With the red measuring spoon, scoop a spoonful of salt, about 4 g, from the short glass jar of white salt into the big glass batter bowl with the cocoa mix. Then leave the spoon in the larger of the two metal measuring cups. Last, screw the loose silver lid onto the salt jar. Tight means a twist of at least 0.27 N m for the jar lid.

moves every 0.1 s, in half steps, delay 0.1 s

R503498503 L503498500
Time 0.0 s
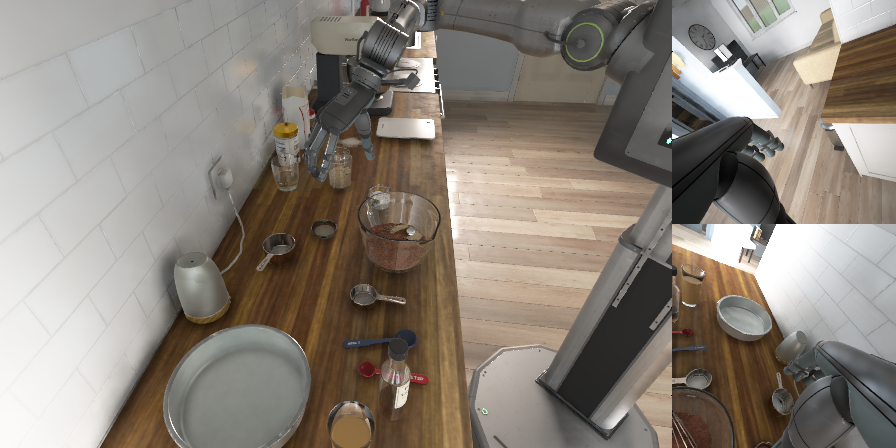C538 R502608438500600500419500442114t518487647i525624648m505625649r485625645l467623622e556550534 L608608205500600500581500558114t518513647i525376648m505376649r485375645l467377622e698598245

R503492503 L503492500
R503478503e497492497 L502478501e494482500
R503458503e497474497 L502460501e494464500
R503446503e498462499 L504446501e496450502
R505444504e498464499 L504446501e496448502
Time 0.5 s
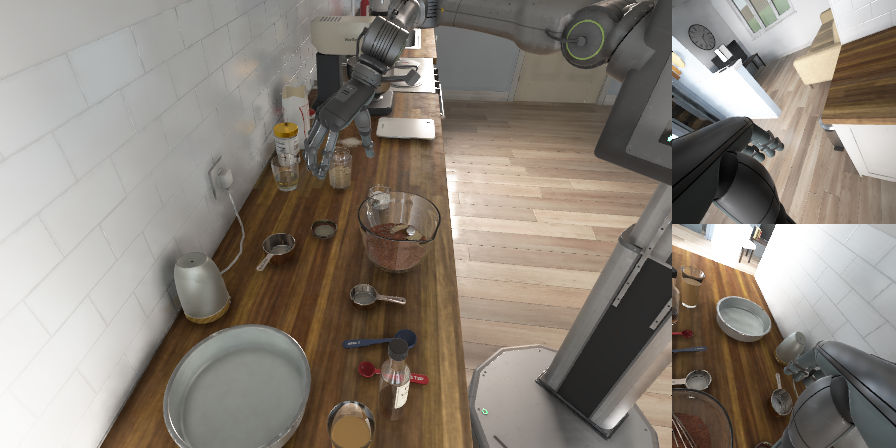C538 R502604438500600500419500442114t518487647i525624648m505625649r485625645l467623622e556545534 L607604205500600500581500558114t518513647i525376648m505376649r485375645l467377622e698593245

R505458504e498476499 L504458501e496460502
R503474503
hold
hold
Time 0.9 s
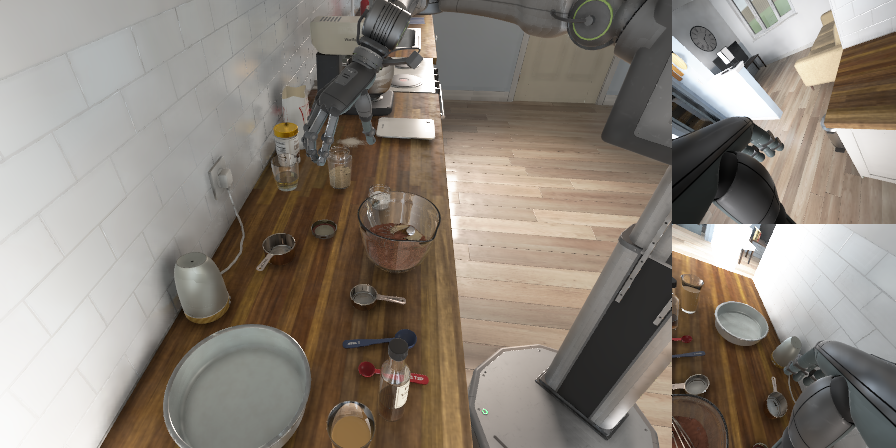C538 R502598438500600500419500442114t518487647i525624648m505625649r485625645l467623622e556540534 L608598205500600500581500558114t518513647i525376648m505376649r485375645l467377622e698588245

hold
hold
hold
hold
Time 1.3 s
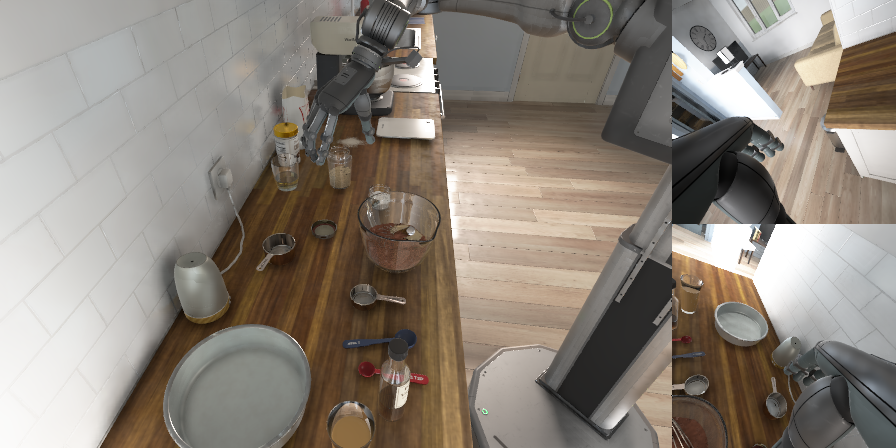C538 R502598438500600500419500442114t518487647i525624648m505625649r485625645l467623622e556540534 L608598205500600500581500558114t518513647i525376648m505376649r485375645l467377622e698588245

Ri499500500m500496500
Ri497500500m500472496r500482501l501495503
Ri495500500m501440475r500449490l502468507
Ri494500500m502439452r502427456l508432489
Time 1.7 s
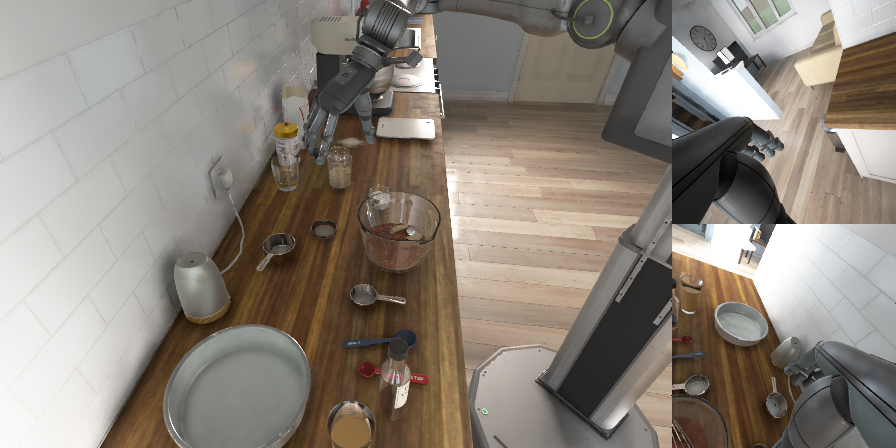C538 R502598438500600500419500442102t518487647i522624648m505591643r485601645l467612627e556540534 L608598205500600500581500558114t518513647i525376648m505376649r485375645l467377622e698588245

Rm502462450r503446438l508431456
Rm502486470r502478449l505461446
Rm501496490l501492462
Rm500499493l500501488
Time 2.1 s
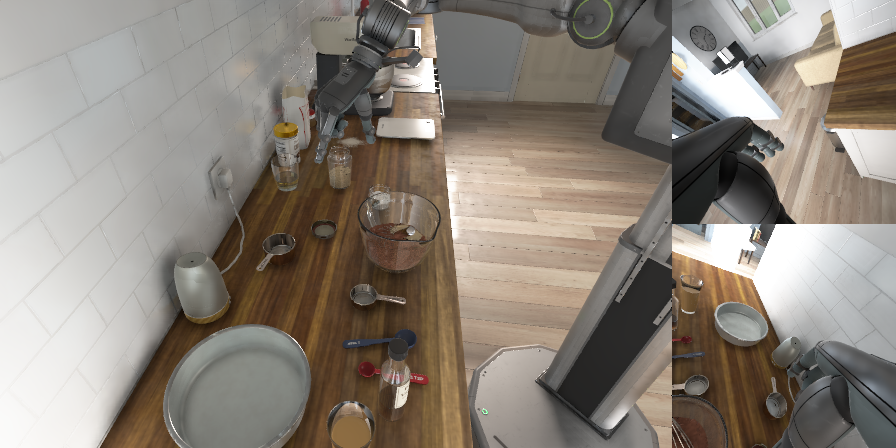C538 R502598438500600500419500442083t518487647i518624648m507552594r488548581l475545576e556540534 L608598205500600500581500558114t518513647i525376648m505376649r485375645l467377622e698588245

Rt500501500i500494501r500500498l500501495
R502510486497498503500t500504501i500490501m500500496
R502524467495496509500t500507501i500488501
R501538446492496512500t500510501i500490501
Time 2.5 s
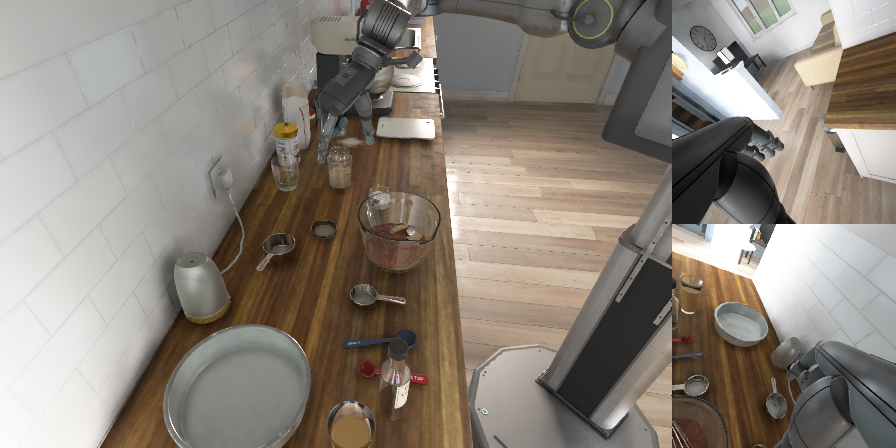C538 R502599436499600499419499441074t518491648i518613649m507552588r488548579l474546572e555547533 L608598205500600500581500558114t518513647i525376648m505376649r485375645l467377622e698588245

R502546433493496515500t500511500i500490500
R502548426493496515500t500511500i500490500
R506548421494498516500t500510500i500489500
R508546420494500516500t500510500i500489500
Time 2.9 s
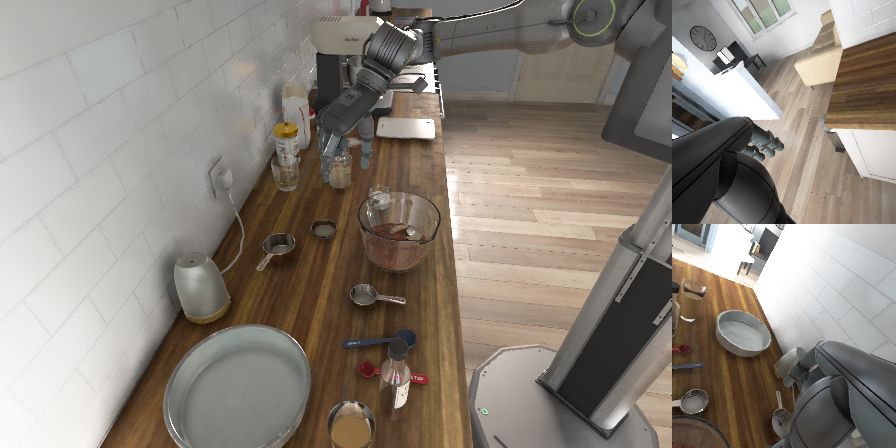C538 R501607425491599495421490440053t518505648i518600649m507552588r488548579l474546572e554578523 L607598205500600500581500558114t518513647i525376648m505376649r485375645l467377622e698588245

R510544417494500519500t500511500i500489500
R511542415496502517500t500510500i500489500
R514540412496504517500t500510500i500495500
R514538412496508515500t500510500i500496500
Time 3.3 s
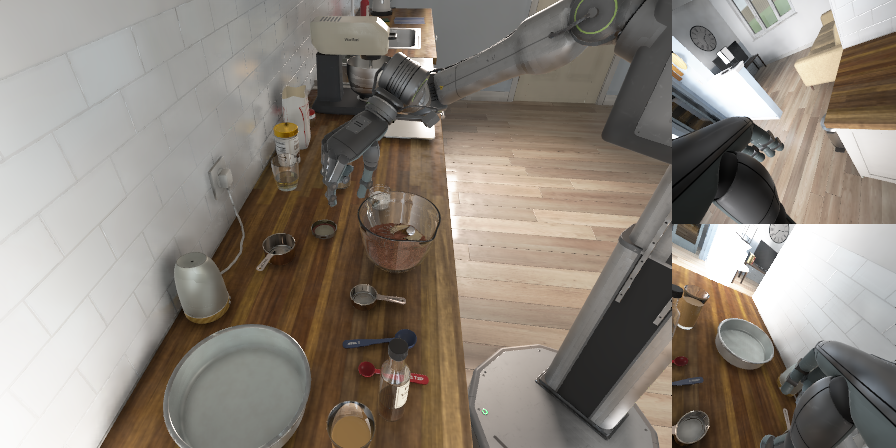C538 R502614411482598492422481441034t518518648i518588649m507552588r488548579l474546572e558606503 L608598205500600500581500558114t518513647i525376648m505376649r485375645l467377622e698588245

R517536412497510513500t500504499i500493499r500500499l501500499
R517536412498510512500t500499500i500499500
R517538409501510508500t500501500i499500500
R516542406502510504500i500499500
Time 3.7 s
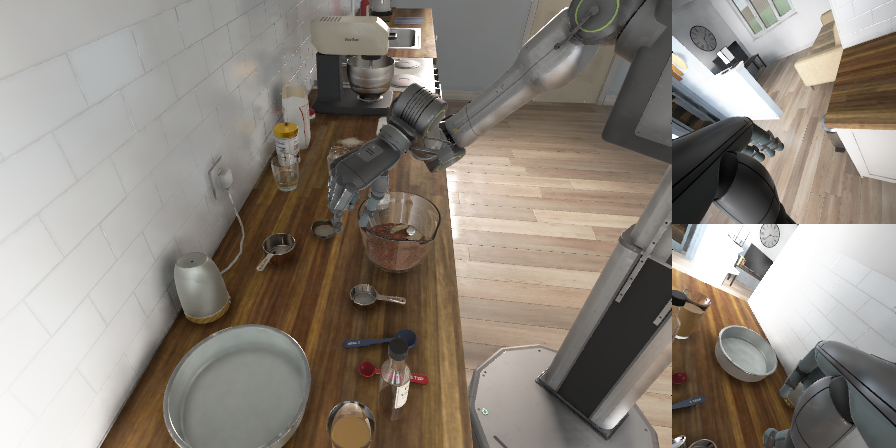C538 R504621397475596492420475445029t518521648i518585649m507552588r488548578l475546571e567628476 L608598205500600500581500558114t518513647i525376648m505376649r485375645l467377622e698588245

R516548404506510500500t501514498i502486497m500500498r500500498l500501498
R513558398508508496500t500502500i500501500m500500501r500500501l500501500
R513566395511504493500t499500500m500500501r500500501l500500501
R510572396512500489500t499496501
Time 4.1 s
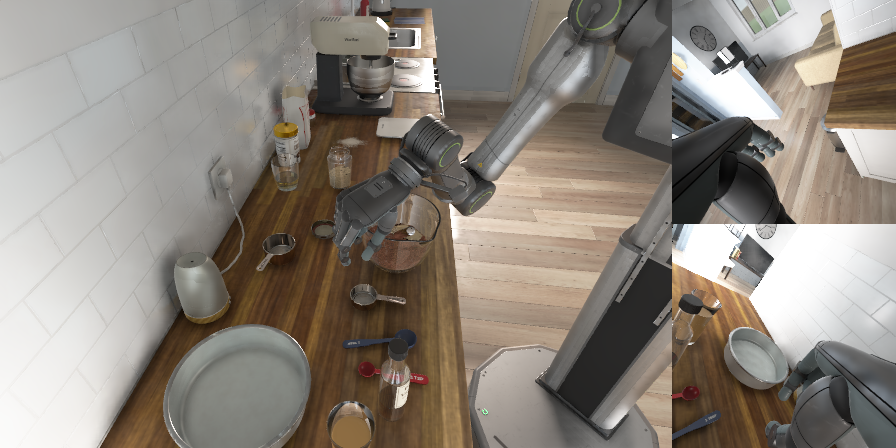C538 R506629380476597497417478448022t518527648i519583649m507552588r488548578l474547571e580638447 L608598205500600500581500558114t518513647i525376648m505376649r485375645l467377622e698588245

R507578399513496488500
R505584402512494486500
R505590407510492485500
R506594416509490484500
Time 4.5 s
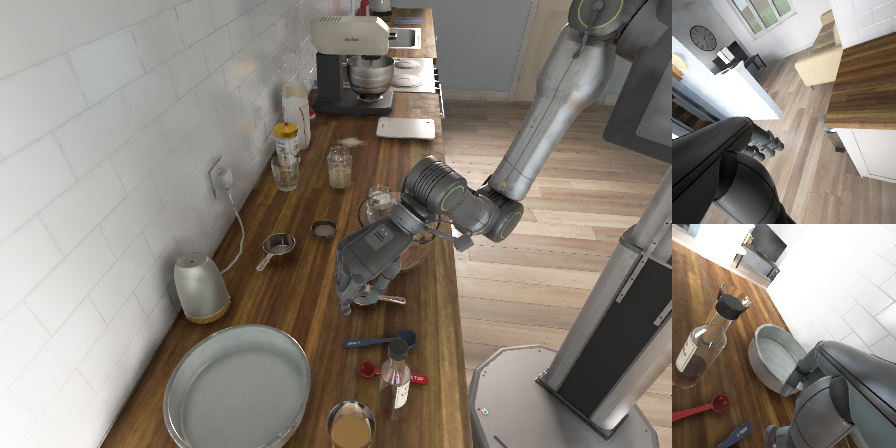C538 R507643364484599503417488445025t518526648i518586649m507552589r488548579l474546571e587639428 L608598205500600500581500558114t518513647i525376648m505376649r485375645l467377622e698588245

R507594427507490485500
R505590441504492485500
R504582459502494488500
R504572474502496491500
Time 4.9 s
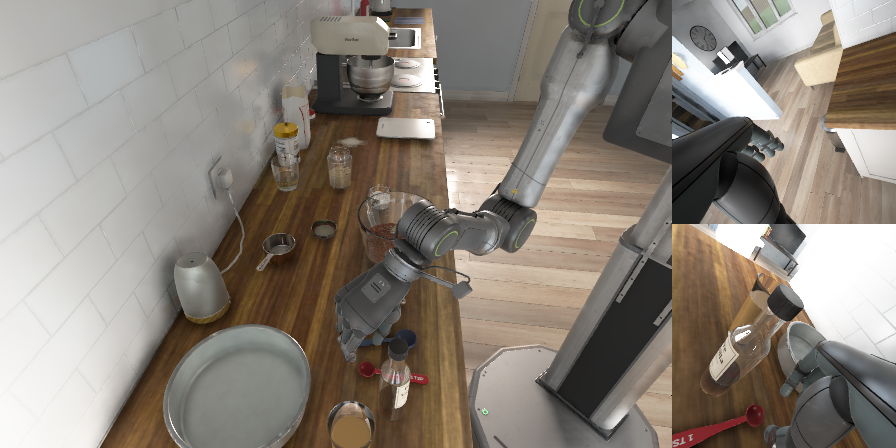C538 R508658353492599507420498441025t518526648i518586649m507552589r488548579l474546571e589637420 L608598205500600500581500558114t518513647i525376648m505376649r485375645l467377622e698588245

R502556488
R501536496
hold
hold
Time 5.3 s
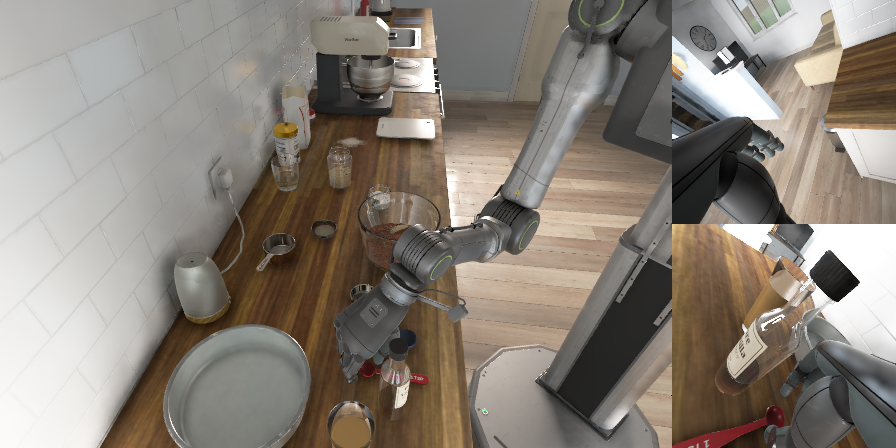C538 R509665351494600508420500440025t518526648i518586649m507552589r488548579l474546571e590637420 L608598205500600500581500558114t518513647i525376648m505376649r485375645l467377622e698588245

hold
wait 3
R500496506
hold
R500496506
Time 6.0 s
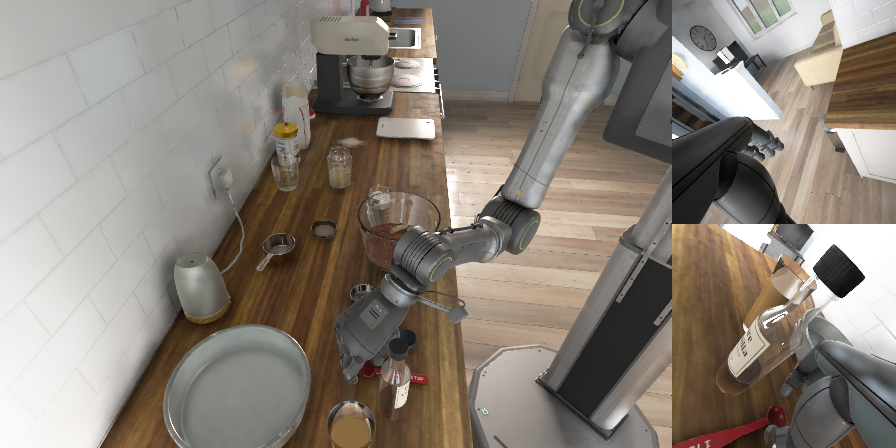C538 R509665351494600507420500440025t518526648i518586649m507552589r488548579l474546571e590638420 L608598205500600500581500558114t518513647i525376648m505376649r485375645l467377622e698588245

hold
R500498503498500499500
R500498503
hold
R500498506500498500500
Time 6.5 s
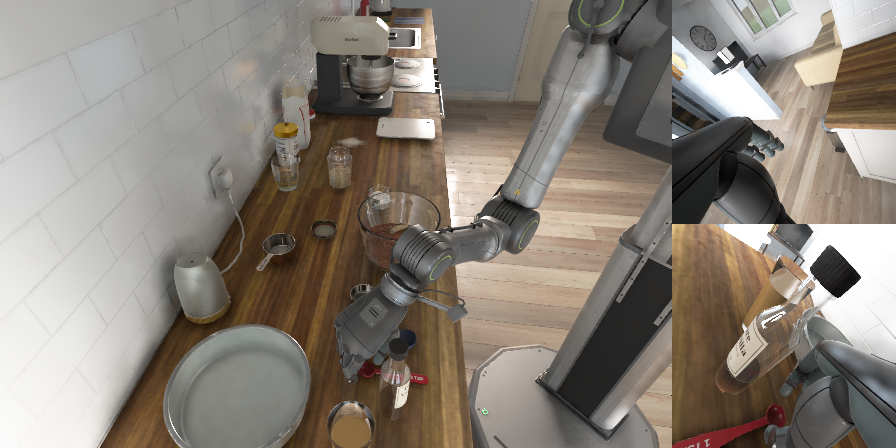C538 R509665351494600507420500440025t518526648i518586649m507552589r488548579l474546571e590638420 L608598205500600500581500558114t518513647i525376648m505376649r485375645l467377622e698588245

R501498508500496500500
R500500513
R500504513498496499500
R499510510
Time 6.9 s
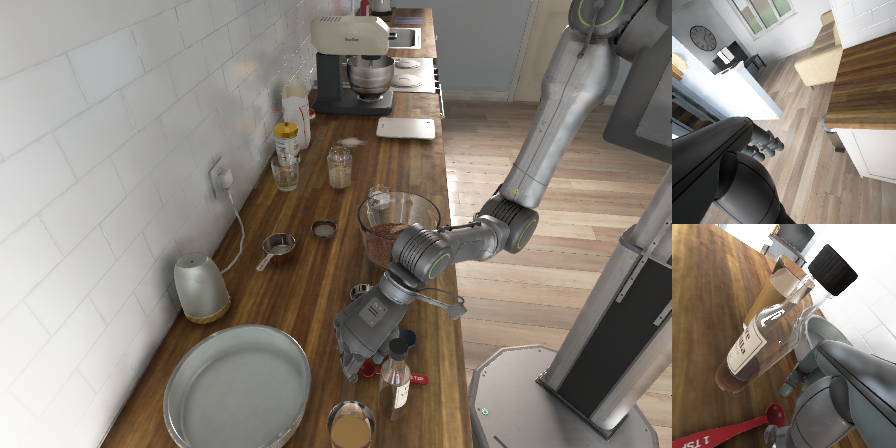C538 R509665352494600507421500439025t518526648i518586649m507552589r488548579l474546571e590638422 L608598205500600500581500558114t518513647i525376648m505376649r485375645l467377622e698588245

R500512506
R502514504
R502514501
R502514501
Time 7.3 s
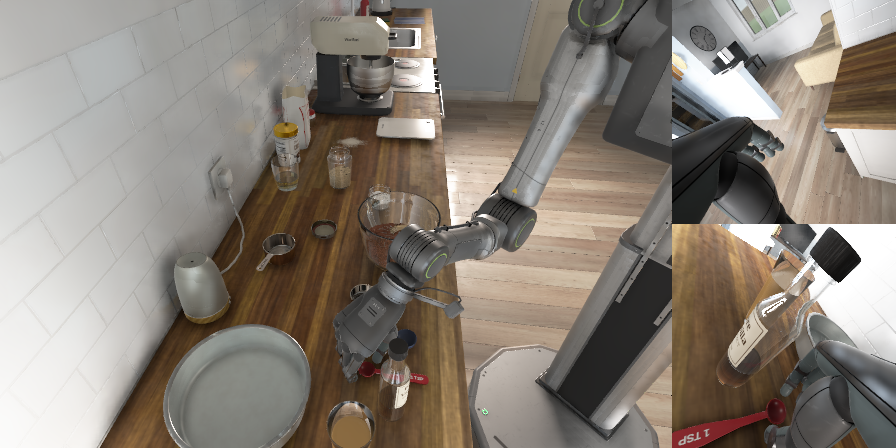C538 R508667353495600506422500438025t518526648i518586649m507552589r488548579l474546571e590638423 L608598205500600500581500558114t518513647i525376648m505376649r485375645l467377622e698588245

R502514501
R500498503
hold
hold
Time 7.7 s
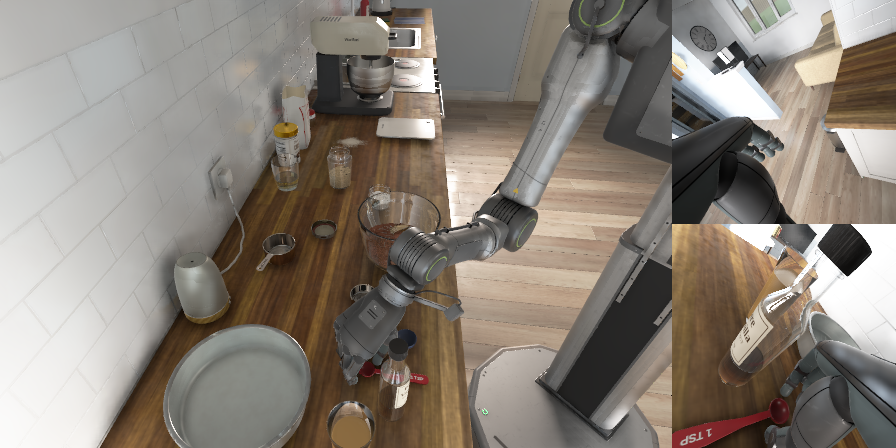C538 R509668353495600506422500438025t517526648i518586649m507552589r488548579l474546571e590638423 L608598205500600500581500558114t518513647i525376648m505376649r485375645l467377622e698588245

Rt501500500
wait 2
Rt500501500
Rt500504500i500496500
Rt500505500
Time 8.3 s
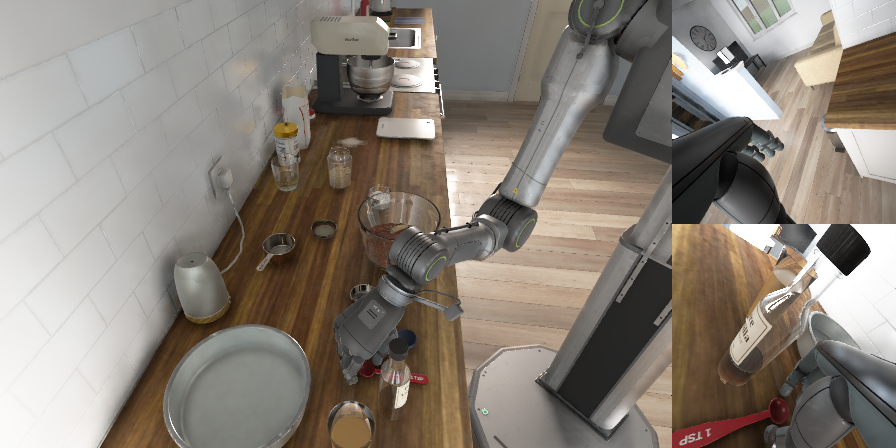C538 R508668353495600506422500438025t518526648i518586649m507552589r488548579l474546571e590638423 L608598205500600500581500558114t518513647i525376648m505376649r485375645l467377622e698588245

Rt500505500i500496500
Rt500504500i500495500
Rt500504500
Rt500504500i500495500
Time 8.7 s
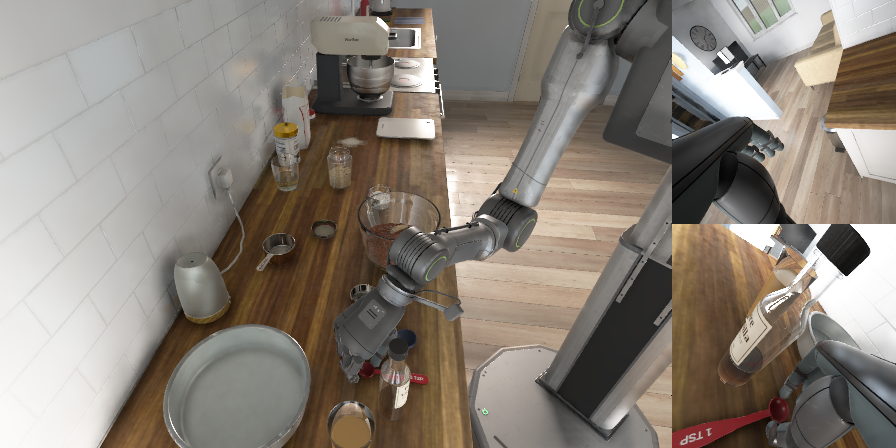C538 R508668353495600506422500438017t518531648i518582649m507552588r488548579l474546571e590638423 L608598205500600500581500558114t518513647i525376648m505376649r485375645l467377622e698588245

Rt500504500i500495500
Rt499500500i500498500
Rt500505499i500495499m500500499r500500499l501500499
Rt501511497i501489497m500500496r500500497l501500497
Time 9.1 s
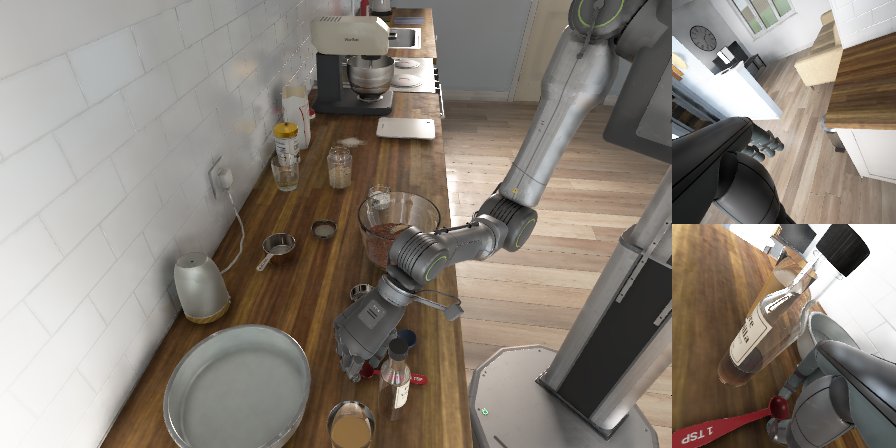C538 R508668353495600506422500438014t518533648i518578650m507552588r488548579l474546571e590638423 L608598205500600500581500558114t518513647i525376648m505376649r485375645l467377622e698588245

Rt502517495i502484495r500500496
Rm500500496l501500497
Rt501516495i502484495m500500496r500500496l501501497
Rm500500496l501501497
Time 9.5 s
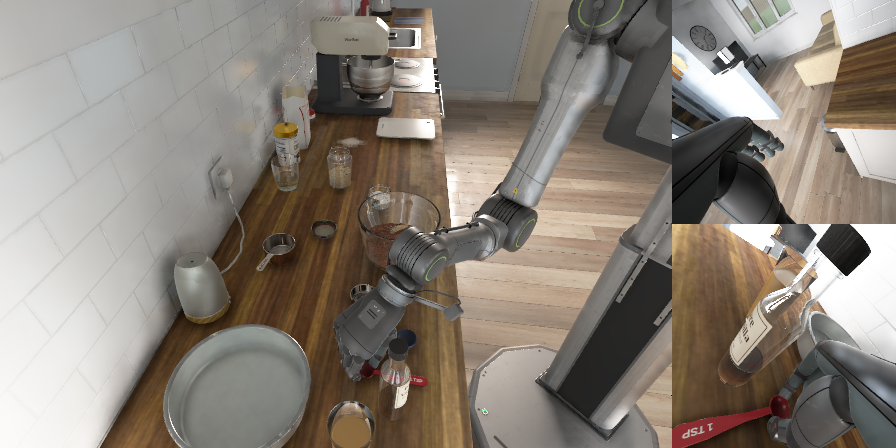C538 R508668353495600506422500438010t519536648i518577649m508552584r488547575l475547568e590638423 L608598205500600500581500558114t518513647i525376648m505376649r485375645l467377622e698588245

Rm500500496r500500497l500501497
Rm500500496r500501497l500500497
hold
Rt500515496m500500497r500501497l500501497
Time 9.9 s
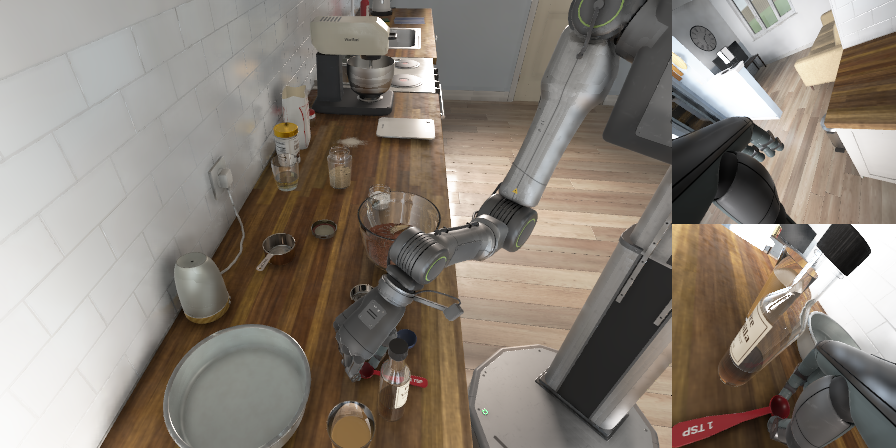C538 R508668353495600506422500438010t519536647i518577649m508552579r488548571l475548564e590638423 L608598205500600500581500558114t518513647i525376648m505376649r485375645l467377622e698588245

R502494504
R502480504m500501497r500501498
R503460503499500502500l500501499
R507434504493500502500m500501499r500502499
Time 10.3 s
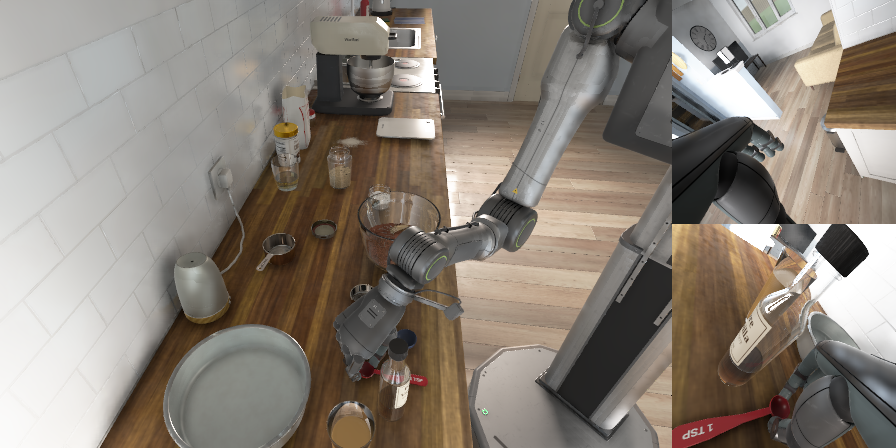C538 R509667353495600506422500438011t518536647i518577649m508553575r488549568l474549561e590638423 L608598205500600500581500558114t518513647i525376648m505376649r485375645l467377622e698588245

R513410506486500507500
R521384512475498511500
R524364521469496515500r499501499
R528350529463490519500
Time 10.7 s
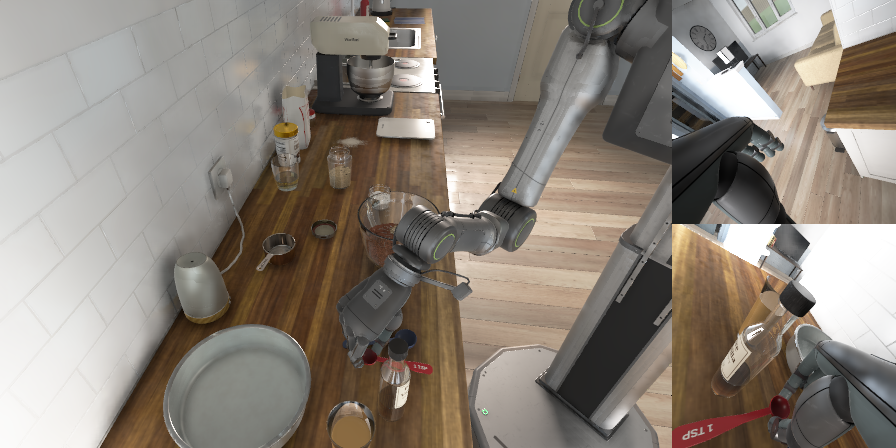C538 R510652353491600498422491438011t518536647i518577649m508553575r489550567l474549561e590639425 L608598205500600500581500558114t518513647i525376648m505376649r485375645l467377622e698588245

R530346539463486521500
R532348546465478526500
R535354551471472528500
R542362556477462530500
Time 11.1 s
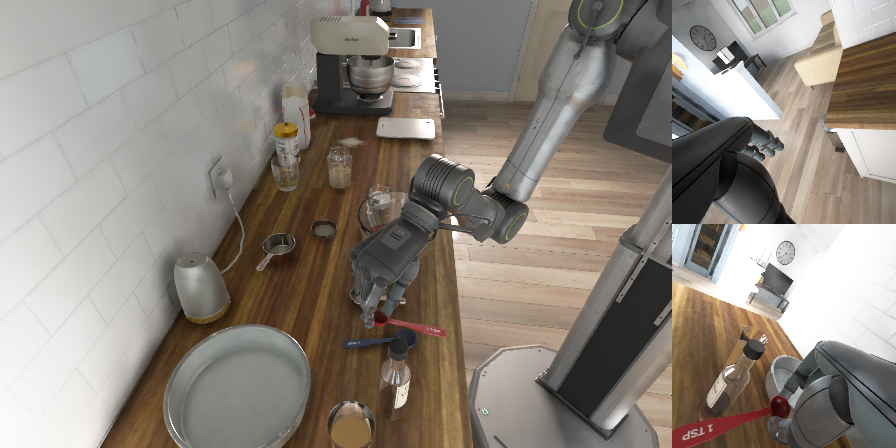C538 R514628358479595477430469436011t518536647i518576649m508553575r488551567l474549561e586640437 L608598205500600500581500558114t518513647i525376648m505376649r485375645l467377622e698588245

R548376564486454532500
R550400571495446530500
R550422577505442528500
R544448582514444520500
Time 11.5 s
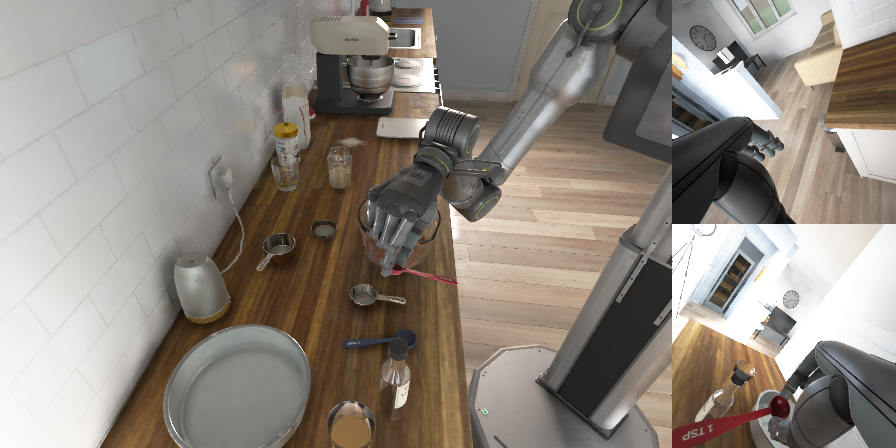C538 R521608367470588464454454424011t518536647i518576649m508553575r488551567l474549561e573634460 L608598205500600500581500558114t518513647i525376648m505376649r485375645l467377622e698588245

R534470589521446515500
R526488593528450510500
R512500600530454507500
R500508605533458502500
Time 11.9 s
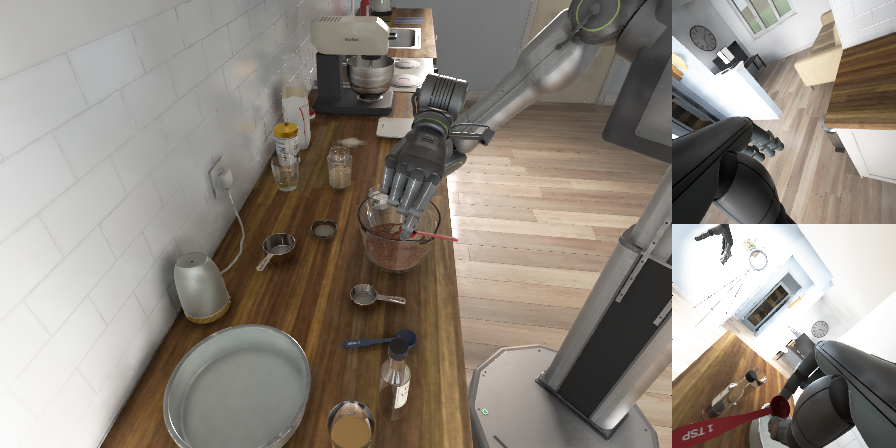C538 R527603380471590466483461410011t518536647i518576649m508553575r488551567l474549561e560618487 L608598205500600500581500558114t518513647i525376648m505376649r485375645l467377622e698588245

R490514614535462499500
R476516624536466494500
R468516633536470491500
R456514641533476489500
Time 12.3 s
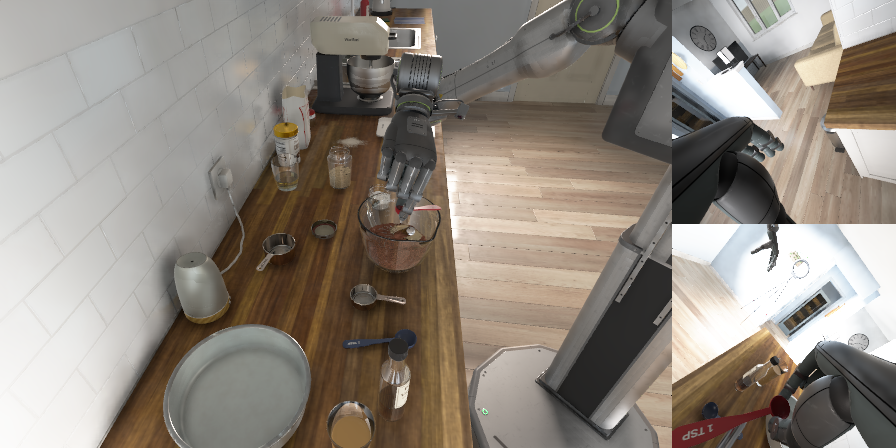C538 R525606398477595479503479402011t518536647i518576649m508553575r488551567l474549561e553594511 L608598205500600500581500558114t518513647i525376648m505376649r485375645l467377622e698588245

R451514647530480486500
R444514649527486486500
R443516651524488487500
R443522651519490487500
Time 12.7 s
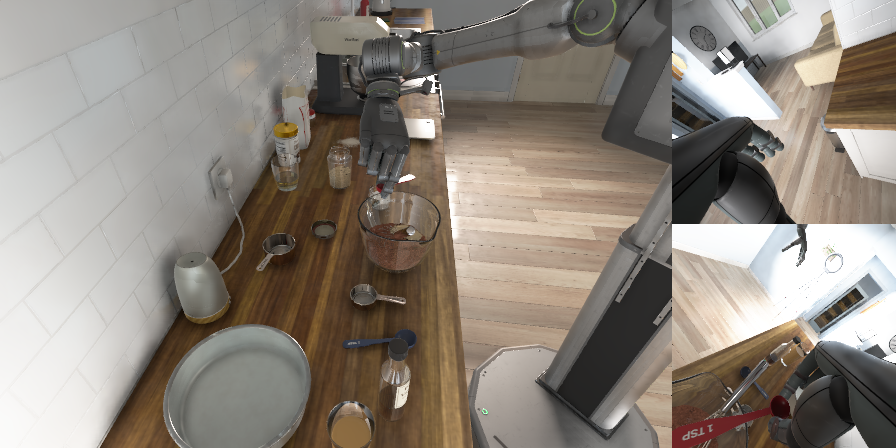C538 R518609422485599493513495401011t518536647i518576649m508553575r488551567l474549561e555569528 L608598205500600500581500558114t518513647i525376648m505376649r485375645l467377622e698588245

R444530649513492490500
R453544649509492492500
R462558646505492494500
R480576641502492494500
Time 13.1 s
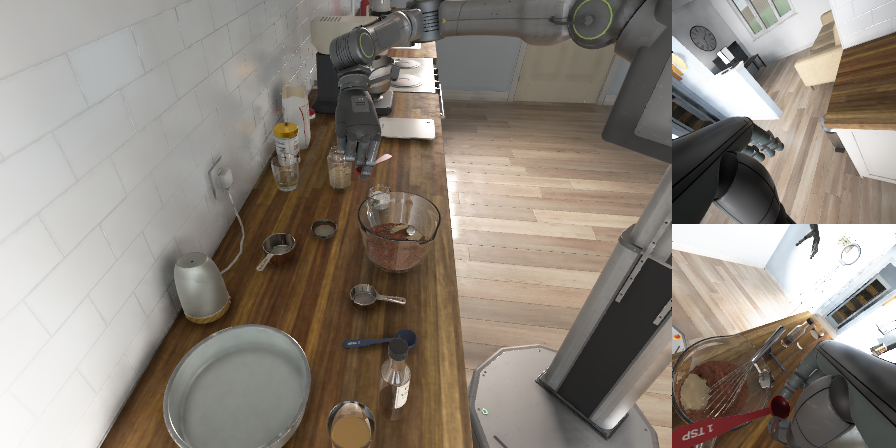C538 R510614443491600499517501402011t518536647i518576649m508553575r488551567l474549561e559556534 L608598205500600500581500558114t518513647i525376648m505376649r485375645l467377622e698588245

R497592634501492496500
R517602619498492496500
R531606602497492497500
R541602582494494498500
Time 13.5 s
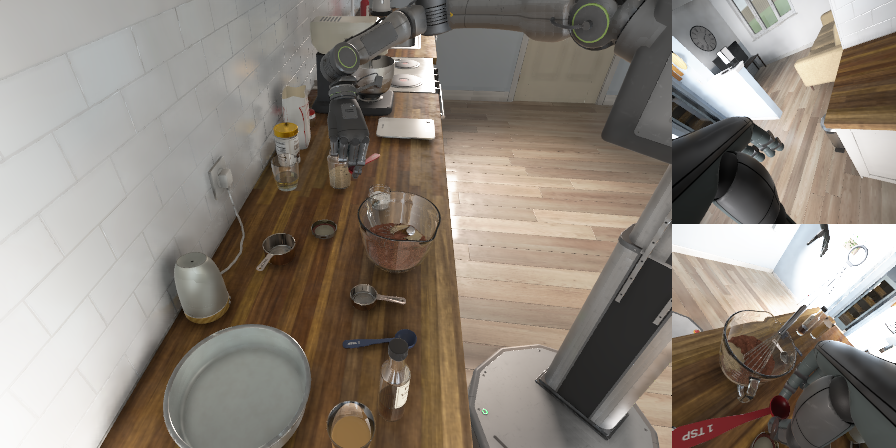C538 R507628465494600499522500402011t518536647i518576649m508553575r488551567l474549561e566554539 L608598205500600500581500558114t518513647i525376648m505376649r485375645l467377622e698588245

R546592563494494498500
R545580543494494498500
R539568528496496499500
R527546515
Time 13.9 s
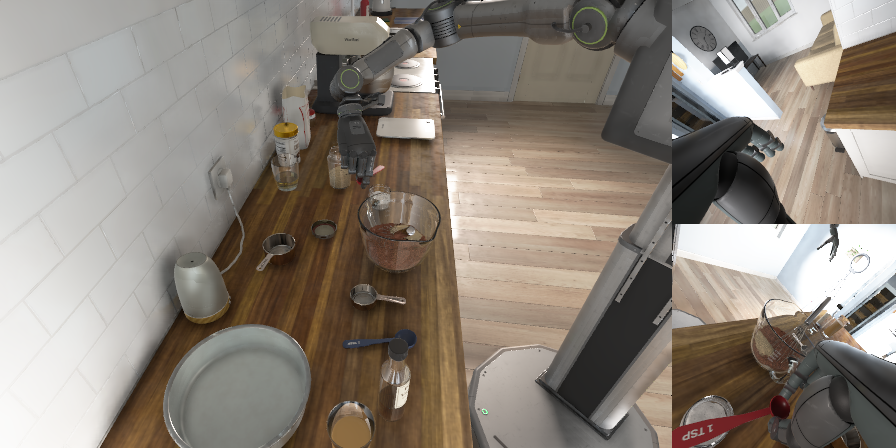C538 R514645477496600494526495403011t518536647i518576649m508553575r488551567l474549561e575565542 L608598205500600500581500558114t518513647i525376648m505376649r485375645l467377622e698588245

R515524507
hold
hold
hold
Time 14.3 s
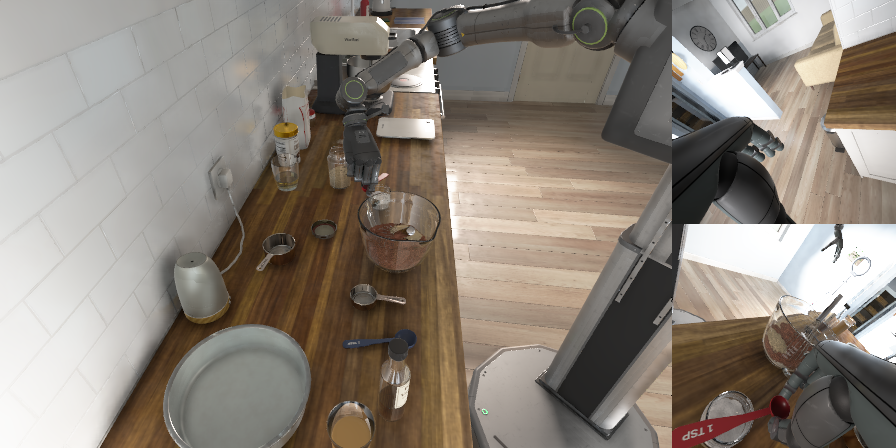C538 R517650478496600494526495404011t518536647i518576649m508553575r488551567l474549561e576567543 L608598205500600500581500558114t518513647i525376648m505376649r485375645l467377622e698588245

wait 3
R504496498
R505496497
hold
hold
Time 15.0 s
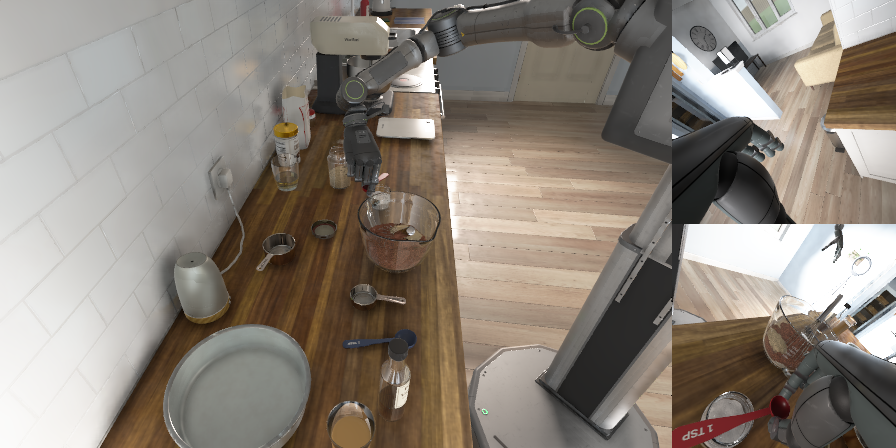C538 R517649478496600494526495404011t518536647i518576649m508553575r488551567l474549561e576567543 L608598205500600500581500558114t518513647i525376648m505376649r485375645l467377622e698588245

hold
R503508503501500498500
R503520503503502500500
R502528501504504498500
R503528500
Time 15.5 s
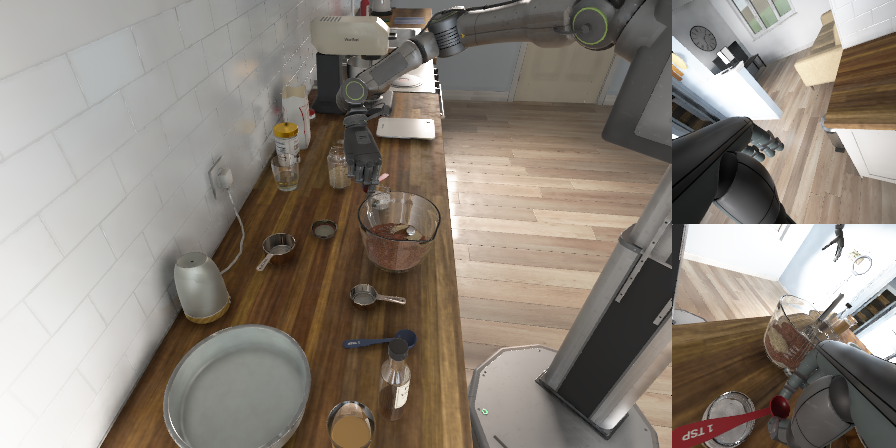C538 R517651478497600494526495403011t518536647i518576649m508553575r488551567l474549561e577569542 L608598205500600500581500558114t518513647i525376648m505376649r485375645l467377622e698588245

R503524500
R503520500
R503516500
R502512501
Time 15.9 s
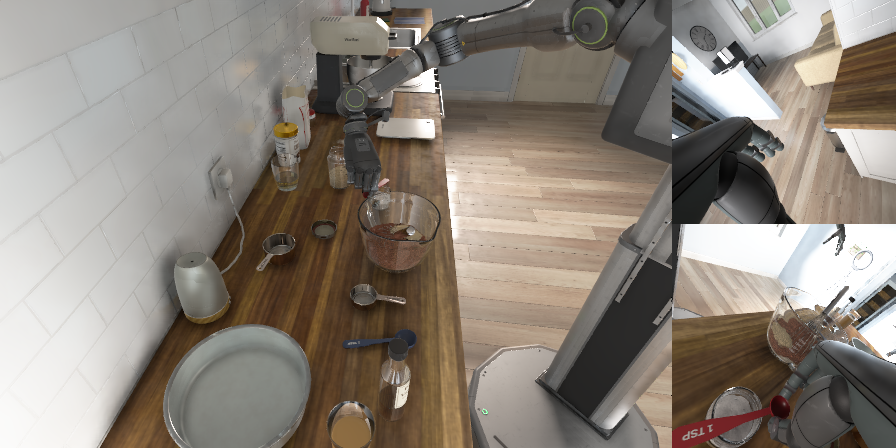C538 R517656478497600496524496403011t518536647i518576649m508553575r488551567l474549561e578575541 L608598205500600500581500558114t518513647i525376648m505376649r485375645l467377622e698588245

hold
hold
hold
R503498500
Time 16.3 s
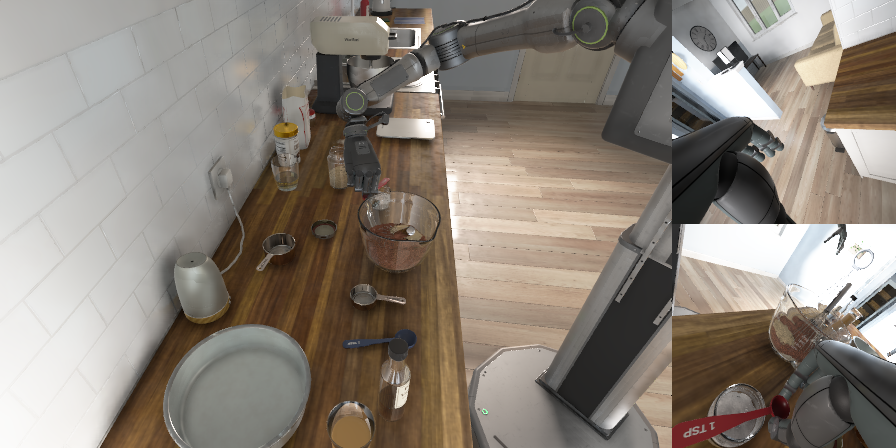C538 R517657478497600496524497403011t518536647i518576649m508553575r488551567l474549561e578576540 L608598205500600500581500558114t518513647i525376648m505376649r485375645l467377622e698588245

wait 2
Rt500507498i501492498
Rt501500500i500500501
Rt500499500i500501500
hold
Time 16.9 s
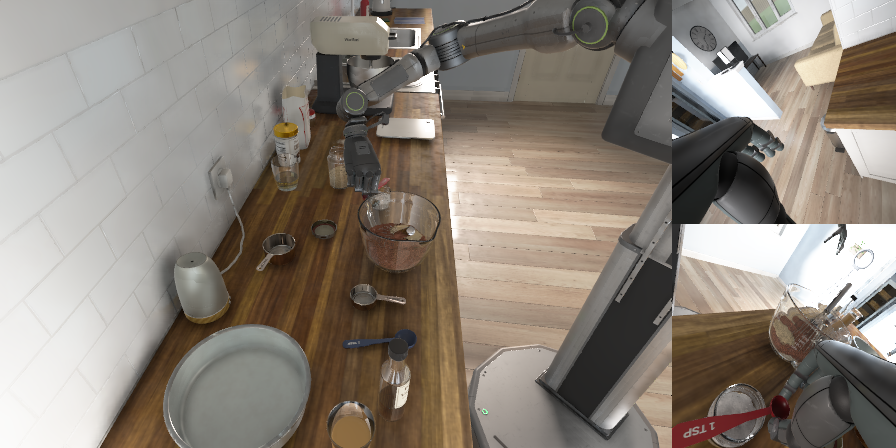C538 R517657478497600496524497403013t518535648i518578650m508553575r488551567l474549561e578576540 L608598205500600500581500558114t518513647i525376648m505376649r485375645l467377622e698588245

Rt500499500i500500499
Ri500501500
Rt500495500i500505500m500500501r500500501
Rt500492500i500507500m500499506r500498505l500499502
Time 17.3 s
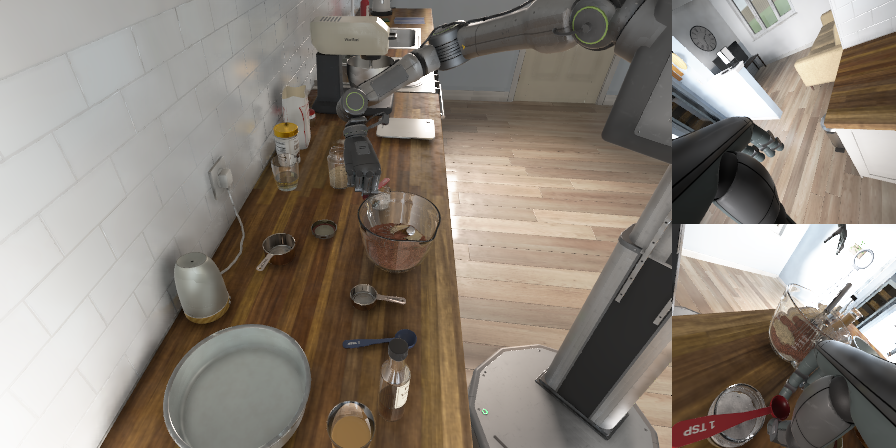C538 R517657478497600496524497403015t518534648i518579649m508553575r488551567l474549561e578576540 L608598205500600500581500558114t518513647i525376648m505376649r485375645l467377622e698588245

Rm500499507r500499504l501498506
Rm500500507r500498508l501498504
Rm499500507l501497504
Rm499500506r500499506l501498503
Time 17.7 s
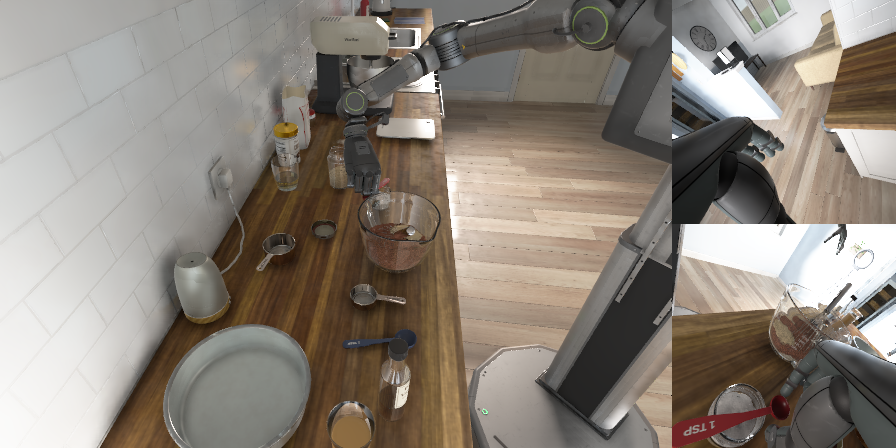C538 R517657478497600496524497403025t518527648i518586649m508552582r488549572l474547565e578576540 L608598205500600500581500558114t518513647i525376648m505376649r485375645l467377622e698588245

Rm500499504r500500503l501499503
Rm500500502r500500502
Rl500500502
Rl500501501
Rl500501501
Rl500501501
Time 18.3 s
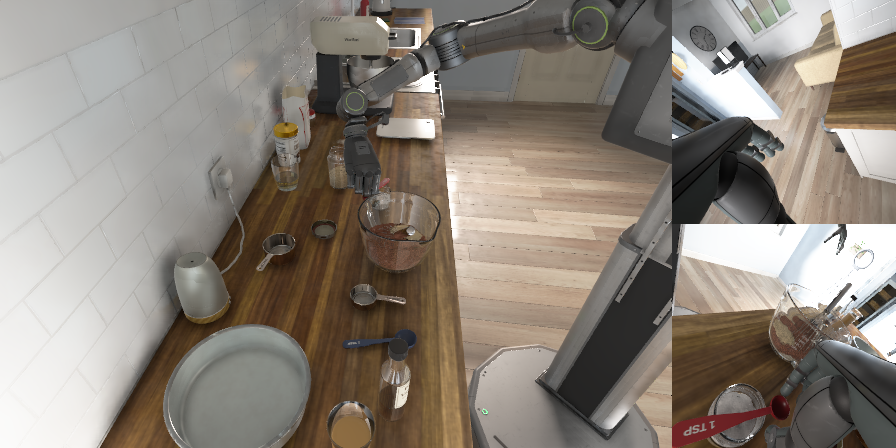C538 R517657478497600496524497403025t518526648i518586649m507552588r488548578l475546570e578576540 L608598205500600500581500558114t518513647i525376648m505376649r485375645l467377622e698588245

R503496500
R504482501
R504466501
R506450505500506494500
R509446511502516488500
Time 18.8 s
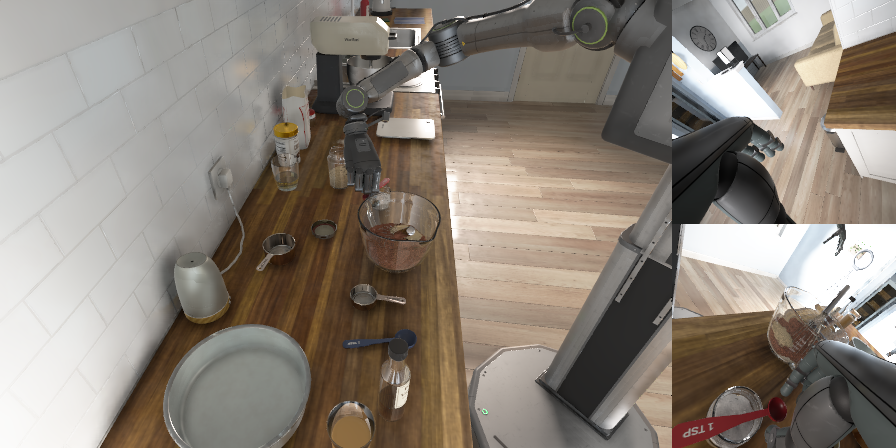C538 R517653478498600496524497403025t518526648i518586649m507552588r488548578l474547571e577571542 L608598205500600500581500558114t518513647i525376648m505376649r485375645l467377622e698588245

R510452516502528479500
R510464519503538471500
R509470521504546464500
R509470523507550461500
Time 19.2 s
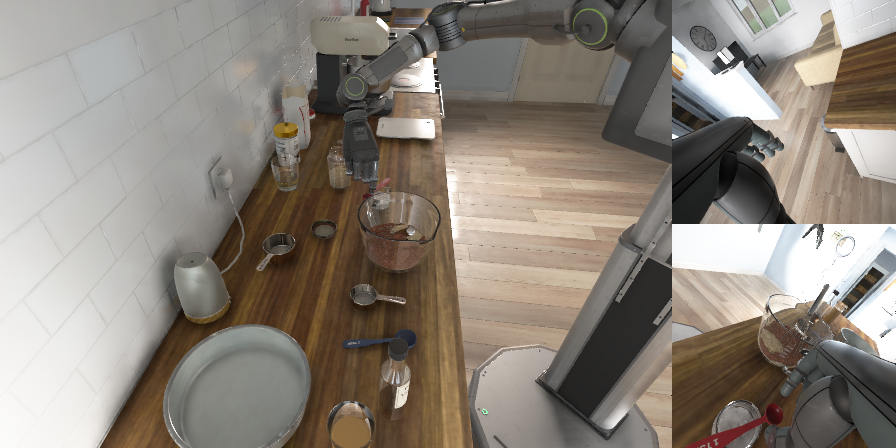C538 R519647481511599497505496400025t518526648i518586649m507552588r488548578l474547571e576562544 L608598205500600500581500558114t518513647i525376648m505376649r485375645l467377622e698588245

R507470522507548461500
R509474518506542465500
R508482512504530477500
hold
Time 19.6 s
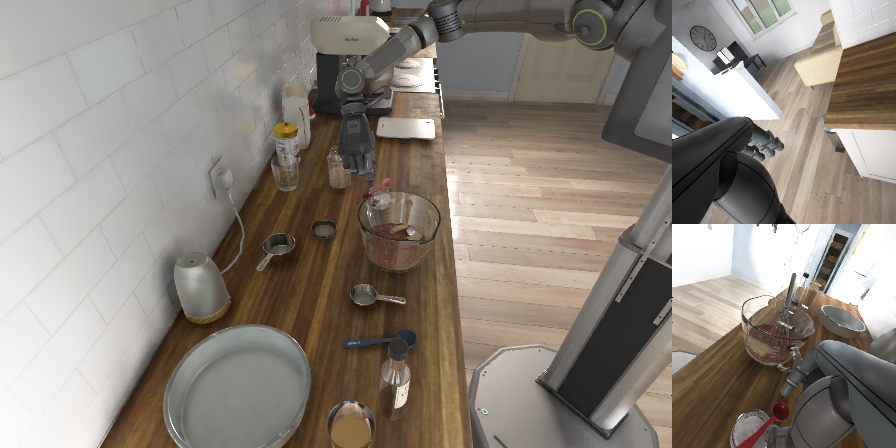C538 R521643484528596496482501402025t518526648i518586649m507552588r488548578l474547571e576558544 L608598205500600500581500558114t518513647i525376648m505376649r485375645l467377622e698588245

R505494504
hold
hold
hold
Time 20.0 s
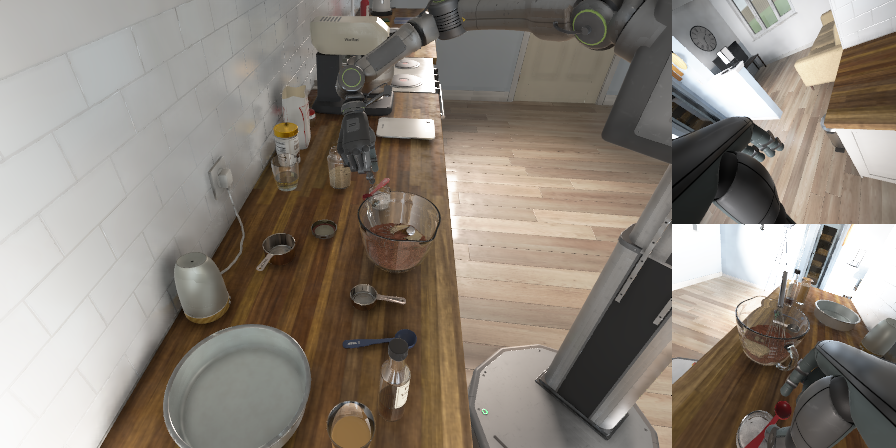C538 R521642484531595495478502403025t518526648i518586649m507552588r488548578l474547571e576556545 L608598205500600500581500558114t518513647i525376648m505376649r485375645l467377622e698588245

Rt500498501i500501501m500500502
Rt500491502i501511502m499500510
Rt500477502i503523502m498515539
Rt500469500i507531499m498551556
Rt501472497i506521498m499567545
Rt500483496i507514497m502549519
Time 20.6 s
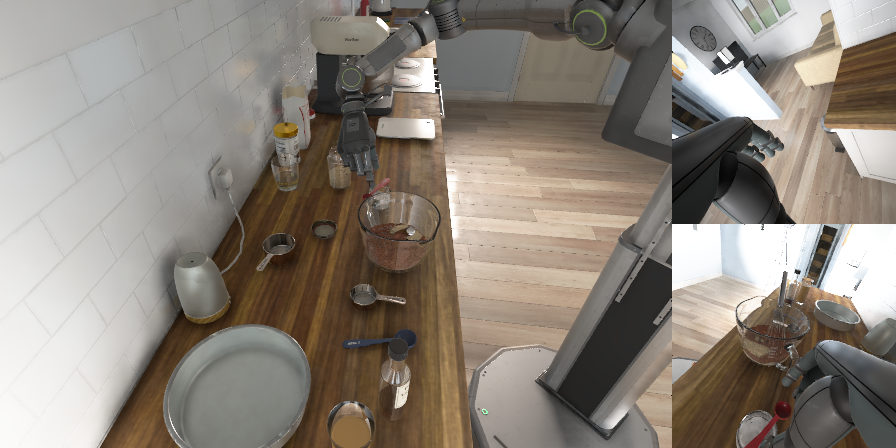C538 R521642485531595495478502403067t518504650i521610651m505567630r488548578l474547571e576556545 L608598205500600500581500558114t518513647i525376648m505376649r485375645l467377622e698588245

R503498500t500493498m503526502
Rm502512500
hold
Rm500503500
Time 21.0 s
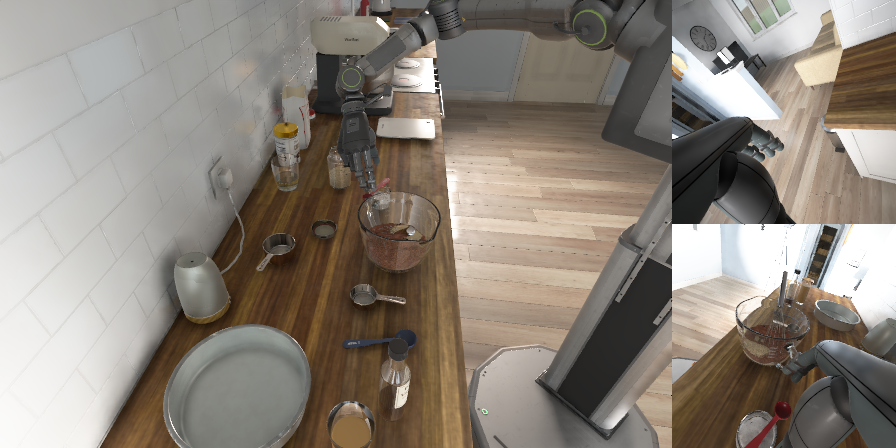C538 R521642484531595495478502402114t518487647i528624648m508622649r488548578l474547571e576556545 L608598205500600500581500558114t518513647i525376648m505376649r485375645l467377622e698588245

hold
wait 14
R509492511501510490500t500506501i500496501m500498500
R519488521501522480500t500509501i500492501m500495500
R530484533503534469500t500511501i500489501m500492500
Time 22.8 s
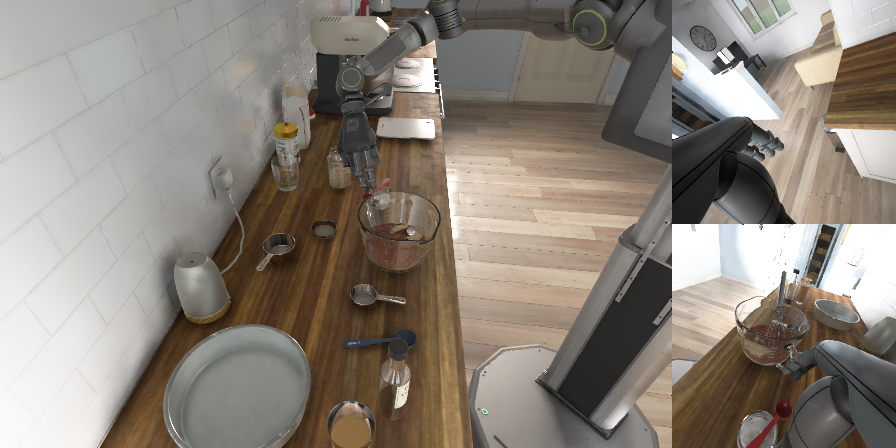C538 R522642485533594494476503403114t518491648i528622649m508623649r488548578l474547571e576556545 L608598205500600500581500558114t518513647i525376648m505376649r485375645l467377622e698588245

R537482540504542461500t500511500i500490500m500490500
R539482541503546456500t500511500i500490500m500489500
R540482542505548454500t500511500i500490500m500489500
R539484541505548454500t500510500i500490500m500489500
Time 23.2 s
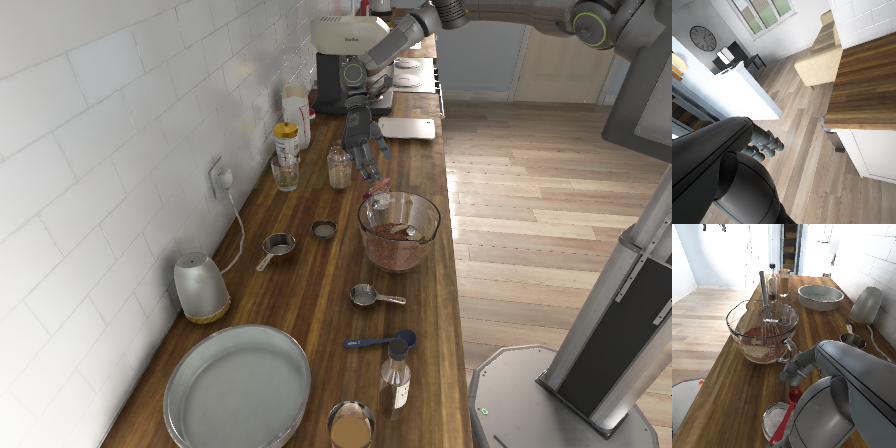C538 R528639491552584485453513413083t518507648i528606649m508609649r488548578l474547571e578549547 L608598205500600500581500558114t518513647i525376648m505376649r485375645l467377622e698588245

R536486541505548454500t500511500i500489500m500489500
R532488540505548454500t500510500i500489500m500489500
R529492540506548453500t500510500i500489500m500489500
R526494538508548454500t500509500i500489500m500489500
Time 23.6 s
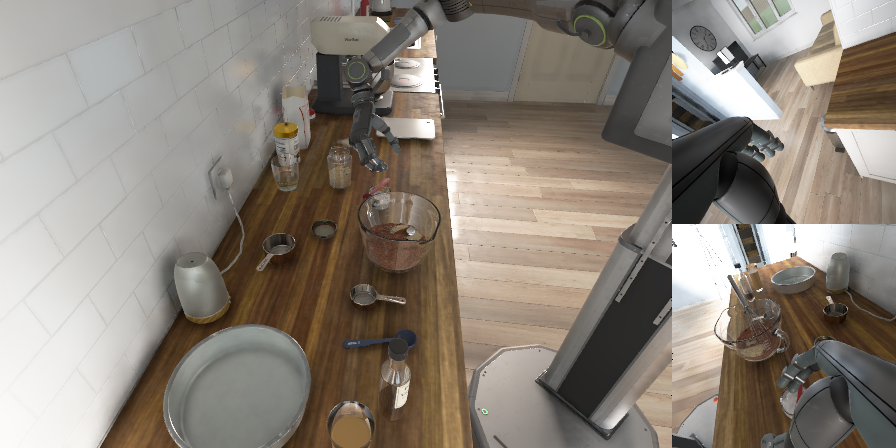C538 R534636497566569471437530428056t518519648i528592650m508595649r488548578l474547571e581545548 L608598205500600500581500558114t518513647i525376648m505376649r485375645l467377622e698588245

R522498539509550455500t500509500i500489500m500490500
R519502540511550457500t500509500i500494500m500490500
R513506540511550457500t500503500i500496500m500495500
R509510539509550458500t500503500m500496500
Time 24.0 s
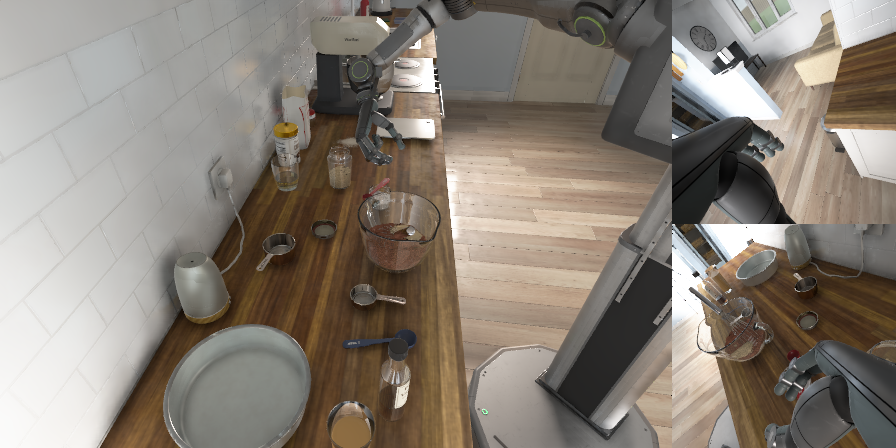C538 R537636502571556456430548447036t518529648i528582650m508583649r488548578l474547571e583545549 L608598205500600500581500558114t518513647i525376648m505376649r485375645l467377622e698588245

R506514539511550459500t500503499i500497499
R502518538511552459500t500501500i500499500m500499500
R497522537514552459500t500501500m500499500
R494526535514552459500i500501500
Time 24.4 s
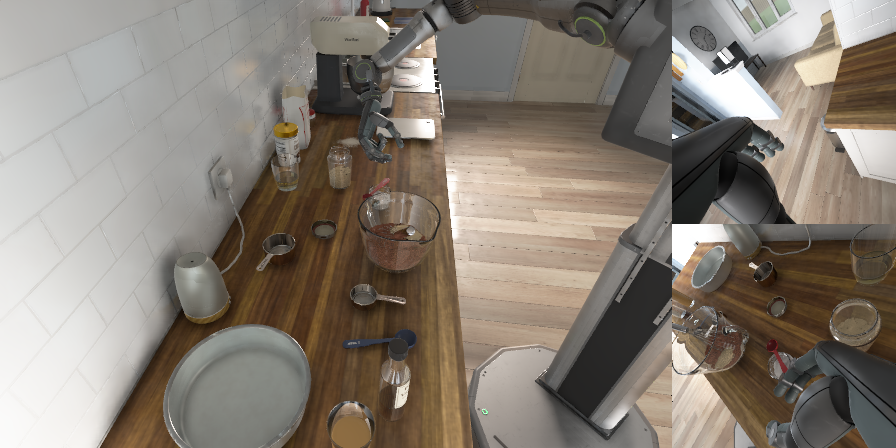C538 R537638508566541437432569473032t518531648i528580649m507581649r488548578l474547571e587549551 L608598205500600500581500558114t518513647i525376648m505376649r485375645l467377622e697588245

R491530529514552459500
R488534527514552462500
R485538521514552462500
R483542514513552463500
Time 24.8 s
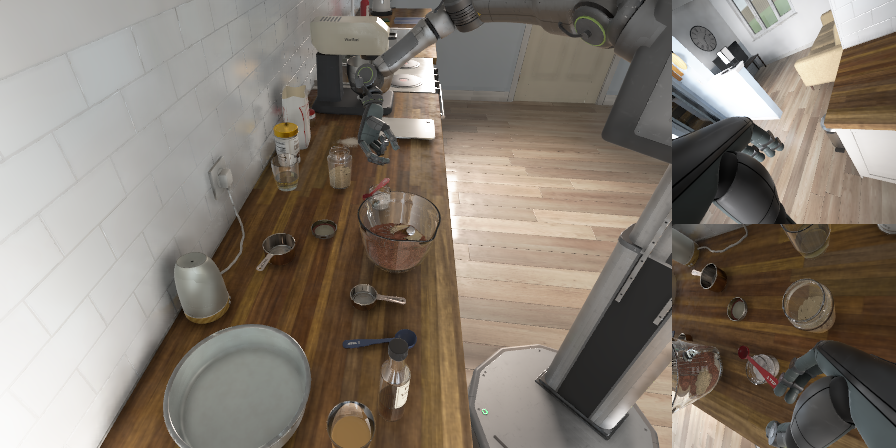C538 R534643512554532422445584497032t518531648i528580649m507580649r488548578l474547571e589555551 L608598205500600500581500558114t518513647i525376648m505376649r485375645l467377622e697588245

R484544507513550463500
R484546497512546468500
R485544487510540472500
R492542475507532480500
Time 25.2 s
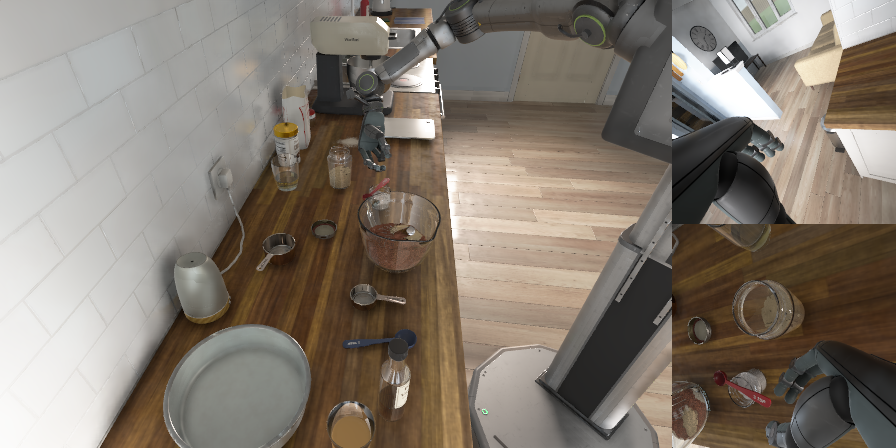C538 R530651512537529412464592515032t518531648i528580649m507580649r488548578l474547571e590562550 L608598205500600500581500558114t518513647i525376648m505376649r485375645l467377622e697588245

R497534469504522485500
R504522474
hold
hold
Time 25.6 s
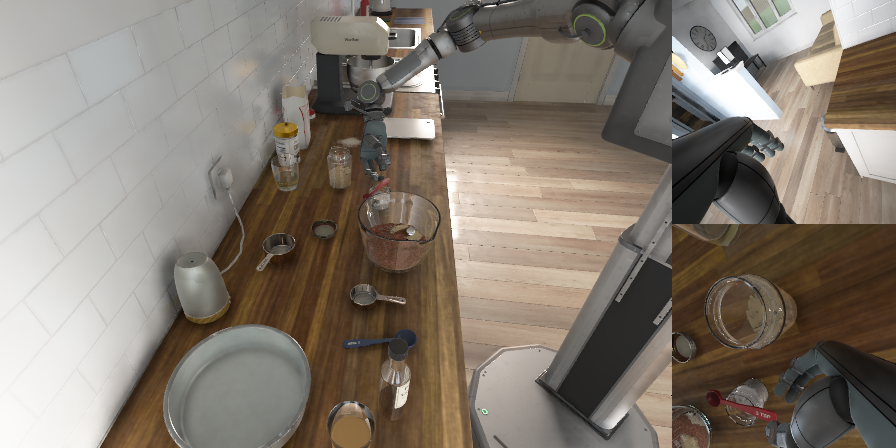C538 R529655508531528409472594519032t518531648i528580649m507580649r488548578l474547571e592566549 L608598205500600500581500558114t518513647i525376648m505376649r485375645l467377622e697588245

hold
hold
R506502490
R510504479
R513508472
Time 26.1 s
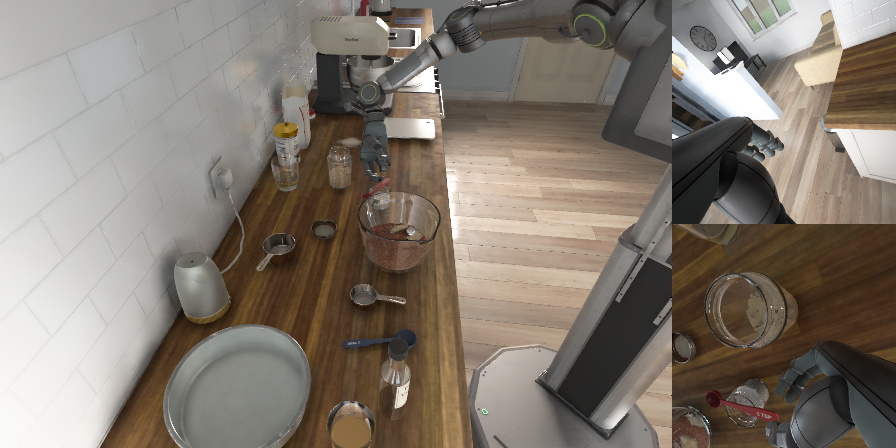C538 R529656507531528409472594520032t518531648i528580649m507580649r488548578l474547571e592567549 L608598205500600500581500558114t518513647i525376648m505376649r485375645l467377622e697588245

R513508469
R512506471
R512506473
hold
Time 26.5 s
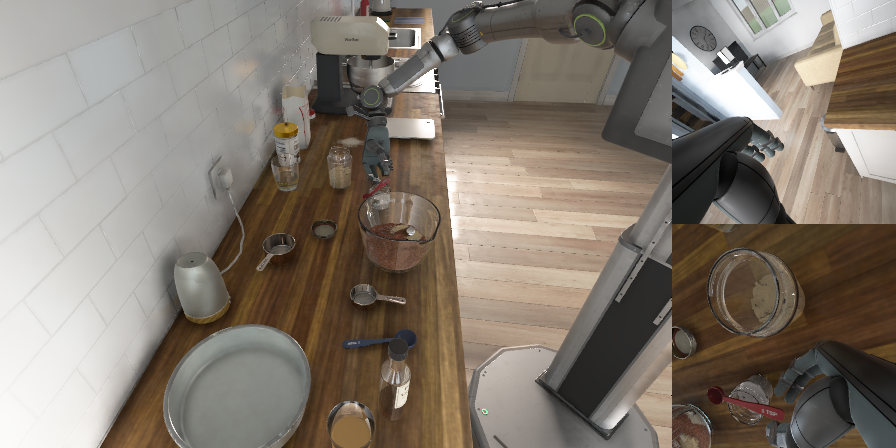C538 R531657503531528409472594519032t518531648i528580649m507580649r488548578l474547571e593567550 L608598205500600500581500558114t518513647i525376648m505376649r485375645l467377622e697588245

hold
hold
hold
Rt500502500i500499500m500499500
Rt500505500i500496500m500495500
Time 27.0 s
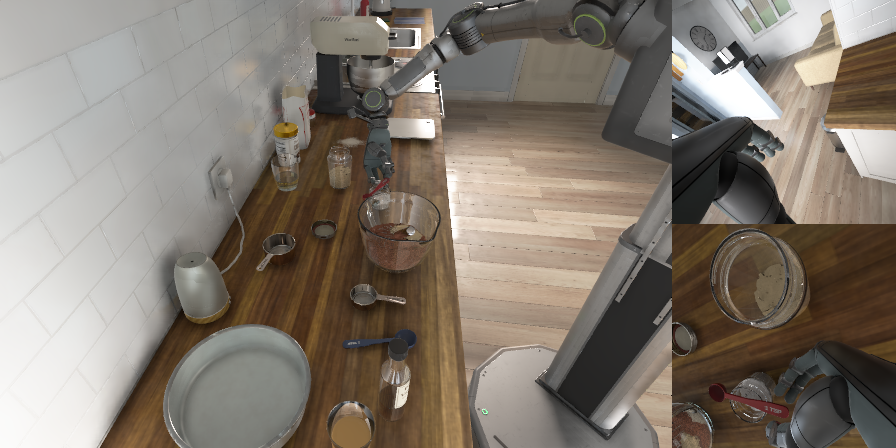C538 R532658501531528409472594520031t518531648i528580649m507580649r488548578l474547571e594568550 L608598205500600500581500558114t518513647i525376648m505376649r485375645l467377622e697588245

hold
Rt500505500i500496500m500495500
Rt500504500i500496500m500495500
Rt500504500i500496500m500495500
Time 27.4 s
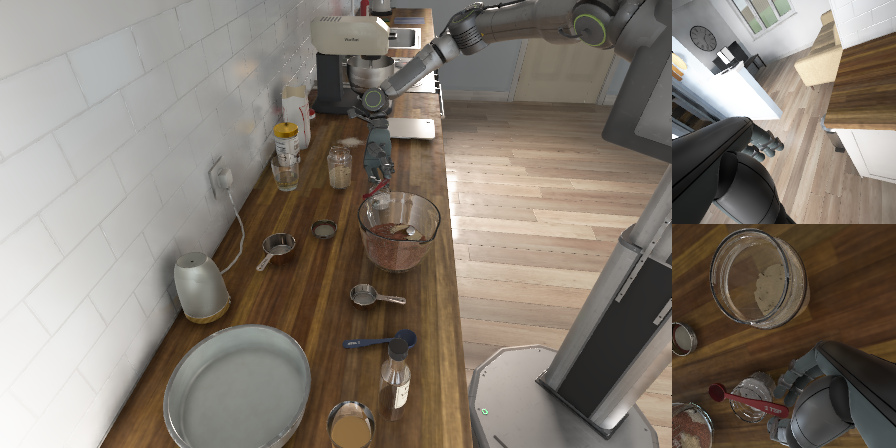C538 R532658501531528409472594520019t518537648i528575649m507574649r488548578l474547571e594568550 L608598205500600500581500558114t518513647i525376648m505376649r485375645l467377622e697588245

Rt500504500i500495500m500495500
Rt500504500i500495500m500495500
Rt500504500i500495500m500495500
Rt499504500i500495500m500495500
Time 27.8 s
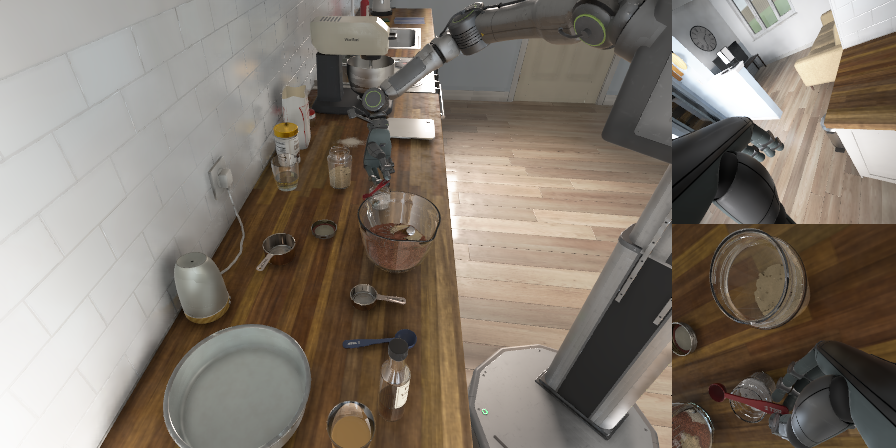C538 R532658501531528409472594520010t518542648i528570649m507568649r488548578l474547571e594568550 L608598205500600500581500558114t518513647i525376648m505376649r485375645l467377622e697588245

Rt499504500i500495500m500495500
Rt500505500i500495500m500495500
Rt500505500i500495500
Rt501507497i499497498m500497498
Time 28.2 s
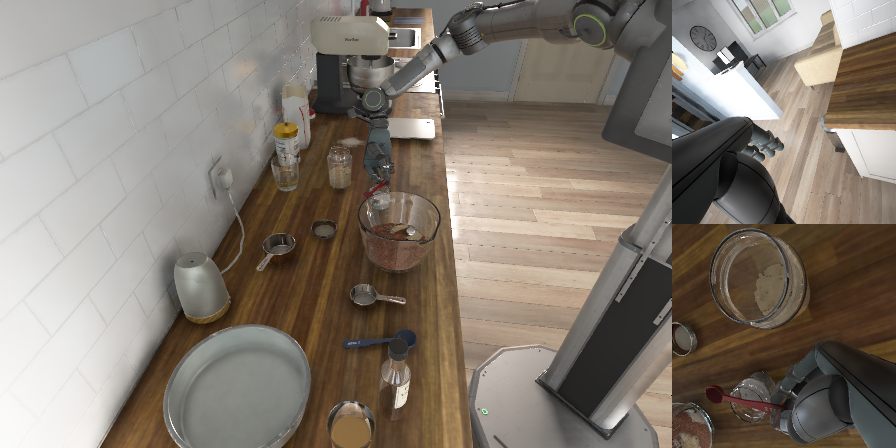C538 R532658501531528409472594520001t518545649i528564650m508563650r488548578l474547571e594568550 L608598205500600500581500558114t518513647i525376648m505376649r485375645l467377622e697588245

Rt502521491i498491495m499491494r500500497l501500498
Rt504533484i496486493m498485491l501501497
Rt505535483i496485494m498484491r500500496
Ri497485494r500500497l501501497
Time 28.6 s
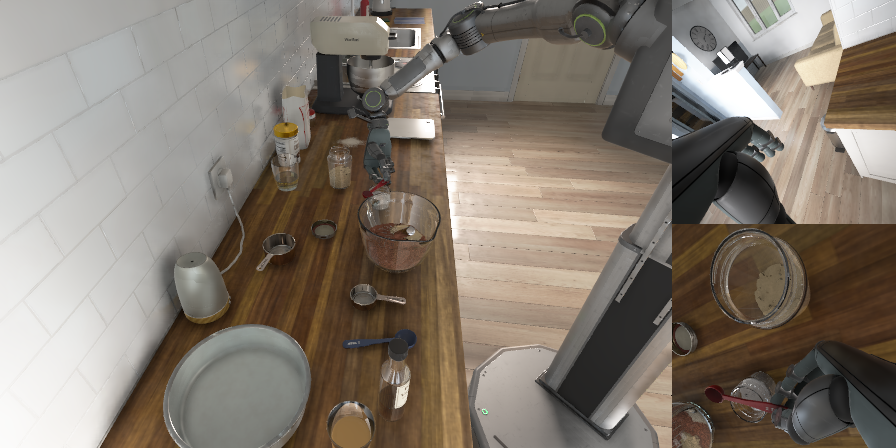C538 R532658501531528409472594519000t517548647i527563648m505562648r488548575l475547568e594568550 L608598205500600500581500558114t518513647i525376648m505376649r485375645l467377622e697588245

R503498500i498485493m501484491r500500497l501501497
Rt504533484i497485493r500500497
Rr500501497l500500497
R503492500
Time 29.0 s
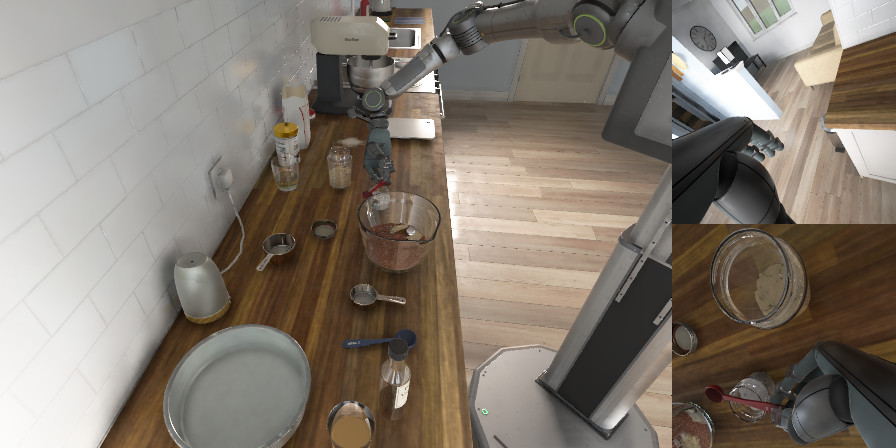C538 R532658501531528409472594519000t518548647i527563648m503561648r488548572l475548564e594568550 L608598205500600500581500558114t518513647i525376648m505376649r485375645l467377622e697588245

R503476500r500501497l500500497
R504458501503502497500
R509438502506506487500t504533484r500501497l500501498
R514428502511512475500
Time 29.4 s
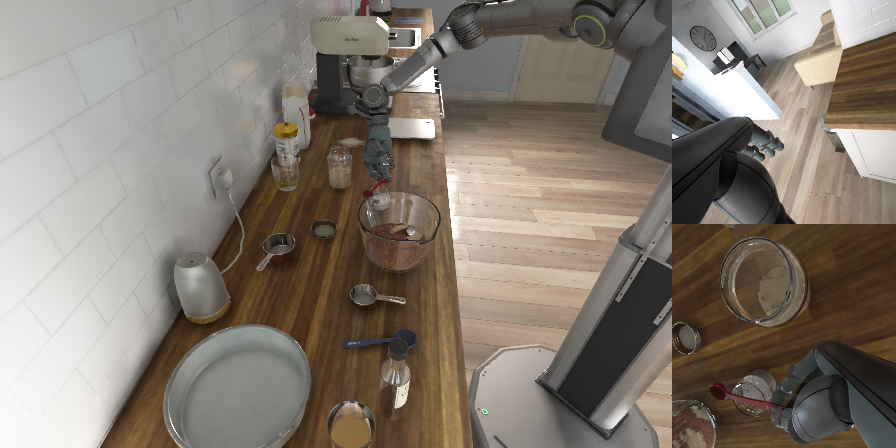C538 R532653501530529409474594521000t518548647i527563649m503561648r488549568l475548562e592561551 L608598205500600500581500558114t518513647i525376648m505376649r485375645l467377622e697588245

R520428498516518459500
R522434495522524446500r499502499l500501499
R522442493528526440500
R521448491530526439500
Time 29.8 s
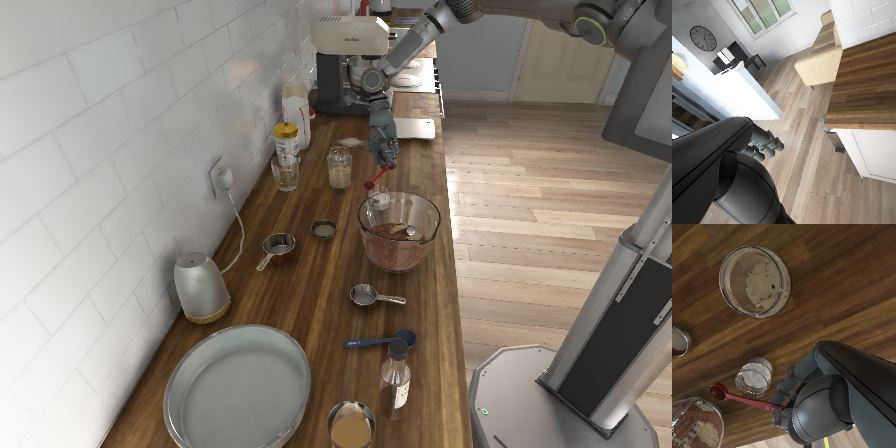C538 R535643500527532409502594533000t517548647i527563649m503561648r488551567l474550560e586544551 L608598205500600500581500558114t518513647i525376648m505376649r485375645l467377622e697588245

R518454491531524442500t503533484
R515458492531522445500
R514460493528522448500
R514464493529520451500
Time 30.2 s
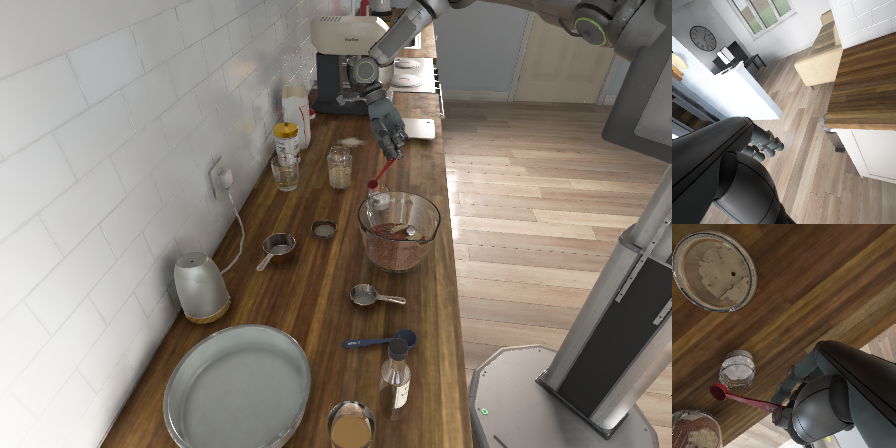C538 R537636499526539411535582546000t517548647i527563649m503561648r488551567l474550560e579537548 L608598205500600500581500558114t518513647i525376648m505376649r485375645l467377622e697588245

R514468496526520454500
R512470495526518457500
R511474496524518460500t502533484i497484493m503484491
R511478493521516463500
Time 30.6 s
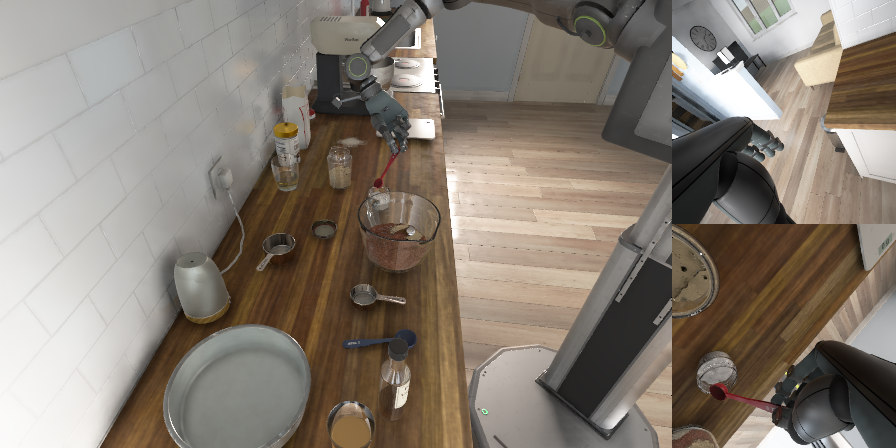C538 R538632499526545415556565551000t517548647i527563649m503561648r488551567l474550560e577538547 L608598205500600500581500558114t518513647i525376648m505376649r485375645l467377622e698588245

R508482494518514466500
R508486494515512473500
hold
hold
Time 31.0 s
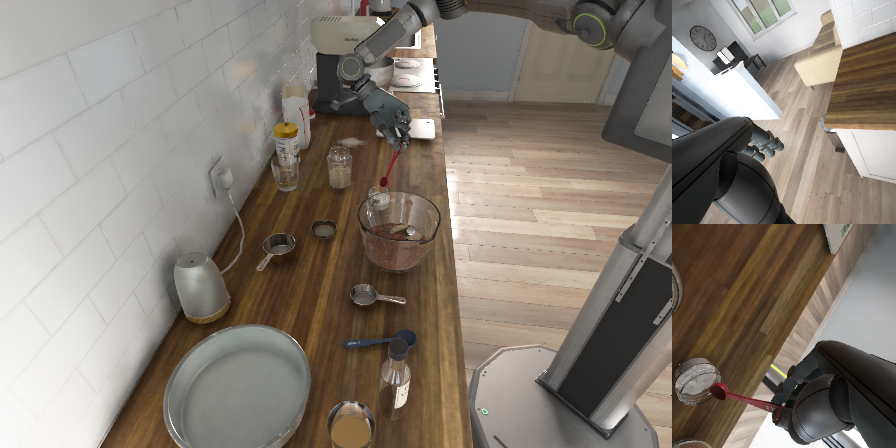C538 R539630498528549417571548552000t517548647i526563649m505561648r488551567l474550560e576544546 L608598205500600500581500558114t518513647i525376648m505376649r485375645l467377622e698588245

hold
hold
R498504499500494503500t501533484m501485491
R491512498502490507500
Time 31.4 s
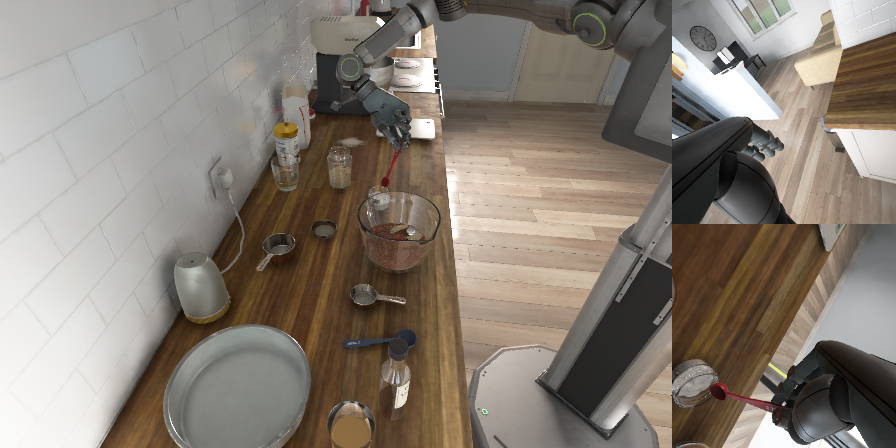C538 R539630498528549418572546552000t517548647i526563649m505561648r488551567l474550560e575545546 L608598205500600500581500558114t518513647i525376648m505376649r485375645l467377622e698588245

R488524495502486507500
R488536495505486504500
R491542495
R494544495
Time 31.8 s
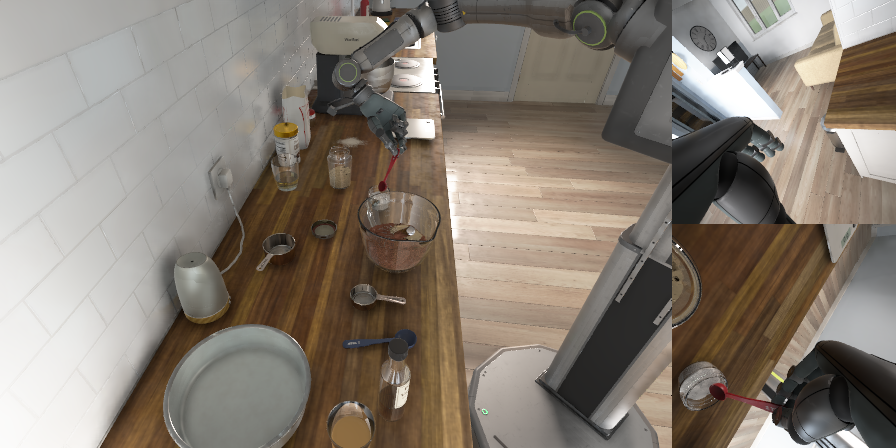C538 R537635497533551421566547558000t517548647i526563649m506561648r488551567l474550560e575555545 L608598205500600500581500558114t518513647i525376648m505376649r485375645l467377622e698588245

R497542495503498500500
R500540494
R500536494499500504500t500532484
R500534497494500510500
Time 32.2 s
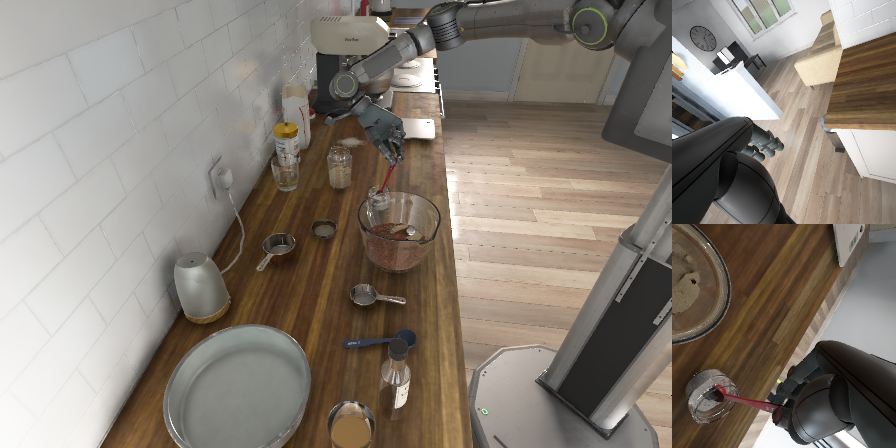C538 R536641497534552421566546559000t517548647i526563648m506562649r488551567l474550560e575563543 L608598205500600500581500558114t518513647i525376648m505376649r485375645l467377622e698588245

R503526500489502517500
R507518504483502523500
R512508508481500526500
R514504512480500527500
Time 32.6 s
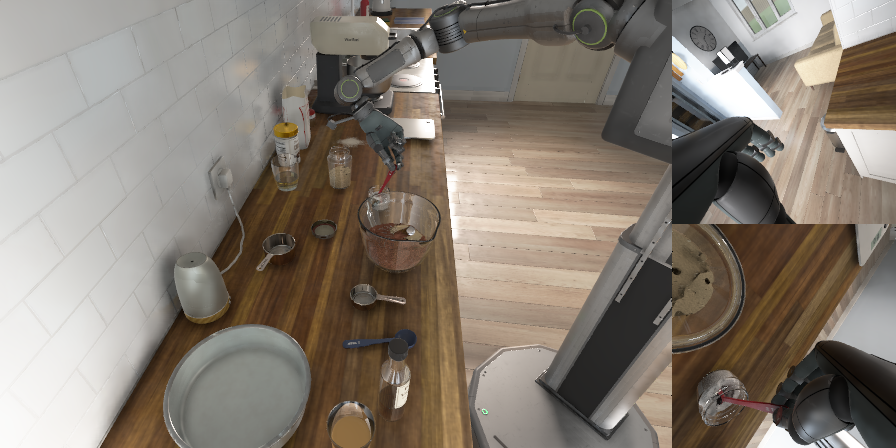C538 R536646497528548417561558554000t516548647i526563648m506562649r488551567l474550560e579563545 L608598205500600500581500558114t518513647i525376648m505376649r485375645l467377622e698588245

R517498514478500526500
R518492516478500526500
R523484517478500526500
R524478518477500527500
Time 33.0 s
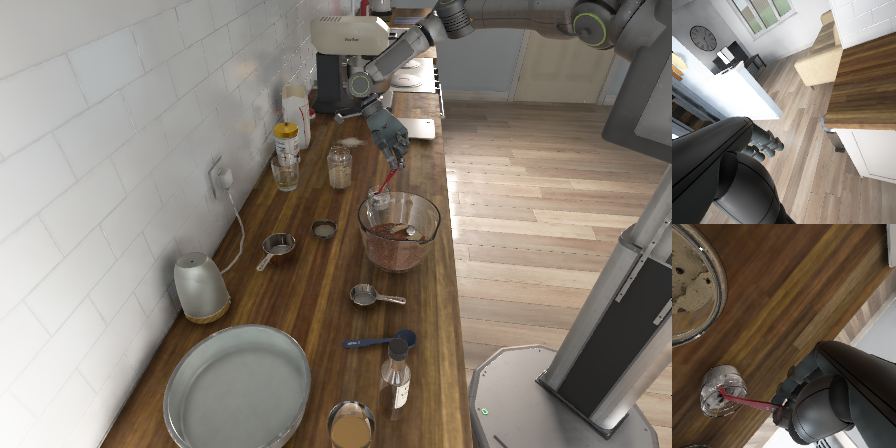C538 R538645499522541412551572546000t516548647i526563649m506562649r488551567l474550560e583554549 L608598205500600500581500558114t518513647i525376648m505376649r485375645l467377622e698588245

R526470519477500527500
R526468519477502527500
R524466518478502526500
R523468517478500526500
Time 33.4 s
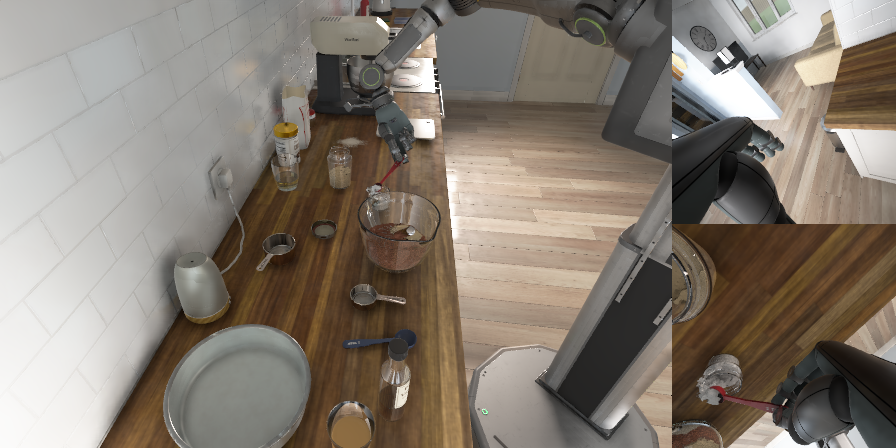C538 R542640501516532407539585536000t516548647i526563649m506562649r488551567l474550560e585539551 L608598205500600500581500558114t518513647i525376648m505376649r485375645l467377622e697588245

R517472514482500521500
R514478512486500520500
R509486508
hold
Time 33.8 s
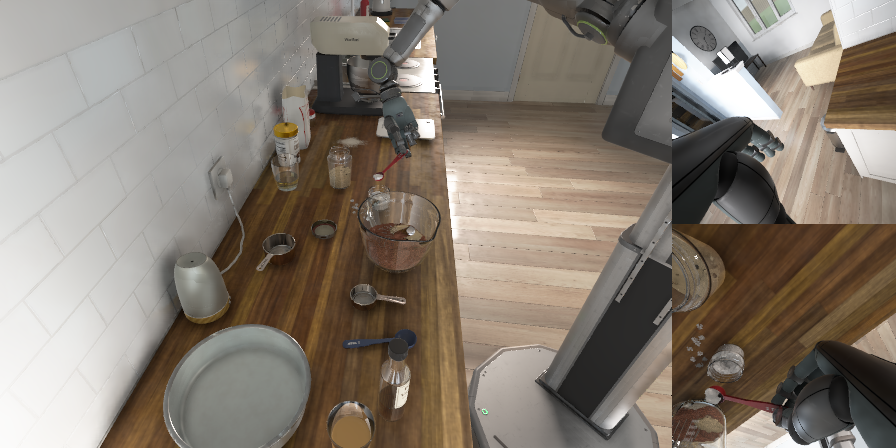C538 R544636503513526404530591528000t516548647i526563649m506562649r488551567l474550560e585531550 L608598205500600500581500558114t518513647i525376648m505376649r485375645l467377622e697588245

hold
Rt499531485m500483490
hold
hold
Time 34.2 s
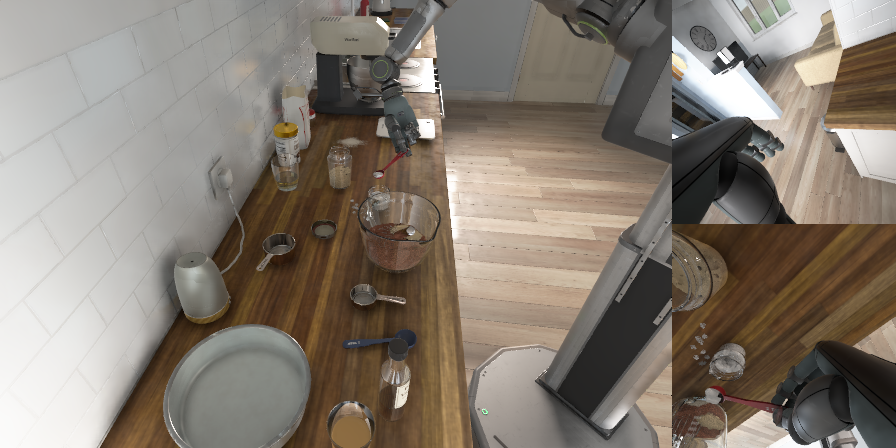C538 R544636503512525404529592528000t516548647i526563649m505562648r488551567l474550560e585530550 L608598205500600500581500558114t518513647i525376648m505376649r485375645l467377622e697588245

hold
hold
hold
R501486480492494504500
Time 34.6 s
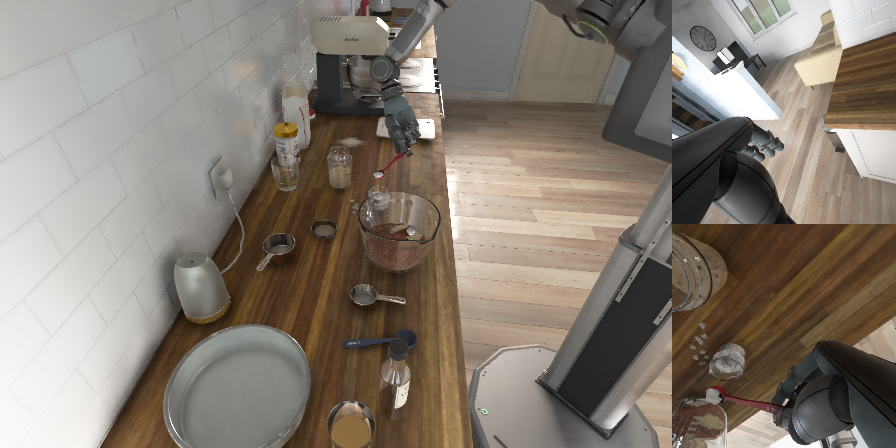C538 R544636503512525404529592528000t516548647i526563649m504562648r488551567l474550560e585530550 L608598205500600500581500558114t518513647i525376648m505376649r485375645l467377622e697588245

R499476457484486507500
R496460428475478511500
R492452407469472515500
R494446387466468518500
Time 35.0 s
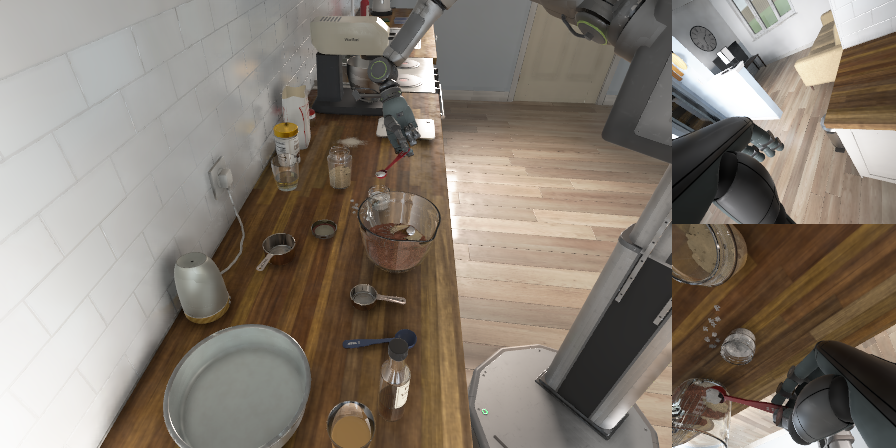C538 R543631494521515403522595520000t516548647i526563649m504562648r488551567l474550560e583531550 L608598205500600500581500558114t518513647i525376648m505376649r485375645l467377622e697588245

R497448371468468520500
R504454362472470521500
R508462357478472523500
R510470364485472527500
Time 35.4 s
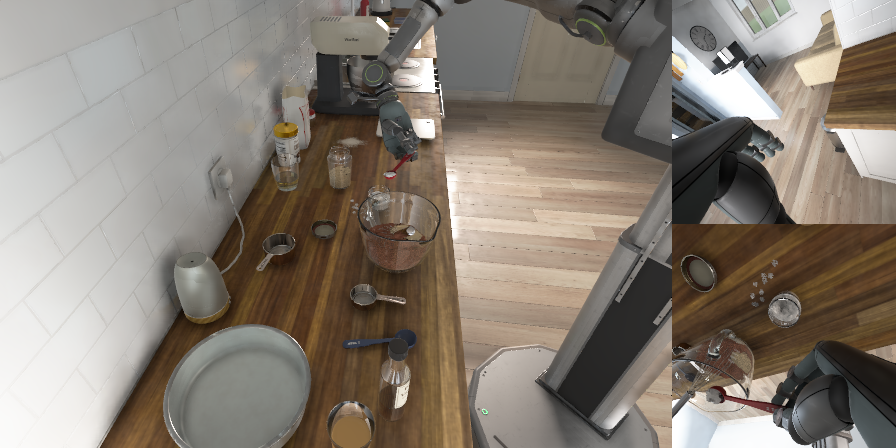C538 R544623473537503407509599507000t516548647i526563649m504562648r488551567l474550560e580536549 L608598205500600500581500558114t518513647i525376648m505376649r485375645l467377622e697588245

R505474376491472532500
R489480417499468544500
R471486457506462555500
R455490488509456563500
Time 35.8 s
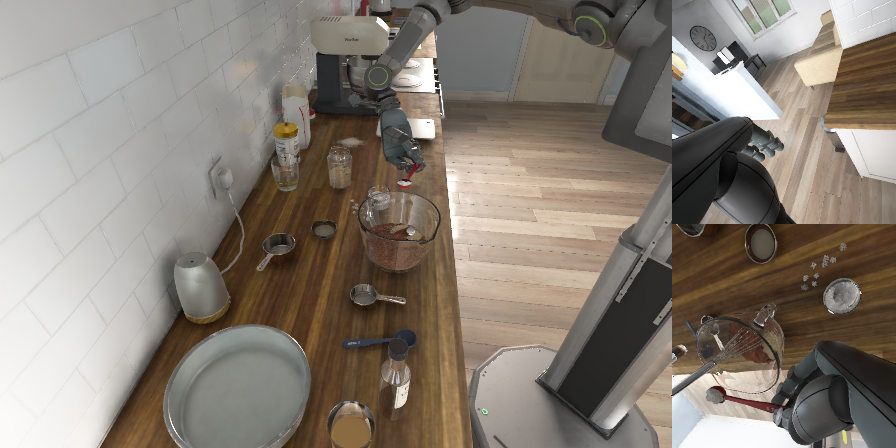C538 R543620458552510415486599504000t516548647i526563649m504562648r488551567l474550560e576539547 L608598205500600500581500558114t518513647i525376648m505376649r485375645l467377622e697588245

R449492499507452566500
R443490499506448568500
R443492496501446567500
R441492492498446564500
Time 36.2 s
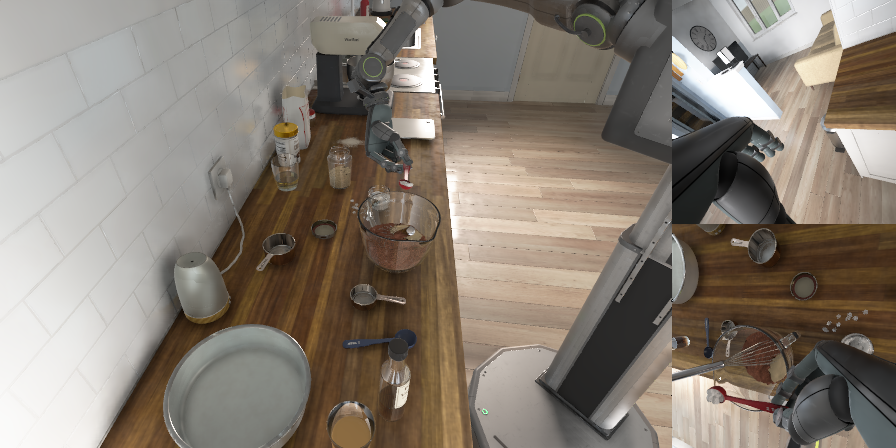C538 R535620458565535433451587498000t516548647i526563649m504562648r488551567l474550560e571536543 L608598205500600500581500558114t518513647i525376648m505376649r485375645l467377622e698588245

R442494488494444563500
R442494482489444559500t498531485m501482489
R441496476485442558500
R442498472481442557500
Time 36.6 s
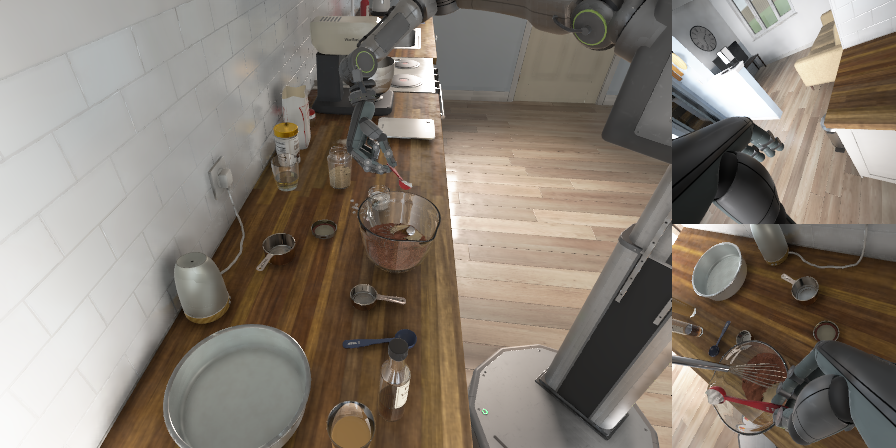C538 R525621456568555452429566475000t516548647i526563649m507562648r488551567l474550560e568544542 L608598205500600500581500558114t518513647i525376648m505376649r485375645l467377622e698588245

R446500468476442556500m499484491
R449500464473442553500
R456500462469442552500
R460500461466444552500t500531485m503481488
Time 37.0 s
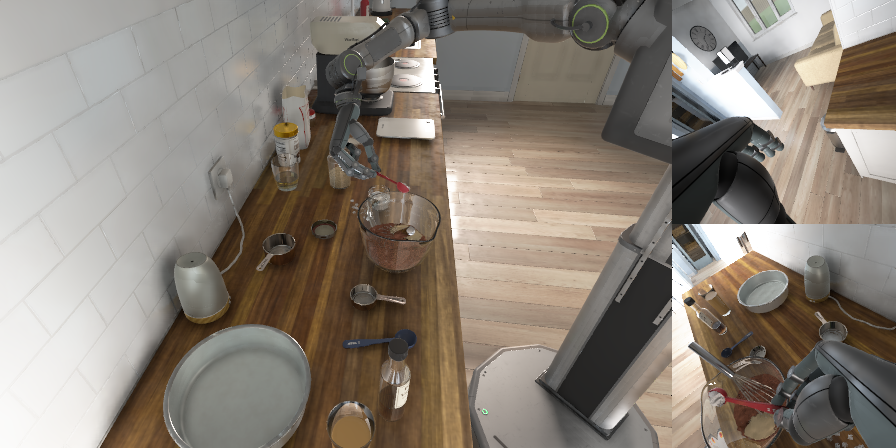C538 R516622451563569465427538443000t514548647i526563649m502562648r488551567l474550560e566559539 L608598205500600500581500558114t518513647i525376648m505376649r485375645l467377622e698588245

R466500460460446553500
R471498463458450553500
R477494465453454555500m500483490
R483492470452458556500
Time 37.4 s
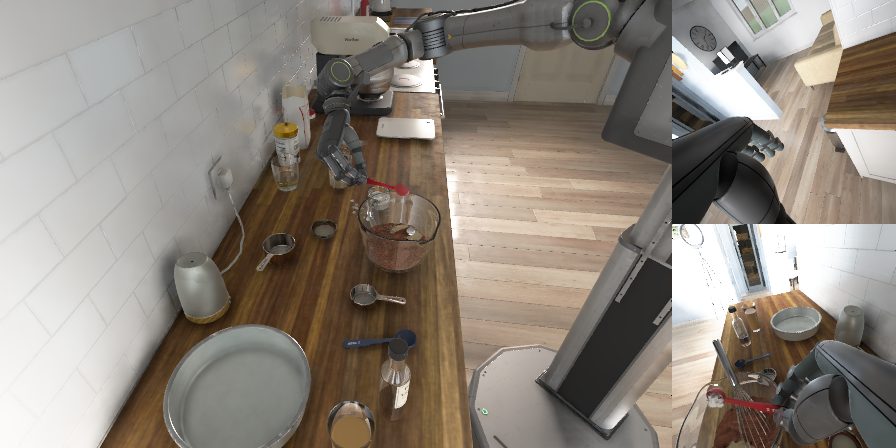C538 R510622445551579466442503419000t515548647i526562648m507562648r488551567l474550560e564570534 L608598205500600500581500558114t518513647i525376648m505376649r485375645l467377622e698588245

R488490474451464558500
R494490482450470559500
R502490488448474558500
R505490497451482555500
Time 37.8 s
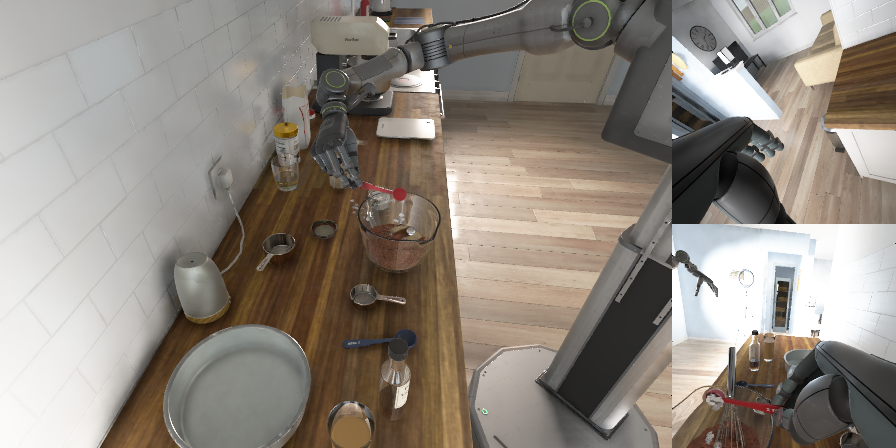C538 R507621441533581451463463414000t515548647i526562648m507562648r488551567l474550560e567576534 L608598205500600500581500558114t518513647i525376648m505376649r485375645l467377622e698588245

R509490502454488551500
R510494506462494544500
R512494508469496537500
R510496506479498524500
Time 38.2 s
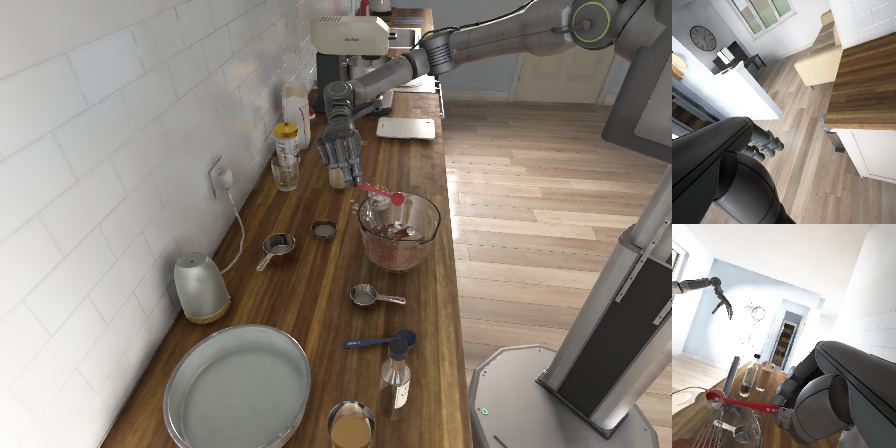C538 R507619441516574435481438424000t515548647i526562648m507562648r488551567l474550560e571579535 L608598205500600500581500558114t518513647i525376648m505376649r485375645l467377622e698588245

hold
Rt501531485
R502498501499500502500
hold
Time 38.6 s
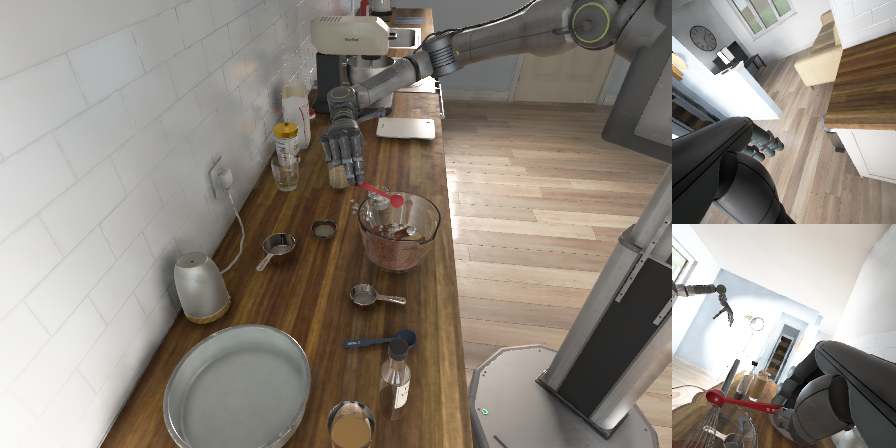C538 R508619441512572431485433427000t515548647i526562648m507562648r488551567l474550560e573580536 L608598205500600500581500558114t518513647i525376648m505376649r485375645l467377622e698588245

hold
hold
hold
hold
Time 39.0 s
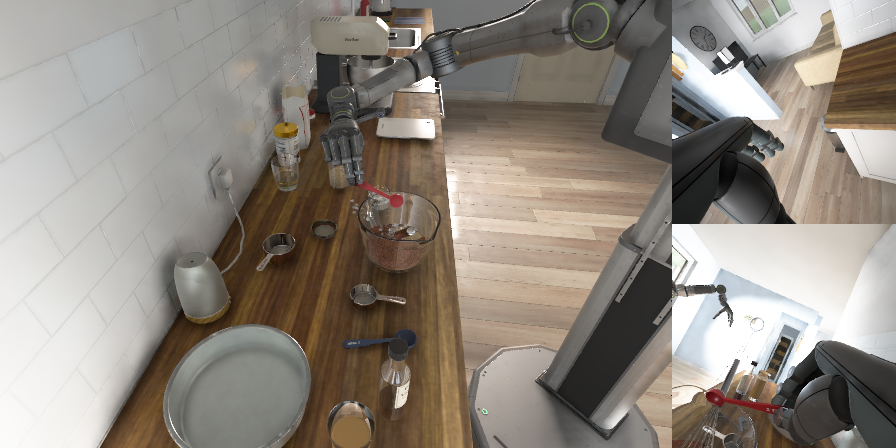C538 R508619441512572431485433427000t515548647i526562648m507562648r488551567l474550560e573580536 L608598205500600500581500558114t518513647i525376648m505376649r485375645l467377622e698588245

hold
hold
hold
R500496500502498501500
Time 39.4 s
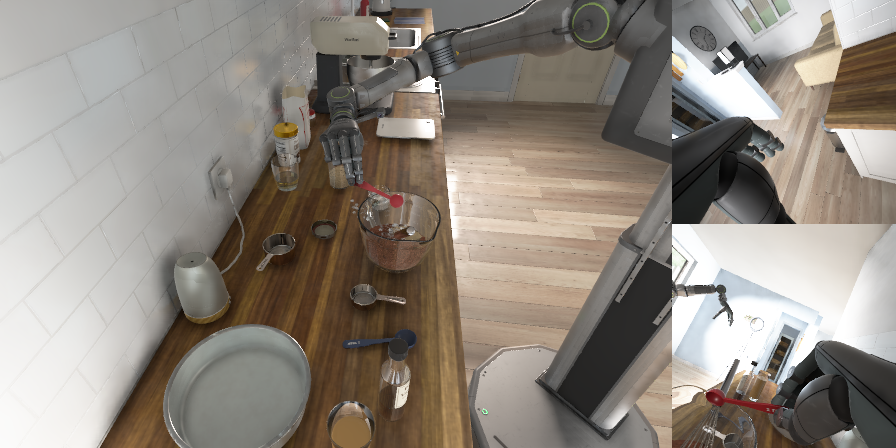C538 R508619441512572431485433427000t515548647i526562648m507562648r488551567l474550560e573580536 L608598205500600500581500558114t518513647i525376648m505376649r485375645l467377622e698588245

R488488498508492512500
R471476494516484524500
R451460490529474537500
R436446485536468547500
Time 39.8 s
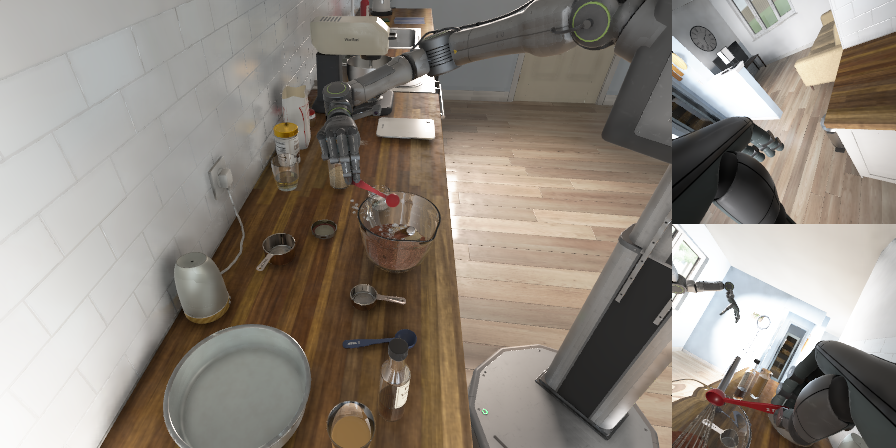C538 R504617440509577437497437422000t515548647i526562648m507562648r488551567l474550560e568578533 L608598205500600500581500558114t518513647i525376648m505376649r485375645l467377622e698588245

R432438481543464555500t502531486
R432442479546460560500
R440456475548460564500
R447478473548460564500
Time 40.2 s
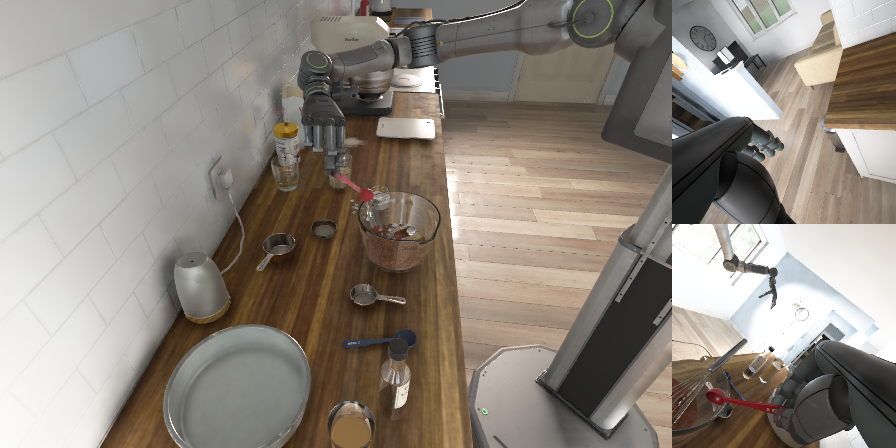C538 R492609438493591458531462413000t515548647i526562648m507562648r488551567l474550560e554571526 L607598205500600500581500558114t518513647i525376648m505376649r485375645l467377622e698588245

R453508468548460564500
R457534464548458564500
R460560461549458565500
R460578458549458565500
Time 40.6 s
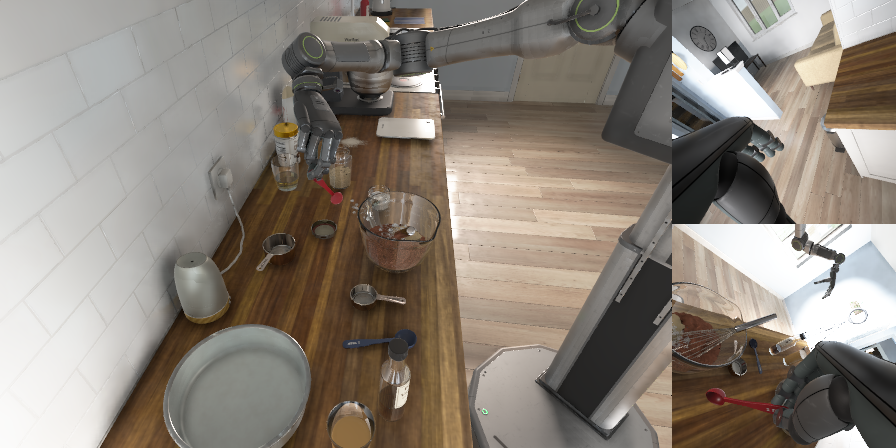C538 R483613433467592478558501419000t515548647i526562648m507562648r488551567l474550560e546578514 L608598205500600500581500558114t518513647i525376648m505376649r485375645l467377622e698588245

R462590455549460565500
R464594453551462564500
R466590453552462562500
R471586457550464558500
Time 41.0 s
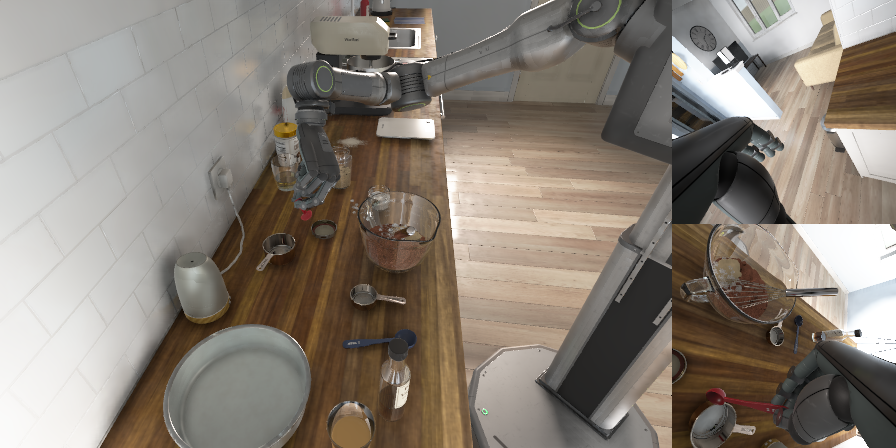C538 R475628427439579492566544439000t515548647i526562648m507562648r488551567l474550560e545596498 L608598205500600500581500558114t518513647i525376648m505376649r485375645l467377622e698588245

R477576462547468553500
R482568469544474548500
R487562478536478538500
R492558488529484530500
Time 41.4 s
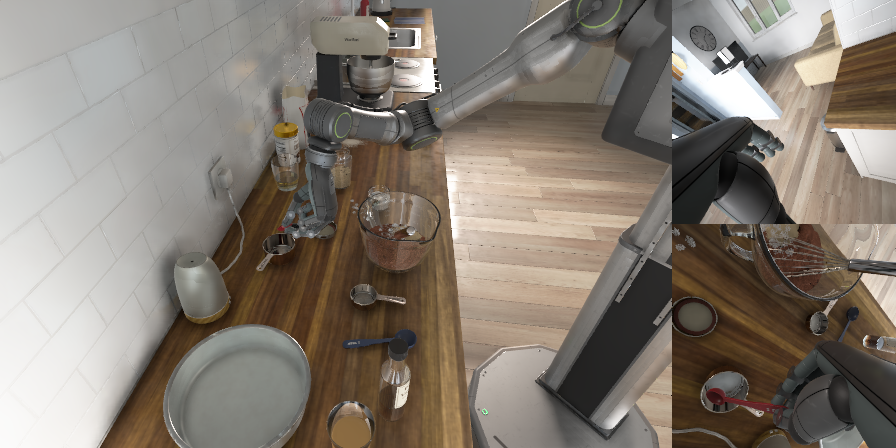C538 R470639421421561497558573464000t515548647i526562648m507562648r488551567l474550560e551612483 L608598205500600500581500558114t518513647i525376648m505376649r485375645l467377622e698588245

R497542495519490518500
Rt503531485i499485493
R502508501505498504500
hold
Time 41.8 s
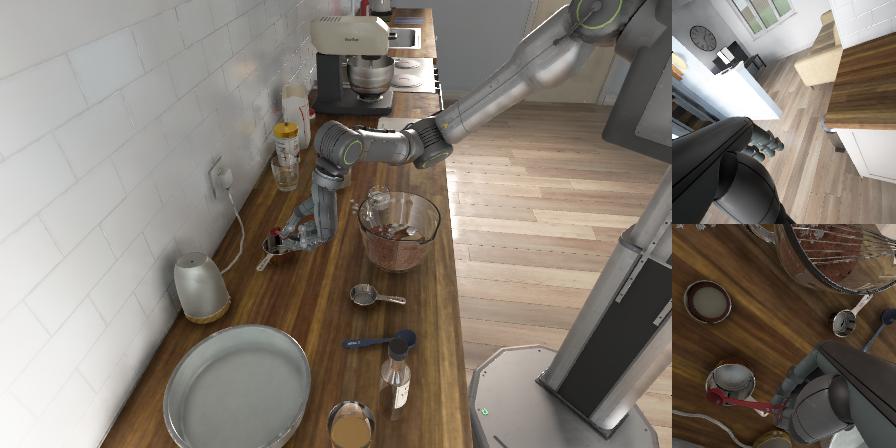C538 R469643420416555498553580473000t516547647i528562648m507562648r488551567l474550560e555618479 L608598205500600500581500558114t518513647i525376648m505376649r485375645l467377622e698588245

R503500503t502532485i496489495
hold
R502506501495500496500
R501520498486500488500i497487494m499482489
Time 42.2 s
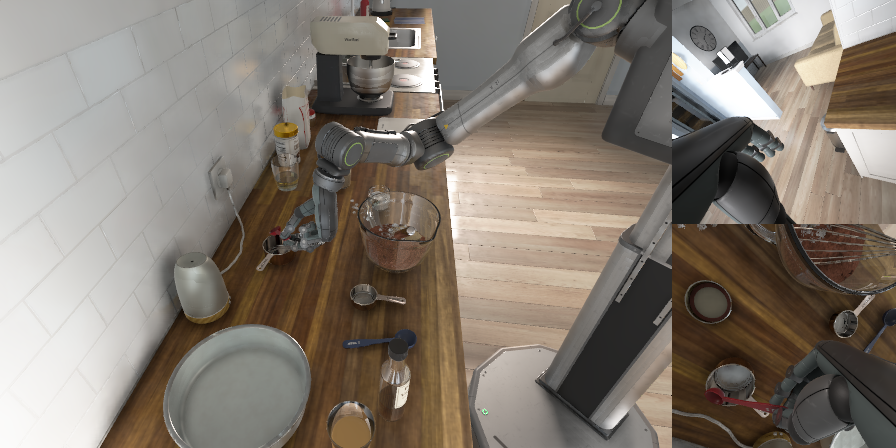C538 R469644420416555498553580473000t516547647i528562648m507562648r488551567l474550560e555618478 L608598205500600500581500558114t518513647i525376648m505376649r485375645l467377622e698588245

R501534498483498486500
R500542500
R502544501
R503538500497500497500
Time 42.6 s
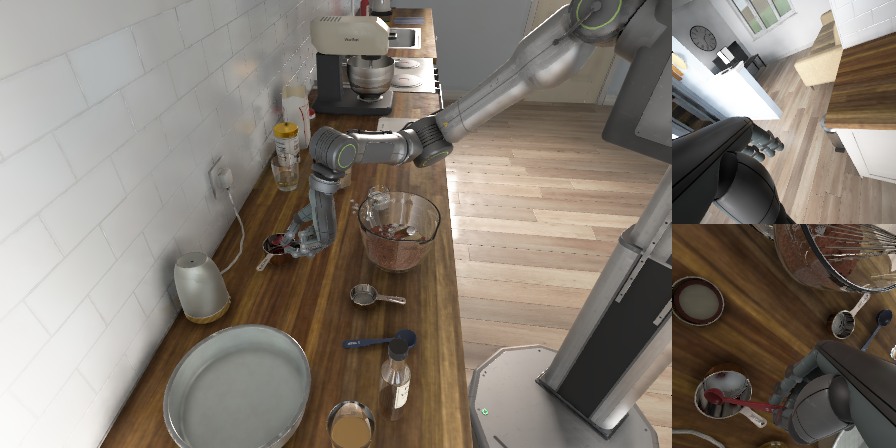C538 R469650419420560494558575468000t516547647i529561648m506562648r488551567l474550560e556618480 L608598205500600500581500558114t518513647i525376648m505376649r485375645l467377622e698588245

R503532500
R503524500
R503516503
Rt503532485
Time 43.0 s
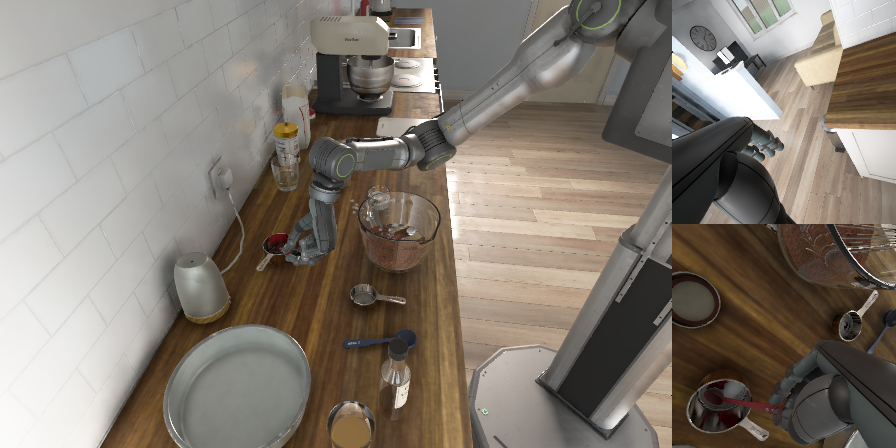C538 R469655419420560493559574467000t516547647i529561648m506562648r488551567l474550560e557620479 L608598205500600500581500558114t518513647i525376648m505376649r485375645l467377622e698588245

hold
hold
R502500501
hold
hold
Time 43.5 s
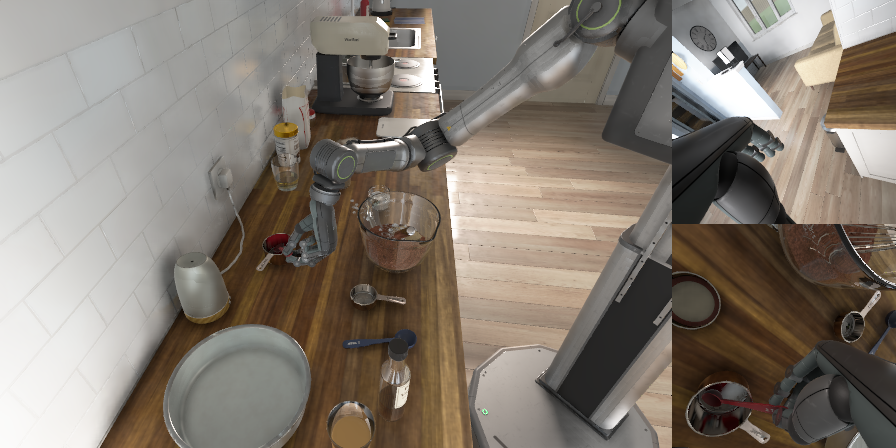C538 R469655419420560494559574467000t516547647i529561648m506562649r488551567l474550560e558620479 L608598205500600500581500558114t518513647i525376648m505376649r485375645l467377622e698588245

hold
Rt502517494i497494498m500490495
Rt501500500i500499500m500499500
Rt500499500i501500500m500501500
Ri501501499
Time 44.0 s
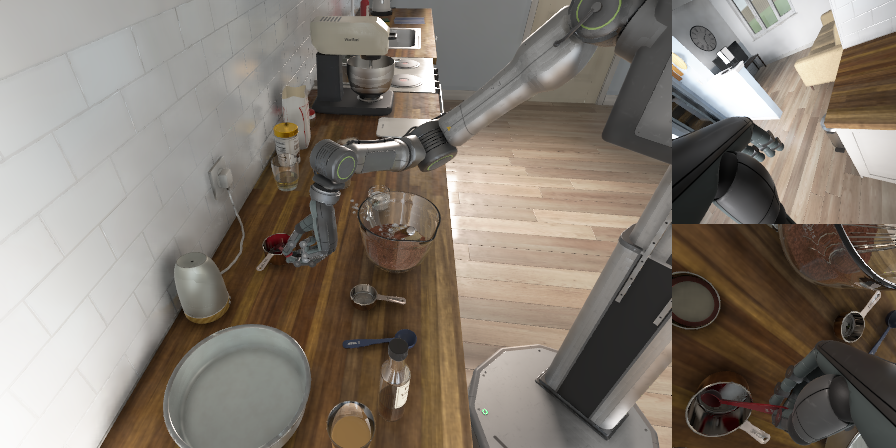C538 R469656419420560494559574467000t517545648i529562648m507563649r488551567l474550560e558620479 L608598205500600500581500558114t518513647i525376648m505376649r485375645l467377622e698588245

Rt500500499m500501499
Ri500502500
Rt500496499i500505500m499505499r500500501l500500501
Rt501491500i499509501m500510500r500500504l500499502
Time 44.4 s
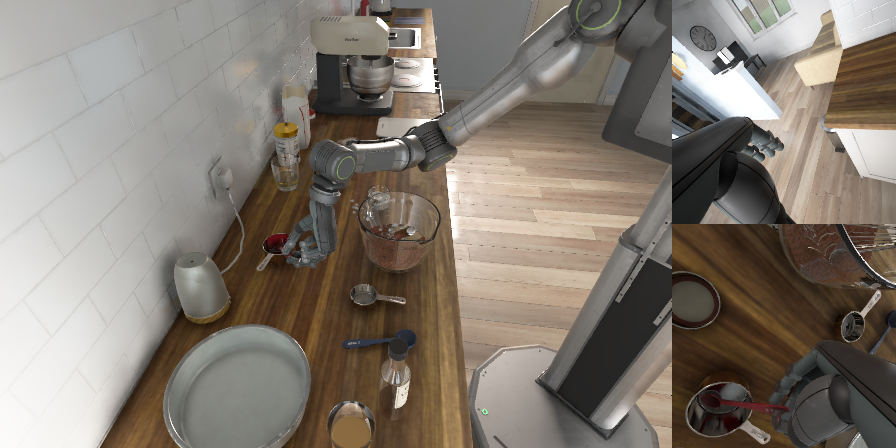C538 R469656419420560493559574467002t516544647i530564648m507565649r488551567l474550560e558620479 L608598205500600500581500558114t518513647i525376648m505376649r485375645l467377622e698588245

Rt501489501i499512501m500512501r500500505l501497506
Rt501493501m501508501r500498504l502496505
Ri499505501r501496505l501498506
Rr500497505l500500504
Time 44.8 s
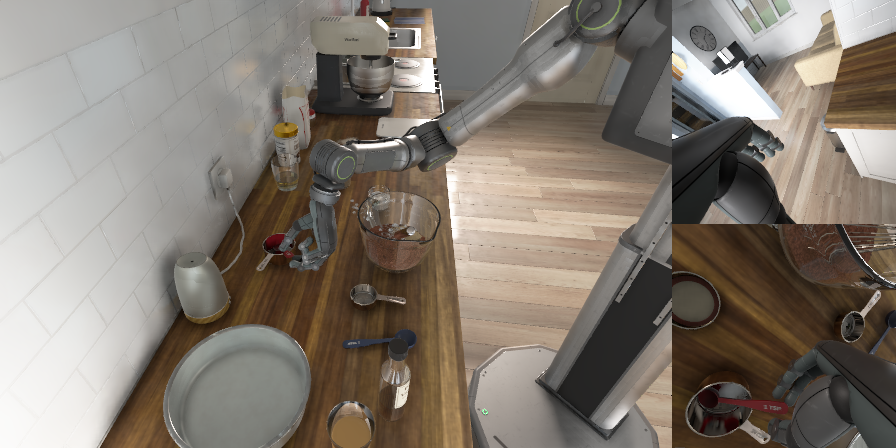C538 R469656419420560493559574467025t517534648i529576649m507577649r488549573l475546567e558620479 L608598205500600500581500558114t518513647i525376648m505376649r485375645l467377622e698588245

Ri500501500r500499505l500501503
Rl501500502
Rr500500502l501500502
Rr500500501
hold
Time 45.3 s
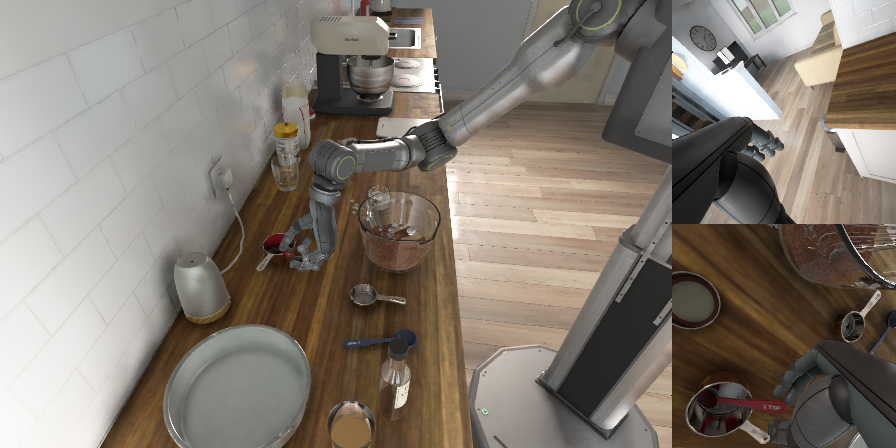C538 R469656419420560493559574467026t517534648i528577649m507577649r488548578l475547571e558620479 L608598205500600500581500558114t518513647i525376648m505376649r485375645l467377622e698588245

hold
hold
hold
R500500503
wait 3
R513490500
R524480499
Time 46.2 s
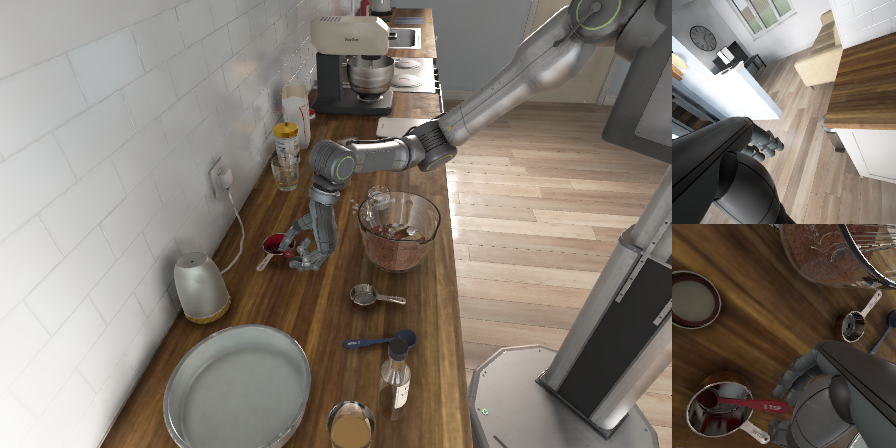C538 R469656419420560493559574467026t517534648i528577649m507577649r488548578l475547571e558620479 L608598205500600500581500558114t518513647i525376648m505376649r485375645l467377622e698588245

R537470497
R539462494
R532452490497506500500
R516442485496516499500
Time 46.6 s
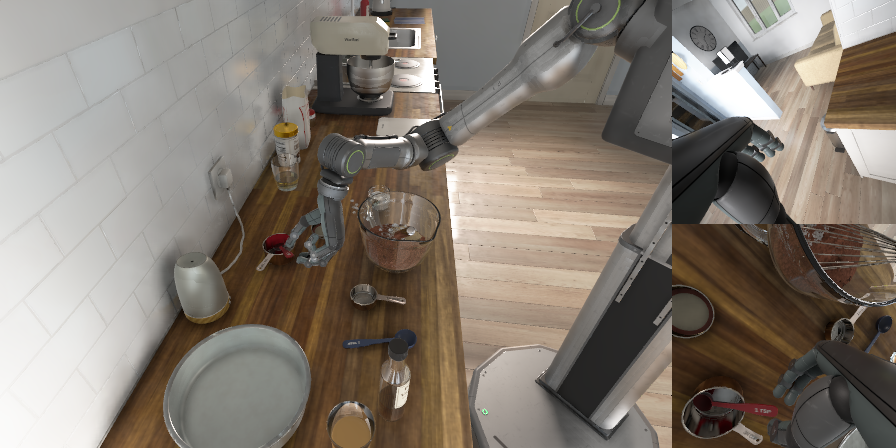C538 R475650418420560494558574467026t517534648i528577649m507577649r488548578l475547571e559620481 L608598205500600500581500558114t518513647i525376648m505376649r485375645l467377622e698588245

R503438484488532495500
R497438485482544493500
R512438492475552492500
R531436500471554494500
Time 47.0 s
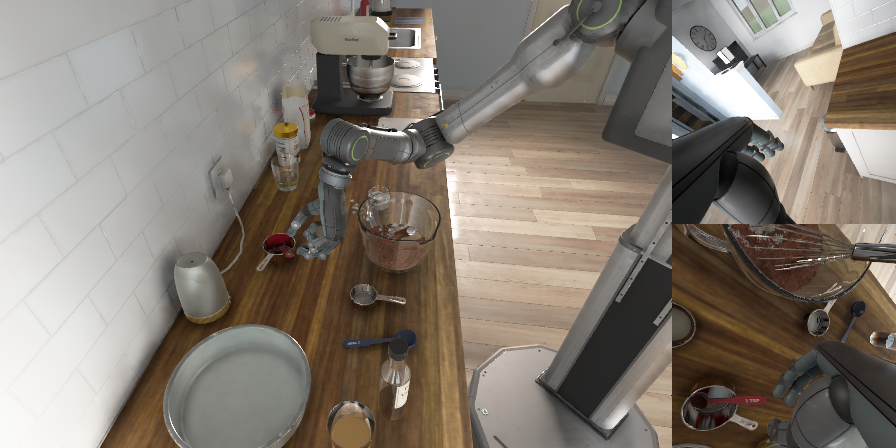C538 R475641416422562505552569450026t517534648i528577649m507577649r488548578l475547571e555617479 L608598205500600500581500558114t518513647i525376648m505376649r485375645l467377622e698588245

R537438505471550494500
R532444509474544494500
R520462507483530496500
R510480503
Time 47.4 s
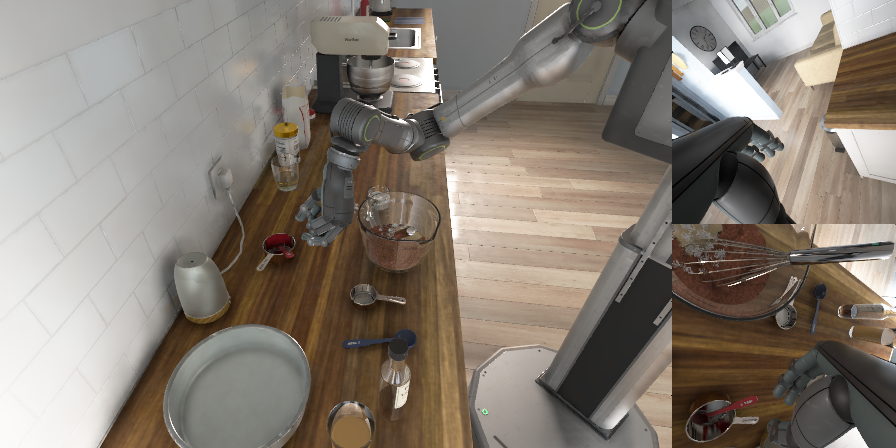C538 R481632417427566515538559429026t517534648i528577649m507577649r488548578l475547571e553614484 L608598205500600500581500558114t518513647i525376648m505376649r485375645l467377622e698588245

hold
hold
hold
hold
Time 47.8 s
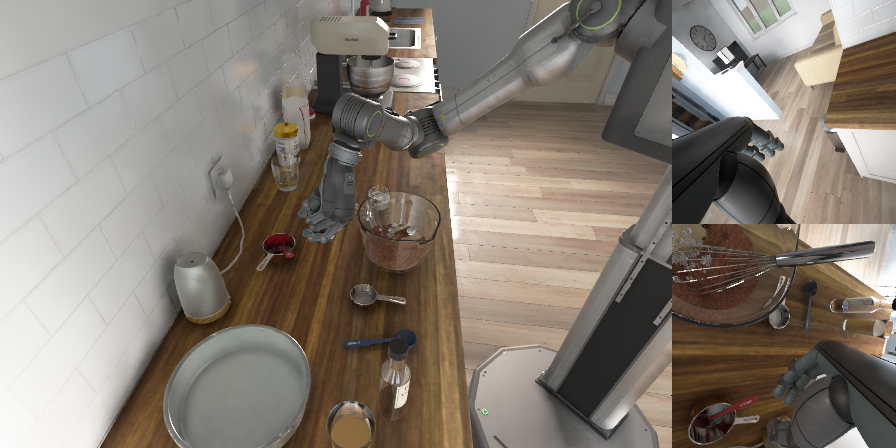C538 R481631417427567516536558427026t517534648i528577649m507577649r488548578l475547571e553614485 L608598205500600500581500558114t518513647i525376648m505376649r485375645l467377622e698588245

Rt500499501i499503501
Rt500489502i498514503m499491493
Rt500473503i495530503m499478472
Rt501463500i496537499m500476454
Rt501466497i492531495m502487457
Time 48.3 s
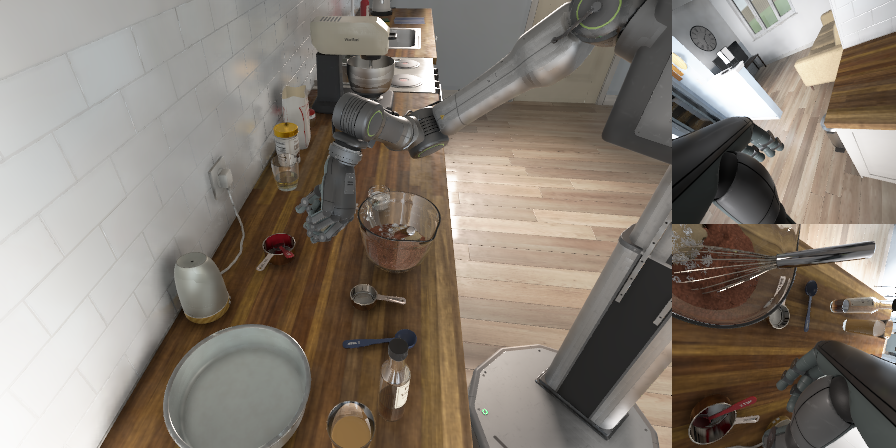C538 R481631417427567516537558427055t518508651i524607652m506555620r488548578l475547571e553614485 L608598205500600500581500558114t518513647i525376648m505376649r485375645l467377622e698588245

Rt501479496m501496472
Rm500498488
Rt500496499m500499493
Rm500501496
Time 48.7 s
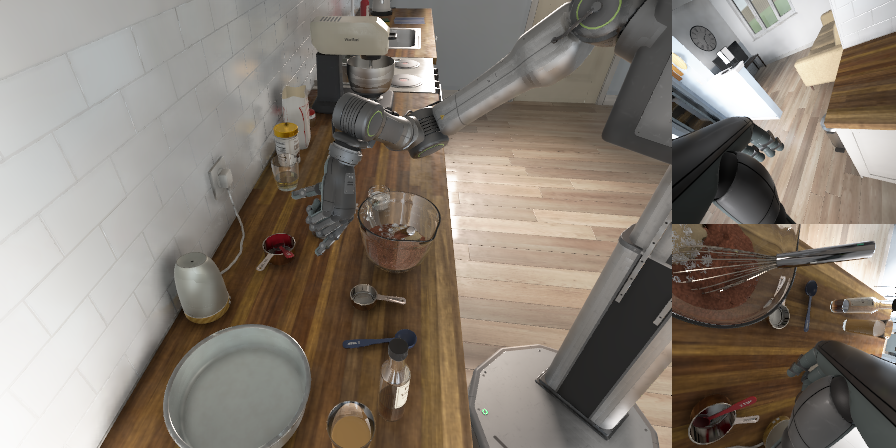C538 R481631417427567516537558427082t518488647i518624648m507550591r488548578l475547571e553614485 L608598205500600500581500558114t518513647i525376648m505376649r485375645l467377622e698588245

hold
R498506514495498496500t500504501i500491502
R496520536489494491500t499507501i499488501
R490540565482490484500t499510501i499487501
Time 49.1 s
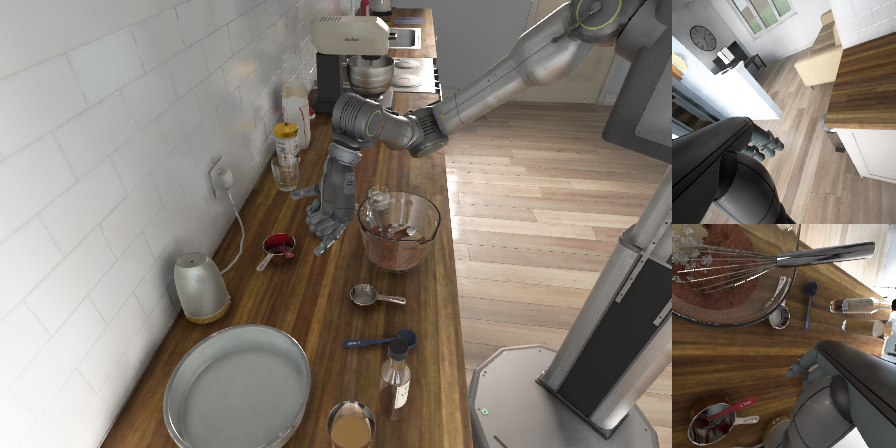C538 R481632419428568514538556426075t518491648i518616649m507552589r488548578l475547571e553612488 L608598205500600500581500558114t518513647i525376648m505376649r485375645l467377622e698588245

R485554589473486477500t500510500i500495500
R483566604464486475500t500509500i500496500
R484574612453490476500t500507501i500490501m500500498r500500499l500500499
R491580616449496480500t500501500i500499500m500500499r500500501l500499500
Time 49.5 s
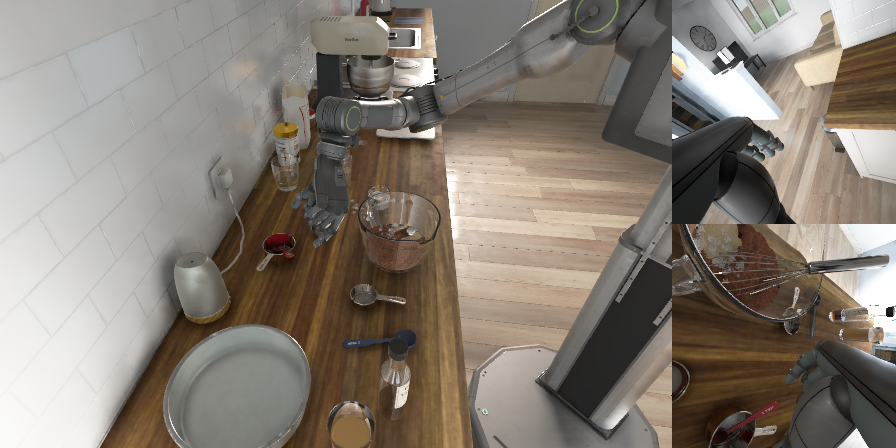C538 R479643432438578497550537422059t518503648i518607649m507552588r488548578l475547571e557602507 L608598205500600500581500558114t518513647i525376648m505376649r485375645l467377622e698588245

R501582616451502487500t500501500i500499500r500500501l501500500
R514574614455506494500t501512500i501490500m500500498r500500498l500500498
R526564609462506499500t500499500i500501500m500500501r500500499l500501500
R536546596466502503500t500498500l500500501
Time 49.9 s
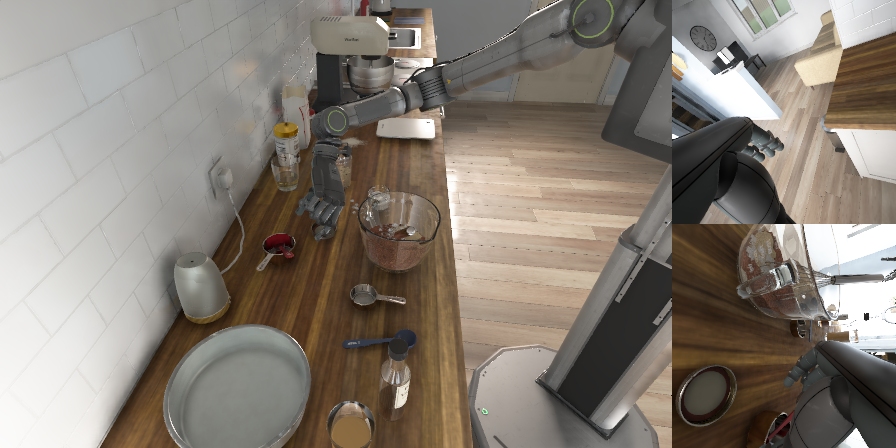C538 R480654447443579479551514415049t518509649i518600650m507552587r488548578l475546570e564597519 L608598205500600500581500558114t518513647i525376648m505376649r485375645l467377622e698588245

R546530581472496505500r500500501
R545520559476492506500
R538520535481490507500
R527518515488492505500
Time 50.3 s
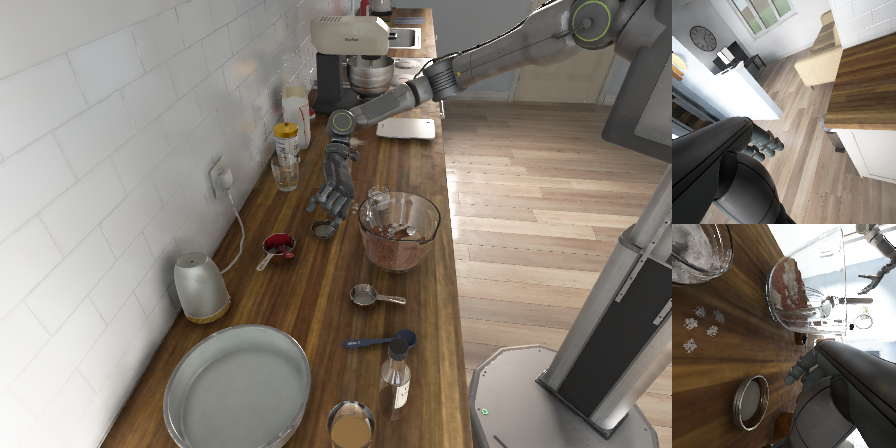C538 R487660459441573464553501416058t518504649i518607650m507552589r488548578l475546571e575594529 L608598205500600500581500558114t518513647i525376648m505376649r485375645l467377622e698588245

R516512503
hold
hold
hold
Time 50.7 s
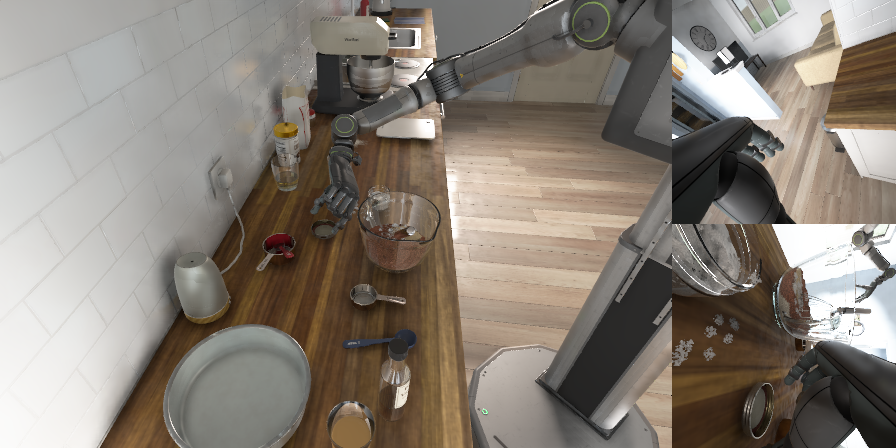C538 R488662460441571461555500417058t518504649i518607650m507552589r488548578l475546571e577596529 L608598205500600500581500558114t518513647i525376648m505376649r485375645l467377622e698588245

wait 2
R502500501
R502506501
R502510501
R502514501
R502514501
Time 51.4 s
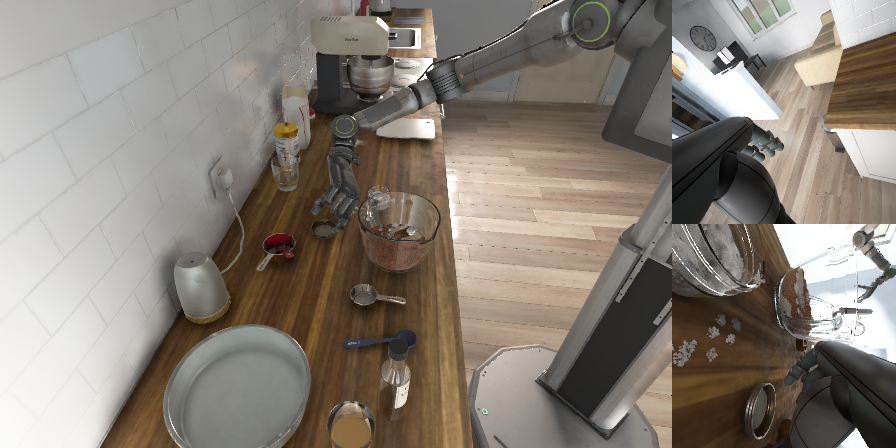C538 R489663460441571461555500417058t518504649i518607650m507552589r488548578l475546571e577596528 L608598205500600500581500558114t518513647i525376648m505376649r485375645l467377622e698588245

R502514501
R502512501
R503512500
R503512500
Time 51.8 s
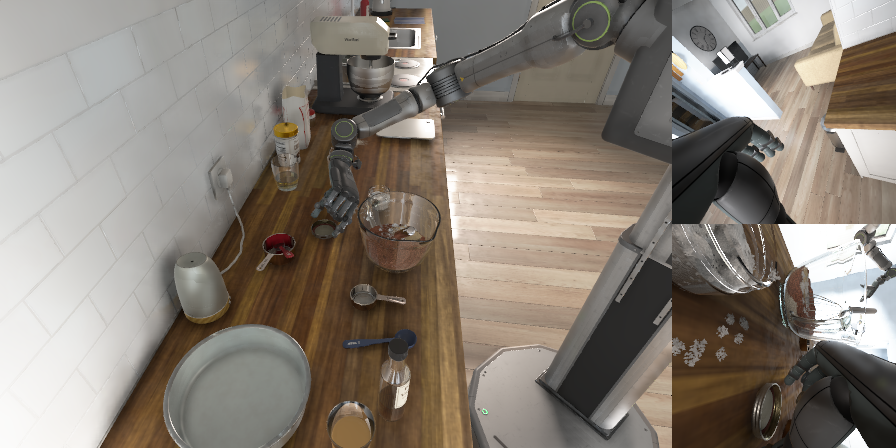C538 R488666460441571461555500417058t518504649i518607650m507552589r488548578l475546571e577598527 L608598205500600500581500558114t518513647i525376648m505376649r485375645l467377622e698588245

R503514500
R502514501
R502514501
R503512500
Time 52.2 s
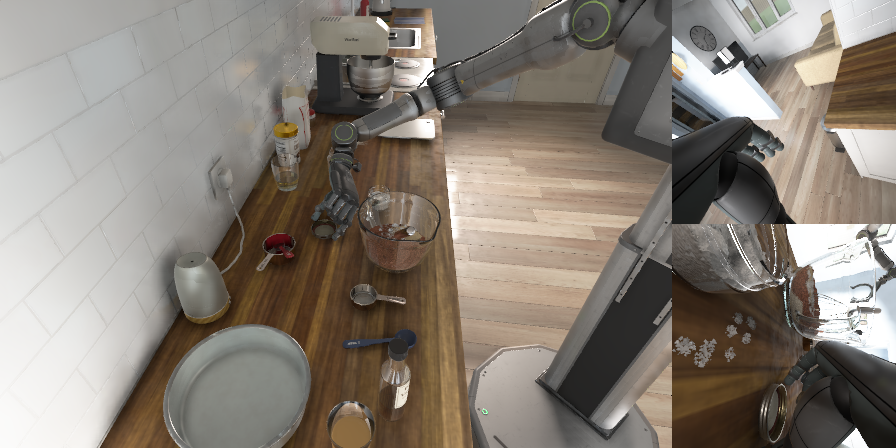C538 R488668460441571461555500417058t518504649i518607650m507552589r488548578l475546571e577600526 L608598205500600500581500558114t518513647i525376648m505376649r485375645l467377622e698588245

R503512500
R502512501
R502496501t502503500i501497500m500500499l500500499
Rt503510500i502491500m500500496r500501497l500500497
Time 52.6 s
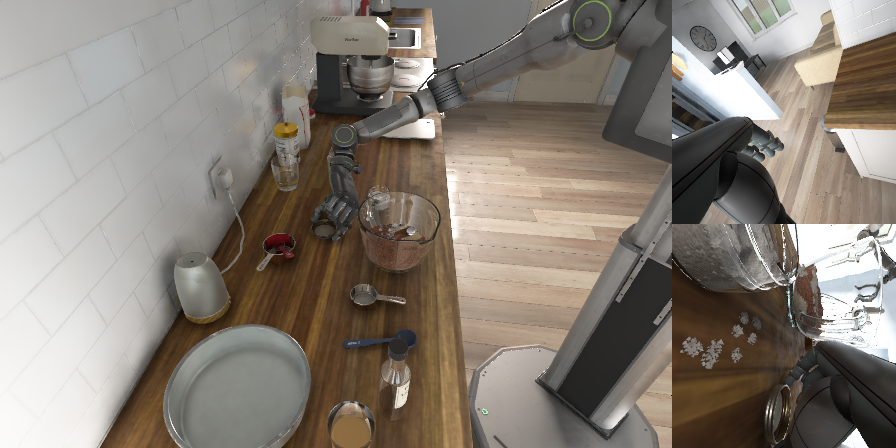C538 R489669460441571461555500417059t515503648i516607649m507552589r488548578l475546571e577601525 L608598205500600500581500558114t518513647i525376648m505376649r485375645l467377622e698588245

Rt503516500i502485500r500500496l501500497
Rt502515500i501486500m500500496l501501497
Rm500500496r500500497l501501497
Rt501516498i501485498m500500496r500500497l501501497
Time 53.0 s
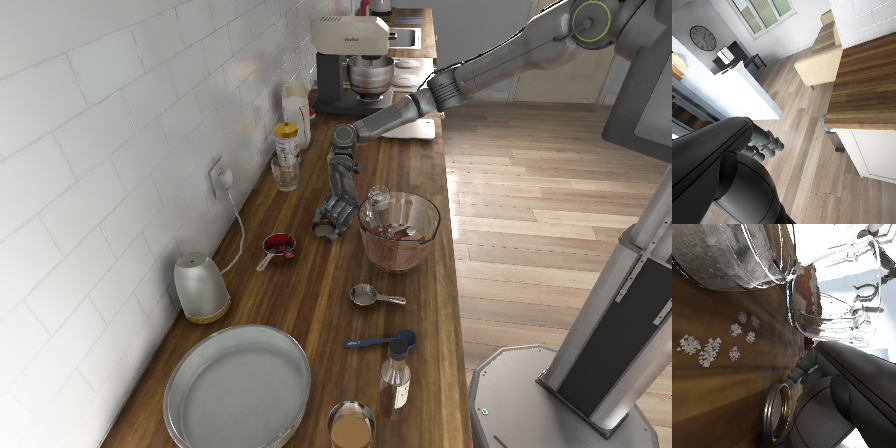C538 R488669460441571461555500417044t517513648i518597649m507552584r488548575l475547568e577601525 L608598205500600500581500558114t518513647i525376648m505376649r485375645l467377622e698588245

Rt501510499i501490499m500500496r500500497l501501497
Rt501512499i501488499m500500496r500501497l500501497
Rt501513499i501487499r500501497l500500497
Rm500500497r500501497l500500497
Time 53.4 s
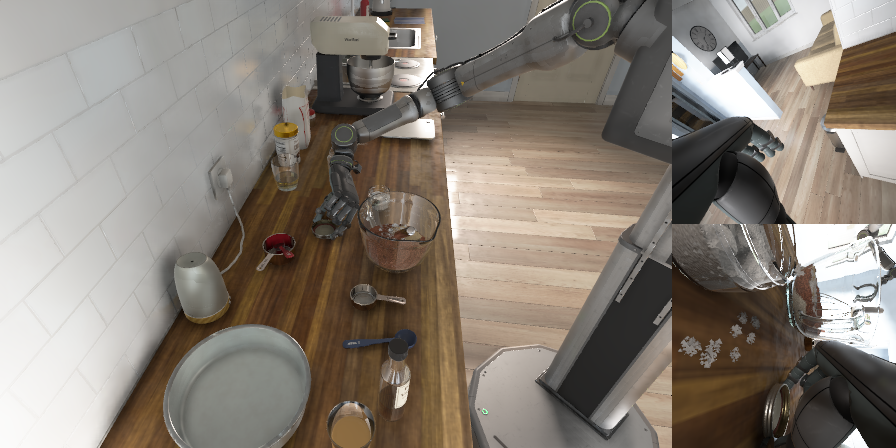C538 R488669460441571461555500417043t517514648i518596649m507552578r489548571l475548564e577601525 L608598205500600500581500558114t518513647i525376648m505376649r485375645l467377622e698588245

Rm500501497r499501497l500501498
hold
hold
R502482501t502513499r500502499l500501499
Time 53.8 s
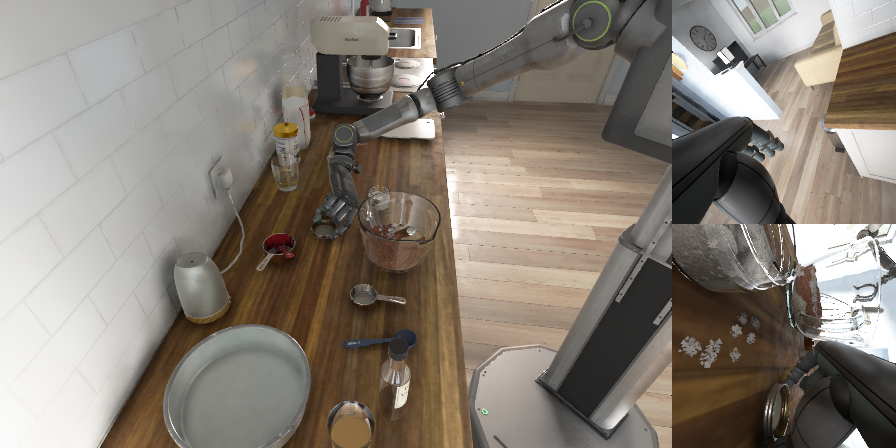C538 R488669460441571461555500417043t517514648i518596649m507553575r488549568l474549561e577601525 L608598205500600500581500558114t518513647i525376648m505376649r485375645l467377622e698588245

R502468501
R499456507496508492500
R497454513494516482500
R491462516492526469500
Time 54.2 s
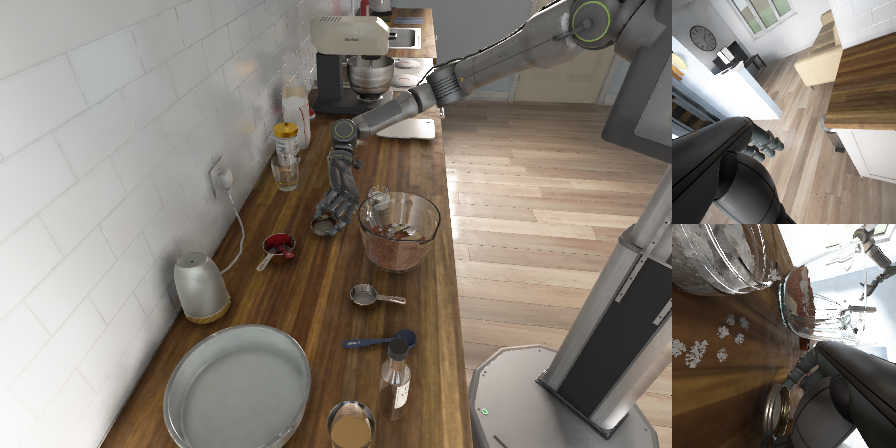C538 R488664461443573462552497415043t518514648i518596649m507553575r488551567l474550560e577596528 L608598205500600500581500558114t518513647i525376648m505376649r485375645l467377622e698588245

R491470513490530460500
R490476505489534451500
R491476495484536445500
R493472481484536439500
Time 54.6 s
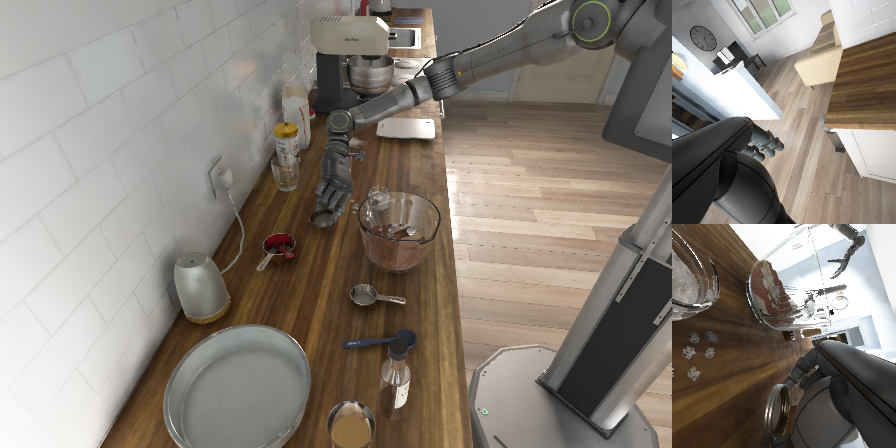C538 R487660462456583466533481408043t518514648i518596649m507553575r488551567l474550560e574594528 L608598205500600500581500558114t518513647i525376648m505376649r485375645l467377622e698588245

R499468470483534433500
R502464460484532426500t499513499
R506464455484532420500
R509468455486532417500
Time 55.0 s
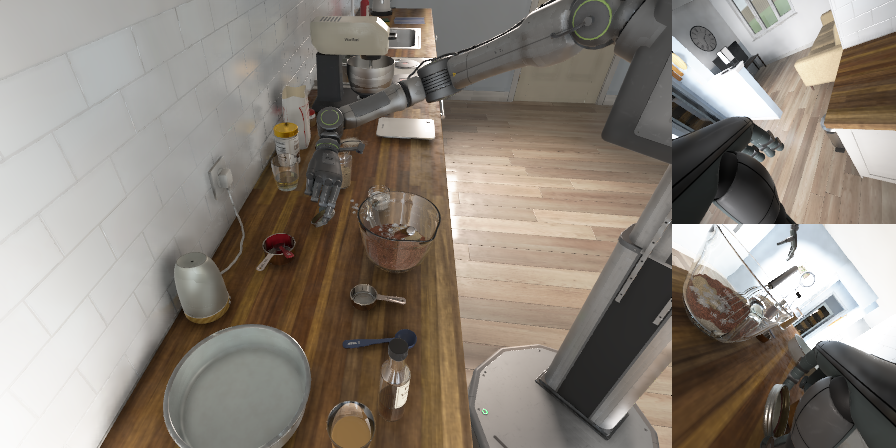C538 R488655457485592464505464407043t517514648i518596649m507553575r488551567l474550560e568594524 L608598205500600500581500558114t518513647i525376648m505376649r485375645l467377622e698588245

R511474457487530416500
R512484461490530416500
R513490463492528414500
R511498465494528414500
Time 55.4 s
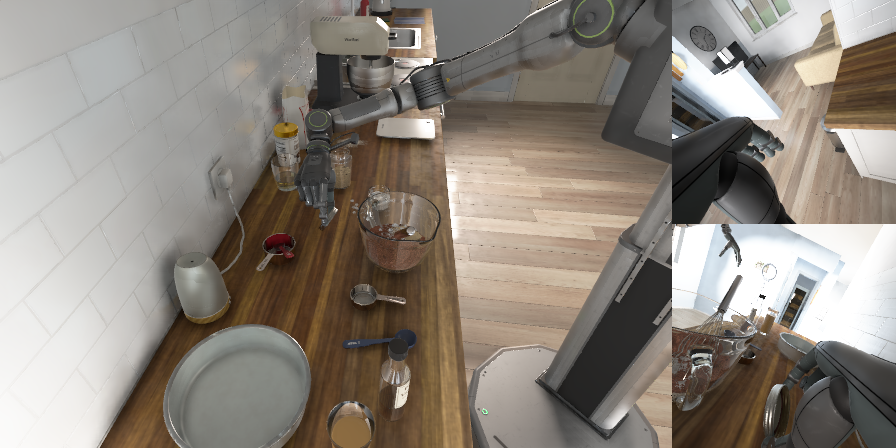C538 R491652450521588458472464411043t517514648i518596649m507553575r488551567l474550560e562598517 L608598205500600500581500558114t518513647i525376648m505376649r485375645l467377622e698588245

R510504467493528415500
R507510467493528418500
R506516468492526423500
R505518470494524430500t502513499
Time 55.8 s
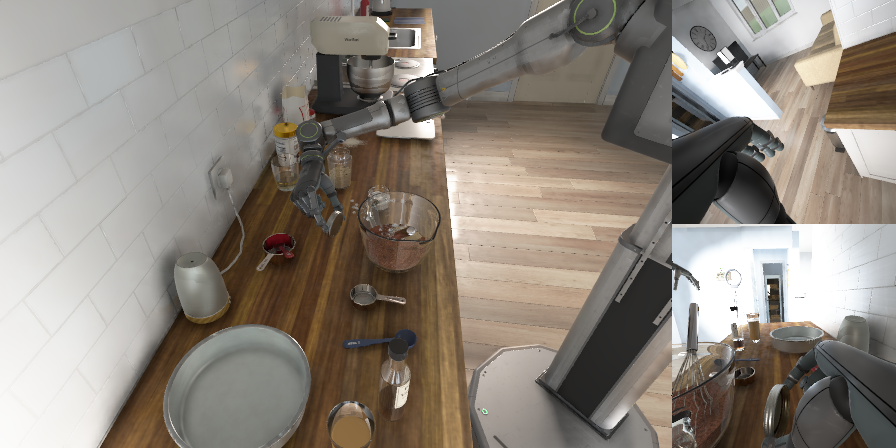C538 R494653444551569449445480419043t516514648i518596649m507553575r488551567l474550560e558603507 L608598205500600500581500558114t518513647i525376648m505376649r485375645l467377622e698588245

R505520473494520440500
R505524473493516449500
R504530477494512461500
R503534484
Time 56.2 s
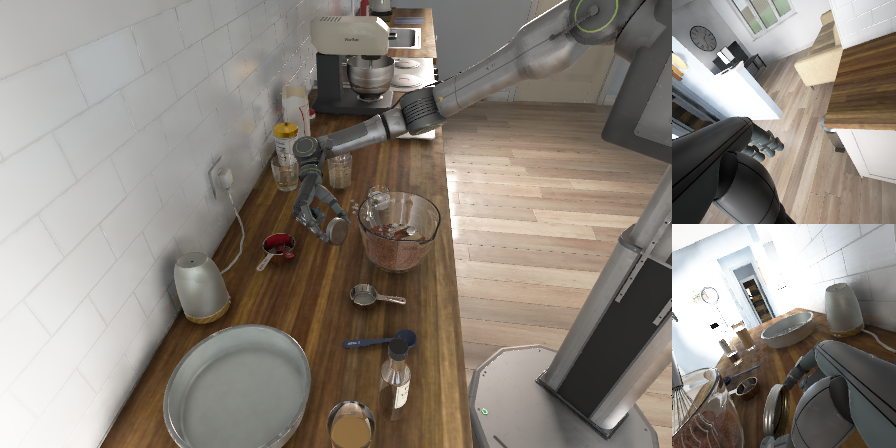C538 R494656439564548440434497425043t517514648i518596649m507553575r488551567l474550560e554607498 L608598205500600500581500558114t518513647i525376648m505376649r485375645l467377622e698588245

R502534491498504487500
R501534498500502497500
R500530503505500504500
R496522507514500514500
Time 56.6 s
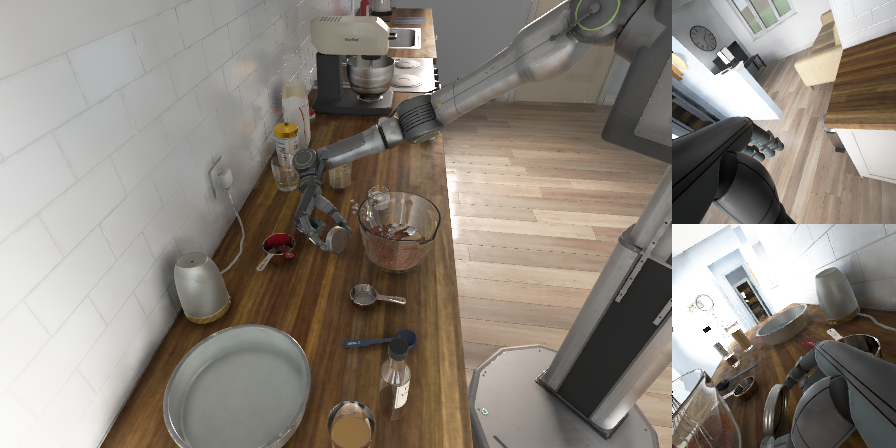C538 R494662438566544439432499427043t517514648i518596649m507553575r488551567l474550560e552608493 L608598205500600500581500558114t518513647i525376648m505376649r485375645l467377622e698588245

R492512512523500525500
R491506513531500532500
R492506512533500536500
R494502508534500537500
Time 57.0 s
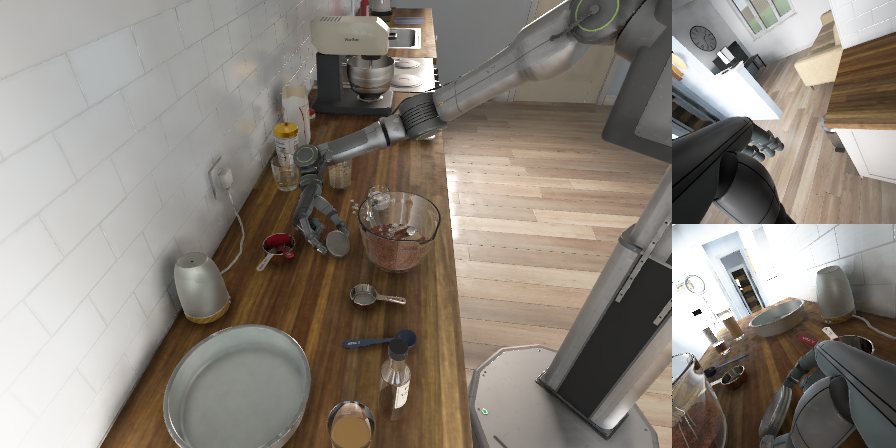C538 R492665440558562447432500426039t518516648i518594649m507553575r488551567l474550560e556608499 L608598205500600500581500558114t518513647i525376648m505376649r485375645l467377622e698588245

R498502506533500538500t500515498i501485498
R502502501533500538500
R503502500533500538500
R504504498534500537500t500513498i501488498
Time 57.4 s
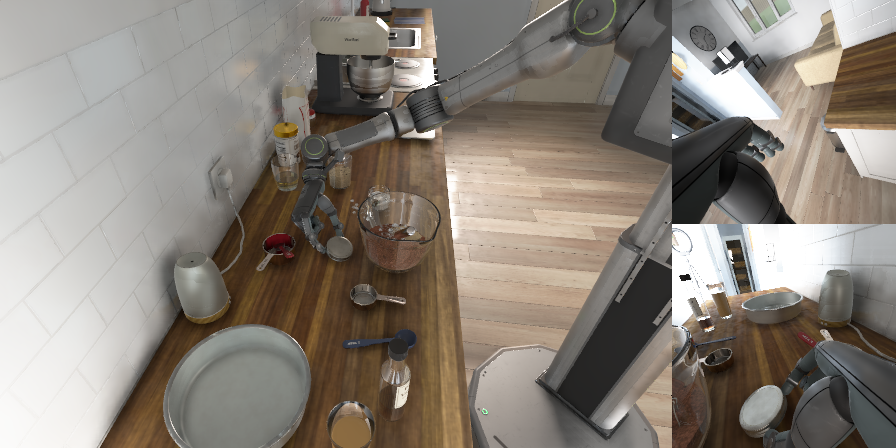C538 R491666441545579459433500426024t518526647i519583648m507553575r488551567l474550560e560607506 L608598205500600500581500558114t518513647i525376648m505376649r485375645l467377622e698588245

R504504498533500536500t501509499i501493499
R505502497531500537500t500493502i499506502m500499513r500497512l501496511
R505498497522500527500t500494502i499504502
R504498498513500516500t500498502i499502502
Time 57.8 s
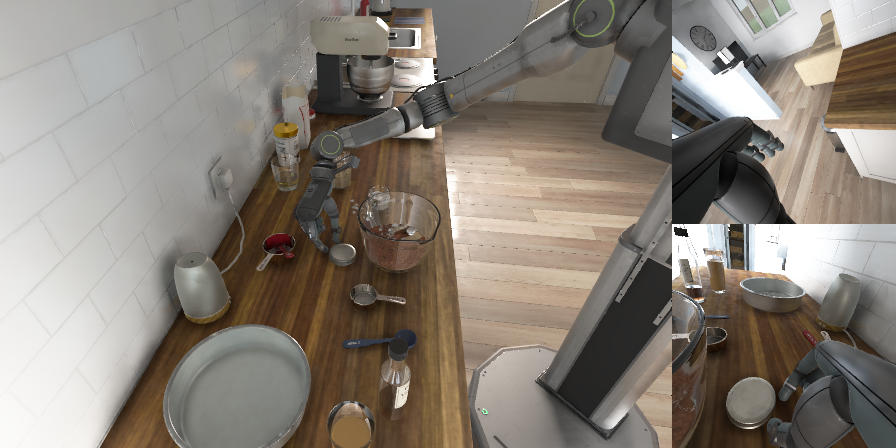C538 R491668442527593476433500426021t518528647i519582649m507551585r488548576l475546569e567607512 L608598205500600500581500558114t518513647i525376648m505376649r485375645l467377622e698588245

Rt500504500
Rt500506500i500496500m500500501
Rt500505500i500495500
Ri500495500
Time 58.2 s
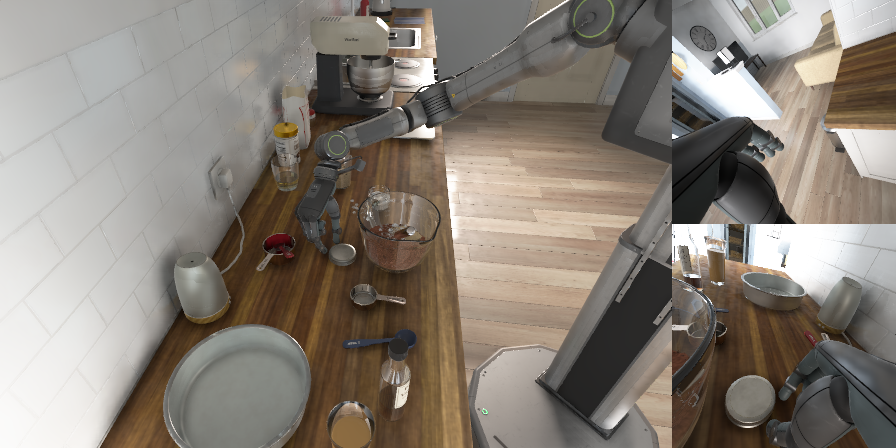C538 R491668442524595478433500426015t518533648i519579649m507552588r488548579l475546571e568607513 L608598205500600500581500558114t518513647i525376648m505376649r485375645l467377622e698588245

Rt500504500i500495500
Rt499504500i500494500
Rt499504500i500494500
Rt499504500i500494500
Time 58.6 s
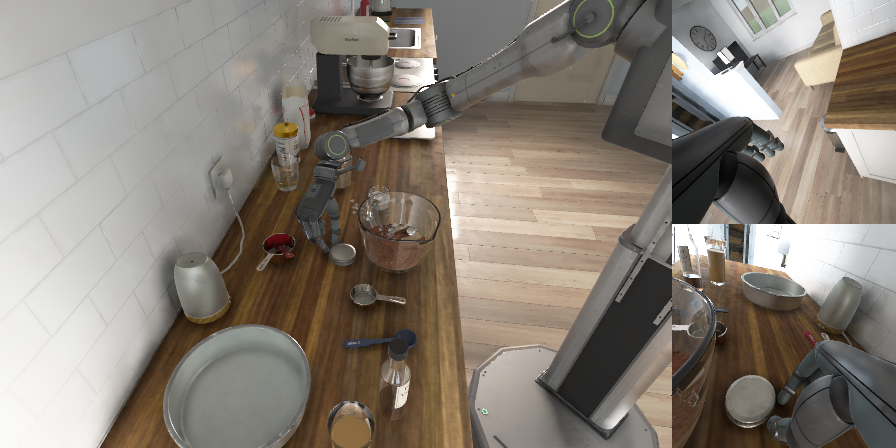C538 R491668442524595478433500426007t518537648i519572650m507552588r488548579l475546571e568607513 L608598205500600500581500558114t518513647i525376648m505376649r485375645l467377622e698588245

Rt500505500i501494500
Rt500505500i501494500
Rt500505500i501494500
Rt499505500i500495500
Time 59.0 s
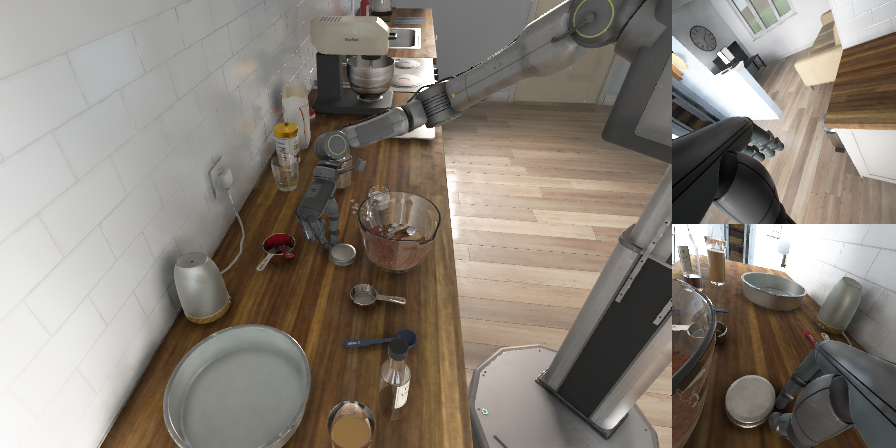C538 R491668442524595478433500426000t519543648i520564650m507552588r488548579l475546571e568607513 L608598205500600500581500558114t518513647i525376648m505376649r485375645l467377622e698588245

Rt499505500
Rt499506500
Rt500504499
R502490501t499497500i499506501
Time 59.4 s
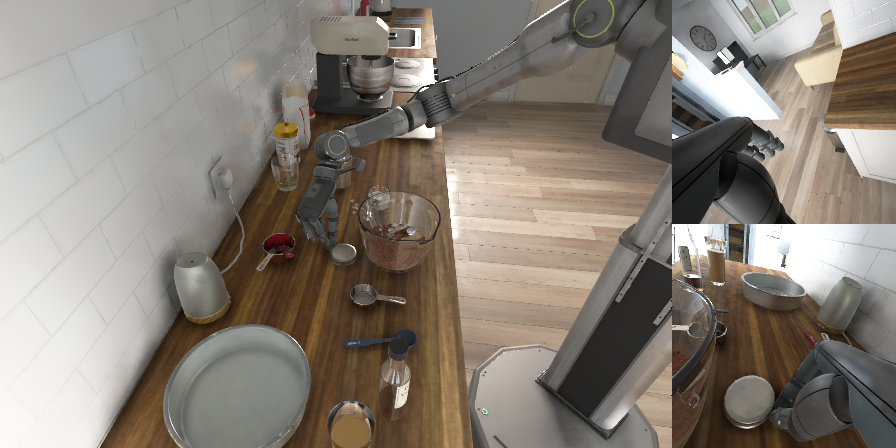C538 R491668442524595478433500426000t518547649i520562650m507552588r488548579l475546571e568607513 L608598205500600500581500558114t518513647i525376648m505376649r485375645l467377622e698588245

R500480503t499478502i498524503
R499468504t500464501i498541501
R500460506502498501500t500463499i499531499
R506464500502494504500i500522497
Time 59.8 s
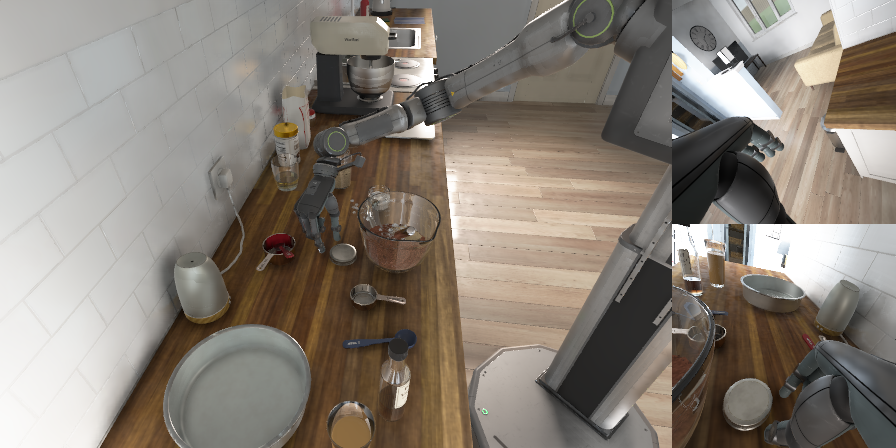C538 R490664442524595478433500426043t518515650i518598651m507552588r488548579l475546571e567604514 L608598205500600500581500558114t518513647i525376648m505376649r485375645l467377622e698588245

R511472493503490505500t500489498
R515482489504486508500
R514492486504484508500
R514496483502482510500
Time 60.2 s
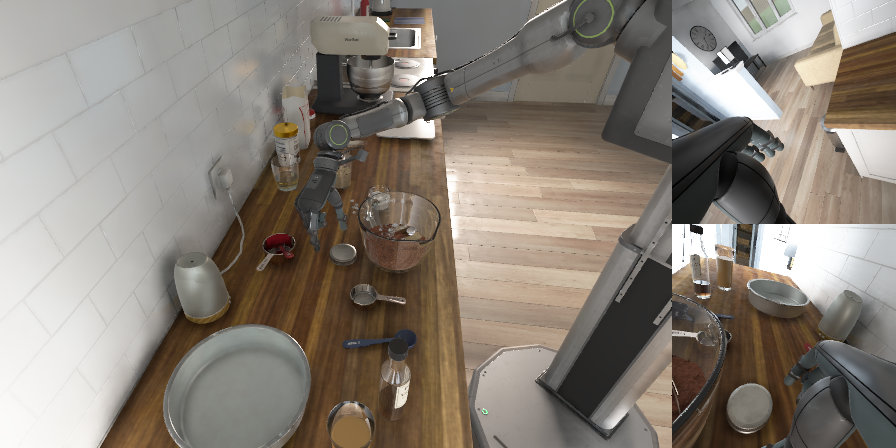C538 R492661441522596482438499422058t518504648i518607649m507552588r488548579l475546571e567603516 L608598205500600500581500558114t518513647i525376648m505376649r485375645l467377622e698588245

R514498483502482510500
R514498483504482511500
R513498485504482511500
R513498485504482511500
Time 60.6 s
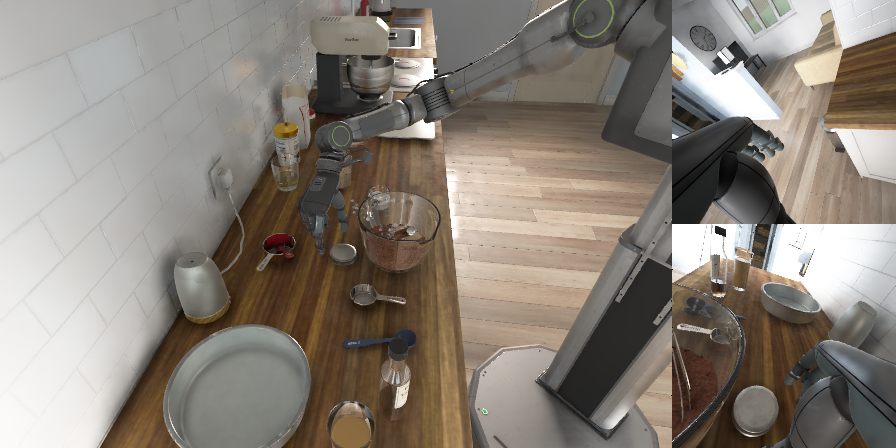C538 R493661438518597486446497416058t518504648i518607649m507552588r488548579l475546571e567604514 L608598205500600500581500558114t518513647i525376648m505376649r485375645l467377622e698588245

R512498486505482510500
R510498488505482510500
R512498489504482508500
R513498490505482507500
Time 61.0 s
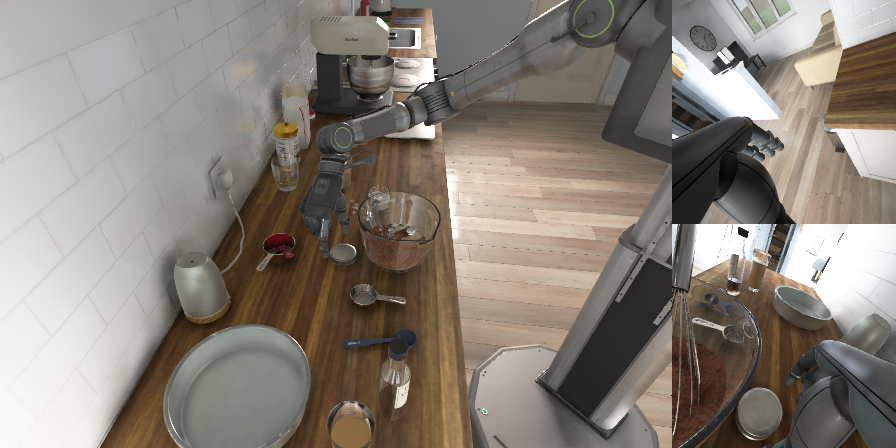C538 R495661437514598489454497411058t518504648i518607649m507552588r488548579l475546571e567605513 L608598205500600500581500558114t518513647i525376648m505376649r485375645l467377622e698588245

R515498492505482507500
R515498492505480507500
R515498492505480507500
R513498490505480507500
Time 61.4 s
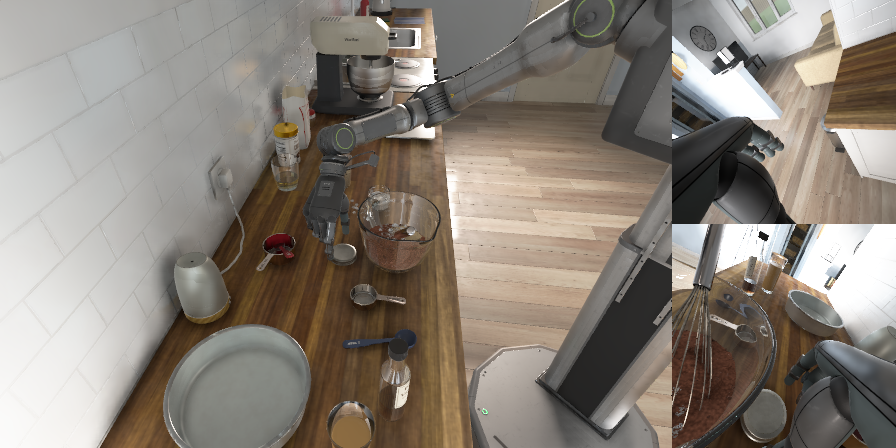C538 R497661435511599494465498406058t518504648i518607649m507552588r488548579l475546571e566607512 L608598205500600500581500558114t518513647i525376648m505376649r485375645l467377622e698588245

R515500492505482507500
R513504490505482507500
R513508490505482507500
R511508493503486505500
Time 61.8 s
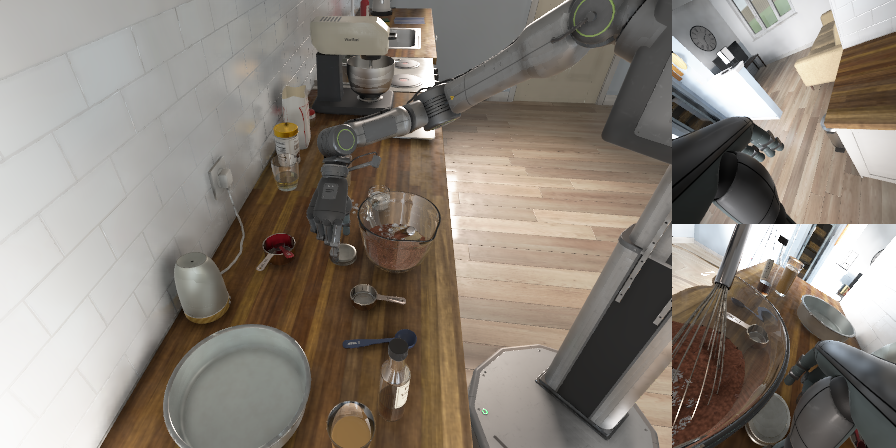C538 R498662434507600497475499403058t518504648i518607649m507552588r488548579l475546571e566608510 L608598205500600500581500558114t518513647i525376648m505376649r485375645l467377622e698588245

hold
hold
R503500500
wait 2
R502498501
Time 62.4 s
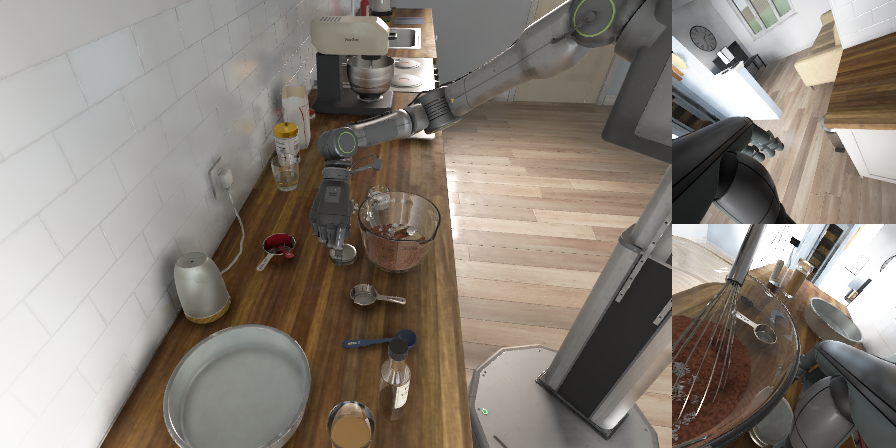C538 R499663433506600498478500402058t518504648i518607649m507552588r488548579l475546571e566609509 L608598205500600500581500558114t518513647i525376648m505376649r485375645l467377622e698588245

hold
R503500503
R502506504
R502510504
R502514504
R503514503
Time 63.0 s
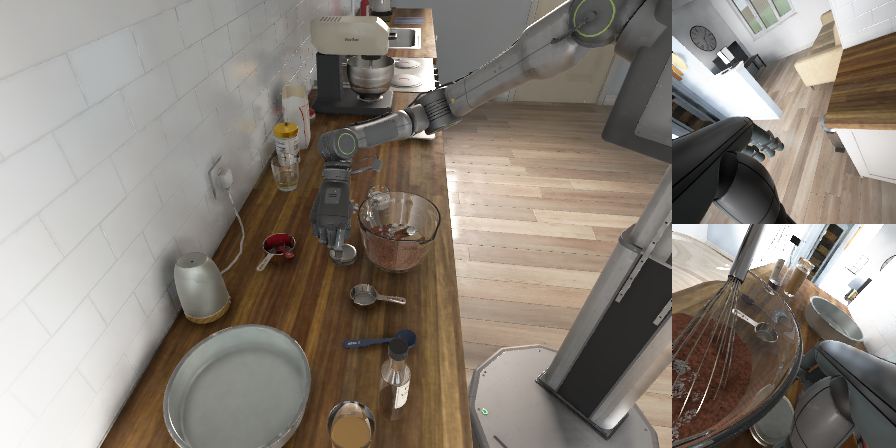C538 R499664434506600498478500402058t518504648i518607649m507552588r488548579l475546571e567610509 L608598205500600500581500558114t518513647i525376648m505376649r485375645l467377622e698588245

R502514501
R502514501
R502514501
R502514501
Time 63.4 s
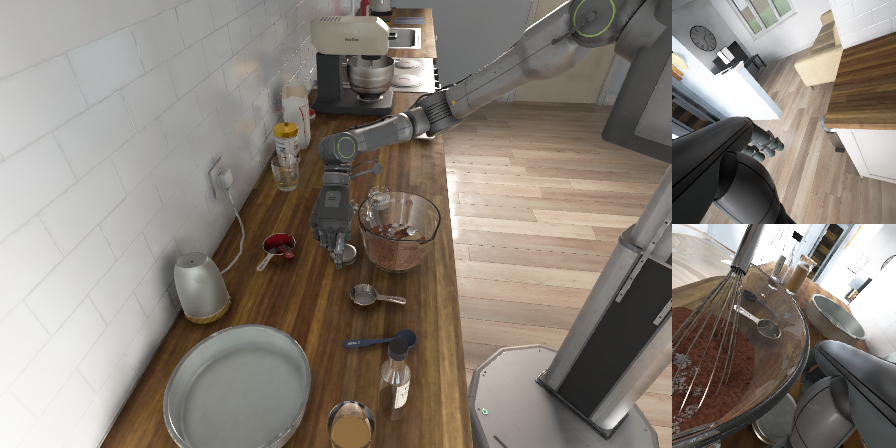C538 R499667434506600498478500402058t518504648i518607649m507552588r488548579l475546571e568611508 L608598205500600500581500558114t518513647i525376648m505376649r485375645l467377622e698588245

R502512501
R502510501
R503506500
R502498501i500501500
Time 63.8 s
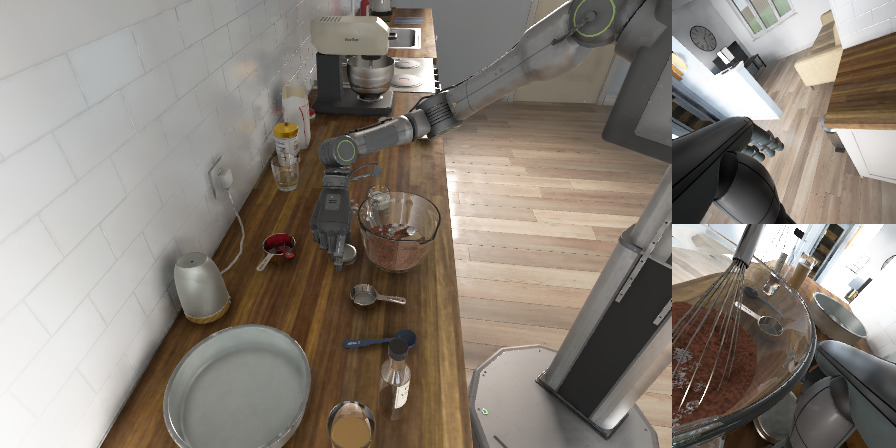C538 R499668434506600498478500402058t518504648i518607649m507552588r488548579l475546571e568612507 L608598205500600500581500558114t518513647i525376648m505376649r485375645l467377622e698588245

hold
R502498501
hold
hold
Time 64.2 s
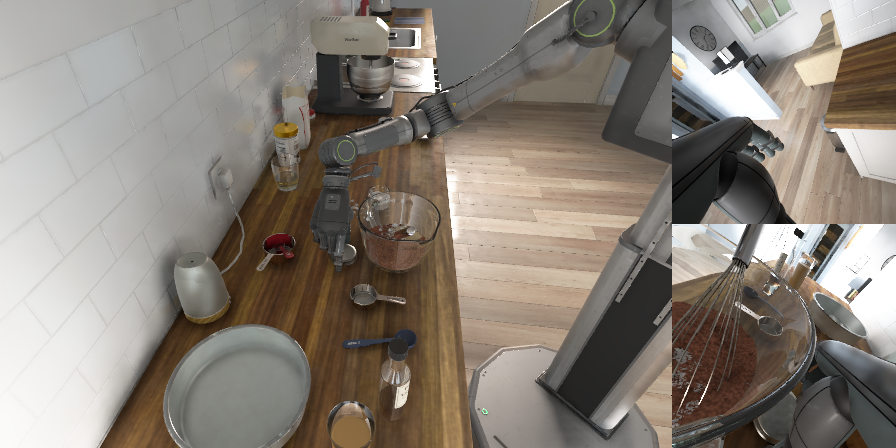C538 R499668434506600498478500402059t518503648i518608649m507552588r488548579l475546571e568612507 L608598205500600500581500558114t518513647i525376648m505376649r485375645l467377622e698588245

hold
Rt500503500i500499499
Rt500506500i500496500
Ri500495500
Rt500506500i500494500
Rt500505500i500495500
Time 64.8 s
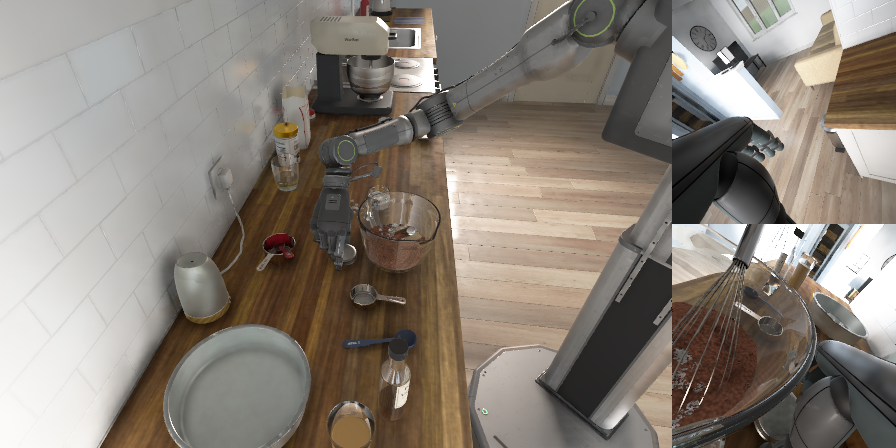C538 R499668434506600498478500402051t518509648i518603649m507552588r488548579l475546571e568612507 L608598205500600500581500558114t518513647i525376648m505376649r485375645l467377622e698588245

Rt500505500i500495500
Rt500505500i500495500
Rt500505500i500495500
Rt500505500i500495500
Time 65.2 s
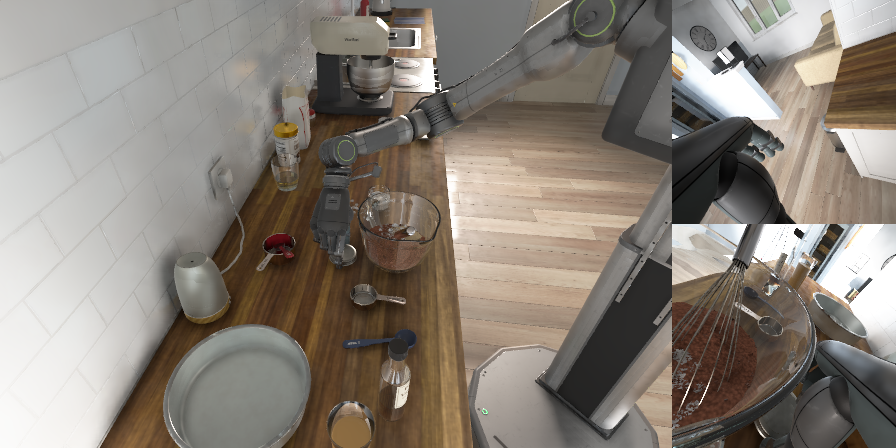C538 R499668434506600498478500402043t518514648i518597649m507552588r488548579l475546571e568612507 L608598205500600500581500558114t518513647i525376648m505376649r485375645l467377622e698588245

Rt501509500i501491500m500500499r500500499l500501499
Rt501523497i502478497m500500496r500500497l501501497
Rt503536493i504465493r500500496
Rt503538491i504463491m500500496l501501497
Rt503539491i504461490m500500496r500500497l501500497
Rm500500496r500500497l500500497
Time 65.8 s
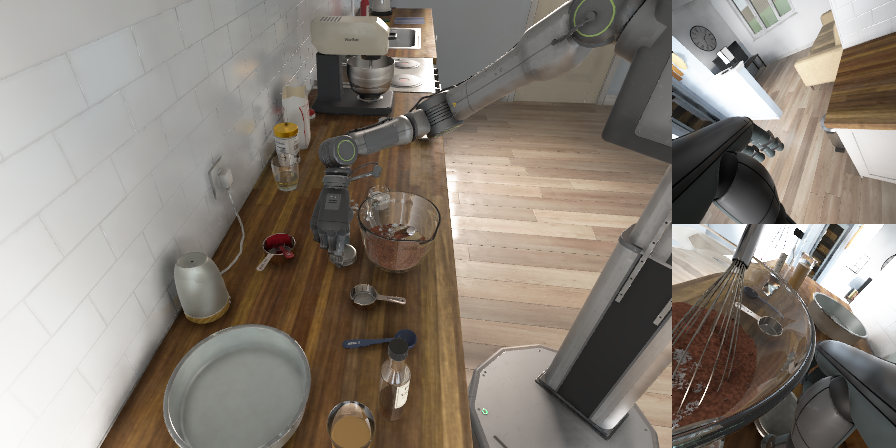C538 R499668434506600498478500402040t518516648i518596649m507552584r488548575l475547567e568612507 L608598205500600500581500558114t518513647i525376648m505376649r485375645l467377622e698588245

Rm500500496r500500497l500500497
Rm500500496r500501497l500501497
Rt504539491r500501497l500501497
Rm500500497r500501497l500501497
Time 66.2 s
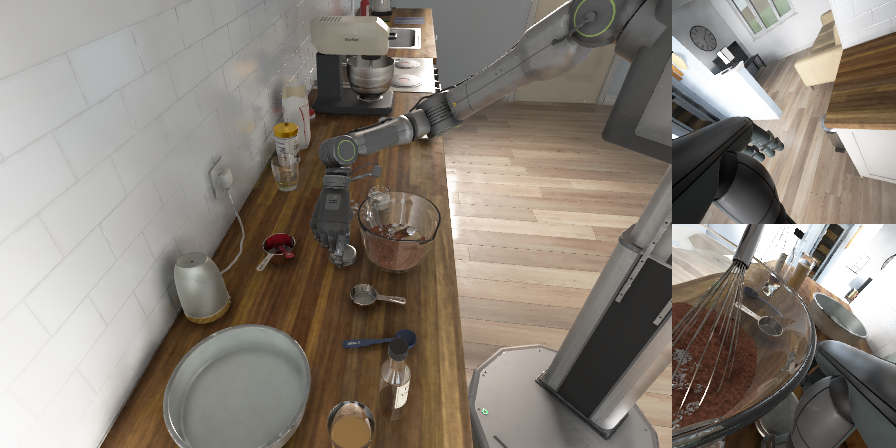C538 R499668434506600498478500402040t517516648i517595649m507552579r488548571l475548564e568612507 L608598205500600500581500558114t518513647i525376648m505376649r485375645l467377622e698588245

R502486501
R500470503m500501498r499501498l500501498
R493454520506496500500
R484448547510490498500
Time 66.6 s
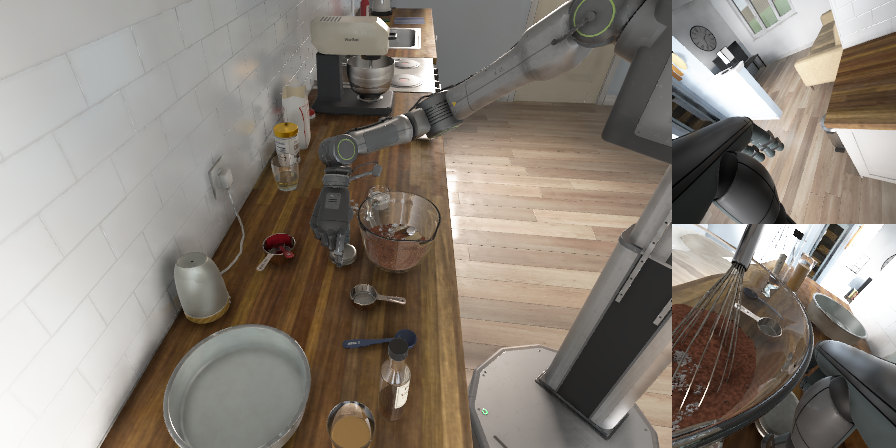C538 R499666434506600498478500402040t518516648i517595649m507553575r488549568l474549561e567610509 L608598205500600500581500558114t518513647i525376648m505376649r485375645l467377622e698588245

R477448580515478497500m500501499r500502499l500501500
R471452609520468498500
R477452630524454499500
R485450642524444499500
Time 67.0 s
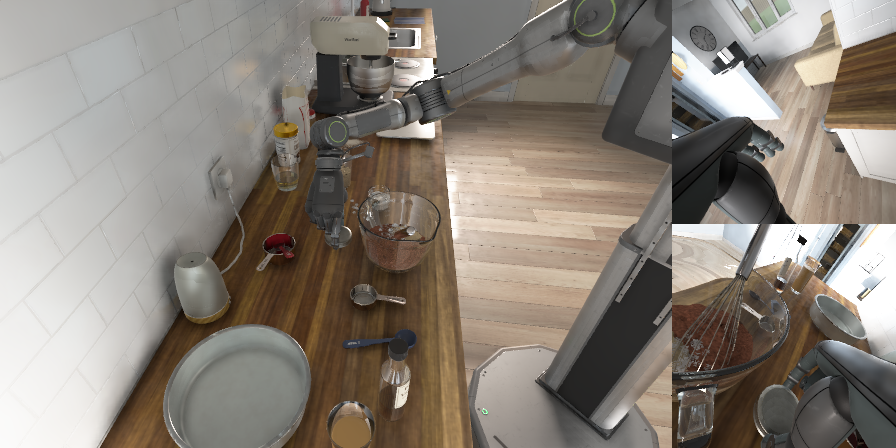C538 R496659444507600506487507401041t518516648i517595649m507554575r488551567l474550561e562602512 L608598205500600500581500558114t518513647i525376648m505376649r485375645l467377622e698588245

R502446640521434500500
R515444634516428500500
R535450619511422499500
R550458602507420495500
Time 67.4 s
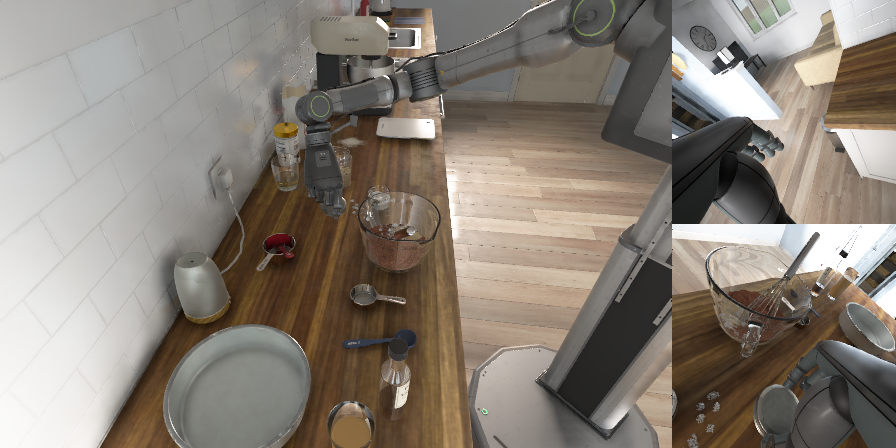C538 R494650469500598520525519405041t518516648i517595649m507554574r488551567l474550561e558586521 L608598205500600500581500558114t518513647i525376648m505376649r485375645l467377622e698588245

R568470584501420493500
R581480566496420489500
R592492552490424487500
R598500539487428484500
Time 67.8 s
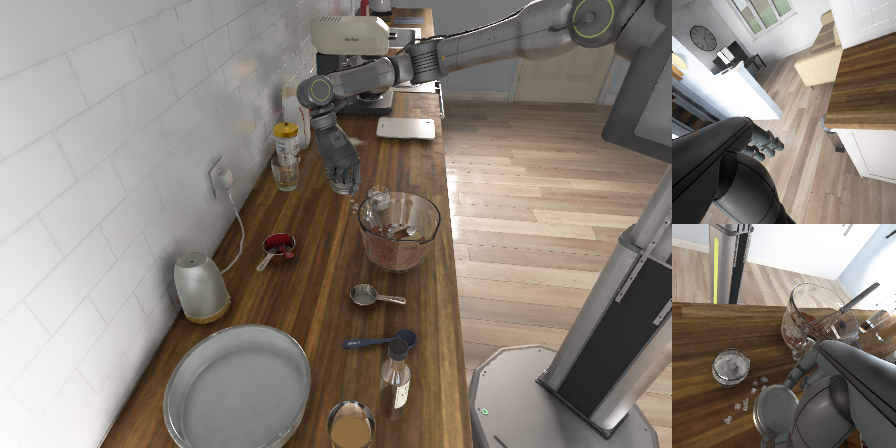C538 R504645483495598519564518425041t518516648i517595649m507554574r488551567l474550561e561580527 L608598205500600500581500558114t518513647i525376648m505376649r485375645l467377622e698588245

R597510527486436483500
R595516518486446483500
R583522510487456484500
R570528504489468485500
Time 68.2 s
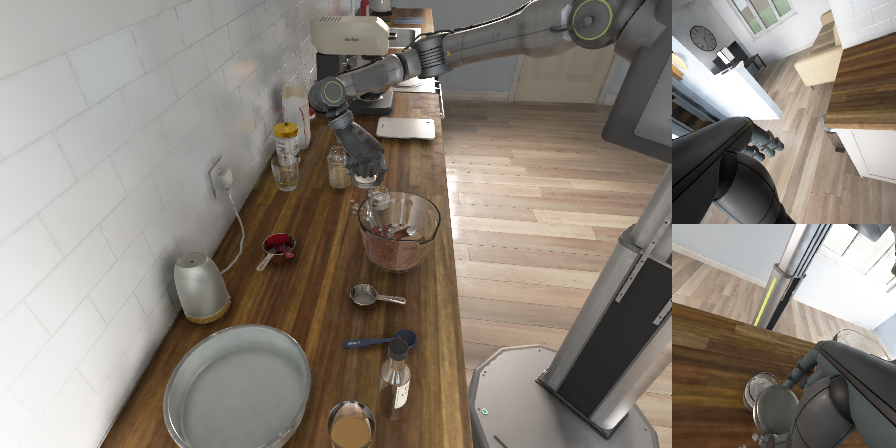C538 R517646486497599511585508449041t518516648i517595649m507554574r488551567l474550561e565580531 L608598205500600500581500558114t518513647i525376648m505376649r485375645l467377622e698588245

R547524500492480491500
hold
hold
R506500500
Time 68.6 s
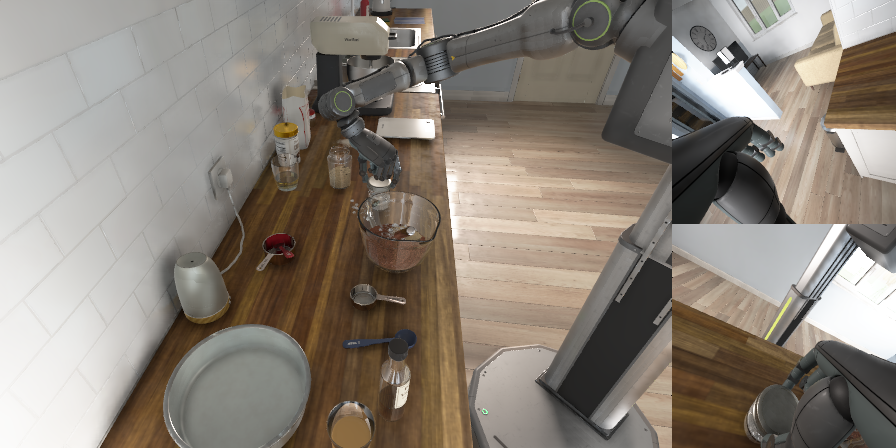C538 R526651487502600506592501461041t518516648i517595649m507554574r488551567l474550561e569583531 L608598205500600500581500558114t518513647i525376648m505376649r485375645l467377622e698588245

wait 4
R503498500
hold
hold
R503500500
R503506500
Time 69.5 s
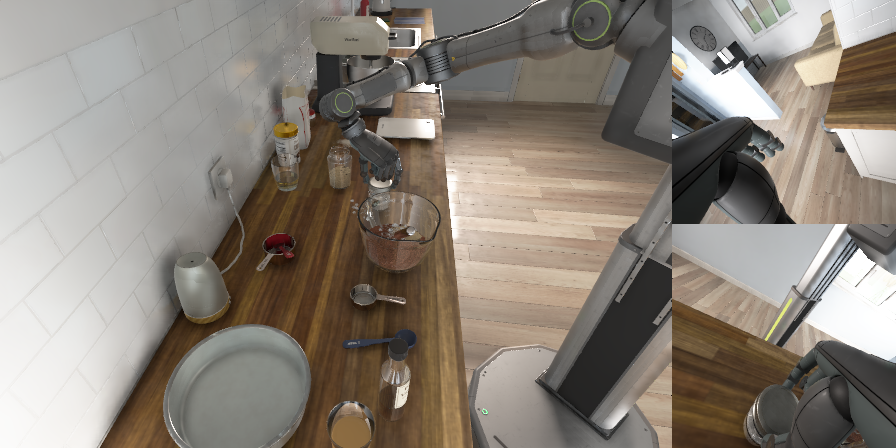C538 R527651487502600506592500461041t518516648i517595649m507554574r488551567l474550561e569583531 L608598205500600500581500558114t518513647i525376648m505376649r485375645l467377622e698588245

R504514498
R503516500t502539490
R503514500
R503512500
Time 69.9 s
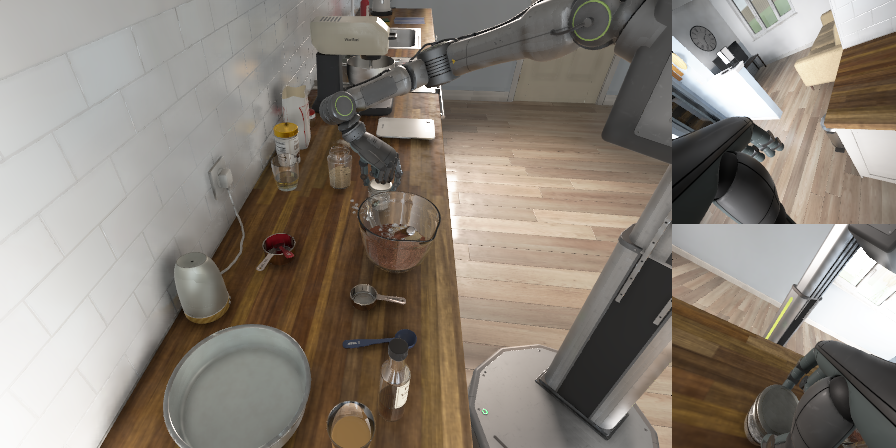C538 R527653486502600505592500461040t517516648i517596649m507554574r488551567l474550561e569586530 L608598205500600500581500558114t518513647i525376648m505376649r485375645l467377622e698588245

R503510500
R503508500
R503506500
R502506501
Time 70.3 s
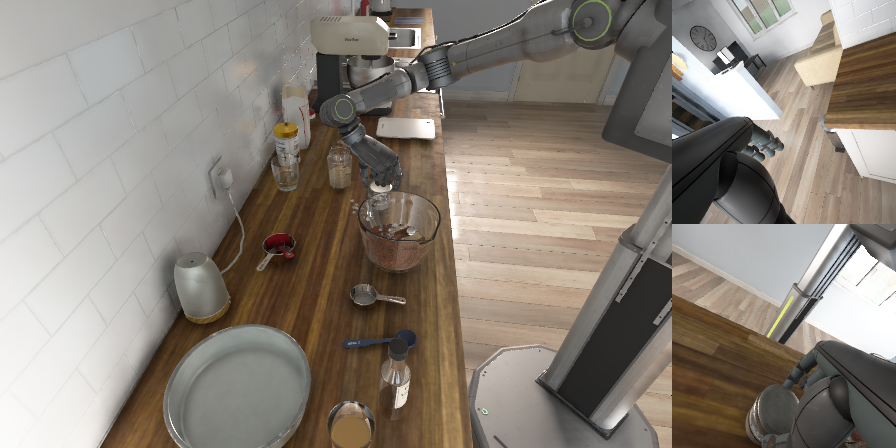C538 R527655486502600506592501462040t517517648i517596649m507554574r488551567l474550561e569587530 L608598205500600500581500558114t518513647i525376648m505376649r485375645l467377622e698588245

hold
R502504501500500497500
hold
hold
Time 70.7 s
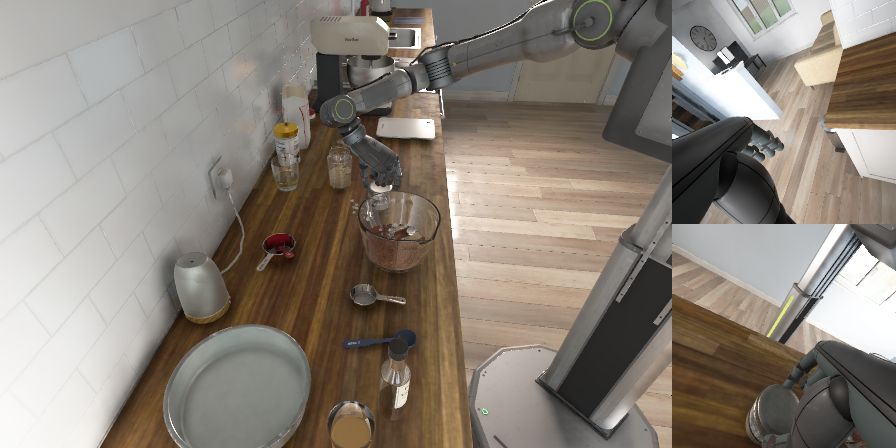C538 R527655486502600506592500462040t517517648i517596649m507554574r488551567l474550561e569588529 L608598205500600500581500558114t518513647i525376648m505376649r485375645l467377622e698588245

hold
hold
hold
hold
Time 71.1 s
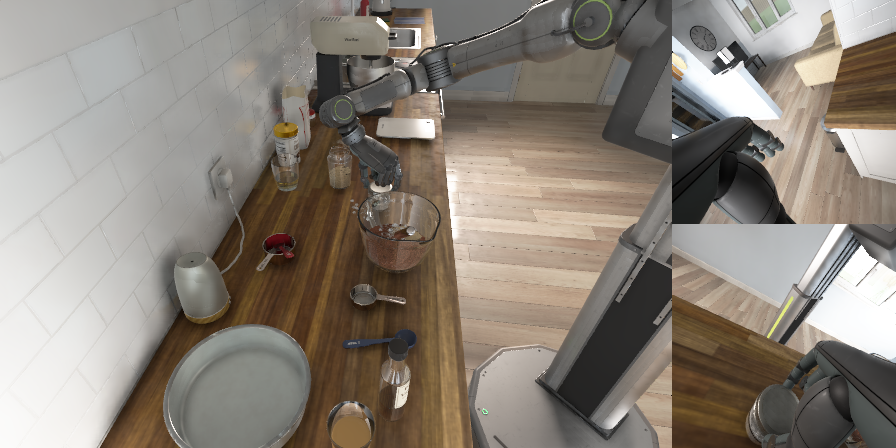C538 R527655486503600506592500462040t517517648i517596649m507554574r488551567l474550561e569588529 L608598205500600500581500558114t518513647i525376648m505376649r485375645l467377622e698588245

R503506503
R502504501
R503502500
hold
R503500500
R500498503
R500500503
R502498501
R503498503
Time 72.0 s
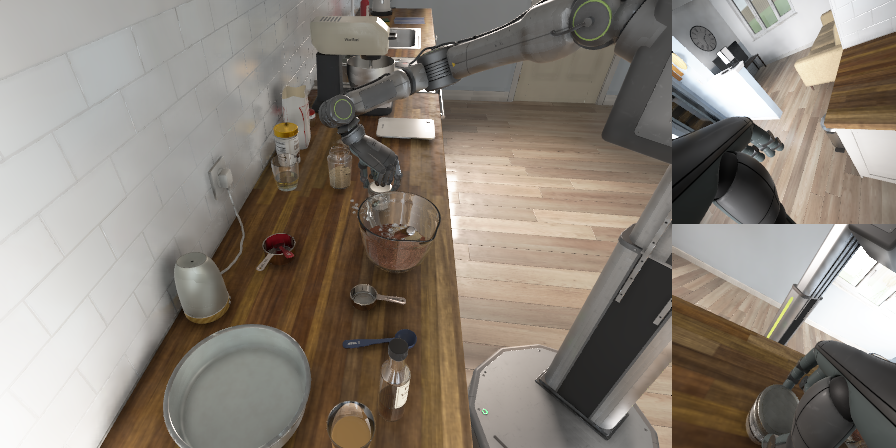C538 R527654486503600506592500462040t517517648i517596649m507554574r488551567l474550561e569587529 L608598205500600500581500558114t518513647i525376648m505376649r485375645l467377622e698588245

hold
R503502503
Rt504538491
R504504501
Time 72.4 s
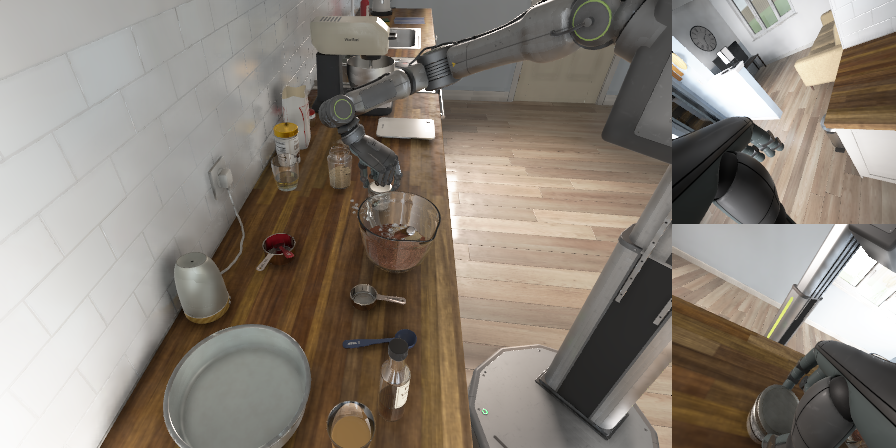C538 R527655487503600506592499461040t517516648i517596649m507554574r488551567l474550561e569588529 L608598205500600500581500558114t518513647i525376648m505376649r485375645l467377622e698588245

R503504500
R503504500
R500504500
R500506500498498499500
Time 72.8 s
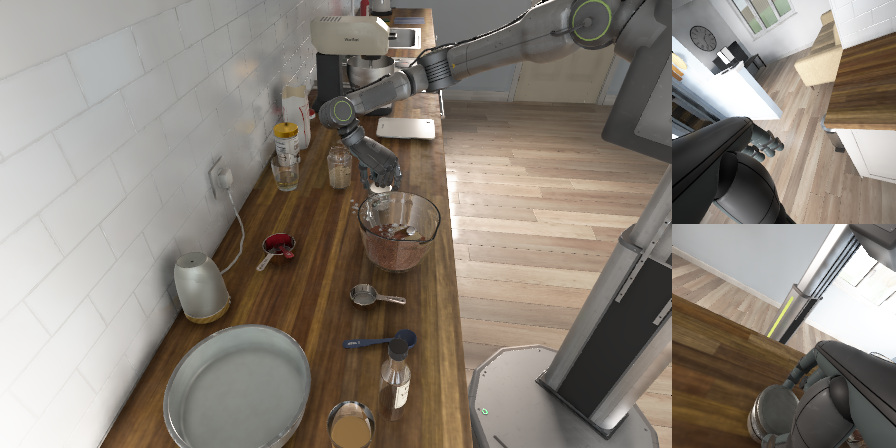C538 R527656487503600506592499462040t517516648i517596649m507554574r488551567l474550561e569588529 L608598205500600500581500558114t518513647i525376648m505376649r485375645l467377622e698588245

R502506501497498497500
R502508501497500495500
R502508501497500495500
R502510501497500495500
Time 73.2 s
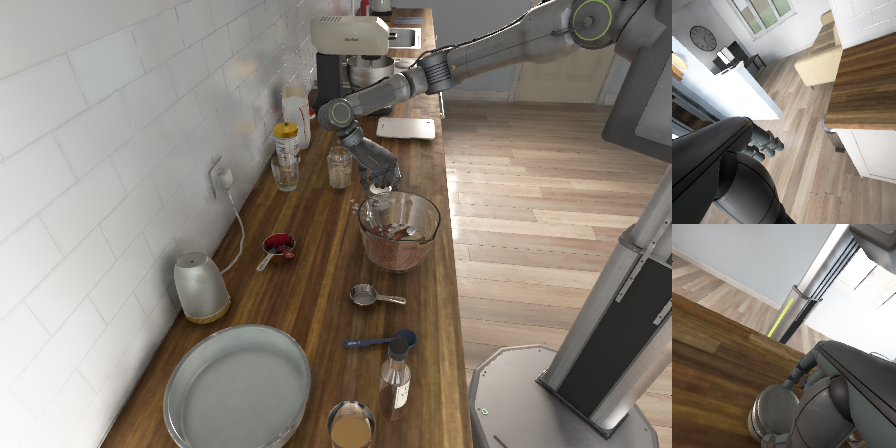C538 R526656487505600504592497462040t517516648i517596649m507554574r488551567l474550561e569589528 L608598205500600500581500558114t518513647i525376648m505376649r485375645l467377622e698588245

hold
hold
R504508501500500500500
R504506501502500504500
R503504503502500507500
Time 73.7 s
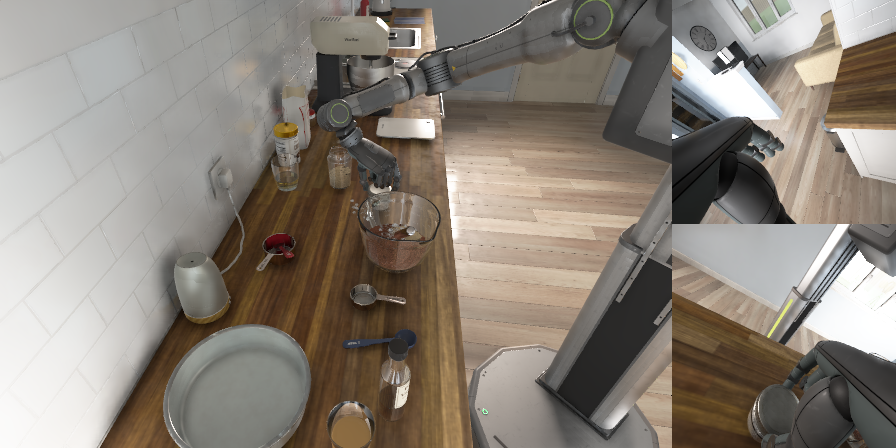C538 R526657486505600504593497462040t518517648i517596649m507554574r488551567l474550561e569590528 L608598205500600500581500558114t518513647i525376648m505376649r485375645l467377622e698588245

R503504503502500510500
R502500501500500497500
hold
hold
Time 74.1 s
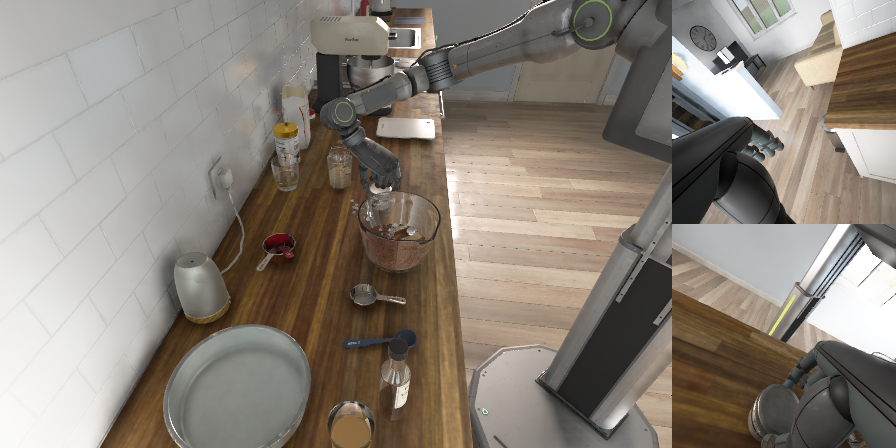C538 R527656487502600505593500462040t517517648i517596649m507554574r488551567l474550561e570589529 L608598205500600500581500558114t518513647i525376648m505376649r485375645l467377622e698588245

hold
R502500501
hold
hold
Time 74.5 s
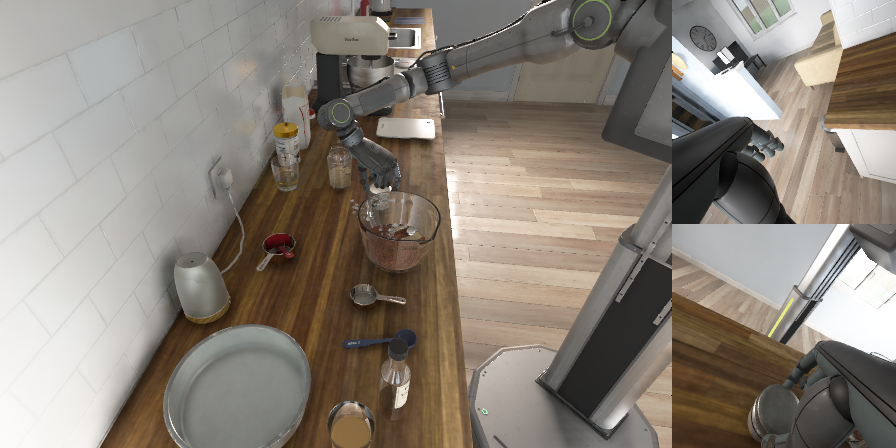C538 R526656487504600505593498462040t518516648i517596649m507554574r488551567l474550561e569589528 L608598205500600500581500558114t518513647i525376648m505376649r485375645l467377622e698588245

hold
hold
hold
hold
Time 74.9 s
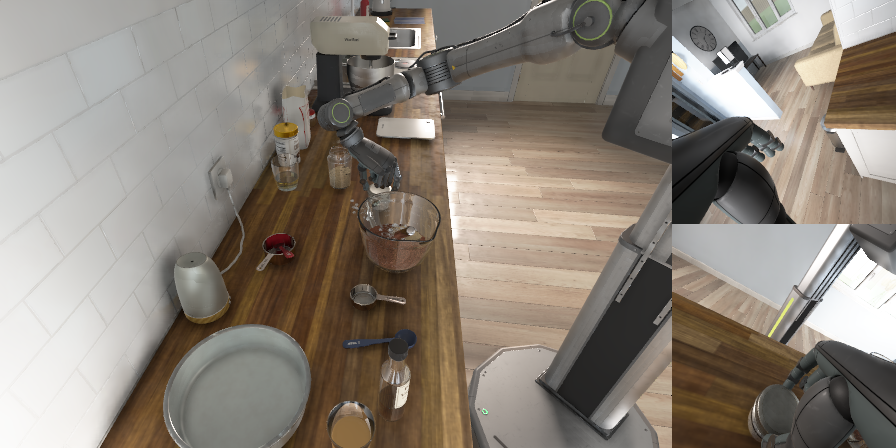C538 R526656487504600505593498462040t518517648i517596649m507554574r488551567l474550561e569589528 L608598205500600500581500558114t518513647i525376648m505376649r485375645l467377622e698588245

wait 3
R502502501
R502506501
R502508501499504502500
R503508503494512508500
R505508504489526509500
R505510504491546508500
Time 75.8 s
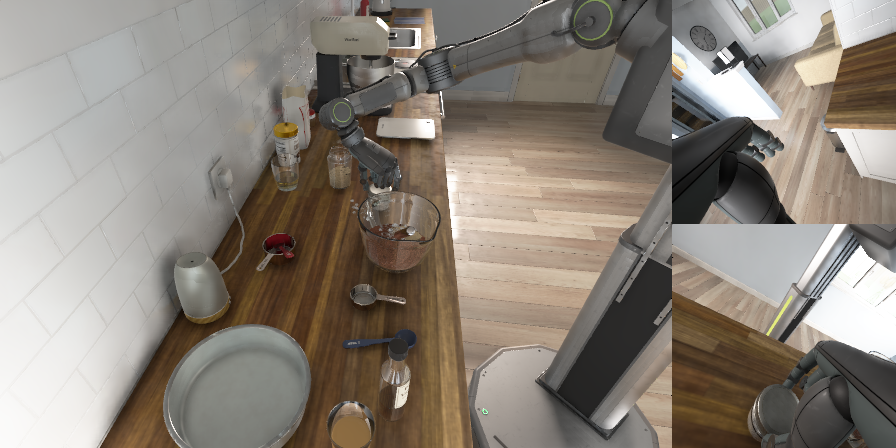C538 R527657486502600502591500458041t517516648i517595649m507554574r488551567l474550561e570587530 L608598205500600500581500558114t518513647i525376648m505376649r485375645l467377622e698588245

R502510504493564505500
R502510501497576503500
R502510501499580502500
R502510501500582500500
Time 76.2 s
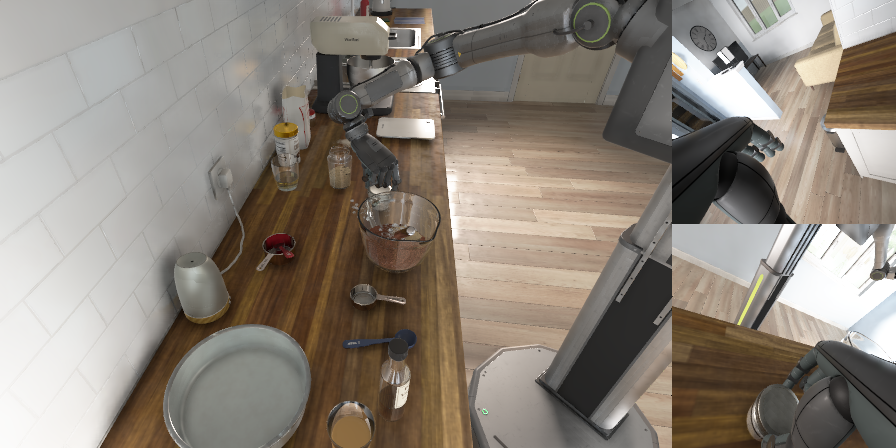C538 R527657486500600500569500428041t517516648i518595649m507554574r488551567l474550561e575579538 L608598205500600500581500558114t518513647i525376648m505376649r485375645l467377622e698588245

R502510501499582502500
R500510503499582502500
R500510503499568502500
R500510503499552502500
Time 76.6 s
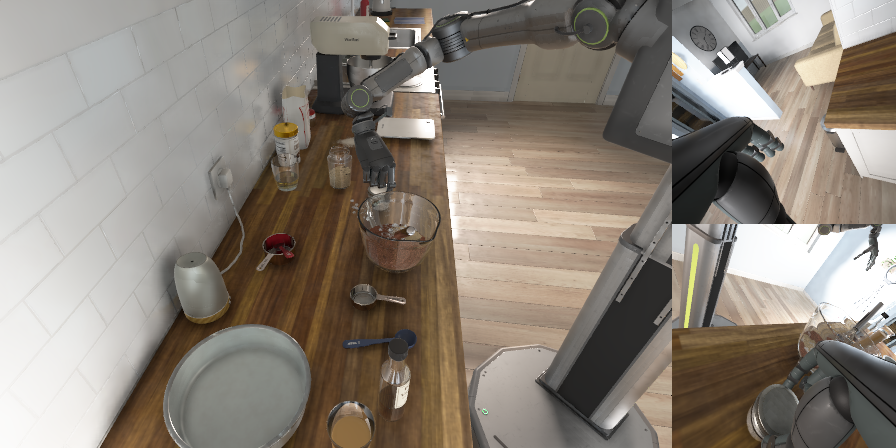C538 R527657486500600501537500407041t517516648i518595649m507554574r488551567l474550561e580571543 L608598205500600500581500558114t518513647i525376648m505376649r485375645l467377622e697588245

R500510503499538502500
R499510502499532502500
R500510503500530500500
R502510501500528500500
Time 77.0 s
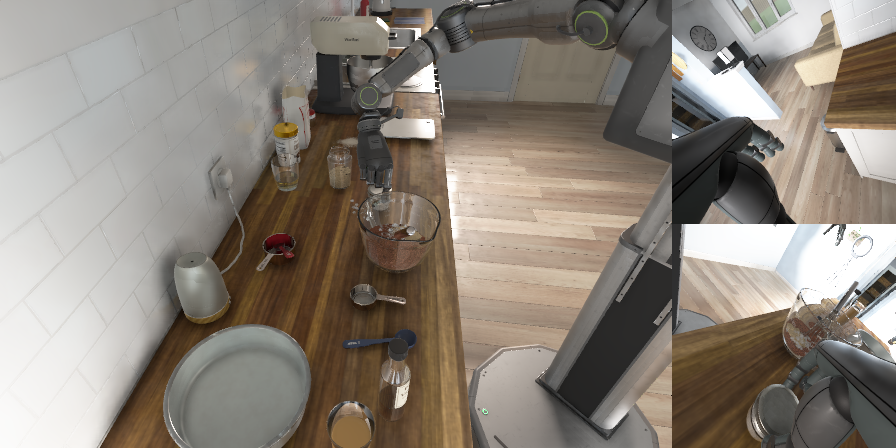C538 R527657486500600500516500401041t518516648i518595649m507554574r488551567l474550561e583566546 L608598205500600500581500558114t518513647i525376648m505376649r485375645l467377622e697588245

R500510503500528500500
R500510503499532502500
R500510503499546502500
R500510503500562500500
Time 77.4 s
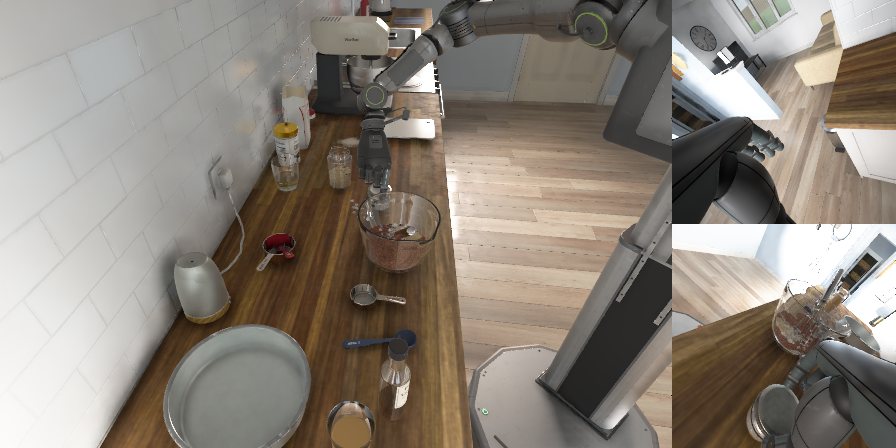C538 R527657486500600500500500400041t518516648i518595649m507554574r488551567l474550561e585562548 L608598205500600500581500558114t518513647i525376648m505376649r485375645l467377622e697588245

R500510503500572500500
R500510503502574501500
R500508503499564502500
R500508503499548502500
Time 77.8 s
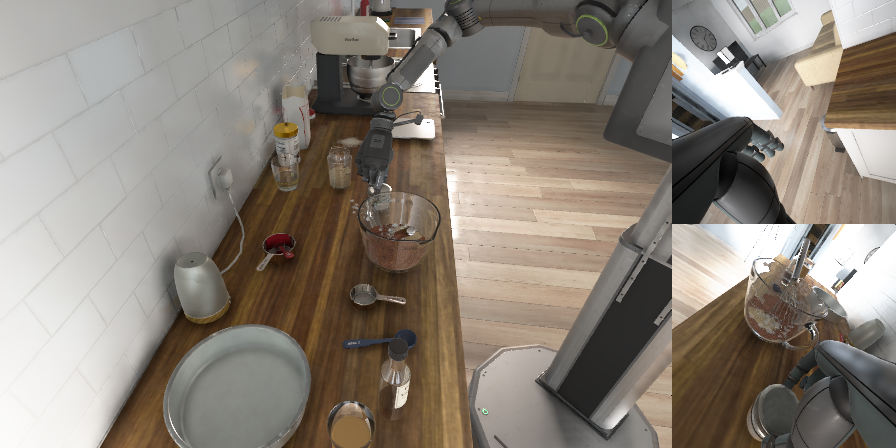C538 R527657486500600501463501407041t517516648i518595649m507554574r488551567l474550561e588556551 L608598205500600500581500558114t518513647i525376648m505376649r485375645l467377622e697588245

R500508503499532502500
R500510503499522502500
R500510503500518500500
R500510503500516500500
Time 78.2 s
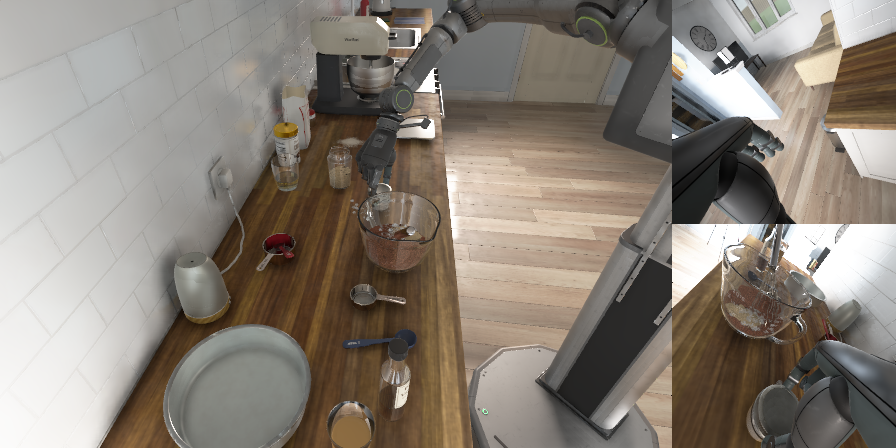C538 R527657486500600500446500416041t517515648i518594649m507554574r488551567l474550561e591553552 L608598205500600500581500558114t518513647i525376648m505376649r485375645l467377622e697588245

R500510503500518500500
R500510503500526500500
R500510503500532500500
R500508503500536500500
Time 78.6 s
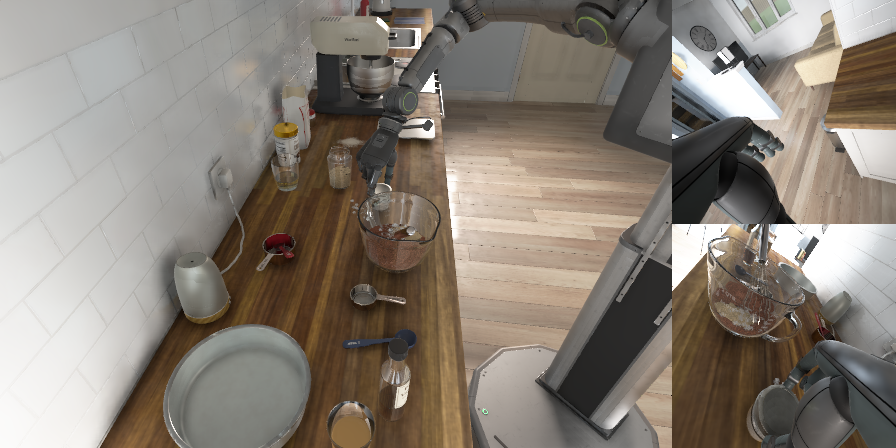C538 R527657486500600500436501423041t517515648i518594649m507554574r488551567l474550561e592553552 L608598205500600500581500558114t518513647i525376648m505376649r485375645l467377622e697588245

R500510503500538500500
R500510503500540500500
R500510503500546500500
R500510503502556501500
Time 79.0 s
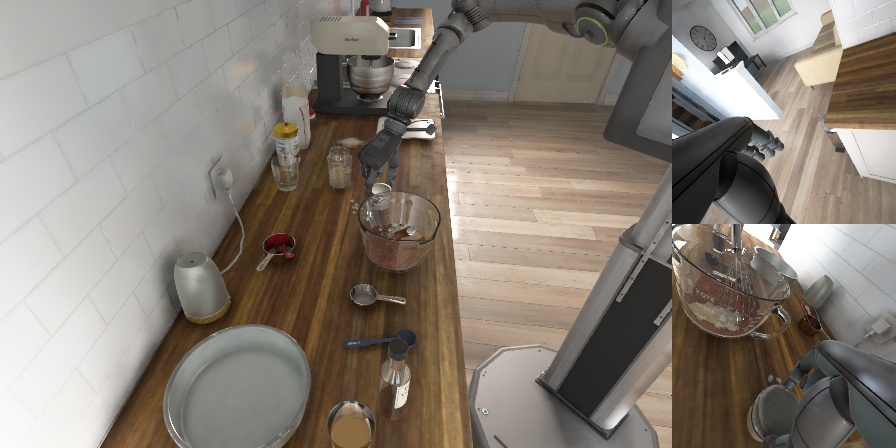C538 R527657486501600500421501438041t516515648i517594649m507554574r488551567l474550561e594554553 L608598205500600500581500558114t518513647i525376648m505376649r485375645l467377622e697588245

R500508503502566501500
R499508504500574503500
R499510504499580502500
R499510504499584502500 L500498503
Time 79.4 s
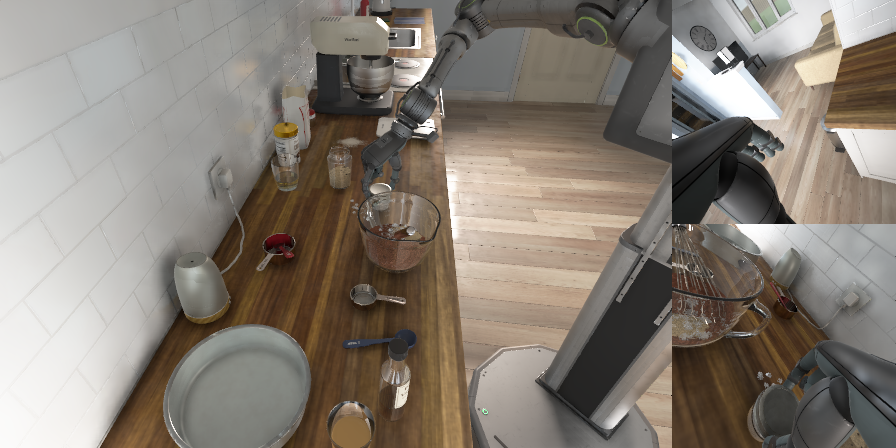C538 R527657486500600500404500471041t516515648i517594649m507554574r488551567l474550561e598561553 L608598205500600500581500558114t518513647i525376648m505376649r485375645l467377622e697588245

R499508504500584500500
R499510504500584500500
R499510504500584500500
R499510504502584501500
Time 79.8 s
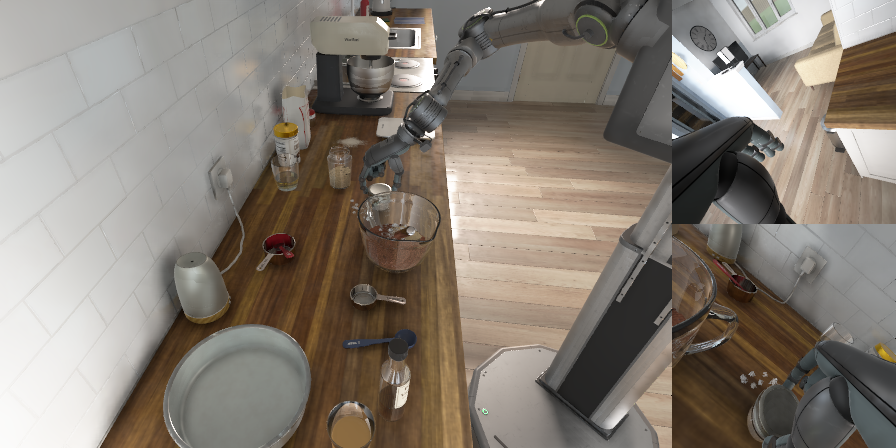C538 R526657486500600500401500517041t516515648i518594649m507554574r488551567l474550561e601576549 L608598205500600500581500558114t518513647i525376648m505376649r485375645l467377622e697588245

R500510503503584500500
R500512503501584498500
R500512503501582498500
R500512503501576498500
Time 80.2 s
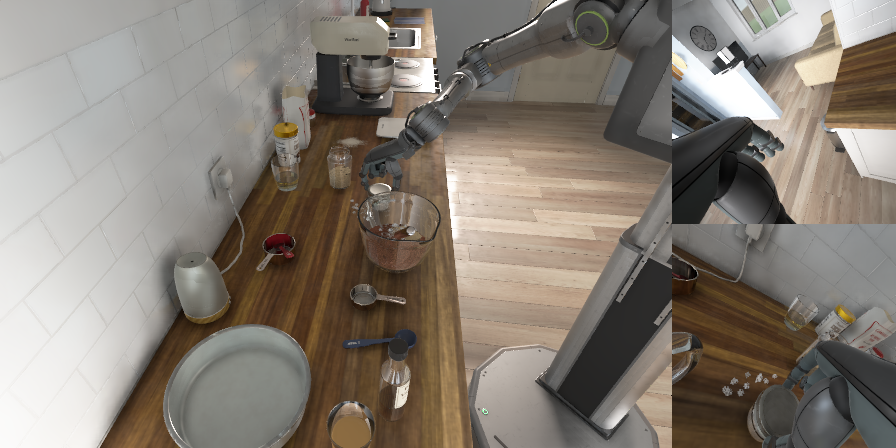C538 R526657486500600500419500558041t516515648i518594649m507554574r488551567l474550561e600594540 L608598205500600500581500558114t518513647i525376648m505376649r485375645l467377622e697588245

R500512503501564498500
R502512504501544498500
hold
hold
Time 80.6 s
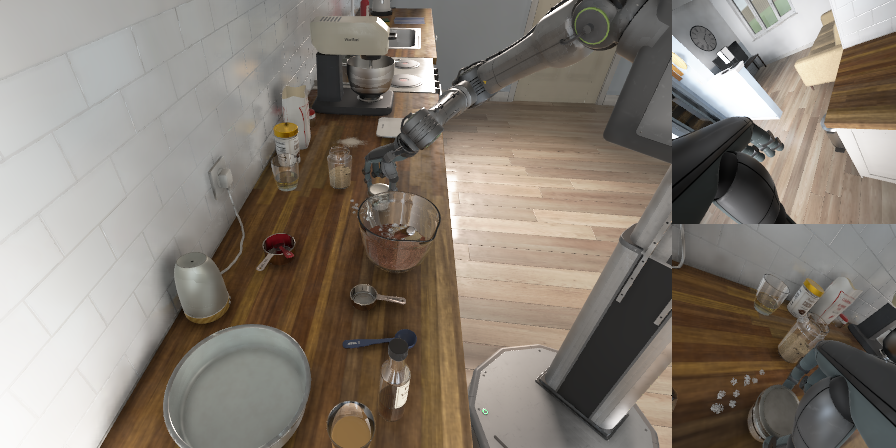C538 R526657486500600500438500579041t515516647i517594649m507554574r488551567l474550561e597603533 L608598205500600500581500558114t518513647i525376648m505376649r485375645l467377622e697588245

hold
hold
R500508503t505536493i504466493
R500506503t502516498i502484498
R500502503t500499500i499500500
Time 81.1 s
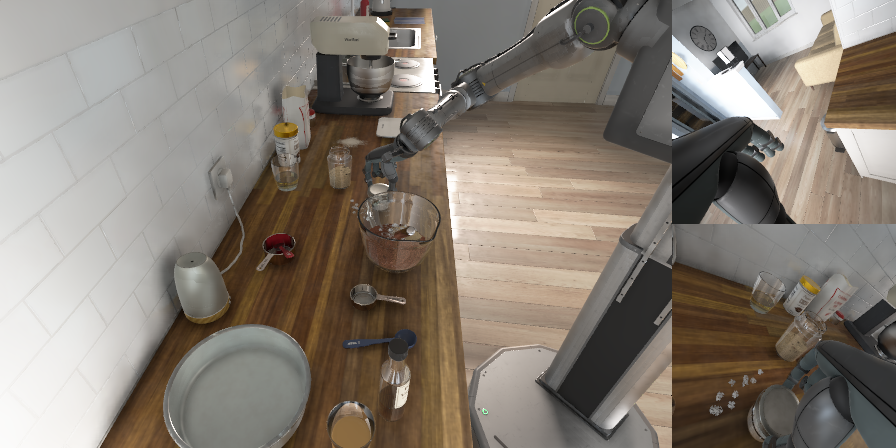C538 R526657486500600501439500579041t515515648i518595649m507554574r488551567l474550561e596603532 L608598205500600500581500558114t518513647i525376648m505376649r485375645l467377622e698588245

Ri500501500
R500500503
R503494503t500501500i500501500
R503482503t500499500i500502500
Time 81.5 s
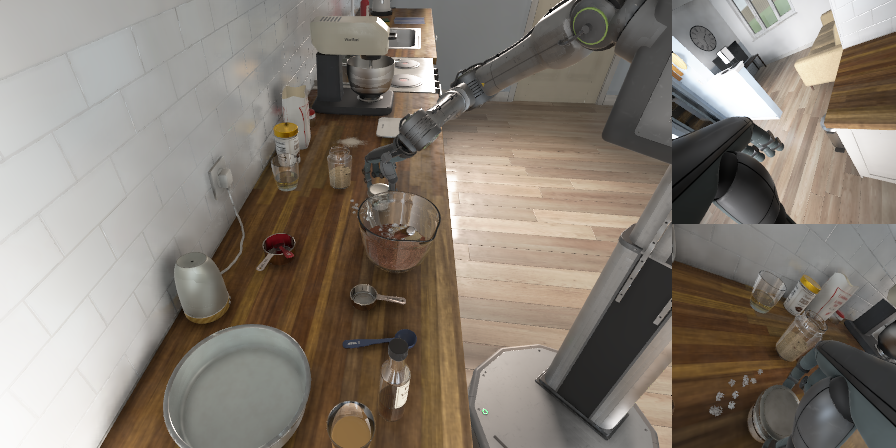C538 R526658487501600500439500580045t515512647i518596649m507554574r488551567l474550561e596603532 L608598205500600500581500558114t518513647i525376648m505376649r485375645l467377622e697588245

R503470503t501495500i500506500m500499502r500499502l500499501
R502464501t502495500m500499507r500500504l500500503
R502464501t502498500i500502500r500499505l500499505
R503474500t501501500m500500507l501497507
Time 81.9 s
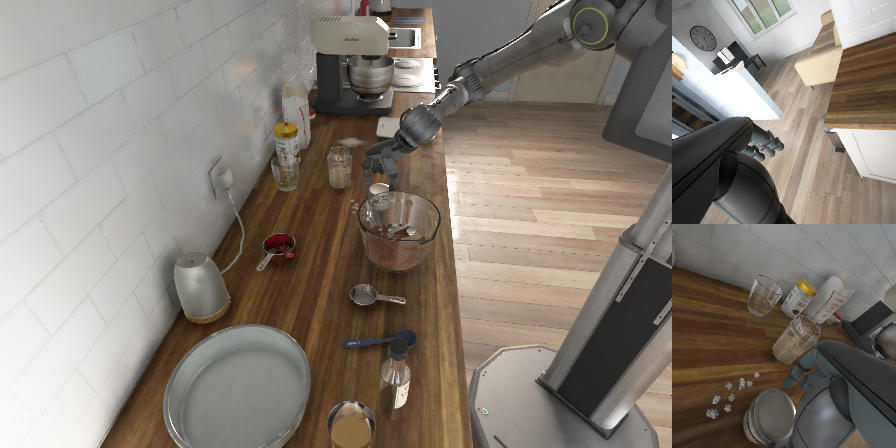C538 R526653487501600501439500580051t516508648i518602649m507553579r488551570l473550563e594600534 L608598205500600500581500558114t518513647i525376648m505376649r485375645l467377622e698588245

R502484501t501502500m500500507r500496505
Rm500499506r500497505l501500502
Rr500499505l501500502
Rr500500502
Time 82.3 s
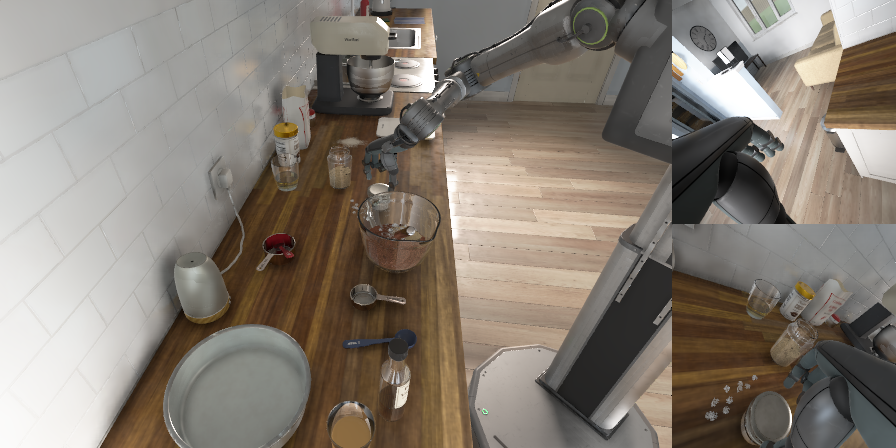C538 R526651487501600500439500580049t518510648i518601649m507552587r488547577l474547569e592596536 L608598205500600500581500558114t518513647i525376648m505376649r485375645l467377622e698588245

Rm500500501r500501502
Rl500499501
hold
Rl500500501
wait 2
R500498500499480502500t500503500i500498500
R499498502499458502500t500508500i500493500m500500499r500500499l501500499
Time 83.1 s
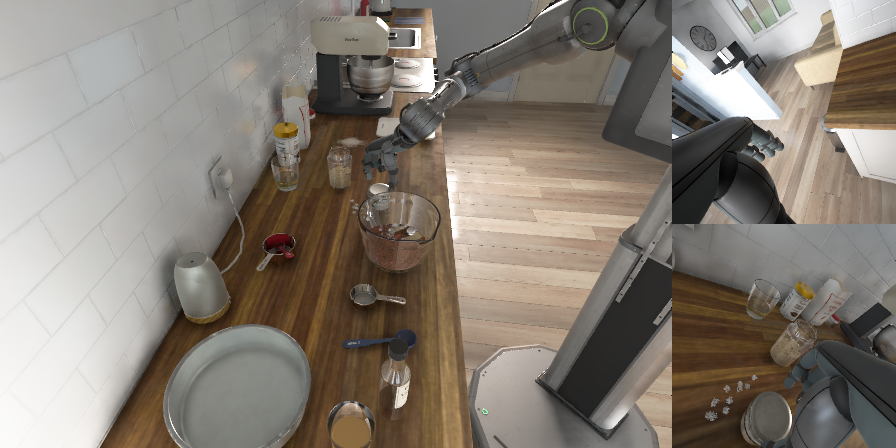C538 R526651487501600500439500579049t518510648i518601649m507552588r488548579l474547571e592596536 L608598205500600500581500558114t518513647i525376648m505376649r485375645l467377622e698588245

R500498503499432502500t500503500i500498500m500501500r500499500l501500500
R503498503500416500500m500500501
R503498503500408500500t500498500m500500501
R503498500499404502500
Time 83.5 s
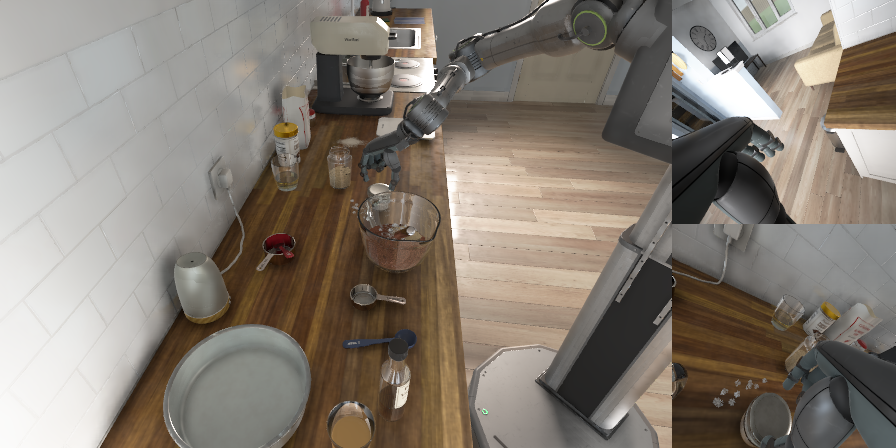C538 R526651487501600501415500553043t518514648i518598649m507552589r488547579l475546571e595586543 L608598205500600500581500558114t518513647i525376648m505376649r485375645l467377622e698588245

R501498498497404500500r500501500
R503498497497404500500
R504498498497404500500
R504498498497404500500
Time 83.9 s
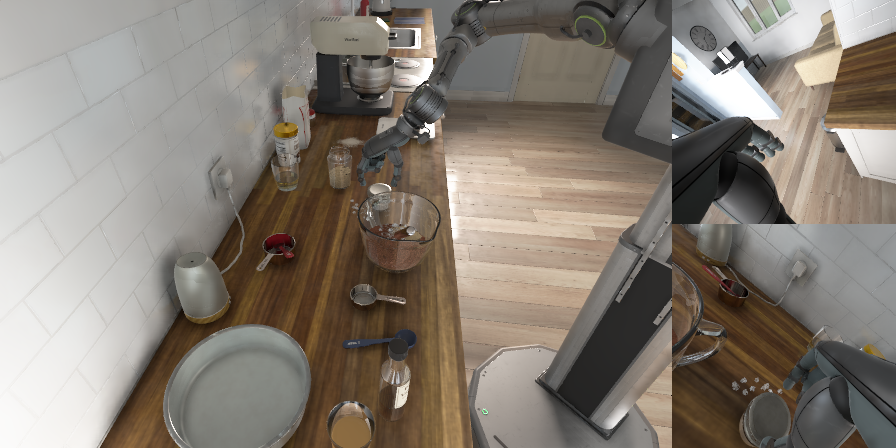C538 R525651487500600501400500496044t518513648i518599649m507552589r488548579l475547571e594558552 L608598205500600500581500558114t518513647i525376648m505376649r485375645l467377622e698588245

R506498500497404500500
R506498500497416500500
R504498501497430500500
R503496500497444500500
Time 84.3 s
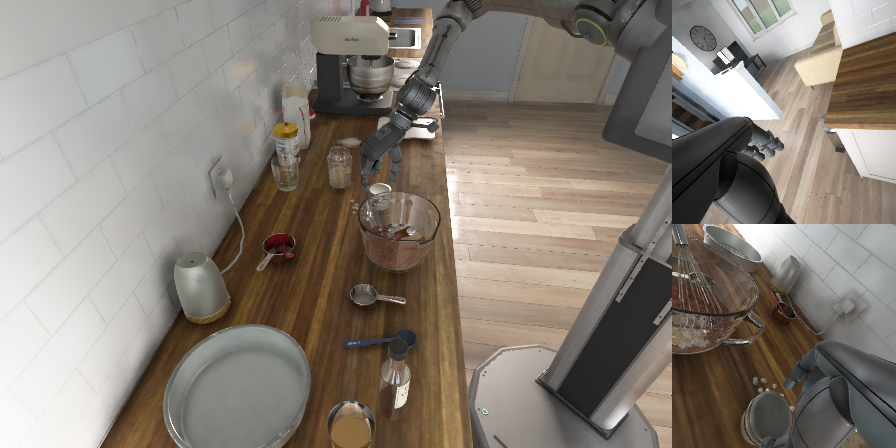C538 R526651486501600500413501450044t518513648i518599649m507552589r488548579l475547571e589544552 L608598205500600500581500558114t518513647i525376648m505376649r485375645l467377622e698588245

R500496500499454502500
R500496500499462502500
R502498501499470502500
R502502501500474500500
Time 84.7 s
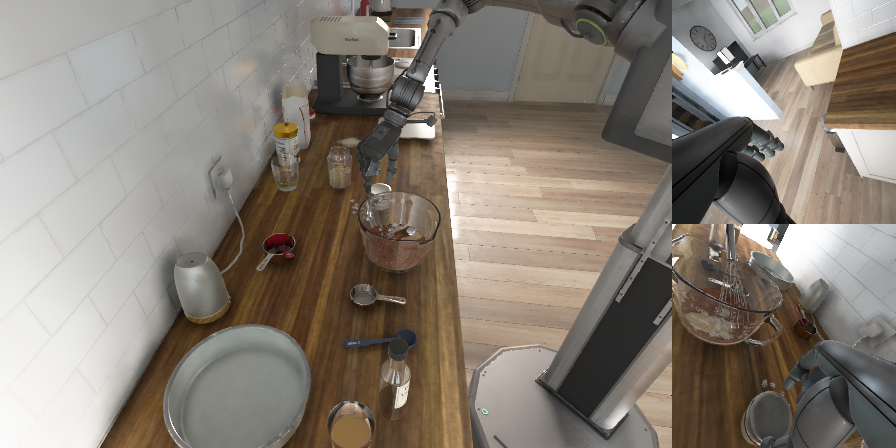C538 R526651486500600500427500431044t518513648i518599649m507552589r488548579l475547571e587542552 L608598205500600500581500558114t518513647i525376648m505376649r485375645l467377622e698588245

R503508500500478500500
R503516500500482500500
R504516498500486500500
hold
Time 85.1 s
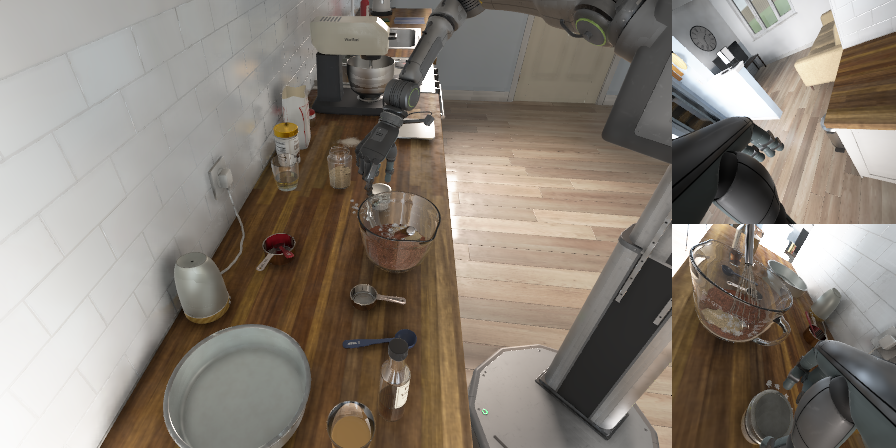C538 R526654486501600500435501424044t518513648i518599649m507552589r488548579l475547571e589546552 L608598205500600500581500558114t518513647i525376648m505376649r485375645l467377622e698588245

hold
hold
hold
hold
hold
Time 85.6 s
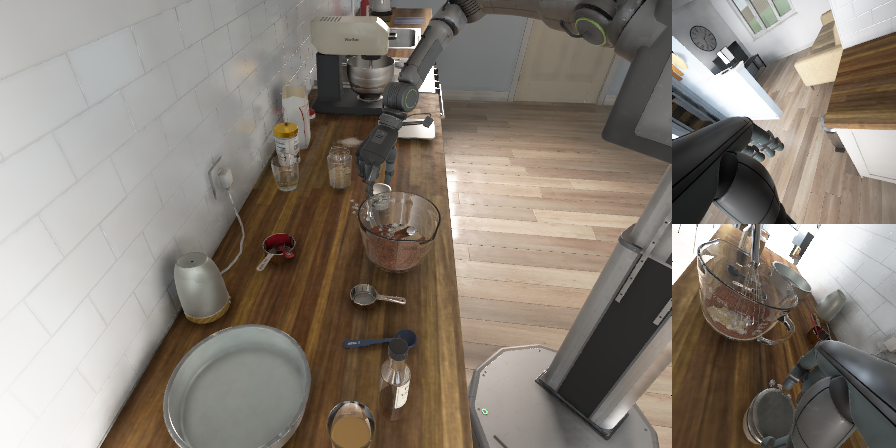C538 R526654486501600500436501423044t518513648i518599649m507552589r488548579l475547571e589548552 L608598205500600500581500558114t518513647i525376648m505376649r485375645l467377622e698588245

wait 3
R506498500t500503500i500497500
Rt500506500i500495500
Ri500495500
Rt500500501i500495500
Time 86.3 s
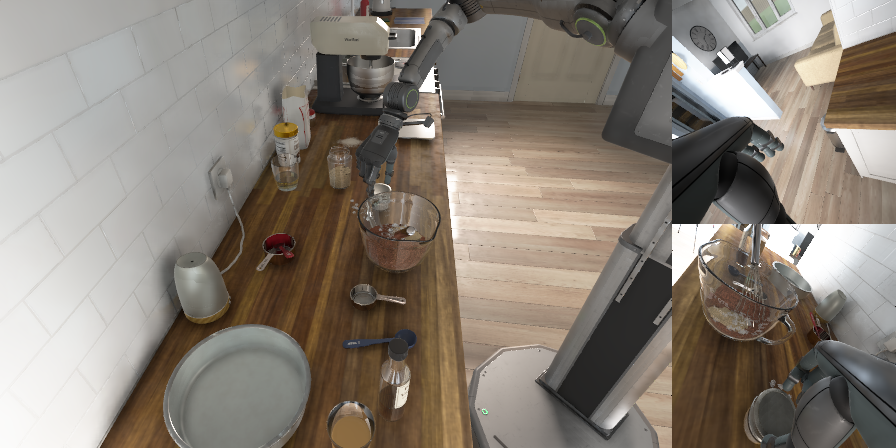C538 R526654486501600500436501423038t518517648i518594649m507552589r488548579l475547571e589547552 L608598205500600500581500558114t518513647i525376648m505376649r485375645l467377622e698588245

Ri500495500
Rt500501500i500499500
R502498501t501508499i501494500m500500498r500500498l500500499
Rt501509499i501493500m500500497r500500497l500500498
R502498501m500500497l500500497
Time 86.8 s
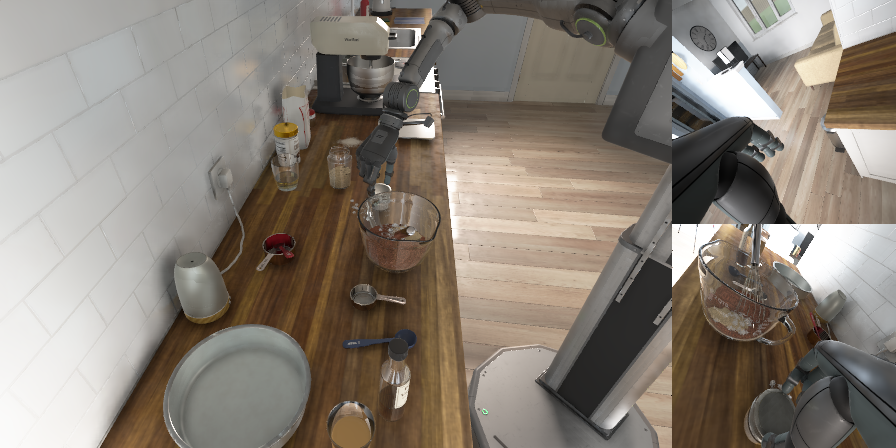C538 R526654486501600500436501423032t518521648i518589649m507552587r488548577l475547570e589547552 L608598205500600500581500558114t518513647i525376648m505376649r485375645l467377622e698588245

Rt500508499i500492499m500500497r500500498
Rt500508499i500492499r500501498l500501498
Rt501509499i501492499m500500498
Rt501510499i501491499m500500498r500501498
R502500501500500500500t501511498i502490498l500500499
Rt500513498i501489498
hold
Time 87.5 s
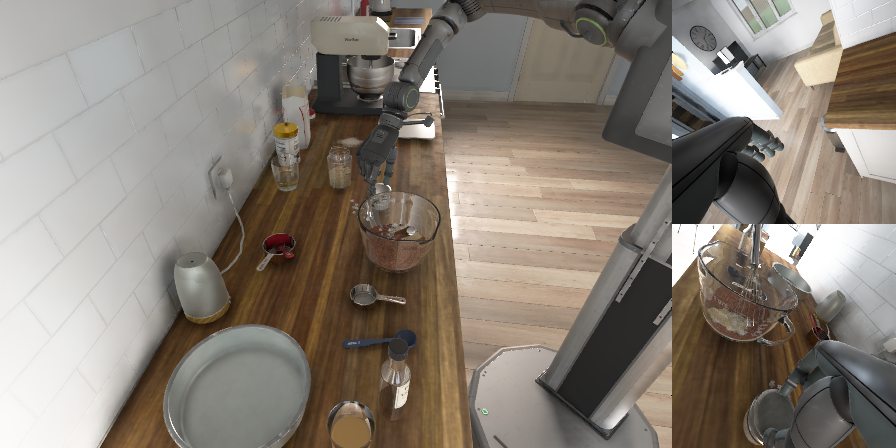C538 R526654486500600500436500423029t518522648i518587649m507552582r489549573l474548566e589547552 L608598205500600500581500558114t518513647i525376648m505376649r485375645l467377622e698588245

Rt501515497i501487497m500500499r499500499l501500499
R502504501t501516497i502486497m500500498
R502510501t501517497i502485497r500500498
R502516501499504502500t501518497i502484497l500500499
R503522503499508502500t501519496i501483496m500500499
R503526503499516502500t502521496i502482496l500501499
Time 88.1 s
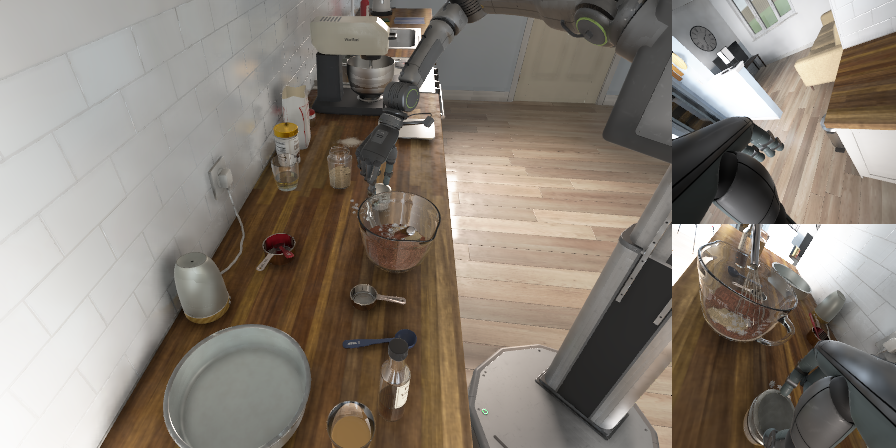C538 R526654486500600500436500423029t517522648i518586649m507552581r488549572l475548565e590548552 L608598205500600500581500558114t518513647i525376648m505376649r485375645l467377622e697588245

R502530504499522502500
R502532507497530500500t505524496i503480496m500500499r499501499
R501534508497536500500
R502534510497544500500t507526495i503479495m500501499r500501499l501500499
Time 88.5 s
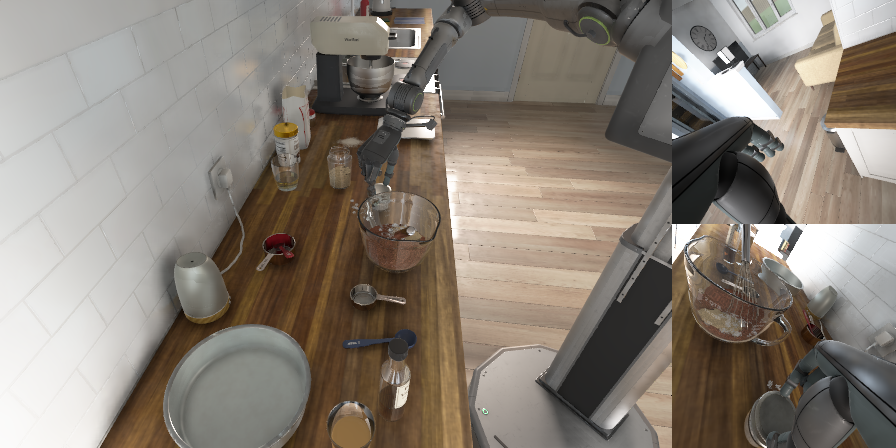C538 R526654485499600499429499430030t513521647i518585648m508552580r488549571l474548564e591550552 L609598205500600500581500558114t518513647i525376648m505376649r485375645l467377622e697588245

R502534510500552500500t507527495i502478495m500501499
R501534511500560500500t509528494i503477494r500500499
R501534511498568499500t510529494i503475494m500500499r500500499l500500499
R500532513497572500500
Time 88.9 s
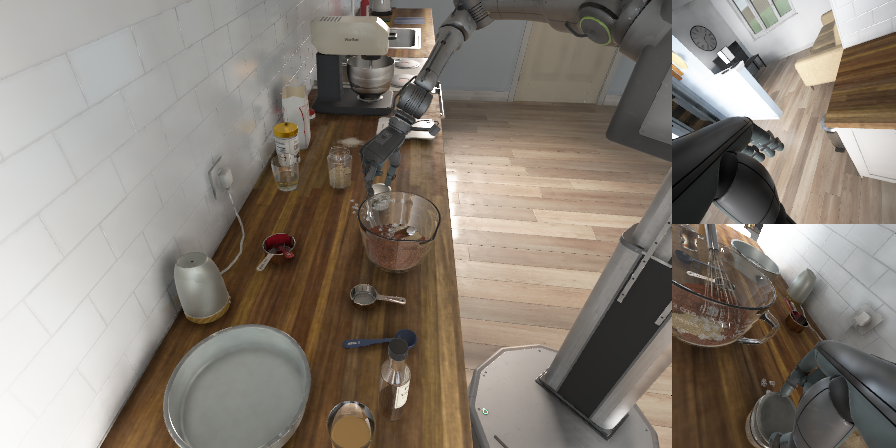C538 R526654485498600500412498453030t510522647i518586648m507553578r488550570l475548563e595555553 L609599205500600500581500558114t518513647i525376648m505376649r485375645l467377622e697588245

R501532511497574500500t510531493i503473493m500500499r500501499
R501534511498574499500
R501534511498574499500t510532493i504470492m500500499r499501498l500501499
R501534511498574499500
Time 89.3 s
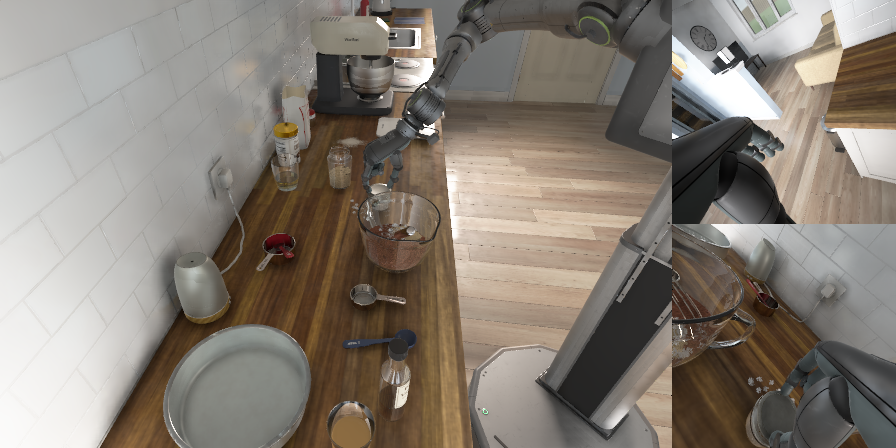C538 R526654485497600500401497490029t510523647i518587649m508553577r488550569l474549563e599567552 L609599205500600500581500558114t518513647i525376648m505376649r485375645l467377622e697588245

R501536511498574499500t510533492i503468491m500500498
R504536511498574499500t511534491i503467489l501500499
R504538511497574497500
R504538511497574497500t512535491i503465489r500501499l500500499
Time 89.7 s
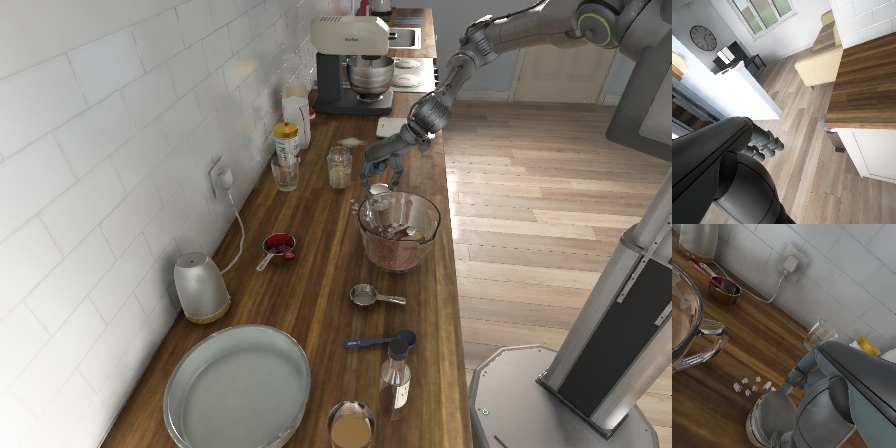C538 R526654485497600501404496528028t508524646i521587649m508553576r488551568l474549561e601583546 L609599205500600500581500558114t518513647i525376648m505376649r485375645l467377622e697588245

R504540511498574496500
R505540510498566496500
R505542510498552496500
R506542508498540496500
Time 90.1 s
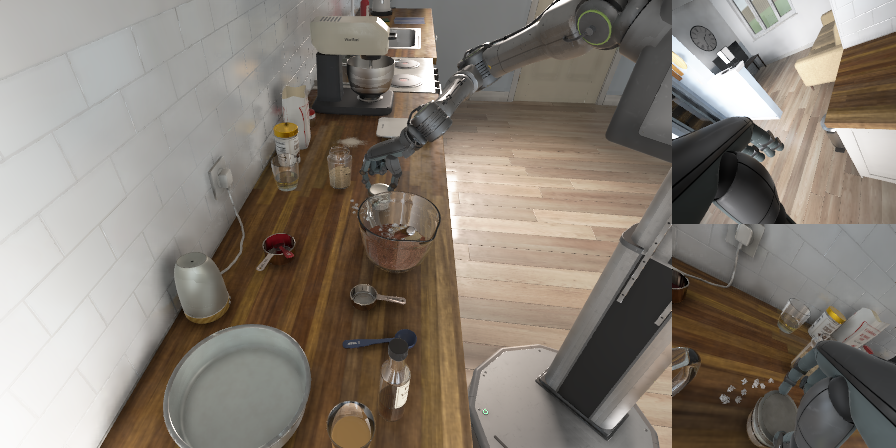C538 R526654486496600502420496560028t505525646i521587649m508553575r488551567l473549561e599596538 L608598205500600500581500558114t518513647i525376648m505376649r485375645l467377622e697588245

R508542509498532496500
R507542511498530496500
R505542510498528496500
R505544510498526496500
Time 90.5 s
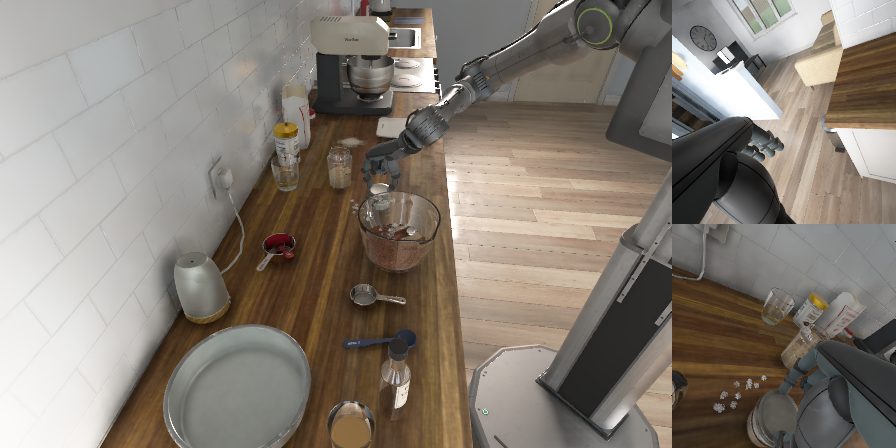C538 R526654486496600502429496571027t505525646i521588649m508553575r488551567l473549561e598600535 L609598205500600500581500558114t518513647i525376648m505376649r485375645l467377622e697588245

R506544508497524497500
R506542508495522496500
R506544508495520496500
R506544508495520496500
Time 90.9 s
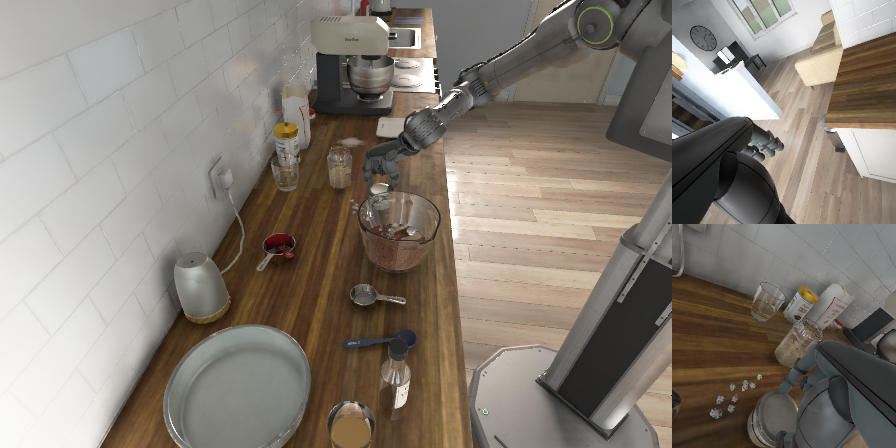C538 R526654486497600503438496578027t504525646i521588649m508553575r488551567l473549561e596603532 L609598205500600500581500558114t518513647i525376648m505376649r485375645l467377622e697588245

R506544508498520496500
hold
R506544508497512495500
hold
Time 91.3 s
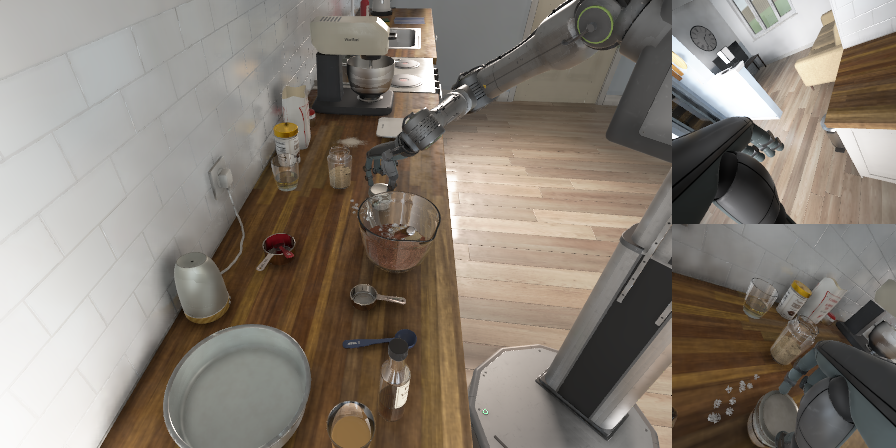C538 R526654486497600503443496582027t504525646i521588649m508553575r488551567l473549561e595605530 L609598205500600500581500558114t518513647i525376648m505376649r485375645l467377622e697588245

R498504506500500500500
hold
hold
hold
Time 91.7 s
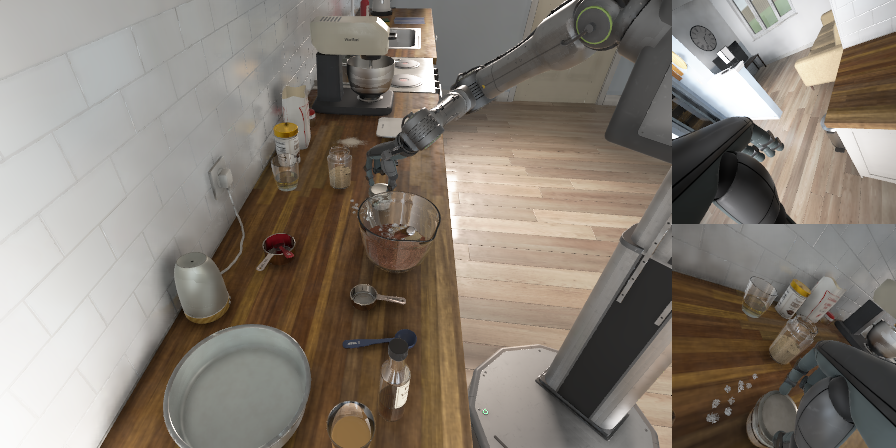C538 R526654486498600503443496582028t507524646i520586649m508553575r488551567l473549561e595605531 L608598205500600500581500558114t518513647i525376648m505376649r485375645l467377622e697588245

hold
hold
hold
hold
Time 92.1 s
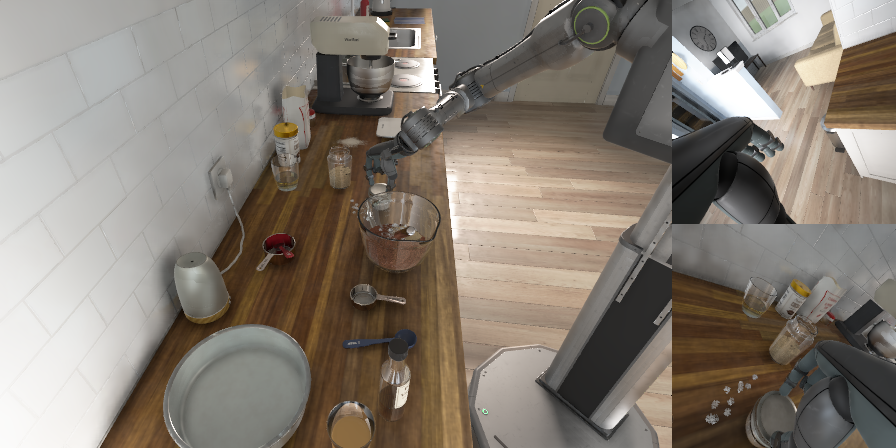C538 R526654486498600503443496582029t510523647i520586649m508553575r488551567l473549561e595604531 L608598205500600500581500558114t518513647i525376648m505376649r485375645l467377622e697588245

hold
R499506502t509534491i503467489
R499504502t508524495i501477494m500500503r500498503l501499502
R499502502t507509500i499493499m500500507r500499504l502497505
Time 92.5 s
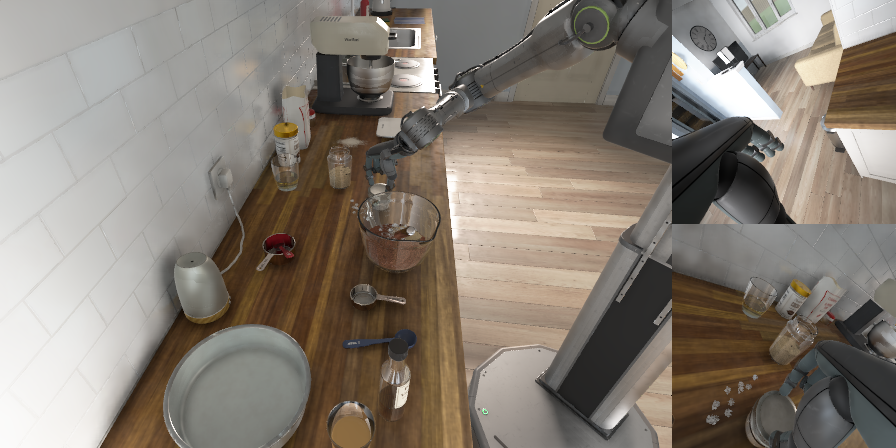C538 R526654486498600503444496582029t511523647i519586649m508553576r488551567l474549561e595604531 L608598205500600500581500558114t518513647i525376648m505376649r485375645l467377622e697588245

R499500502t507500501i499503500m500501509r500497510l501499506
R499498502t507499501m500500507l500499505
R499496502t508500500i500504500m500499506
R499490502499496502500t507500500i500502500r500500503l500500502
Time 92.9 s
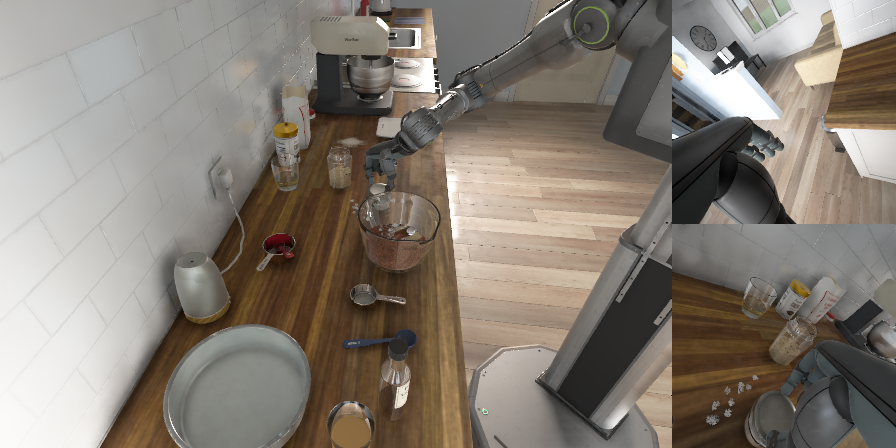C538 R526654486498600503444496582032t516521648i518589649m508553586r488548577l474547568e594604531 L608598205500600500581500558114t518513647i525376648m505376649r485375645l467377622e697588245

R499484502499494502500l501500502
R497468503500488503500t502501500i500499500m500500501l501500502
R493454505502484504500t498501500
R484432510503482505500l501500501
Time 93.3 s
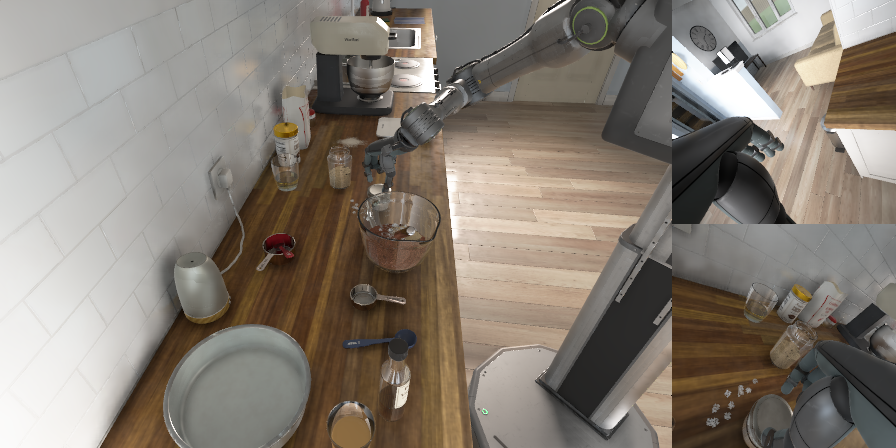C538 R525650487496600503439495579031t520522648i518589649m508552588r488548579l474547570e593599534 L608598205500600500581500558114t518513647i525376648m505376649r485375645l467377622e698588245

R473414514504482508500
R465402517505482510500t499500500
R462400517504482511500
R463406516504484511500
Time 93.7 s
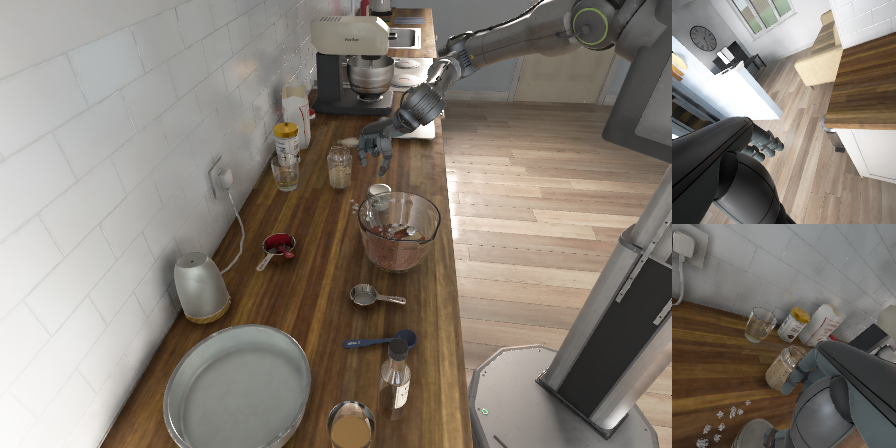C538 R520637489492600505433491574030t518522648i518589649m508552588r488548579l475547570e586584541 L608598205500600500581500558114t518513647i525376648m505376649r485375645l467377622e698588245

R467414514504486508500
R470422514504488508500
R476432513504488508500
R481442510502490507500
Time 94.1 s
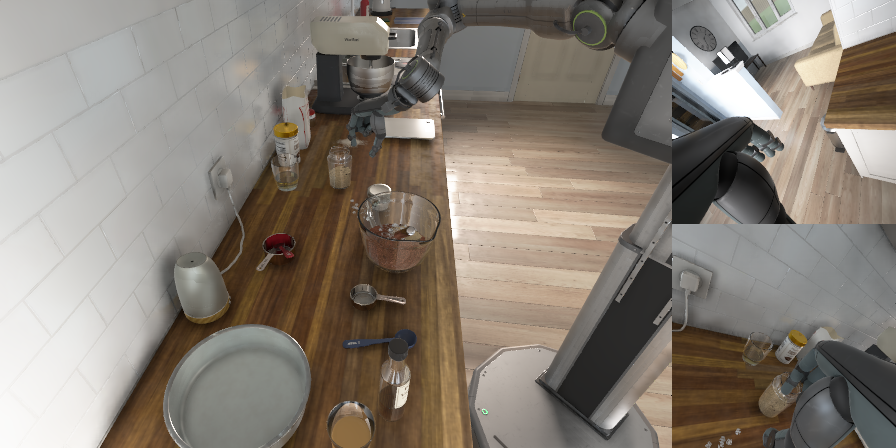C538 R513623491485599506427485567030t518522648i518589649m508552588r488548579l475547570e573546545 L608598205500600500581500558114t518513647i525376648m505376649r485375645l467377622e698588245

R488458505502492504500
hold
hold
hold
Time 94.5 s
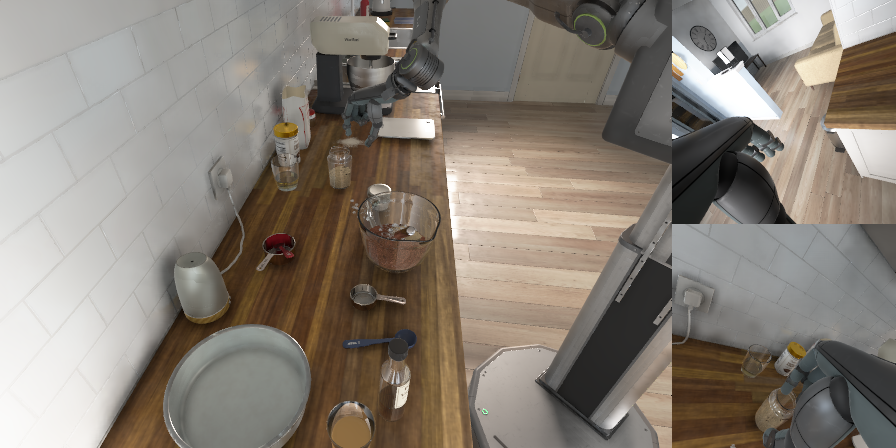C538 R511618491483598506426483565030t518522648i518589649m508552588r488548579l475547570e568528541 L608598205500600500581500558114t518513647i525376648m505376649r485375645l467377622e698588245

hold
hold
hold
hold
R502496504
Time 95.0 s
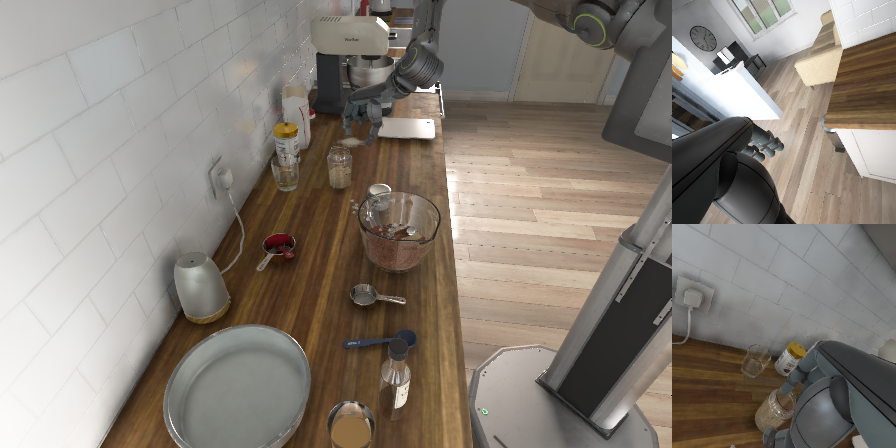C538 R511618492483598506425483564030t518522648i518589649m508552588r488548579l475547570e568528541 L608598205500600500581500558114t518513647i525376648m505376649r485375645l467377622e698588245

hold
hold
hold
hold
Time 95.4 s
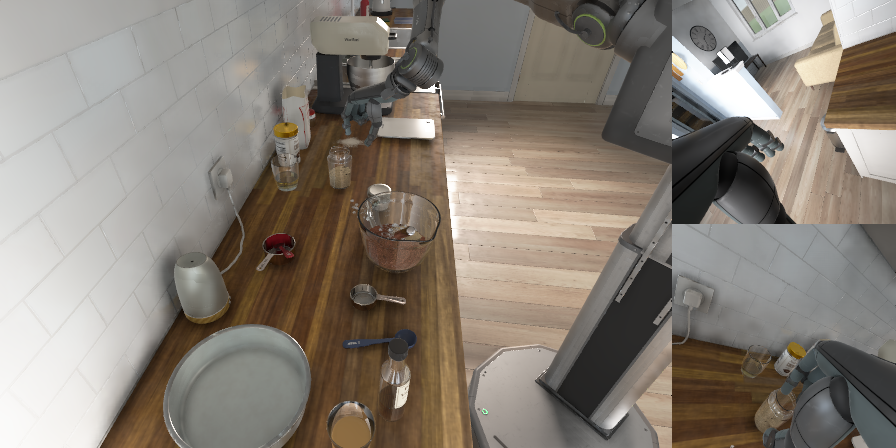C538 R511618492483598506425483564030t518522648i518589649m508552588r488548579l475547570e567526540 L608598205500600500581500558114t518513647i525376648m505376649r485375645l467377622e698588245

hold
hold
hold
hold
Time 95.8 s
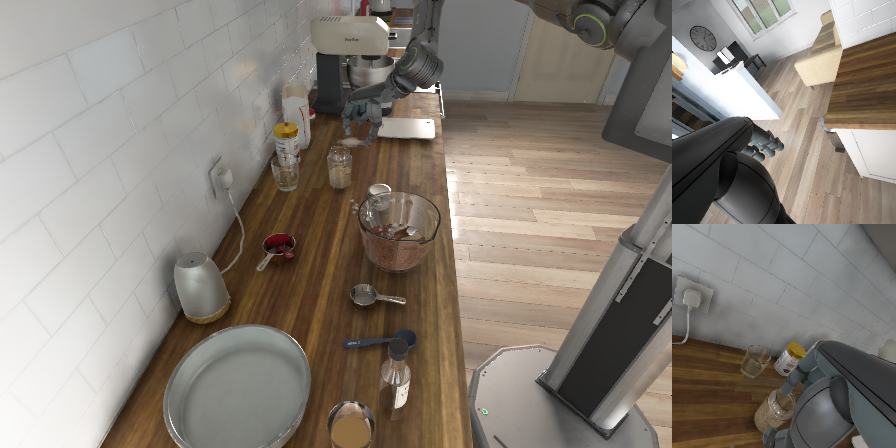C538 R511618492483598506425483564030t518522648i518589649m508552588r488548579l475547570e567526540 L608598205500600500581500558114t518513647i525376648m505376649r485375645l467377622e698588245

hold
hold
hold
hold
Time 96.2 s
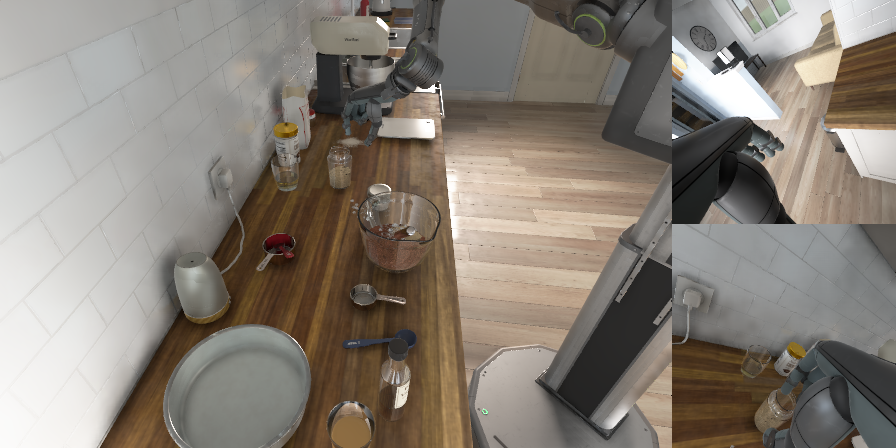C538 R511618492483598506425483564030t518522648i518589649m508552588r488548579l475547570e567526540 L608598205500600500581500558114t518513647i525376648m505376649r485375645l467377622e698588245

done
